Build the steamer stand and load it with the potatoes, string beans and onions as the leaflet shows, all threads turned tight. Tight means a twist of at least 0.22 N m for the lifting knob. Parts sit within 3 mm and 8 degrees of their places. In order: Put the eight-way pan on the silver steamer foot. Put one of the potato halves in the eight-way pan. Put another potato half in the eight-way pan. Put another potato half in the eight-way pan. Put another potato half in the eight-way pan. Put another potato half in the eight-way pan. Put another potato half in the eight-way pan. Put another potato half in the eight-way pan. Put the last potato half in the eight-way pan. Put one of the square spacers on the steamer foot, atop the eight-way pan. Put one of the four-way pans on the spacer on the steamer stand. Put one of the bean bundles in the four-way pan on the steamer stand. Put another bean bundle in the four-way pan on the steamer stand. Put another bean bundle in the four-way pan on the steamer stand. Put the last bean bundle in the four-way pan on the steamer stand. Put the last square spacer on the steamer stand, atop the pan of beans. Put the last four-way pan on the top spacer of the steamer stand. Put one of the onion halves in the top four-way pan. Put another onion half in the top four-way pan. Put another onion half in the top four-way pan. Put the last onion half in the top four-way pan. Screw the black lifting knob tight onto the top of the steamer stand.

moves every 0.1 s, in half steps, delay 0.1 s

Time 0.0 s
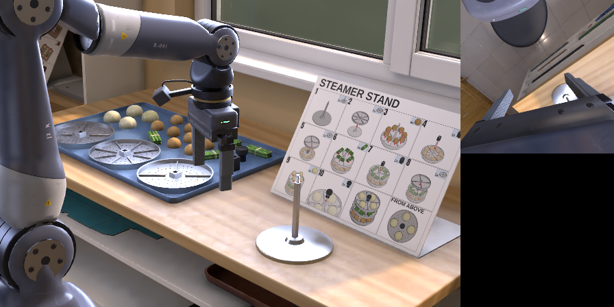C522 R494636558501600500460500592110e429551509

hold
R499494499
R499482499e500482500
R501466499e501464501
R501454499e500456500
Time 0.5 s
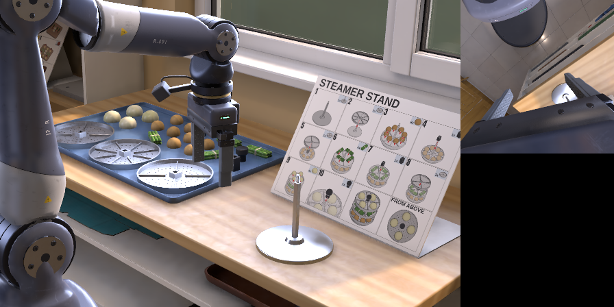C522 R493633558501600500460500592110e429550509

R500448500e497458497
R500450500e499458499
R501456499e500458500
R500460497e500458500
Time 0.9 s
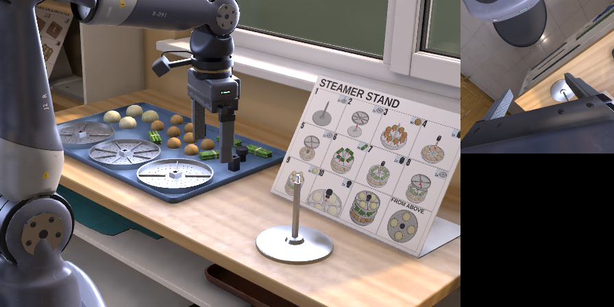C522 R494622558501600500460500592110e428540509

R499462499e500460500
R499468499e501460501
R501482499e503470503
R501496499
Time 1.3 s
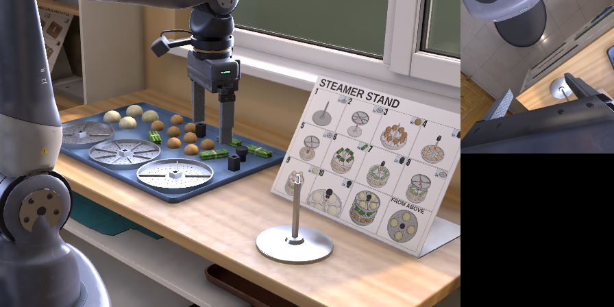C522 R494615558501600500460500592110e429530509

hold
R499498499
hold
hold
B502503502
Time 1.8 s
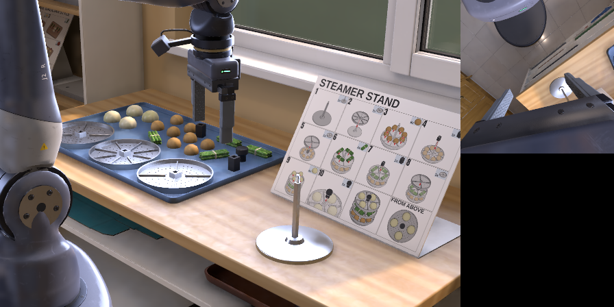C522 R494615558501600500460500592110e429530509

B505511508
B510521515
B514531521
B518540527
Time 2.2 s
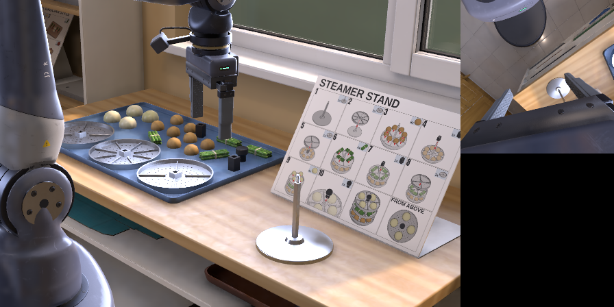C522 R492615567501600500457500590110e429530519

B521548532
B524553536
B525557539
B526561541
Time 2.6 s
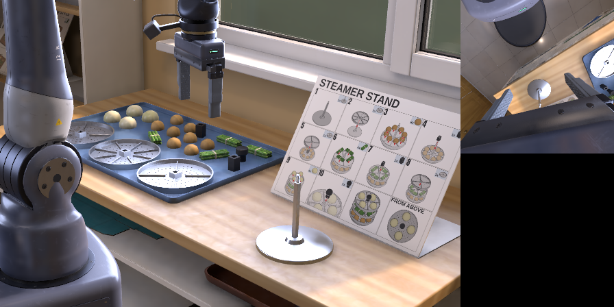C522 R484615598501600500448500586110e426530545

B527562542
B526559541
B525556539
B523552536
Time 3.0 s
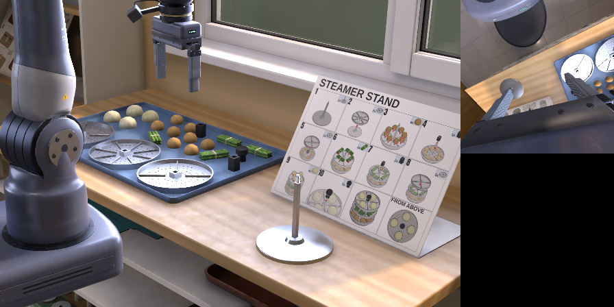C522 R472615632501600500439500579110e421530568

B520547532
B517539526
B514529520
B510520514
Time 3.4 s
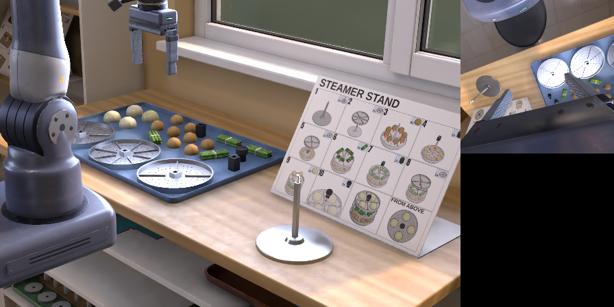C522 R457615662501600500431500573110e413530595

B505510507
hold
hold
hold
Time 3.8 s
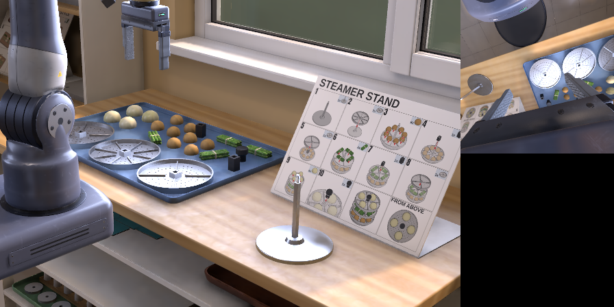C522 R455615666501600500430500571110e412530597

hold
R501478499
R499466501500502500483
R487500521500516500500
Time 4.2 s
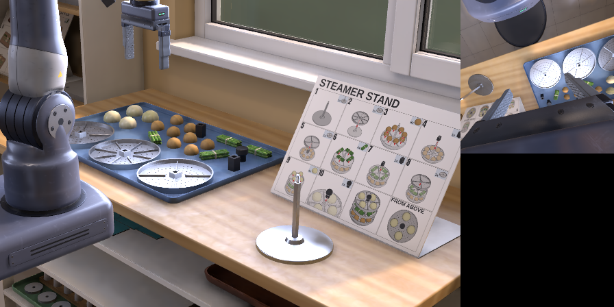C522 R455613666501600500430500571110e412530597

R475548543500530500470
R470586552500536500500
R470604550500536500472
R472610548500534500500
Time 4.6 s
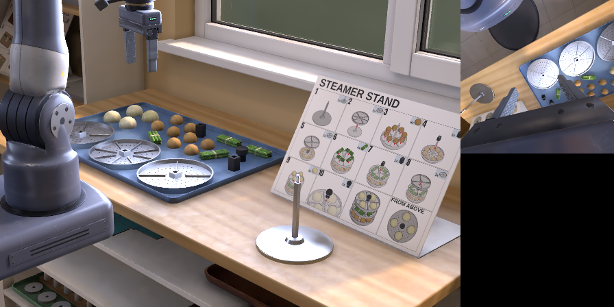C522 R449624676501600500447501585075e416531608

R472612548501534501475
R472610545501532501500
R472614545500534500477
R473612547501534499500
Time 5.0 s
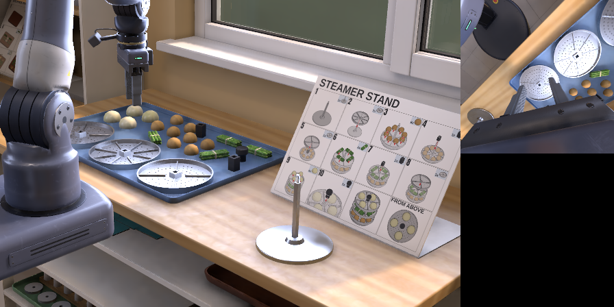C522 R443648686500600499470501595042e421537628

R473610547503532500483
R475594540503528500500
R480576531503522500494
R487552521501516501500
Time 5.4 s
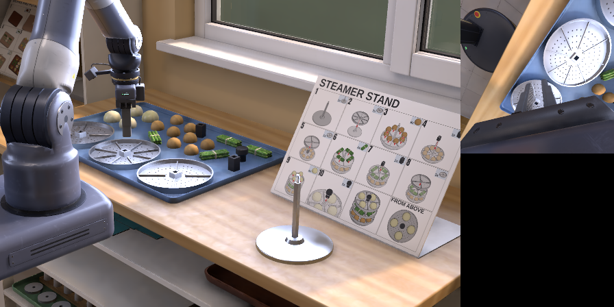C522 R438670696500600499492501600016e423547645

R493534513501510501500
R496520507501506499500
R497510503501504499500
R499504501
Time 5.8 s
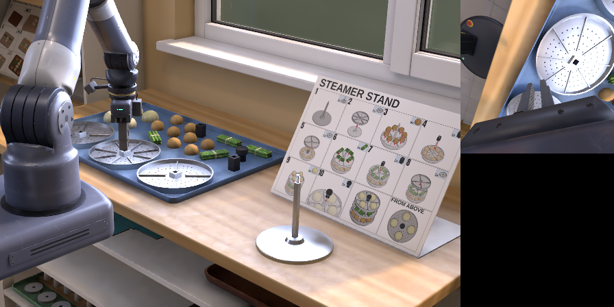C522 R436678699500600500499500600015e423551650

hold
hold
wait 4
R501498496
hold
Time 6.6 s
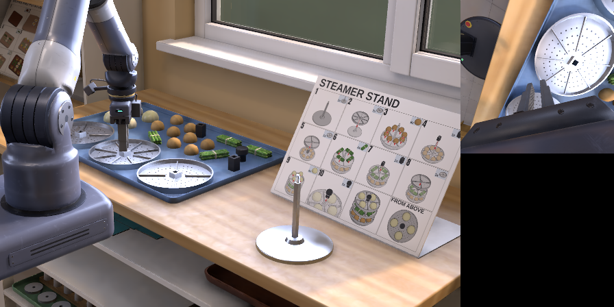C522 R436678699500600500500500600015e423551650

hold
hold
R500498497
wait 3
R494512500
R487528501
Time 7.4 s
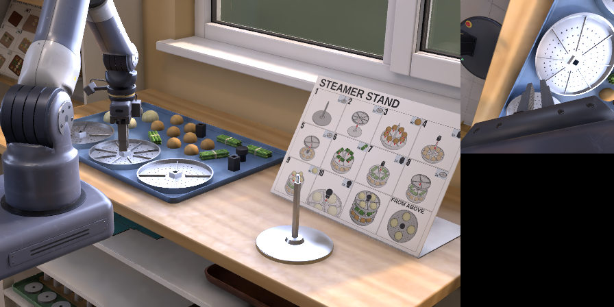C522 R435679699500600500500500600015e423551651

R486542503
R492546503
R497540500
R499528499
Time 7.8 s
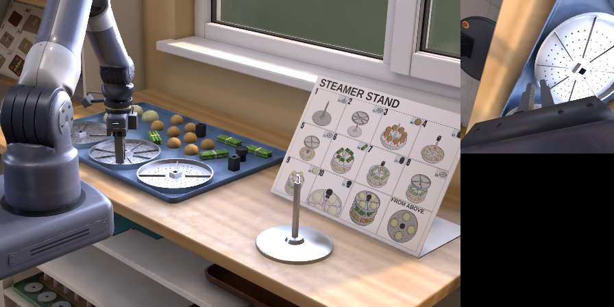C522 R433689700500600500500500600015e423557657

R500516497
R500510497
hold
hold
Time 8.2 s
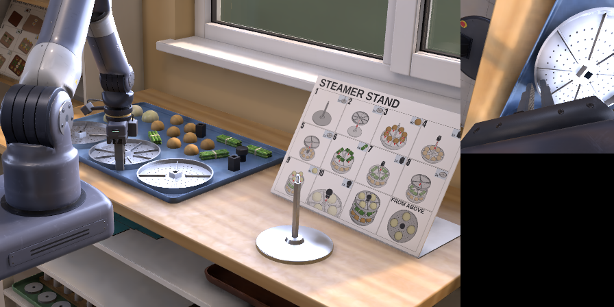C522 R433691700500600500500500600015e423559659

hold
R501498499500500500485
hold
hold
R500500497
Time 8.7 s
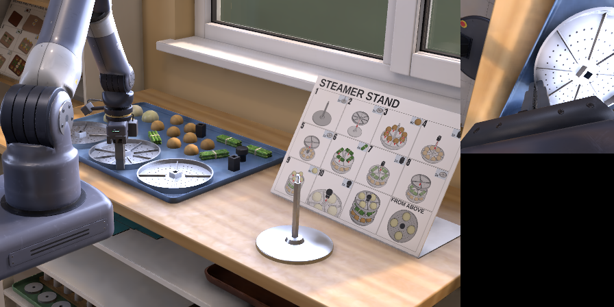C522 R433691700500600500500500600004e423559659

hold
hold
R500482497
R500462497
R506436494501502501500
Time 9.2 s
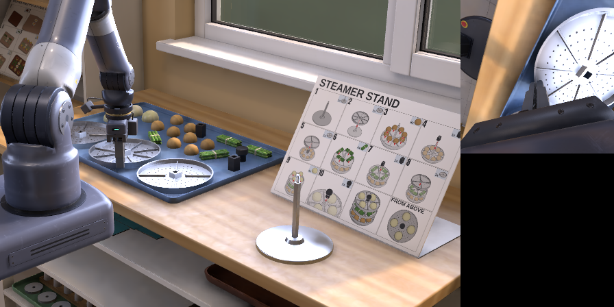C522 R433689700500600499500501600003e423558658

R513414487501506501500
R525408472501512501500
R541412456501518499500
R558428439501524499500
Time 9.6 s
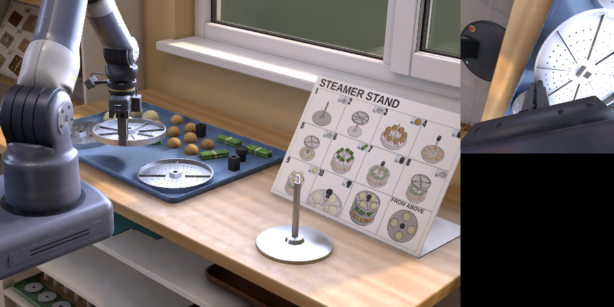C522 R439669694500600500508500600003e423545642

R566442430500528500500
R572458425500530500500
R576470421501530499500
R576480421501530499500
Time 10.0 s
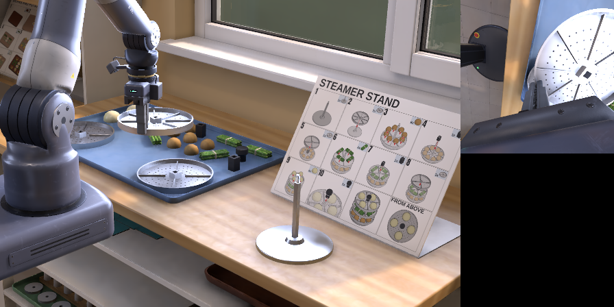C522 R454660678499600500530500595003e427538628

R579482418500532500500
R578484419499532499500
R578486419500534497500
R580484419500534497500
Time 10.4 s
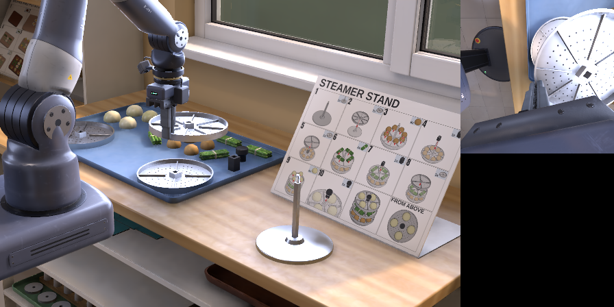C522 R470656660499600500553500585003e431536618

R580484419501532499500
R578484422501532499500
R578484422499532499500
R579484421499532499500
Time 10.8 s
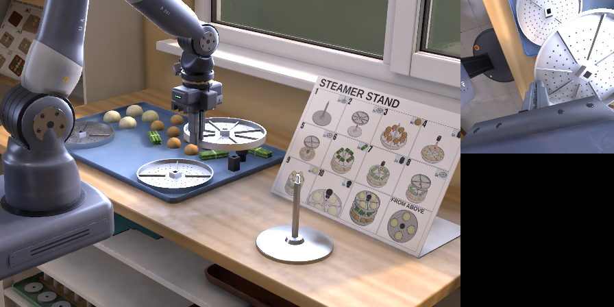C522 R485653645499600500570500571003e435535612

R579486421500532497500
R579484421500532497500
R580484419500532497500
R580484419500532497500
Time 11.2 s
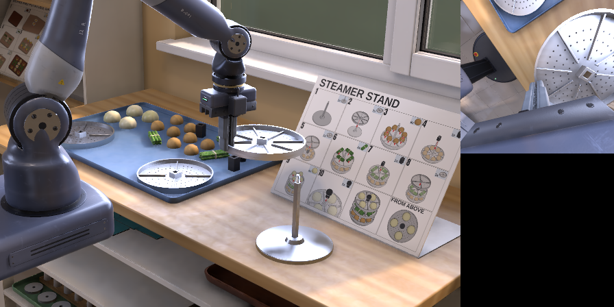C522 R504650625499600500587501550003e443537605

R579484421499532499500
R579484421499532499500
R582486421500532497500
R580488419500532497500
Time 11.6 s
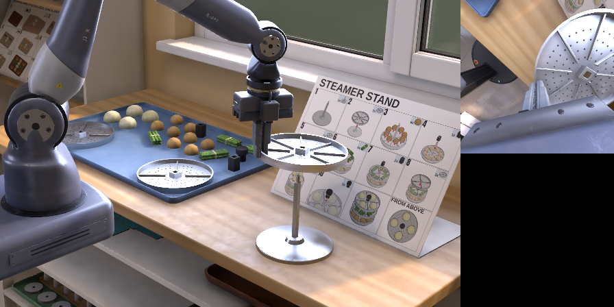C522 R519647610499600500595501530003e449539601

R576490423500532497500
R566496433500528497500
R554502446499522499500
R535510465499514499500
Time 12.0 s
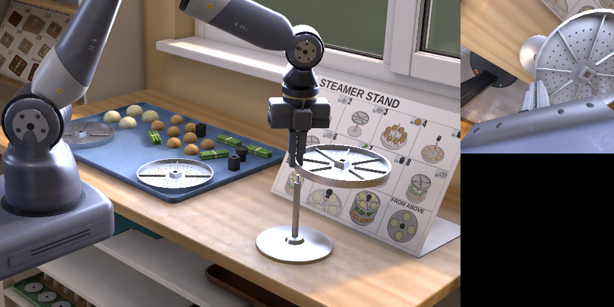C522 R536646592499600500600501506003e462546594

R518516482500506497500
R507514493500502497500
R500508497
R499504499
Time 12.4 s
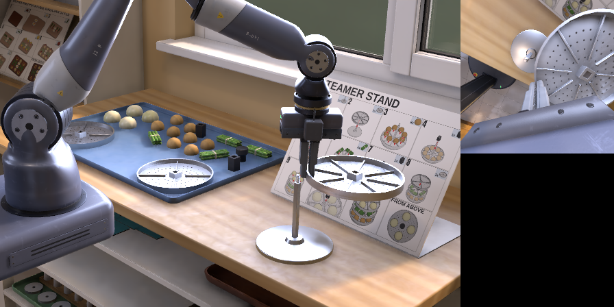C522 R538649590499600500600501503003e465548592

hold
hold
R499498501500500497500
hold
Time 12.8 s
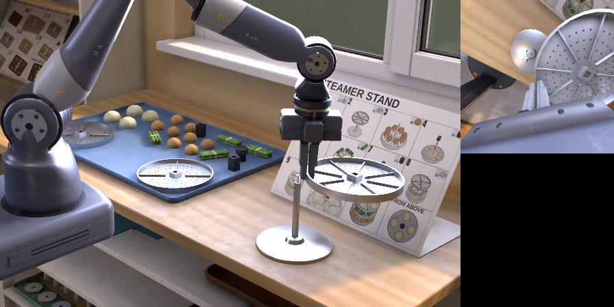C522 R538650590500600500600500503003e465549592

hold
hold
hold
hold
R499496501
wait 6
R480498509
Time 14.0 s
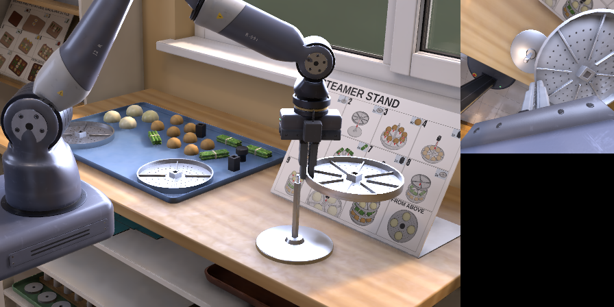C522 R538650590500600500600500503003e465548593

R460498517500500497500
R435498529501502496500
R418500537
R417500538500502497500
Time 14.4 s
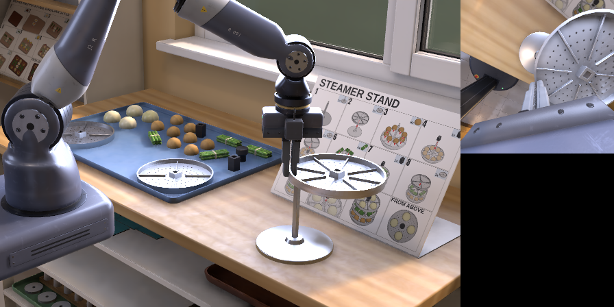C522 R525650596501600500600499502003e455542595

R427500534500502497500
R446500526
R465502516
R482504507
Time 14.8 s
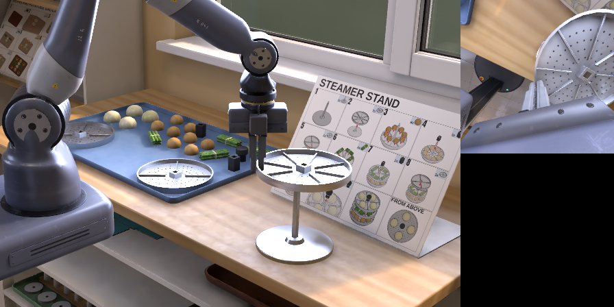C522 R513651602502600500600498501003e447538597

R490506504
hold
R499500501500500497500
hold
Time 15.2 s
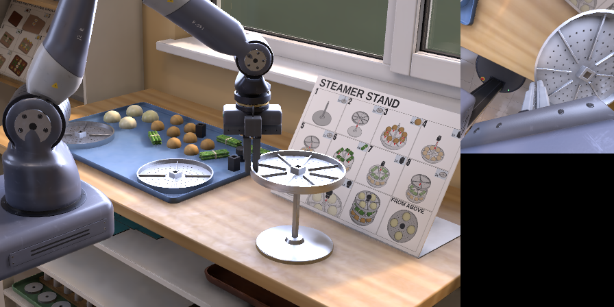C522 R512652603502600500600498501003e447538597

R499496499
R500498497
R499502499
R500506500
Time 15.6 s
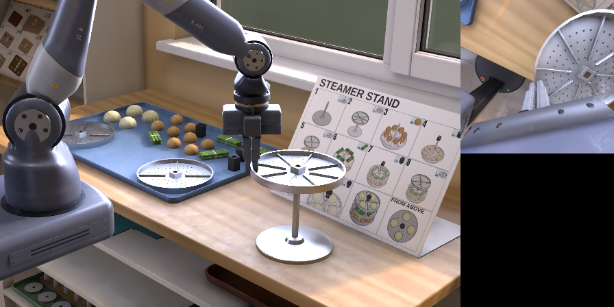C522 R512652602503600500600497501003e446538597

R500508500
R500510500
R500510500
R499508499
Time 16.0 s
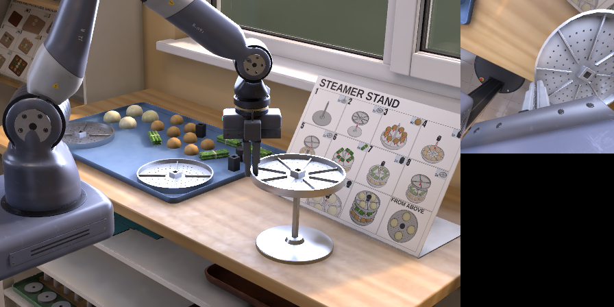C522 R512655603503600500600497501003e448539597

R499508499
R500506500
R500502500
hold
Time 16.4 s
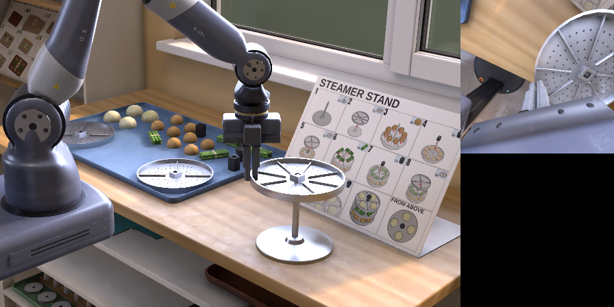C522 R512656602503600500600497501003e449539597

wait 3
R500500500
R501502501
R501504501
R501504499
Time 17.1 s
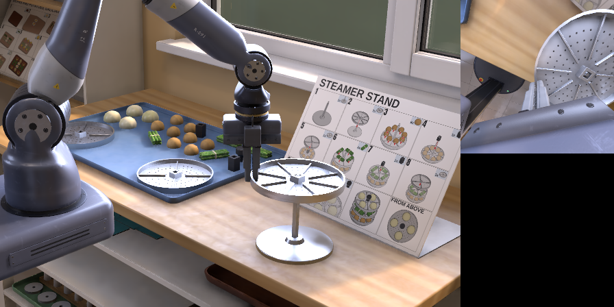C522 R512657603503600500600497501003e450539598

R500506500
R500506500
R500504500
hold
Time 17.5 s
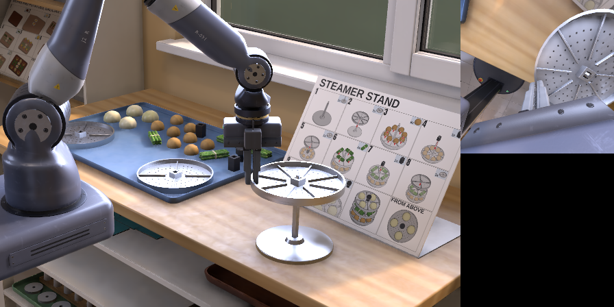C522 R512659603503600500600497501003e451540598

hold
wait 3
R499512499
R499528499
R500540500
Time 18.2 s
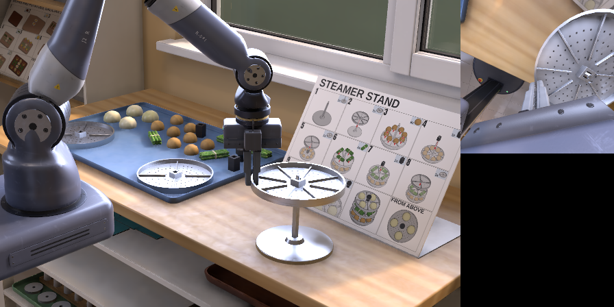C522 R512661603503600500600497501003e453541598

R500546500
R499546499
R499546499
R500548500
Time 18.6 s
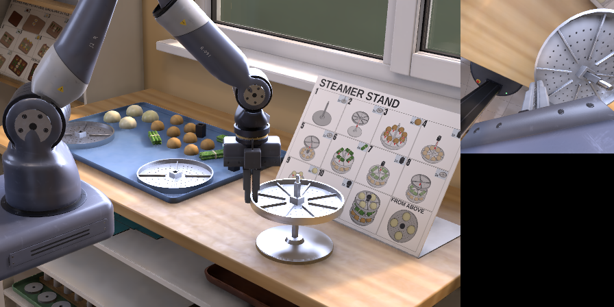C522 R512670603503600500600497501003e459544598

R500546500
R499544499
R499542499
R500534500
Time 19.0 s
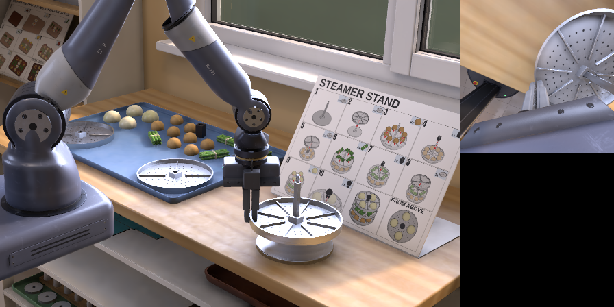C522 R512682602502600500600498501003e468551599

R500526500
R500516500
R500510500
hold
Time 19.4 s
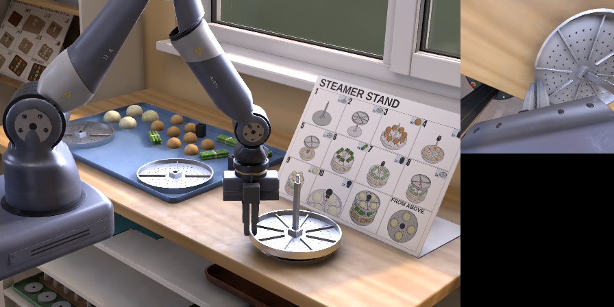C522 R512687603503600500600497501003e471554599

hold
hold
R499500499500500500511
hold
hold
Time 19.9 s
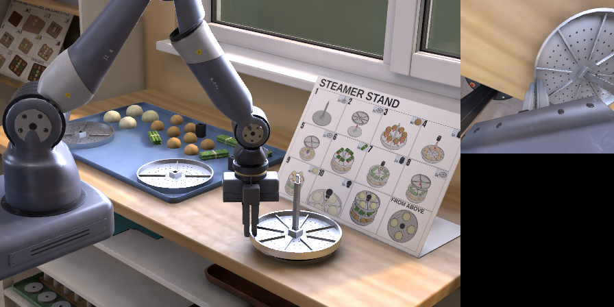C522 R512687603503600500600497501003e471554599

hold
hold
hold
R500480500
R497458506
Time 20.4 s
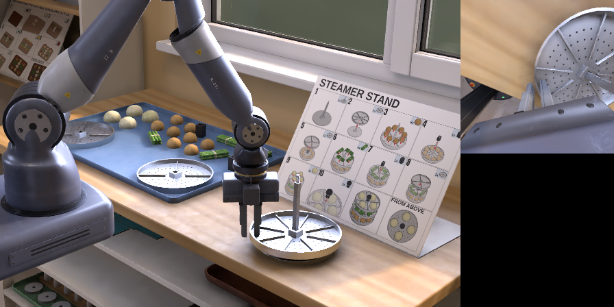C522 R512687602503600500600497501014e470553599

R487448538501500501503
R476452575504500501506
R469468602507500501500
R465484615507500501504
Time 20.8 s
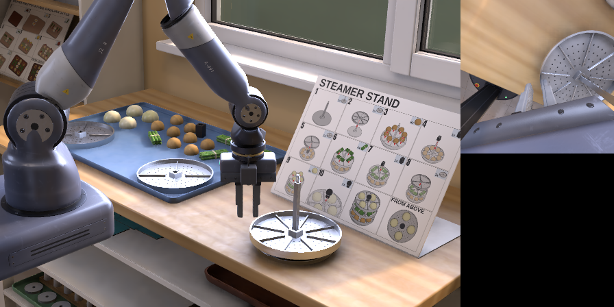C522 R510678611503600502600497501020e463548603

R465496620507500501500
R465500623507502501504
R464502622510502501500
R465504620510500501503
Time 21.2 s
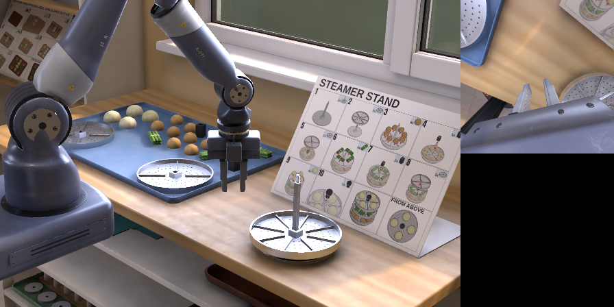C522 R502676640502600507600498500028e457547618

R465504620508500500500
R465504623508500500504
R465504620510500501500
R465504620508500503504
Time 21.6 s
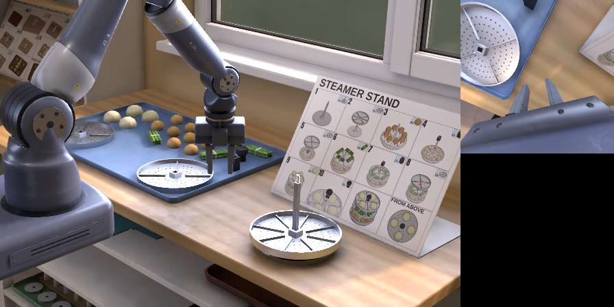C522 R495677667502599513600498500035e454550630

R465502620508500503500
R465502620508500500503
R466504619508500500500
R465504620510500501504
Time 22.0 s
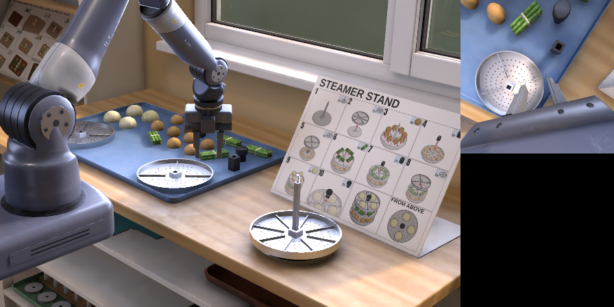C522 R487677693501598518600499500042e450556643

R465502620510500501500
R466502619508500500500
R471502601507500501500
R478502576507500501504
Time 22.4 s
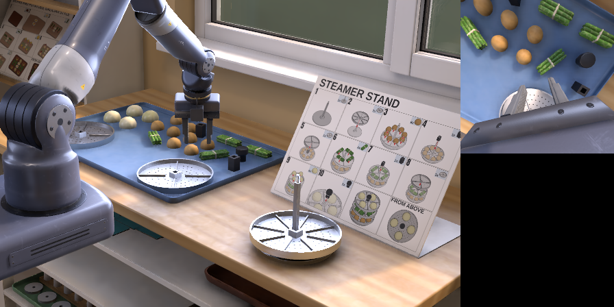C522 R480678719500597523600500500046e446564654

R486500554
R492500534
R494498520503500500500
R496498510
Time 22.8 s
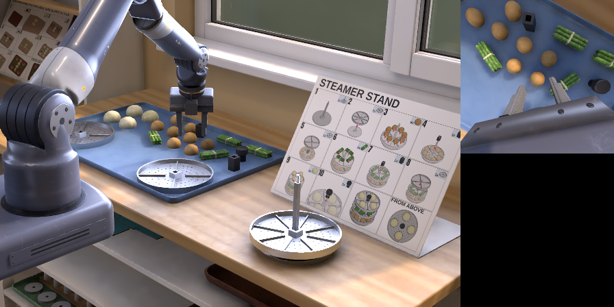C522 R477679730500597526600500500050e445567658

R499498504
hold
hold
hold
hold
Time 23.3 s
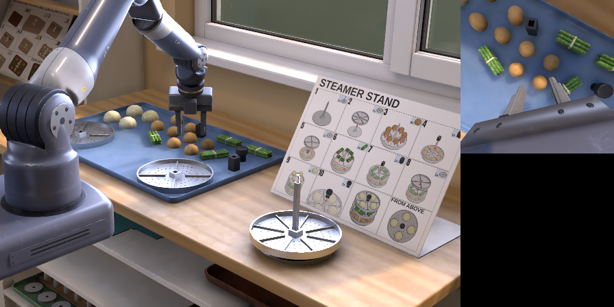C522 R476679732500596527600500500050e445568659

hold
hold
R500498494
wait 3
R501510496
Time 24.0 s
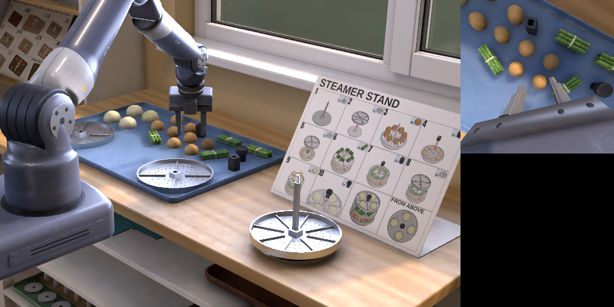C522 R477679731500596527600500500050e445568659

R501524493
R501534493
R500536494
R500532497
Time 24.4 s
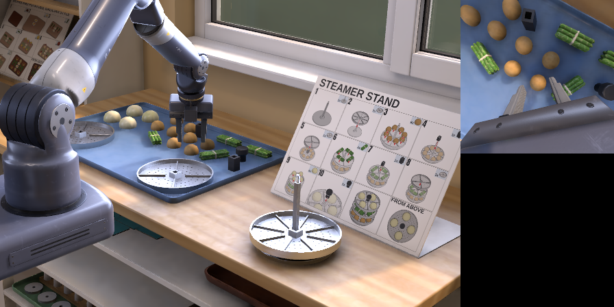C522 R477686730500596526600500500050e446571661

R499520499
R500512497
R500508497
hold
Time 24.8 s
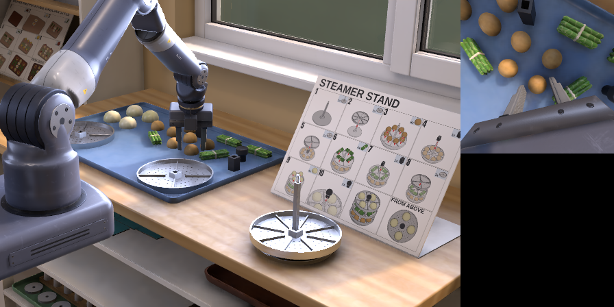C522 R477690730500596526600500500050e447574662

hold
hold
R499498499501502499475
hold
R500498497500500500500
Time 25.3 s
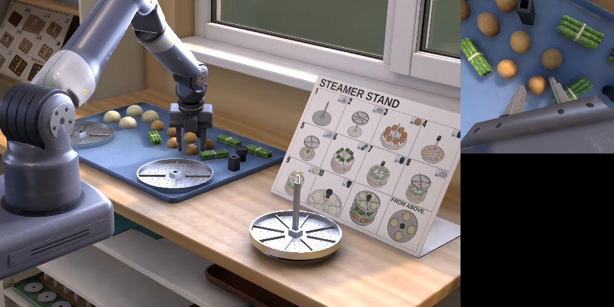C522 R477690731501596527600500499044e447573662

hold
hold
hold
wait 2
R500478497500500500490
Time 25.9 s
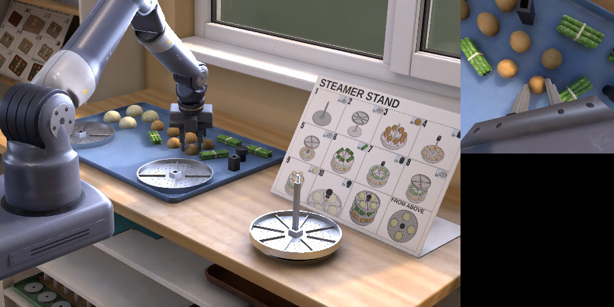C522 R477690731500596527600500499033e447574662

R501456493
R511438469
R522432441
R534436418
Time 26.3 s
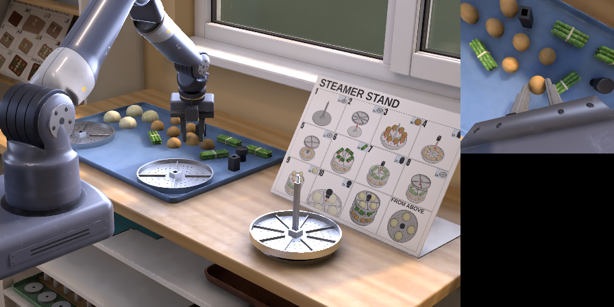C522 R479678724500596527600500499033e446564655

R538446402
R543454394
R542460392
R542462392
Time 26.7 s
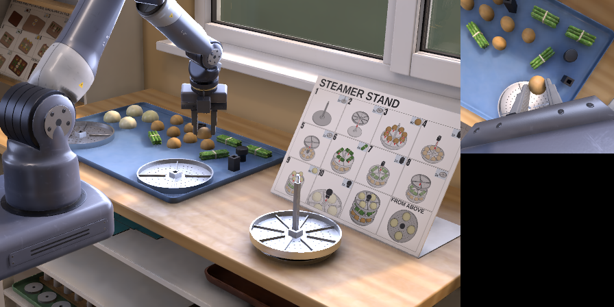C522 R488668702500596527600500499033e448552640

R543462391
R543464391
R545464390
R543462391500500500500
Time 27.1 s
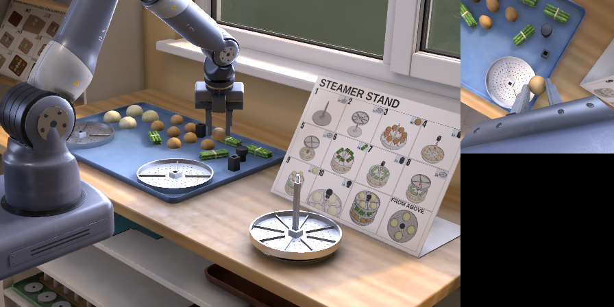C522 R496661681500596527600500499033e449546629

R543464394
R543464394
R545464392
R545462392
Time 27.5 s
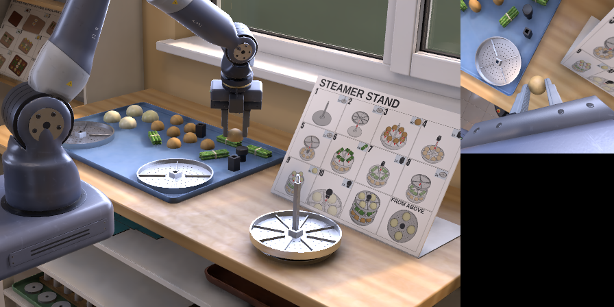C522 R507652655500596527600500499033e448540612

R545464392
R546464391
R545464392
R545462392
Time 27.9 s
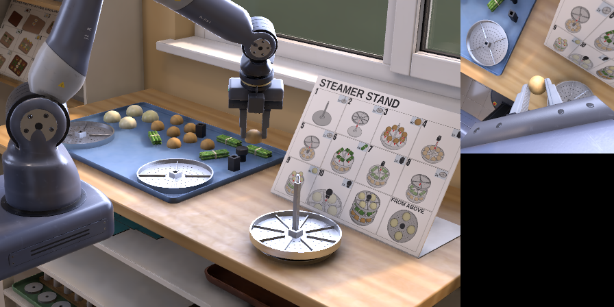C522 R517644632500596527600500499033e448539602

R545464392
R546468391
R546478394
R545500395500500500500
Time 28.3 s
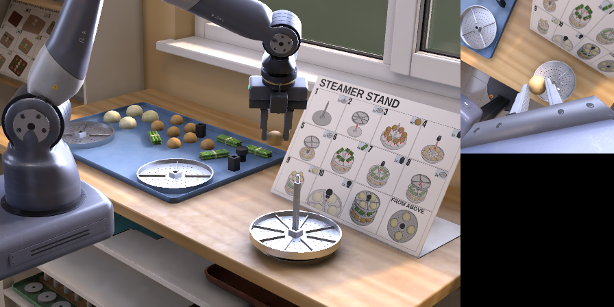C522 R526637608500596527600500499033e452540593

R542530398
R535564416
R525592438
R517606460
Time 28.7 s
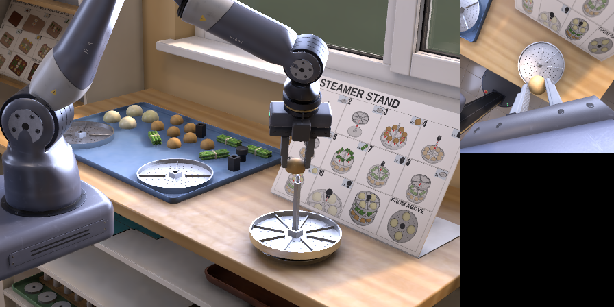C522 R533647591500596527600500500033e460545587

R510610476
R504598490
R500574497
R497552500
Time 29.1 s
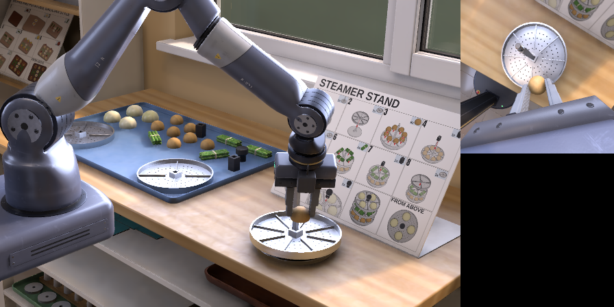C522 R535669586500596527600500500033e472555583

R499534501
R500520500
R500512500
hold
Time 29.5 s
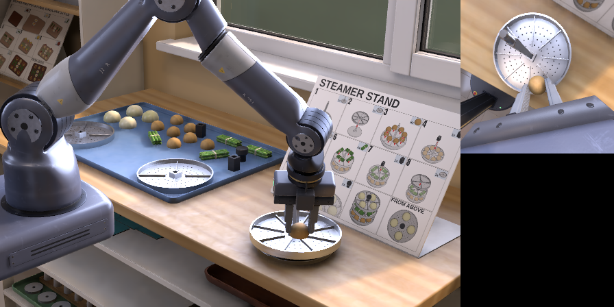C522 R535677586500596527600500500033e476560582

R497500500
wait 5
R497500503
hold
hold
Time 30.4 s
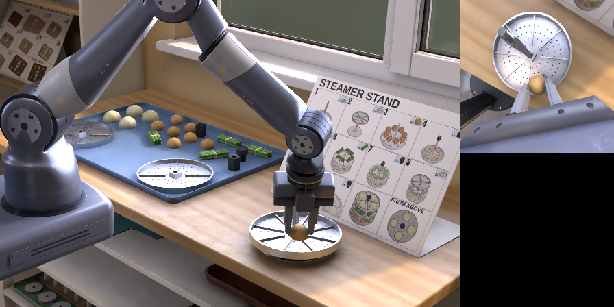C522 R535677586500596527600500499033e476560582

hold
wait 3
R500514500
R500528500
R500532500
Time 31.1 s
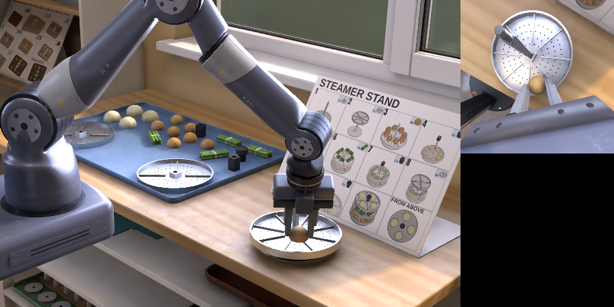C522 R535680586500596527600500500033e478562582

R499526499
R499518499
R499512501
hold
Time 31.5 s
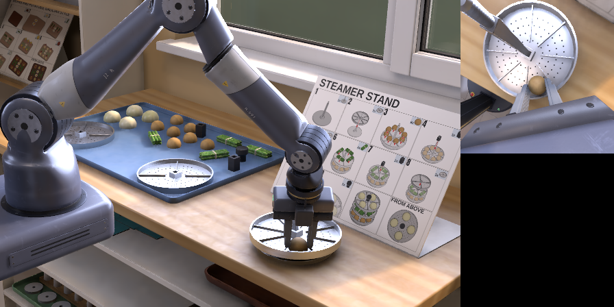C522 R535685586500596527600500499033e480564581

hold
R499498499
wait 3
R499498501500500500510
R499498501500500500505
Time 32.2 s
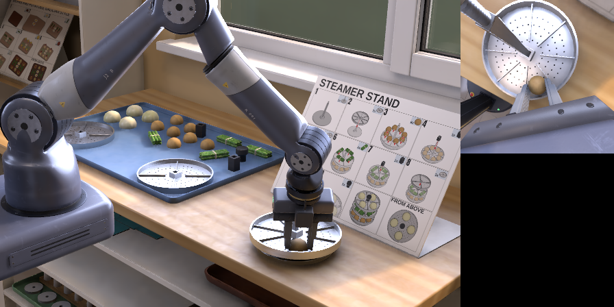C522 R535685586500596527600500499033e480565581

hold
R499500499
hold
hold
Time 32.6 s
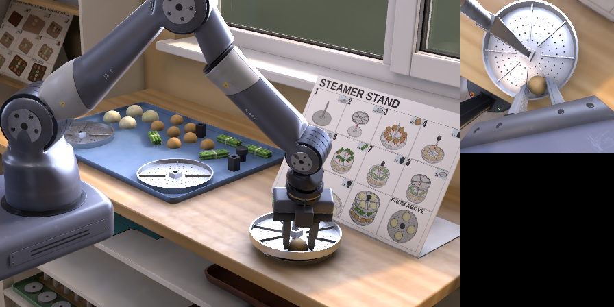C522 R535685586500596527600500500038e480565581

hold
R499478501
R499452501
R497420503
R494398509
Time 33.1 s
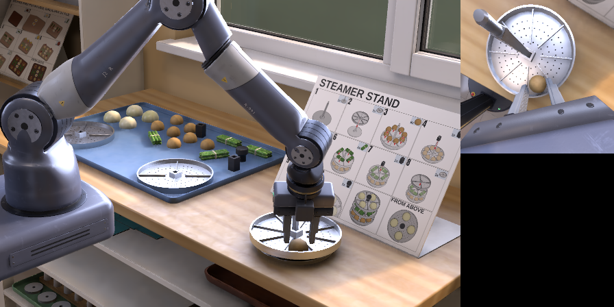C522 R535678586500596527600500499038e476559582

R492382520
R486386534
R480396559
R472416582500498500503
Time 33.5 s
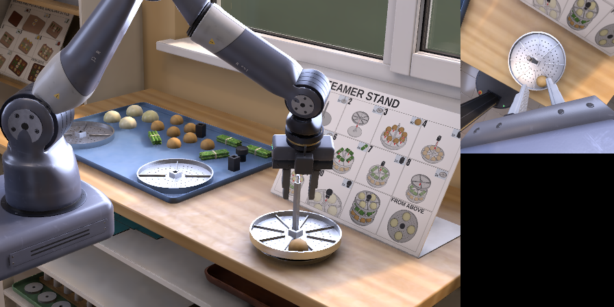C522 R533654592501596527600500499038e463547588

R466452599
R462484612501500501500
R461510619
R462524615
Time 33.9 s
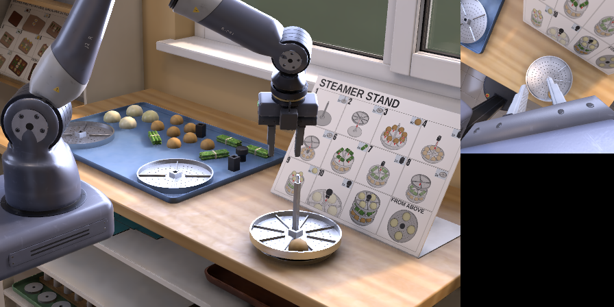C522 R527645612500596527600500500041e456542595

R462530618500500500500
R464530616500500500503
R462530618
R462530615
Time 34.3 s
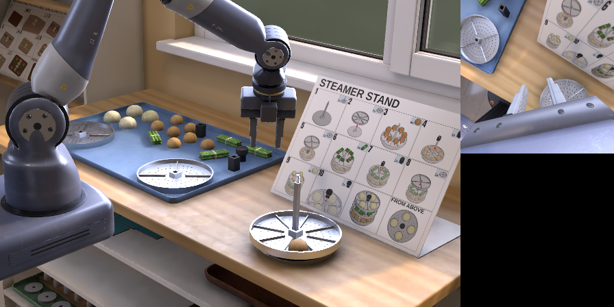C522 R518652641500597526600500500044e454543608

R464530613
R462530615
R462530615
R464530616501500499503
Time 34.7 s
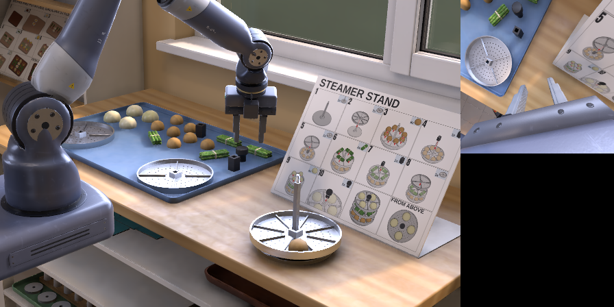C522 R511658663500597526600500500044e455545618

R464530616
R464530616
R465530615
R465530615
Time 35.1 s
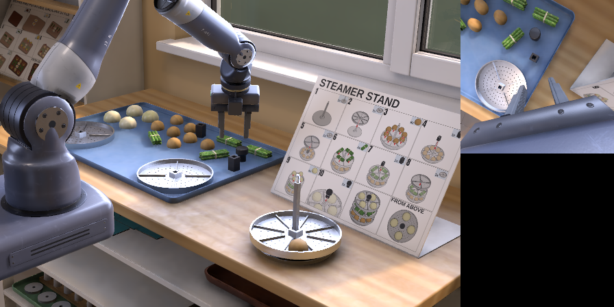C522 R502665692500596526600500500047e454554636

R462530618
R462528615
R464528613500500500503
R466528610
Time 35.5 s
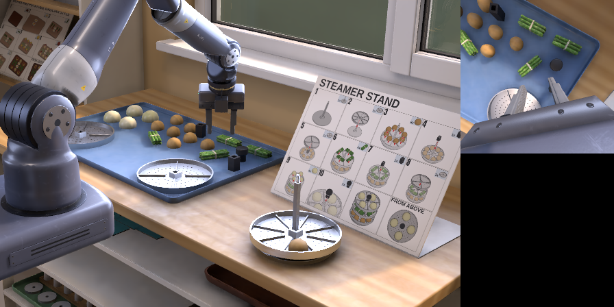C522 R494672717500596526600500500047e452565651

R471524595
R475520576
R483512554
R489506534
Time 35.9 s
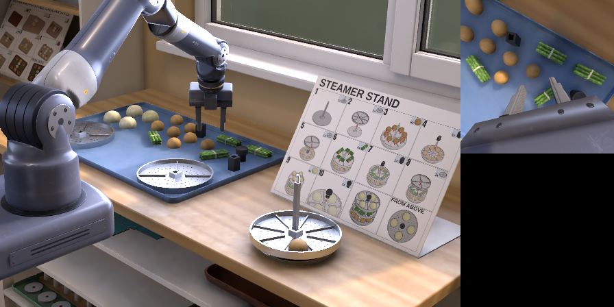C522 R489677736500597526600500500050e451574660

R494504520
R497502511
hold
hold
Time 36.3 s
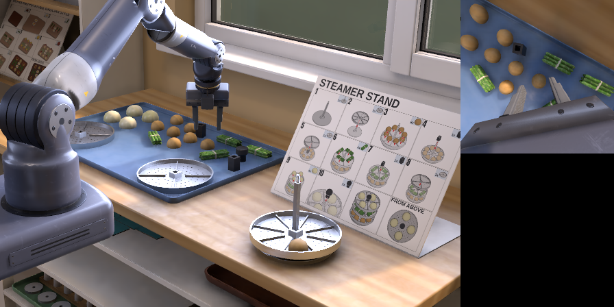C522 R487679742500596526600500500050e450578664

R500498497
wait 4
R500498494
hold
R501496496
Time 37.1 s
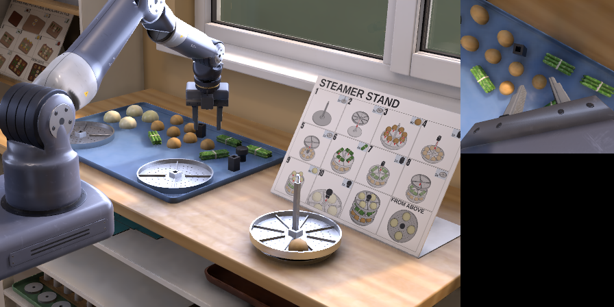C522 R487679741500596526600500500050e450578663

hold
hold
R500512497
R501526499
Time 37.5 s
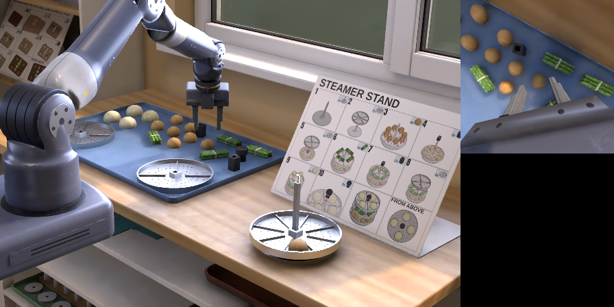C522 R487678741500596526600500500050e450578663

R501536499
R501536499
R500530497
R500520497
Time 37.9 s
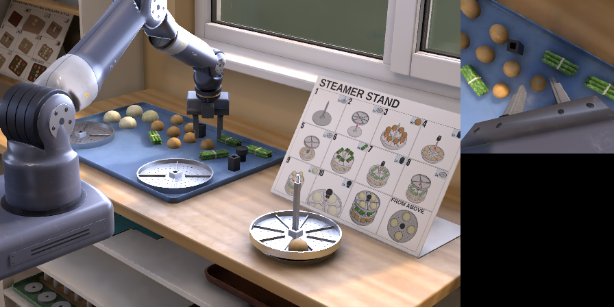C522 R488687741500596526600500500050e451583665

R500512497
R499508499
R499504499
hold
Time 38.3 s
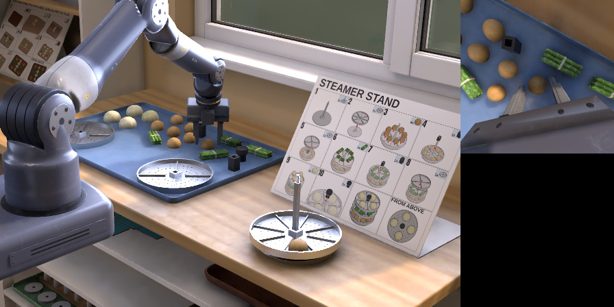C522 R487690741500596526600500500050e451584666

R500498497
hold
R500498497500500500476
hold
hold
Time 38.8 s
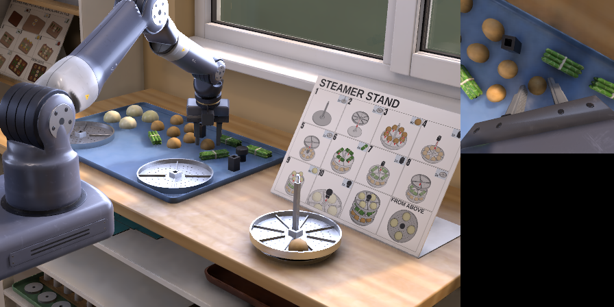C522 R487690741500596526600500500036e451584666

hold
hold
hold
R500478497
R501456493503502500490
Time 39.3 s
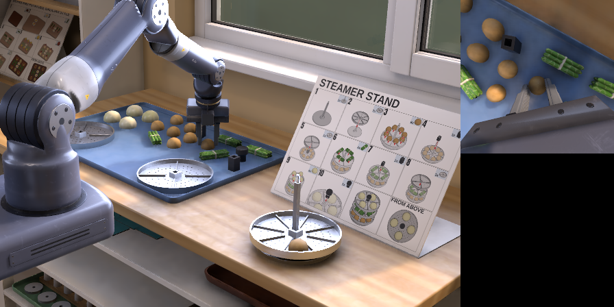C522 R487690741500596526600500500033e451584666

R510442462501506499500
R518446425500510500500
R525456398499514501500
R529472383499518501500
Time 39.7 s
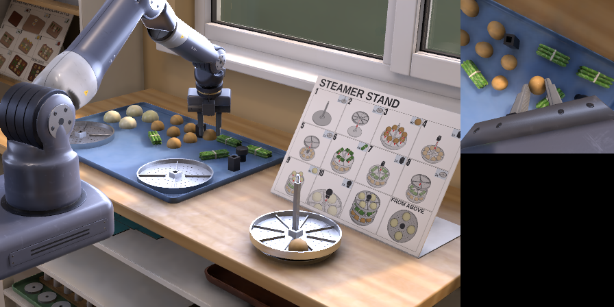C522 R490678731502596527600500494033e451569656

R529484377500518500500
R529488374500518500500
R529490377499518501500
R531492378499518501500
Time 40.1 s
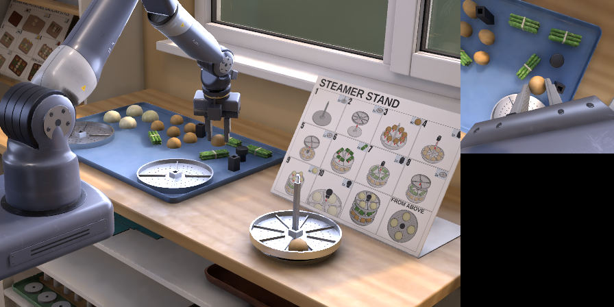C522 R496675704505596527598500481033e454557642

R531492378499518499500
R529492377499518499500
R528492378500518500500
R529492380500518500500
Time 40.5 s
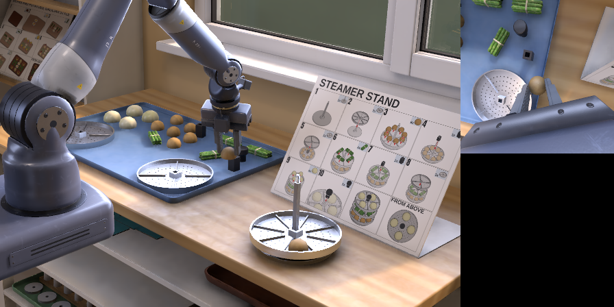C522 R503673678509596526595500467033e456550628

R531492378499518501500
R531492378497518500500
R529492380499518499500
R529492377500518500500
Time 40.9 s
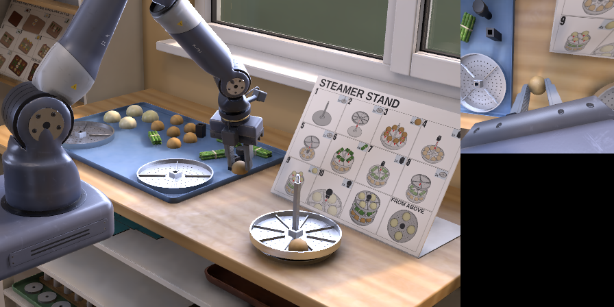C522 R509672655511596525590500456033e457547618

R531492378500518500500
R531492378499518501500
R529492380497518500500
R531494378499518499500
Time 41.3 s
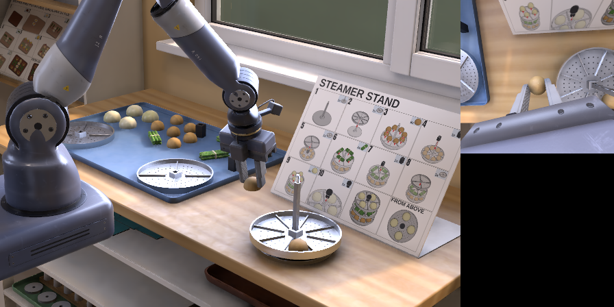C522 R516670624515596523582501443033e458544601

R532498377499518499500
R532504383500518500500
R525514404499516501500
R520522426497512500500
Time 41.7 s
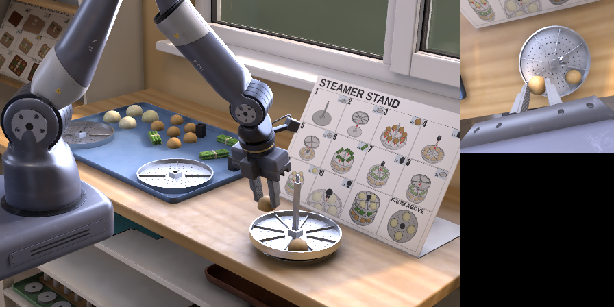C522 R522670598518596521574501432033e462546589

R511526458499506499500
R504526484
R501520499
R500514500
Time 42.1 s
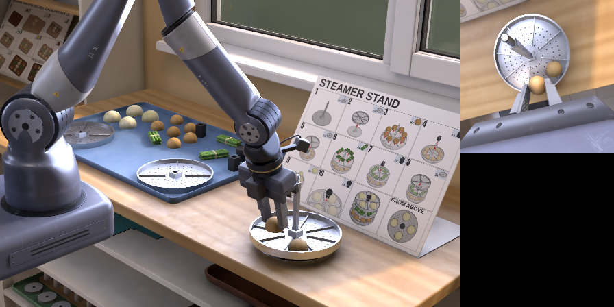C522 R524676591519596519571500429033e466550586

hold
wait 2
R499500501
hold
hold
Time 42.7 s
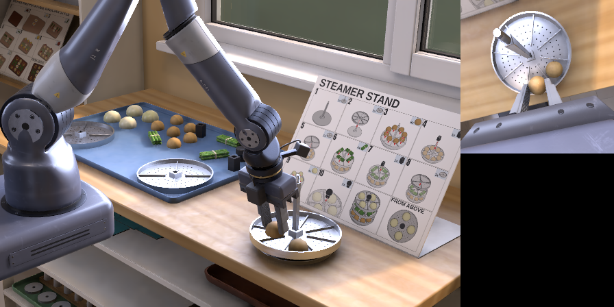C522 R524677591519596519571500429033e467550586

hold
hold
hold
R499500501
hold
hold
R499498501
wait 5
R500512500
R500526500
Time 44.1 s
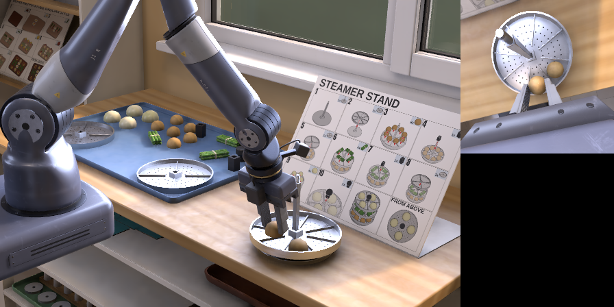C522 R524678591519596519571500429033e467551586

R499530501
R497524500
R497516500
R499510499
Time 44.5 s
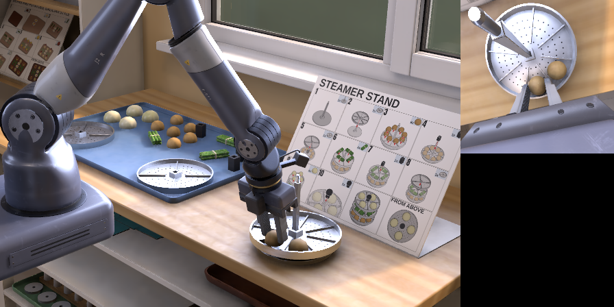C522 R524684591519596519571500429033e471554586

R500506500
hold
hold
R497498500
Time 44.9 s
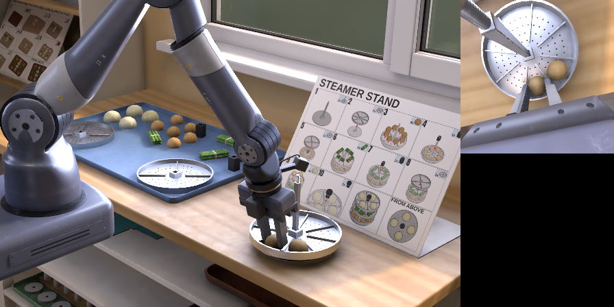C522 R524685591519596519571500429033e472555586

hold
hold
hold
R500500500500500500510
R500500500500500500505
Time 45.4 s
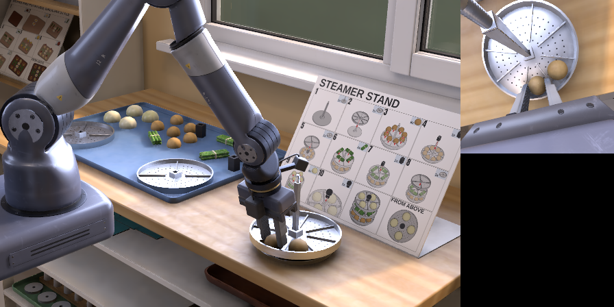C522 R524685591519596519571500429033e471554586

hold
hold
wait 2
R497480500
R496460504
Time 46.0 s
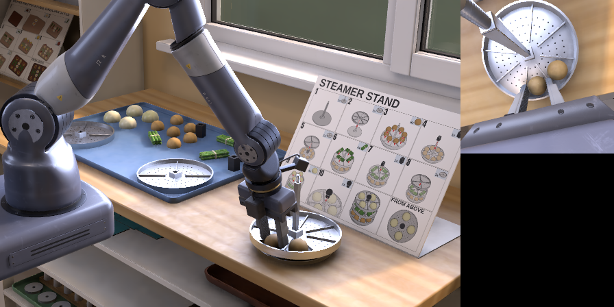C522 R524685591519596519571500429038e470553586

R486448534500492500500
R473450567500480500503
R462464592500472500500
R457478606500468500500
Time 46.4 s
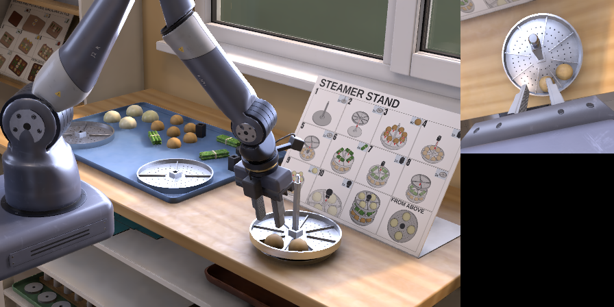C522 R521675598518596520575500434039e464548590

R455490610500468500500
R454496612500466500500
R452500616501466501500
R454500615501466501500
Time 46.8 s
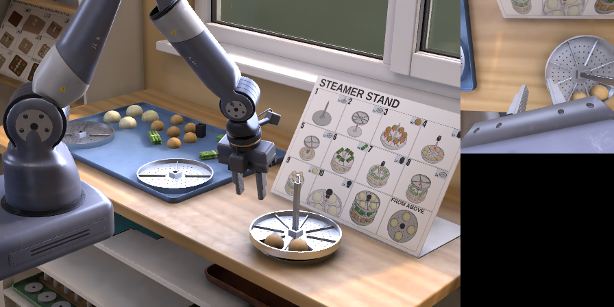C522 R510672625512596524591499458041e458544605

R454498612501466501503
R455498610503466500500
R455500613503466500500
R455500613500466500500
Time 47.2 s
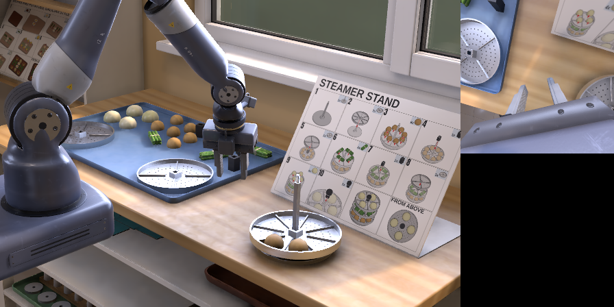C522 R502672647506596526598500479044e455545614

R452498613500466500500
R454498612503466500500
R455498613503466500500
R457500612501466501503
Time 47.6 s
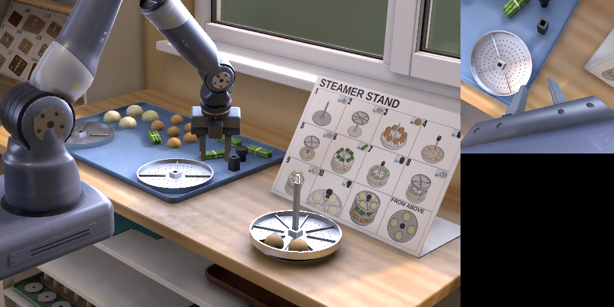C522 R492672672499597526600500504044e452547626

R455500613501466501500
R455498610501468501503
R454498609503468500500
R455498610503466500500
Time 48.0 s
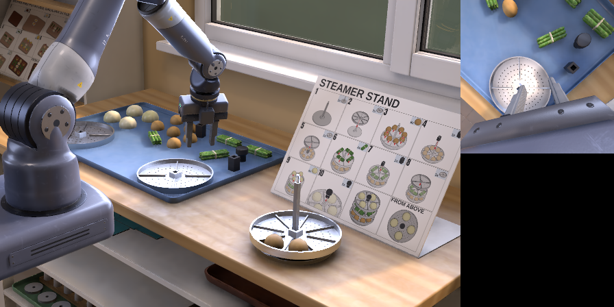C522 R481672700491596525595500532047e448554642

R455500610501466501500
R455500610500466500500
R455502610501466499503
R458504605503468500500
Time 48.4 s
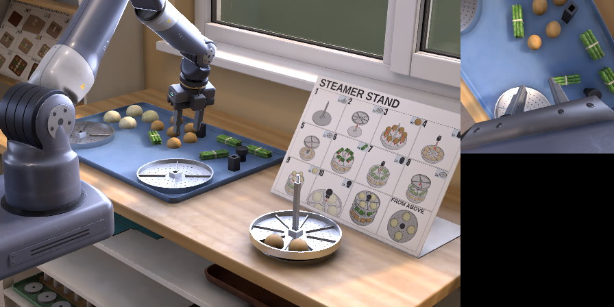C522 R472672724486597522583500555050e445565656

R465510586501474501500
R473512564501480501500
R485516538503488500500
R492518517503494500500
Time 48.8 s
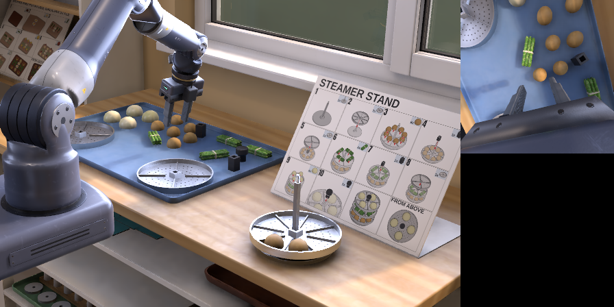C522 R465675742481596519572500570050e443576666

R499514504
R500510500
hold
R500500497500500500500
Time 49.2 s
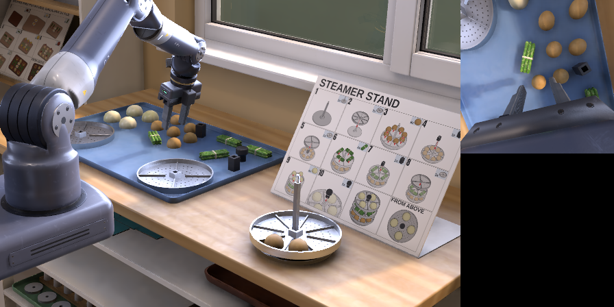C522 R464678744481596519571500571050e443578667

hold
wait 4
R501496496
hold
hold
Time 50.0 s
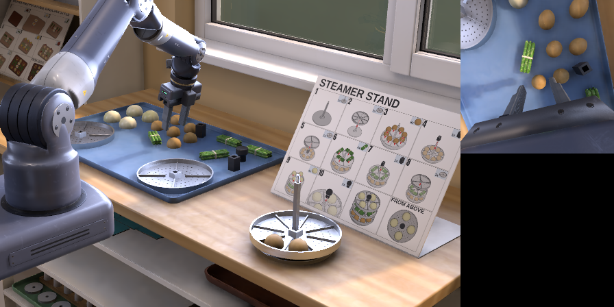C522 R464678743481596519571500571050e443578667

R500498497
hold
R500500497
R500512497
R500526497
R500534497
R500536497
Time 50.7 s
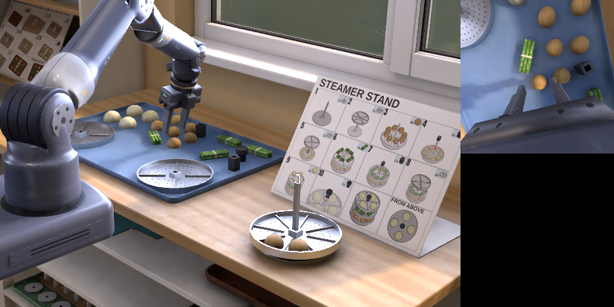C522 R464682743481596519571500571050e444581668

R500530497
R500522497
R500512497
R499508499
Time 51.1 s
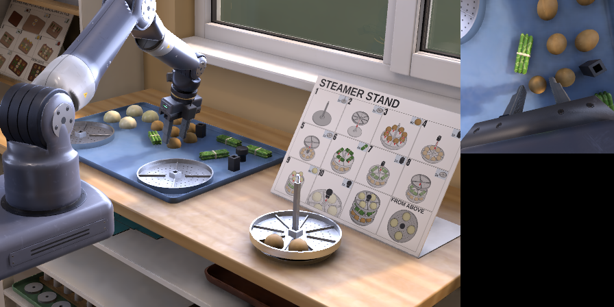C522 R464688743481596519571500571050e445583669

hold
R500500497
hold
hold
R500498497500500500475
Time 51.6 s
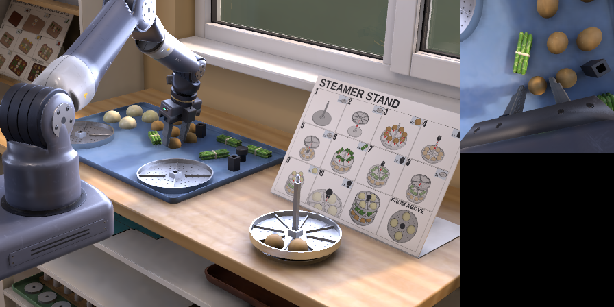C522 R464690743481596519571500571050e445584669

hold
hold
hold
hold
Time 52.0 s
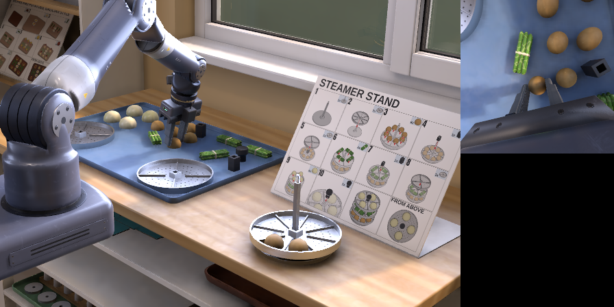C522 R464690743481596519571500571034e445584669

hold
R500478497
R501456493
R515436470500500500490
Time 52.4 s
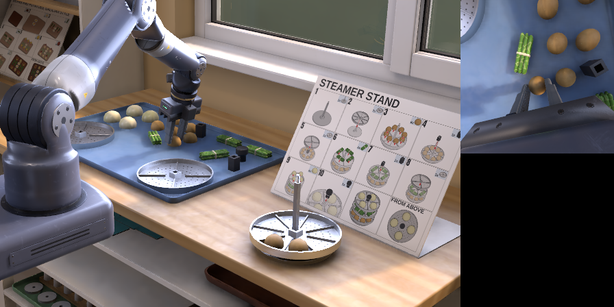C522 R464685743481596519571500571033e444581668

R531430440
R545438418
R552448402500500500500
R553458398
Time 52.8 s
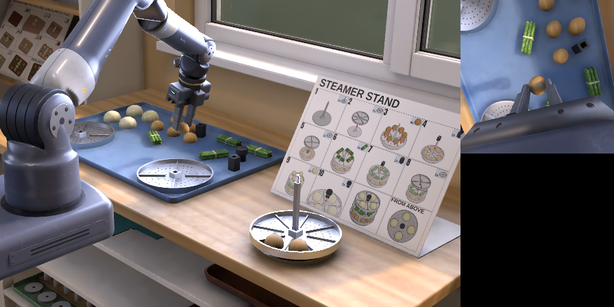C522 R473673727481596519571500571033e447567656

R556462395
R559464392
R556464392
R558464391
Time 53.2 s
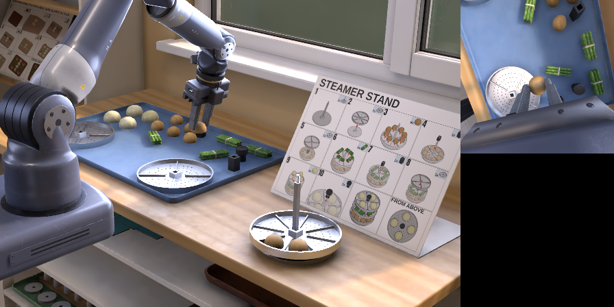C522 R485665704481596519571500570033e452556642

R556468395
R558468394
R556466395
R556466395500500500500
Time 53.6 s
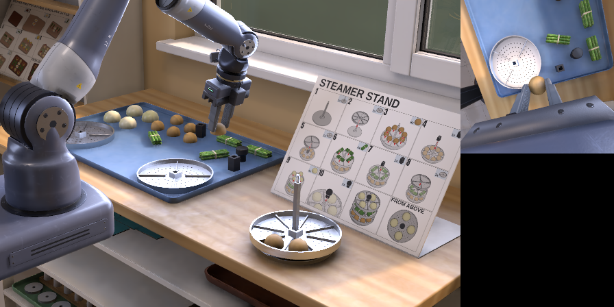C522 R498657681481596519571500571033e455550629

R558466394
R555466397
R556466395
R558466397
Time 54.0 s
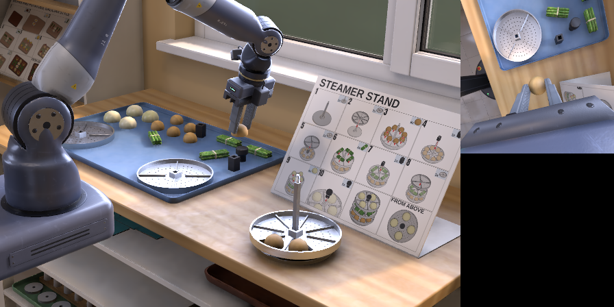C522 R510650658481596519571500571033e457547617

R558466397
R556466395
R555466397
R556466398
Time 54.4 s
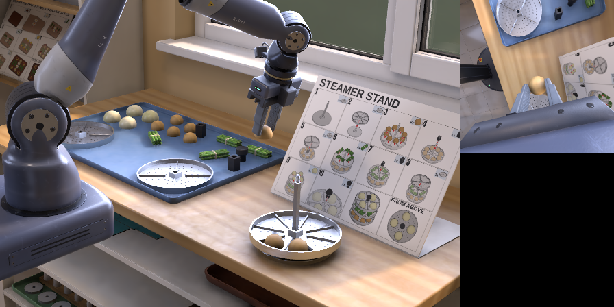C522 R522643635481596519571500571033e460546607

R558468397
R556472395
R558478394
R556500398500500500500
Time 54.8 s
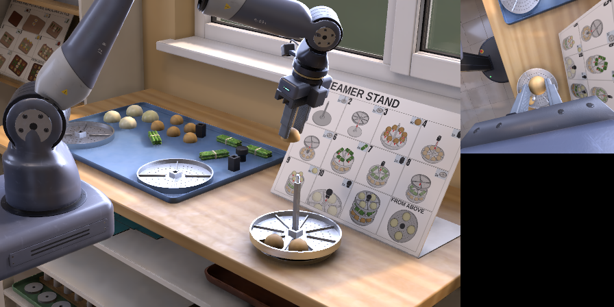C522 R533637615481596519571500571033e465549599

R553530404
R545564418
R534590438
R521608459
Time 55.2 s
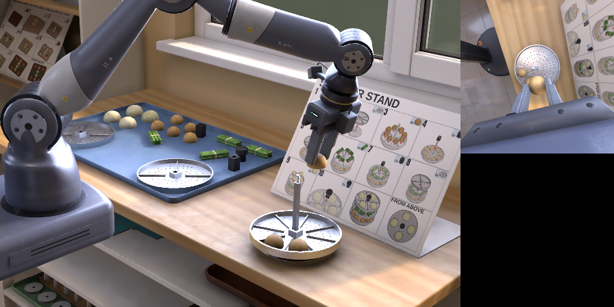C522 R544646596480596519571500571033e475558591

R513614476
R506600489
R501578496
R497554500
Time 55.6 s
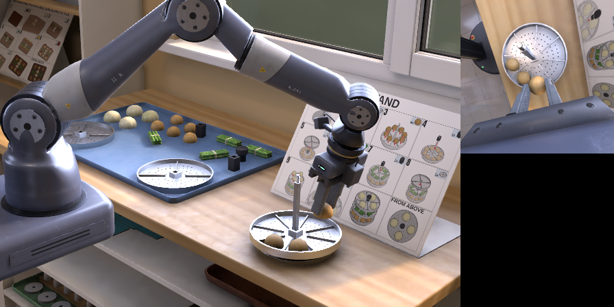C522 R547669591481596519571500571033e484569587

R497534500
R499518501
R499512501
hold
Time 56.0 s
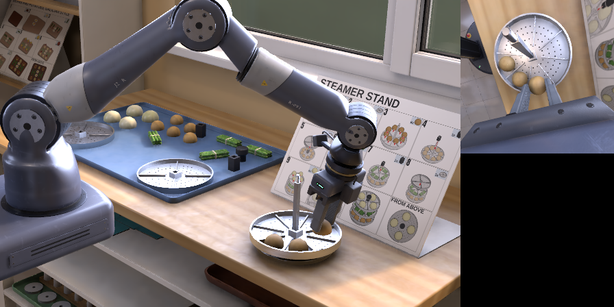C522 R547676591481596519571500571033e487573587

hold
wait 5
R497500503
hold
hold
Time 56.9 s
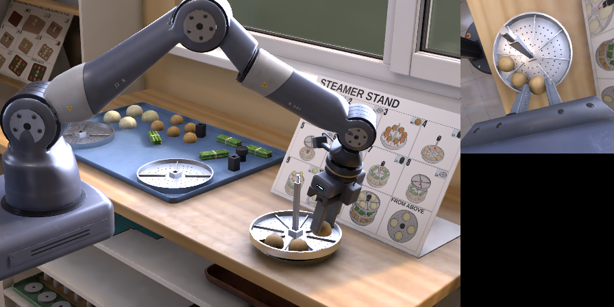C522 R547677591481596519571500571033e487574587

hold
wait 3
R499512499
R499526499
R499530499
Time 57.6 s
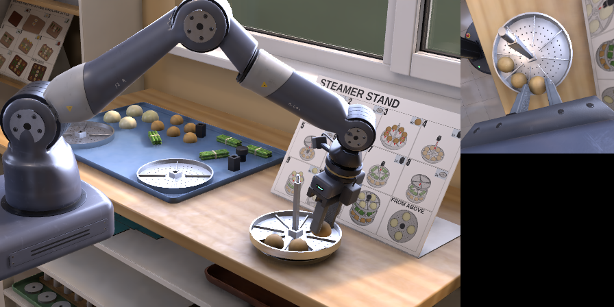C522 R547678591481596519571500571033e488574587

R497526500
R499518501
R499512501
hold
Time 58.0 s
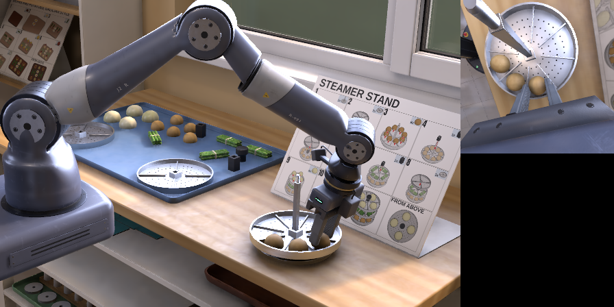C522 R547684591481596519571500571033e489577587

hold
hold
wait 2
R499500499500500500510
R499500499500500500505
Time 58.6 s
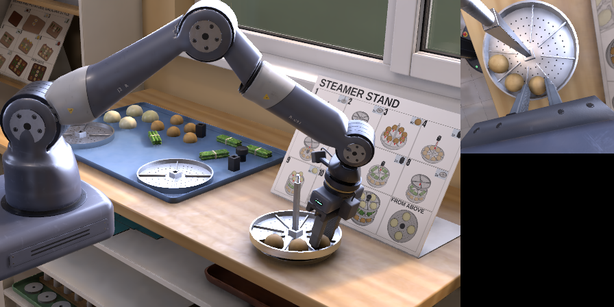C522 R547685591481596519571500571033e490578587

hold
hold
hold
hold
R499476501
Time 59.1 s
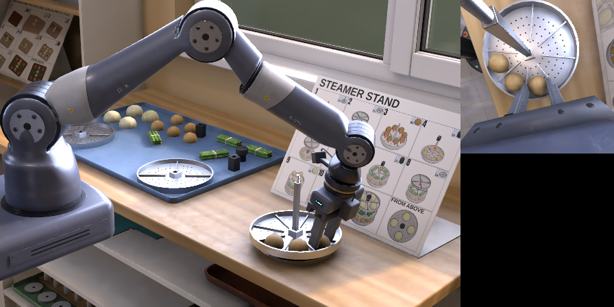C522 R547685591481596519571500571038e490578587

R499450501
R497420503
R493398507
R489382520500502500500
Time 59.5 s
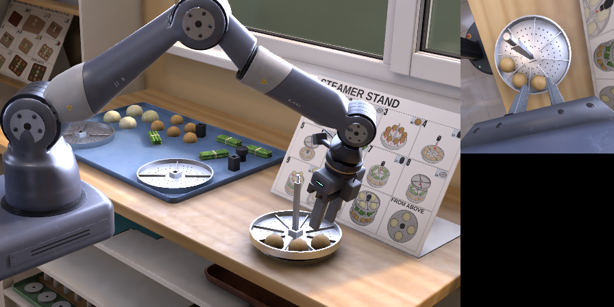C522 R546669592481596519571500571038e484569588

R482384533500506500500
R472394557500508500500
R461414579500510500503
R454448598500514500500
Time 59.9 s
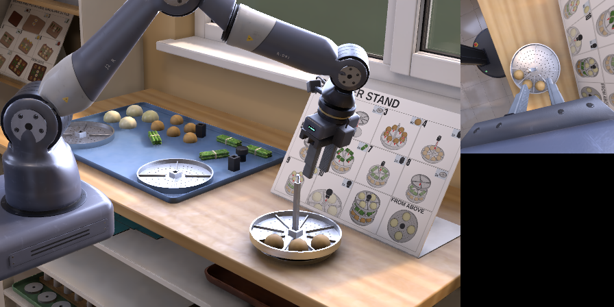C522 R542649601483596520574500567038e476559591

R449482608501516501500
R448506612501516501500
R448520615500516500500
R447528613500516500500
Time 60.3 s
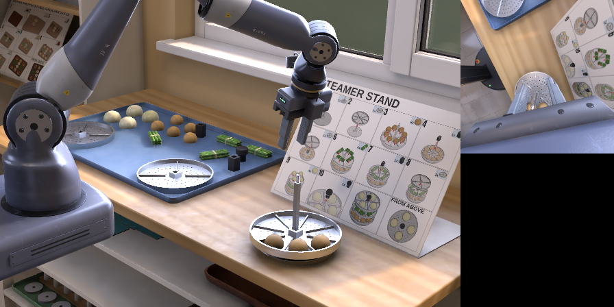C522 R530647628485596522582500557041e465549603

R448528612501514501503
R448528612501514501500
R449528610500516500500
R449526610501516499500
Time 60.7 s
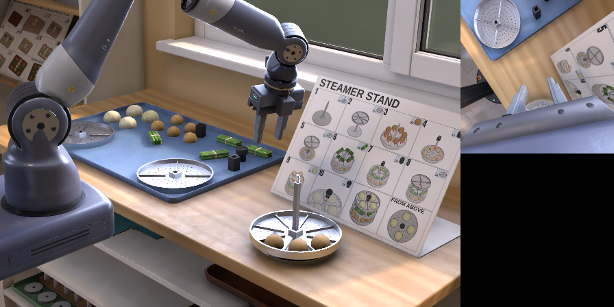C522 R519653653487596523588500547044e461549614

R448526612501516499500
R448526609500516500500
R449526610500516500500
R449528613503516500500
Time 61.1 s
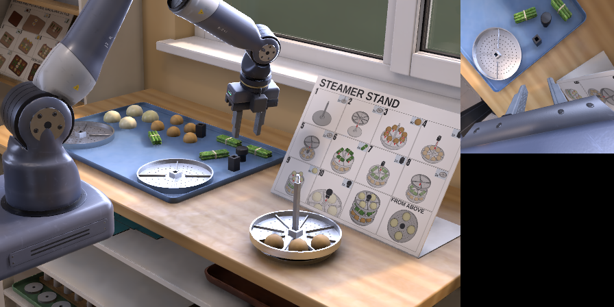C522 R508659678491597524593500536044e458551626

R449528610503516500503
R449526610500516500500
R449526613500514500500
R448526612501516499500
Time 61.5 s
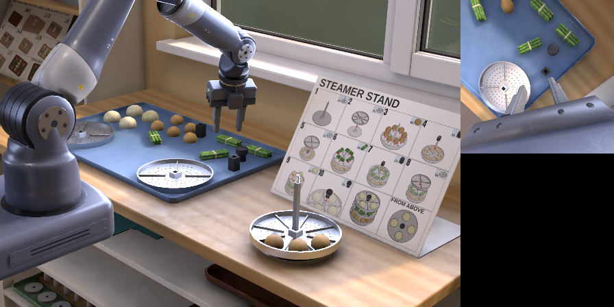C522 R497665703493596525597500525047e454556640

R449526610501516499500
R451526609500516500500
R451528609500516500503
R449526610503516500500
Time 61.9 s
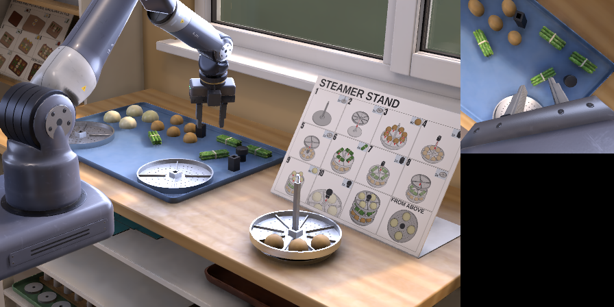C522 R486672728497597526599500512048e449566655

R451524606503514500500
R459522592501512499500
R468518575501510499500
R476510552501508499500
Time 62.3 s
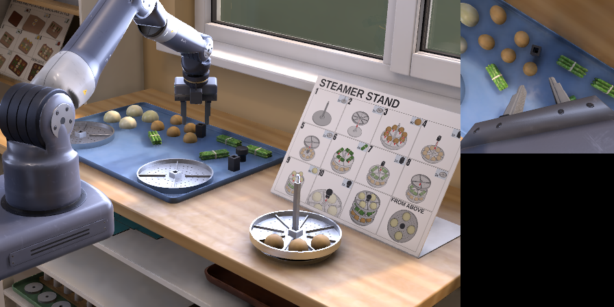C522 R477677748499596526600500503050e445579666

R485506533501506501500
R492502517
R496500510
R497500503501500499500
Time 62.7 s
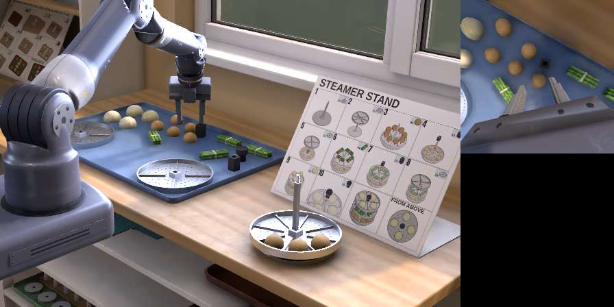C522 R475678754500596527600500500050e443583669

hold
hold
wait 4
R501496496
hold
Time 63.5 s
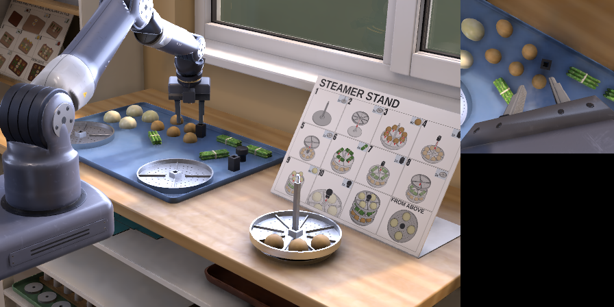C522 R475678754500596527600500500050e443583669

hold
hold
R500512497
R500526497
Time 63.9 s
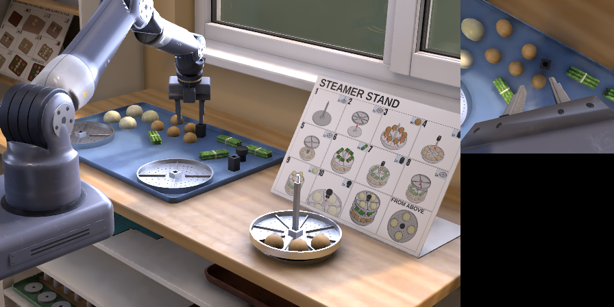C522 R475679754500596527600500500050e443583670

R501536499
R501538499
R500532497
R500522497
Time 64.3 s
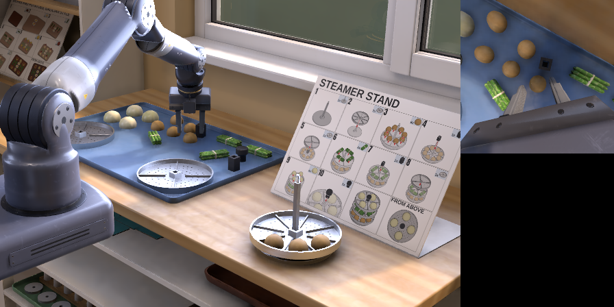C522 R475687754500596527600500500050e444588671

R500512497
R500506497
R500502497
hold
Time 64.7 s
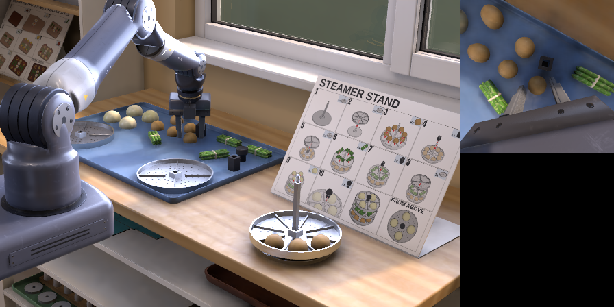C522 R475690754500596527600500500050e444589672

hold
R500498497500500500476
hold
hold
hold
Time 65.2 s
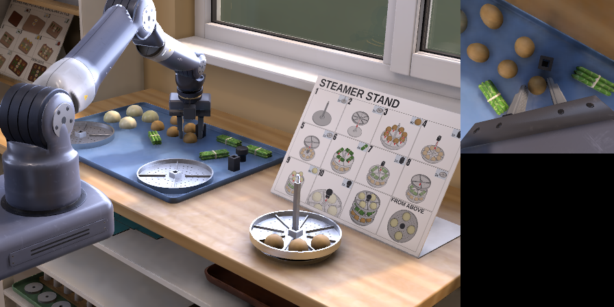C522 R475690754500596527600500500035e444589672

hold
hold
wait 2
R500476497500500500490
R503452494500498500500
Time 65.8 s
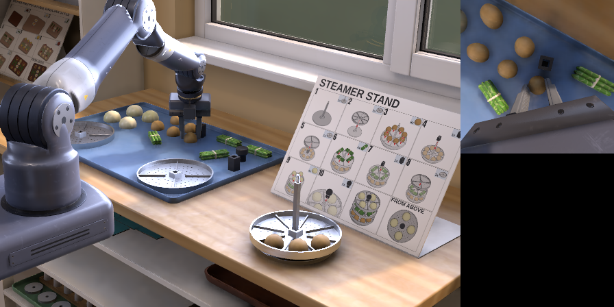C522 R475689754500596527600500500033e444588671

R513428473500488500500
R525422446500476500500
R541434419501462501500
R549458399499452501500
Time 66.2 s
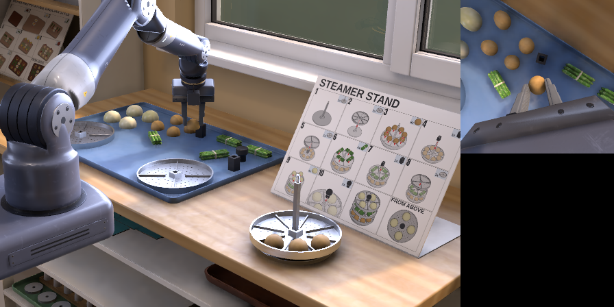C522 R479675746497596527599499513033e447575663

R555476388499446501500
R555486385500444500500
R556494384500444500500
R556496384500444500500
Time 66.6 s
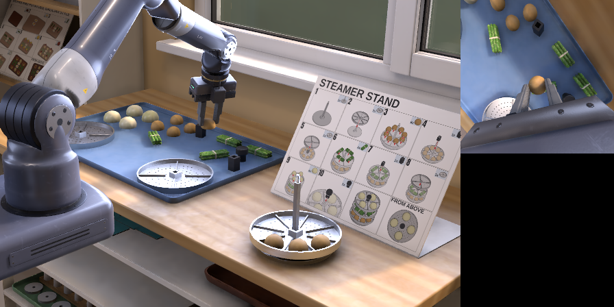C522 R489670725488596524589499546033e453568654

R558498382500442500500
R558496385500444500500
R559496384499444501500
R559496381500444500500
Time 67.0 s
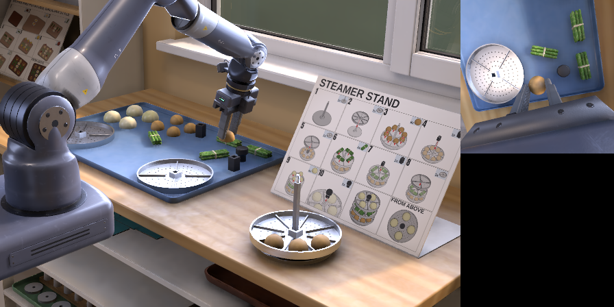C522 R503670697478596516558499582033e464565640

R559496381500444500500
R558496382500444500500
R558498385499444499500
R560498382499442499500
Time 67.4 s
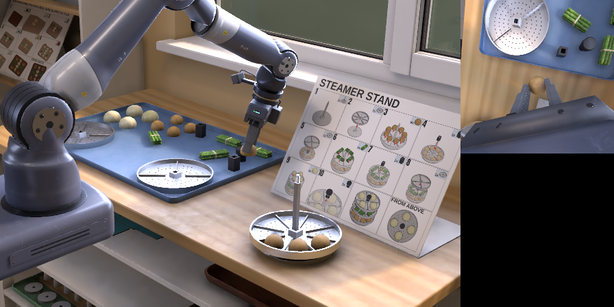C522 R514669675474596507524499597033e470565633

R560498385500444500500
R560496382500444500500
R559496384499444499500
R562498384499444499500
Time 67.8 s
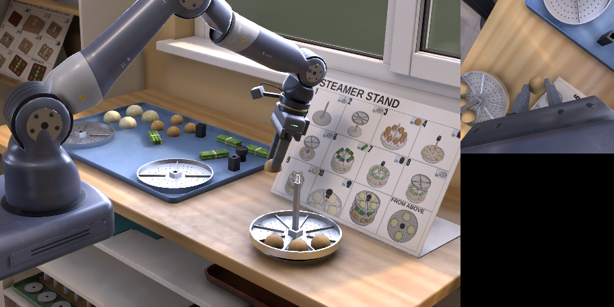C522 R529669646474596495477499597033e478567621

R562504384499444499500
R560508388500444497500
R551516404500452500500
R539524426499464499500
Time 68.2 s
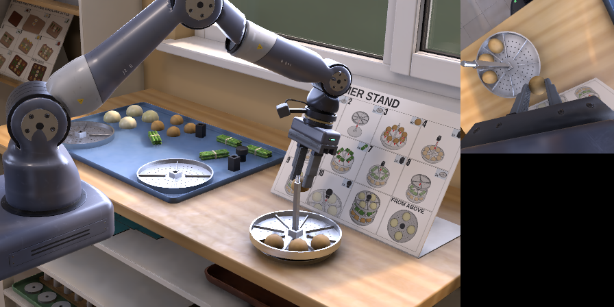C522 R542670621478596485440499580033e484572612

R524528459500480497500
R508528486499492499500
R503520497
R500514500
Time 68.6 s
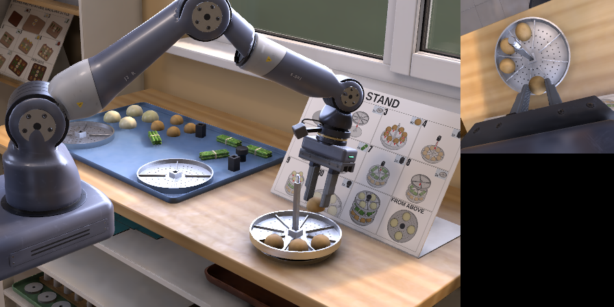C522 R546676613481596481430500571033e487575610

R497504500501500499500
R497500500
hold
hold
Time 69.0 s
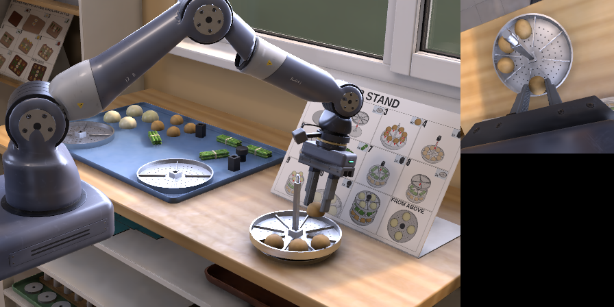C522 R547677614481596481429500571033e487576610

hold
hold
hold
R496500501
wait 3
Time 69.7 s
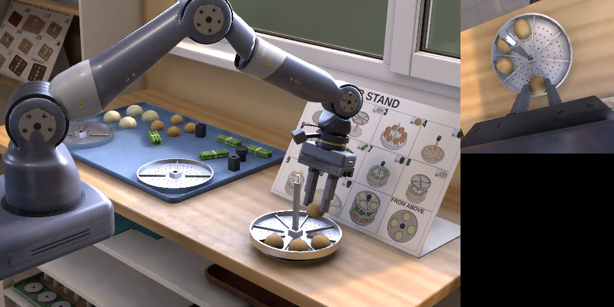C522 R546678614481596481429500571033e487575611

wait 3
R501512501
R503524503
R501528501
R500524500
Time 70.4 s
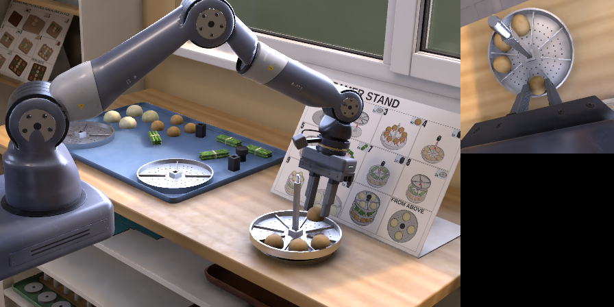C522 R547682614481596481429500571033e488578611

R499516499
R499510499
hold
hold
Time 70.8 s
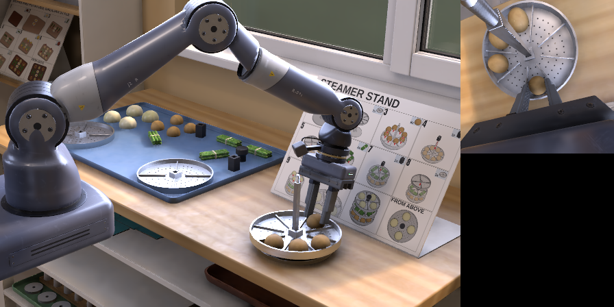C522 R547685614481596481429500571033e489580611

hold
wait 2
R497500500500500500510
R497500500500500500505
hold
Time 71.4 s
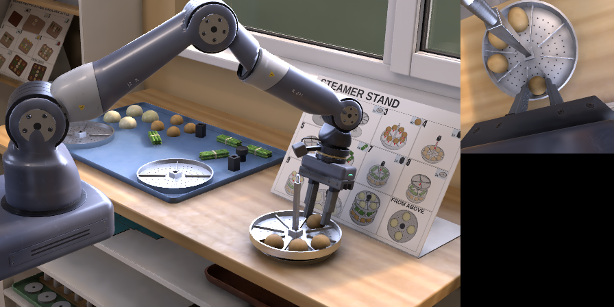C522 R547685614481596481429500571037e489580611

R499498499
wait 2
R499478499
R494456506500502500500
R477446534500516500500
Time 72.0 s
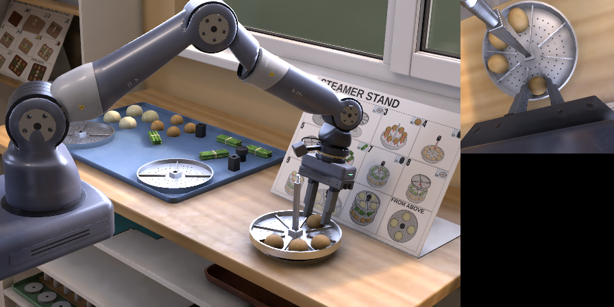C522 R547682614481596481430500571038e488578611

R458448568500530500503
R444462594500542500500
R437480603500548500500
R432492608500548500500
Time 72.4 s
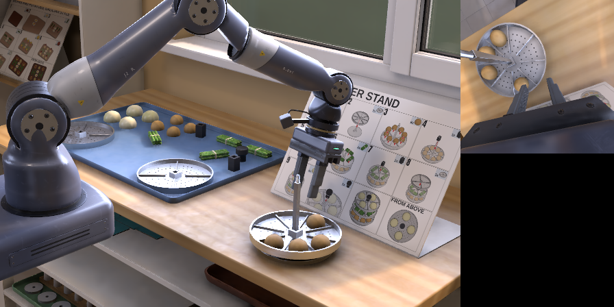C522 R539673628478597486445500584041e483571616

R431494612500550500500
R434498612501550501500
R437498609501550501500
R435498611501550501503
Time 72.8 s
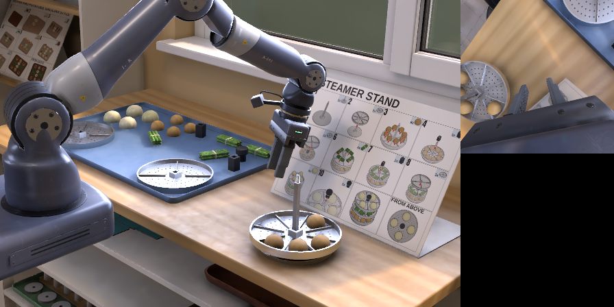C522 R525672652474597494479500598041e476568626

R435498611500550500500
R437500609500550500500
R435498611501550501500
R437498612503550500500
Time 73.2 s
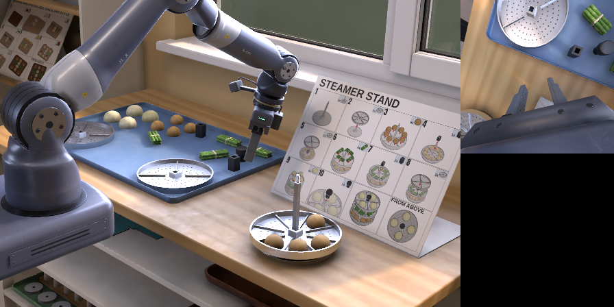C522 R510672679474596505522501598044e468566638

R437498612501550499500
R438498608500550500503
R438498611500550500500
R441498608501548499500
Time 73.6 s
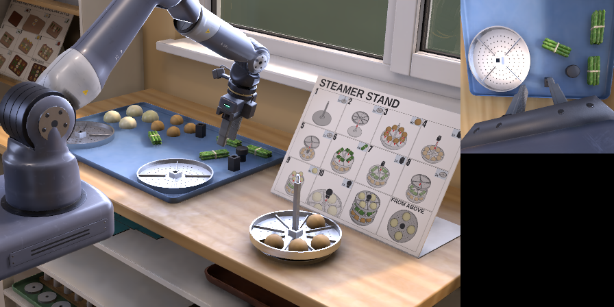C522 R496672704478596514556501583047e459567648

R440498609501550499500
R438498608501552501500
R438498608501550501500
R441498608501550499500
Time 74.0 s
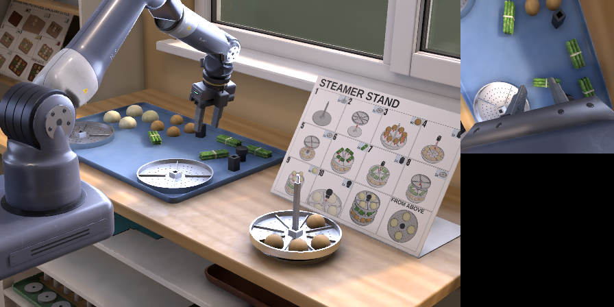C522 R483672728485596522583501556047e450571658

R440500609501550499503
R440502606500550500500
R444504602500548500500
R451508589501542499500
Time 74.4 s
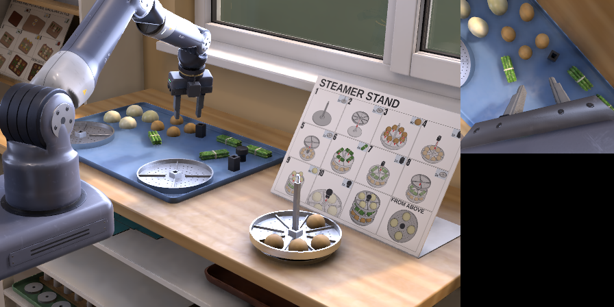C522 R472672750493597525596500526050e443577666

R462512569501534499500
R476516541503522500500
R487518521503512500500
R496514507
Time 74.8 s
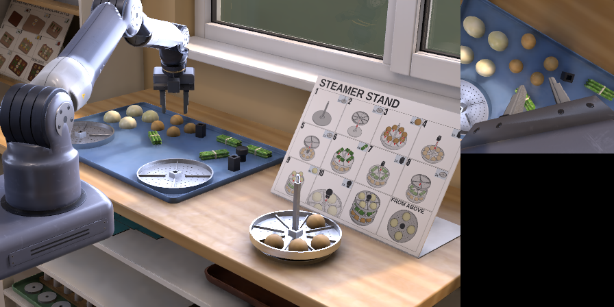C522 R463676766500596527600500501050e437590675

R500510500500500500500
R501504499
hold
hold
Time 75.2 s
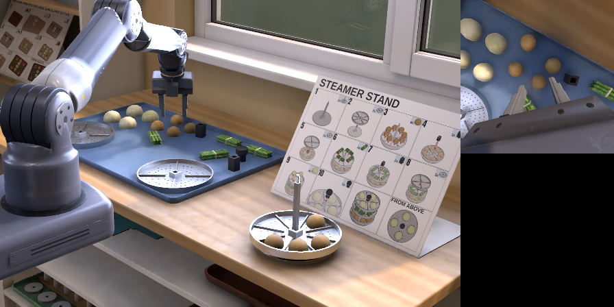C522 R463678767500596527600500500050e437592676

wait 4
R500496494
hold
R501496496
hold
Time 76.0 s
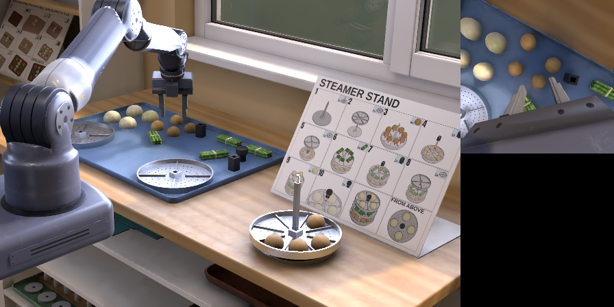C522 R463678766500596527600500500050e437591676

hold
R500512497
R500526497
R499536499
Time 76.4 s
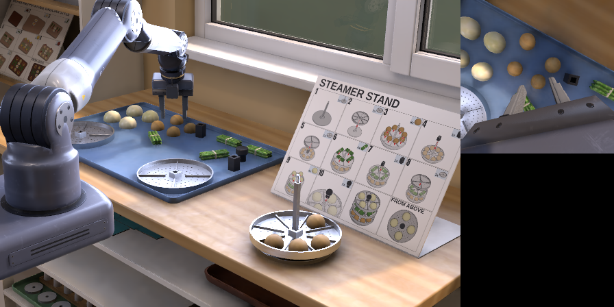C522 R463681766500596527600500500050e437593676

R499538499
R499532499
R501522499
R500514497
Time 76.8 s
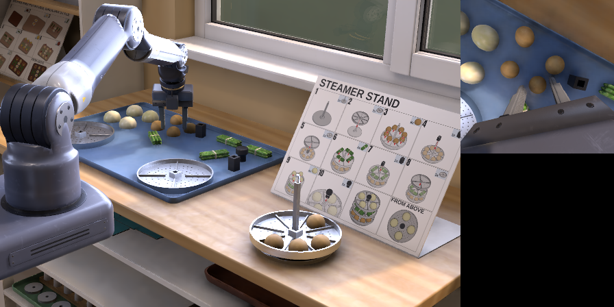C522 R463688766500596527600500500050e437596677

R500508497
hold
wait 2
R500498497500500500476
hold
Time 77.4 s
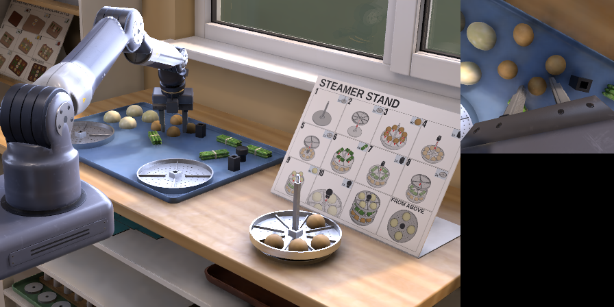C522 R463690766500596527600500500050e437598678

hold
hold
hold
hold
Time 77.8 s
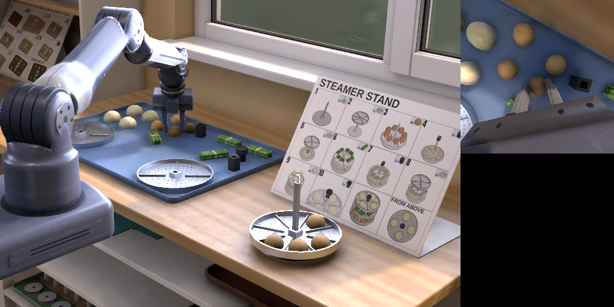C522 R463690766500596527600500500033e437598678

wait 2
R500476497500500500490
R503454492500498500500
R520444463500490500500
R538446431500482500500
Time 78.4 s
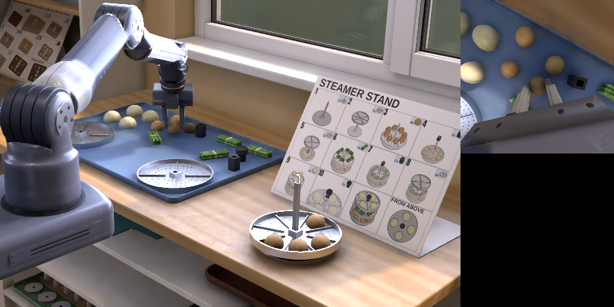C522 R463685766500596527600500500033e437595677

R551456404501476501500
R556472392501470501500
R560484388500468500500
R560488388499468501500
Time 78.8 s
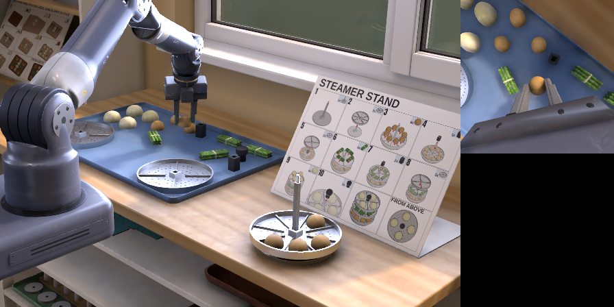C522 R473677748495596527598500518033e444577666

R559490387499470501500
R559492387500470500500
R559492387500468500500
R560492388499468499500
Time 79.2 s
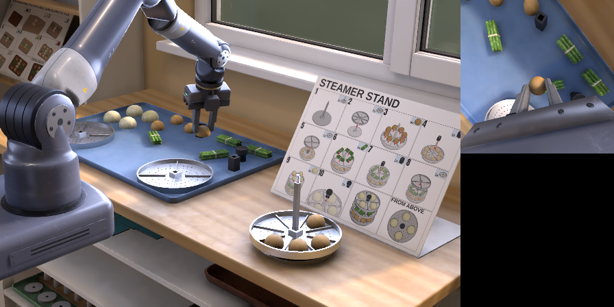C522 R488675720489596525590500543033e454565650

R560492388499470499500
R560492385500470500500
R558492388500470500500
R560492388500468500500
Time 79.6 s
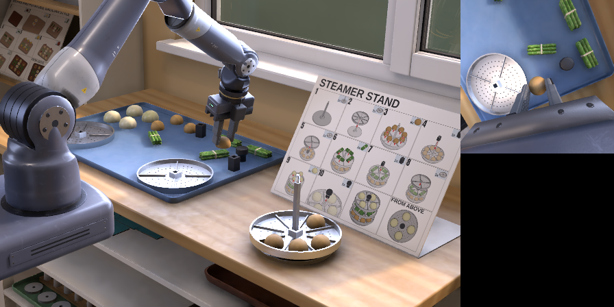C522 R501673695484596522578499562033e462562639

R560492388500468500500
R562492387499468499500
R562492387499468499500
R559492389500470500500
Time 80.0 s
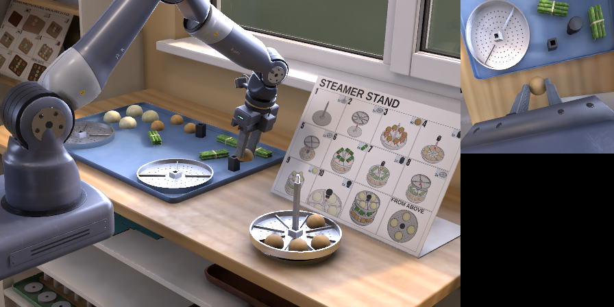C522 R514672671479596517561499579033e470561627

R559494389500470500500
R560494388499470499500
R562494387499470499500
R560492385500468500500
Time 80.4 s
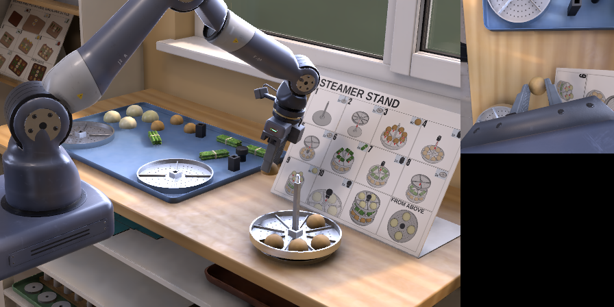C522 R527670646476596512541499591033e477564616

R560492388500468500500
R562496387499468499500
R560500388499470499500
R558504394499472499500
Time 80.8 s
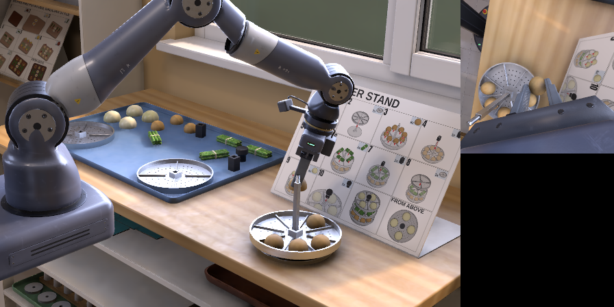C522 R541669621474596506518499598033e485571605

R549512408500474500500
R537522429500480500500
R521528459499488499500
R507526484
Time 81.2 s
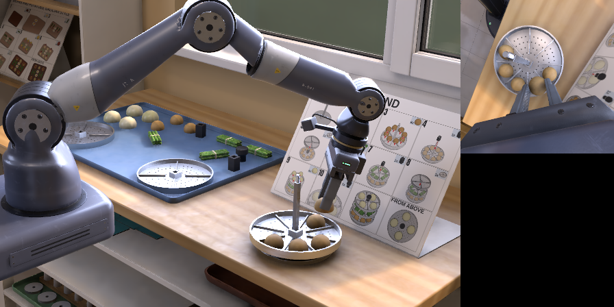C522 R550673603473596501501499600033e491579599

R501520499
R499512501
R499506501
hold
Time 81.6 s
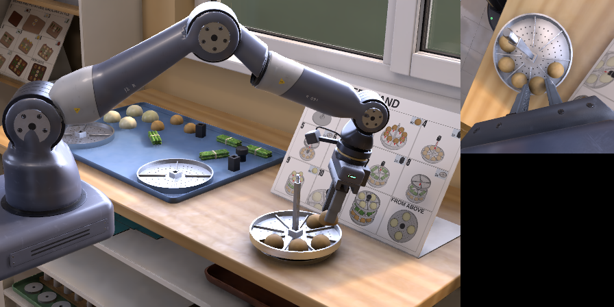C522 R551677602473596500500500600033e492581599

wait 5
R497498500
R496498501
hold
hold
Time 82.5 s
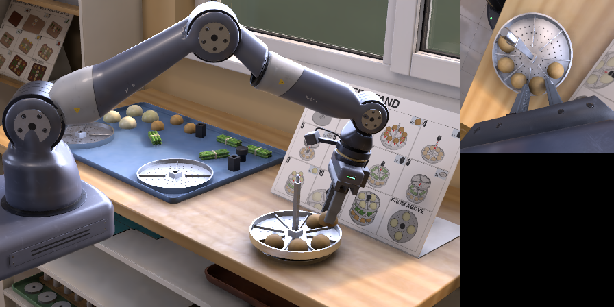C522 R551677603474596500500500600033e491581599

hold
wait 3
R500512500
R500526500
R499530499
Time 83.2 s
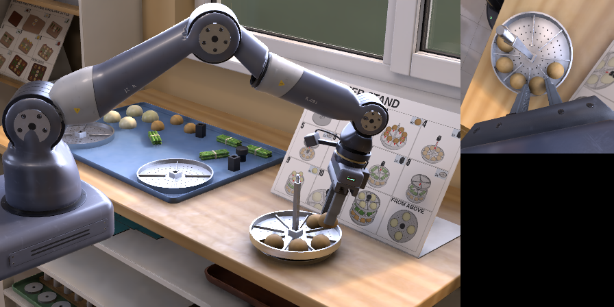C522 R551680603473596500500500600033e492583599

R499526499
R500518500
R500510500
R497504500
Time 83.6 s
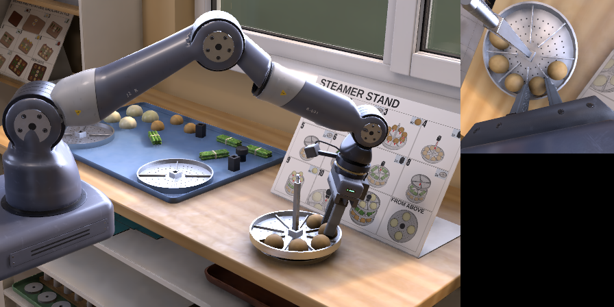C522 R551685603473596500500500600033e494586599

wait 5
R497498500
hold
hold
hold
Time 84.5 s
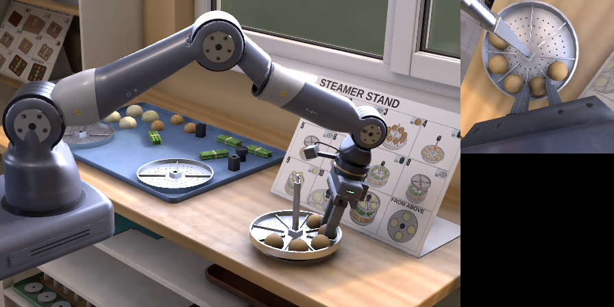C522 R551685603474596500500500600033e493585599

R497498500500500500510
R497498500500500500505
hold
hold
hold
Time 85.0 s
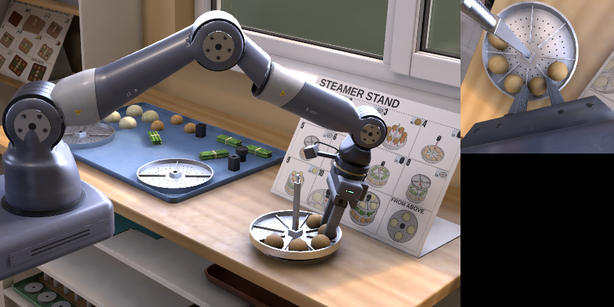C522 R551685603473596500500500600038e493585599

hold
R499478499
R497454503500502500500
R490430521500508500500
R483414545500514500500
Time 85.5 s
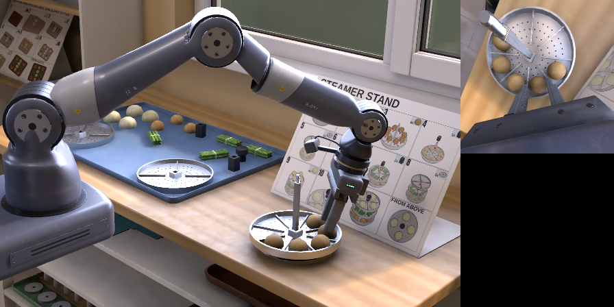C522 R551679603473596501502500600038e491580600

R475418574500524500500
R468434595500532500503
R465450609500538500500
R464458613500540500503
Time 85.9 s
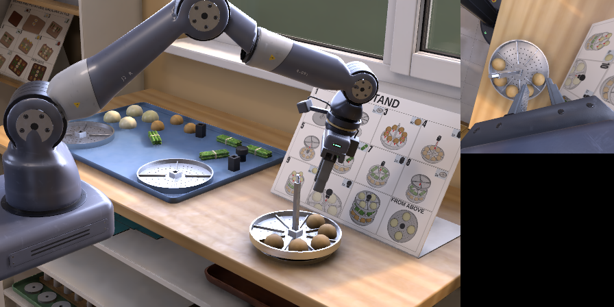C522 R546664618474597505518500598039e485571605

R462464618501540501500
R462468618501540501500
R462470618500540500500
R462470618500540500500
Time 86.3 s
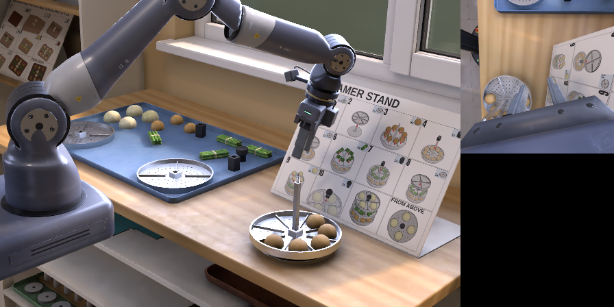C522 R538655647477596513550500587042e476563617

R465470615500540500500
R464468616501540501503
R464468616501540501500
R465468615500542500500
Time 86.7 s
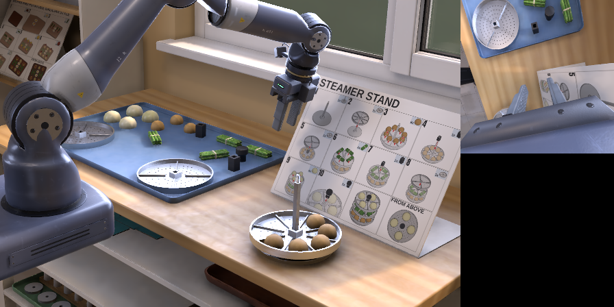C522 R530649673482596519573500568045e470561627

R464470616500542500500
R465470615501540499503
R464472613501540499500
R464476613500540500500
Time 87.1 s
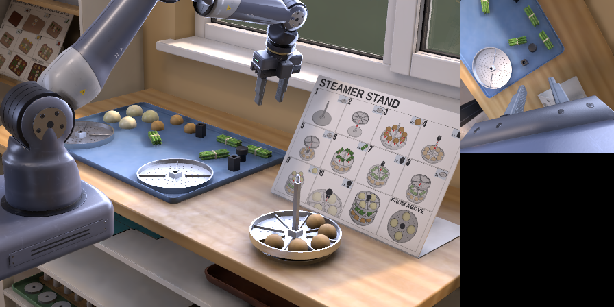C522 R524643696488596523589500545048e465561635

R466492613500540500500
R466514613501540499500
R471548598501536499500
R476578578500528500500
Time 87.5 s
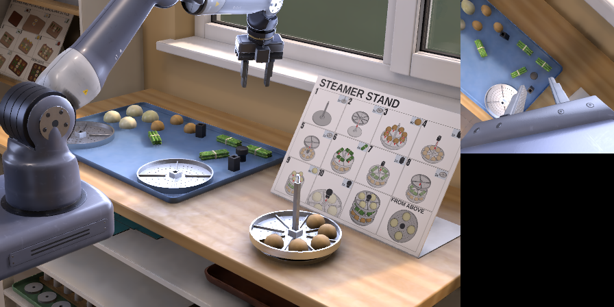C522 R516643724497596526599500514048e460570650

R485602552501520501500
R489610531503512500500
R494600514501506499500
R500582503
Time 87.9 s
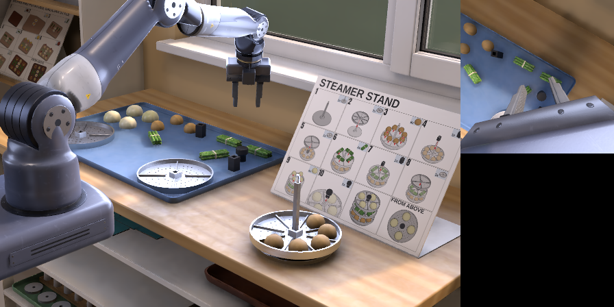C522 R512665735500596526600500500048e461582658

R500558497
R500536497
R500520497
R500512497
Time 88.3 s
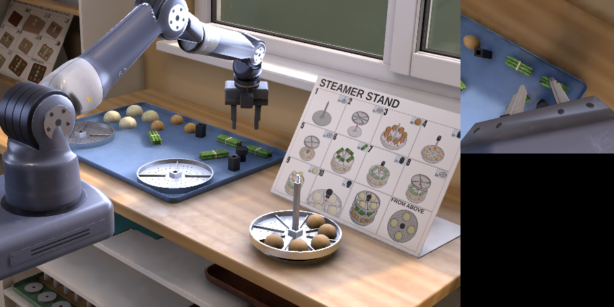C522 R512676735500596527600500500048e462586659

R500504497
hold
hold
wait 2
R500498497
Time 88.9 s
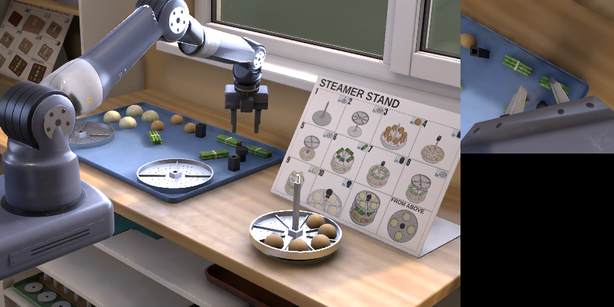C522 R512678735500596527600500500048e463587660

R501498496
hold
hold
hold
B500503500
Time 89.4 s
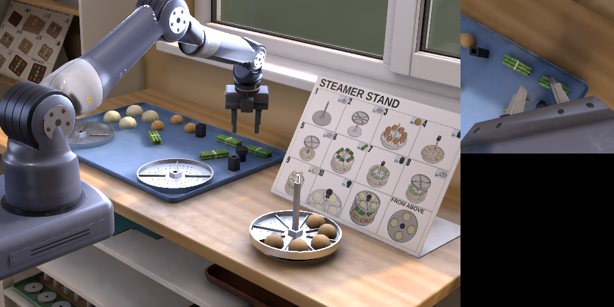C522 R513678735500596527600500500048e463587659

B500513500
B500526500
B501540500
B501550500
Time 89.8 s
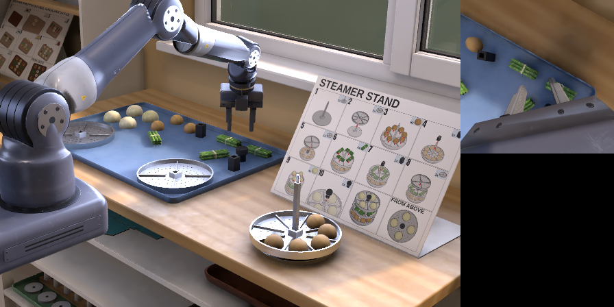C522 R508678740500596527600500500048e459587663

B501556500
B500560500
B500560500
B501557500
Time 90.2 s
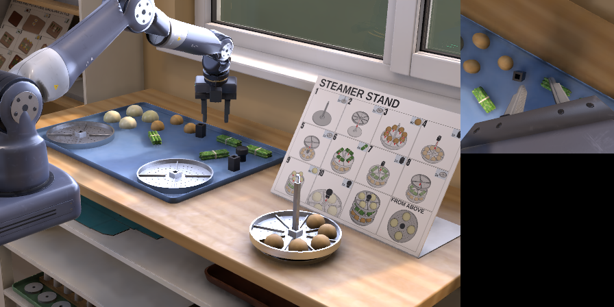C522 R490678758500596527600500500048e442587680

B501549501
B501541501
B500529500
B500515500
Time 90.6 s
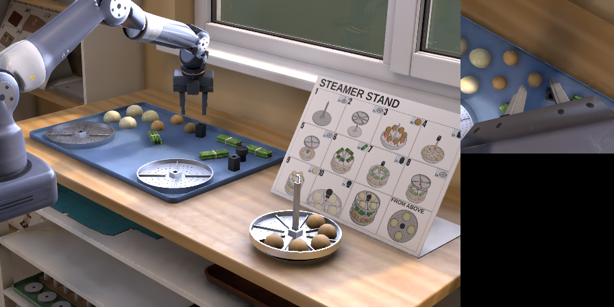C522 R475678773500596526600500500048e427587696

hold
hold
hold
hold
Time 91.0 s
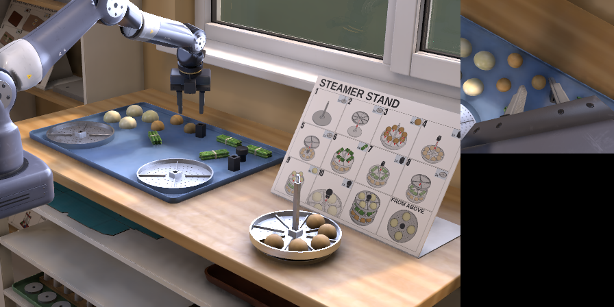C522 R474678774500596527600500500048e424587699

R501512496
R503526492
R503536492
R501538496
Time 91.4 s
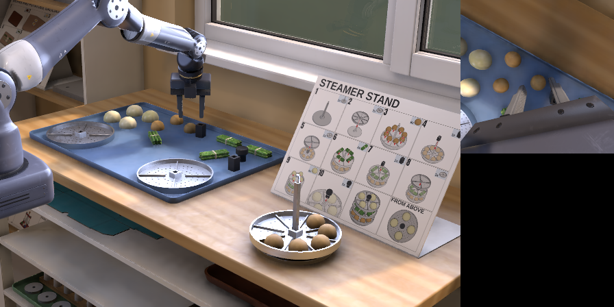C522 R475683773500596526600500500048e425589699

R500532497
R499522499
R499512499
R499508499
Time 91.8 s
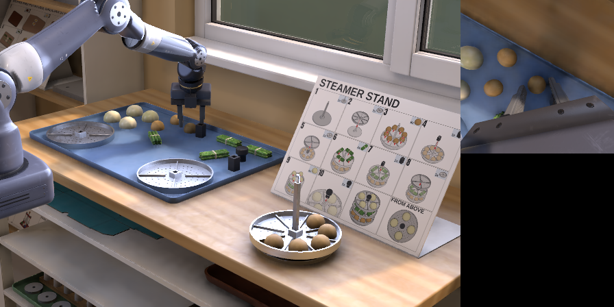C522 R475689773500596527600500500048e426593700

R500504497
hold
hold
hold
R499498499500500500477
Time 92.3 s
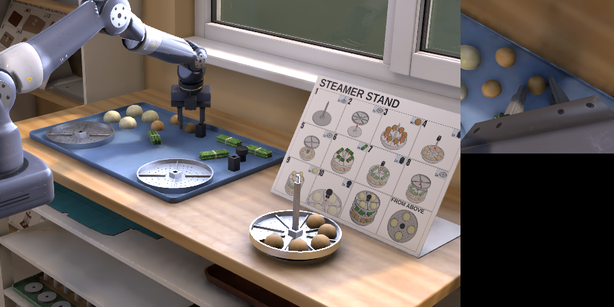C522 R475690773500596527600500500048e426593700

hold
hold
hold
hold
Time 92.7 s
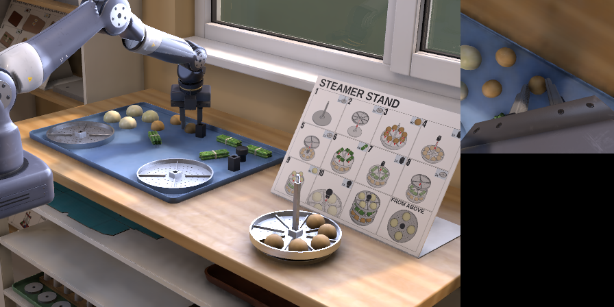C522 R475690773500596526600500500034e426593700

hold
hold
R500498497500500500490
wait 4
R499478499
R501454496500502500500
R504426484500504500500
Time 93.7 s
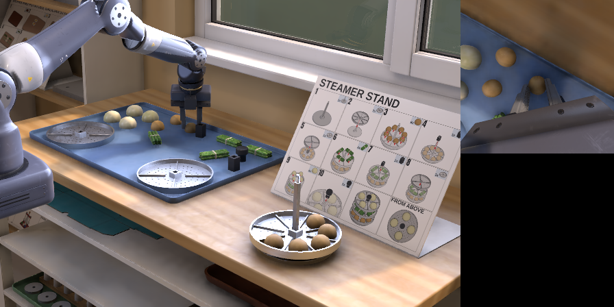C522 R475687773500596526600500500033e426590700

R508410466500508500500
R517414435500516500500
R524436405500524500500
R529462388500530500500
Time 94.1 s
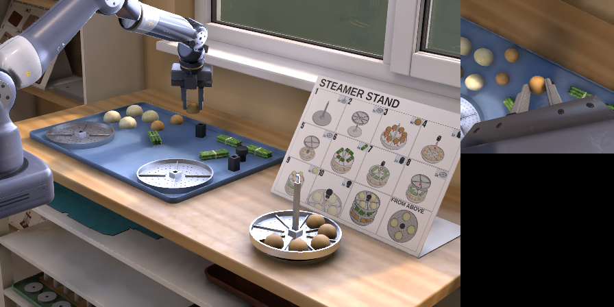C522 R477670763503596527600499491033e424573690

R531482381500532500500
R532496380499532501500
R532502380499532501500
R532506380500532500500
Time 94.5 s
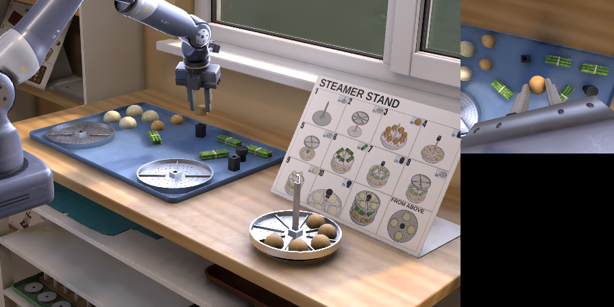C522 R483667741508596526595500470033e424563680

R531506378500532500500
R531504381499532499500
R532504380499532499500
R532506380500532500500
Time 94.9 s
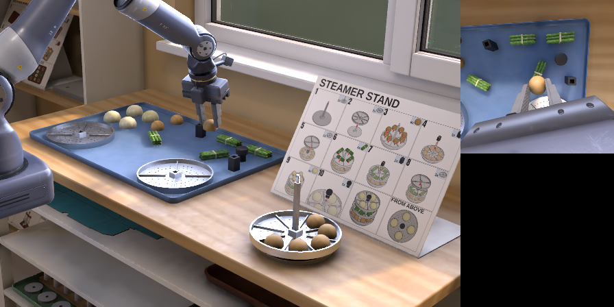C522 R491668711515596523584500445033e427556664

R531506381499530501500
R531504381497530500500
R532506377499532499500
R532506377500534500500
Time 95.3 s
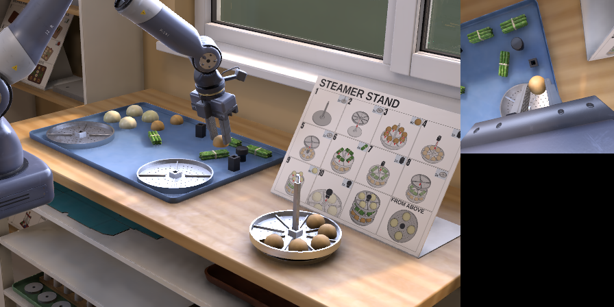C522 R497669689519596519571500430033e429554656

R531504381500532500500
R532506380499532499500
R531506378499532499500
R529506380499532501500
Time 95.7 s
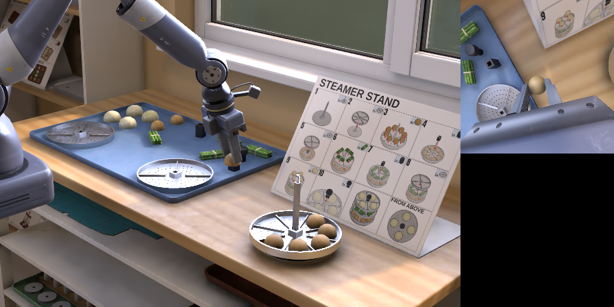C522 R505671659524596514549500413033e433554641

R531506378499532501500
R531506381499532499500
R531506381499532499500
R529506383500530500500
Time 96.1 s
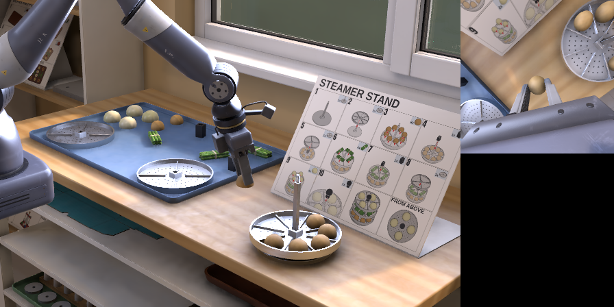C522 R511673635526596508529500404033e435556632

R528508384500530500500
R524508402499526499500
R520508424497520500500
R513508450499514501500
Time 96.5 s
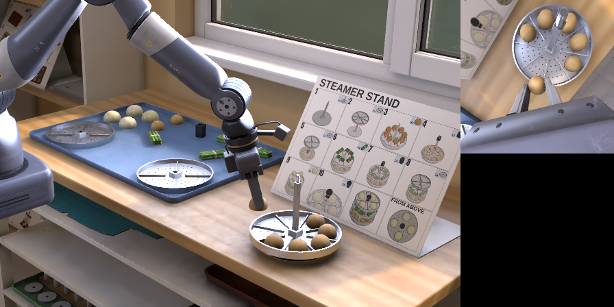C522 R517675609527596502506501400033e440562620

R508508469500510500500
R503508483
R500506494
R499504501499500499500
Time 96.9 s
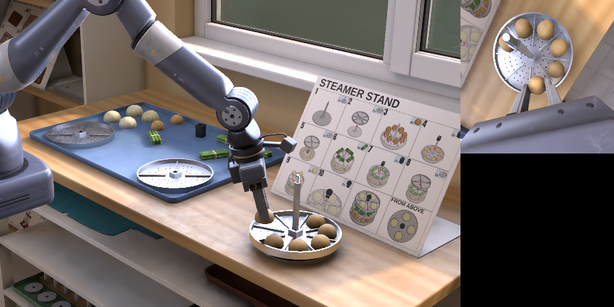C522 R519677602526596500500500400033e441565617

hold
hold
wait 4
R497500503
hold
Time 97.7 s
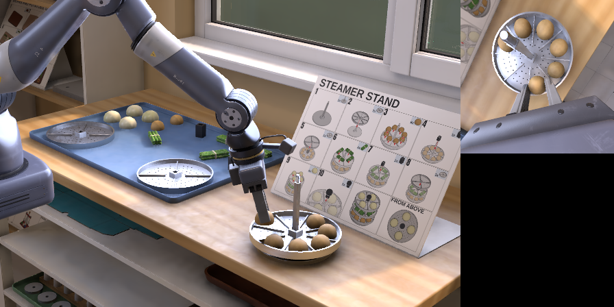C522 R519677603527596500500500400033e441565618

hold
hold
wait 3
R497512497
R496524496
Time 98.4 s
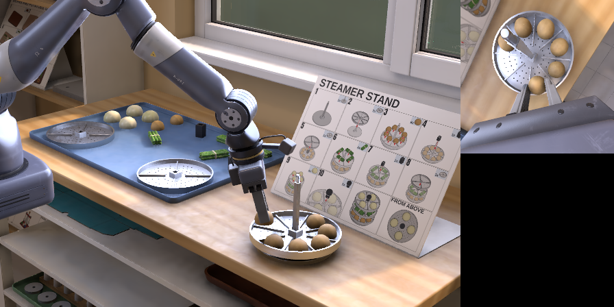C522 R519678603527596500500500400033e441565618

R497528497
R500522500
R499516501
R499512501
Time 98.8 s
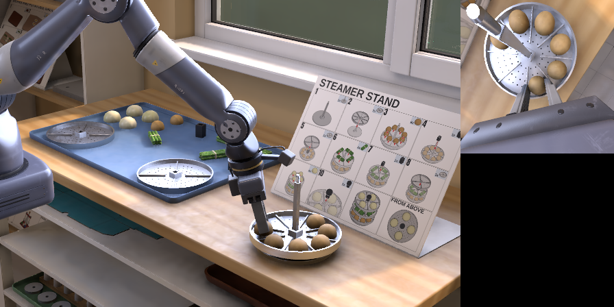C522 R519684602527596500500500400033e443568617

hold
hold
hold
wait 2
R497498500500500500510
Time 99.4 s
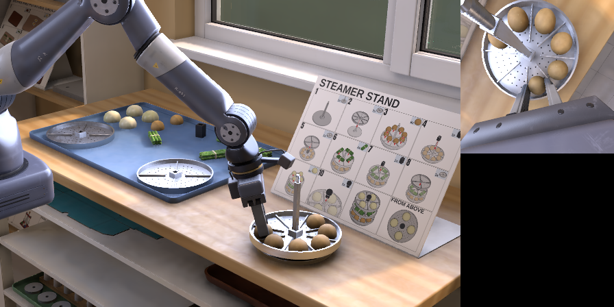C522 R519685602527596500500500400033e444569617

R497498500500500500505
hold
hold
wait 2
R500478500
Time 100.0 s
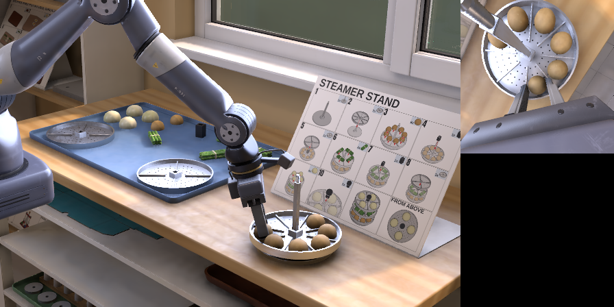C522 R519685602527596500500500400038e444568617

R497458506500498500500
R485448538500488500500
R469454574500476500503
R461468599500466500500
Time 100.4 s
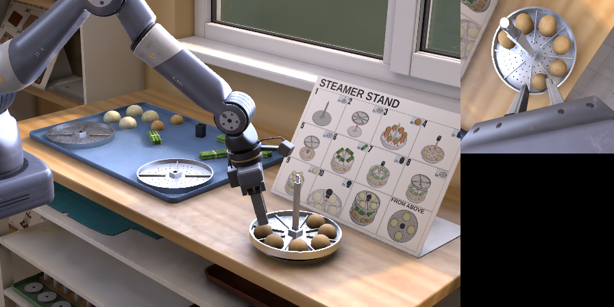C522 R517678606527596501503500400038e441564619

R455484613500460500500
R452494619501460501500
R452498619503460500500
R452502619501460499500
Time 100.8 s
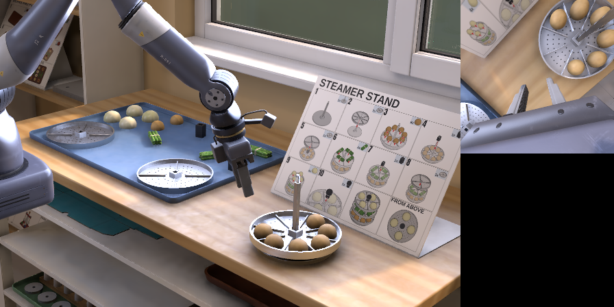C522 R507673632525596509534500406041e434555632

R452504619500458500500
R452504616501460501500
R452502619501460501503
R452502616500460500500
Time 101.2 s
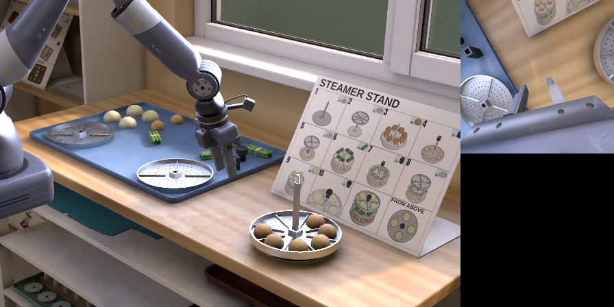C522 R497674659521596516561500421041e430552644

R454504618501460499500
R452504616503460500500
R452504616501460501500
R451502618501460501500
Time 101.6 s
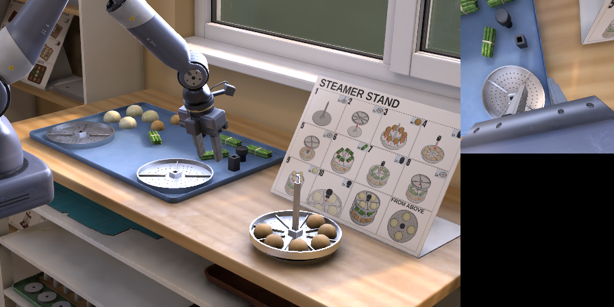C522 R489675681517596521580499440044e428552652

R452502616501458501503
R452502616501458501500
R452502616500460500500
R451504618501460499500
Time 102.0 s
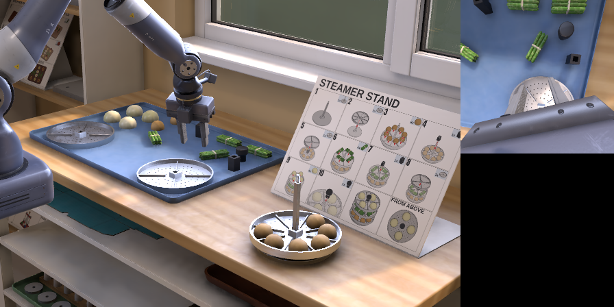C522 R479676707509596525594500467047e425555665

R454502615503460500500
R452502613501460501500
R454502615501460501500
R452502613503460500500
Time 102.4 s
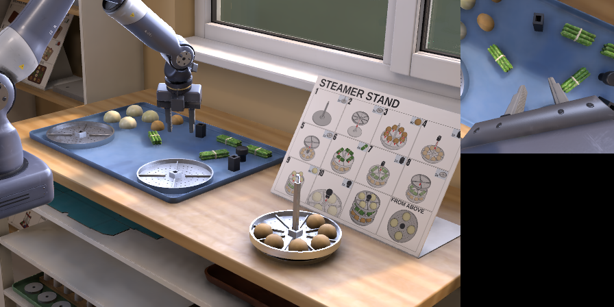C522 R468677733501596526600500497047e422560678

R454502612501460499503
R452502613500460500500
R454502609501462501500
R459502595501466501500
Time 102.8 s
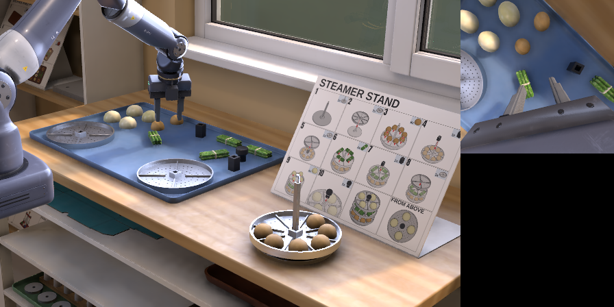C522 R457678761492597525595500531050e418573695

R469500574503474500500
R479500550503482500500
R486498531501488501500
R492498517500492500500
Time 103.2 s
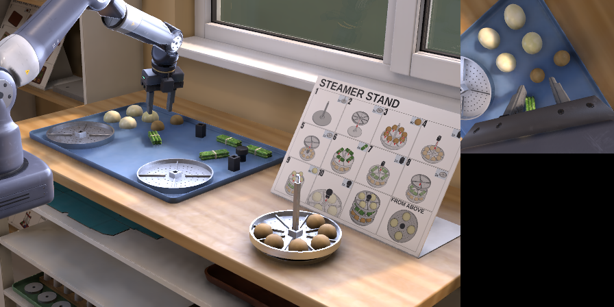C522 R451678776487596523588500547050e416581702

R496498510
R499498504
hold
hold
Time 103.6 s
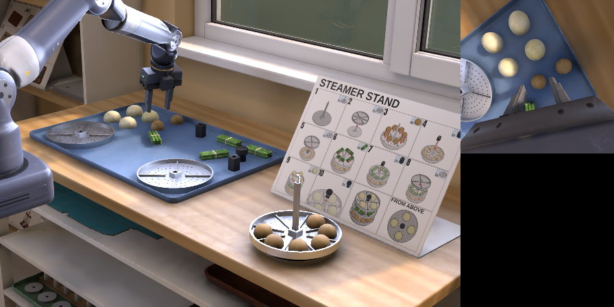C522 R450678779487596523587500550050e416582703

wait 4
R501498496
hold
hold
hold
R499512496
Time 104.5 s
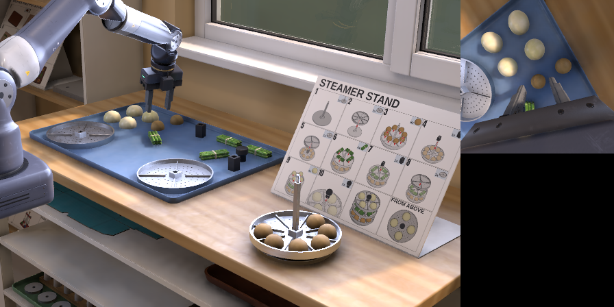C522 R450678778487596523587500549050e416582702

R499526496
R499536496
R500536497
R499530499
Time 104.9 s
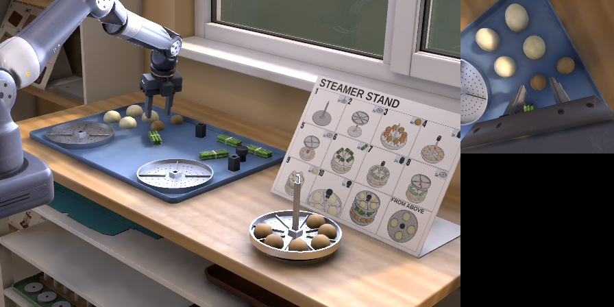C522 R450684778487596523587500550050e417586704

R499522499
R500514497
R500508497
hold
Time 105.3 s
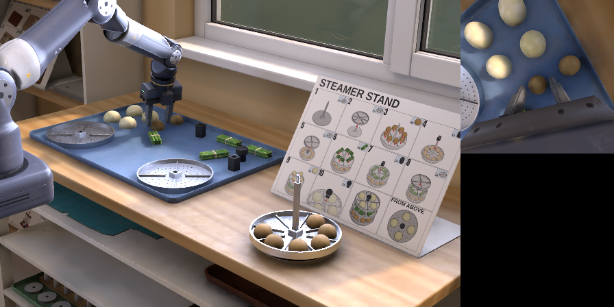C522 R450689778487596523587500550050e417588705

hold
hold
R500498497500500500476
hold
hold
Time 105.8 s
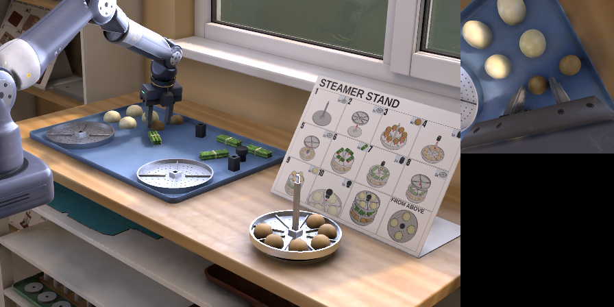C522 R450690778487596523587500550042e417588705

hold
hold
hold
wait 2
R499480499501500501490
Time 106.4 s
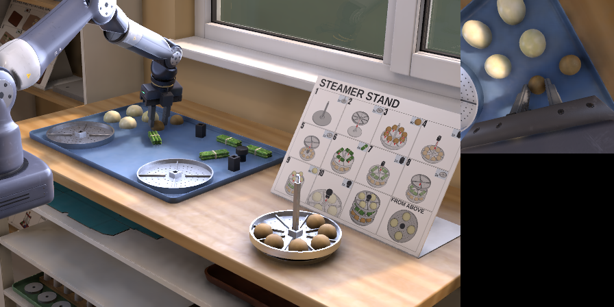C522 R450690778487596523587500550033e417588705

R501460493501496501500
R517446466501484499500
R532446436500470500500
R545458409500460500500
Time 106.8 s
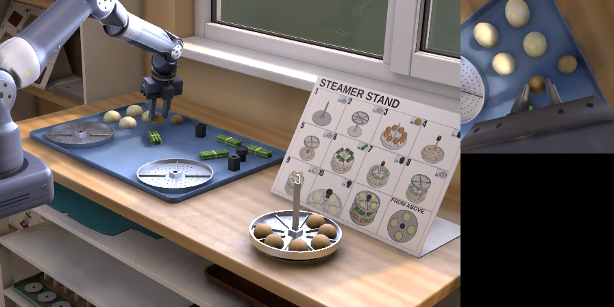C522 R452681773485596522582499557032e419580699

R552476397500452500500
R555486391500450500500
R556492390499448501500
R558496388500448500500
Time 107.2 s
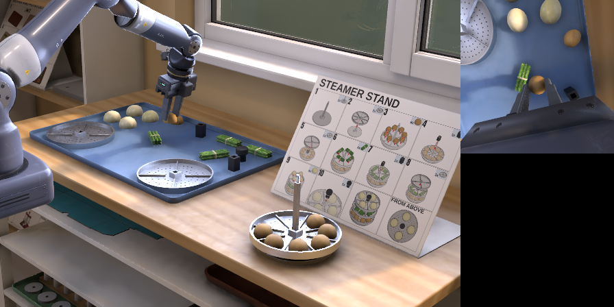C522 R463677751479596516558499582032e427575689

R556498390500448500500
R556496390500448500500
R556496390499448499500
R555496391499450499500
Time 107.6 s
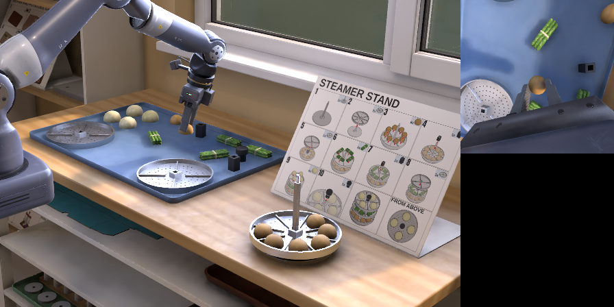C522 R476676727474596507522499598032e434574679

R556496390500450500500
R559498389500448500500
R558498394499448499500
R556498392499450499500
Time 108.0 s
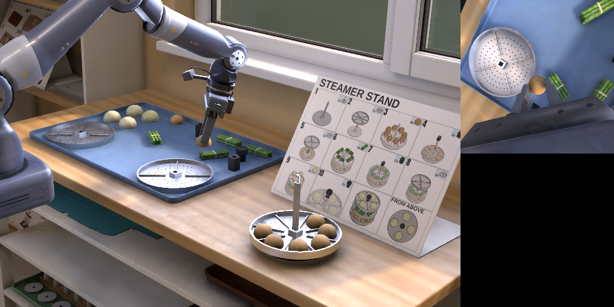C522 R488676703474596496483499599032e441575670

R558496391500450500500
R559496389500448500500
R560496391499448499500
R559498392499448499500
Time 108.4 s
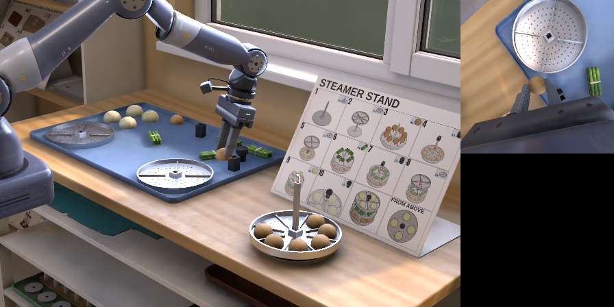C522 R501675679477596487447499585032e446576660

R558498394500450500500
R558496391501448499500
R559496392500448497500
R560496391499448499500
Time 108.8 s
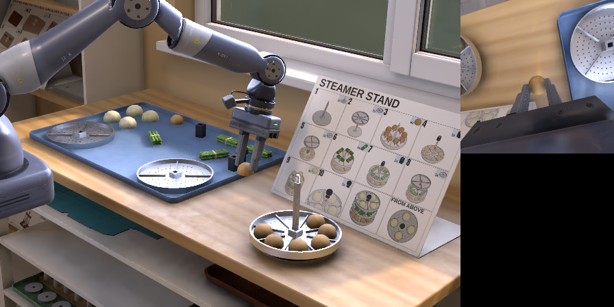C522 R514675655484597479419499558032e450579650

R559498395499450499500
R560498394500448497500
R558498399501450499500
R549500414500458500500
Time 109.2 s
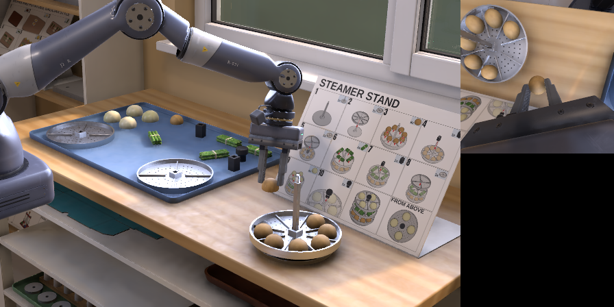C522 R527674632494597475403500523032e454584640

R538502436499468499500
R524504456500478497500
R514504472500486497500
R507506487
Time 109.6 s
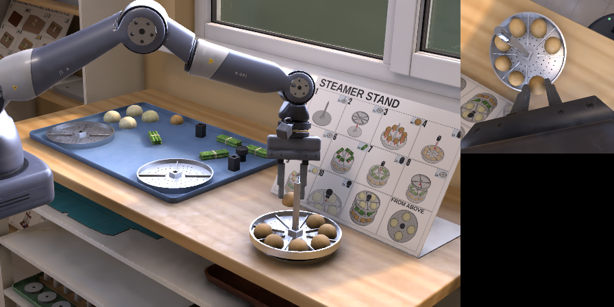C522 R534675619500597474400500502032e456587634

R501508496500498500500
hold
R499500501
hold
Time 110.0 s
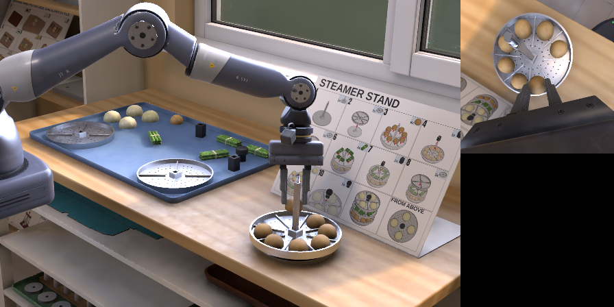C522 R535677618500596474400500500032e456588634

hold
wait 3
R496498501
hold
hold
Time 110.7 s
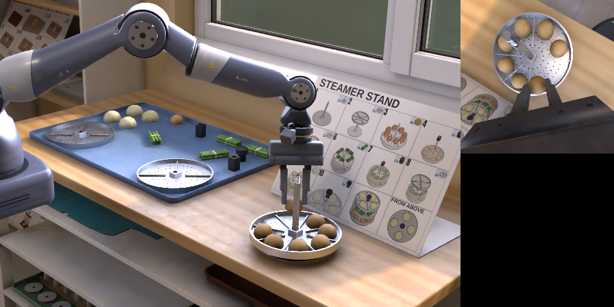C522 R535677618500596474400500500032e456588634

hold
hold
R497498500
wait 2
R497512500
R497526500
R497528500
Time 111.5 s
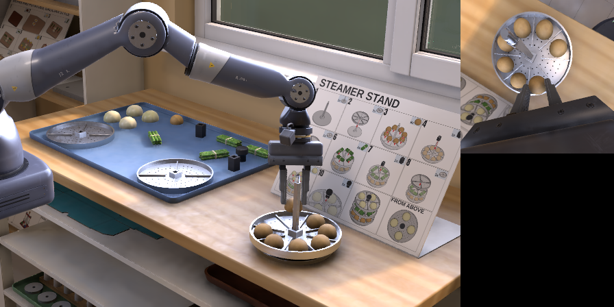C522 R535679618500597474400500500032e457589634

R499524501
R499518501
R499510501
R497502500
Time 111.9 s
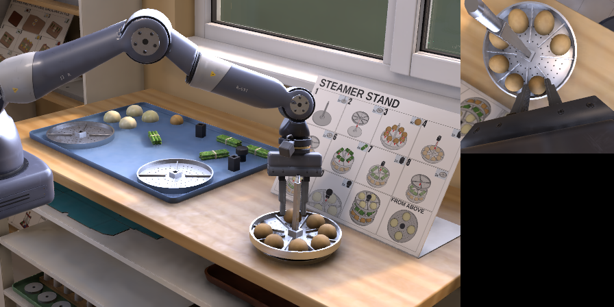C522 R535684619500596474400500500032e458592634

R497500500
hold
hold
hold
R497498500500500500510
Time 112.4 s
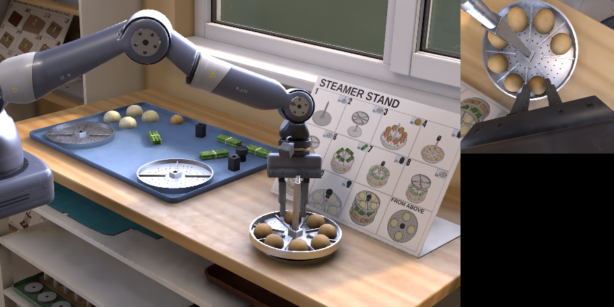C522 R535685619500596474400500500032e458592634

R497498500500500500506
hold
hold
hold
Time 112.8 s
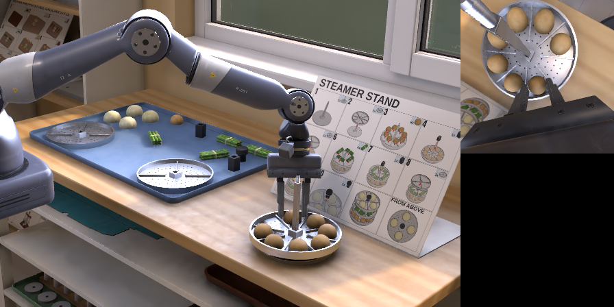C522 R535685619500596474400500500038e458592634

hold
R499478499
R496458504500498500500
R483448534500488500500
R469452571500476500500
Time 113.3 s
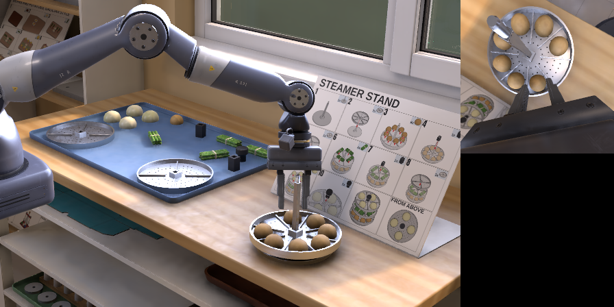C522 R534678621501596474400500496038e455586636

R458466596500466500500
R454484606500462500503
R451494612500460500500
R451498612500460500500
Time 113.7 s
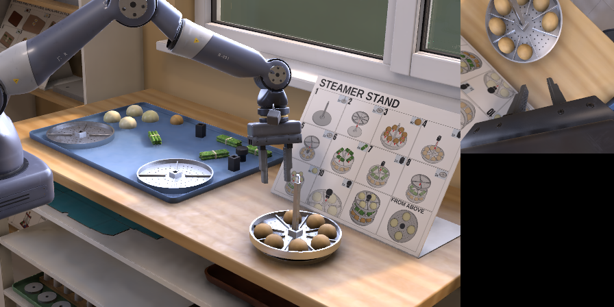C522 R526673641508596474404500473041e449575644

R452502613500460500500
R451502615500460500500
R451502615501460501500
R452502610501460501503
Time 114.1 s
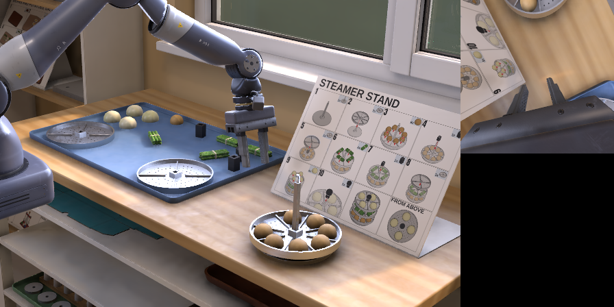C522 R514674670516596478419500442041e440567659

R451504615501460501500
R452504613501460499500
R451502615501460499500
R451502612501462501500
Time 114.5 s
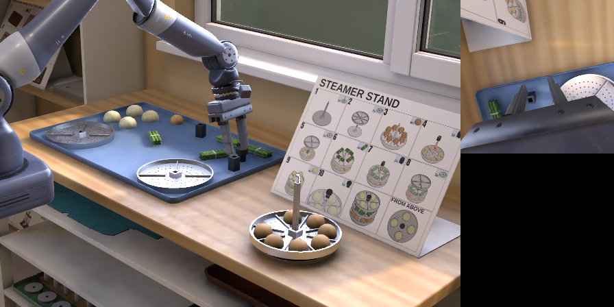C522 R505675692521596483437500422044e435566668

R451502615501460501500
R452502613500460500500
R451502612501460499500
R451504615503460500503
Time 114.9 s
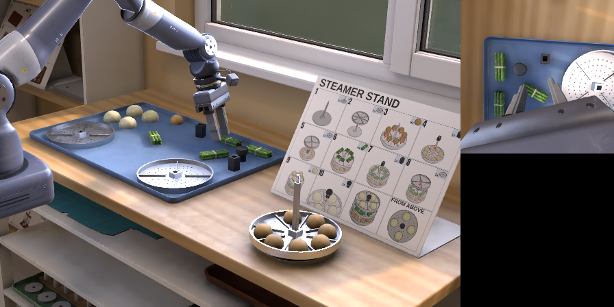C522 R494676721526596491467500406044e427568682

R451502612501460501500
R451502615500460500500
R449502613500460500500
R451502615501458501500
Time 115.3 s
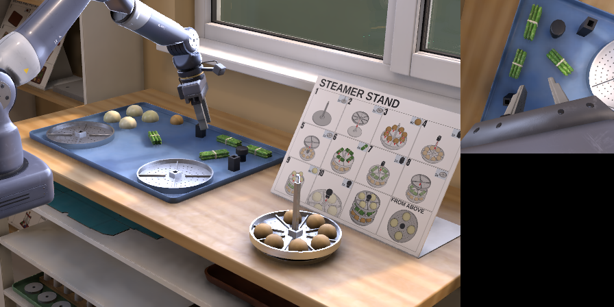C522 R484676743527596498493499400047e422572690

R451502612503460500500
R449504613503460500503
R451502612500460500500
R454502609500462500500
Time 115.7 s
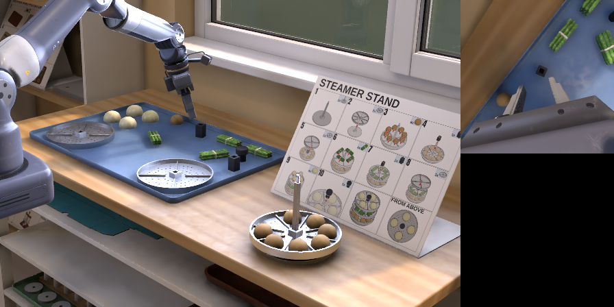C522 R474677768526596506524500403050e417580701

R458502593503468500500
R468502572503474500500
R478500551501480501500
R485500533501488501500
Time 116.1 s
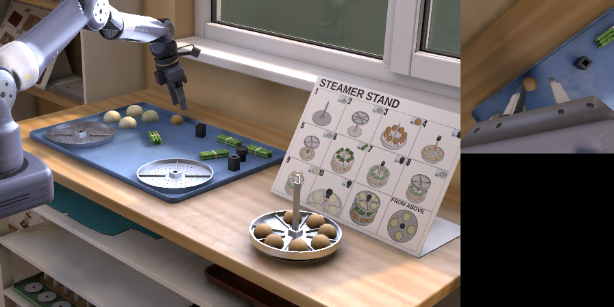C522 R465678789524596512547500412050e412595711

R493498518503494500500
R494498511501496499500
R497498503500498500500
hold
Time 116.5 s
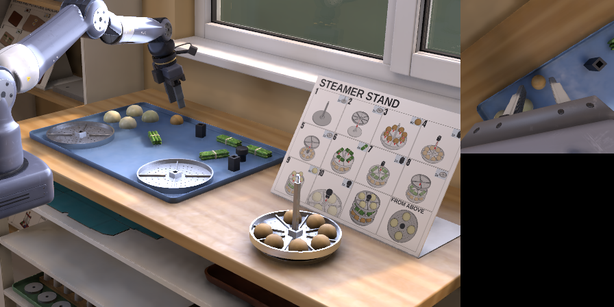C522 R464678792523596513550500413050e412598712

hold
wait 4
R501498496
hold
hold
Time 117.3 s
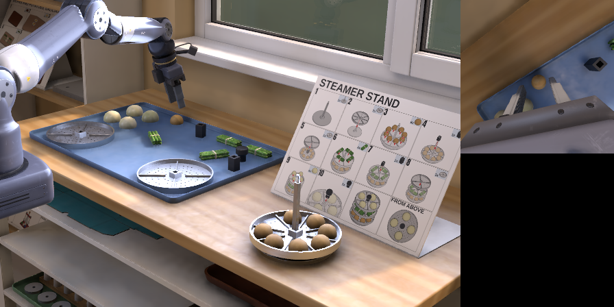C522 R464678792523596513550500413050e412598712

hold
R500512497
R500526497
R500536497
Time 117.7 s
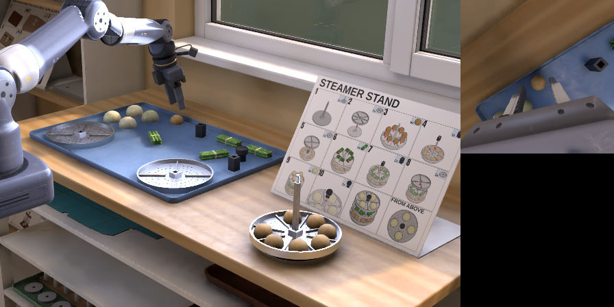C522 R464681792523596513550500413050e412600712

R499536499
R497530497
R497520497
R500512497
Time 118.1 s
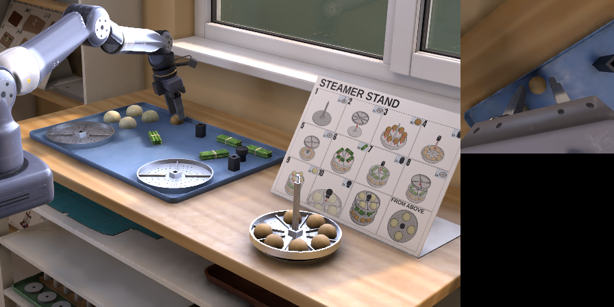C522 R464688792523596513550500413050e412604713

R501508499
R500504497
hold
hold
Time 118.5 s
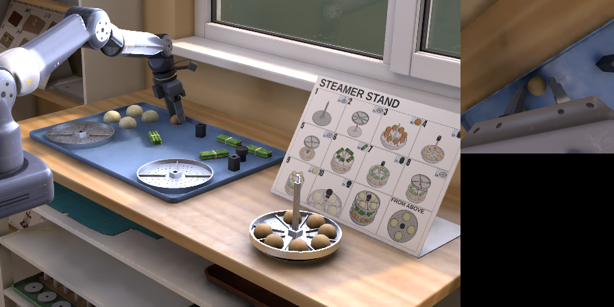C522 R464690791523596513550500413050e412605713

R500496497500500500475
hold
hold
hold
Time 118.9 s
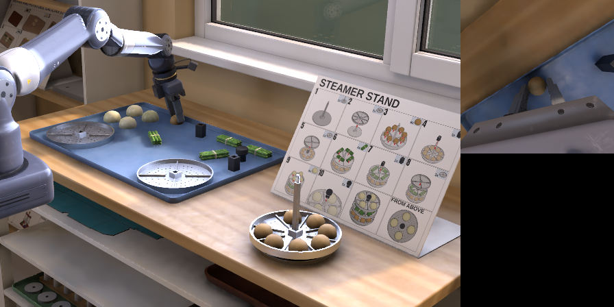C522 R464689791523596513550500413034e412604713

hold
hold
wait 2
R500478497500500500490
R503458492
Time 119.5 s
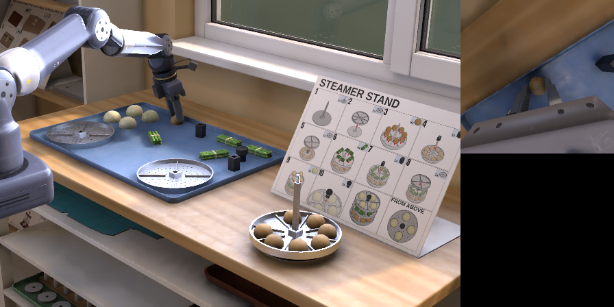C522 R464688791523596513550500413032e412604713

R513446462500508500500
R525448426500516500500
R534460398500520500500
R541476382500524500500
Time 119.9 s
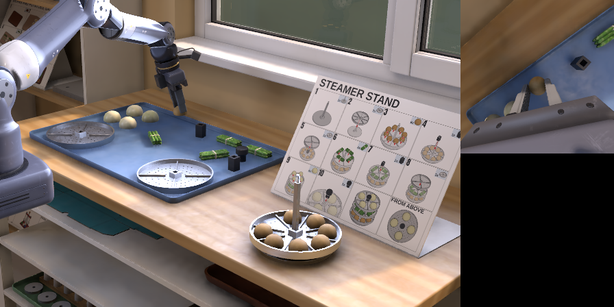C522 R467679781524596512543500410032e413591708

R542488378500526500500
R542492375500526500500
R541494380500524500500
R542496378499526501500
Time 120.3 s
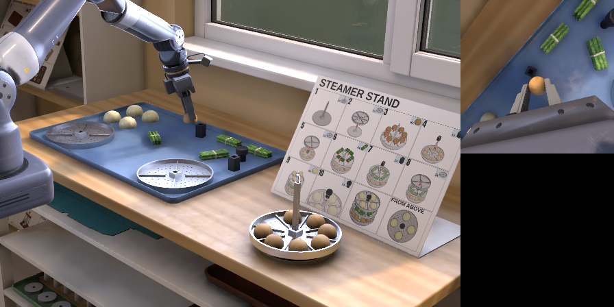C522 R476676755526596508525501403032e417574696

R542498378497526500500
R541498380499526499500
R539496378500526500500
R541496380500526500500
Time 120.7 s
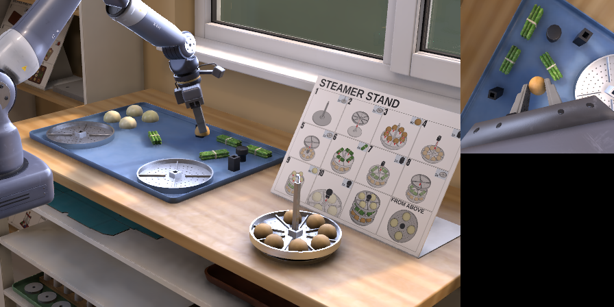C522 R486676725527596502503501400032e423563681

R541496380500524500500
R539496378499524501500
R539496381497526500500
R539498381499526499500
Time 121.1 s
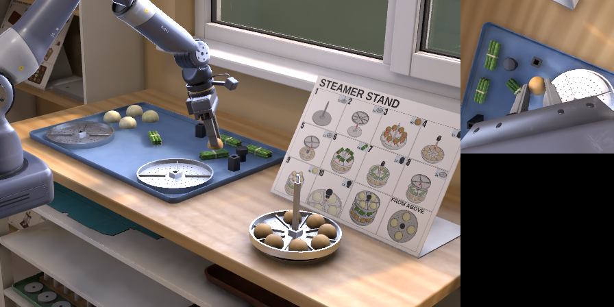C522 R494675702526597497487501401032e427560672

R541496380500526500500
R539496378500526500500
R539496381499524499500
R541496382499524499500
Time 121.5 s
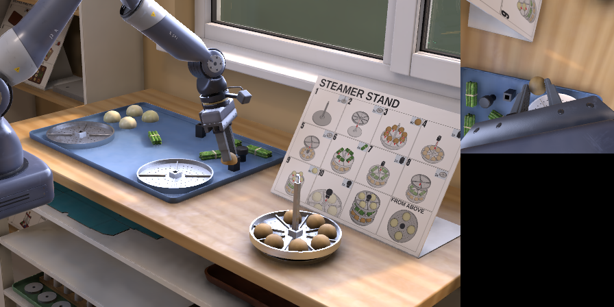C522 R504675673525596492466501406032e433558657

R541496380500526500500
R538498382500526500500
R539496381499524499500
R541496380499524499500
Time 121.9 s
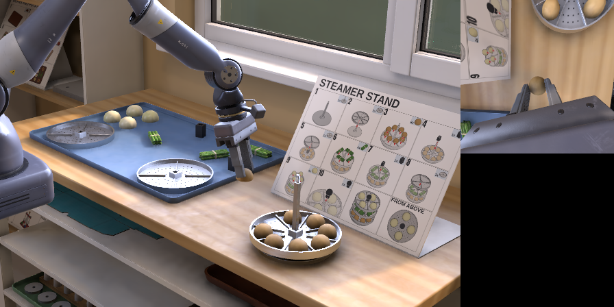C522 R513675646523596487448501414032e438560644

R538498382499526501500
R538500385499526501500
R532500402499520499500
R524502422499516499500
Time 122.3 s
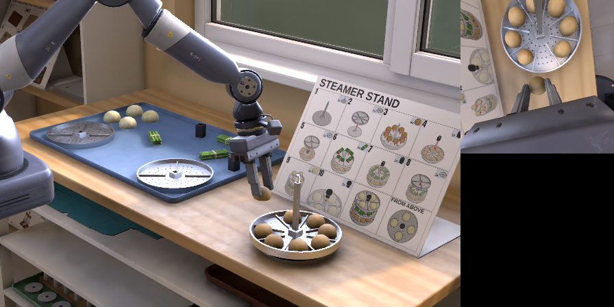C522 R521675622520597483434500425032e443565633

R517504446499512499500
R510506465500508500500
R504506484
R501508496
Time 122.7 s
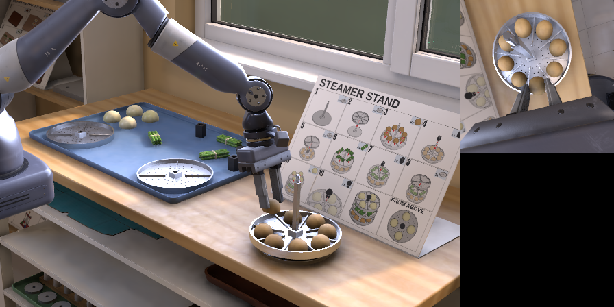C522 R524676613519597482429500429032e445568629

hold
hold
R497498500
hold
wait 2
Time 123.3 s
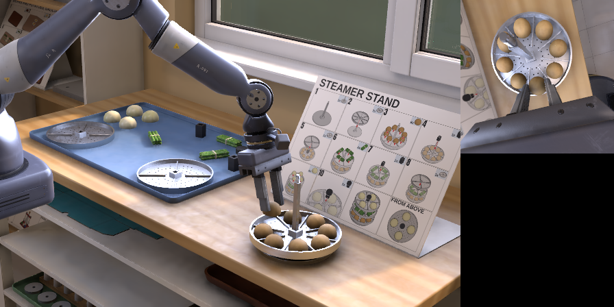C522 R524677613519596482430500429032e446568629

hold
hold
R497498503
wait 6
R499512499
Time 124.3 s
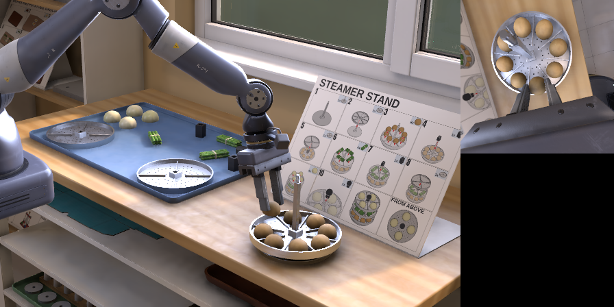C522 R524677614519596482430500429032e446568629

R499526499
R500530500
R500524500
R499516501
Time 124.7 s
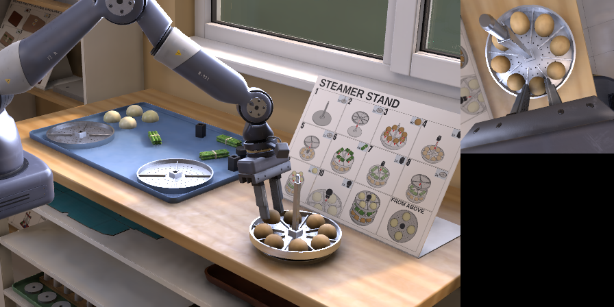C522 R524683614519596482430500429032e448572629

R497510500
hold
hold
hold
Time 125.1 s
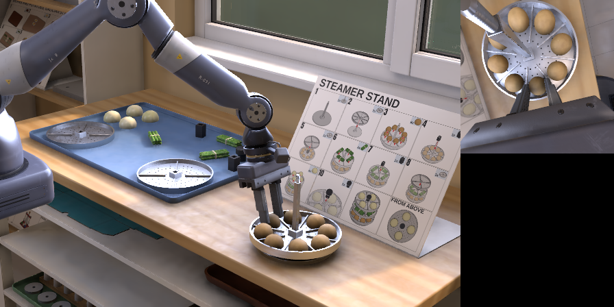C522 R524684614519596482430500429032e448572629

hold
hold
R500500500500502500510
R500500500500502500506
hold
R497498500
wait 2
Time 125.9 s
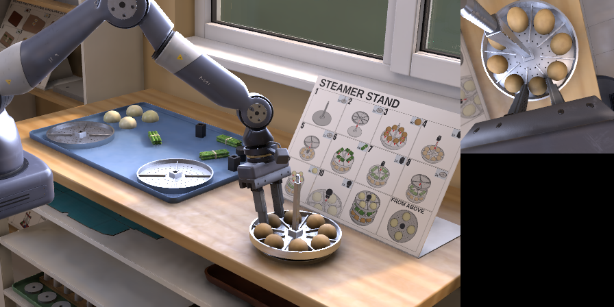C522 R524685614518597481429500430038e449573629

R499478501
R497458506499500499500
R489450537497500497500
R482454572496500496500
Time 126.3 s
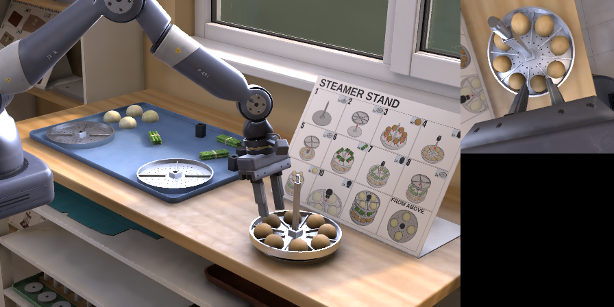C522 R523678617519596481429500430038e445568631

R478468602494498494500
R475486616494500494497
R474498620494500494500
R474502617494500494500
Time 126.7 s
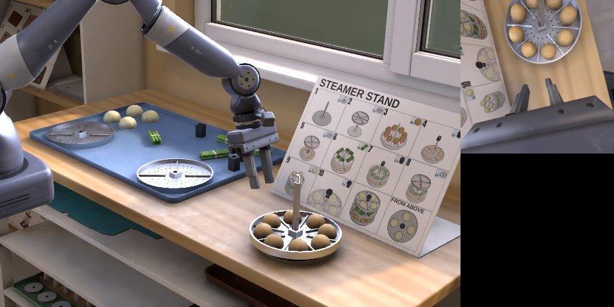C522 R519674638523595477429500430035e442563641

R474506617494500494500
R472506616494500494500
R474506617494500494500
R474506617496500493500
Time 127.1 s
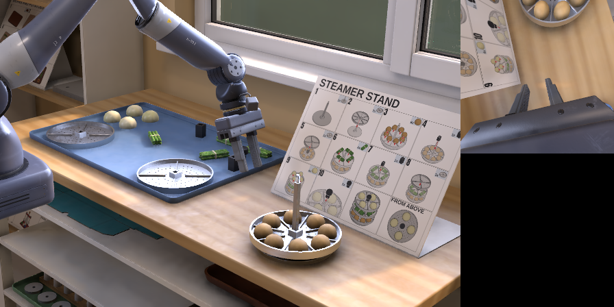C522 R513675667528592472429500430035e438565660

R474506617496500493500
R474506615494500494500
R478504596494500494500
R482504578496500496500
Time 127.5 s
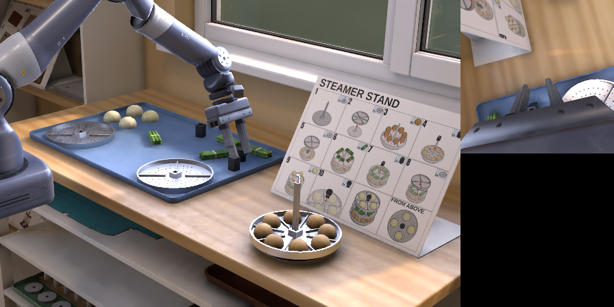C522 R508677692532589468429500430035e434570675

R487502552
R492500531499498499500
R496500518
R497500511
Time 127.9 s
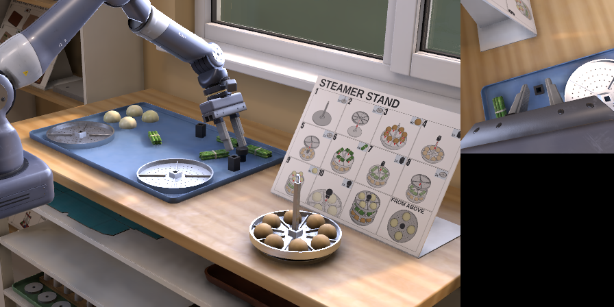C522 R506677700533588467429500429035e433572680

R497500506
hold
hold
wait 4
R500498497
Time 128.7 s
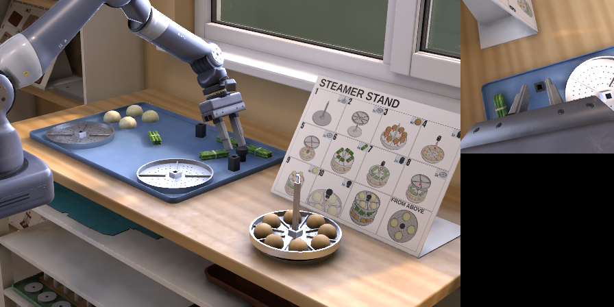C522 R506677701533588467429500429035e433573681

hold
R500498497
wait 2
R499510499
R499524499
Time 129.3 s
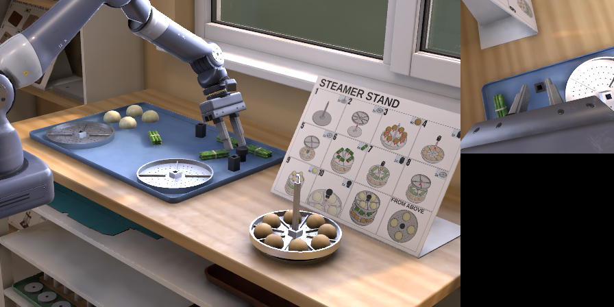C522 R506678701533588467429500429035e433573680

R499532499
R499532499
R499526499
R499518499
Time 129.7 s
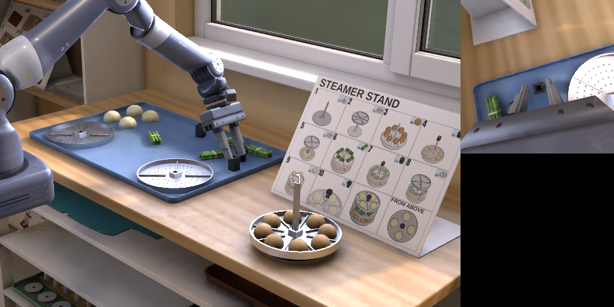C522 R506685701533588467429500429035e435577682

R499512499
R499508499
hold
hold
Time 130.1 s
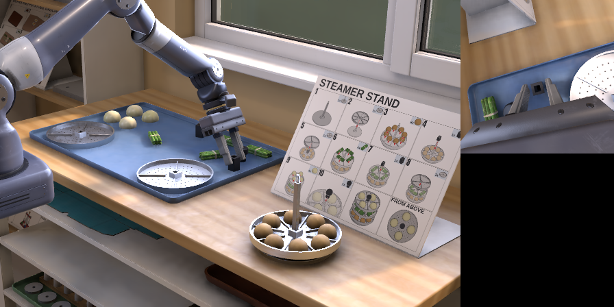C522 R506687701533588467429500429035e435579682

hold
R499498499500502500474
hold
hold
hold
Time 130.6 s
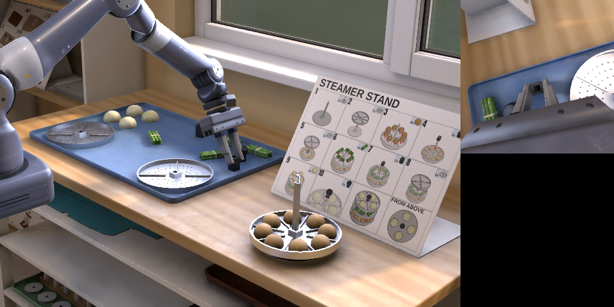C522 R506687701533588467429500430022e435579683

hold
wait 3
R499478499
R500456494
R506434472
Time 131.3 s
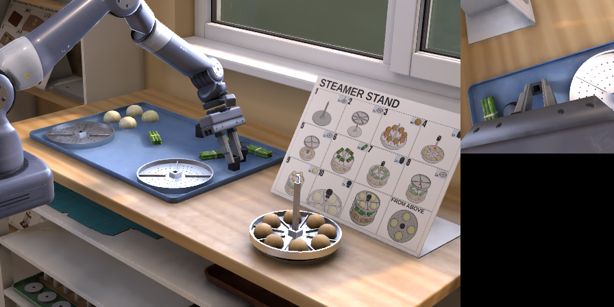C522 R506684701533588467429500430021e434576682

R514426443
R522428415
R527444397
R531454387
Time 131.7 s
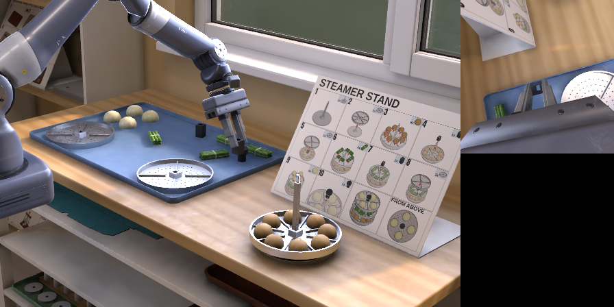C522 R509670687533588467429500430021e433564670

R529460385
R529464385
R529466383
R531466381
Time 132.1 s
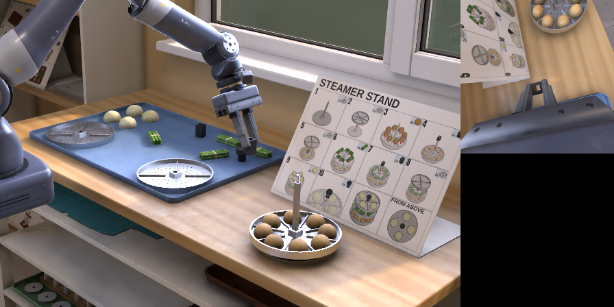C522 R516661662533588467429500430021e433558656

R529466385
R529466385
R529466385
R531466384
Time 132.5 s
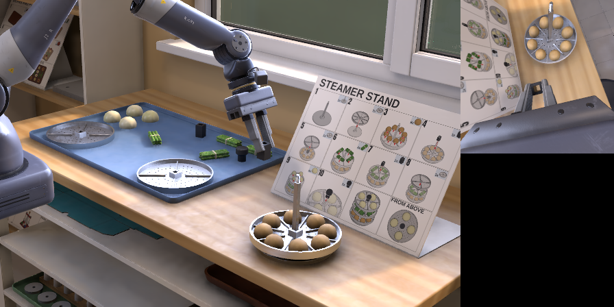C522 R522655640533588467429500430021e433555646

R529466388501500499500
R524472405
R520476424
R514484446
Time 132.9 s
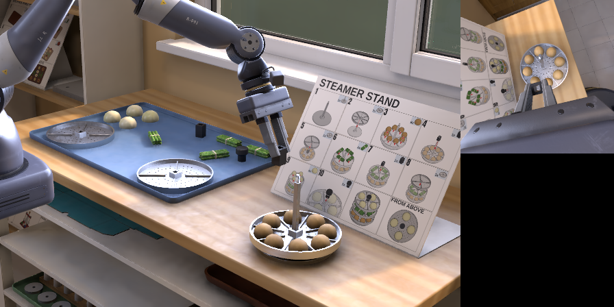C522 R528648616533589467429501430021e434555635

R508490466
R504492479
R501494487
hold
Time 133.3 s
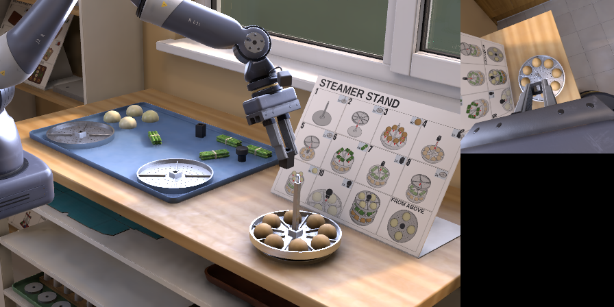C522 R530646607533588467429501430021e435556631

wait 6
R499498501
hold
hold
R497500500
hold
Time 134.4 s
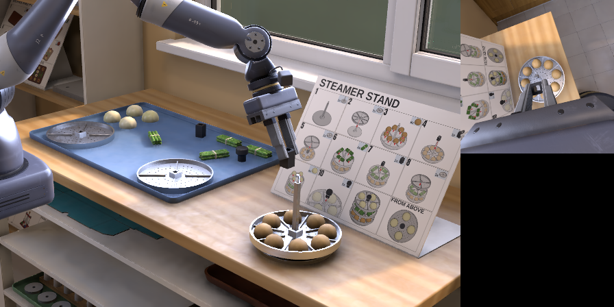C522 R531646606533588467429501430021e435556630

hold
hold
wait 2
R508500491
R518502482500498500500
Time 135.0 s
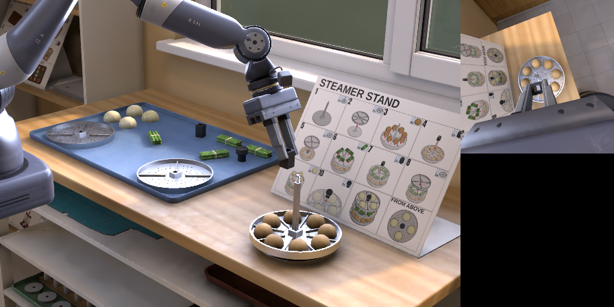C522 R531646606533588467429501430021e436557630

R521506479
R518504482499500499500
R511504489
R506504494
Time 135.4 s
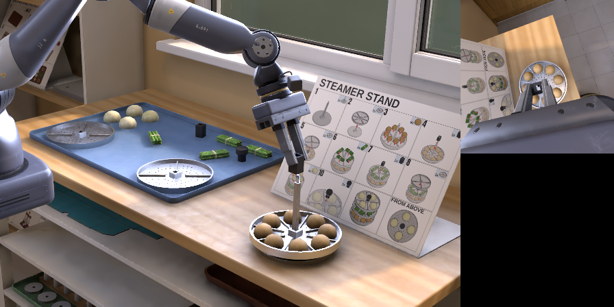C522 R535647602533588467429500429021e439560628

hold
hold
hold
R499500499500498500500
R499504499
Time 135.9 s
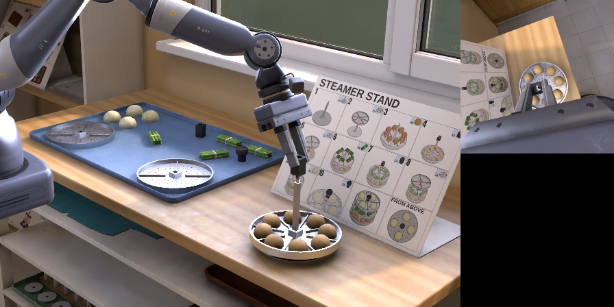C522 R536648602534588467430500429021e439560628

R497508500
R499510501
R499508501
R499508499
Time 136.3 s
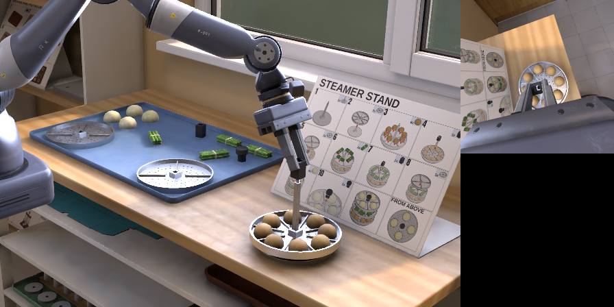C522 R536650602534588467430500429021e440561628

R499508499
R497508500
R499508501
R499508501
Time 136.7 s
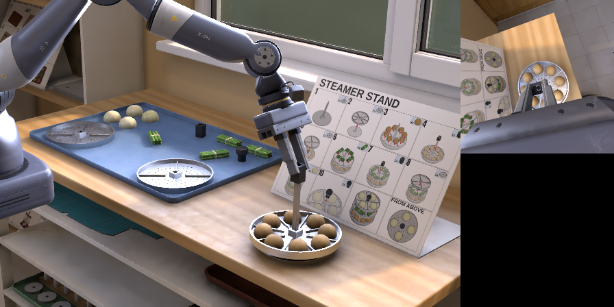C522 R536652602534588467430500429021e441562628

R497508500
R497508500
hold
hold
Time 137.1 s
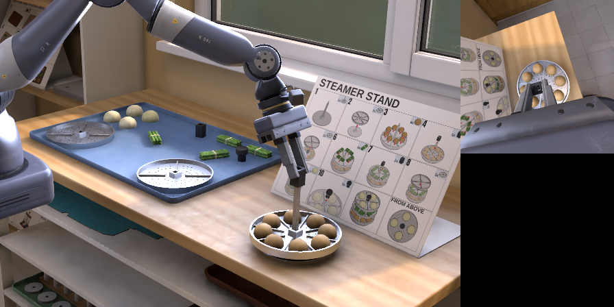C522 R536654602534588467430500429021e441563628

hold
R499516499
R499532499
R499542499
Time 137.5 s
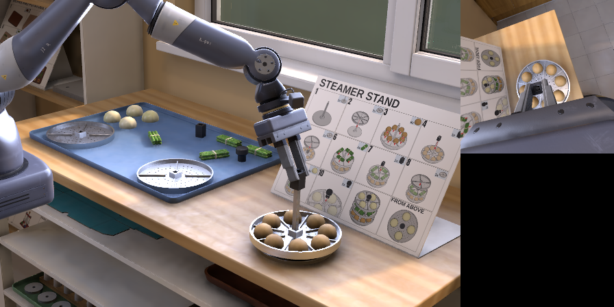C522 R536658601534588467430500429021e442564628

R499546501
R499550501
R500550500
R499548499
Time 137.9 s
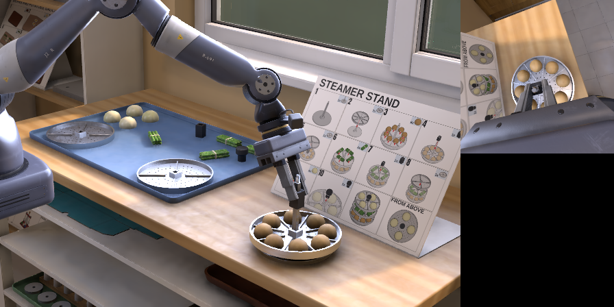C522 R536669602534588467430500429021e446569628

R499544499
R499538499
R500528500
R500518500
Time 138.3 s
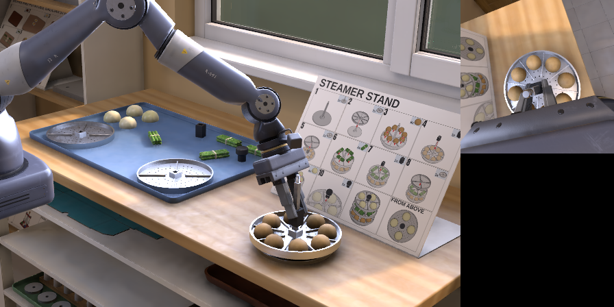C522 R536677602534588467430500429021e449574627

R499512499
hold
hold
R499502499500500500510
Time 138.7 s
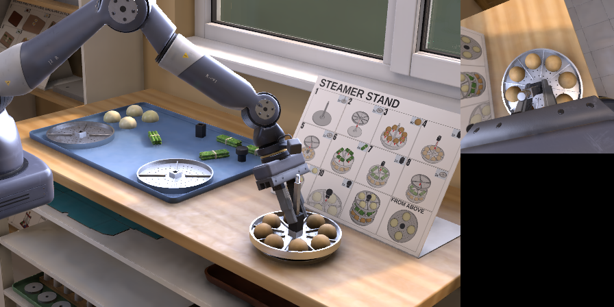C522 R536679602534588467430500429021e449574627

R499502499500500500508
hold
R499498501
hold
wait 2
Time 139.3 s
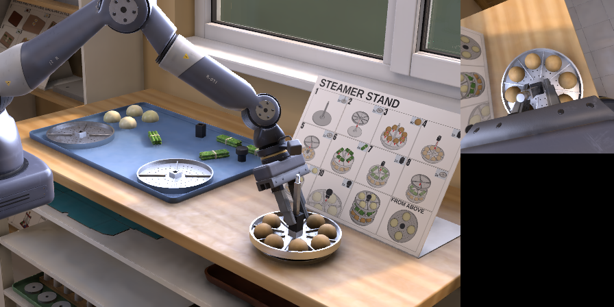C522 R536679602534588467430500429029e450575627

R497478500
R497454500
R497426500
R497404500500502500500
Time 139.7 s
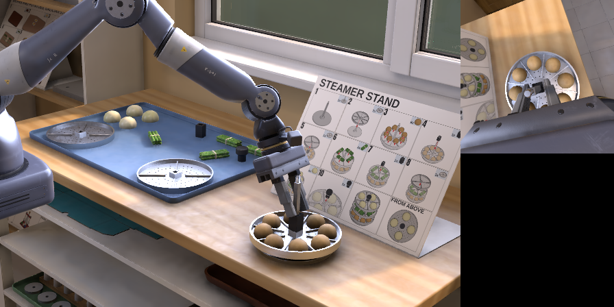C522 R536673602534588467430500429029e448572627

R494388506500504500500
R486390517501508501497
R461424548506526506497
R437466578509544508500
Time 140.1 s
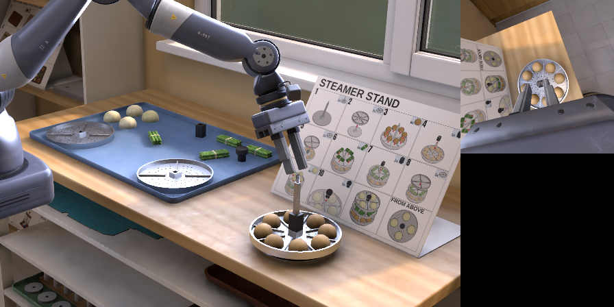C522 R532649606529589466423501436026e438559631

R425498592509550508500
R423518595510552507500
R423530595511552506500
R424536596513552504497
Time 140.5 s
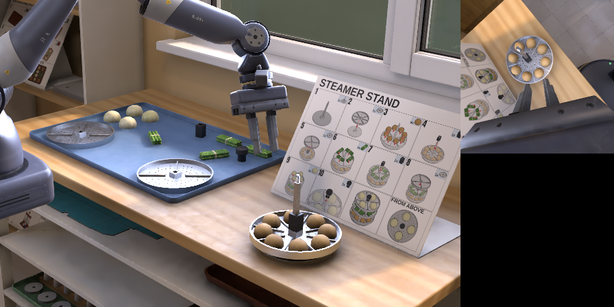C522 R518650625514592465406501465026e435556638

R424536596514552503500
R423536598514554503500
R423536598514554503500
R427536596514552500497
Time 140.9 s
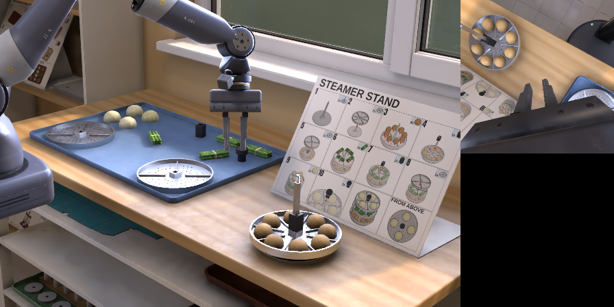C522 R502658646500596471400501504023e433555647

R430536596514550497500
R428536598514552497500
R428536598513552496500
R431536598511552494497
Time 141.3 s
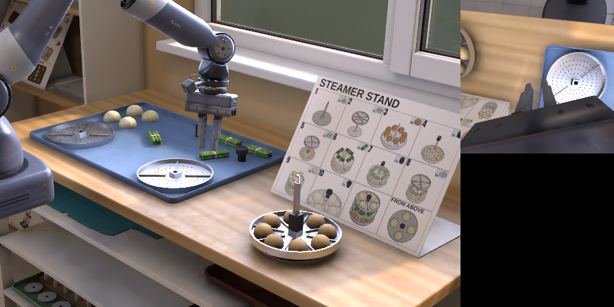C522 R487666667493598483409501541020e430554654

R431536598511552494500
R431534595511550491500
R431534595510550490500
R438532591510548490500
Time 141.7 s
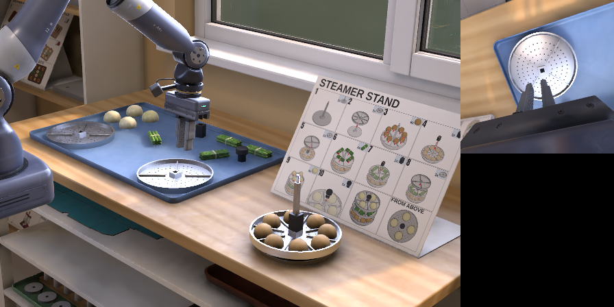C522 R472674689494600493431501572017e425554663

R447528577508542491500
R458520560506534494497
R469514543504524496497
R482510527503514497500
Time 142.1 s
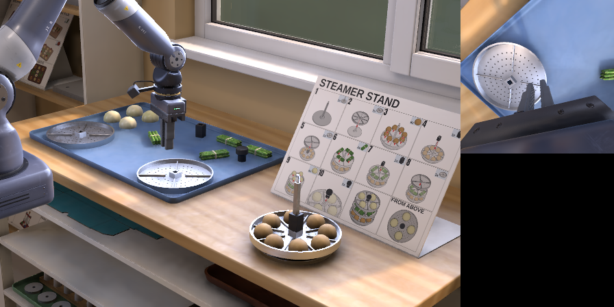C522 R461679706499600499457501590014e420555673

R489506514503508497500
R492504509501506499500
R496500504
hold
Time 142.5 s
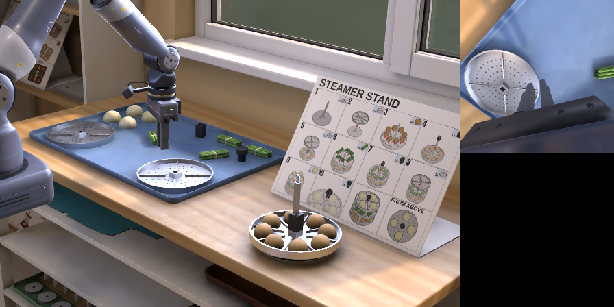C522 R459680708500600500461500592014e419555674

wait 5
R500498497
hold
R500500497
R500500497
hold
R499500499
R500512497
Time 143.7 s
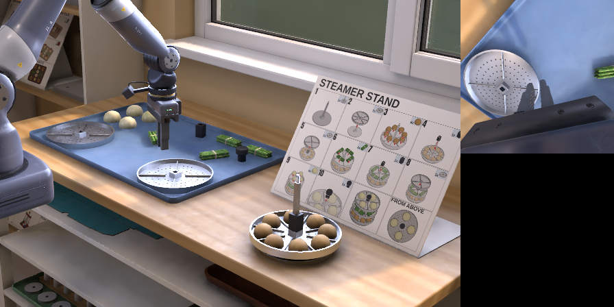C522 R459680708500600500461500592014e419555674

R501526499
R501536499
R501538499500502500500
R501530499
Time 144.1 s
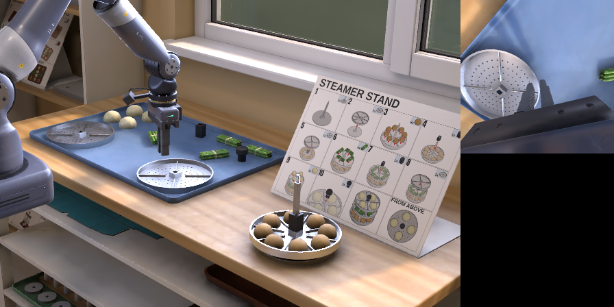C522 R460686708500600500461500592014e421558676

R500522497
R500514497
R499508499
R500502500
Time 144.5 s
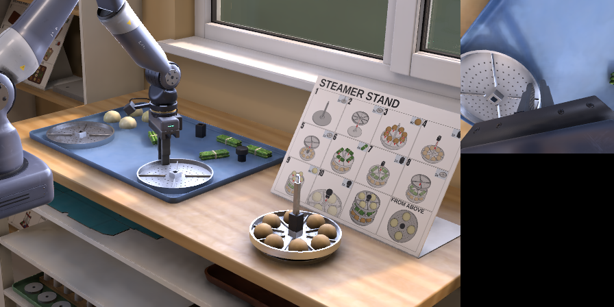C522 R460691708500600500462500592014e424562678

hold
hold
R499500499501500499486
hold
hold
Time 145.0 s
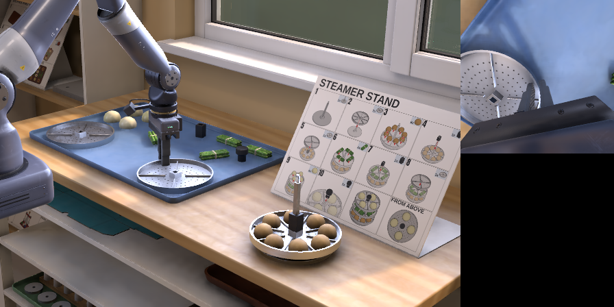C522 R460691708501600500462500592004e424562678

hold
hold
hold
R499486499
R501468496
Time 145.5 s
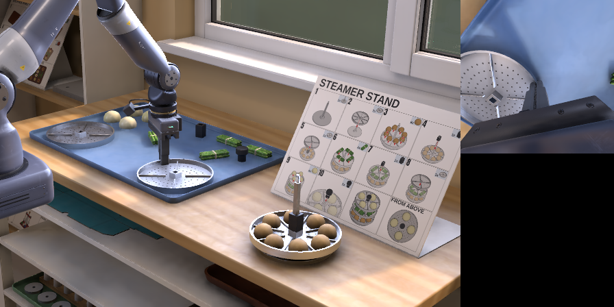C522 R460691708501600500462500592002e424562678

R510446484500494500500
R521432470499486501500
R538434450499476501500
R551444432499468499500
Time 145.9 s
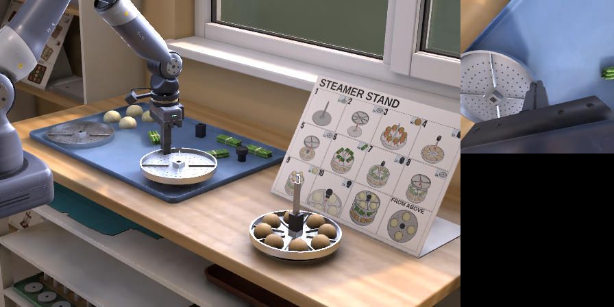C522 R463680704500600501455499589002e421554670

R559456421499464499500
R562462418499460499500
R563468416499460499500
R563472416499460499500
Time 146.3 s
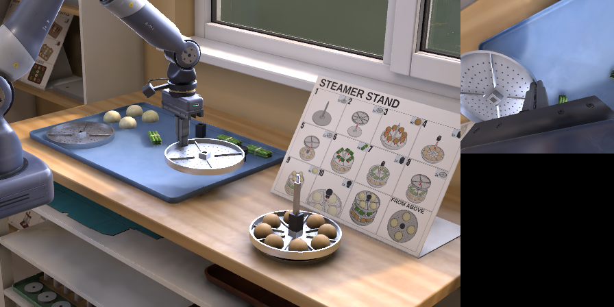C522 R476671687500600501432499573002e424551659

R563474416499460499500
R563474416499460499500
R563474416499458499500
R565474418499460499500
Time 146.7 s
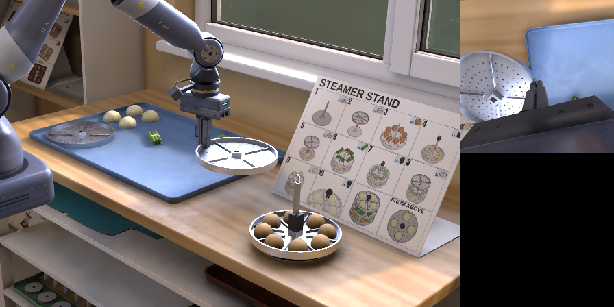C522 R488666671500600501415499552002e427551651

R563474419499460499500
R563474416499458499500
R563474416500460497500
R563474416500460497500
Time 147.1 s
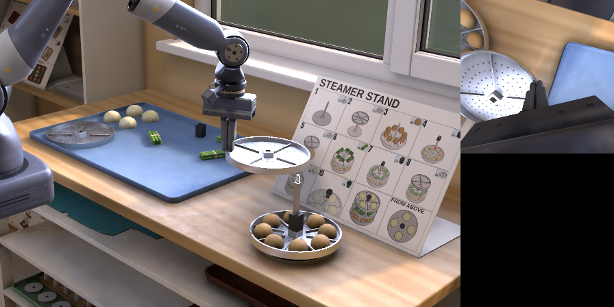C522 R504660650499600501402499519002e434556640

R563474419500460497500
R565474418500460497500
R562474418499460496500
R561474422499462496500
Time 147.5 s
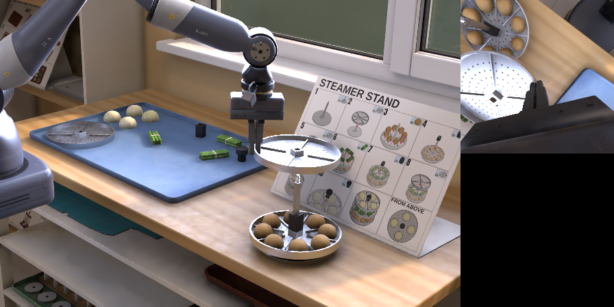C522 R518655632499600501401499489002e441563632

R551478435499468499500
R541482448499474499500
R530486462500482497500
R518490476500488497500
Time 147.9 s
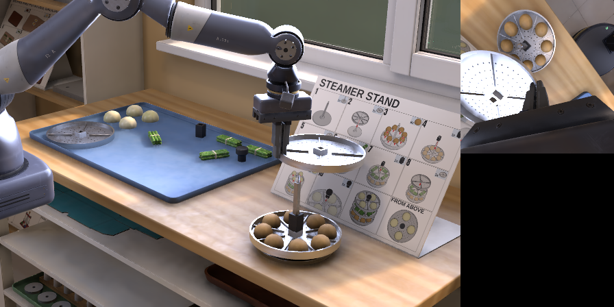C522 R528651619499600500405499468002e446570627

R510492484500492497500
R506494491501496499500
R501494496501498499500
hold
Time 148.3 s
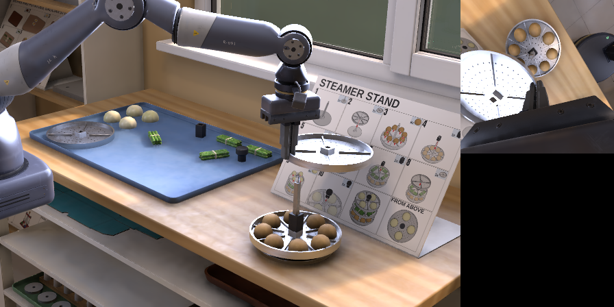C522 R531650615500600500408500462002e448573625

R500496500
hold
hold
hold
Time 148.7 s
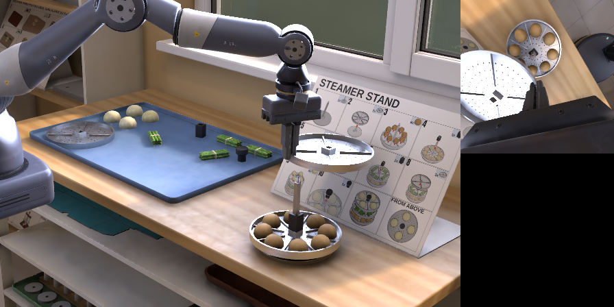C522 R531650615500600500408500461002e449573625

hold
hold
R497496503
hold
hold
R497496500
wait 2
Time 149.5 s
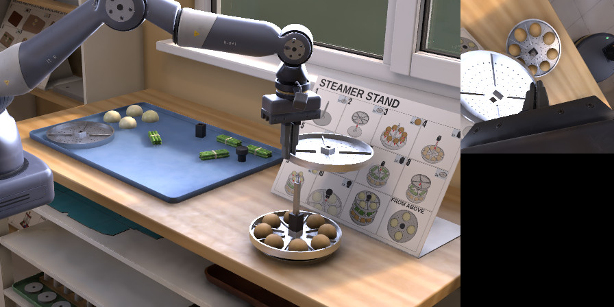C522 R531650615500600500408500461002e448573625

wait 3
R486498486
R473498468501500496500
R456496445
R445498431
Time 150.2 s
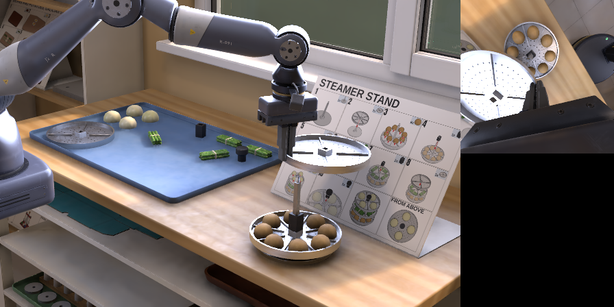C522 R527650611501600500408501461002e444568622

R443498429500500497500
R450498439
R464500456501500499500
R477504472501500499500
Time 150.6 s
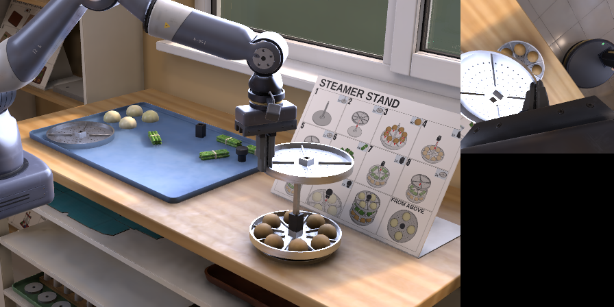C522 R516650597502600501408502461002e438561616

R486504486
R491504494
hold
R499500499
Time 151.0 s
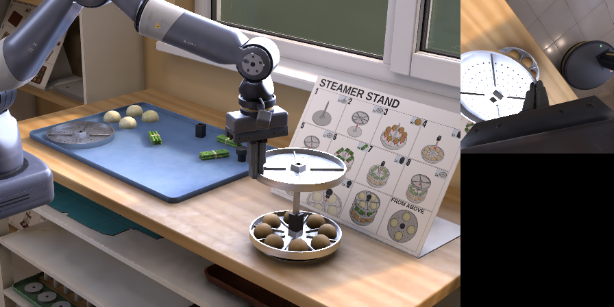C522 R513652594502600501408502461002e437560615

hold
hold
hold
R499500501
R499506501
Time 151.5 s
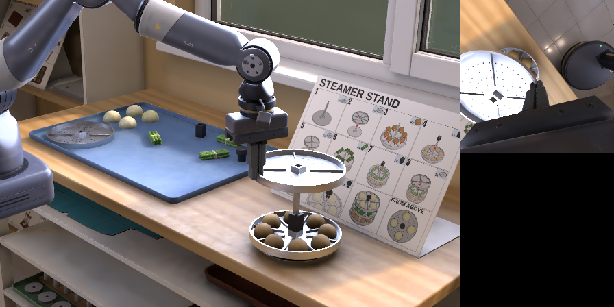C522 R513652593502600501408502461002e437561615

R497508500
R497508500
R499506501
R500508500
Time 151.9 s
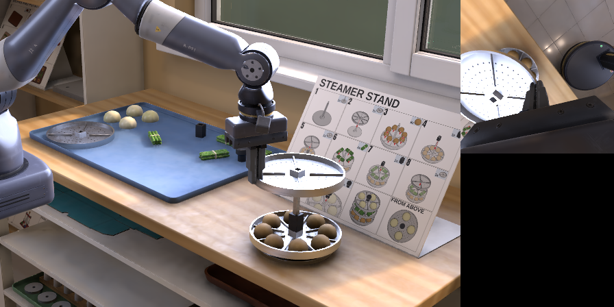C522 R513655593502600501408502461002e438561615

R500506500
R500506500
R499502501
hold
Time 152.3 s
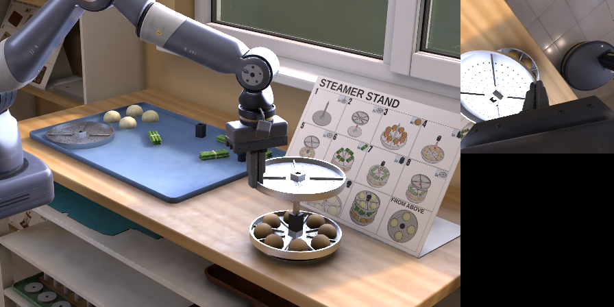C522 R513656593502600501408502461002e438562615

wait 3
R499498501
R499504501
R499508501
R500508500
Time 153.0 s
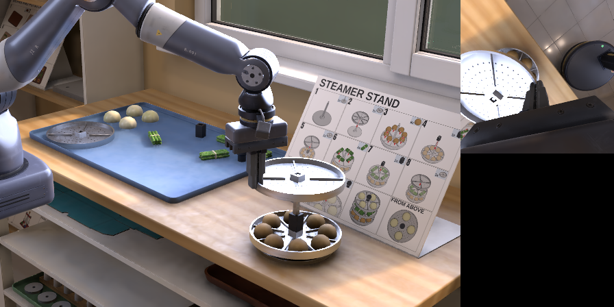C522 R513657593502600501408502461002e438562615

R500504500
hold
R497498500
hold
hold
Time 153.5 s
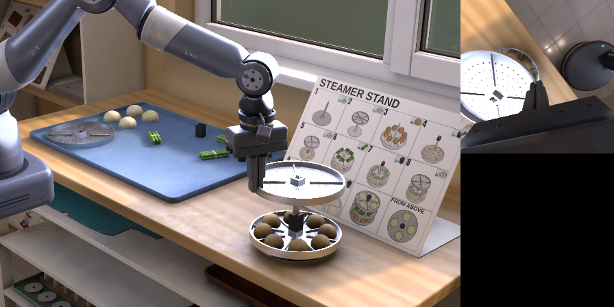C522 R513659593502600501408502461002e439563614

hold
R499510501
R499524501
R499534501
R501538501
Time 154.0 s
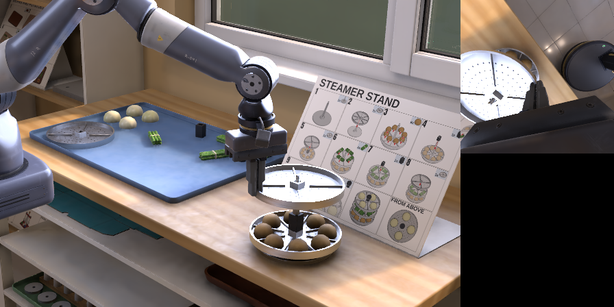C522 R513662593502600501408502461002e440564614

R501538501
R500536500
R500526500
R500520500
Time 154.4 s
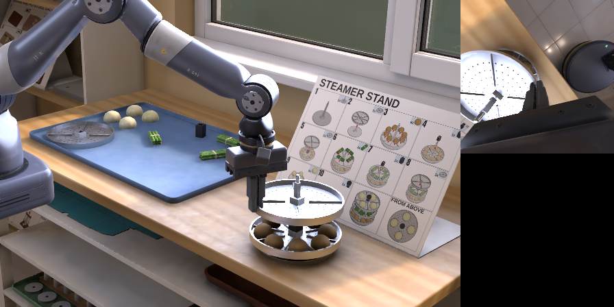C522 R514671593502600501408502461002e443569613

R499510501
R499506501
hold
R500500500
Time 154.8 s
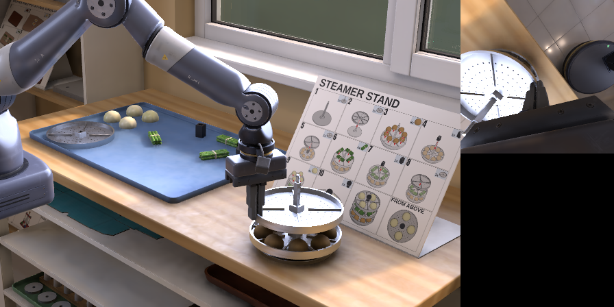C522 R514674594502600501408502461002e444569613

hold
hold
R499498501500502500512
hold
hold
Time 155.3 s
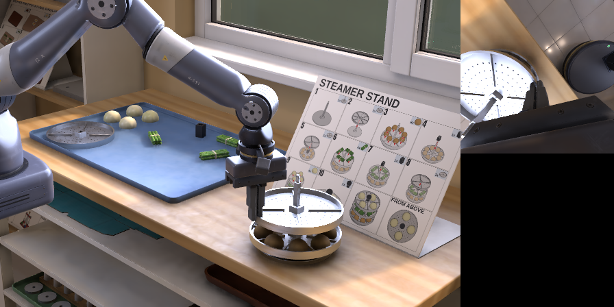C522 R514674594502600501408502462010e444570613

hold
hold
hold
R499478501
R499458507500500500506
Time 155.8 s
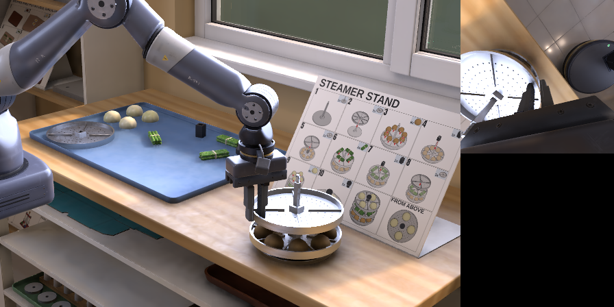C522 R514674594502600501408502462014e443569613

R500452542503510500500
R502460583504520501513
R503478613506526503500
R502498623506528503508
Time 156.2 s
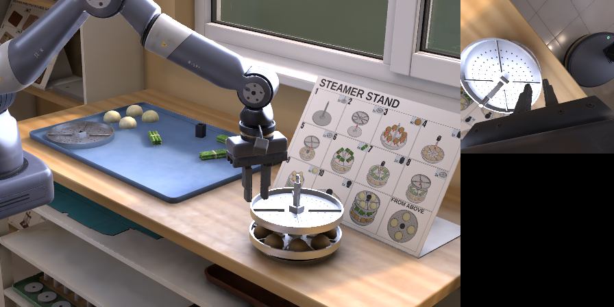C522 R514665603502600503405503469028e441565618

R503508627507530501500
R505510626507530501508
R505514629508530503500
R505516626508530500508
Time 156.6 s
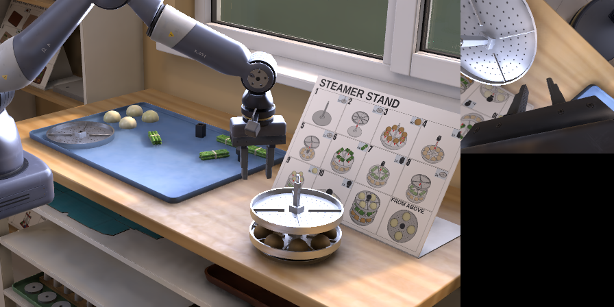C522 R516667633501600507400502493044e443564633

R506516627508532500500
R505514623508530500508
R506514624508530500500
R506514624507530499508
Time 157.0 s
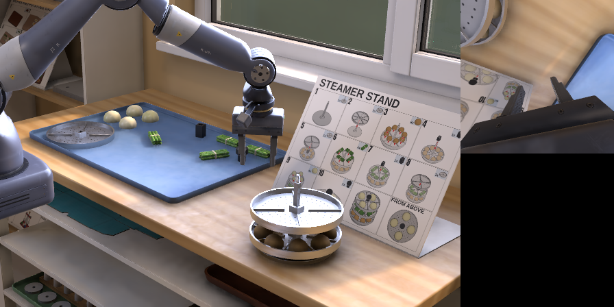C522 R517670658503599512401501514060e444567643

R505516626507530499500
R506514624508528497508
R506514624508530497500
R506514622508530497508
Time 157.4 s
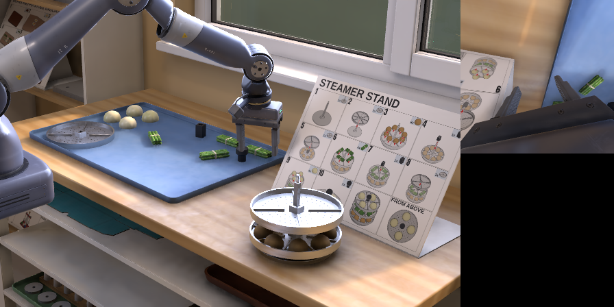C522 R519674689508598517408501539076e445574659

R506514622507530496500
R507514620507528496506
R506512607507526496500
R505508583506520497500
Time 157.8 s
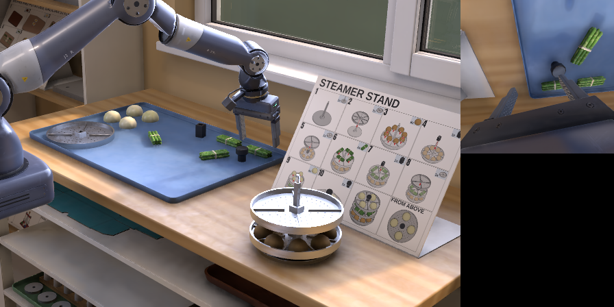C522 R521677713514597519417501556090e445581669

R503504559503514497500
R503504537501510499500
R501502521501506499500
R500500511501502499503
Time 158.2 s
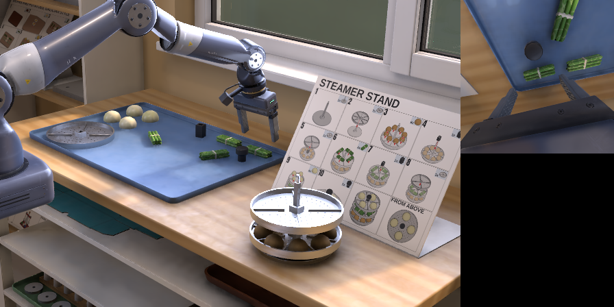C522 R522679727517597519425500566090e444588677

hold
R500498500
hold
hold
hold
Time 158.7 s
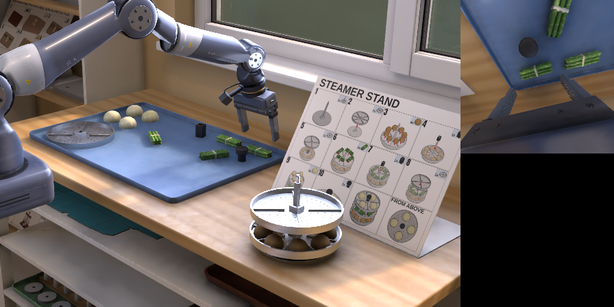C522 R522679729518596520425500566093e444589678

hold
hold
R500498497
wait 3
R497512497
R494528497500502500500
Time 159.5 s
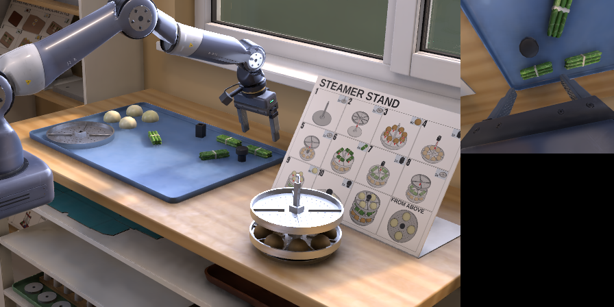C522 R523679729518596520425500566093e445590678

R494538497
R496538499
R499532499
R499522499
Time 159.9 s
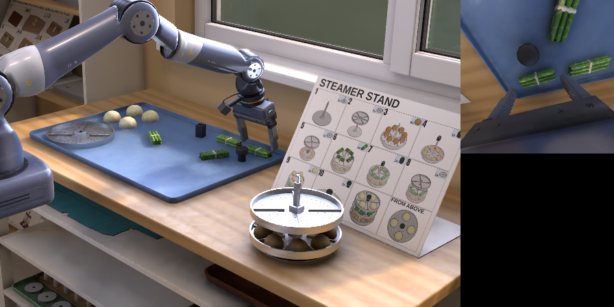C522 R522687729518596519426500567093e446594679

R499514499
R499508499
hold
hold
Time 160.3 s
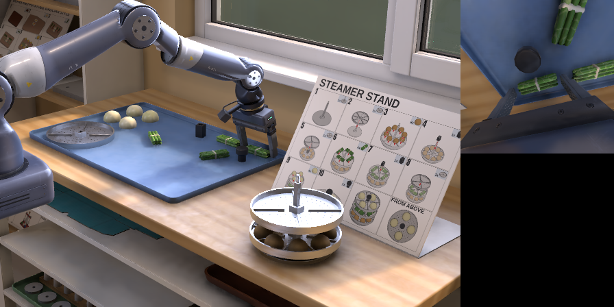C522 R522690729518596520426500567093e446595679

hold
R499498499501500499479
hold
hold
hold
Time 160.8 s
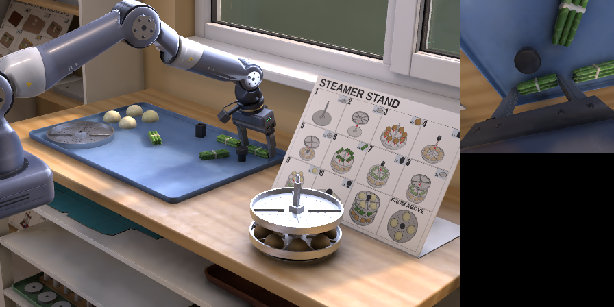C522 R522691729519596520426500567079e446595679

hold
hold
R499498499500500500492
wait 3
R499498499500500500504
hold
hold
R499478499
R500454497
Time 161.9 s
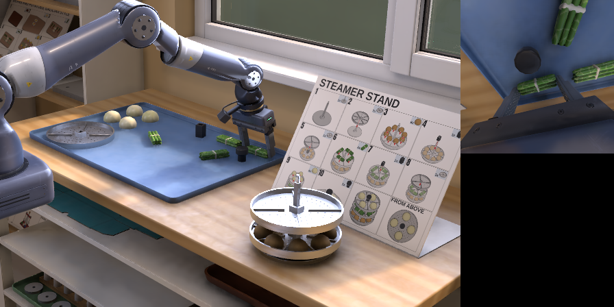C522 R522691729519596520426500567077e446595679

R500422497
R500400494
R501384487
R501378479
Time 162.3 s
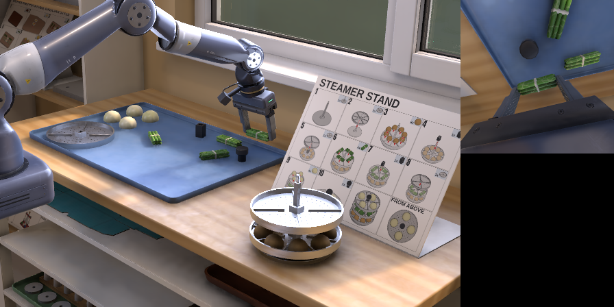C522 R522672728519596520426501567077e442582676

R504382467
R507390453
R512402431
R517424412500502503500
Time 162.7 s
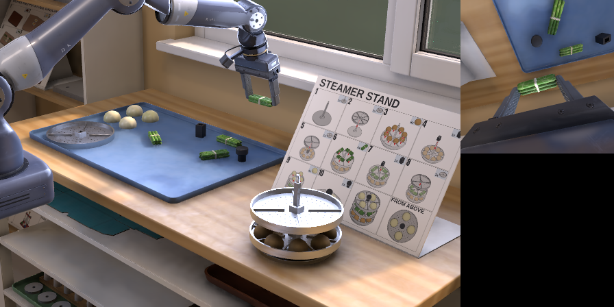C522 R523650721519596520426501567077e439573671

R521456394
R524486385500502500500
R525508381
R525518381
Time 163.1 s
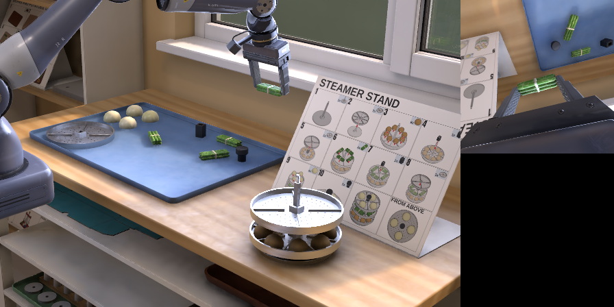C522 R528640696518596520427500568077e439565656

R524524380
R524522380500502500500
R524522383
R524524380500502500500
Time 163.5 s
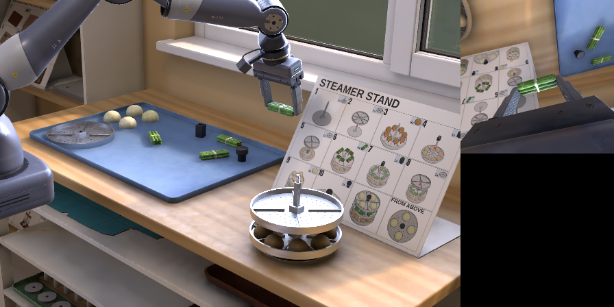C522 R534645670518596520427500569077e443566644

R524522383
R524522383499502499500
R525524384
R524526383500502500500
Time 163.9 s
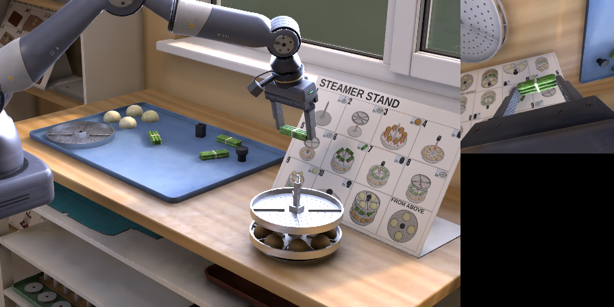C522 R539651644519596520428500569077e447571632

R524530385
R521532391500502500500
R519536409
R513538436499502499500
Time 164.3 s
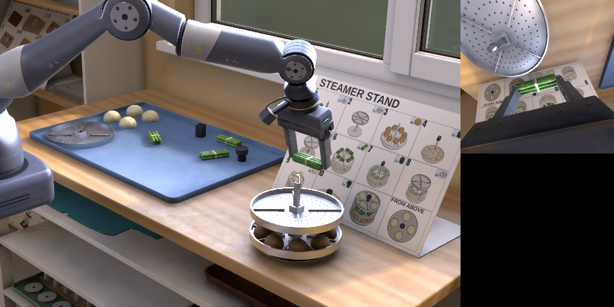C522 R544658620518596520429499570077e453582620

R506534466
R501526487
R499520499
R497512500
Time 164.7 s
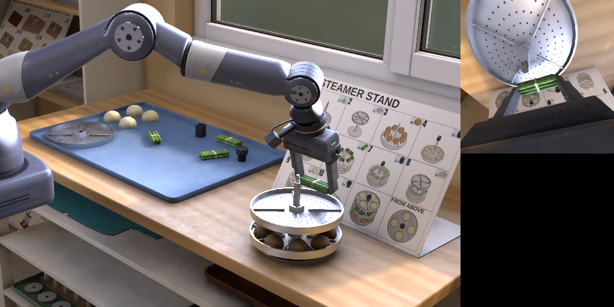C522 R546665613519596519429500571077e454587618

hold
hold
R499498501
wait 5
R496498501
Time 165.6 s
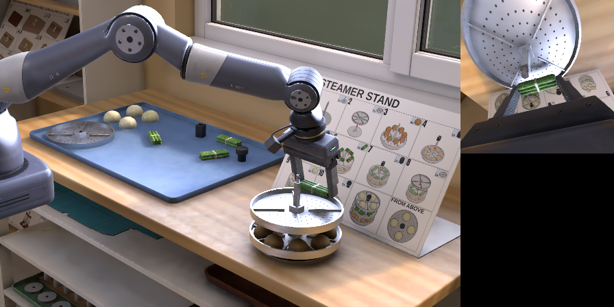C522 R546666613519596519429500571077e454587618

hold
hold
hold
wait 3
R501508501
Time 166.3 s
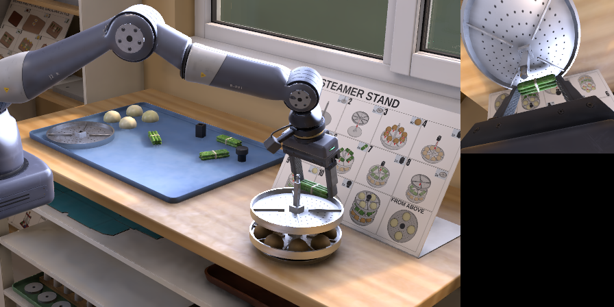C522 R546666613519596519429500571077e454586618

R503520503
R500524503
R499518501
R497512500
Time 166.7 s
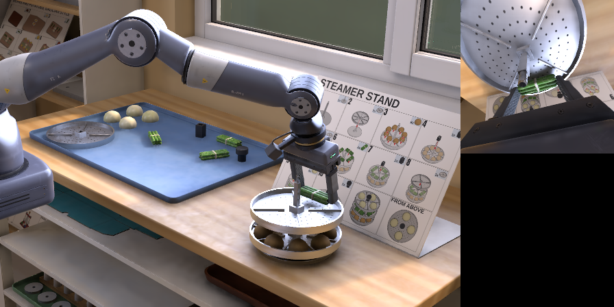C522 R546670614519596519429500571077e455589618

R497508500
hold
hold
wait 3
R500498500500500500510
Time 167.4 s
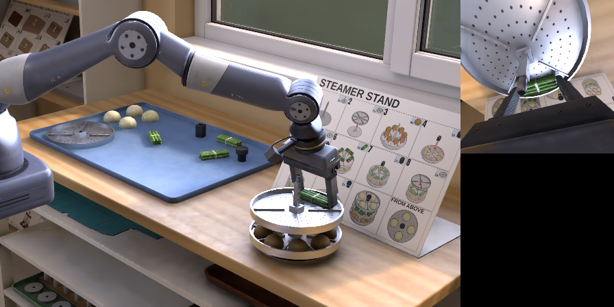C522 R546672614519596519429500571077e456590618

R500498500500500500506
R497498500
hold
R497498500
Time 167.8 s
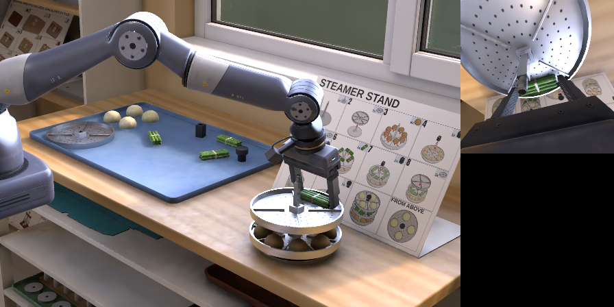C522 R546672614519596519429500571083e456590618

hold
hold
R497498500500500500488
hold
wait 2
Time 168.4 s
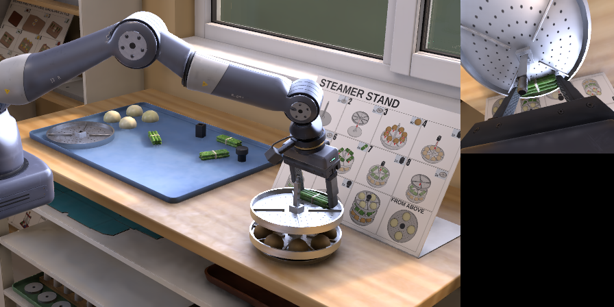C522 R546672614519596519429500571077e456590618

hold
R499498501500500500492
hold
R499498501500500500504
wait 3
R496498499
R494498497
hold
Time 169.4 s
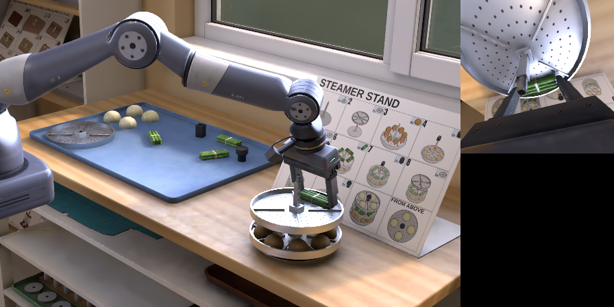C522 R546672614519596519429500571077e456590618

hold
hold
R497498500501500499510
R497498500501500499506
hold
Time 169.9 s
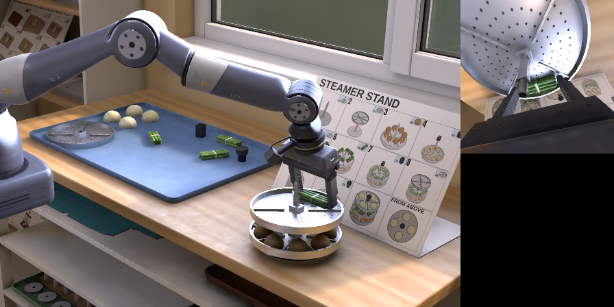C522 R546672613519596520429500571083e455589618

hold
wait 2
R499478501
R496456507499500501496
R479452538497504503500
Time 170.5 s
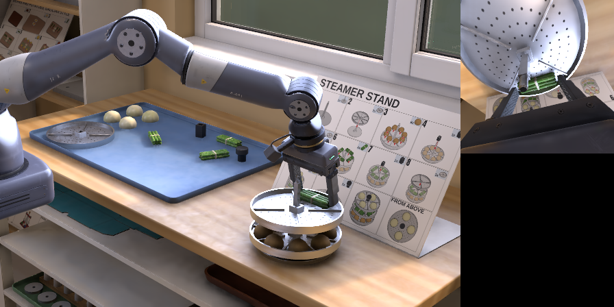C522 R546669614519596520429500571082e455588618

R459464575496508504495
R447480599493510504500
R442498609494512506495
R441512613494512506500
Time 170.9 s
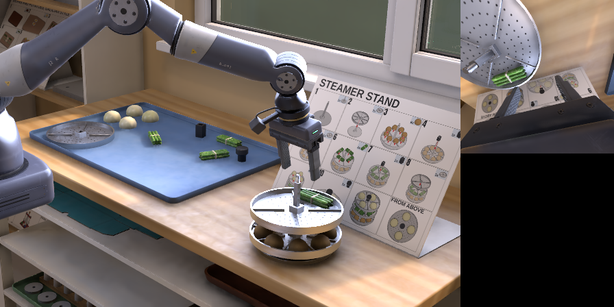C522 R536664634517598514435500576068e448572630

R441516611494512506495
R441518611496512507500
R442518612496512507494
R442518609496512507500
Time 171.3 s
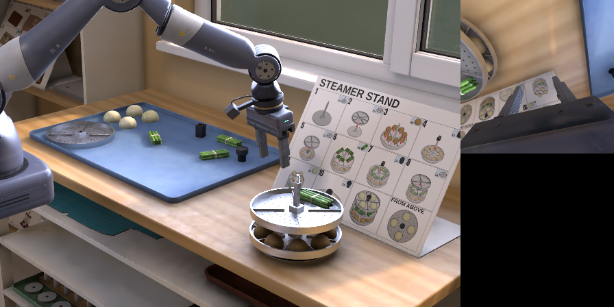C522 R524668658514599509442500582057e443566644

R442518609496512507495
R441518611496512507500
R441518613496512507495
R442518612497512508500
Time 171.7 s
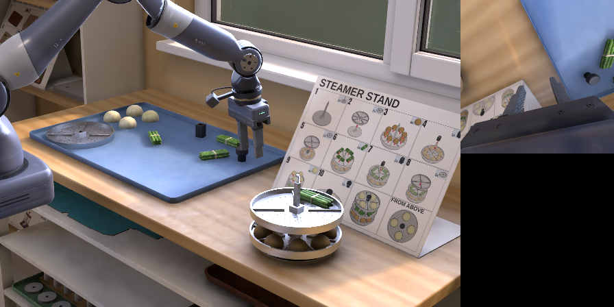C522 R511672683509599505450501587047e440566658

R444518608497510508495
R441518611496510507500
R444518608497512506497
R451516595499510507500
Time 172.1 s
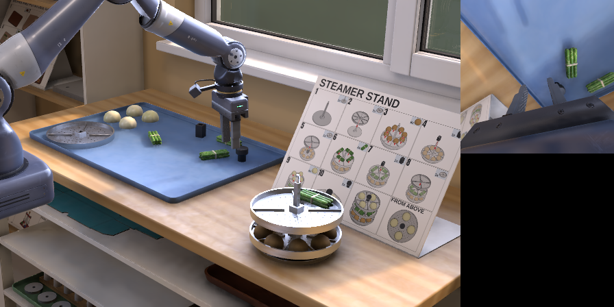C522 R501676705504600502457501590039e437568668

R461512574500508506500
R472508554500506503500
R480504534500504503500
R489502520
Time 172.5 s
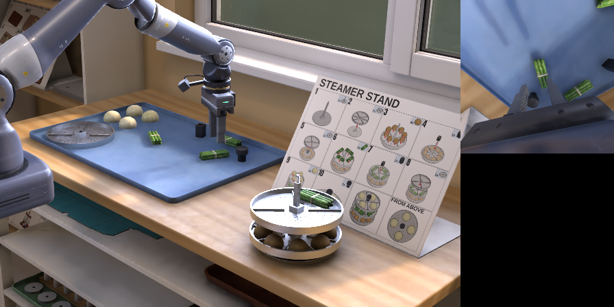C522 R493679720501600500462500592039e434573678

R494500511500500500497
R496500504500500500500
hold
hold
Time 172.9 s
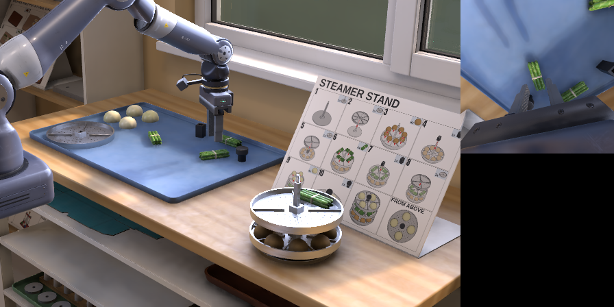C522 R492679722501600500462500593036e434574680

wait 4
R501498496
hold
hold
hold
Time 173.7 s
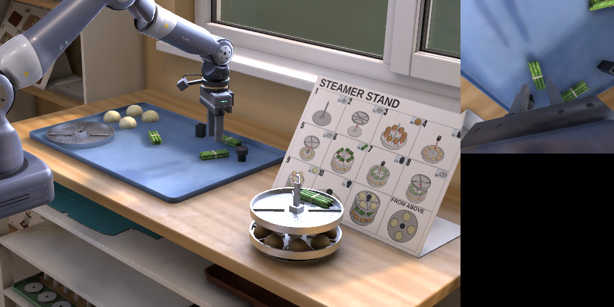C522 R492679722501600500462500593036e434574680

R499514499
R499528499500502500500
R500538497
R500536497
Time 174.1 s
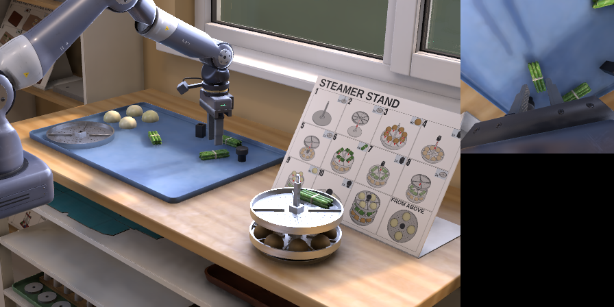C522 R492683722500600500463500593036e435577681

R499532499
R499522499
R499514499
R500508497
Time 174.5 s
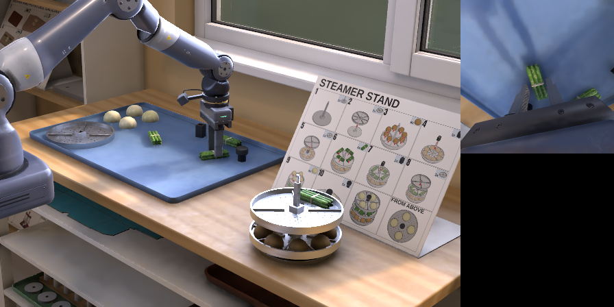C522 R492690722500600500463500593036e437580682

hold
hold
hold
R499500499500500500482
hold
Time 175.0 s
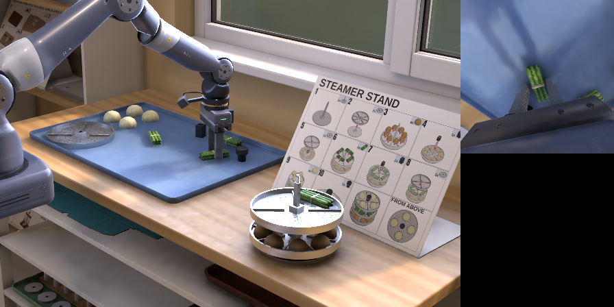C522 R492691721500600500463500593036e437581682

hold
hold
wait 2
R500498500500500500490
hold
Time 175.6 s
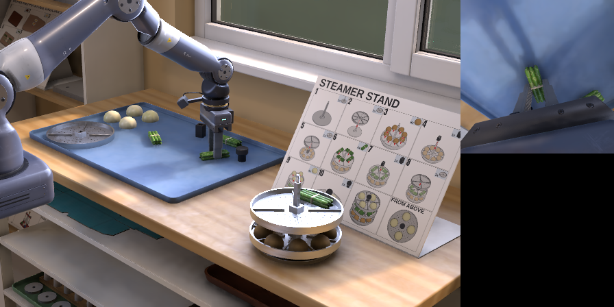C522 R492691721500600500463500593024e437581682

R499498499
hold
hold
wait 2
R499476499
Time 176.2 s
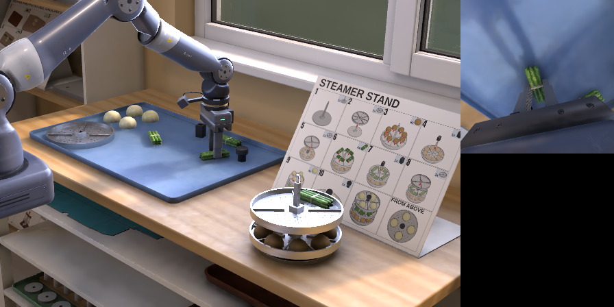C522 R492691722500600500463500593024e437581682

R499452496
R504422482
R510406462500496500500
R518412431500492500500
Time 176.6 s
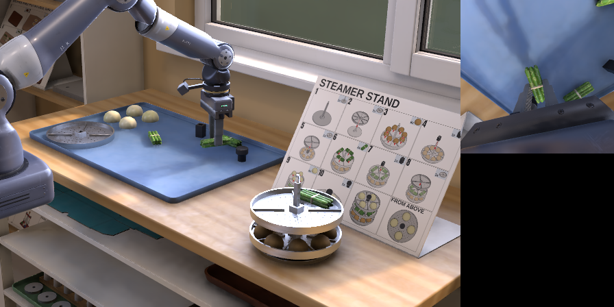C522 R493678719501600500463500593024e435575679

R527434405500490500500
R532456388500488503500
R534476381499488501500
R535488377500488500500
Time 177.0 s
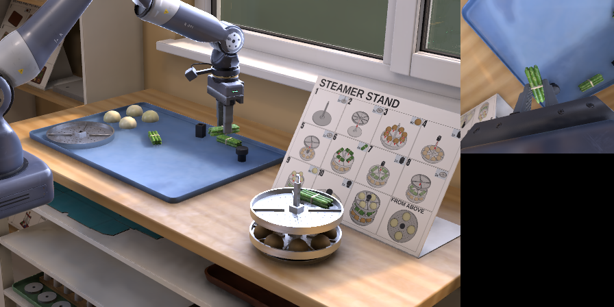C522 R500666695500600500454500589024e434563664

R535492377500486500500
R536496375499486499500
R536496375499486499500
R535496377500486500500
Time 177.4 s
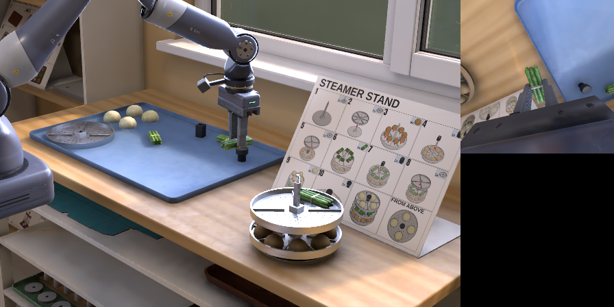C522 R508664668500600501445500584024e438561650

R535496377500486500500
R535496377499488499500
R535496377499488499500
R535498380500486500500
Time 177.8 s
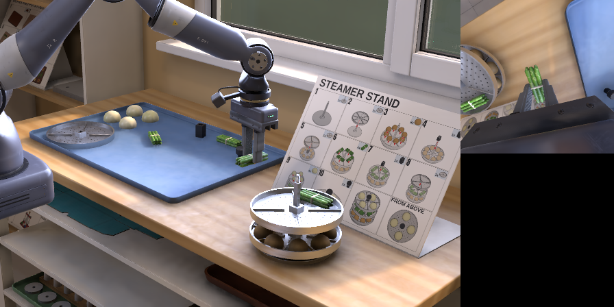C522 R516664641500600501437500578024e442563637

R535498380500486500500
R529500397499490499500
R524502416499492499500
R517504443500494500500
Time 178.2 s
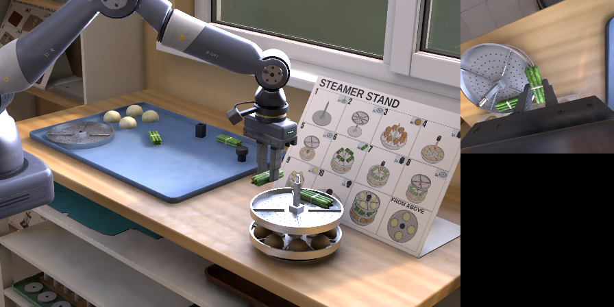C522 R522664618500600501431500572024e446569626

R510506462500496500500
R503508483
R500506494
R499504501
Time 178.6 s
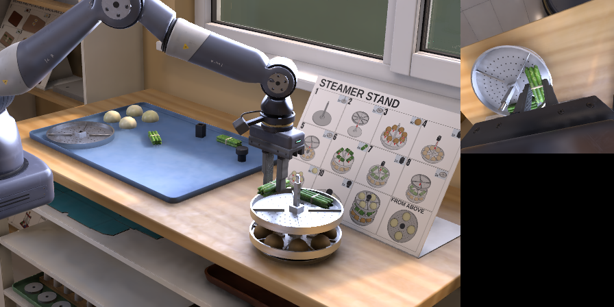C522 R524666613500600501429500571024e447572623

hold
hold
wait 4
R496498501
hold
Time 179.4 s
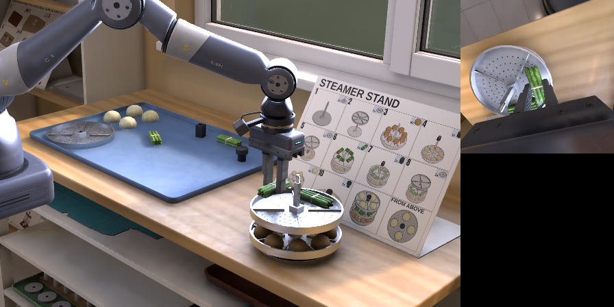C522 R524666613500600501429500571024e447572624

R499498501
hold
hold
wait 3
R499510501
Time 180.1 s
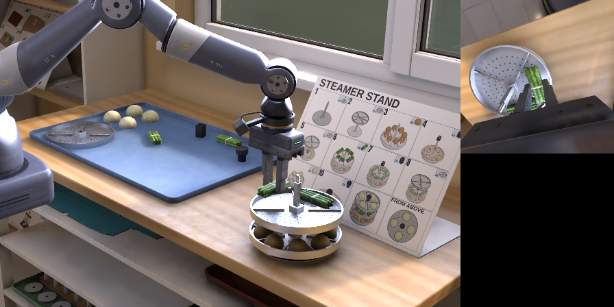C522 R524666613500600501429500571024e447572624

R500520500
R500522500
R500518500
R499512501
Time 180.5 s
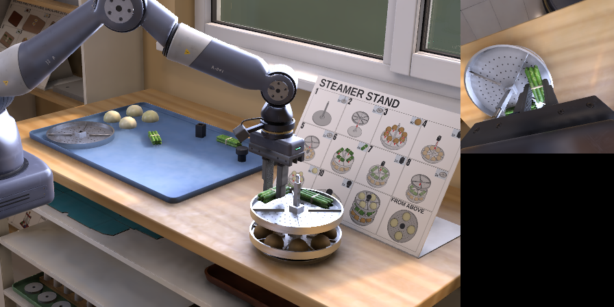C522 R524670613500600501429500571024e449574623

R499508501
hold
hold
hold
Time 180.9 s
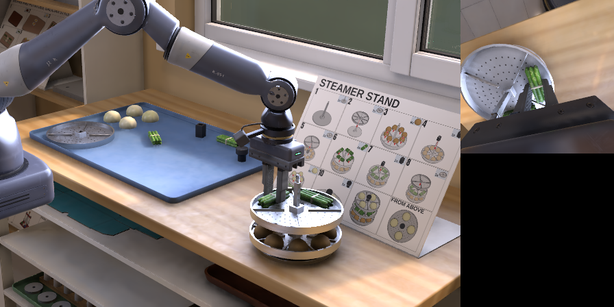C522 R524672613500600501429500571024e449575624

hold
hold
R499498499499500499510
R499498499499500499506
R497498500500500500500
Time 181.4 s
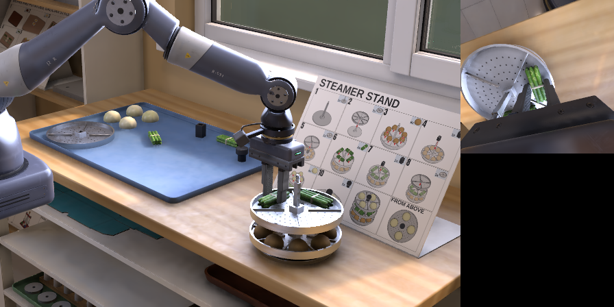C522 R524672613501600500429500571030e449574624

hold
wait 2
R499478501
R497458508500500500505
R490452544501500499500
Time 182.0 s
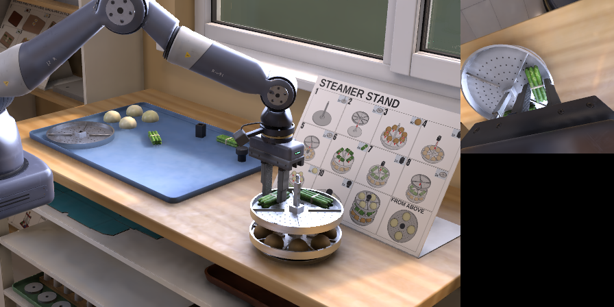C522 R524671613500600500429500571030e449574624

R483460582503500497510
R479480609504500496500
R478498622506500494506
R476510626506498494500
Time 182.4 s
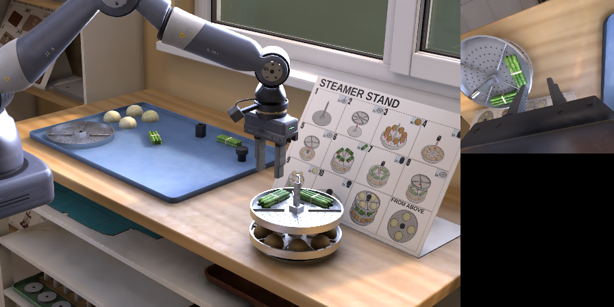C522 R522663629503600502429500571041e444566631

R478514625506498494507
R476516626506500494500
R476516623507500496506
R478516622507500496500
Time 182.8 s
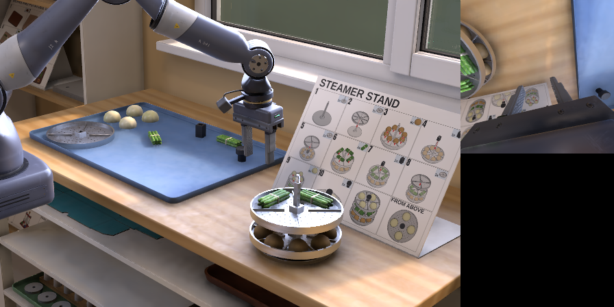C522 R517666660507600506429501570059e441564647

R476518626506498494506
R476516626506498494500
R478516625506500494507
R478518625506500494500
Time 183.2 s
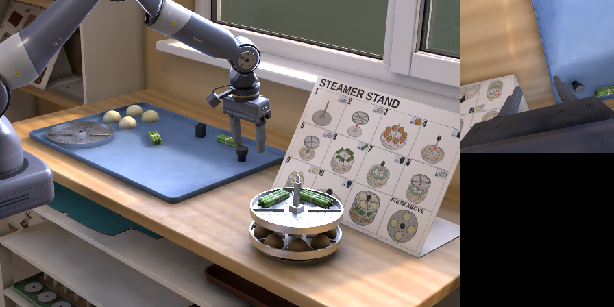C522 R512670688511599510428500570071e439566660

R478518625507498496506
R478516625507498496500
R478516622506500494506
R478516625506500494500
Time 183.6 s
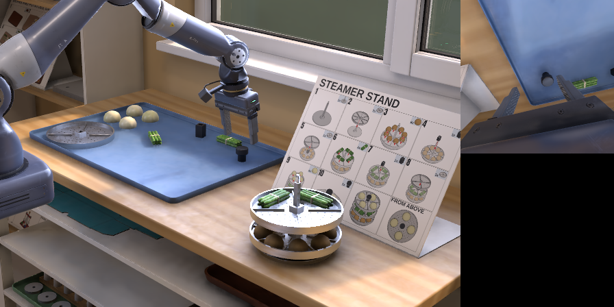C522 R508674712514598514428500569080e438570670

R479514620506500494504
R481512605506498494500
R483510585506498497500
R490506558504500499500
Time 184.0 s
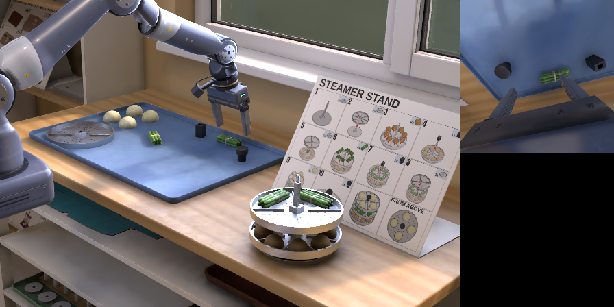C522 R504678740518597518428501569090e435580685

R493504538
R494502523501500499500
R497500511501500499503
R499498504
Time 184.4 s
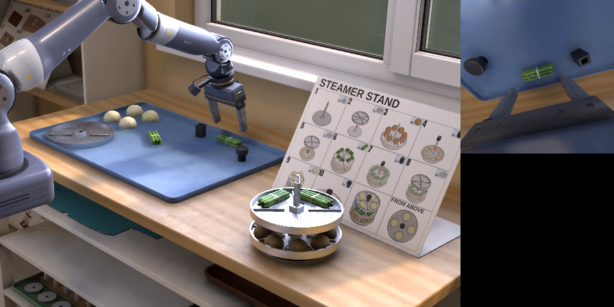C522 R502679748518596519428500569090e434584688

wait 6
R500498497
hold
R500498497
hold
hold
R499512499
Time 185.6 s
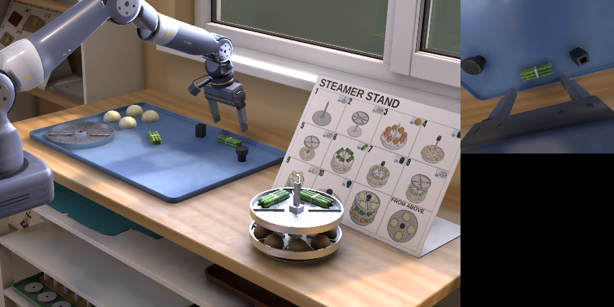C522 R503679748519596519428500569093e434584688

R499526499
R499536499
R499538499
R499532499
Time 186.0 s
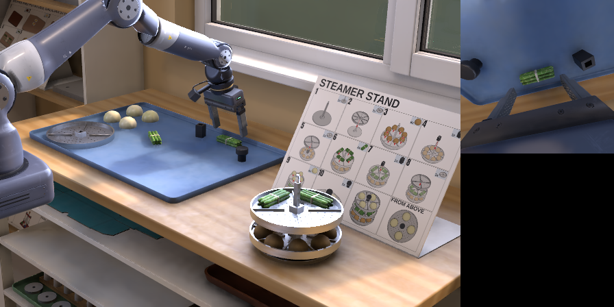C522 R502685748519596519428500569093e435588689

R499522499
R499512499
R499508499
hold
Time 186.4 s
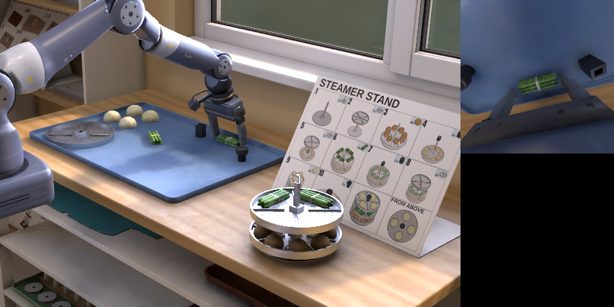C522 R502690748519596519428500569093e436590690

hold
hold
R500498497501500499479
hold
R499498499
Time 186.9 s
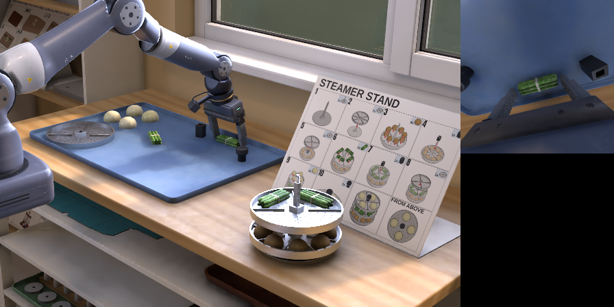C522 R502690748519596520428500569086e436590690

hold
hold
hold
R499498499500500500492
hold
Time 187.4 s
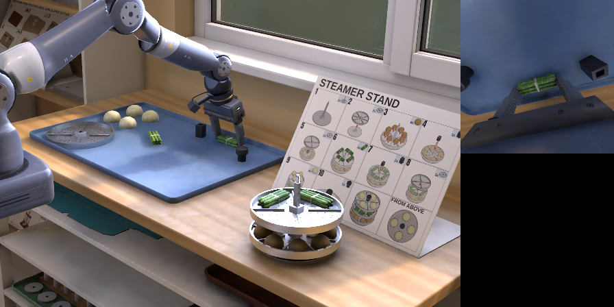C522 R502690748519596520428500569077e436590690

hold
R500498497500500500504
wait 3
R499480499
R499456496500502500500
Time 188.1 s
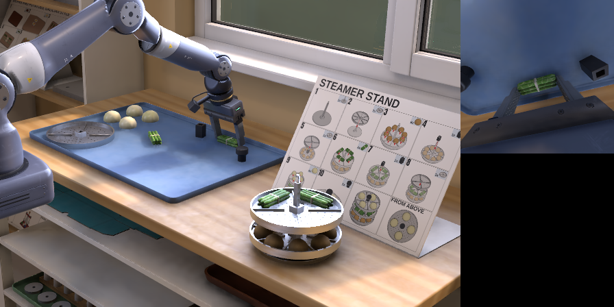C522 R502689748519596519428500569077e435589689

R504432479500506500500
R513418456500512500500
R521422425500522500500
R528438401500528500500
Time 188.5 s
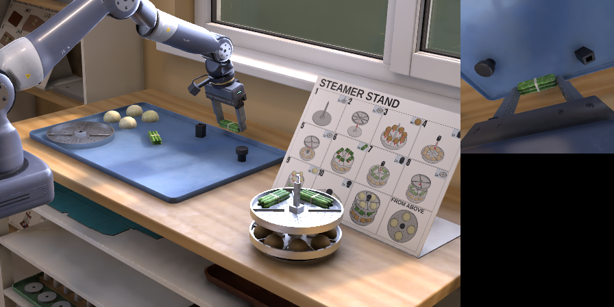C522 R505674739521596518435500576077e433576683

R532454388499532501500
R534464384499534501500
R534472384500534500500
R532476383500534500500
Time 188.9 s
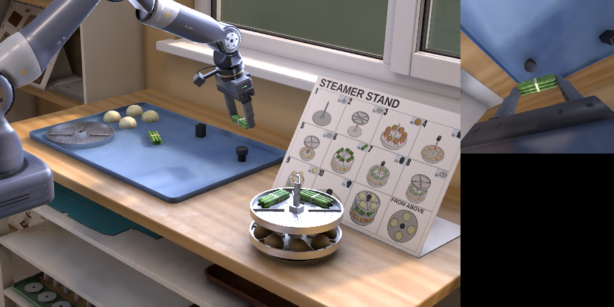C522 R511666718524596513453500588077e434568674

R534478381500534500500
R532478383500532500500
R532478383499534501500
R532476383499534501500
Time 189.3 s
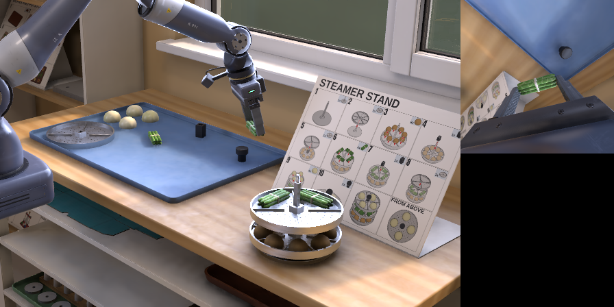C522 R519661689526596506480499598077e435562659

R532476383499534499500
R532478383499534499500
R531478384500534500500
R531476384500534500500
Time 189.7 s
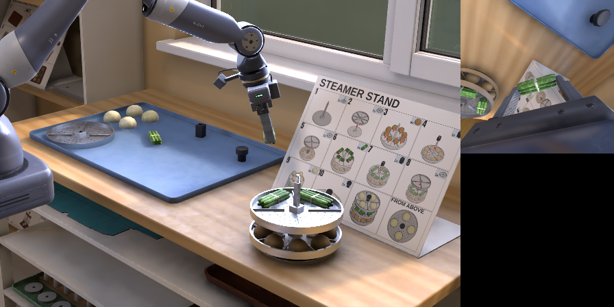C522 R526656663527596499506499600077e437560648

R532476383499534499500
R531478384497532500500
R532478383500534500500
R529478385500534500500
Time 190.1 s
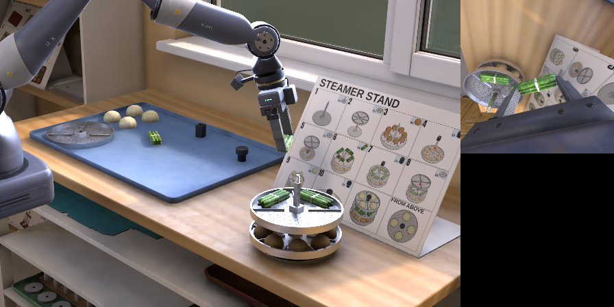C522 R533652640526596493527500596077e439561640

R531478384500534500500
R531480384499532499500
R531488384499534499500
R531498384500534500500
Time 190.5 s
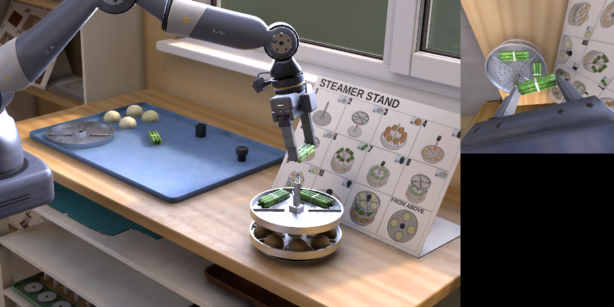C522 R539648615523596487551499586077e444566630

R529524394500532500500
R525548407499528499500
R515560442499516499500
R506562472499508499500
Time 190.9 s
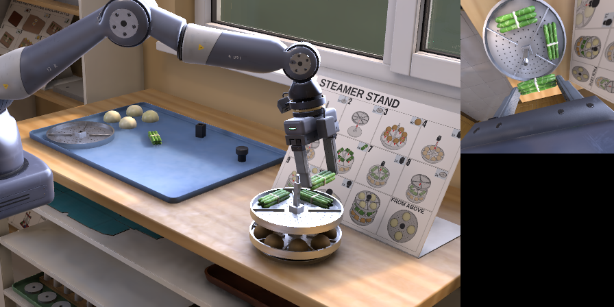C522 R546657592519596482569499572077e453583619

R500548492
R499532499
R499520501
R499510501
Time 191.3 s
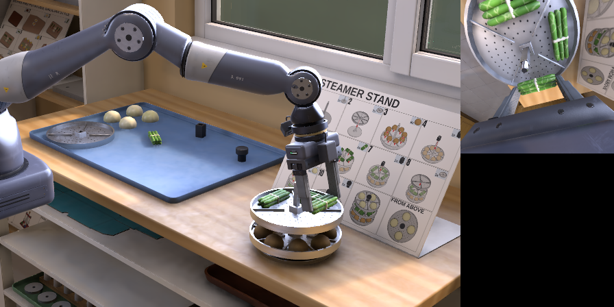C522 R546665591519596481571500571077e454586618

R499502501
hold
hold
R497498500
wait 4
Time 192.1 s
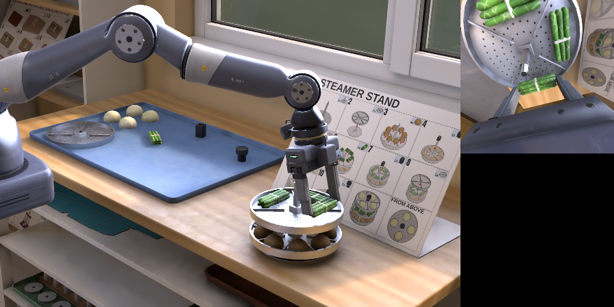C522 R546666591520596481570499571077e454587618

hold
R497498503
hold
R497498503
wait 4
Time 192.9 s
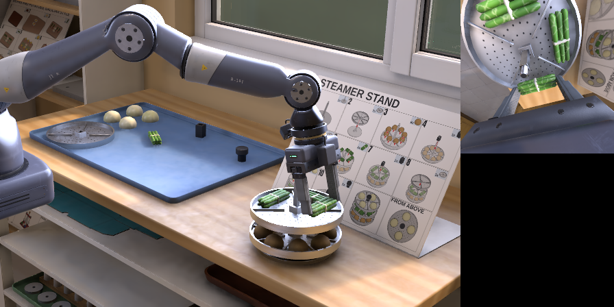C522 R546666591520596481570499571077e454586618

hold
R497508500
R499520499
R499524499
R500518500
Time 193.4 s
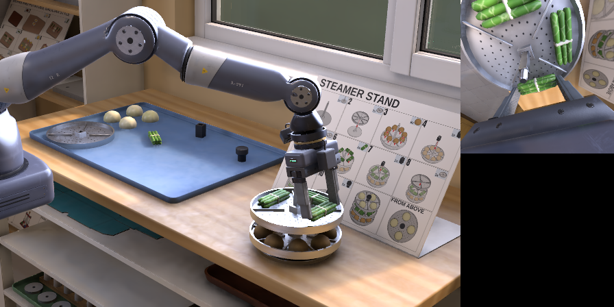C522 R546670591519596481570500571077e455588618

R499512501
R499508501
hold
hold
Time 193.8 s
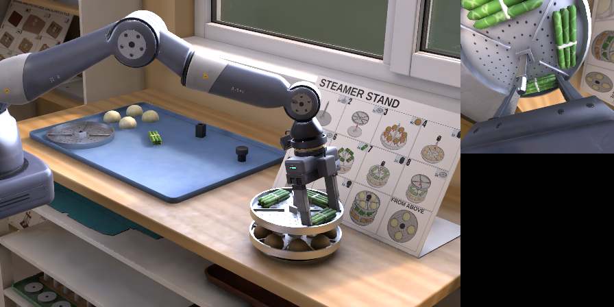C522 R546672591520596481570500571077e455589618

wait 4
R496500501
hold
hold
hold
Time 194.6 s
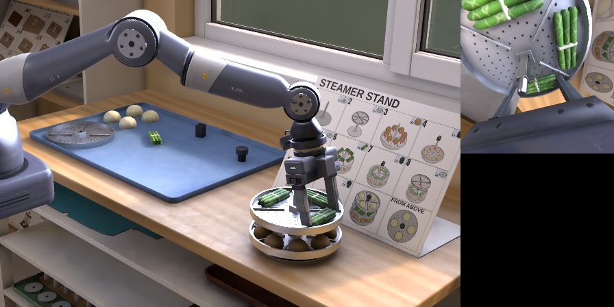C522 R546672591520596481570499571077e455589618

R497498500500500500510
R497498500500500500506
hold
hold
hold
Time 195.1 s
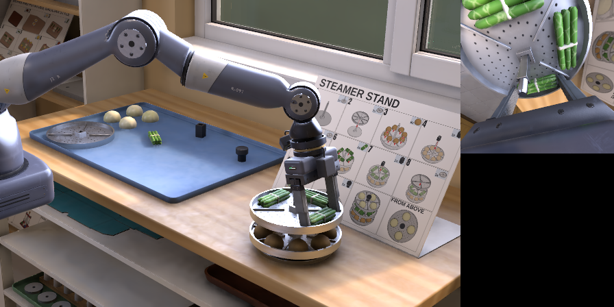C522 R546672591519596481570500571083e455589618

hold
R499478501
R497456503
R490426513501500501500
R479414530501502501496
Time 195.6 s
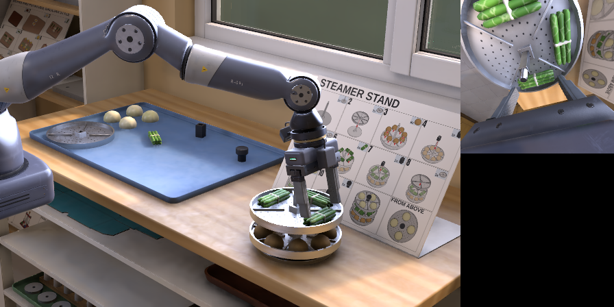C522 R545663592519596482570500571083e454584619

R462424558501506501500
R447446585503508503494
R438476599504508504500
R434496603504510504497
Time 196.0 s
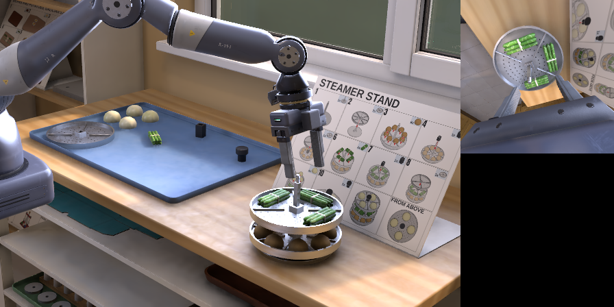C522 R535652609517597483574499567076e445568627

R434510606504510504500
R434516603504510504496
R435520602504510504500
R435520605504510504497
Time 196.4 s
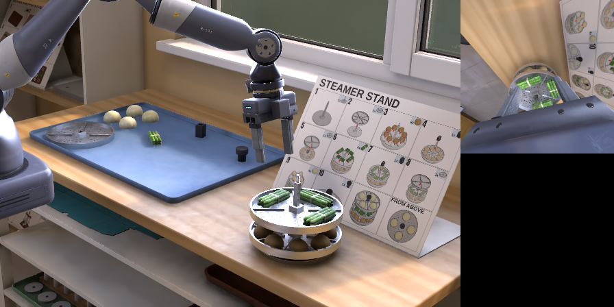C522 R523655629513598484578499562069e440561635

R435520605504510504500
R434518603504510504497
R434518603504508504500
R437520603506508503497
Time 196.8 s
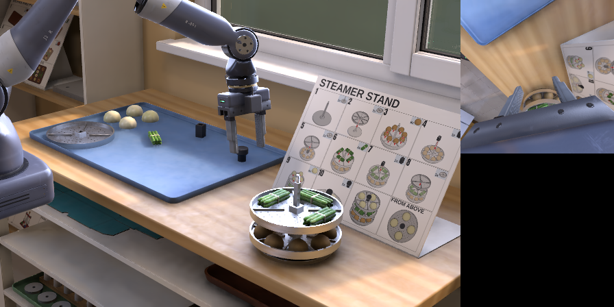C522 R508660654509599486583500556063e433555647

R435520605506510503500
R435518602504510504496
R437518601504510504500
R438520602506510503497
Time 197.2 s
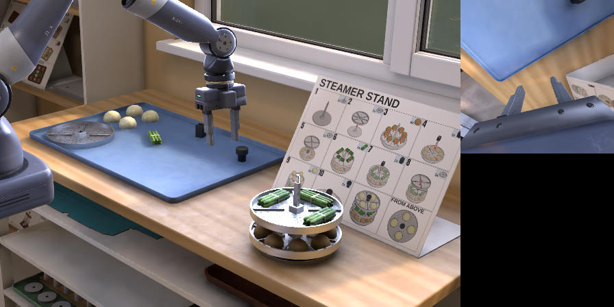C522 R496664675507599488587500550056e429554655

R437520603506508503500
R437518601506508503497
R437520601506510503500
R438520602504510501497
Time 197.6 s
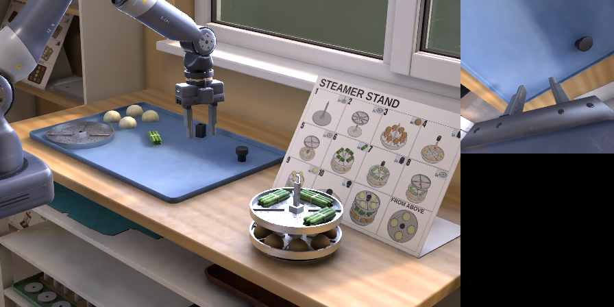C522 R482668698504600492590500544050e425555666

R438518602504510501500
R438518602506508503496
R440518601507508501500
R437518601507510501497
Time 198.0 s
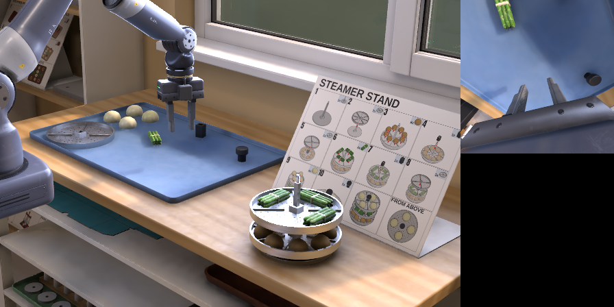C522 R467673724502600495593500537043e419560681

R435518602506510503500
R441518599506508503500
R451516581504508501500
R461512565504506501497
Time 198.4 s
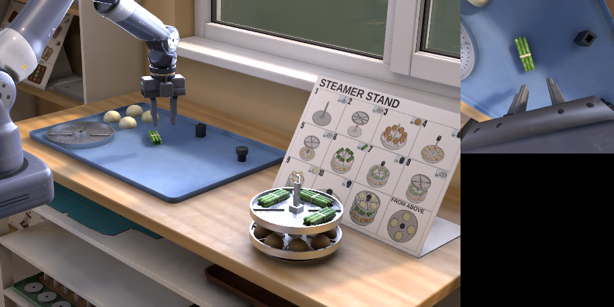C522 R456677743501600498595500531040e415565690

R472506545504504501500
R482504527
R489502514503502500500
R494500509
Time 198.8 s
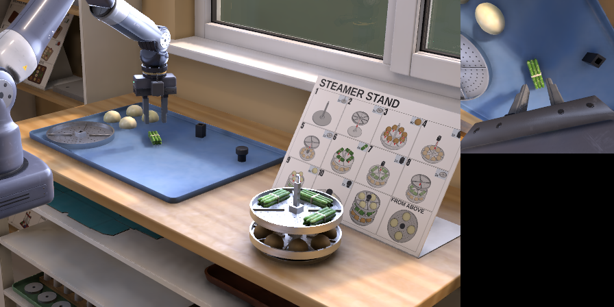C522 R450679752500600500596500528037e412569696

hold
hold
R499498499
hold
hold
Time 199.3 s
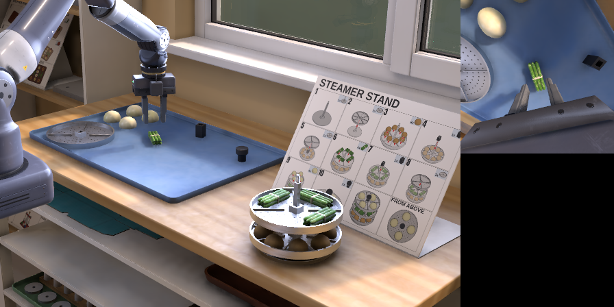C522 R450679753500600500596500528037e412569696

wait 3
R500498494
R501500493
R501498496
hold
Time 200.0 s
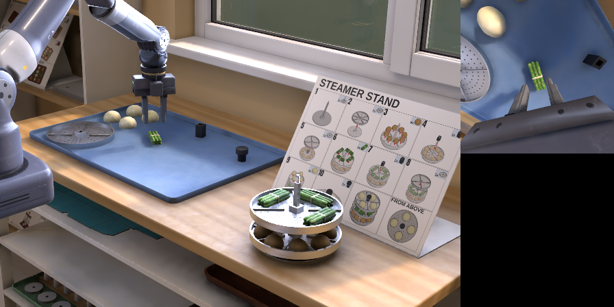C522 R450679753500600500596500528037e412569696

hold
R500512497
R499526499
R500536500
R500536500
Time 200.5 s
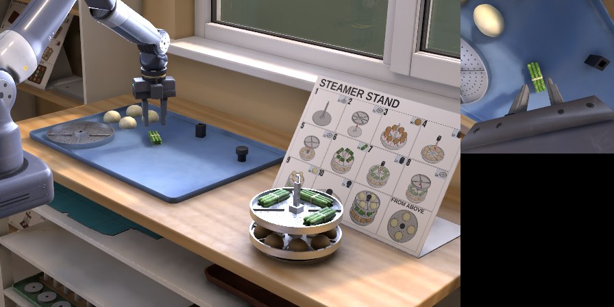C522 R450683753500600500596500528037e413572698

R500532497
R500522497
R500514497
R500508500
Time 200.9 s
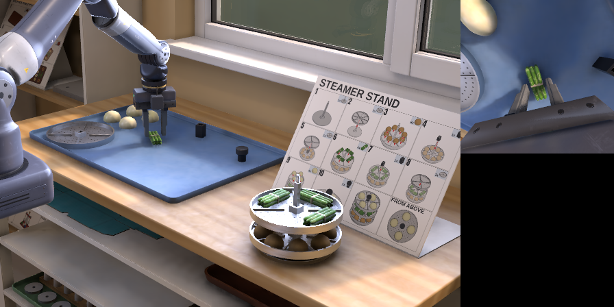C522 R450689753500600500596500528037e414575699

R500502500
hold
hold
R500498497500500500481
hold
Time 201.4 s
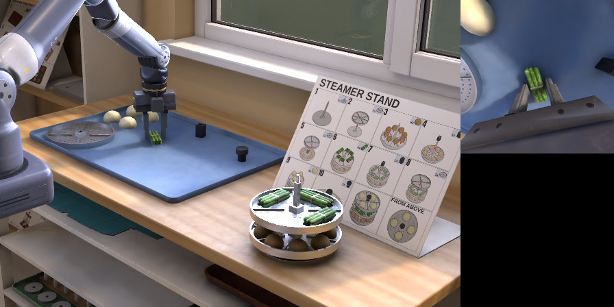C522 R450690753500600500596500528037e414576700

hold
hold
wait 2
R499498499500500500492
hold
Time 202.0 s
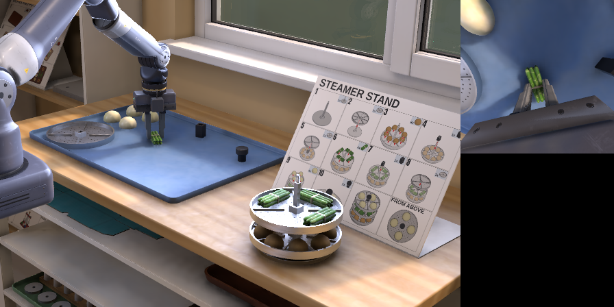C522 R450690753500600500596500528024e414576700

hold
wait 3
R500478497
R503456494
R510432476500498500500
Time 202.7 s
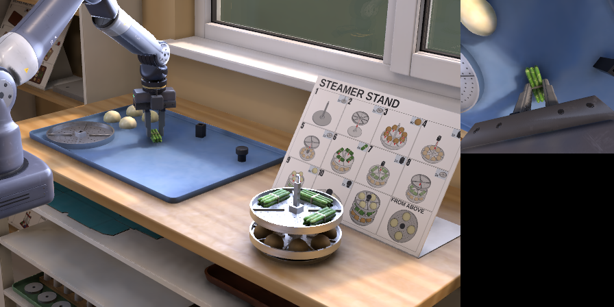C522 R450686753500600500596500528024e414573698

R520424452500496500500
R534432424500494500500
R545452401500492500500
R549472391499490501500
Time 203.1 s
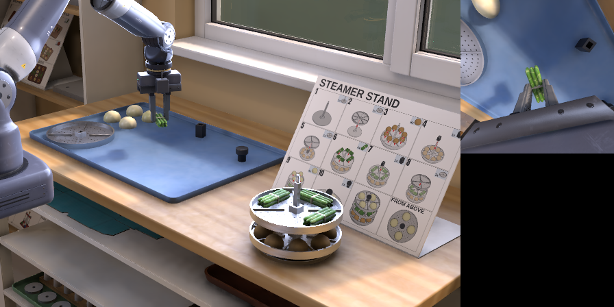C522 R457672738500600501595499532024e414561686

R551482387499490501500
R549488391500490500500
R551492390500490500500
R551494387499490499500
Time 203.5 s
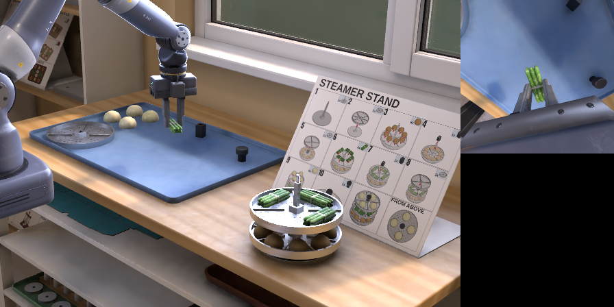C522 R467670717500600501592500538024e418555676

R549494388499490499500
R551492390500490500500
R552492388500490500500
R549494388499490499500
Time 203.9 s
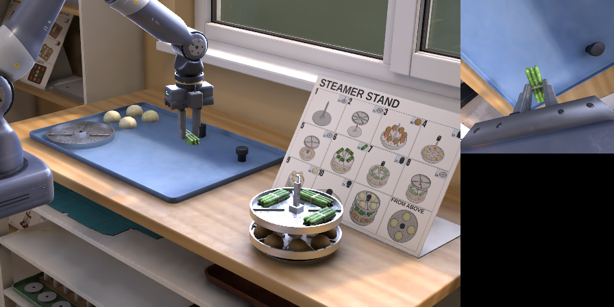C522 R479668689500600501589500546024e424552660

R549494391499490499500
R551492390500492500500
R552492388500492500500
R552494388499490499500
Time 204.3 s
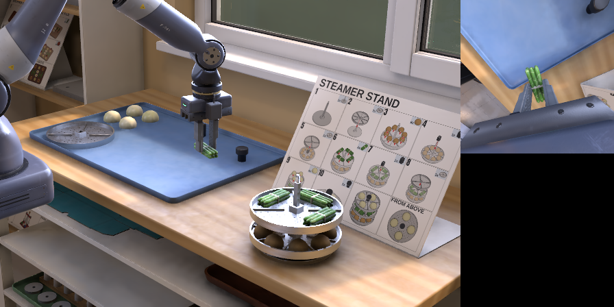C522 R489667668500600501586500551024e428552652

R549494388499490499500
R549494388500490500500
R549492391500490500500
R552492388499490499500
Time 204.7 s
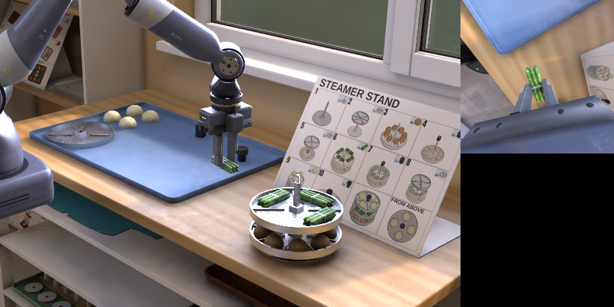C522 R501666640500600501581500559024e434555637

R552494388499490499500
R549494391500490500500
R549494391500490500500
R551494390499490499500
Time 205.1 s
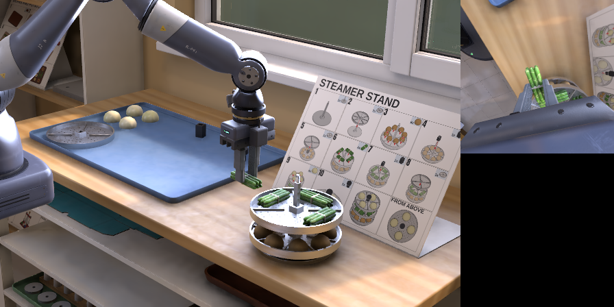C522 R513665616500600501576500565024e441562625

R549496394499490499500
R541498408499492499500
R531500429500494500500
R521502453
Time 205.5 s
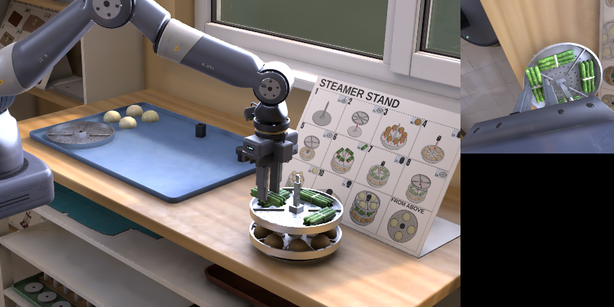C522 R521664597500600501572500569024e445570617

R514504472499498499500
R507506487
R501508496
hold
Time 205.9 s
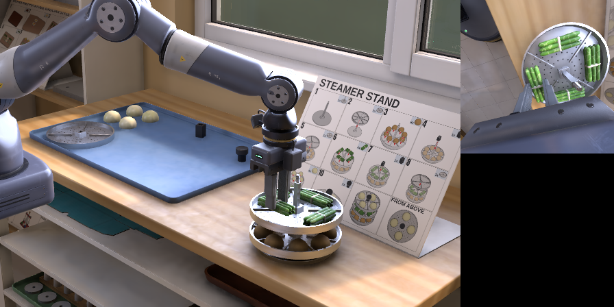C522 R524666591500600500571500570024e448576613

hold
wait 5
R497498503
R496498504
hold
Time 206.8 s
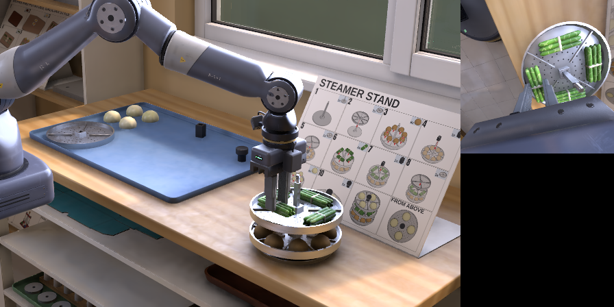C522 R524666591500600500571500570024e448576613

hold
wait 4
R500508500
R500518500
R499520501
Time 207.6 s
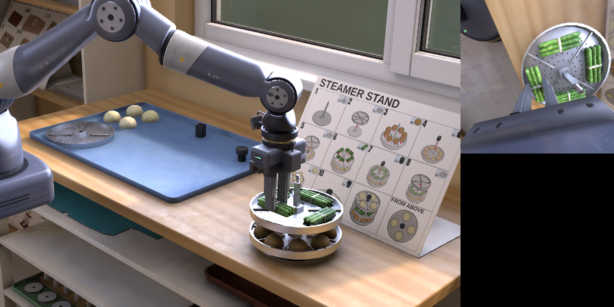C522 R524668592500600500571500570024e448577613

R499516501
R499510501
R497506500
R497502500
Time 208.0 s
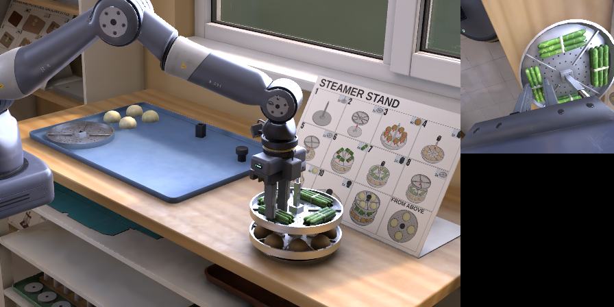C522 R524671592500600500571500570024e449578613

hold
hold
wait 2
R500498500500500500510
R500498500500500500506
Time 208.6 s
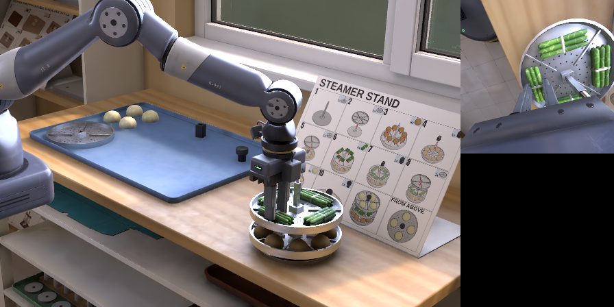C522 R524671592500600500571500570026e449578613

hold
hold
hold
hold
R497480500
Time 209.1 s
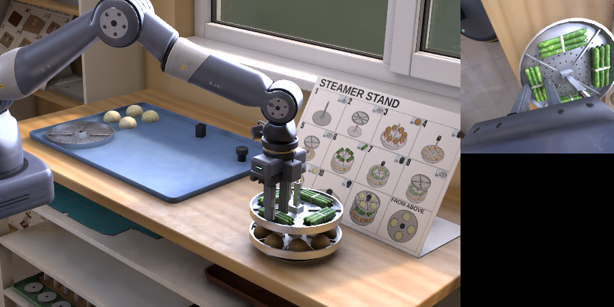C522 R524671592500600500571500570030e449578613

R496458504
R492436525500498500500
R485430552
R478446582500496500500
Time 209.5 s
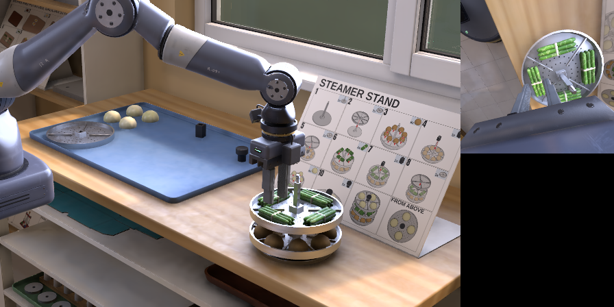C522 R523660597500600500571500571030e445571616

R471472606500494500500
R469494616500494500500
R468506617500494500500
R468512615500494500500
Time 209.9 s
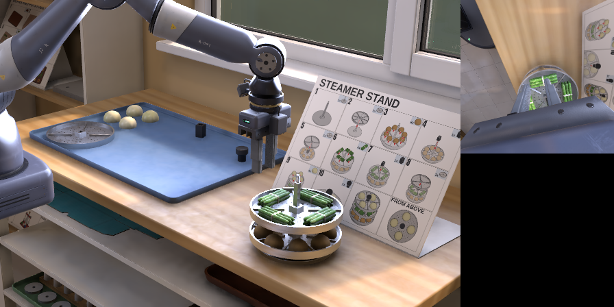C522 R517657621500600500567500574030e440561628

R468514615501494501500
R469516616501494501500
R471516615501494499500
R469514616501494499500
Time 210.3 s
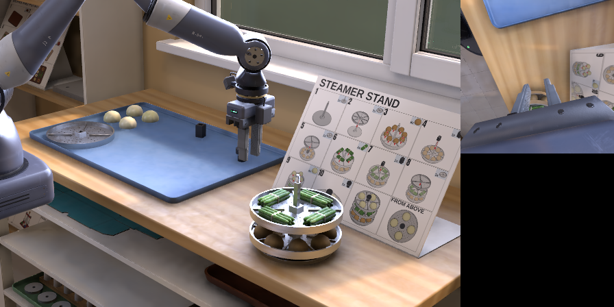C522 R510661647500600500564500577030e437559640

R468514615500494500500
R468516615500494500500
R469516616501494501503
R469516616501494501500
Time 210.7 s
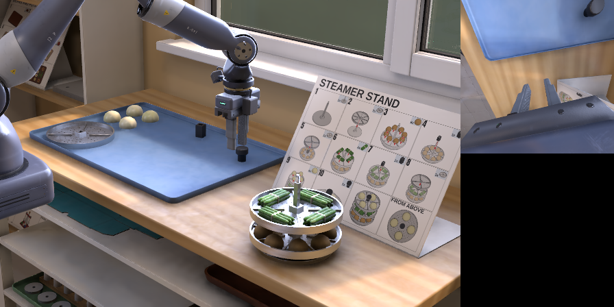C522 R504664672500600500560500580033e436559653

R471516615
R468516615501496499500
R469516613501494499500
R472514613500492500500
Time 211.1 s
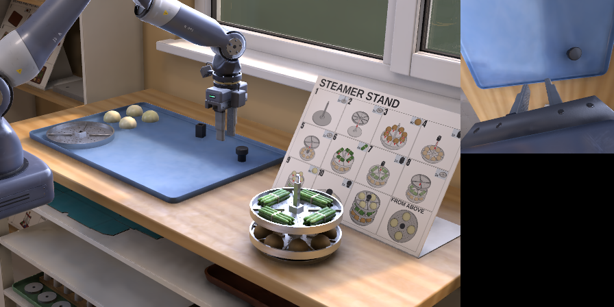C522 R498668698500600500557500582033e434563666

R471514615500494500500
R468514615503494500500
R469514613503494500500
R471516612500494500500
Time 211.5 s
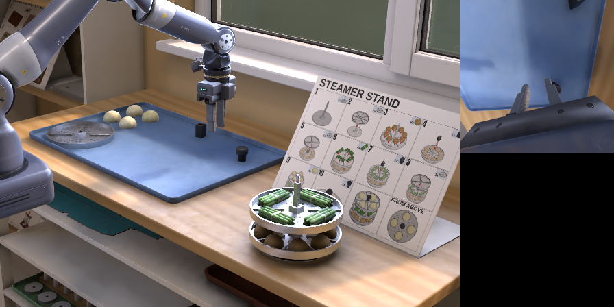C522 R492671721500600500554500584033e432569676

R469516613500494500500
R471516615501494499500
R472514610501494499500
R476512592
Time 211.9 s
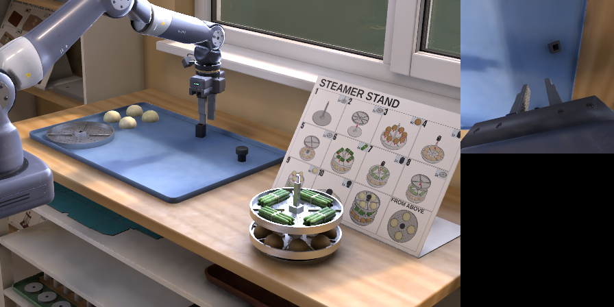C522 R486675746500600500550500587033e430581690

R482508569501496501500
R487506547
R492504531
R494502520501498499500
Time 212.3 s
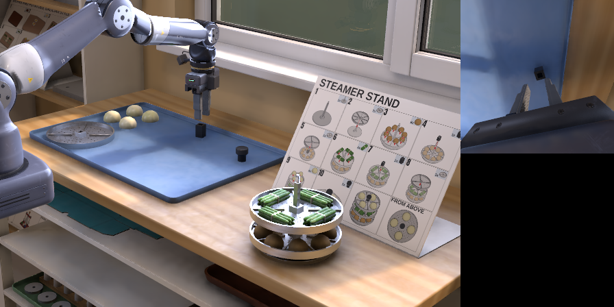C522 R482677761500600500548500588033e428596700

R496500510
hold
R500498500
hold
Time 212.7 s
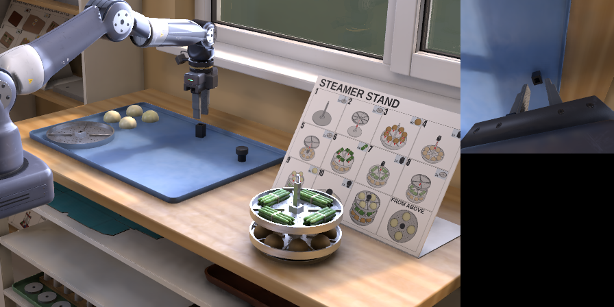C522 R482677763500600500547500588033e428597701

hold
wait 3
R500498494
hold
hold
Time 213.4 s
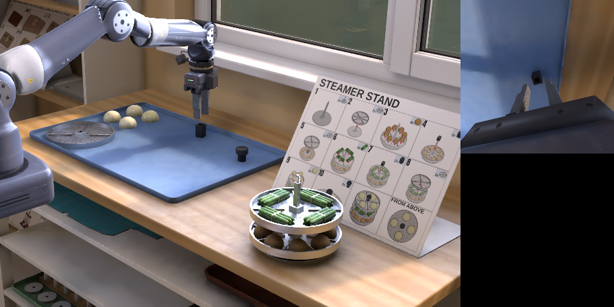C522 R482677762500600500547500588033e428596700

hold
R500510497
R500524497
R500532497
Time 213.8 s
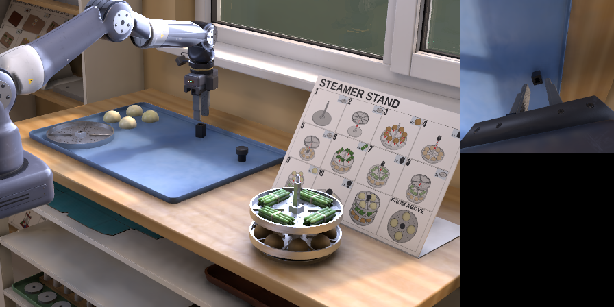C522 R482680762500600500547500588033e428598701

R499534499
R497528497
R499518499
R500512497
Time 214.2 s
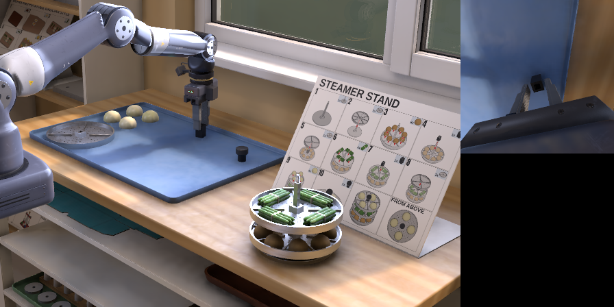C522 R482686762500600500547500588033e429600701

R500508497
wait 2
R499498499
hold
R499498499500500500476
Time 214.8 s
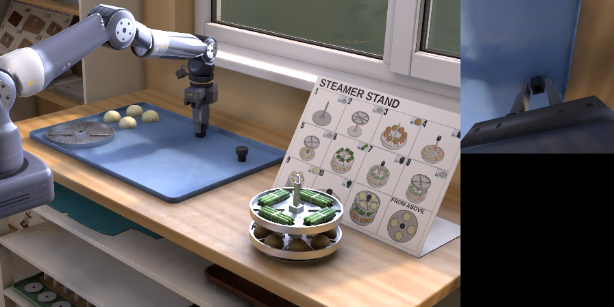C522 R482688762500600500547500588033e429602701

hold
hold
hold
hold
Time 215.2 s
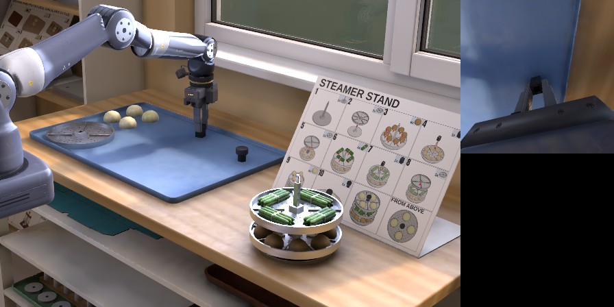C522 R482688762500600500547500588021e429602701

hold
R500480497
R501458493
R507436470500508500500
R515428445500518500500
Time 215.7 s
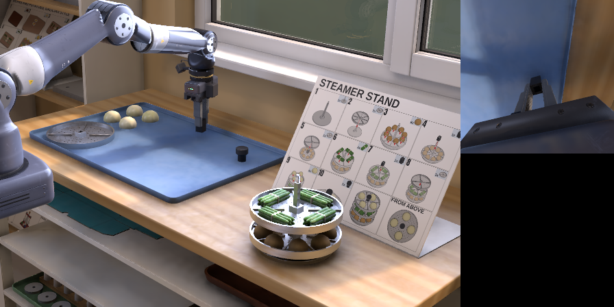C522 R482682761500600500548500588021e428599701

R524436416501528501500
R529450397500532500500
R534462387499536501500
R532468385499536501500
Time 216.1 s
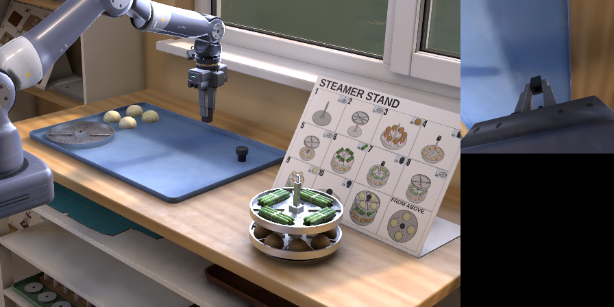C522 R488669742500600501565499576021e429580690

R531474387500536500500
R532476385499536499500
R534476384499538501500
R534476384499538501500
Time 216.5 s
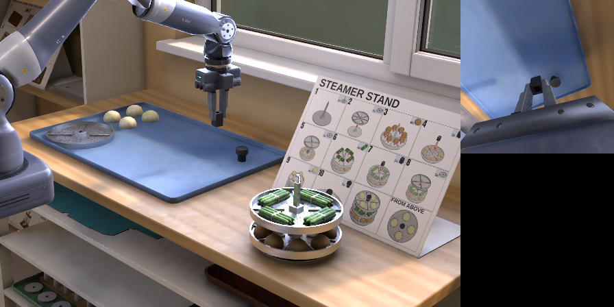C522 R496663714500600501586500552021e432566673

R534476384500538500500
R534476384499538499500
R532476385499536499500
R534476384500536500500
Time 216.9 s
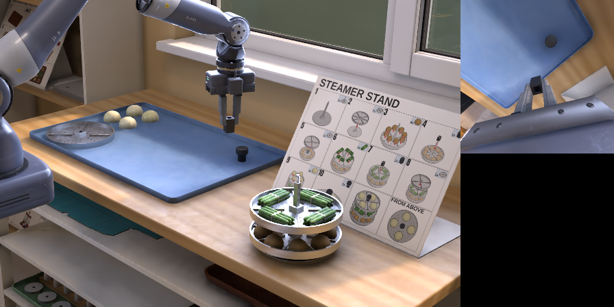C522 R502659692500600500596500529021e433561663

R532476385499536501500
R534476387499538501500
R532476388499538499500
R532478388499536499500
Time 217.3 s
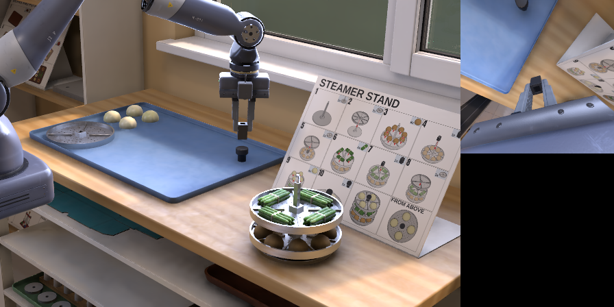C522 R511654664500600501600500497021e436558648

R532476385500536500500
R534476387500536500500
R532476385500536500500
R532478388499536501500
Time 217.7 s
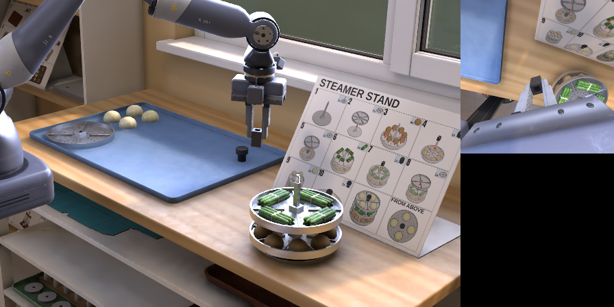C522 R518649639500600501595500470021e438559636

R532478385497538500500
R534478387499538499500
R534480387499538499500
R531484392500534500500
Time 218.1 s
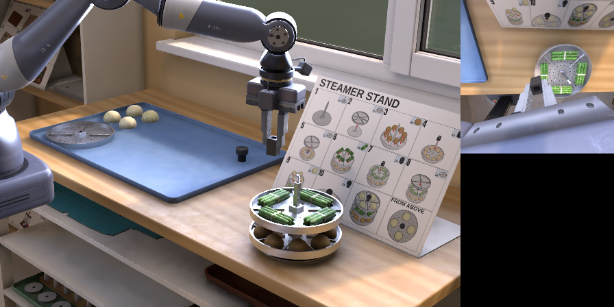C522 R525644614500600500583500444021e443566625

R525492407500530500500
R520500426500524500500
R513508456499514499500
R506514480499506499500
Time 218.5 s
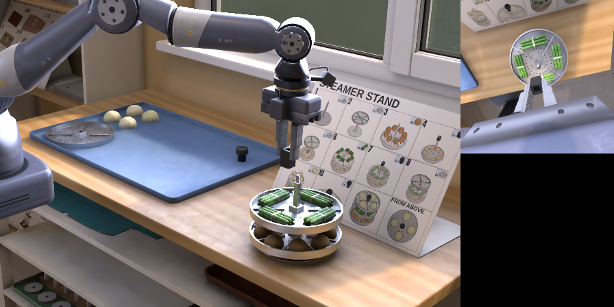C522 R529644599500600501572501431021e447573618

R501514493
R499512499
hold
hold
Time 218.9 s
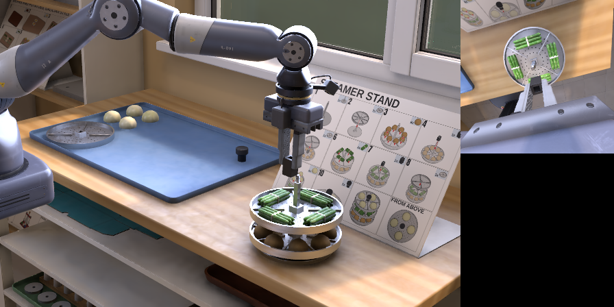C522 R530647597500600500571500430021e448575616

hold
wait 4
R496498501
hold
R497498503
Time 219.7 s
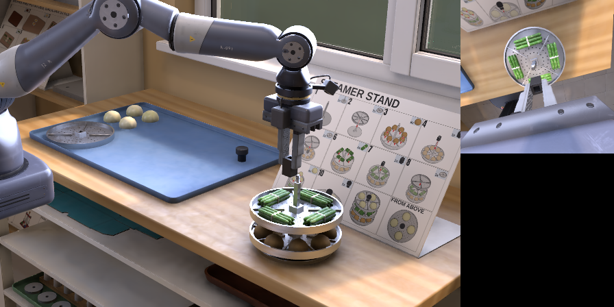C522 R530647597500600500571500430021e448575616

hold
hold
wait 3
R506500508
R514502517500502500500
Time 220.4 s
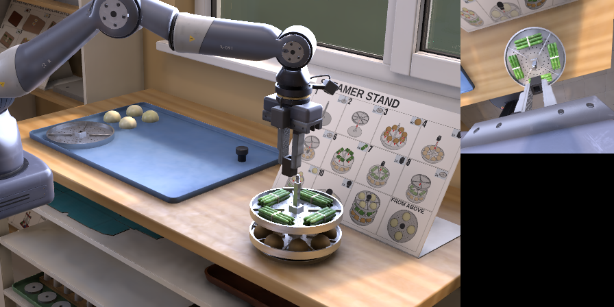C522 R530647597500600500571500430021e448575616

R517504520
R513504516
R509504511
R506502508
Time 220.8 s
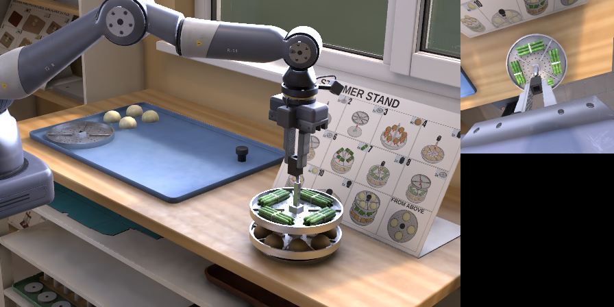C522 R534648601500600500571500429021e451580618

hold
hold
R499498499
hold
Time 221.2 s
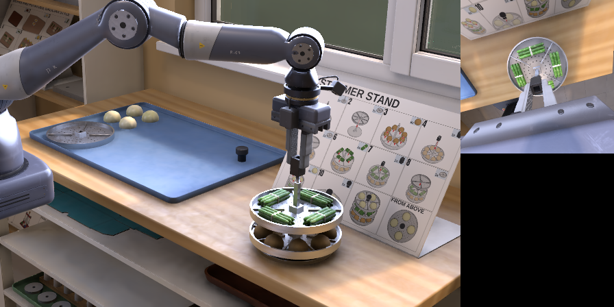C522 R534648602500600500571500429021e452580618

hold
R497502500
R497506500
R497508500
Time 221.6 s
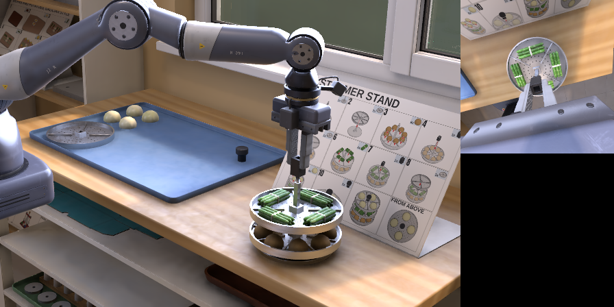C522 R534649602500600500571500429021e452580618

R499508501
R499508501
R497508500
R497508500
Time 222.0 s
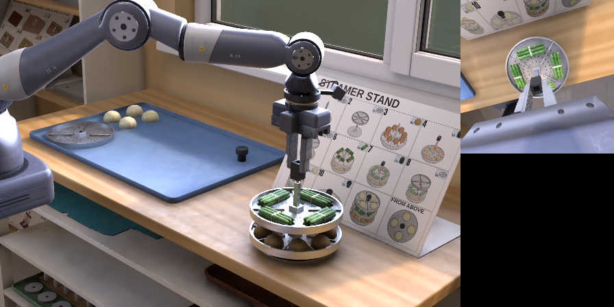C522 R534651602500600500571500429021e452581618

R497506500
R499508501
R499508501
R497508500
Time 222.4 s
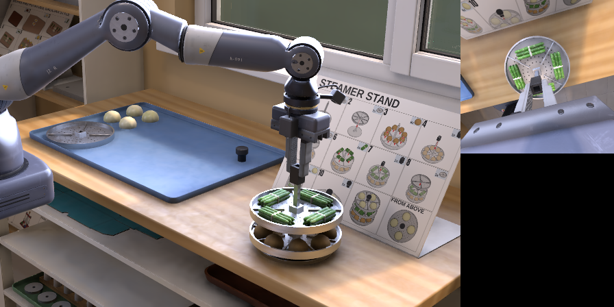C522 R534653602500600500571500429021e452581618

R497506500
hold
R497500500
hold
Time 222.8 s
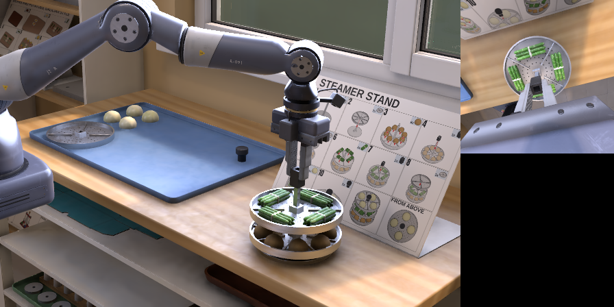C522 R534655602500600501571500429021e452582618

hold
R497512500
R497526500
R499536499
R499538499
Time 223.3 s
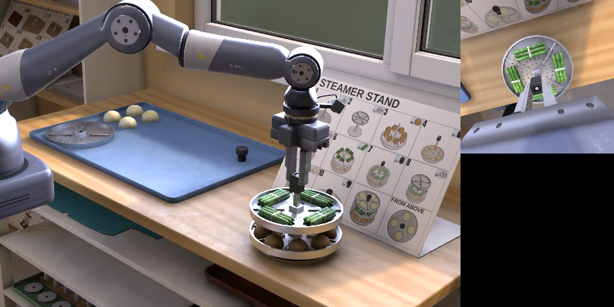C522 R534659602500600501571500429021e453582618

R497530500
R497520500
R497514500
R499510499
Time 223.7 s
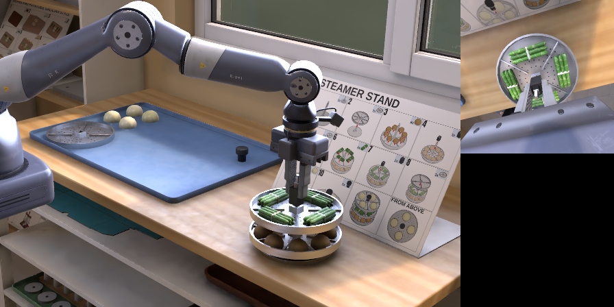C522 R534665602500600501571500429021e454585618

hold
R497502500
hold
hold
R497498500
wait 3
R499498499500500500510
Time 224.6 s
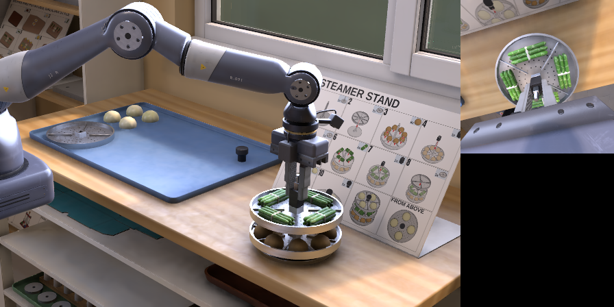C522 R534666602500600500571500429021e454585618

R499498499500500500508
R499498501
hold
hold
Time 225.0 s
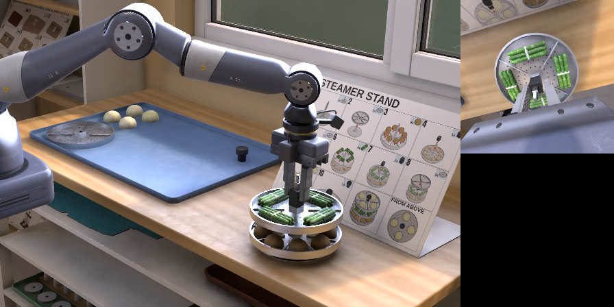C522 R534666602500600501571500429029e454585618

hold
R497480500
R497458500
R496428501
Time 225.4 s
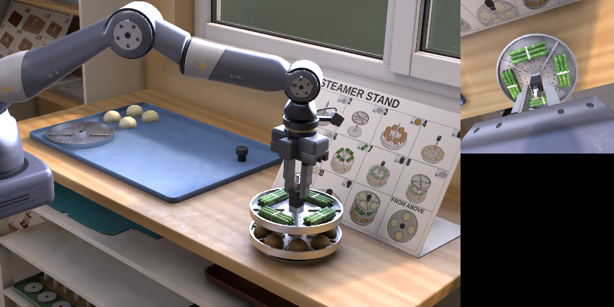C522 R534663602500600501571500429029e454585618

R492406506500496500500
R477394520501486499500
R459402538500476500497
R438430562500464500500
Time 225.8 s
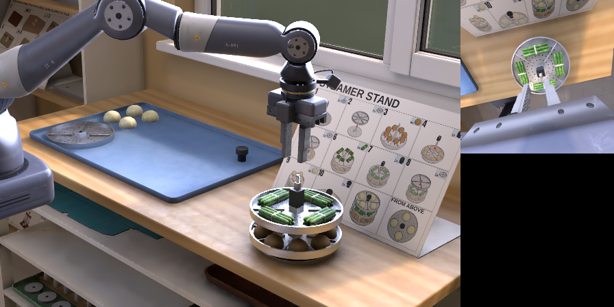C522 R530641606501600501577500437027e447571621

R424466579500454500500
R417494584500450500500
R414512587500450500500
R415524585501450501500
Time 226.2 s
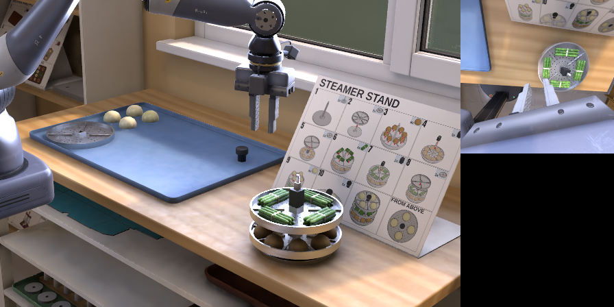C522 R513638624501600500595499468026e432553630

R417530584501450501500
R420532584500450500500
R418530585500450500497
R417530584501450501500
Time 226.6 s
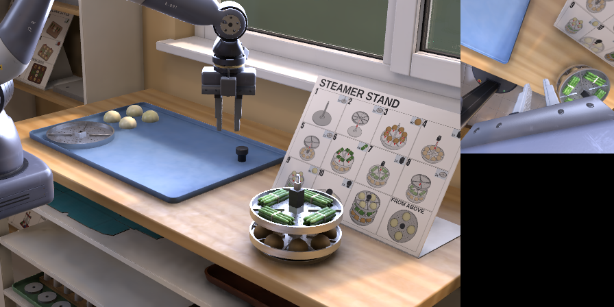C522 R496645643501600500600499506024e421545638

R418530582501450501500
R417532584500450500500
R418532585500450500500
R420530584501450501500
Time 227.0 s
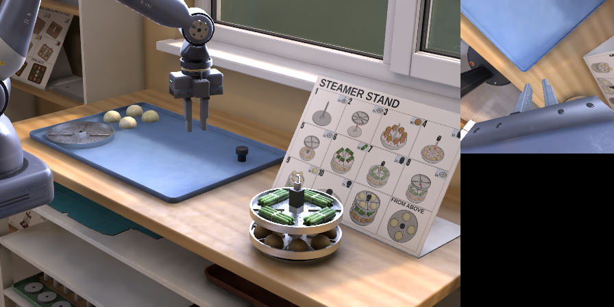C522 R478652662501600500590499543023e413541645

R418530582501450501497
R418530582500452500500
R420532584500450500500
R420532584501450501500
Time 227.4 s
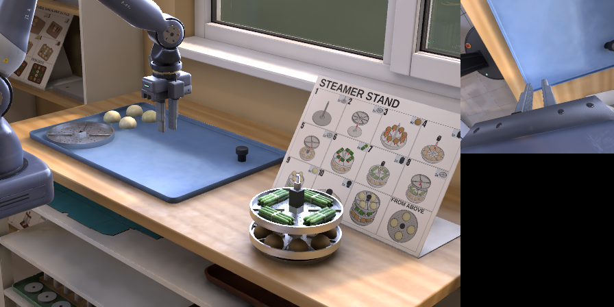C522 R461659680501600500568500574020e407540653

R420532584501450501500
R420530584501450501500
R421530582501450501497
R421530582501450501500
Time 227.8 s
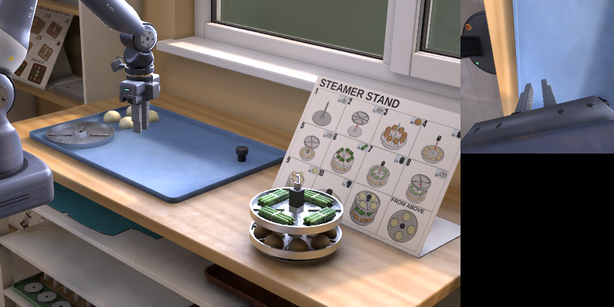C522 R443666699500600500535500594017e403541663

R420532584501450501500
R420532587503450500500
R421530582501452501500
R422530584501452501500
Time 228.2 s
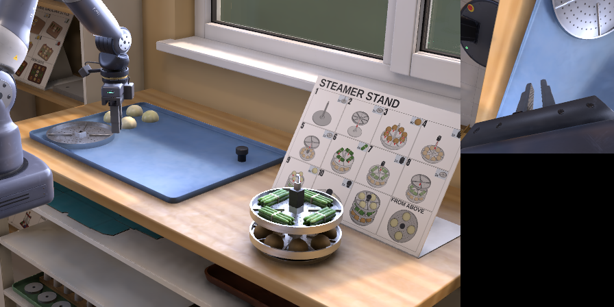C522 R428672715501600500502500600017e400544673

R424530582501452501500
R434526570501458501500
R451518552501468501497
R466512537501478501500
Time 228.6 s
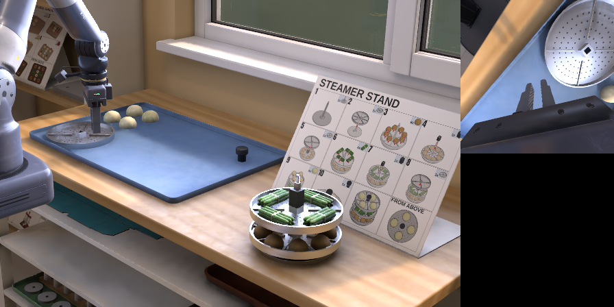C522 R412678732500600500469500595017e393550685

R477508523500486500500
R487504513501492499500
R493502507501496501500
R497500503501498501500
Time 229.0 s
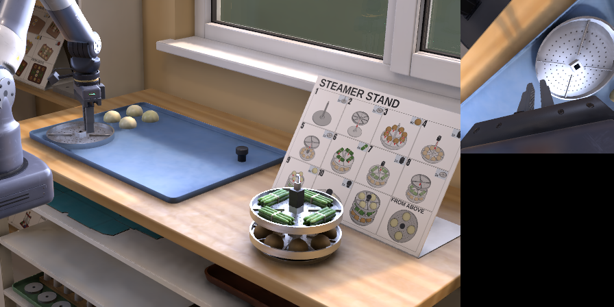C522 R408680737501600500460500592014e391552690

R500500500
hold
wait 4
R503498497
hold
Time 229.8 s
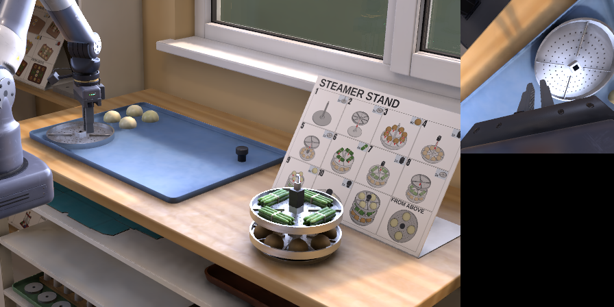C522 R407680737500600500459500591014e391553690

R501500496
hold
hold
R497512497500502500500
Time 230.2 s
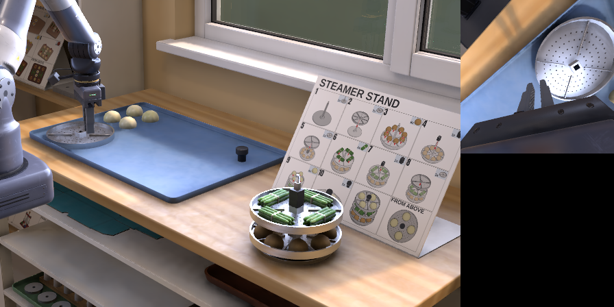C522 R408680737500600500459500591014e391553690

R494526497500504500500
R494536497500504500500
R496538496
R499532496500502500500
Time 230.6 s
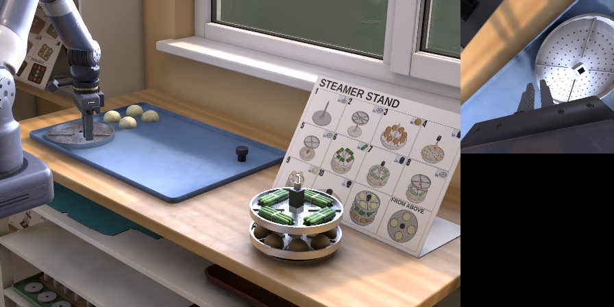C522 R407687737500600500461500592014e391555693

R500522497
R500512500
R500508500
hold
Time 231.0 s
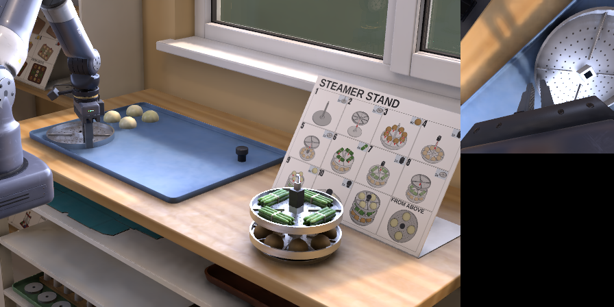C522 R406691737500600500462500593014e392559697

hold
R500500497500500500486
hold
hold
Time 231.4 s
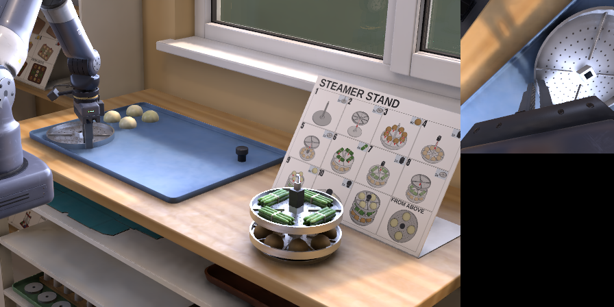C522 R406691737500600500462500593004e392559697

hold
hold
hold
R501484499
R503464494
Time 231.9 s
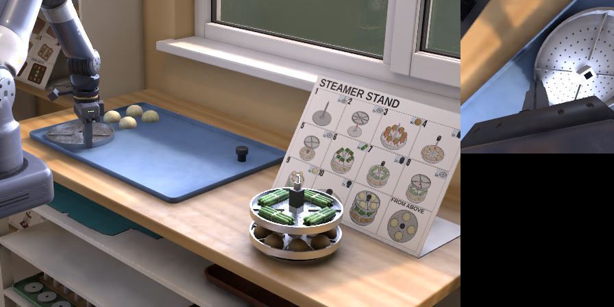C522 R407690737500600500462501593002e392558696

R513442484503508500500
R525430469503520500500
R542434446501534501500
R555446431500544500500
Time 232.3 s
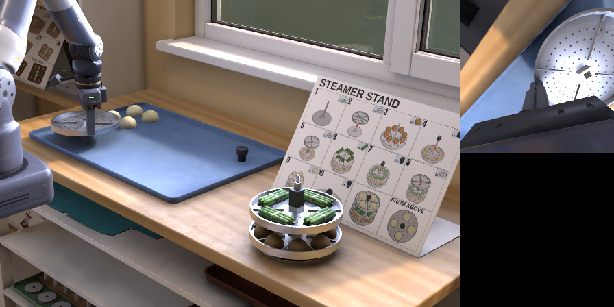C522 R412677730500600500476500597002e393549685

R561460425500548500500
R563468422500548500500
R563472422500548500500
R563476422501548499500
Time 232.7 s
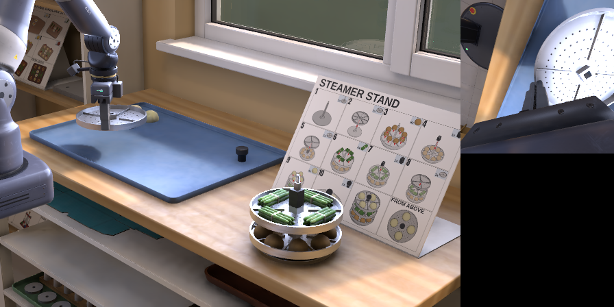C522 R425670713500600500512500599002e397543672

R563478425501548499500
R563478425500548500500
R563478425500548500500
R563478425501548499500
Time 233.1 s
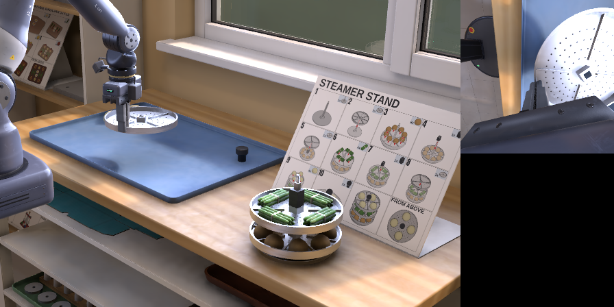C522 R439666697499600500547500588002e401540662

R563478425500548497500
R565476423500548497500
R563476425500548500500
R565478423500548500500
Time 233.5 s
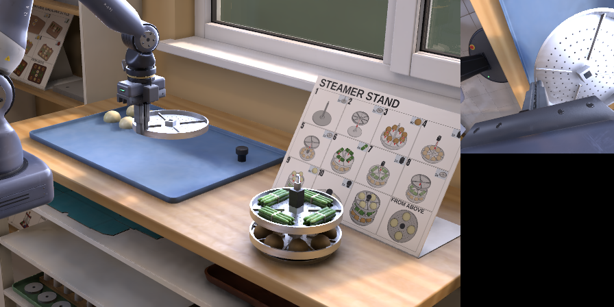C522 R452661680499600500576500565002e404538652

R565478423500548497500
R565478423500548497500
R565476423499550499500
R566478425499548499500
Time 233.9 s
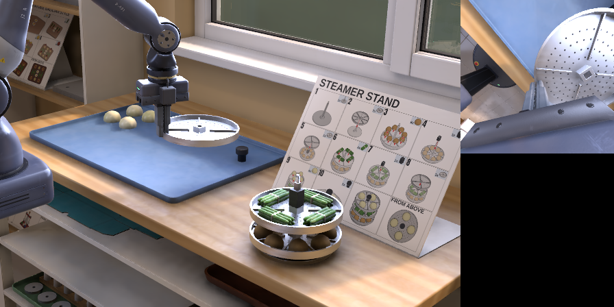C522 R466656664499600500594501533002e408539645

R568478423500548497500
R565478423500548497500
R565476423499550499500
R565476423499548499500
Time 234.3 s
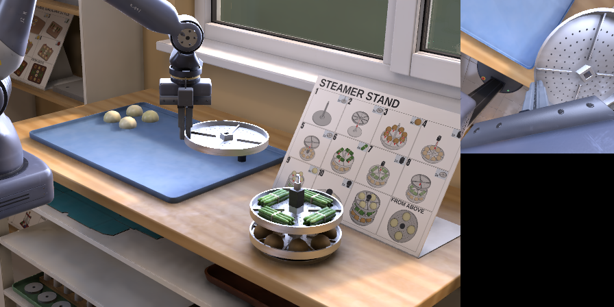C522 R480652647499600500600501497002e414541639

R565478423500548497500
R563478425500548497500
R563478425499548499500
R562478426499546499500
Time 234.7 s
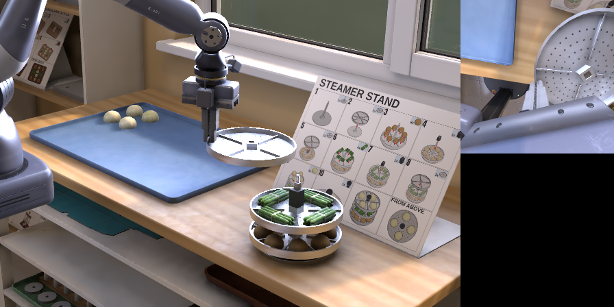C522 R494647630499600501592501460002e421545632

R562478426499546499500
R562476426499548499500
R563478425499548499500
R563482425499548499500
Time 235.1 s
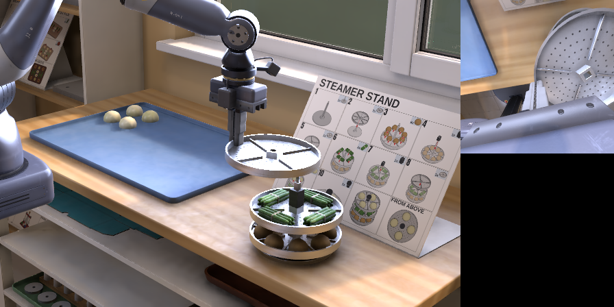C522 R508643613499600501571501430002e430552625

R562488426499546499500
R561496428497546497500
R548514440497538497500
R534528457499526499500
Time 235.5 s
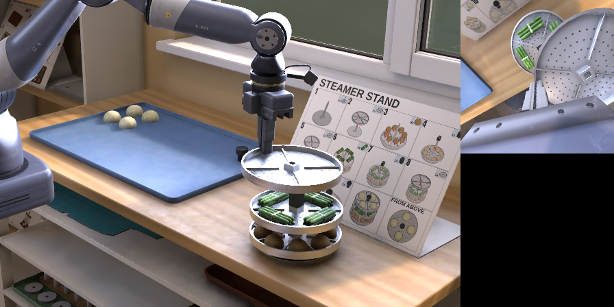C522 R520643598500600501544501410002e440564617

R518530479499514499500
R504526493
R497520500
R497512500
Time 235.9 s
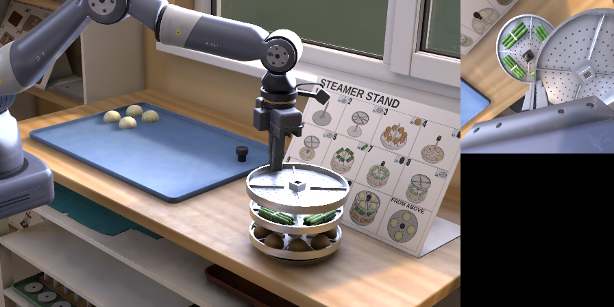C522 R523649595500600501538501408002e443568615

R499502501
hold
hold
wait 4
R496496501
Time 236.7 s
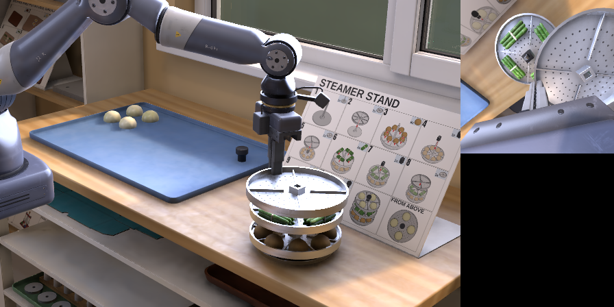C522 R523650595500600501538501408002e444568615

hold
hold
hold
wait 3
R500498520
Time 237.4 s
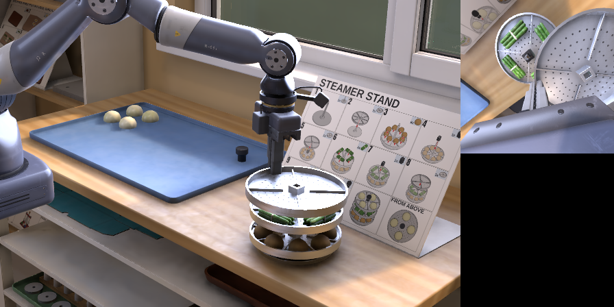C522 R522650595500600501538501408002e443568616

R503498542497500497500
R506498571
R507498586
R507500589496500499500
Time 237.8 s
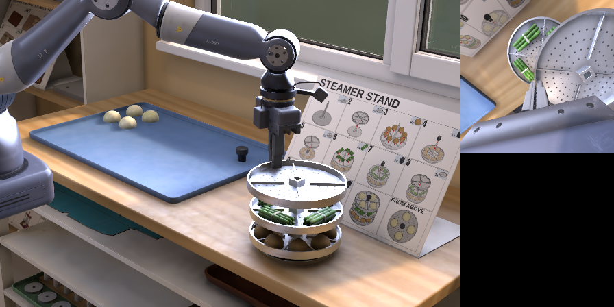C522 R524650607501600500538500408002e443567620

R506498576
R504498558
R503502537
R500504520
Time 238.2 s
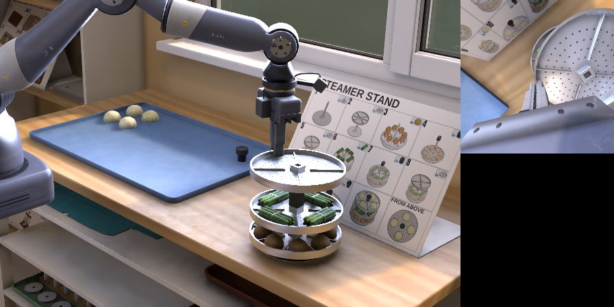C522 R526651622501600498538498408002e444566629

R499504510
hold
hold
hold
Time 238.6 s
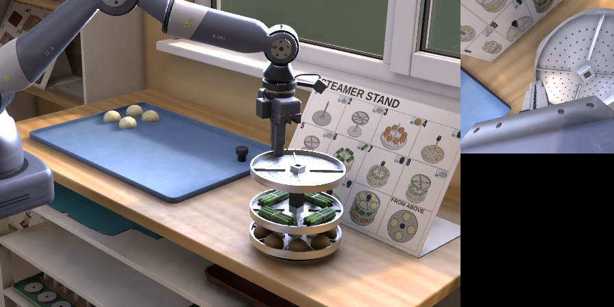C522 R526652624501600499538498408002e444567630

hold
R499498499
R499502499
R499506499
R499508499
R497508500
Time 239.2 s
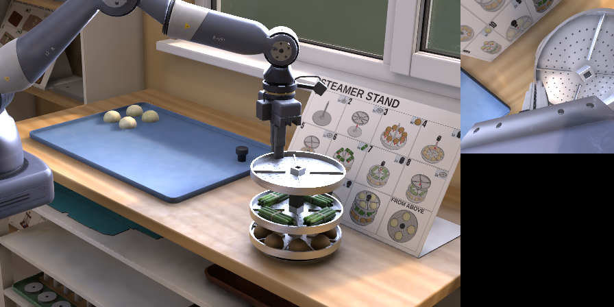C522 R526653623501600499538498408002e445567630

R497508500
R499508501
R500508500499500499500
R499504499
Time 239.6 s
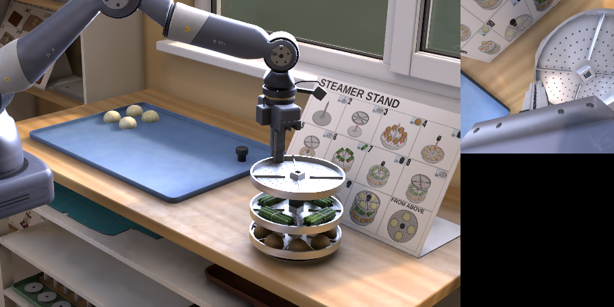C522 R526656624501600499538498408002e445568630

hold
R499498499
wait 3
R497498500
R497504500
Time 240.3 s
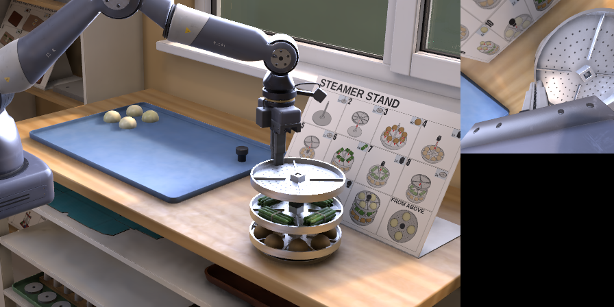C522 R526657623501600499538498408002e446568629

R500506500
R500506500
R497504500
hold
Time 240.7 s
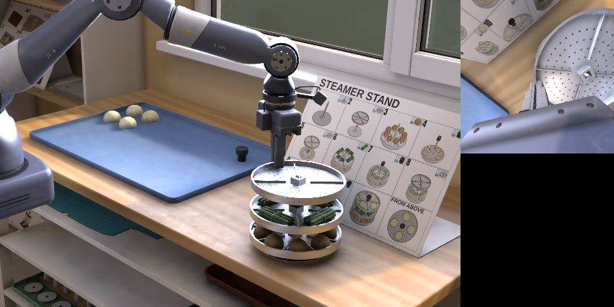C522 R526658623502600499538498408002e446569629

hold
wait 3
R499498499500500500512
hold
hold
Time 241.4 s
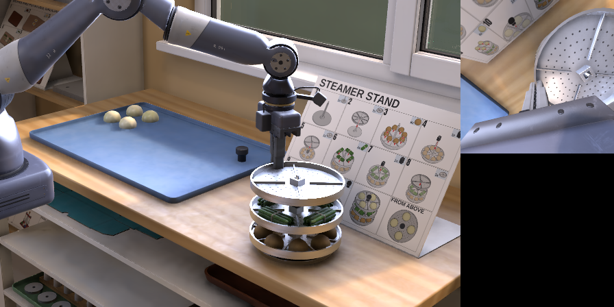C522 R526659623501600499538499408002e446569629

hold
hold
hold
hold
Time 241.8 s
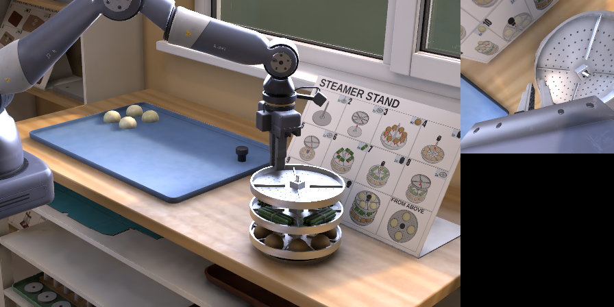C522 R526659623501600499538498408014e446569629

hold
R499478501
R494458506500498500503
R476454535500492500500
R454464569500484500503
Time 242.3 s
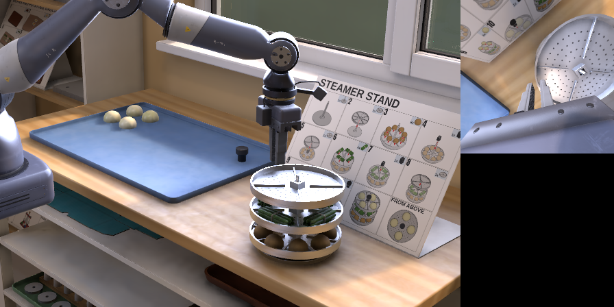C522 R526654624501600499539498408017e445567630

R439482592500480500500
R434500601500478500504
R432512605500478500500
R434518603500478500503
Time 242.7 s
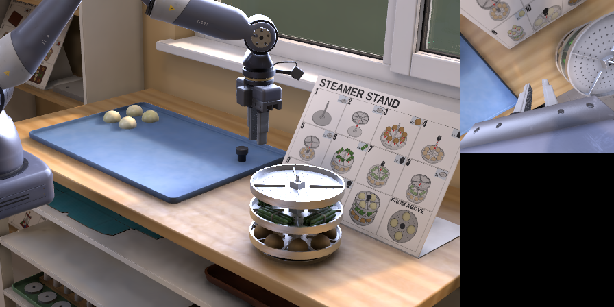C522 R514651642502600499551498414024e436557638

R431520603501478501500
R432520602501478501504
R434520603501478501500
R434520603501478501503
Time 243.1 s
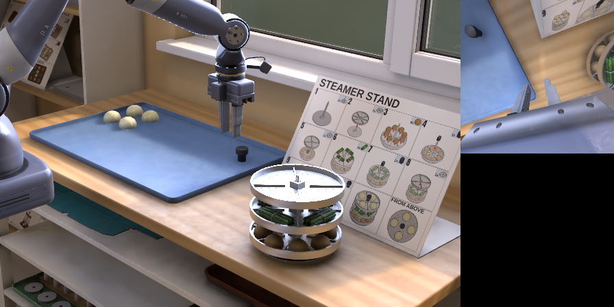C522 R500655666502600499565498424031e429552649

R432520602500478500500
R431520603500478500504
R435520602503478500500
R434520603501478501503
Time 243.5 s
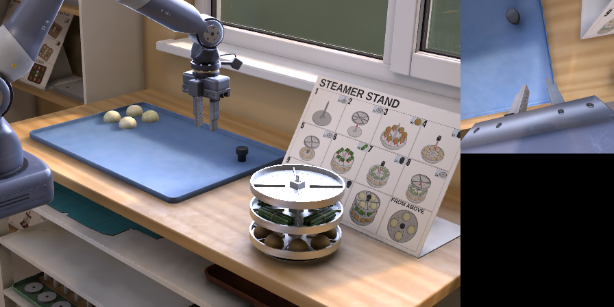C522 R486660689502600499577498436038e423551659

R432520602501478501500
R432520605501478501504
R434520603501478501500
R435520602501478501503
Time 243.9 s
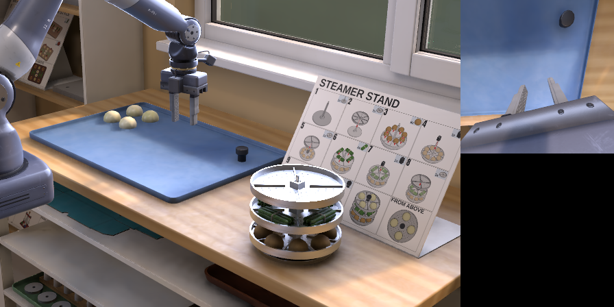C522 R471664712501600499586499450045e418553671

R435520602501478501500
R434522603500476500504
R434520601501478499500
R432520602503478500503
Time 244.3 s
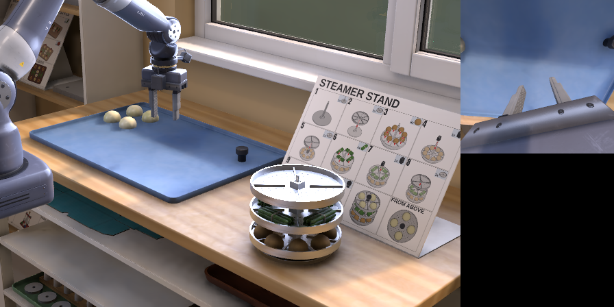C522 R457669735501600499594499465052e413558684

R434520603501478501500
R435520602501478501504
R435520602501478501500
R437518598501478501500
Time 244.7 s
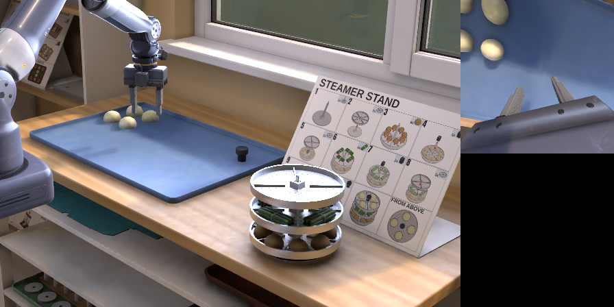C522 R441675761501600500599499484059e406570701

R445516584501482501500
R456512567501486501503
R469508548500488500500
R482504530501492499500
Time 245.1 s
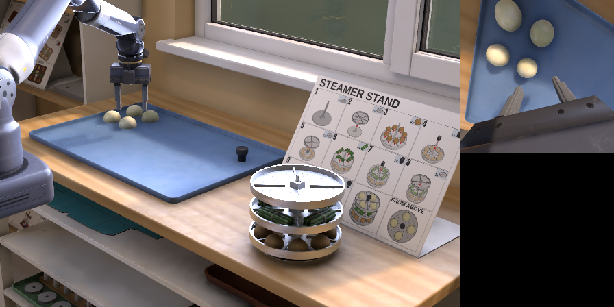C522 R430678779500600500600500497062e401581710

R489502517503496500500
R493500510
hold
hold
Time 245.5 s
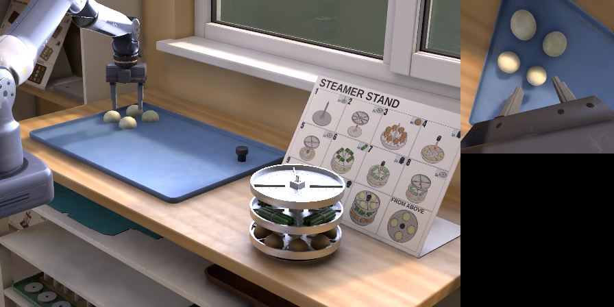C522 R428679783500600500600500500062e400583711

hold
R500498497
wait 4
R501498496
hold
hold
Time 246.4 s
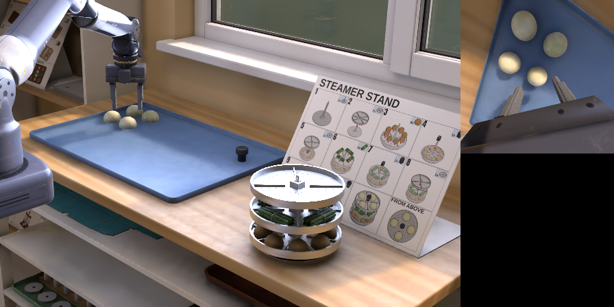C522 R428679782500600500600500500062e400583711

hold
R500512497
R500526497
R500536497
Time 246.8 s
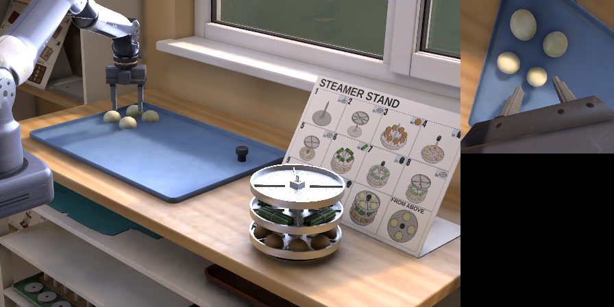C522 R428682782500600500600500500062e400585712

R500536497
R500530497
R500520497
R500514497
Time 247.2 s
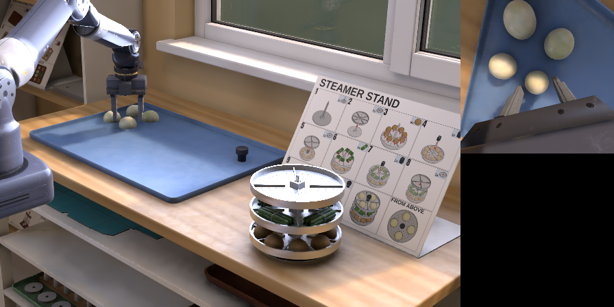C522 R428689782500600500600500500062e401588713

R500508497
hold
hold
hold
R501498499500500500476
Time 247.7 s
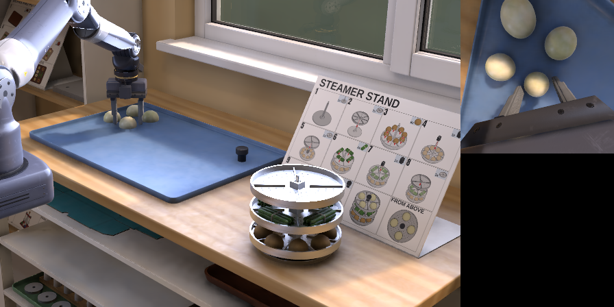C522 R428690782500600500600500500062e401589713

hold
hold
hold
hold
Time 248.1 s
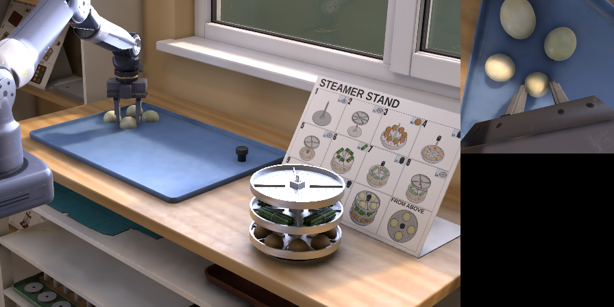C522 R428690782500600500600500500046e401589713

hold
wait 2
R500476497500500500490
R503454492
R517440463500504500500
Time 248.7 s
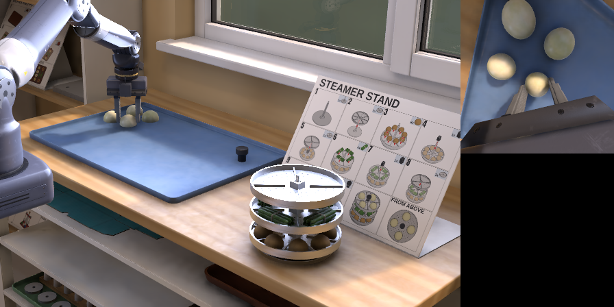C522 R428686782500600500600500500045e401586712

R534440432500508500500
R548448407500510500500
R552460394500512500500
R556470387500514500500
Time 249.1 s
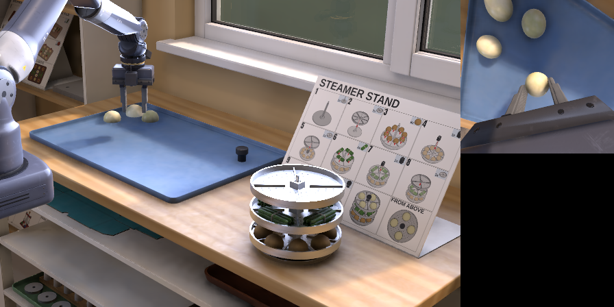C522 R436676767501600500600499494045e403573704

R556476387499514501500
R558480388499512501500
R558480388500512500500
R555480388499512499500
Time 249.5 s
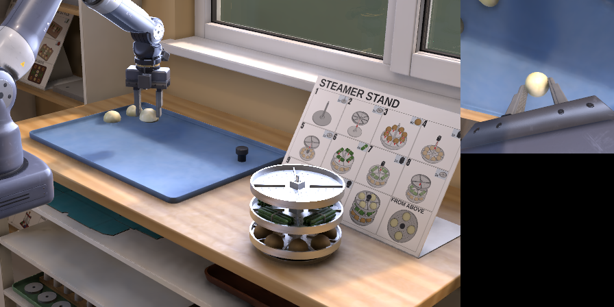C522 R448671742500600501599500484045e409560690

R556480387499514499500
R556480387500514500500
R556480390500512500500
R556480390499512499500
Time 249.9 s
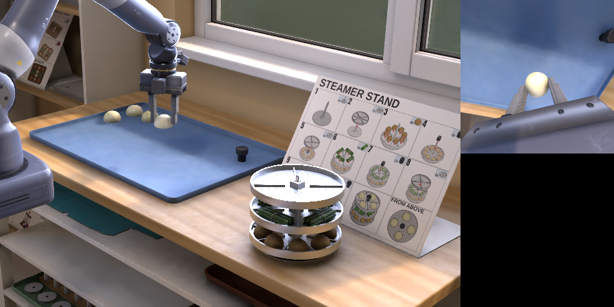C522 R462667715500600501596500473045e415551672

R558480388499514499500
R556480387499514501500
R558480388499512501500
R556480387499512499500
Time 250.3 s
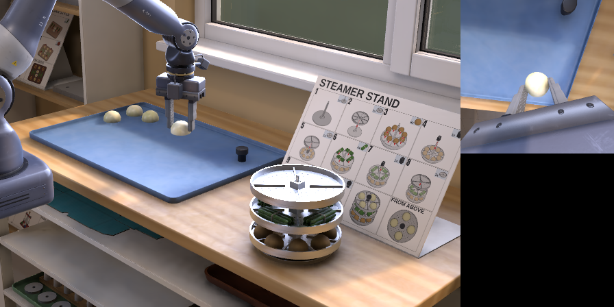C522 R475663690500600501593501463045e419548660

R558480388499514499500
R556480390500514500500
R558480388500512500500
R556480390499512499500
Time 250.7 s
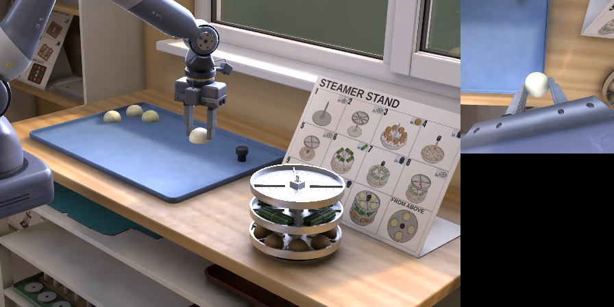C522 R487658666500600501589500454045e423547648

R556482390499514499500
R558482388500514500500
R556480390500512500500
R558480388499512499500
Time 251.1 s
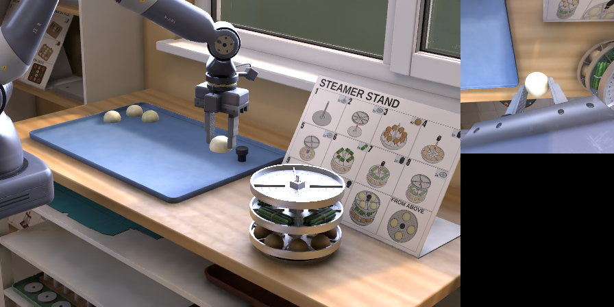C522 R499654641500600501584501445045e428550637

R558480388499514499500
R556480390499514501500
R556480390500512500500
R556482390499512499500
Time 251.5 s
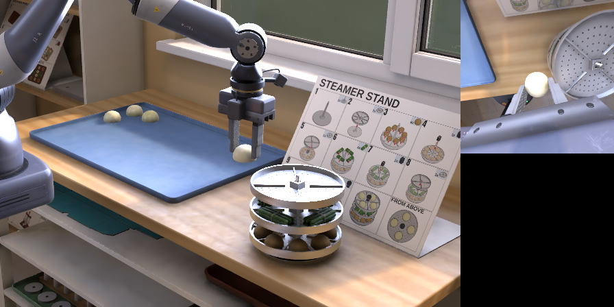C522 R512650617500600501578501437045e435557626

R555484394499514499500
R548488407499512499500
R538492425499508499500
R525496449499506499500
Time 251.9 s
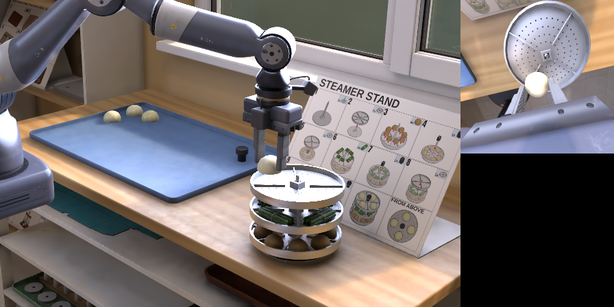C522 R521648598500600500573500431045e441565618

R515500467500504500500
R507504484
R501508496
hold
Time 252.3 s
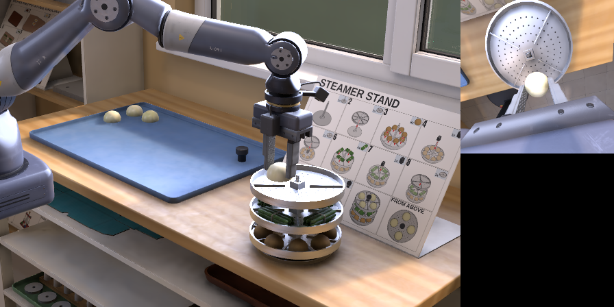C522 R525649591500600500571500430045e445571614

hold
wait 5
R497498503
R496498504
hold
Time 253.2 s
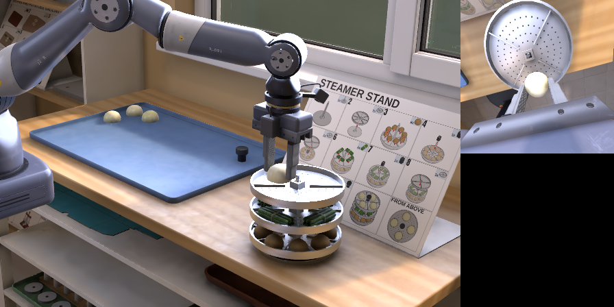C522 R525649592500600500571500430045e445571614

hold
hold
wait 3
R497510500
R497522500
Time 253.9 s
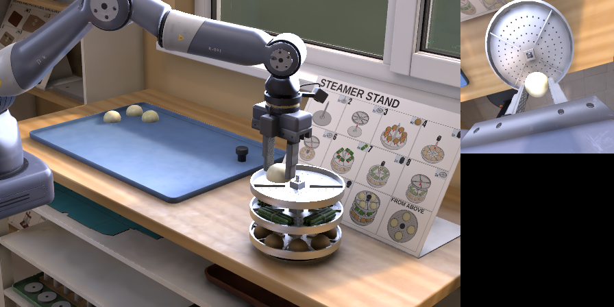C522 R524649592500600500571500430045e445571614

R500528500
R500528500
R499524501
R499516501
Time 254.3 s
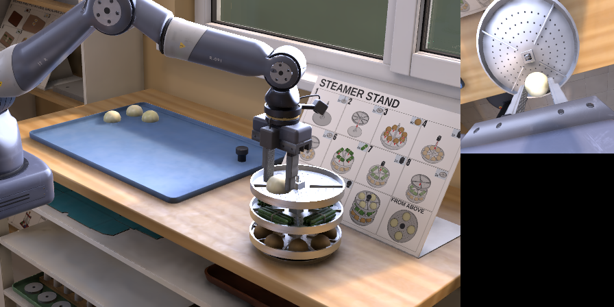C522 R525656592500600500571500430045e446573613

R497510500
R497506500
hold
R499500501
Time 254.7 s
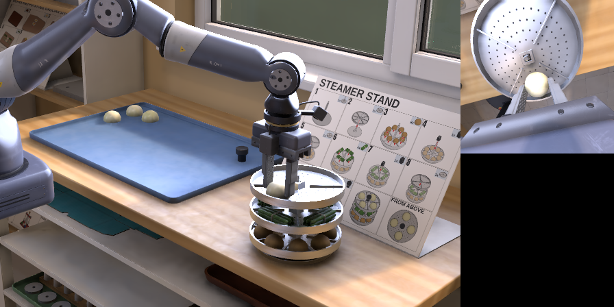C522 R525658592500600500571500430045e447573613

hold
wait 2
R497498500500502500510
R497498500500502500507
hold
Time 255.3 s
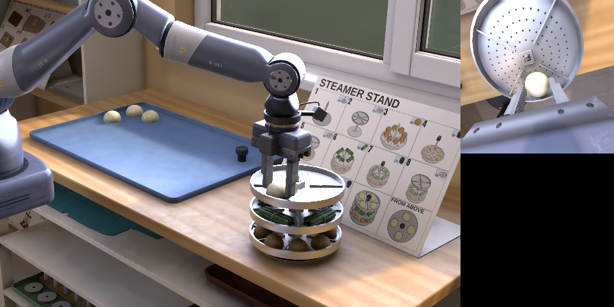C522 R524658592500600500571500429052e447574613

hold
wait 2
R499478501
R496460507499498499500
R485452535500496497500
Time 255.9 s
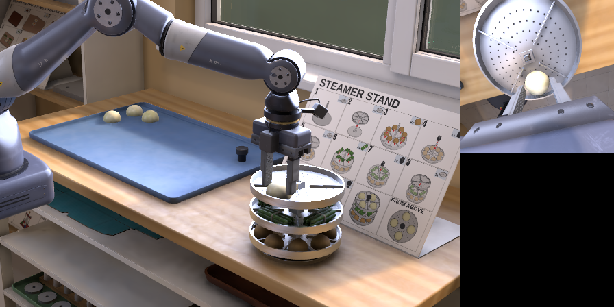C522 R525655592500600500571500429052e446573613

R469460571501492499500
R459478598503490497500
R455496608503488497503
R454508612504488499500
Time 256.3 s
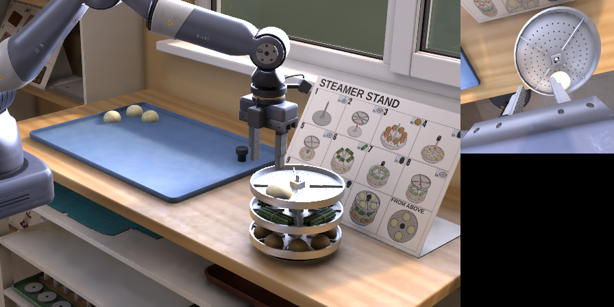C522 R517649611502600502576499435055e438559623

R452514613504488499500
R452516613504488499500
R454516612504488499500
R454516612504488499500
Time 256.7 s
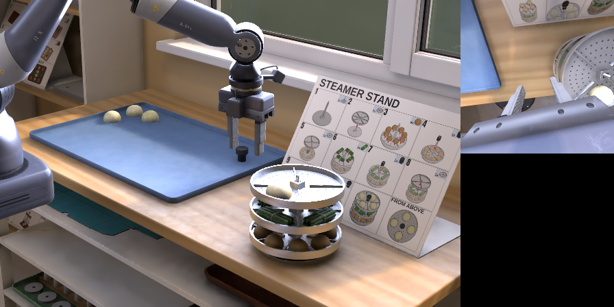C522 R507653636503600504581500442055e431552634

R452516610506486497500
R452516613506486497500
R454516609504488499500
R454518612504488499500
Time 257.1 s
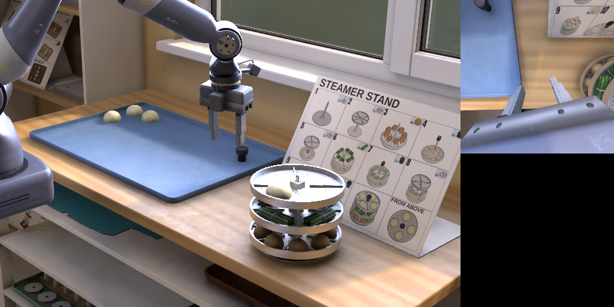C522 R499656658505600508586500449055e428550641

R455516610504488499503
R454516612504488499500
R454518612504488499500
R454518609506488497500
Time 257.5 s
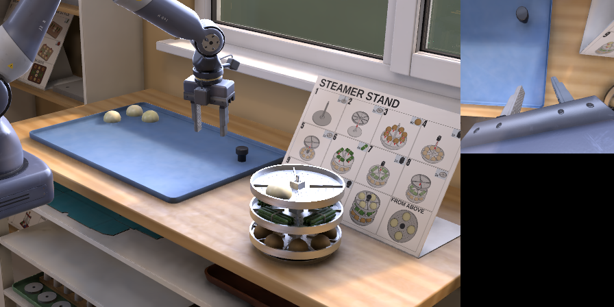C522 R488661686505599511591500458058e423549655

R454516609506488497500
R454516612504488499500
R455516610504488499500
R455516610506488500500
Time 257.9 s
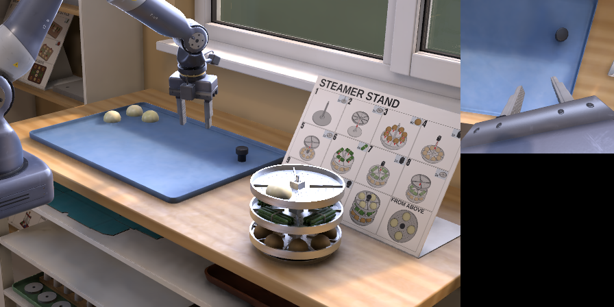C522 R478665711506599514594499467058e421552667

R455516610506488500500
R455516608504488499500
R454516609506486497503
R455516610507488499500
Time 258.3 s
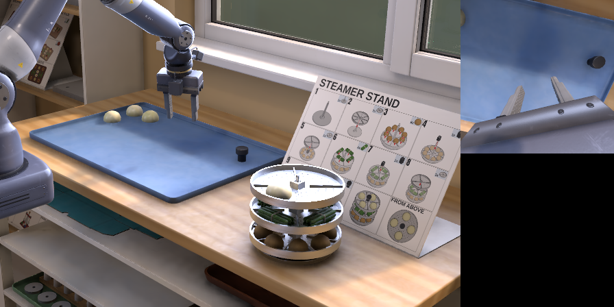C522 R468669736505598517597499476058e418558679

R455516610506488500500
R454516612506488500500
R452516610506488500500
R455516608506488500500
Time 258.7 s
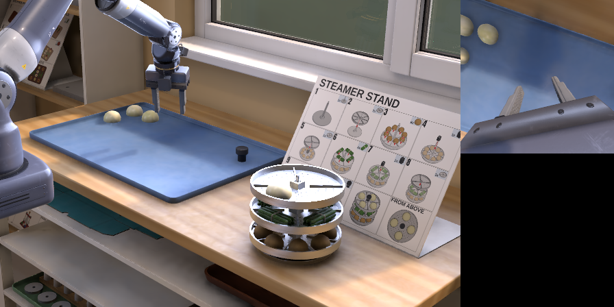C522 R458673760503598521599500485061e414567692

R454516609506488500500
R455516608506488500500
R457514606506488500500
R462512589504490499500
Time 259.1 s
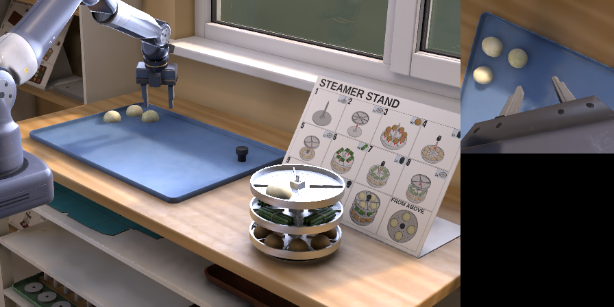C522 R449677785501597524600500494061e411580705

R472510568504492499500
R480506545504494499500
R487502530503496500500
R492500517
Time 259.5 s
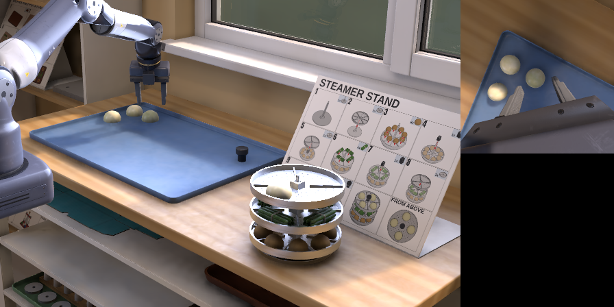C522 R444679796501597526600499499061e408590711

R496500510
R499500504
hold
hold
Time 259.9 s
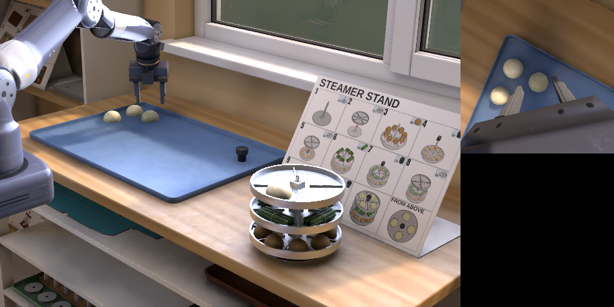C522 R443679798501596526600499499061e408592711

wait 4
R501496496
R503496494
hold
hold
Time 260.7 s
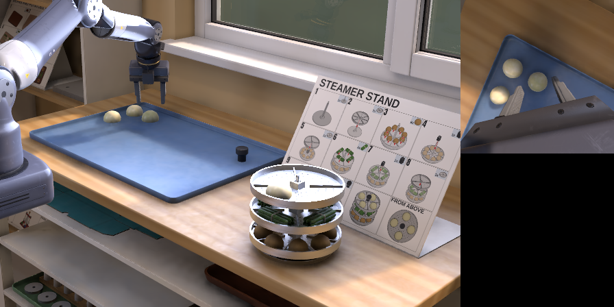C522 R444679798501596526600499499061e408591711

hold
R500512497
R499526496
R497536497501498501500
R499536499
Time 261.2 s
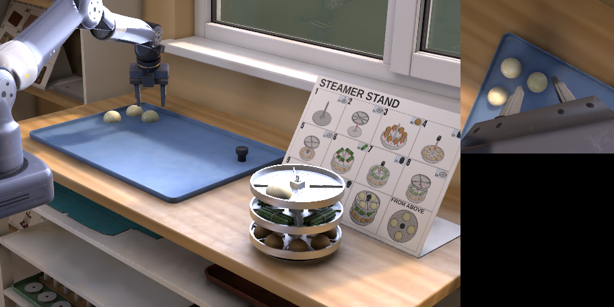C522 R444683798501596526600500499061e409594712

R500532497
R500520497
R500512497
R499506499
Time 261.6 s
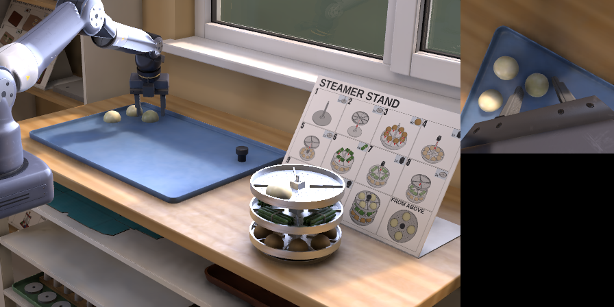C522 R443689798500596527600500500061e409597713

R499502499
R500500497
hold
hold
R500498497500500500476
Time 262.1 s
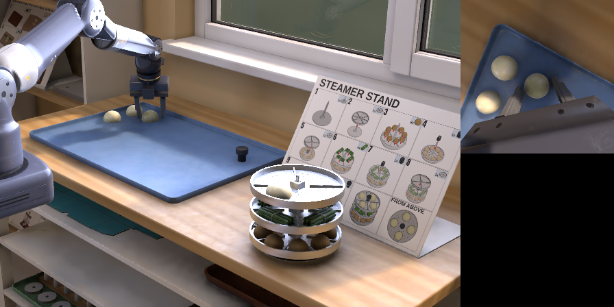C522 R443690798500596527600500500061e409597713

hold
hold
hold
hold
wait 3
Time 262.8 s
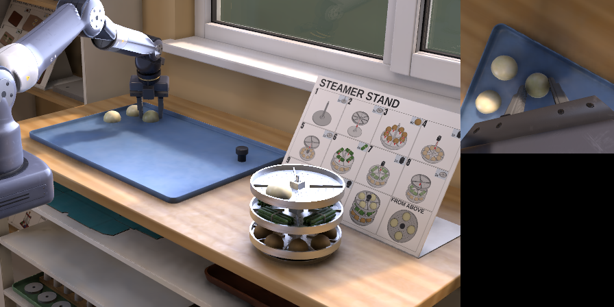C522 R443690798500596527600500500045e409598713

hold
hold
R499476499
R501454493
R517440466501504499500
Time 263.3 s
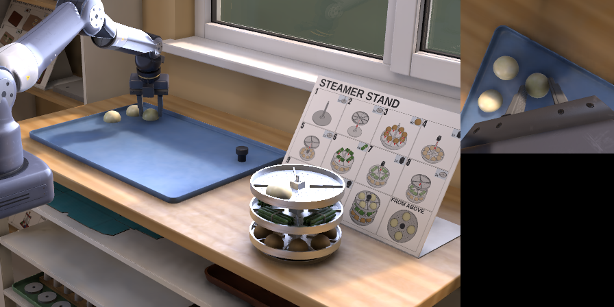C522 R443685797500596527600500500045e409594712

R535440433500508500500
R551446409500512500500
R556462398499512501500
R560472391499512501500
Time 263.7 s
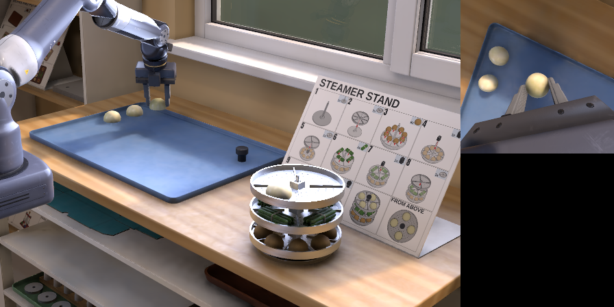C522 R453675780502596527600500492045e412576701

R560476388500514500500
R560478388499514499500
R560478391499512499500
R562480389500512500500
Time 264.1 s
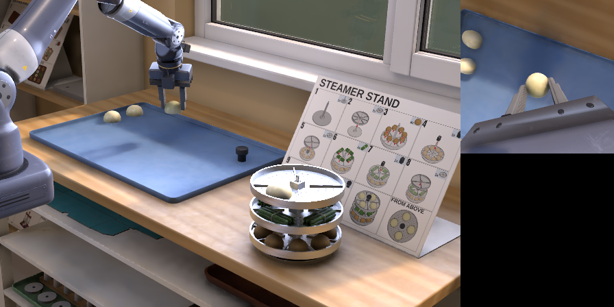C522 R466670756505596527598499482045e418565688

R559480392500514500500
R559480389499514501500
R559480389500514500500
R559480392500514500500
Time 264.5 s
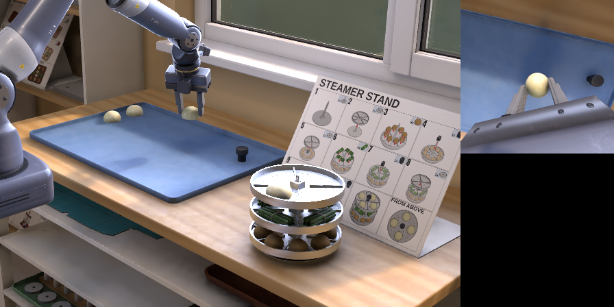C522 R478667735507596526596500474045e421559678

R559480392499512499500
R560480391499512499500
R559480389500514500500
R559482392500514500500
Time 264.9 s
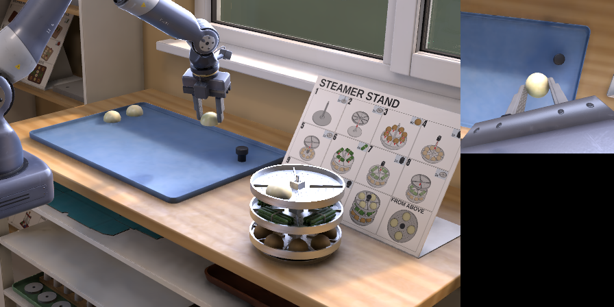C522 R493662708510596525593500463045e426554662

R559482392500512500500
R559480392500512500500
R559480392499514499500
R560480391497514500500
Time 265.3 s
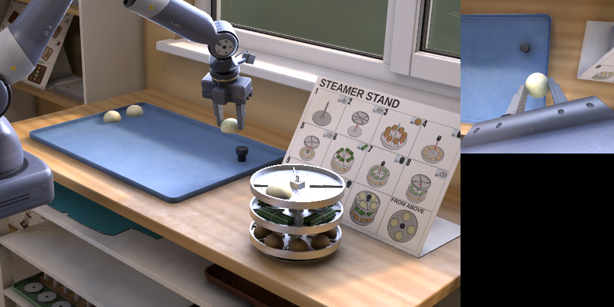C522 R506658684513596524589500454045e431554651

R559480392499514501500
R558482394500512500500
R559480392500512497500
R559480392499514499500
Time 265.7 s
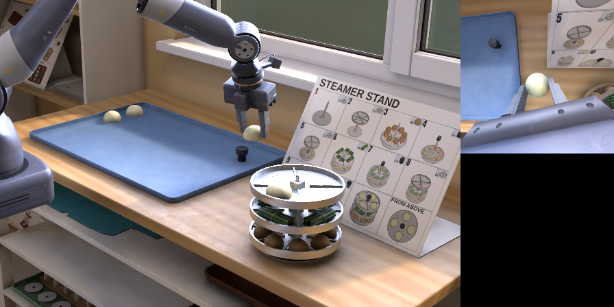C522 R519654661515596523584500446045e436557640

R559480389500514500500
R559482392500514500500
R560480391500514500500
R559482392499514499500
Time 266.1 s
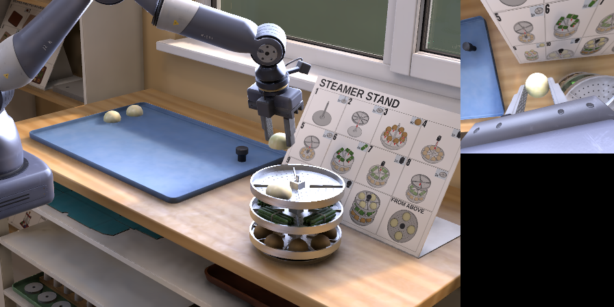C522 R530651640516596521578500438045e441562632

R556482395499512499500
R549486411500510500500
R539492426500510500500
R527498450
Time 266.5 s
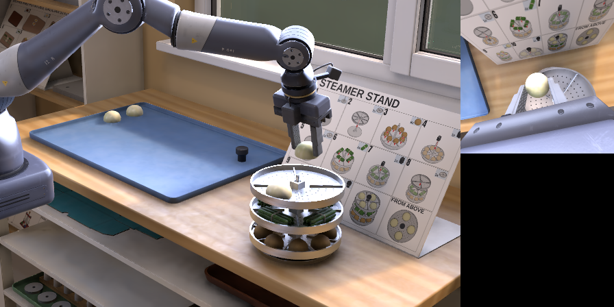C522 R543648617518596520572501431045e450576620

R517500469499504499500
R507504484
R501506496
R499504501
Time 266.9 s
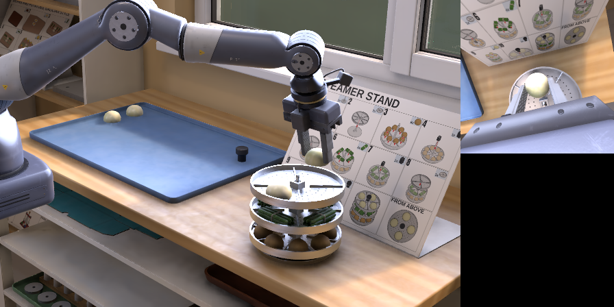C522 R545649612519596519571500429045e452581618

hold
hold
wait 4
R496498501
R494498503
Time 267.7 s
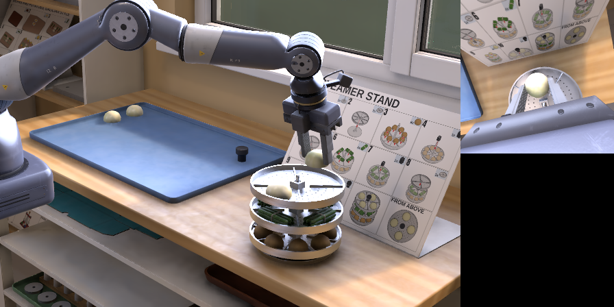C522 R545649612519596519571500429045e452581618

hold
hold
hold
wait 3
R497514500
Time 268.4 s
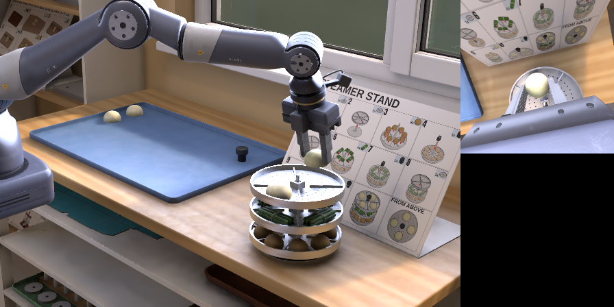C522 R545649613519596519571500429045e452580618

R499528499
R499534499501500499500
R499528499
R497520500
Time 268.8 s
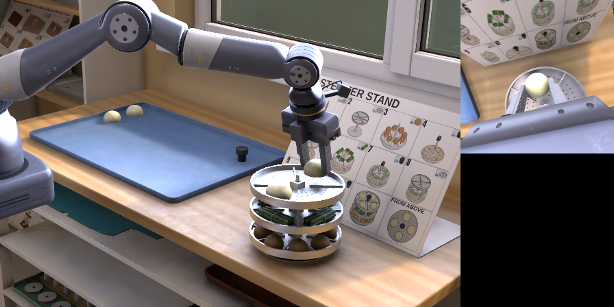C522 R545655612519596519571500429045e452582618

R497512500
R499506501
hold
hold
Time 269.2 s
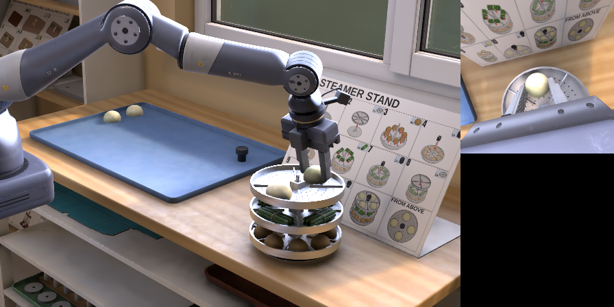C522 R545658612519596519571500429045e453583618

hold
hold
R497496500500500500510
R497496500500500500507
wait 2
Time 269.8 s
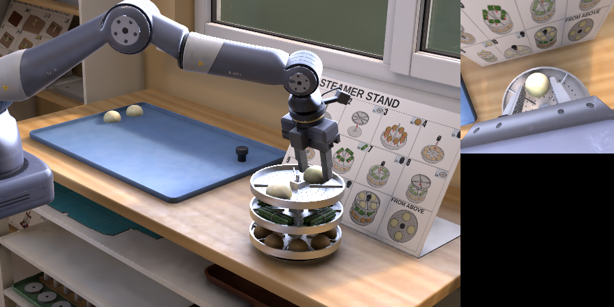C522 R545658612519596519571500429052e453583618

hold
hold
R497478500
R496454504500498500500
R479434524499484501500
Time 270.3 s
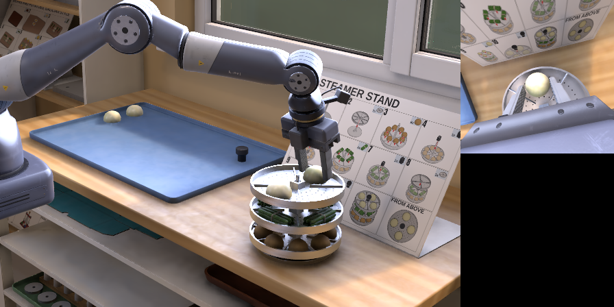C522 R545655612519596519571500430052e452581618

R461430551499468501500
R442448575497452500500
R431480589496442501500
R427502596497438503500
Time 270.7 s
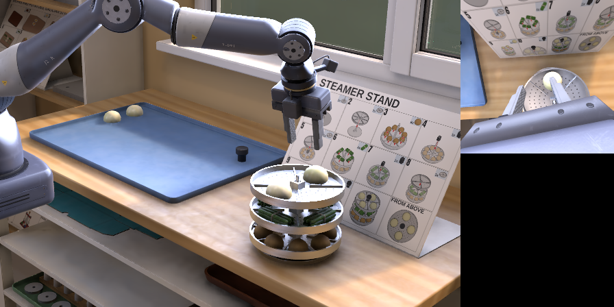C522 R536643625513597522588499452052e445568625

R425512595497438503503
R425518595496438501500
R425518595497438500500
R427518594497436500500
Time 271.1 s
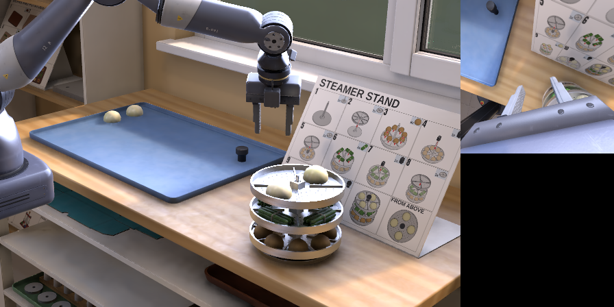C522 R520646646501598522600499497055e439560635

R427518594497436500500
R428520595496438499500
R428520592496438499500
R428520592496438499500
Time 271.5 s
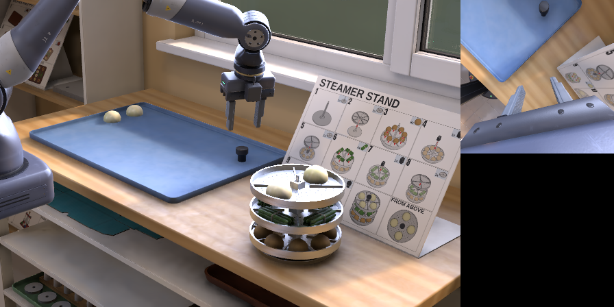C522 R505651667493598517590499543055e433556646

R428518592499438499500
R430518591499438499500
R431518589497438497503
R431520592499438496500
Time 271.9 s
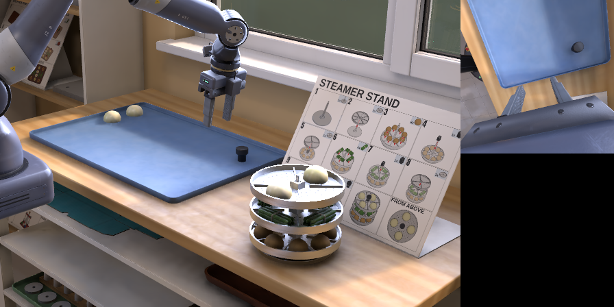C522 R490656687488599509560500580055e428554657

R432518591500438497500
R434518589500440497500
R432520591500440497500
R432520591500438497500
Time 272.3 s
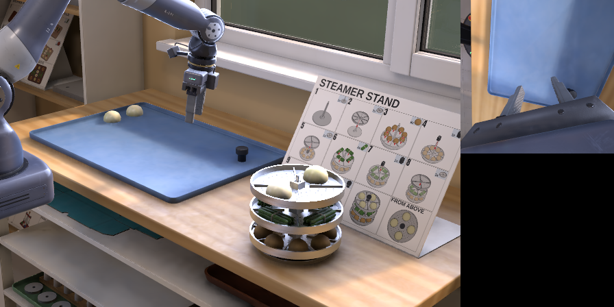C522 R477659705488599503522500597058e424554666

R432518591501438496500
R432518591501438496500
R434520592501438496500
R435520594503438497500
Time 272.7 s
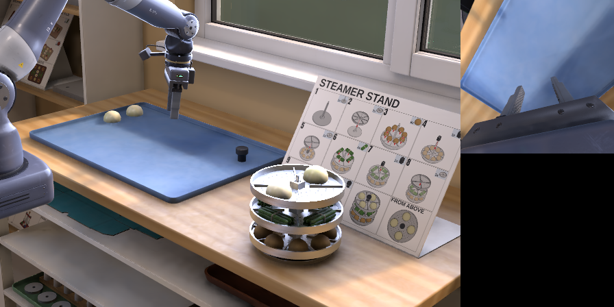C522 R461665728491600497470500595058e416559682

R434518592503438497503
R434518592503438497500
R434520592503438497500
R432520594506438497500
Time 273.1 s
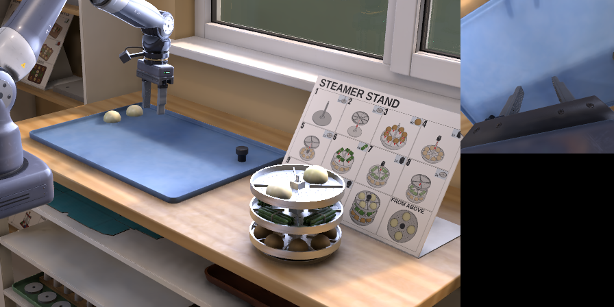C522 R447669750496600495429501571061e409565695

R434518592506440497500
R435518594504438499500
R434518595506438500500
R434518592506438500500
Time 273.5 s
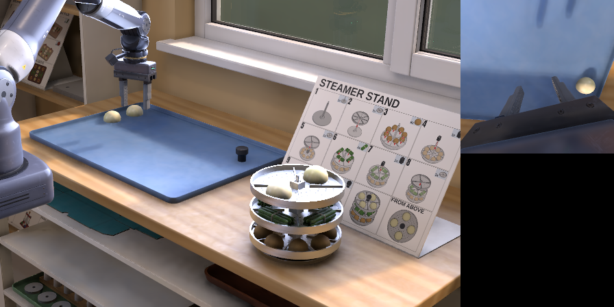C522 R432674771499600496405501531061e401576706

R437518589506440500500
R444516579504448501500
R454512564504458501500
R469508543503470500500
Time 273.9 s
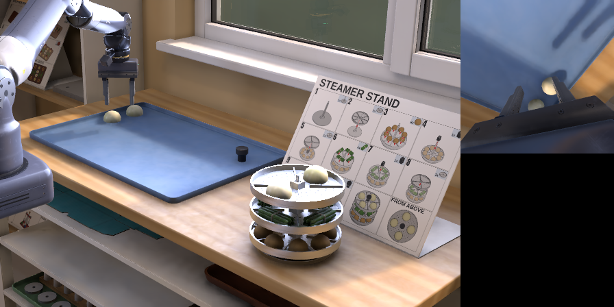C522 R420677788500600498400500493061e396586714

R479504527503480500500
R487502516503488500500
R492500509501494501500
R497498503
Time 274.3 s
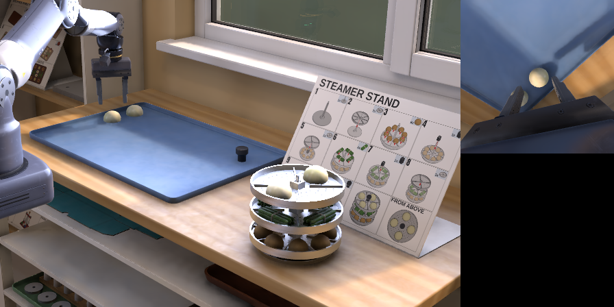C522 R415679795501600500403501476061e393594717

R500498500
R500498497501500499500
hold
hold
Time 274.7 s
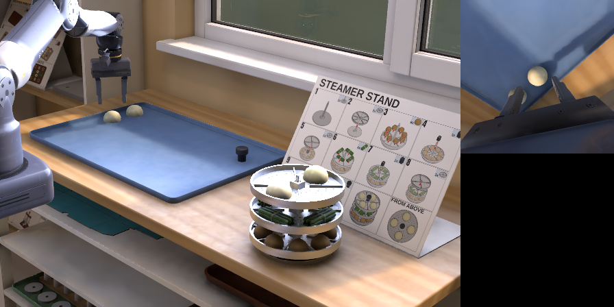C522 R415679796500600500403500475061e393595718

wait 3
R503498497
R504498496
hold
hold
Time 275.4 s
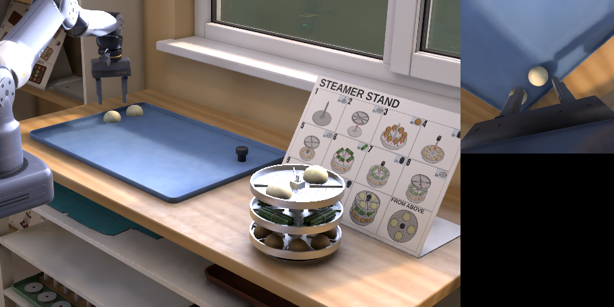C522 R415679796501600500403501475061e393594718

hold
R499510496
R499526496
R499536499
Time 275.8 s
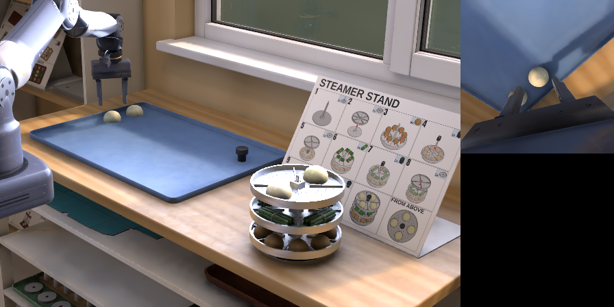C522 R415682796501600500403501475061e393595718

R499538499
R500530497
R500522497
R500514497
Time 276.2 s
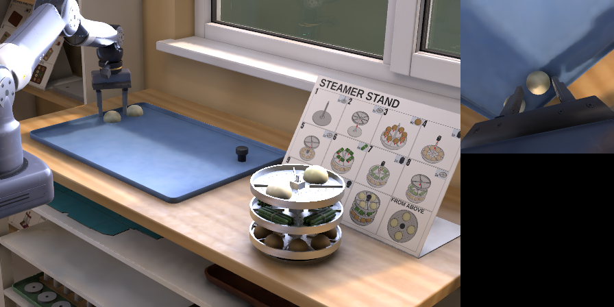C522 R415689796501600500403501475061e394600719

R500506497
R500502497
hold
hold
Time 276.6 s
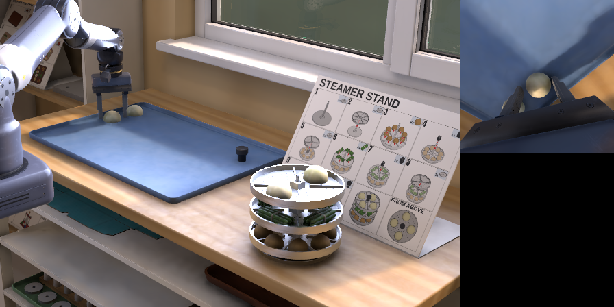C522 R415690796501600500403501475061e394600719

hold
R500498497500500500477
hold
hold
hold
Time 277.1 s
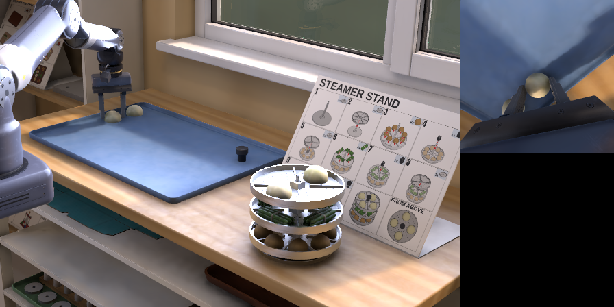C522 R415690796501600500403501475047e394600719

hold
hold
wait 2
R500476497500500500490
R503454492
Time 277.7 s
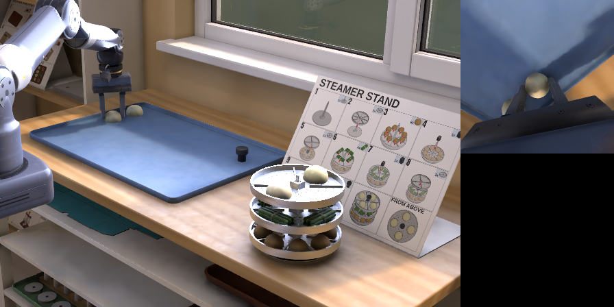C522 R415689796501600500403501475045e394599719

R520438466500496500500
R538438433500494500500
R553446409501492501500
R559462398499492501500
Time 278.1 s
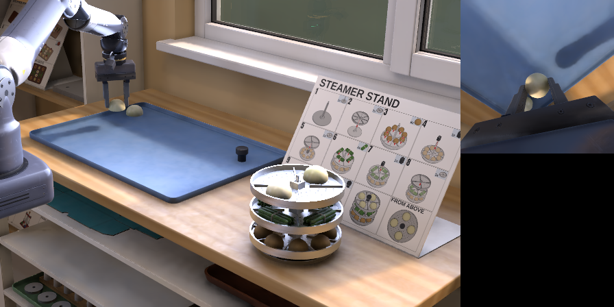C522 R422677784501600501404501471045e397581711

R565470392499492501500
R563476391500492500500
R563478391499492499500
R565480389499490499500
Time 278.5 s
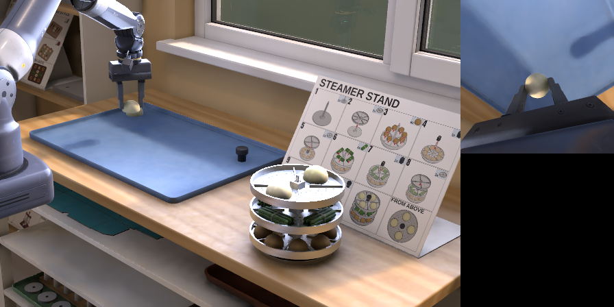C522 R436672760500600501406501465045e403565698

R566480391500490500500
R565480392499492501500
R563480391497492500500
R563480391499492499500
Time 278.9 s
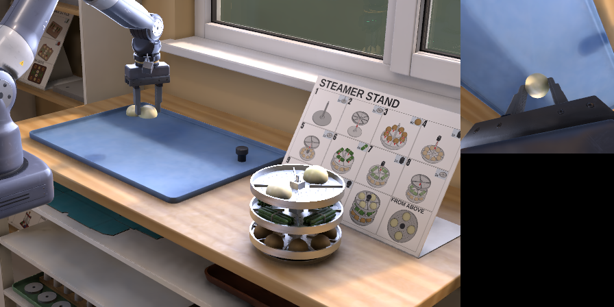C522 R450668736500600500409500458045e410556684

R565480392500492500500
R566478391500490500500
R565480392500490500500
R562480392499492499500
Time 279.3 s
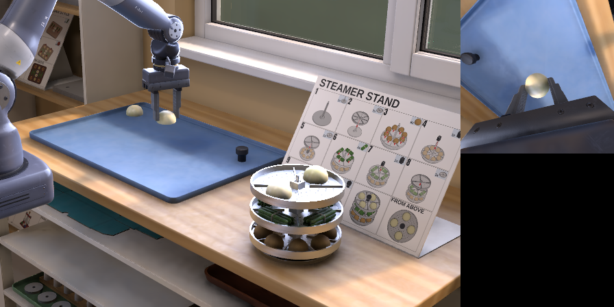C522 R464663713500600501412500452045e415550671

R563480391499492499500
R565480392500492500500
R565480392500492500500
R565480392499490499500
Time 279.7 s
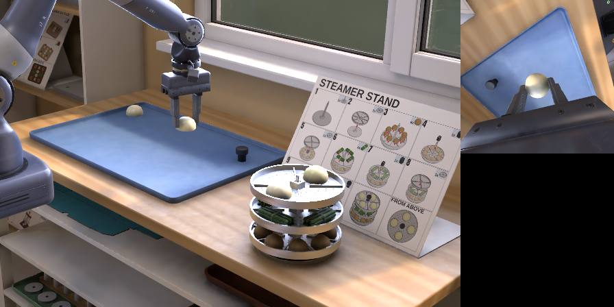C522 R478660689500600501415500447045e419548659

R565480395499490499500
R566480394500492500500
R565480392500492500500
R563480394499492499500
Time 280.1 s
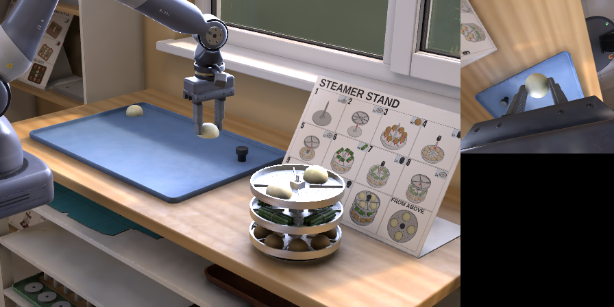C522 R493655666500600501419500441045e425549648

R562482395499490499500
R565482392500490500500
R565480392500492500500
R565480392499492499500
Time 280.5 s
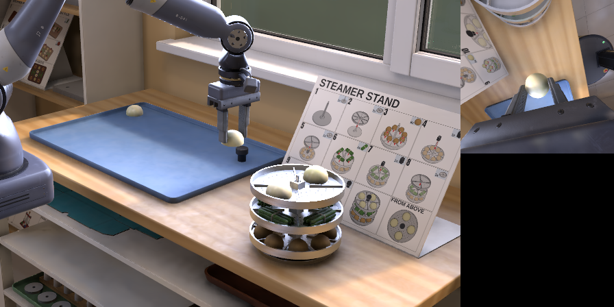C522 R505652645500600501423500436045e430551640

R563482394499492499500
R562484398499492499500
R555486408500492500500
R544492428500494500500
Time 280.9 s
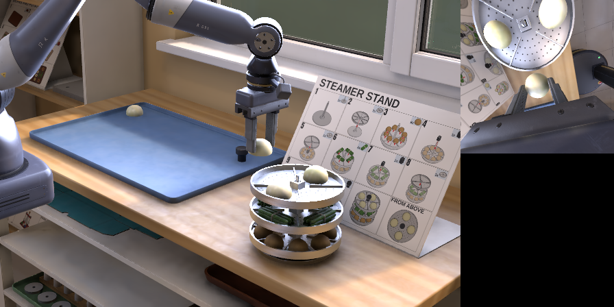C522 R520648620500600500428500431045e440561628

R531496449499496499500
R517500469
R507504484
R501508496501498499500
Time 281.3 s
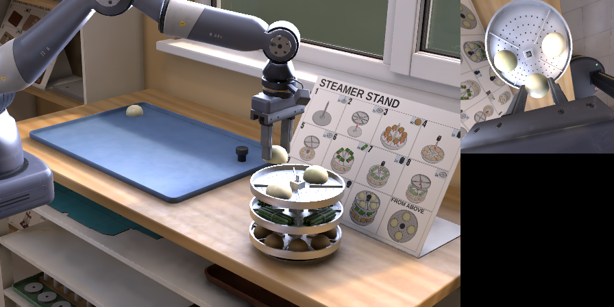C522 R524648612500600500429500430045e444566624

R500504500
R497500500500500500500
hold
hold
R499498501
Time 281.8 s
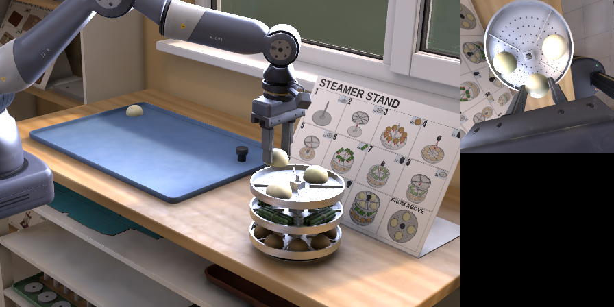C522 R525649612500600500429500429045e444567624

hold
hold
hold
hold
hold
R496498501
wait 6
R499510501
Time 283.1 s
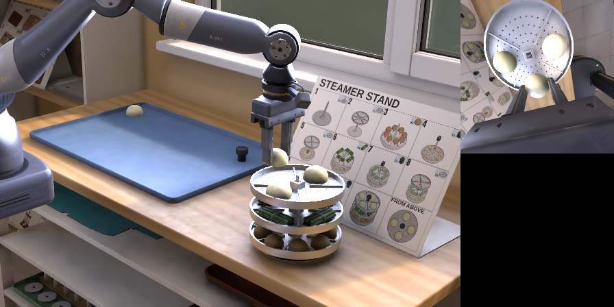C522 R524649612500600500429500429045e444566624

R499522501
R499528501
R500528500
R500524500
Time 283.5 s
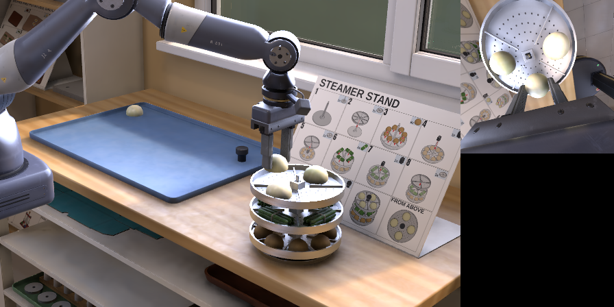C522 R524654612500600500429500429045e445568624

R500518500
R497510500
R497506500
hold
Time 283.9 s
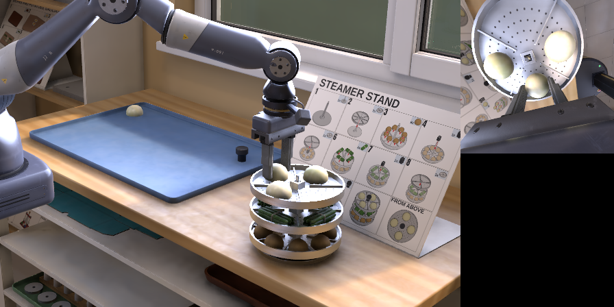C522 R525658612500600500429500429045e446569624

hold
R497500500
hold
hold
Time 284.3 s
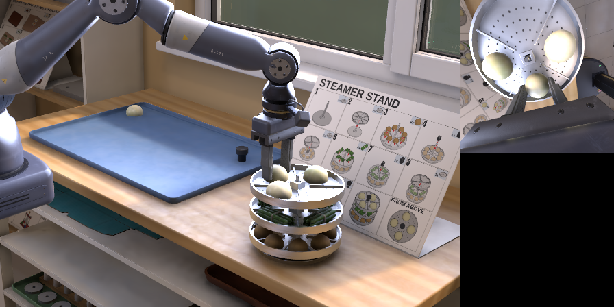C522 R525658612500600500429500429045e446569624

hold
R500498500500500500510
R500498500500500500507
hold
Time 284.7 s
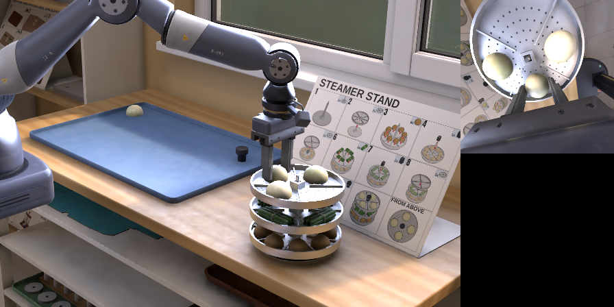C522 R525658612500600500429500429051e446570624

hold
R497498500
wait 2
R497478500
R493458507
R478452540501504501500
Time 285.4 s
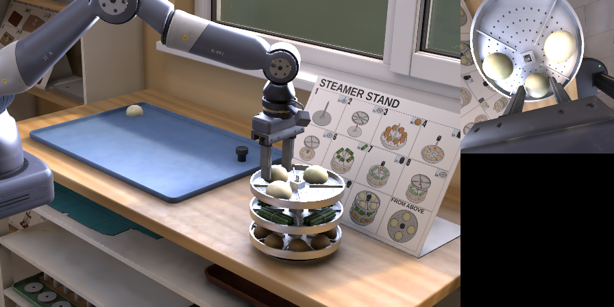C522 R525657612500600500429500429052e446569624

R461462576504510504500
R448480601506512506500
R442498609506512506503
R442510612506514506500
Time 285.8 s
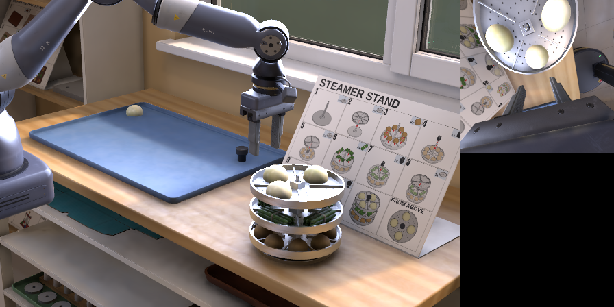C522 R516650630497600503425500434053e438559633

R442514612506514506500
R444516613507512504500
R442516615507512504500
R441516613509512506500
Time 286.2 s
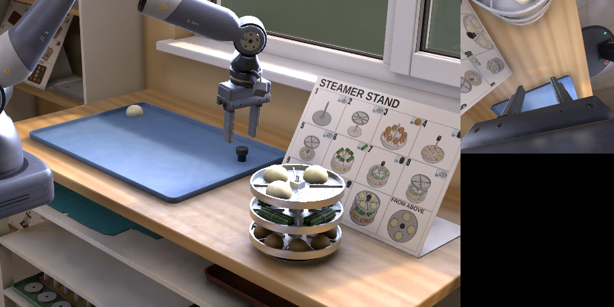C522 R506653652495600508419500441055e434555640

R441518613509514506500
R444518613507514504500
R442518615507512504500
R442516615507512504500
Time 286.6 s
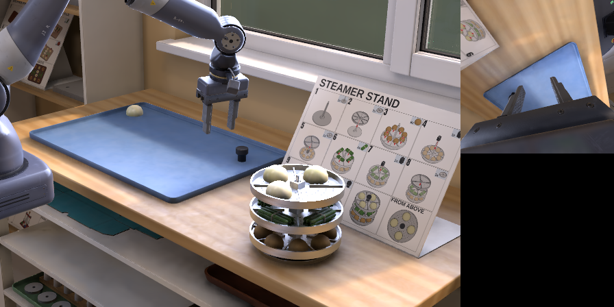C522 R493657677493599513414500450055e429552650

R444516613510514504503
R444518610510514504500
R442518612508512503500
R444516613508512503500
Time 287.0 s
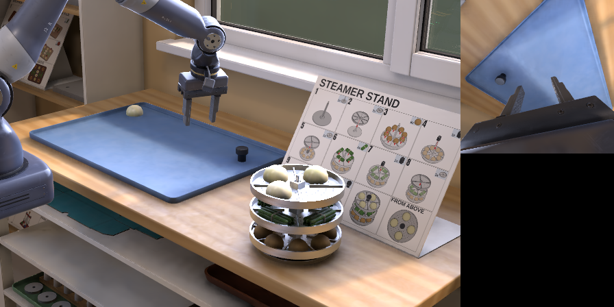C522 R480661706491597521408500460058e424553663

R444516613508512503500
R445516612508512503500
R445516612508514503500
R447516613508514503500
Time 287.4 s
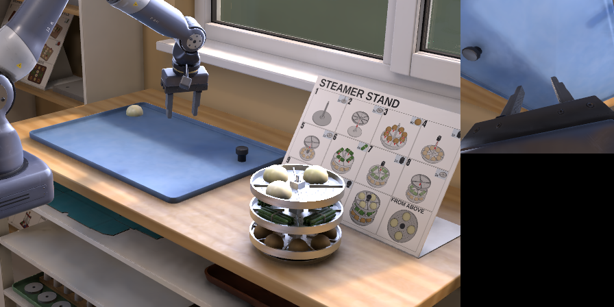C522 R467665731492596527405500469058e420556675

R445518615508512503500
R445518615510512501500
R447516613510514501503
R445516612510514501500
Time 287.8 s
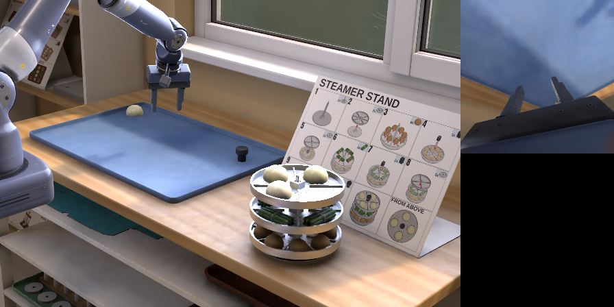C522 R457669753493594532403500477058e417561685

R445516612510512501500
R447516613510512501500
R448516612510514501500
R448514615510514501500
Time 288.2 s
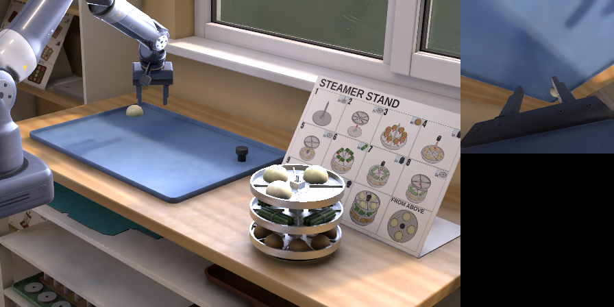C522 R444673781495592540401500488061e409572700

R448514612508512500500
R455512596508510500500
R463510576507510499500
R479506552506508500500
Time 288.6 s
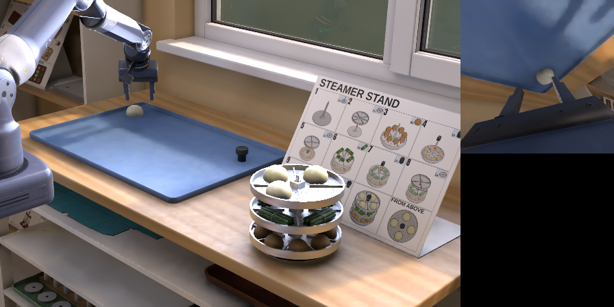C522 R433677804499589545400500497061e403585711

R487502533504504499500
R493500518
R494500511503500500500
hold
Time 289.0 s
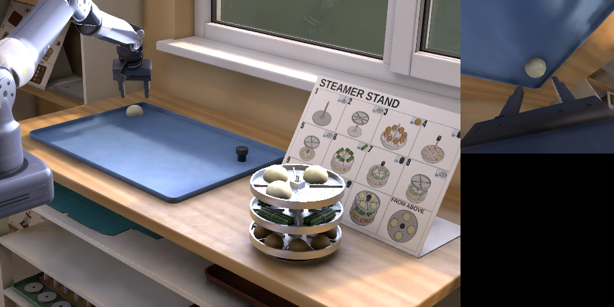C522 R430678811500589547400501500061e402588713

hold
hold
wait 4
R501496496
hold
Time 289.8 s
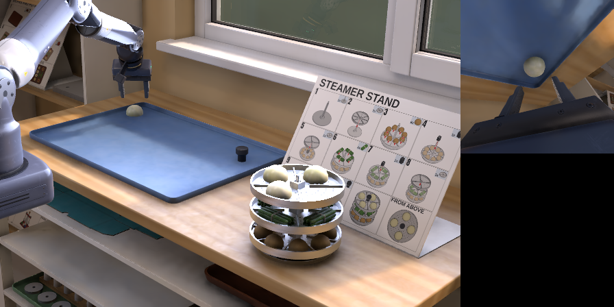C522 R430678812500588547400500500061e402589713

hold
hold
R500512497
R500526497
R500536497
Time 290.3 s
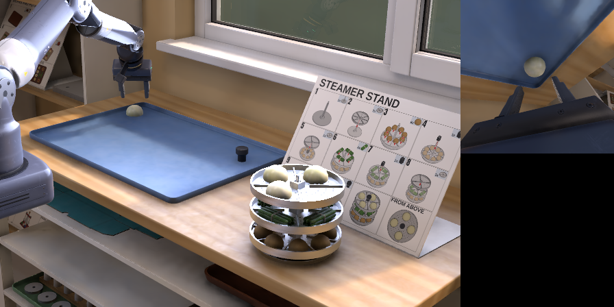C522 R430680812500588547400500500061e402591714

R500536497
R500530497
R500522497
R500512497
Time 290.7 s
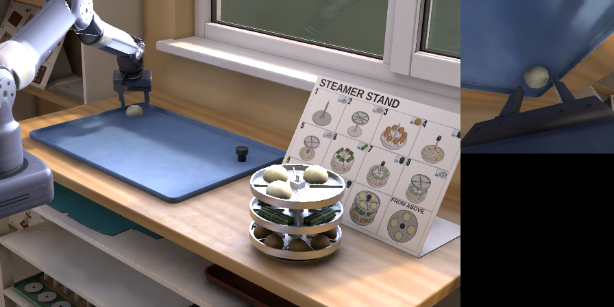C522 R430687812500588547400500500061e402595715

R500508497
hold
hold
hold
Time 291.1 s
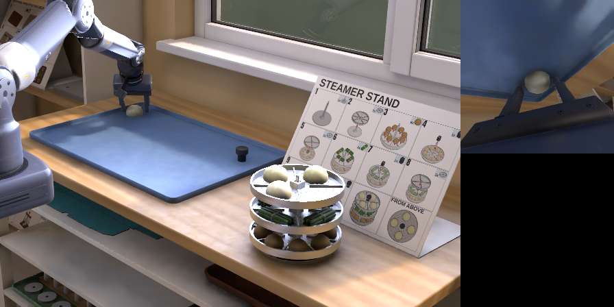C522 R430689812500588547400500500061e403596715

R499498499500502500476
hold
hold
hold
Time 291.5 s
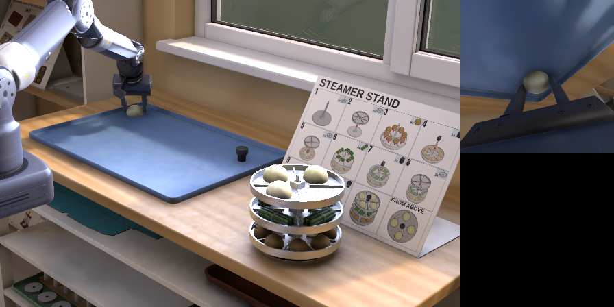C522 R430689812501588547400500501046e402596715

R500496497
hold
hold
hold
R500478497
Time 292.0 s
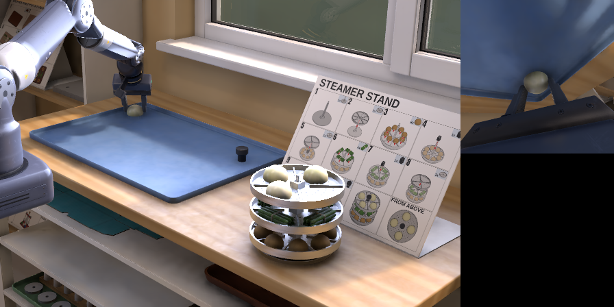C522 R430689812501588547400500501045e402596715

R503456492
R517440466500508500500
R535440436500520500500
R551446412500528500500
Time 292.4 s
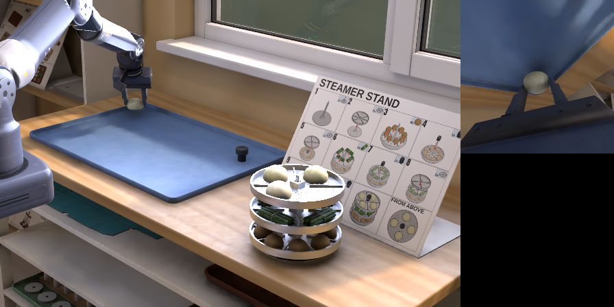C522 R433680807503588547400500505045e403583710

R555462399500530500500
R559470392500532500500
R560474388499534501500
R562480389497534500500
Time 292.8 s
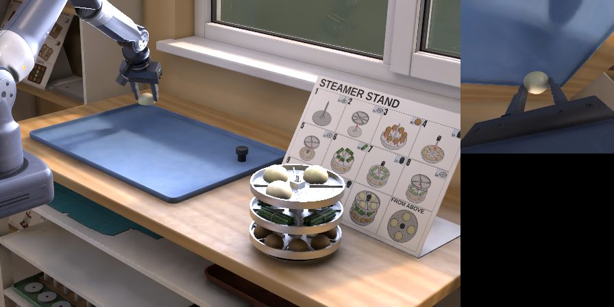C522 R445672785513588546404500528045e406566698

R563480388499536499500
R560480388500536500500
R559480389500534500500
R562480389499534499500
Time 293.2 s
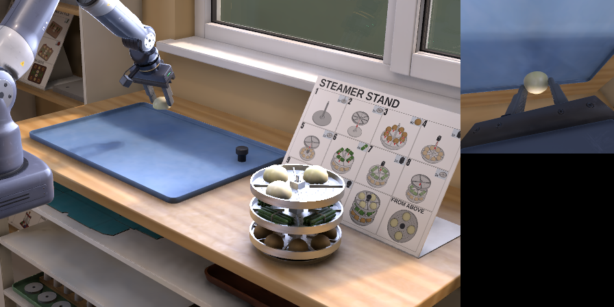C522 R456668764523588542413500549045e408559689

R562480389499534499500
R560480388500534500500
R560480388500534500500
R562480387500536500500
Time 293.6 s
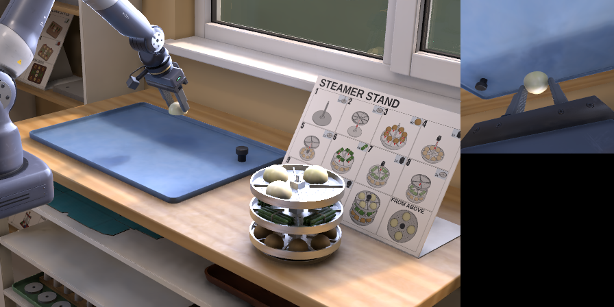C522 R471664737534588533430500572045e411550674

R560480388497534500500
R559480389497534500500
R560480388500536500500
R559480389500534500500
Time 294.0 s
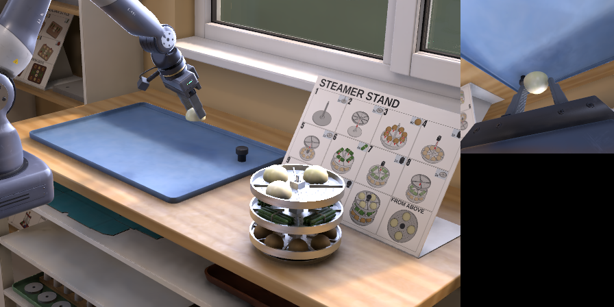C522 R482660716540588525448500586045e412547666

R559480387499534499500
R559480387499534499500
R560478388499534499500
R560478388500536500500
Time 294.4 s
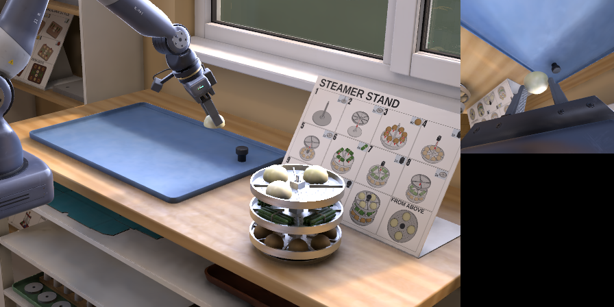C522 R495656692545588514472499596045e415544656

R559480387500536500500
R558480388497534500500
R558480388497534500500
R559480389500534500500
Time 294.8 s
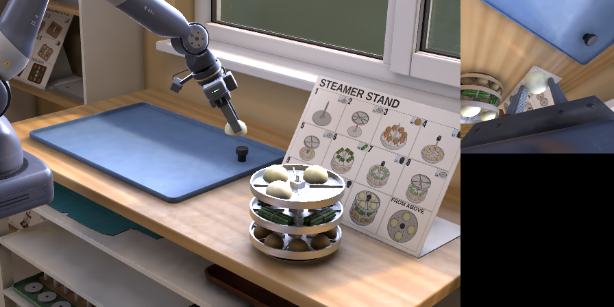C522 R507652667547588502498500600045e418544648

R558480388500534500500
R558480388499534499500
R558480388499534499500
R555480391499534499500
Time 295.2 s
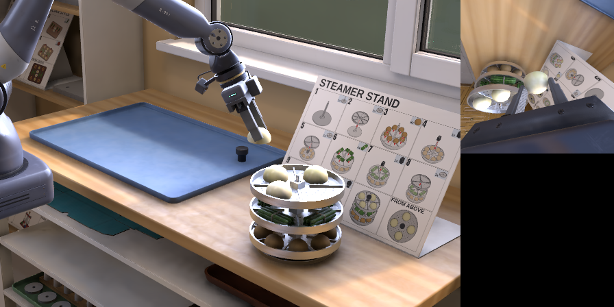C522 R521647640545588488526499597045e426548638

R555480388499534499500
R555480391500534500500
R556482390500534500500
R553486392499534499500
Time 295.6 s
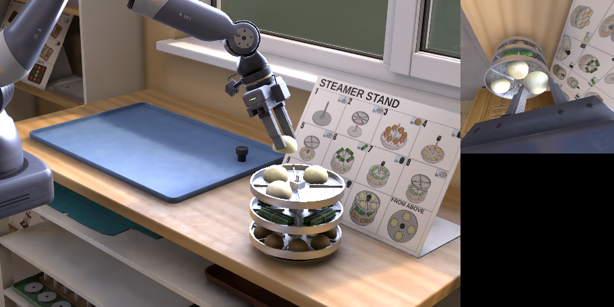C522 R533644615540589477550499587045e435555631

R551492392499534499500
R544502411499528499500
R532514433499520499500
R517520463499510499500
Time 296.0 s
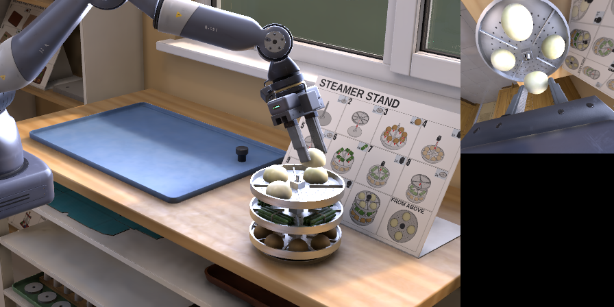C522 R544643594534588468568500573045e444567623

R504522487500504500500
R499518499
R499512501
hold
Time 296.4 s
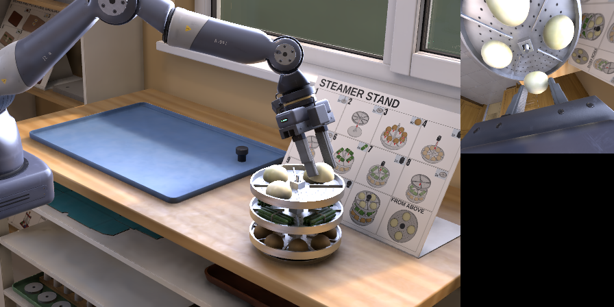C522 R545648590533588467571500570045e446570622

hold
hold
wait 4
R496498501
R494498503
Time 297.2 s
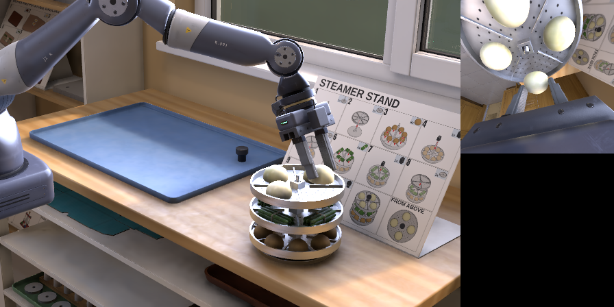C522 R545649591533588467571500571045e446570623

R497498503
hold
hold
R497498500
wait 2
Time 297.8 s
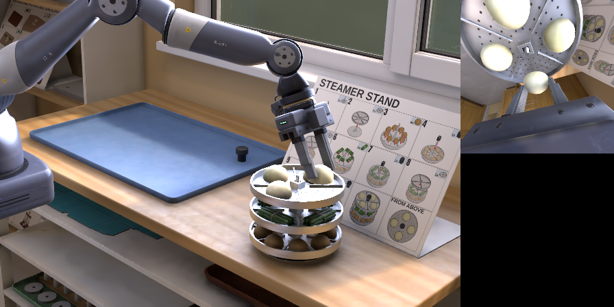C522 R545649591533588467571500571045e446570623

R499514501
R499530504
R499536504
R499528501499500499500
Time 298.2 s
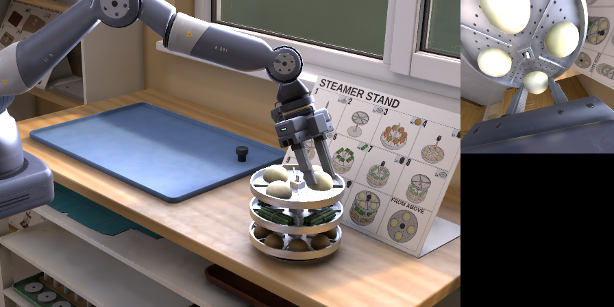C522 R545654591533588467571500571045e447572623

R497520500
R499510501
R499502501
hold
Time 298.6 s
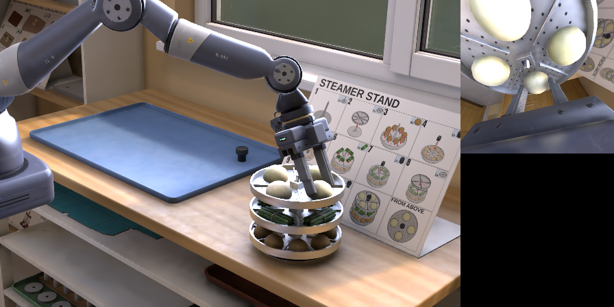C522 R545657592533588467571500571045e448573623

R497498500
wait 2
R499498499500500500510
R499498499500500500507
hold
R499498501
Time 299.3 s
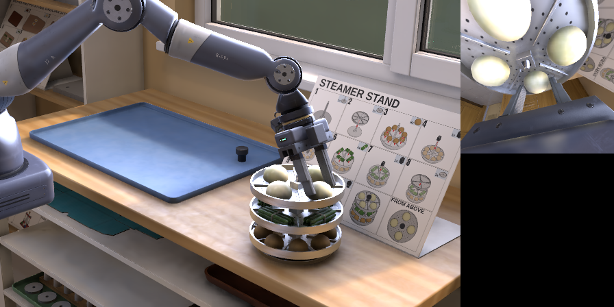C522 R545657591533588467571500571052e448573623

hold
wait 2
R497478500
R496456504500496500500
R490436527501484501500
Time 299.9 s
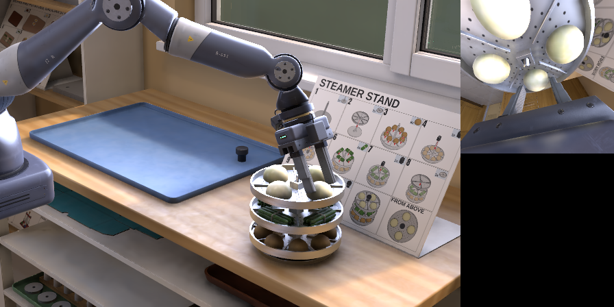C522 R545653592534588467570500571052e447571623

R485436555504470504500
R479458581506456506500
R475490596506446508500
R472512605506440511500
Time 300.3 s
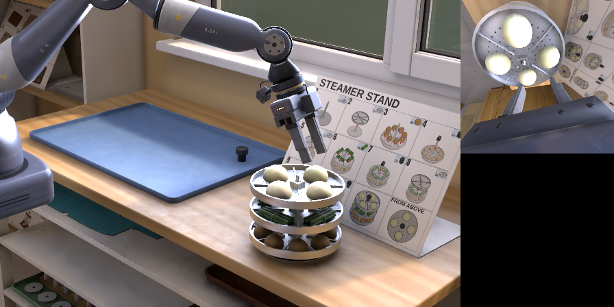C522 R542644605538590478550500587052e442563626

R471522603506440511500
R469528605503438511500
R469528605501440510497
R469528602500440511500
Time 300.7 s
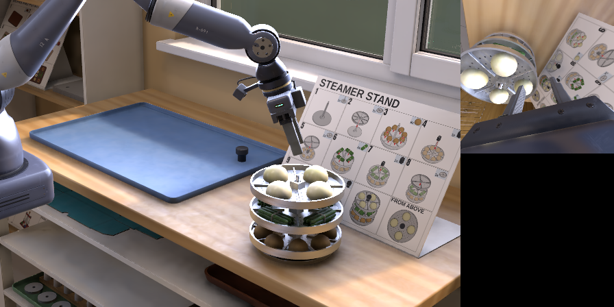C522 R536650631535594499501500600051e438559633

R469530602500440511500
R469530599499440513500
R466530599497440511500
R468528598496440510500
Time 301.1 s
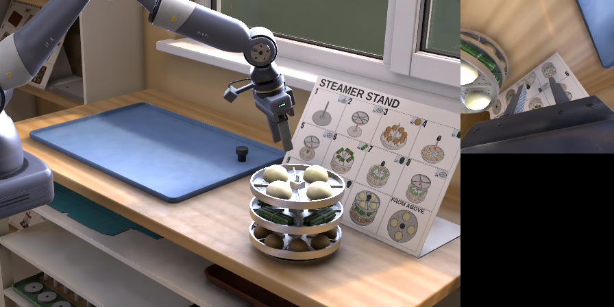C522 R529657653524597511457500590049e440561640

R466528599494440509500
R468528598494442509500
R468530598493440507500
R468530595492440506500
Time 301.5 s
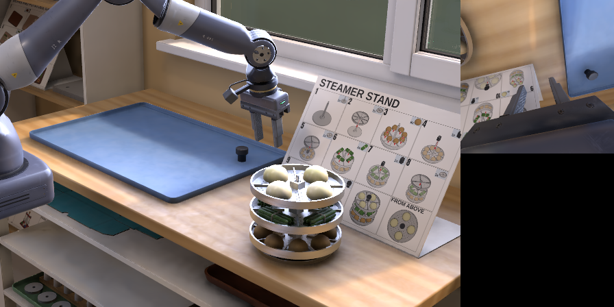C522 R523664675511598513422501562049e442566650

R468528595492440506497
R469528593492442506500
R471528592490442504500
R471528592489442503500
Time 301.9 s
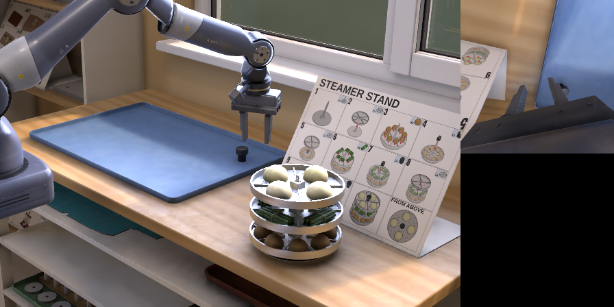C522 R516670695502600509402500522046e444574663

R472526591489442500500
R475522576492450500500
R480518559493462499500
R487512541496474499500
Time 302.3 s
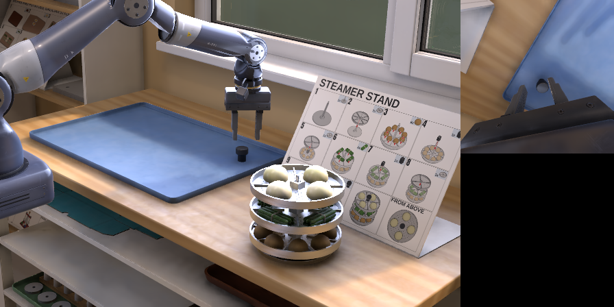C522 R511676713500600501401500484046e443583674

R492508525499484499500
R496504516500490500500
R497502508500494500500
R497500503
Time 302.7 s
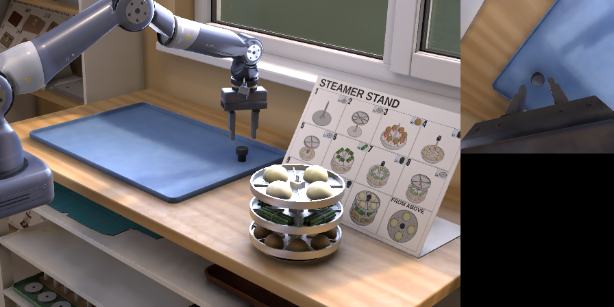C522 R510677717500600500403500475046e443585677

hold
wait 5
R500498497
hold
hold
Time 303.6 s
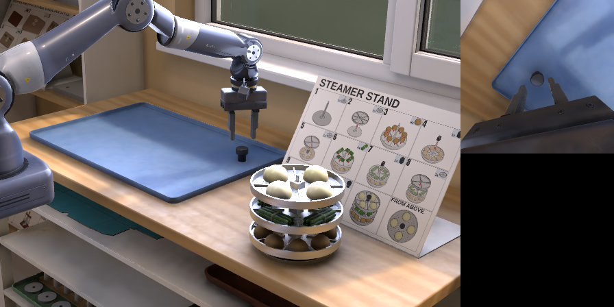C522 R510677717500600500403500475046e443585677

hold
R499512499
R499524499
R499532499
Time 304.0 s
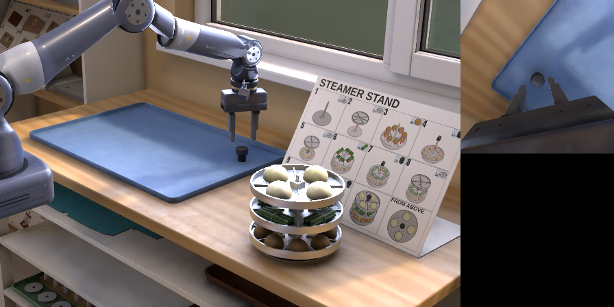C522 R510680717500600500403500475046e443587677

R499534499
R499528499
R500518500
R499512499
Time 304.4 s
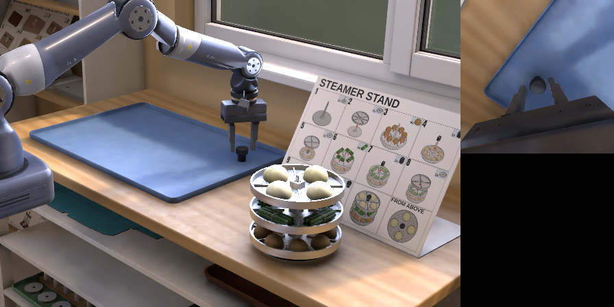C522 R510686717500600500403500475046e444590678

R499508499
hold
hold
hold
R499498499500498500474
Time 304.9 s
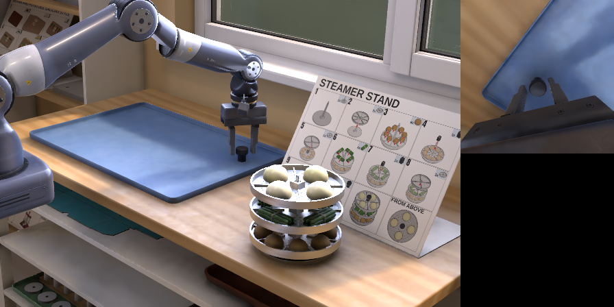C522 R510687717500600500403500475046e445591678

hold
hold
hold
hold
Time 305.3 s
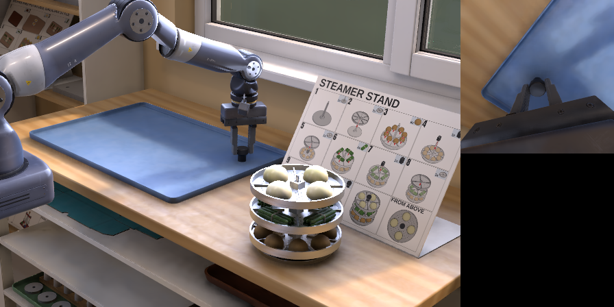C522 R510687717500600500403500474032e445591678

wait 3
R499478499
R501454493
R504430467500496500500
R508422438500490500500
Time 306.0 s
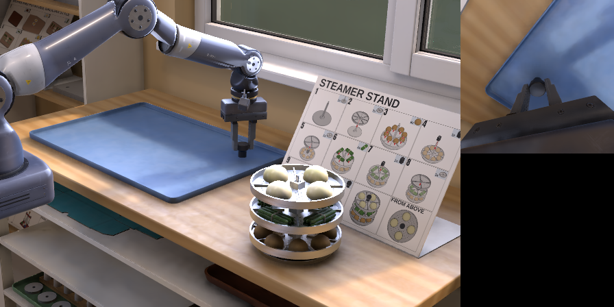C522 R510681716500600500404500474032e443585676

R514428409500484500500
R518440391500480500500
R521452383500480500500
R519458381500480500500
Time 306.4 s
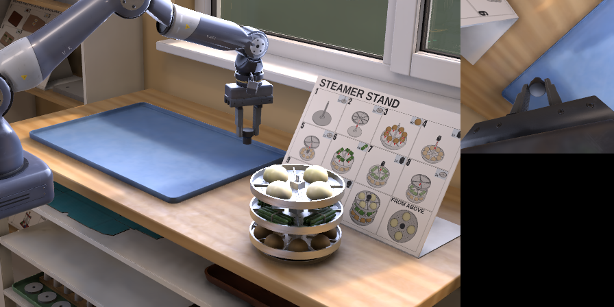C522 R514667696500600501408501462032e442572663

R521462380500478500500
R521462380500478500500
R521464380497480500500
R521462377499480499500
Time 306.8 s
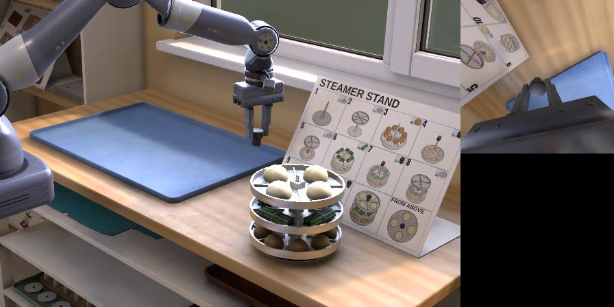C522 R519658669500600501415501447032e442566649

R519464378500478500500
R519464381500478500500
R521464380500478500500
R521464380500480500500
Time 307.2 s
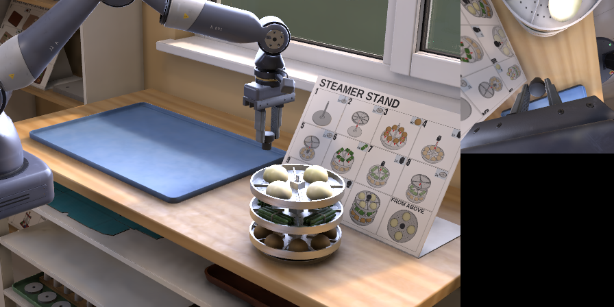C522 R523652646500600501423500436032e443565640

R519468381499480499500
R519470384499480499500
R518478397500482500500
R514488415500484500500
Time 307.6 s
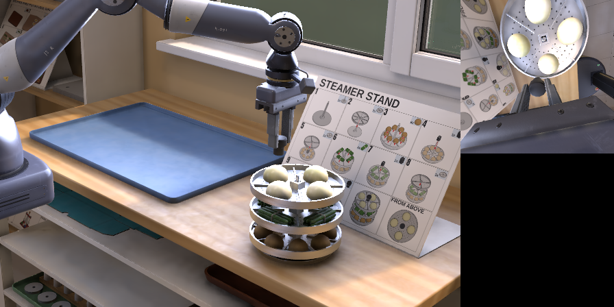C522 R527645620500600500434501424032e444567627

R508502446500490500500
R503512472499496499500
R500514489499498499500
R499510499
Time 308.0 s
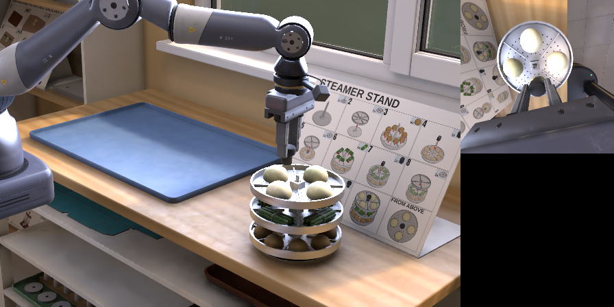C522 R530645606500600500441501419032e447572621

R499506501
hold
hold
hold
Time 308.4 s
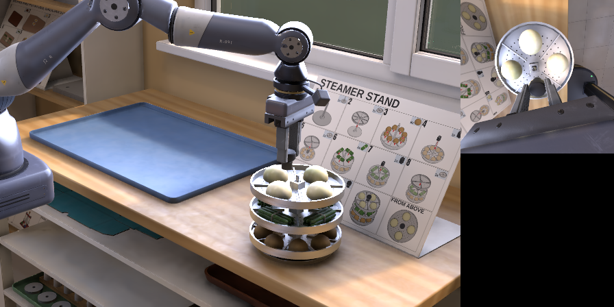C522 R530647606501600500441500419032e447572621

hold
hold
hold
R497498503
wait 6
R500498500
R504498496
R506500494
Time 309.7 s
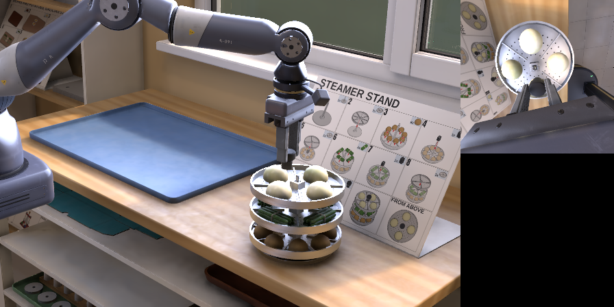C522 R530647606501600500441501419032e447572621

R507500493
R507498493
R504498493
R506500494
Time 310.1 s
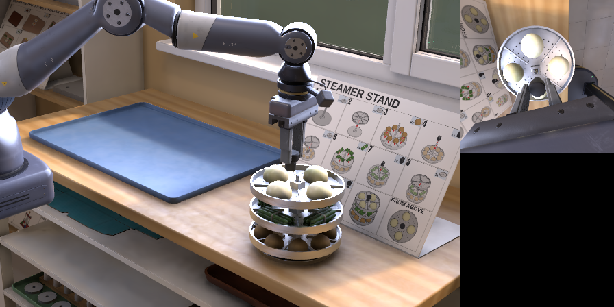C522 R532647605500600500441500419032e449575620

R507500493
R507500493
R506500494
R506500494
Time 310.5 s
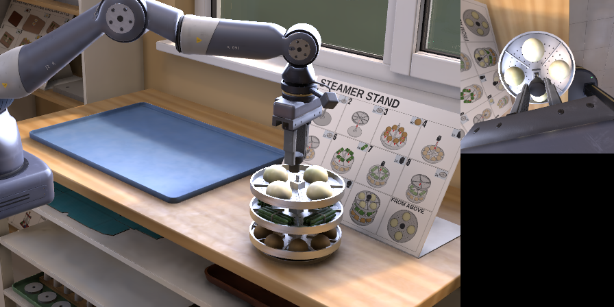C522 R533647603501600500441500419032e450578619

R506500494
R503504494
R500506497
R500506500
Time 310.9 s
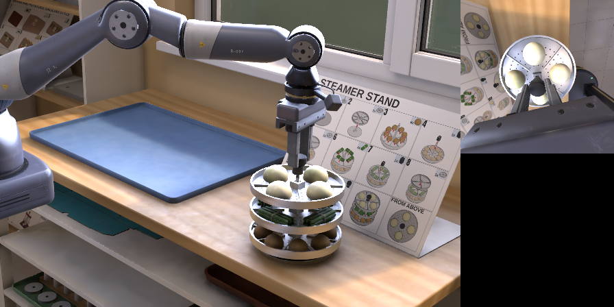C522 R535648602500600500441500419032e452581618

R499506501
R499506501
R497506500
R497504500
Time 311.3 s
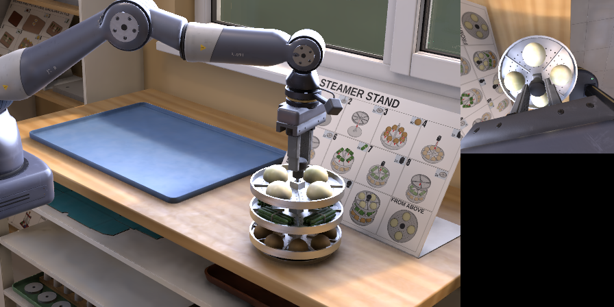C522 R535650602500600500441500419032e452581618

hold
hold
R497498500500520500500
R497500500500558500500
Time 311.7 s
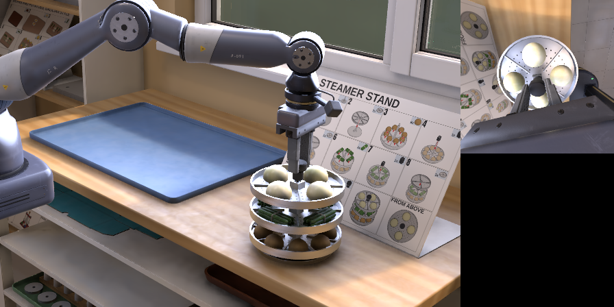C522 R535651602500600500441500419032e452581618

R497502500500584500500
R499502501499592501500
R499502501499592501500
R497502500500594500500
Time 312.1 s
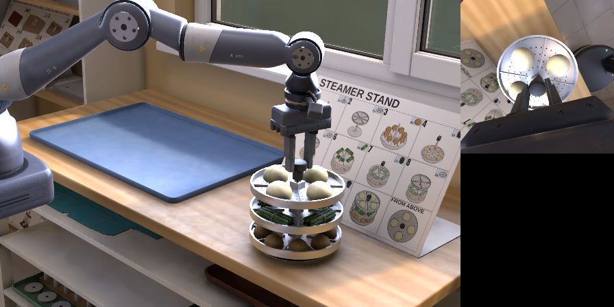C522 R535651602500600500405500470032e452581618

R497502500500592500500
R499502501500594500500
R499502501501592501500
R499502501501594501500
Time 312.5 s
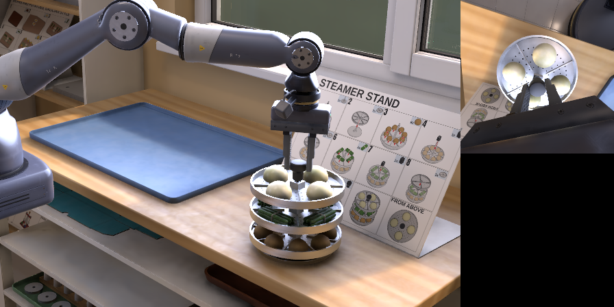C522 R535651602501600500408501538032e452581618

R499502501499592501500
R499502501499592501500
R499502501500592500500
R499502501500594500500
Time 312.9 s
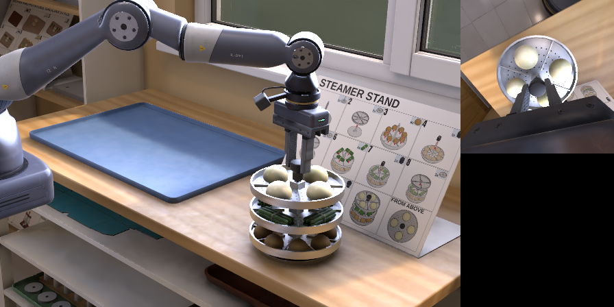C522 R534651602500600500446500584032e452581619

R500502500500594500500
R500502500500592500500
R500502500500594500500
R500502500500594500500
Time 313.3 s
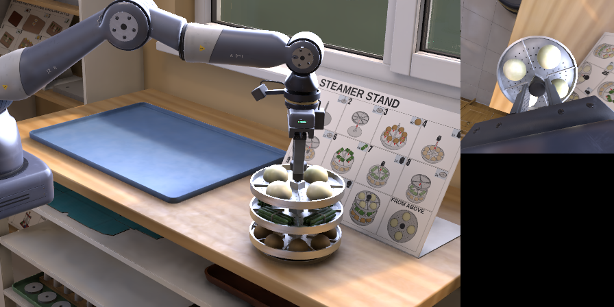C522 R534651602500600500522500597032e452581619

R500502500500592500500
R500502500500592500500
R500502500499592501500
R500502500499592501500
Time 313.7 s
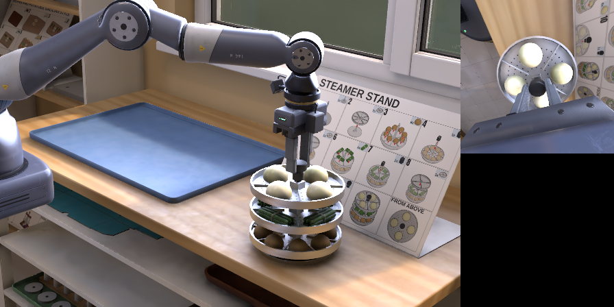C522 R535651603500600501580499561032e452581619

R501502499499594501500
R501502499499594501500
R500502497499594501500
R499502499497592500500
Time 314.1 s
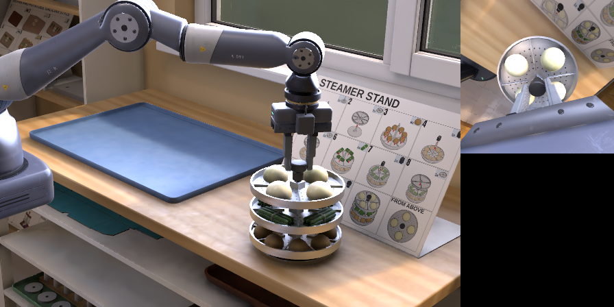C522 R535651603500600501600500494032e452582618

R499502499499592501500
R499502499499594501500
R499502499500592500500
R499502499500594500500
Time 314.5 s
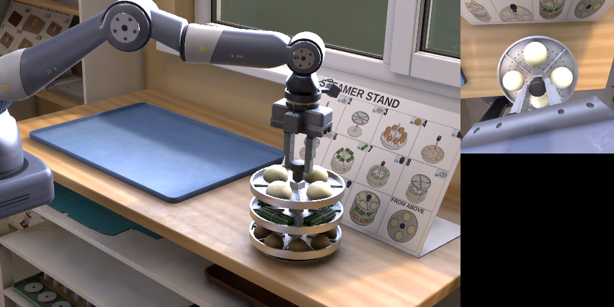C522 R535651602500600500573500432032e452581618

R499502499499570501500
R499502499499530501500
R499502499500506500500
hold
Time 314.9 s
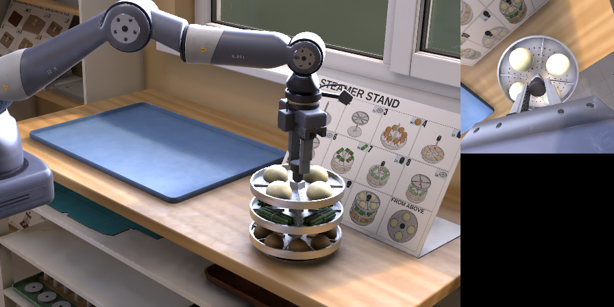C522 R535651602500600500541500409032e452582618

R497498500500500500500
hold
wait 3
R497498500500500500510
R497498500500500500507
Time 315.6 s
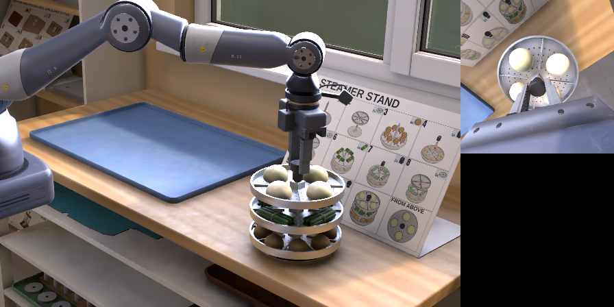C522 R535651602500600500540500409033e452582618

hold
hold
R500500500500478500500
R500502500500438500500
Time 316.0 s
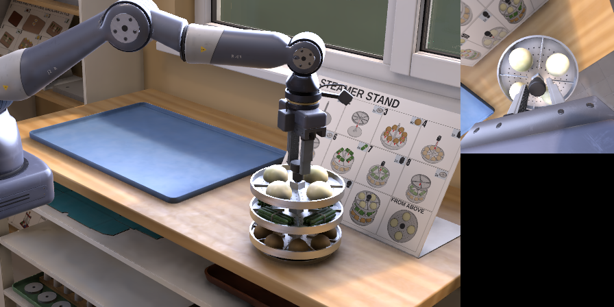C522 R535651602500600500542500409039e452582618

R497502500500406500500
R496498501501394499500
R497498500501394499500
R497498500501394499500
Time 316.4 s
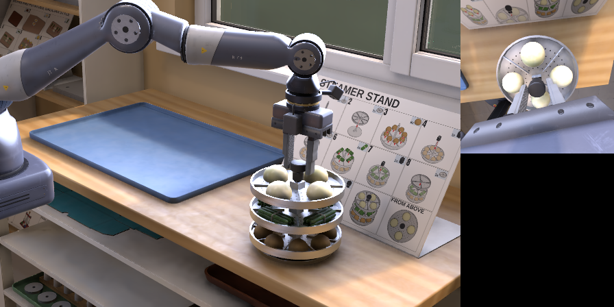C522 R535651602500600500590500457039e452582618

R497498500501392499500
R497498500500394500500
R497498500500394500500
R499498501501392499500
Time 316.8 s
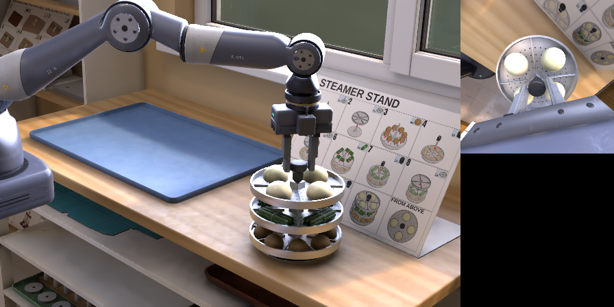C522 R535651602500600500597500525039e452582618

R499498501501392499500
R497498500500392500500
R497498500500394500500
R499498501501396499500
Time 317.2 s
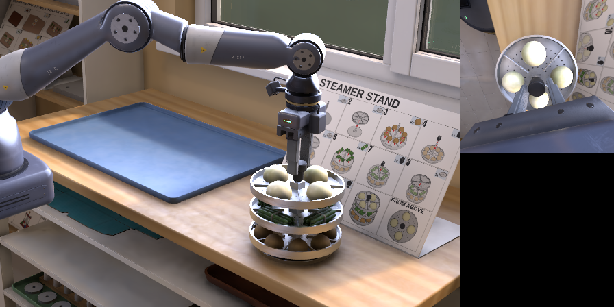C522 R535651602500600500539500592039e452582619

R499498501501394499500
R499498499501392499500
R499498499500394500500
R497500500499394499500
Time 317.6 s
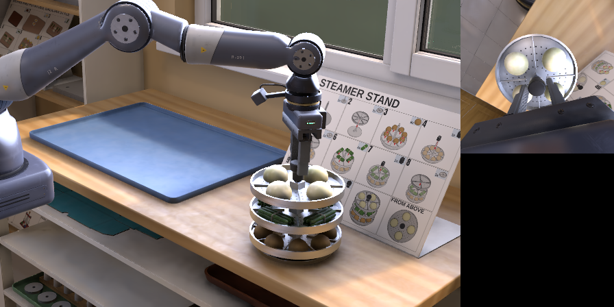C522 R535651602500600501461499592039e453582618

R497500503501394499500
R497496500501394499500
R499498499500392500500
R497498500499392499500
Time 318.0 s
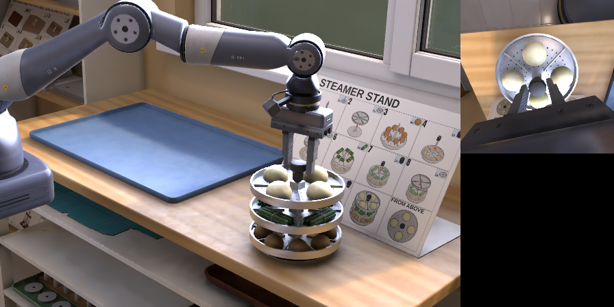C522 R535651602500600500406500535039e452582618

R499500501501394499500
R497496500501394499500
R497498500500394500500
R497498500500394500500
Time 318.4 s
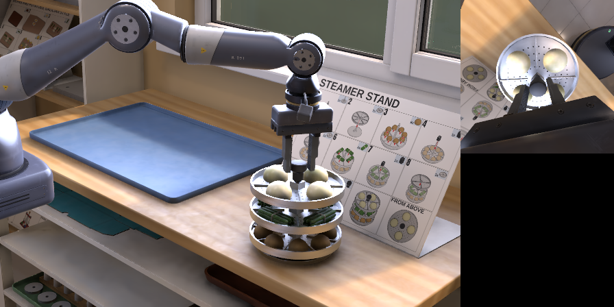C522 R535651602500600500409500457039e452582618

R499500501501412499500
R499498501501456499500
hold
hold
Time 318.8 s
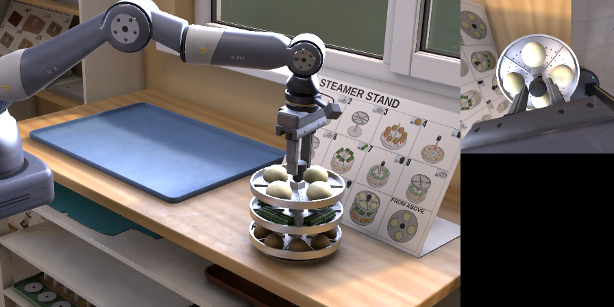C522 R535651602500600501441500419039e452582618

R497498500499500499484
hold
R497498500500500500500
hold
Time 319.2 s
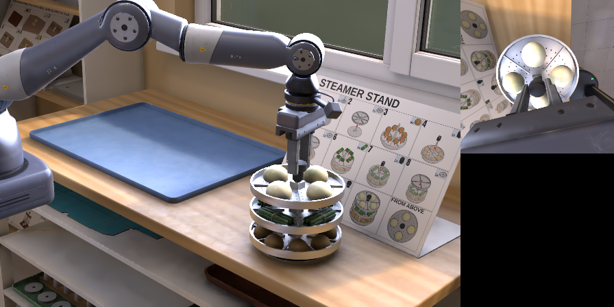C522 R535651602500600500441500419033e452581619

R499498501500506500500
R499498501500540500500
R499498501500582500500
R499498501500604500500
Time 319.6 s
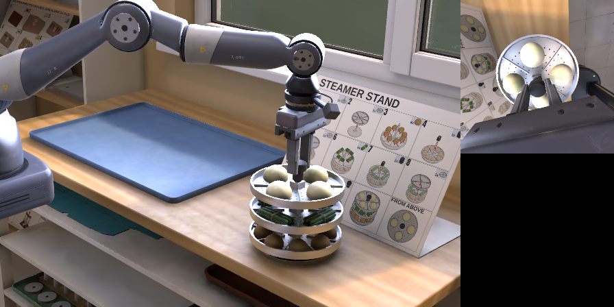C522 R535651602500600500426500433032e452582618

R499498501500608500500
R499498501499608501500
R500498503499608501500
R500498503500608500500
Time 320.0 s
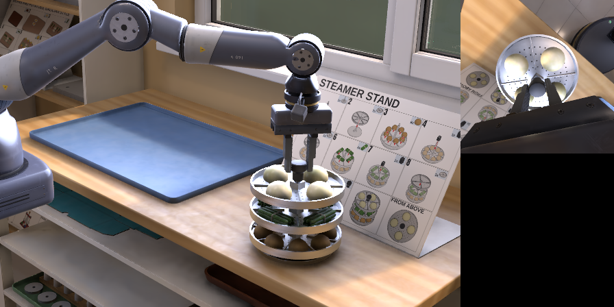C522 R535652602500600500400500507032e452581619

R500498503500606500500
R500498503500606500500
R500498503500604500500
R500498503500582500500
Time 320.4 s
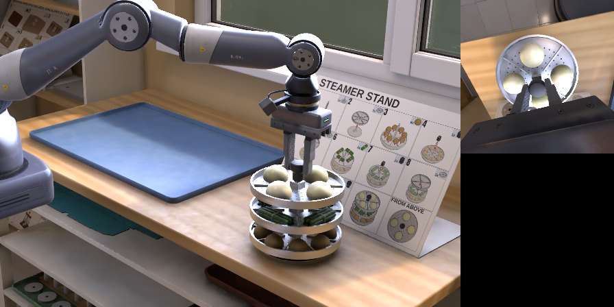C522 R535652602500600500428500569032e452581619

R500498503500554500500
R501498501501540499500
R501498501501536499500
R501498501500536500500
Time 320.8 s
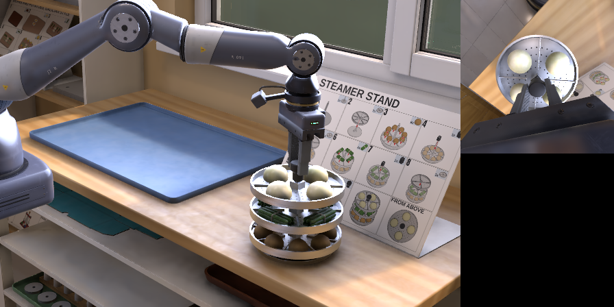C522 R535652602500600500468500595032e452582619

R501498501500538500500
R501498501501562499500
R501498501500592497500
R501498501499606499500
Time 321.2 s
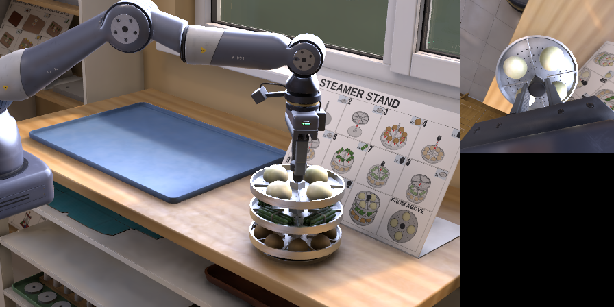C522 R535652602499600500511500599032e452582619

R501498501500606500500
R501498501499606499500
R500498500499608499500
R500498500497608500500
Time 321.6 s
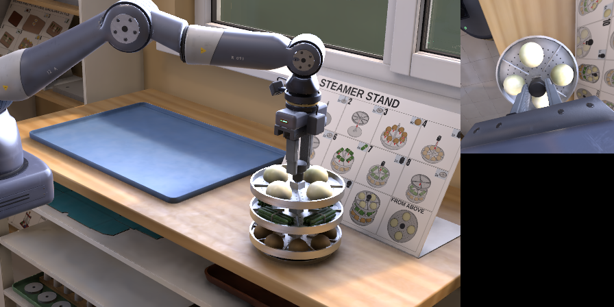C522 R535652602500600501572500569032e452582618

R500498500499610501500
R500498500499610501500
R500498500500608500500
R500498500500608500500
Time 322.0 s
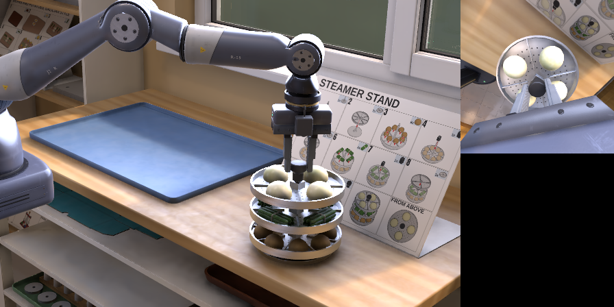C522 R535652602500600500600500495032e452582619

R500498500499606501500
R500498500499606501500
R499498501500602500500
R499498501500570500500
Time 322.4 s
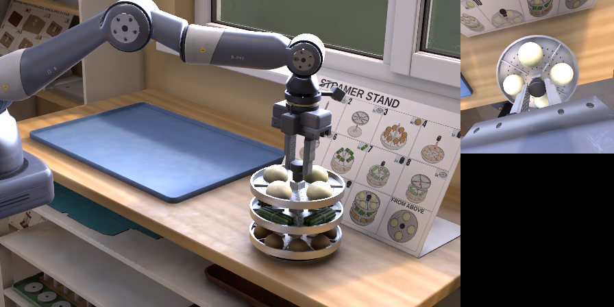C522 R535652602500600500567500425032e452582619

R499498501500528500500
hold
hold
R499498501500500500510
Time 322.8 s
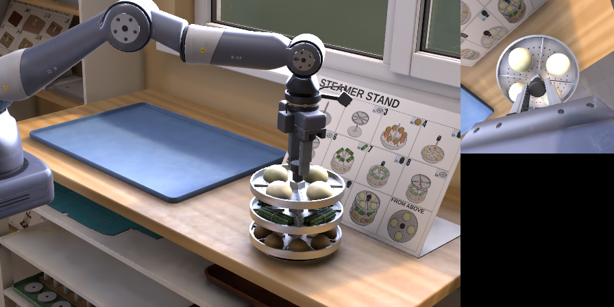C522 R535652602500600500541500409032e452582619

R499498501500500500507
hold
hold
R499498499501480499500
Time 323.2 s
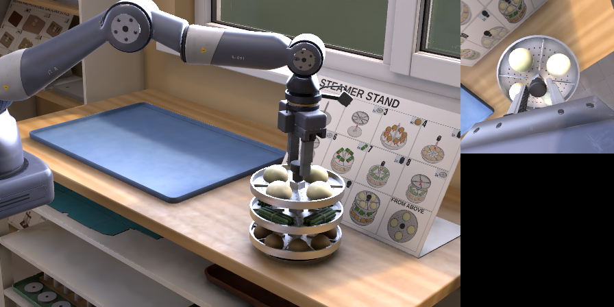C522 R535652603500600500541500409039e452582619

R499498499501438499500
R497498500500406500500
R497498500500394500500
R497498500501394499500
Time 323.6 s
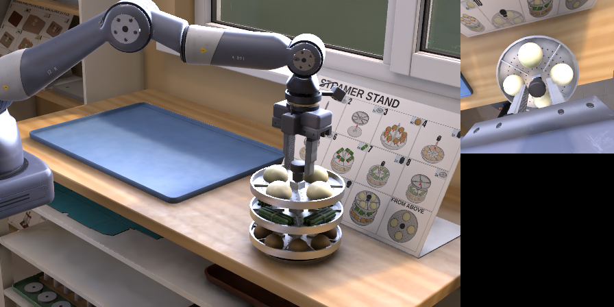C522 R535652602500600500586500449039e453582619

R497498500501394499500
R497498500500394500500
R499498501500394500500
R499498501501394499500
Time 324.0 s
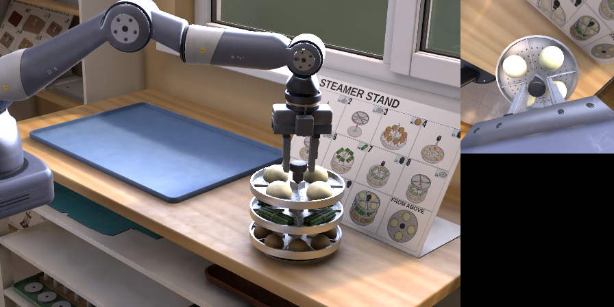C522 R535652602500600500596500526039e452582619

R497498500501394499500
R497498500500394500500
R497498500500394500500
R497498500501392499500
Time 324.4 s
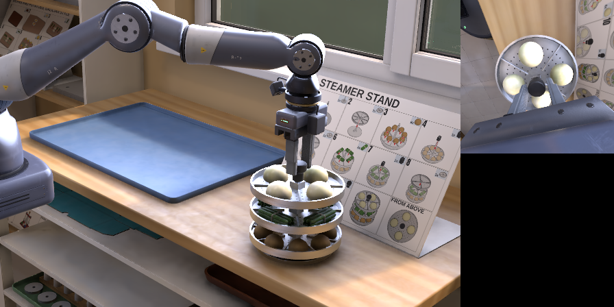C522 R535652602500600500548500588039e452582619

R497498500501394499500
R497498500500394500500
R499498501500392500500
R499498501501394499500
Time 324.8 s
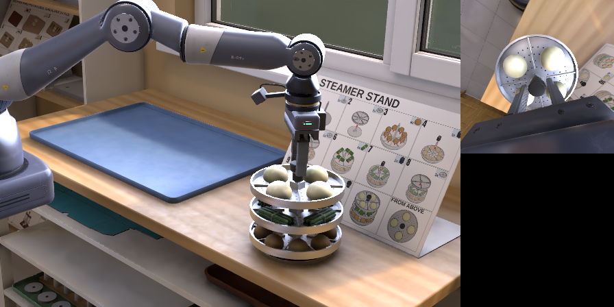C522 R535652602500600500470500595039e452582619

R497498500501396499500
R499498499499392499500
R497498500499392499500
R499498501500394500500
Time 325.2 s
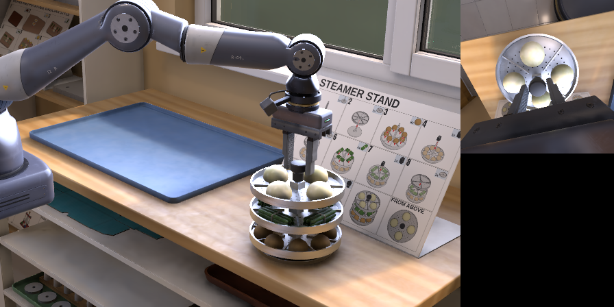C522 R535652602500600500410500545039e452582619

R497498500501394499500
R497500500501394499500
R497498500500392500500
R499498501500394500500
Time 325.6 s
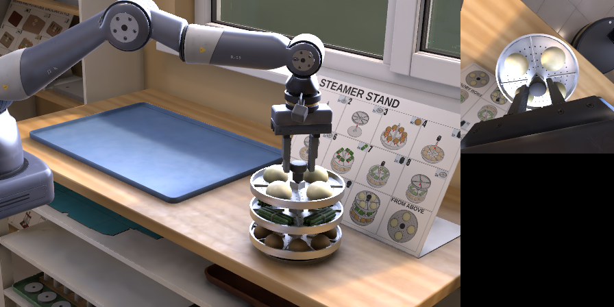C522 R535652602500600500406500466039e452582619

R499498501501394499500
R497498500501412499500
R499498499500456500500
R499498499500488500500
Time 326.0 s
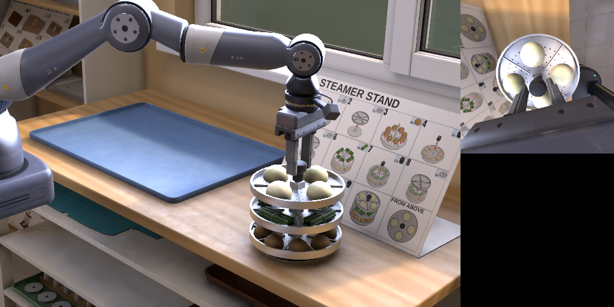C522 R535652602500600500441500419039e452582618

R497498500
hold
hold
R499498501499500499484
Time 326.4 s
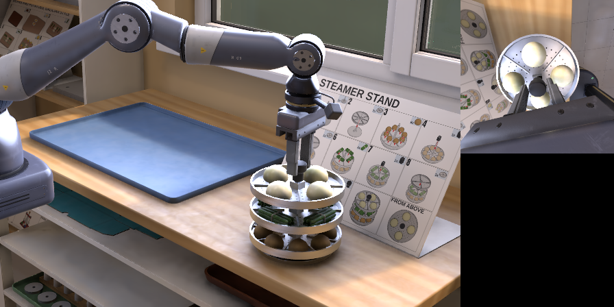C522 R535652602500600501441500419039e452582618

hold
R497498500500500500500
hold
R499498501500520500500
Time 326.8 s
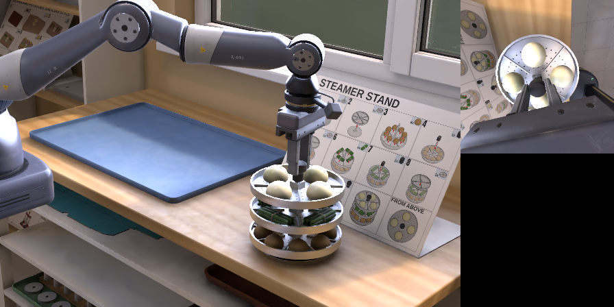C522 R535652602500600500441500419032e452582619

R499498501500562500500
R499498501500594500500
R499498501500606500500
R499498501500606500500
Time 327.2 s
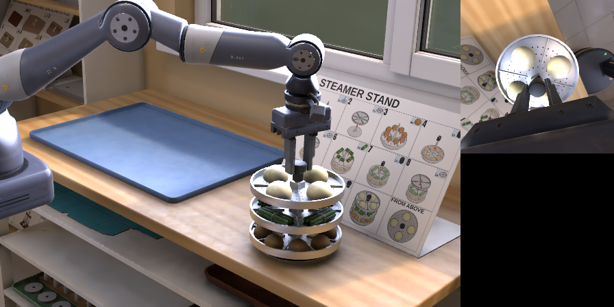C522 R535652602500600500406500467032e452581618

R499498501500608500500
R499498501499608501500
R499498501499608501500
R500498503500608500500
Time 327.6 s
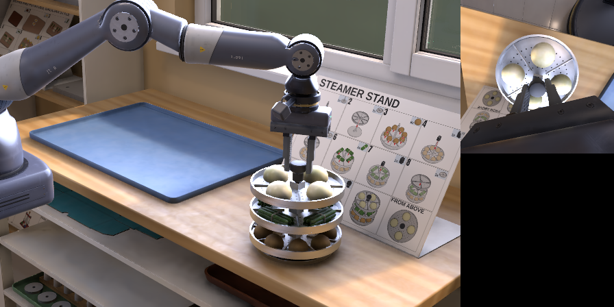C522 R535652602500600500411500545032e452581619

R500498503500608500500
R500498503500606500500
R500498503500606500500
R501498501500606500500
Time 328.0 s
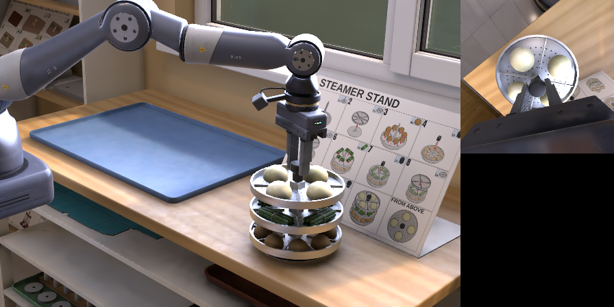C522 R535652602500600500471500596032e452582619

R501498501500608500500
R500498500500610500500
R500498500499606499500
R500498500499606499500
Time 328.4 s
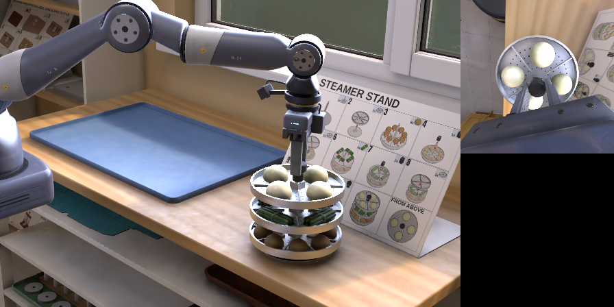C522 R535652602500600500549500587032e452582618

R500498500499606499500
R500498500497608500500
R500498500499608501500
R500498500499608501500
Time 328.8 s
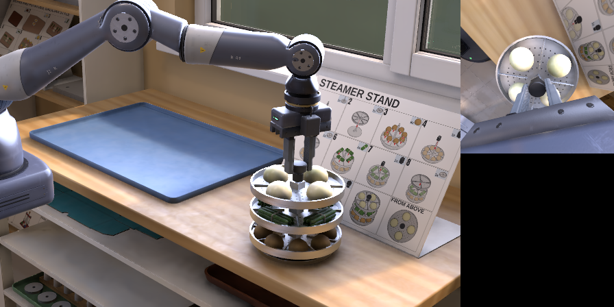C522 R535652602500600500597500525032e452582618

R500498500499608501500
R500498500499608501500
R499498499499606501500
R499498499499606501500
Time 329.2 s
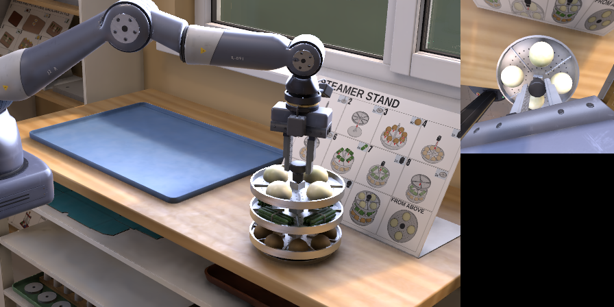C522 R535652602500600500586500448032e452582618

R499498499500608500500
R497498500500586500500
R497498500500544500500
hold
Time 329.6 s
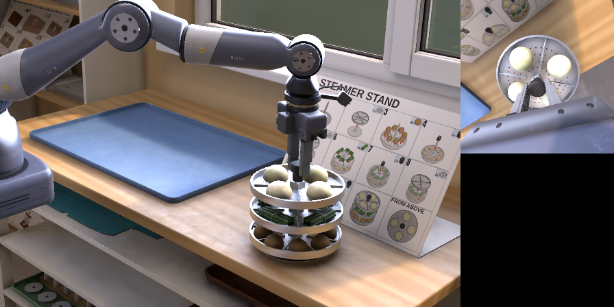C522 R535652602500600501541500409032e452581618

hold
R497498500500500500510
R497498500500500500507
hold
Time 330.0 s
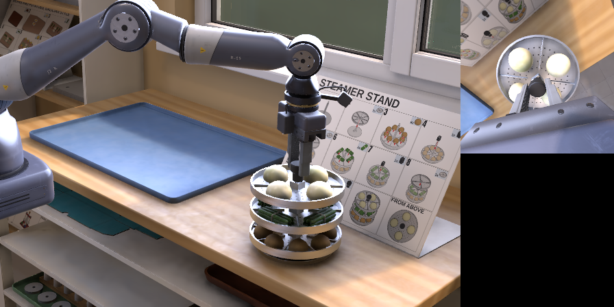C522 R535652602500600501541500409042e452581618

hold
R499498501500496500500
R499498501500460500500
R499498501500418500500
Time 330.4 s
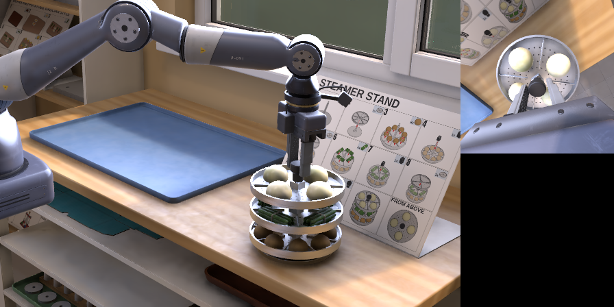C522 R535652602500600501545500411039e452582618

R497498500500396500500
R497500500501392499500
R497498500501394499500
R499498499500394497500
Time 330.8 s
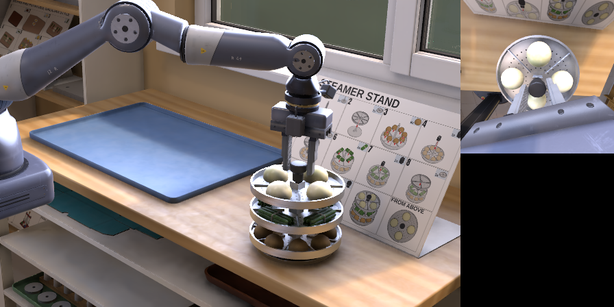C522 R535652602500600500597500476039e452582618

R499498501500394500500
R497498500500392500500
R497498500501394499500
R497498500501392499500
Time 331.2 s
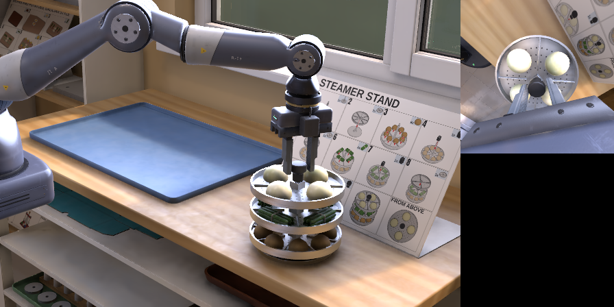C522 R535652602500600500585500553039e452582618

R499498501500394500500
R499498501500394500500
R497498500500394500500
R497498500501394499500
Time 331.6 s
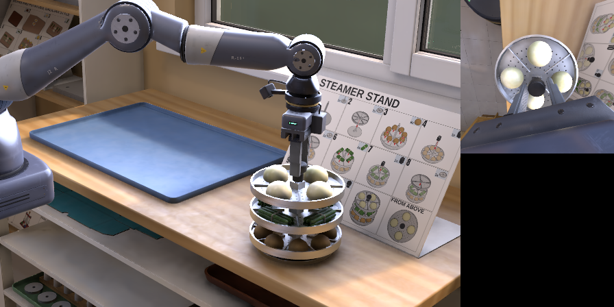C522 R535652602500600500520500598039e452582619

R497498500501394499500
R497498500500394500500
R497498500500394500500
R499498501501394499500
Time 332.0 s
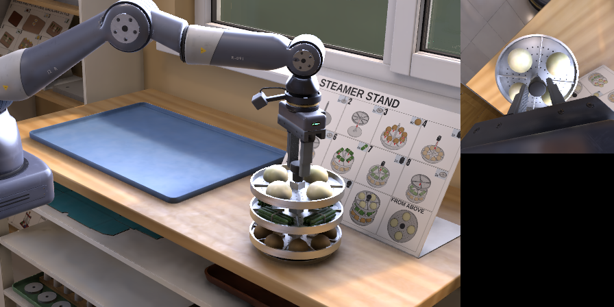C522 R535652602500600500444500583039e452582619

R499498499501392499500
R499498499499392499500
R497500500499394499500
R497498503501394499500
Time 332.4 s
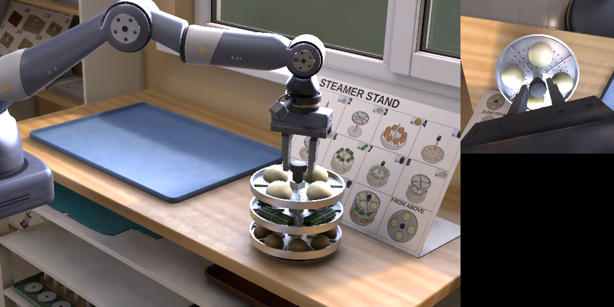C522 R535652602500600500401500516039e452582619

R499498501501394499500
R499498499500394500500
R497498500500394500500
R499498501501396499500
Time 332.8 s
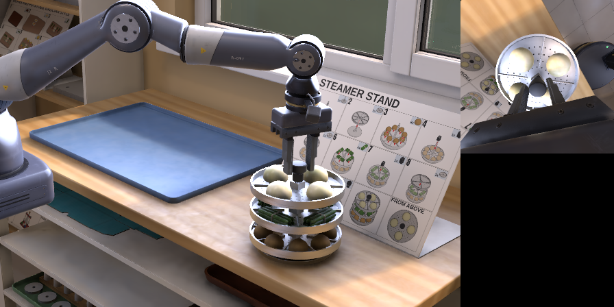C522 R535652602500600500420500440039e452582618

R499498501501434499500
R497498500500476500500
hold
hold
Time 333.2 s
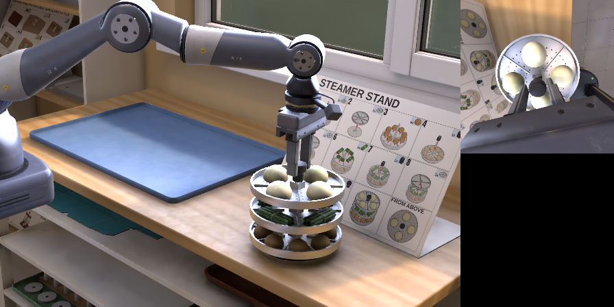C522 R535652602500600500441500419039e452582618

R497498500500500500484
hold
hold
hold
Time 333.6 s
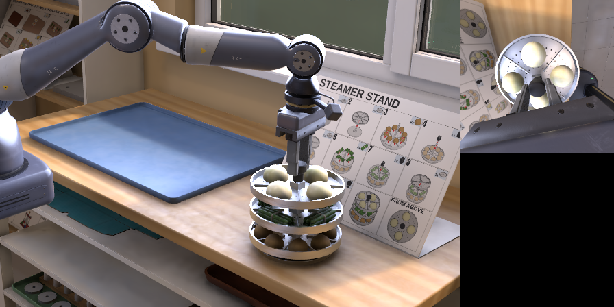C522 R535652602500600500441500419032e452582618

R499498501499506499500
R499498501499540499500
R499498501500582500500
R499498501500604500500
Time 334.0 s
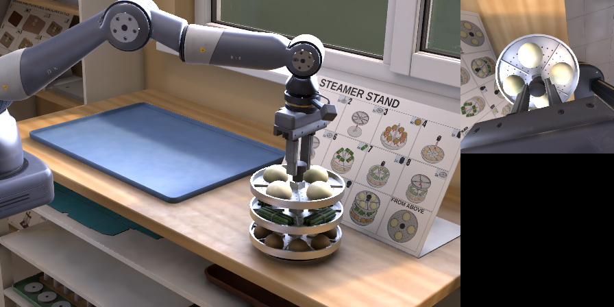C522 R535652602500600500420500441032e452582619

R499498501500606500500
R499498501500608500500
R499498501499606501500
R499498501499606501500
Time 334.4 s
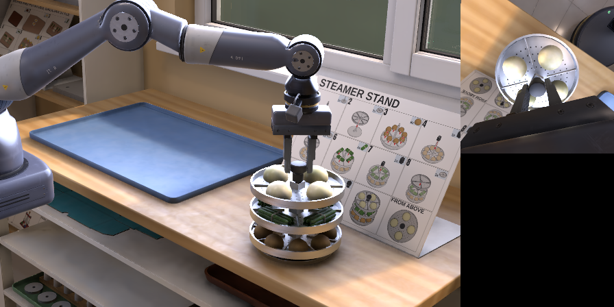C522 R535652602500600500401500516032e452581619

R499498501500608500500
R499498501500606500500
R499498501500606500500
R499498501500606500500
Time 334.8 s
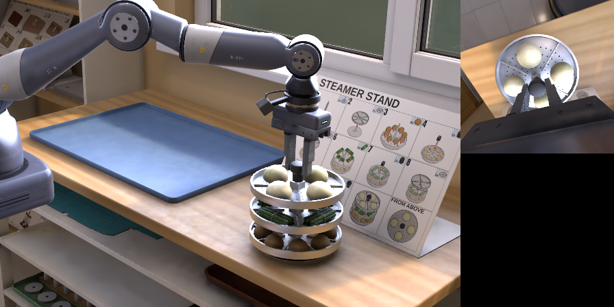C522 R535652602500600500443500583032e452581619

R499498501500608500500
R500498500500606500500
R500498500500608500500
R500498500500608500500
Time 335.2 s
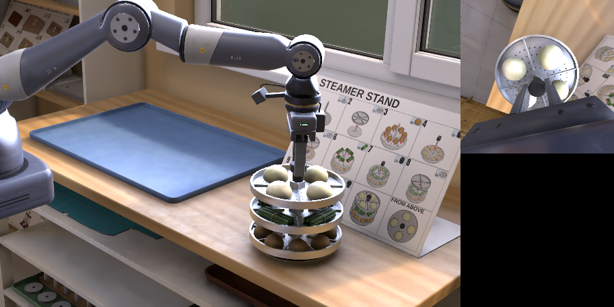C522 R535652602500600500520500598032e452582619

R500498500500608500500
R500498500500608500500
R500498500499606501500
R500498500499606501500
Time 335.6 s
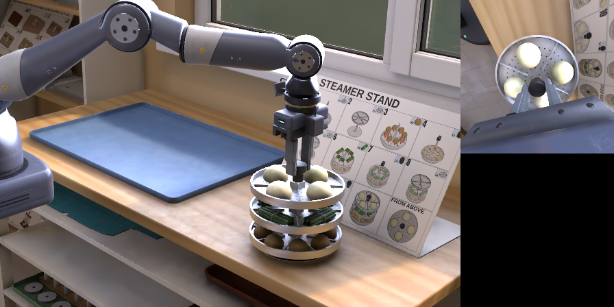C522 R535652602500600501585500553032e452582618

R500498500497608500500
R499498501497606500500
R499498501499608501500
R499498501500608500500
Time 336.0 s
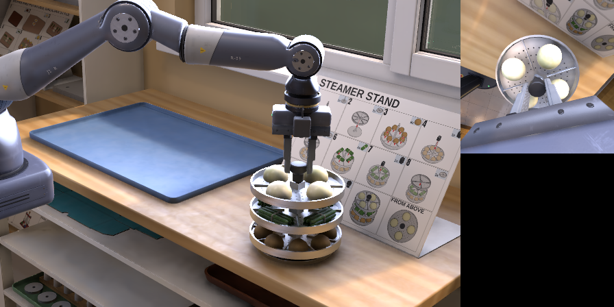C522 R535652602500600500597500476032e452582619

R500498500500608500500
R500498500500606500500
R499498501500602500500
R499498501500566500500
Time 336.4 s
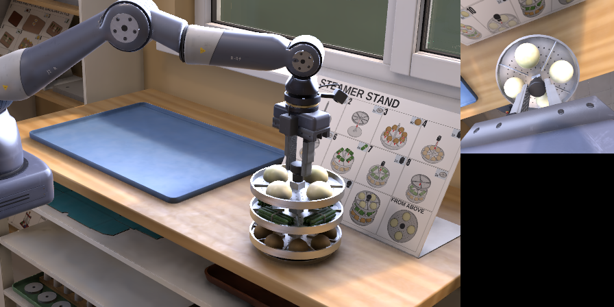C522 R535652602500600500558500418032e452582619

R499498501500524500500
hold
hold
R500498500500498500510
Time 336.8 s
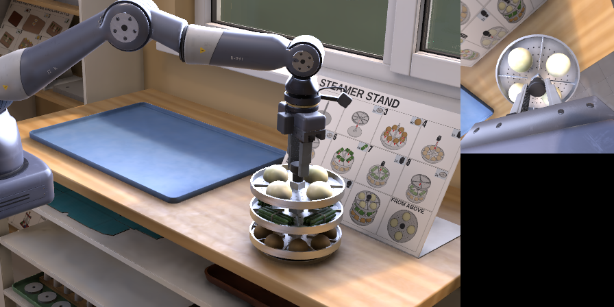C522 R535652602500600500540500408032e452581619

R500498500500498500507
R497500500500494500500
R497498500500460500500
R497498500500418500500
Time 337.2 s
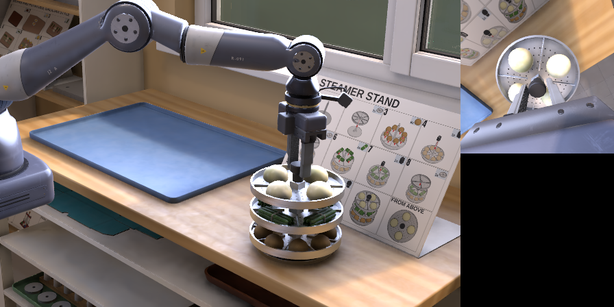C522 R535652602500600500552500415039e452582619

R497498500500398500500
R497498500501394499500
R497498500501396499500
R497498500500394500500
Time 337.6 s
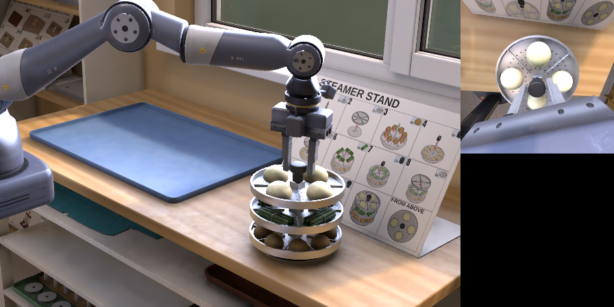C522 R535652602500600500594500467039e452582619

R499498501500394500500
R499498501501394499500
R497498500501392499500
R497498500500394500500
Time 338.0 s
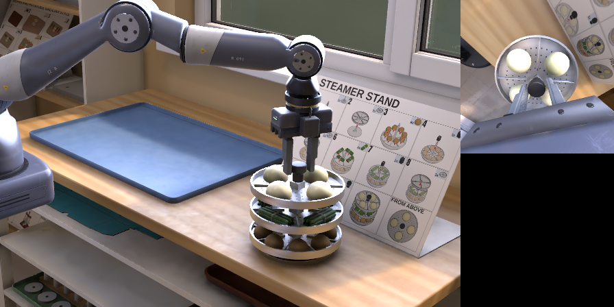C522 R535652602500600500585499553039e452582618

R497500500500392500500
R497500500500394500500
R497498500501392499500
R499496501501392499500
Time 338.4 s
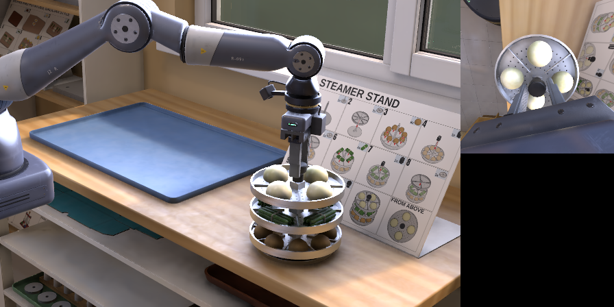C522 R535652602500600500530500595039e452582619

R497498500500394500500
R497498500500396500500
R497498500501394499500
R497498500501394499500
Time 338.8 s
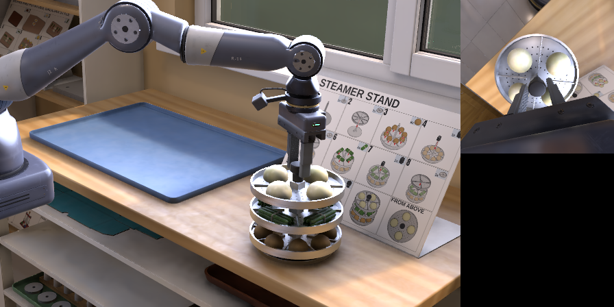C522 R535652602500600501444499583039e452582618

R497498500499392499500
R499498501499392499500
R499498501500394500500
R499498499501394499500
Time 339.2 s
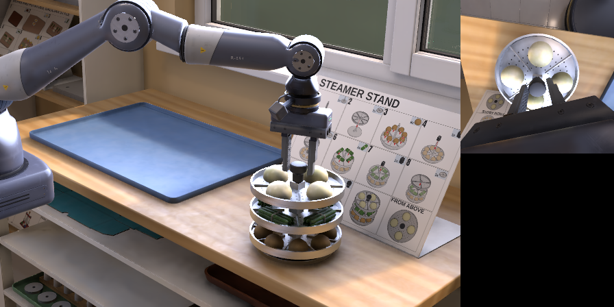C522 R535652602500600500401500516039e452582619

R497498500501394499500
R497498500500392500500
R499498501500394500500
R499498501501398499500
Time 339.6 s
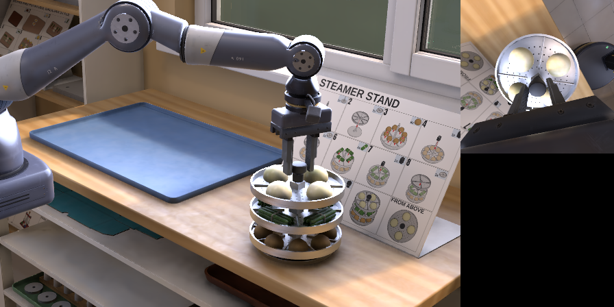C522 R535652602500600500420500440039e452582619

R497498500501434499500
R496498499500474500500
hold
hold
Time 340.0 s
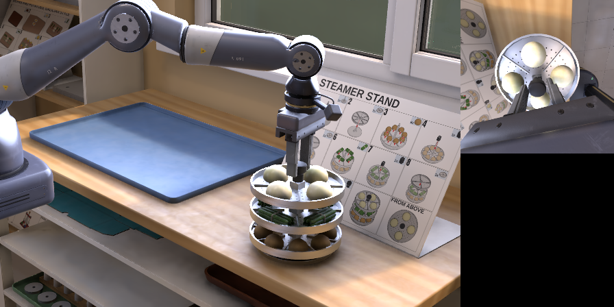C522 R535652602500600500442500419039e452582618

R499498501500502500484
hold
hold
hold
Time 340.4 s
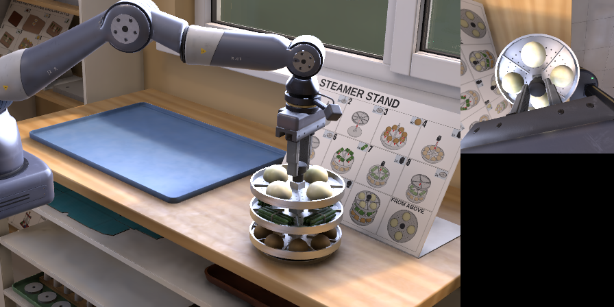C522 R535652602500600500441500419032e452582618

R497498500499504499500
R497498500499540499500
R497498500500582500500
R497500500500602500500
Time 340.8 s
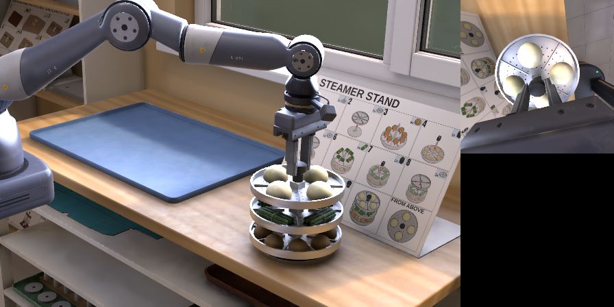C522 R535652602500600500420500440032e452581619

R497500500500608500500
R497500500500608500500
R497500500500608500500
R497500500499608501500
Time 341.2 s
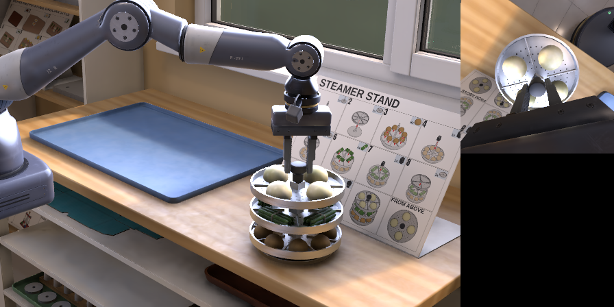C522 R535652602501600500401501517032e452581619

R497500500499608501500
R497500500501610501500
R497500500501608501500
R497500500500608500500
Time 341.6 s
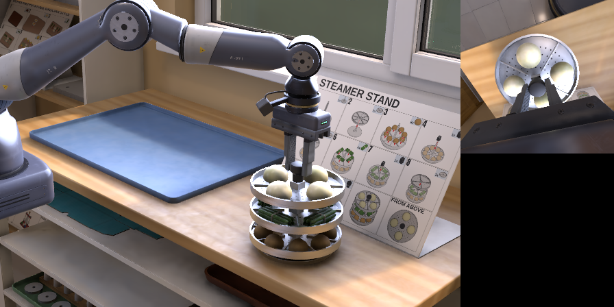C522 R535652602501600500445500584032e452581619

R497500500500606503500
R497500500501608501500
R497500500500608500500
R497500500500608500500
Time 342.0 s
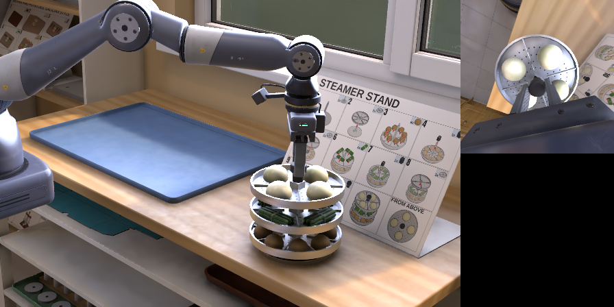C522 R535652602500600500522500597032e452581618

R497500500500608500500
R497500500499608501500
R497500500499608501500
R497500500499608501500
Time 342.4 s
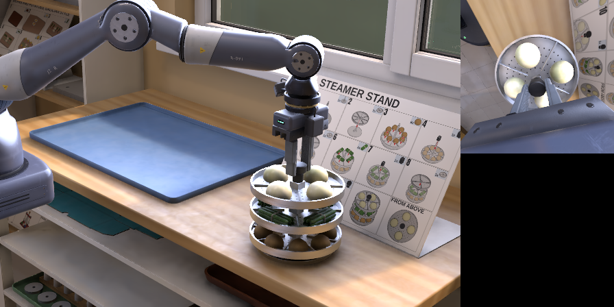C522 R535652602501600500586499551032e452581618

R497500500499606501500
R497500500499586501500
R497500500499564501500
R497500500500554503500
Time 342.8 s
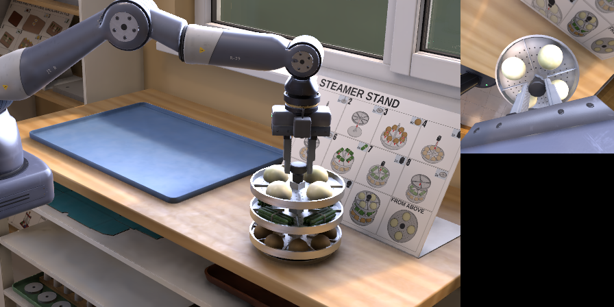C522 R535652602501600500599499489032e452581619

R499498501501554501500
R499498501500554500500
R499498501500552500500
R499498501500534500500
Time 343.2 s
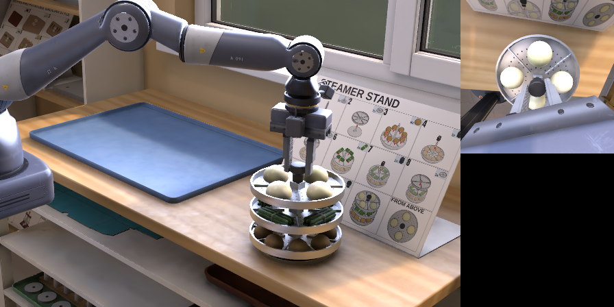C522 R535653602500600500587500451033e452581619

hold
R499498499500504500500
hold
hold
R497498500500516500500
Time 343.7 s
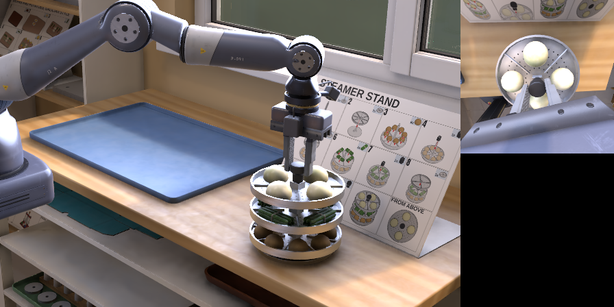C522 R535653602500600500585500447032e452582618

R497498500500526500500
R497498500500520500500
hold
hold
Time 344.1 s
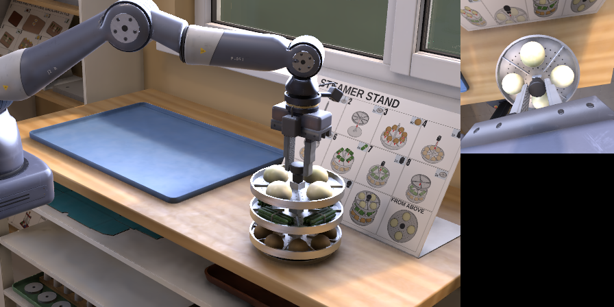C522 R535652602500600500578500438032e452582618

R497498500500502500514
hold
hold
hold
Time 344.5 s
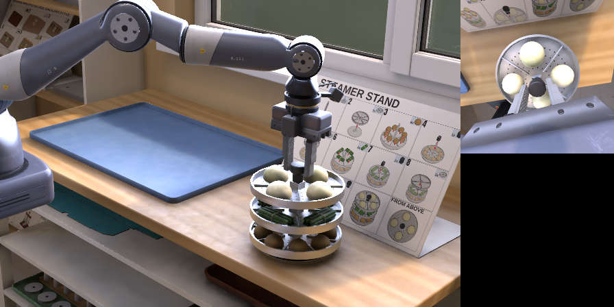C522 R535652602500600500577500437046e452582618

hold
hold
R499480501
R496460501500500500504
R479438504
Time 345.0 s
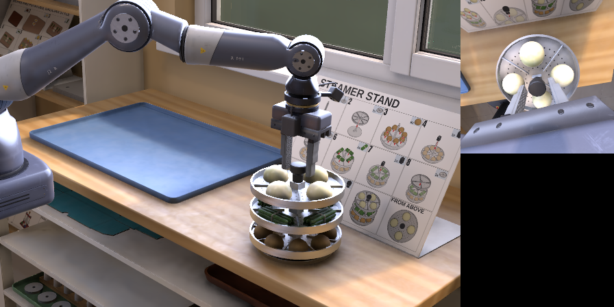C522 R535650602500600500577500436048e452581619

R459428507500500500509
R432432512
R411450516500500500507
R411462516
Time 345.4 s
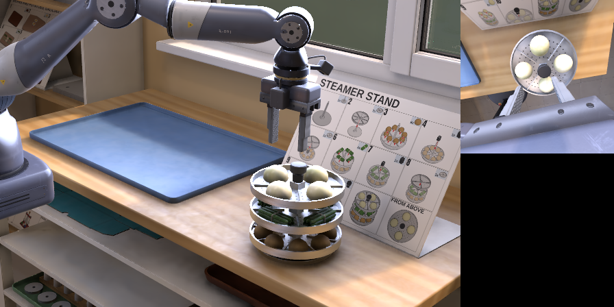C522 R524636604500600500577500436064e439561621

R427470514500500500503
R448480510
R463486509
R479492504
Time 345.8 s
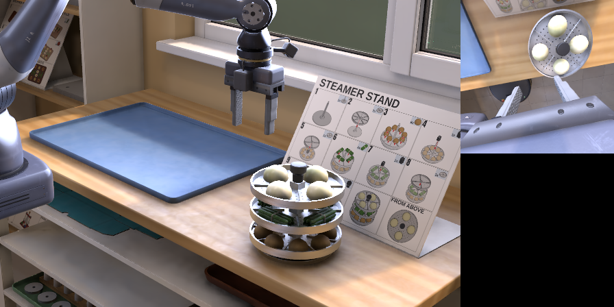C522 R511631607501600500577500436069e430552623

R486494503
hold
hold
hold
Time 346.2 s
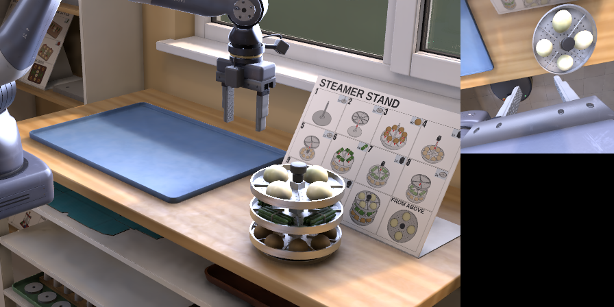C522 R508630608500600500577500436069e427550623

hold
hold
hold
hold
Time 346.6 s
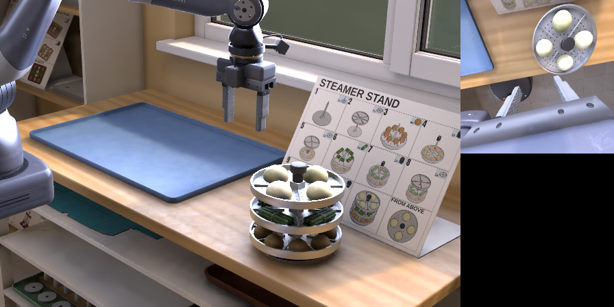C522 R508630608500600500577500436069e427550623

hold
hold
hold
hold
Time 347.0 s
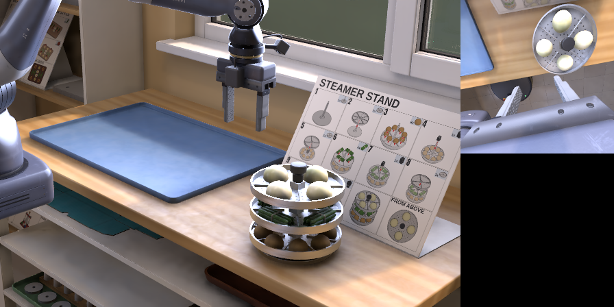C522 R508630608500600500577500436069e427550623

done
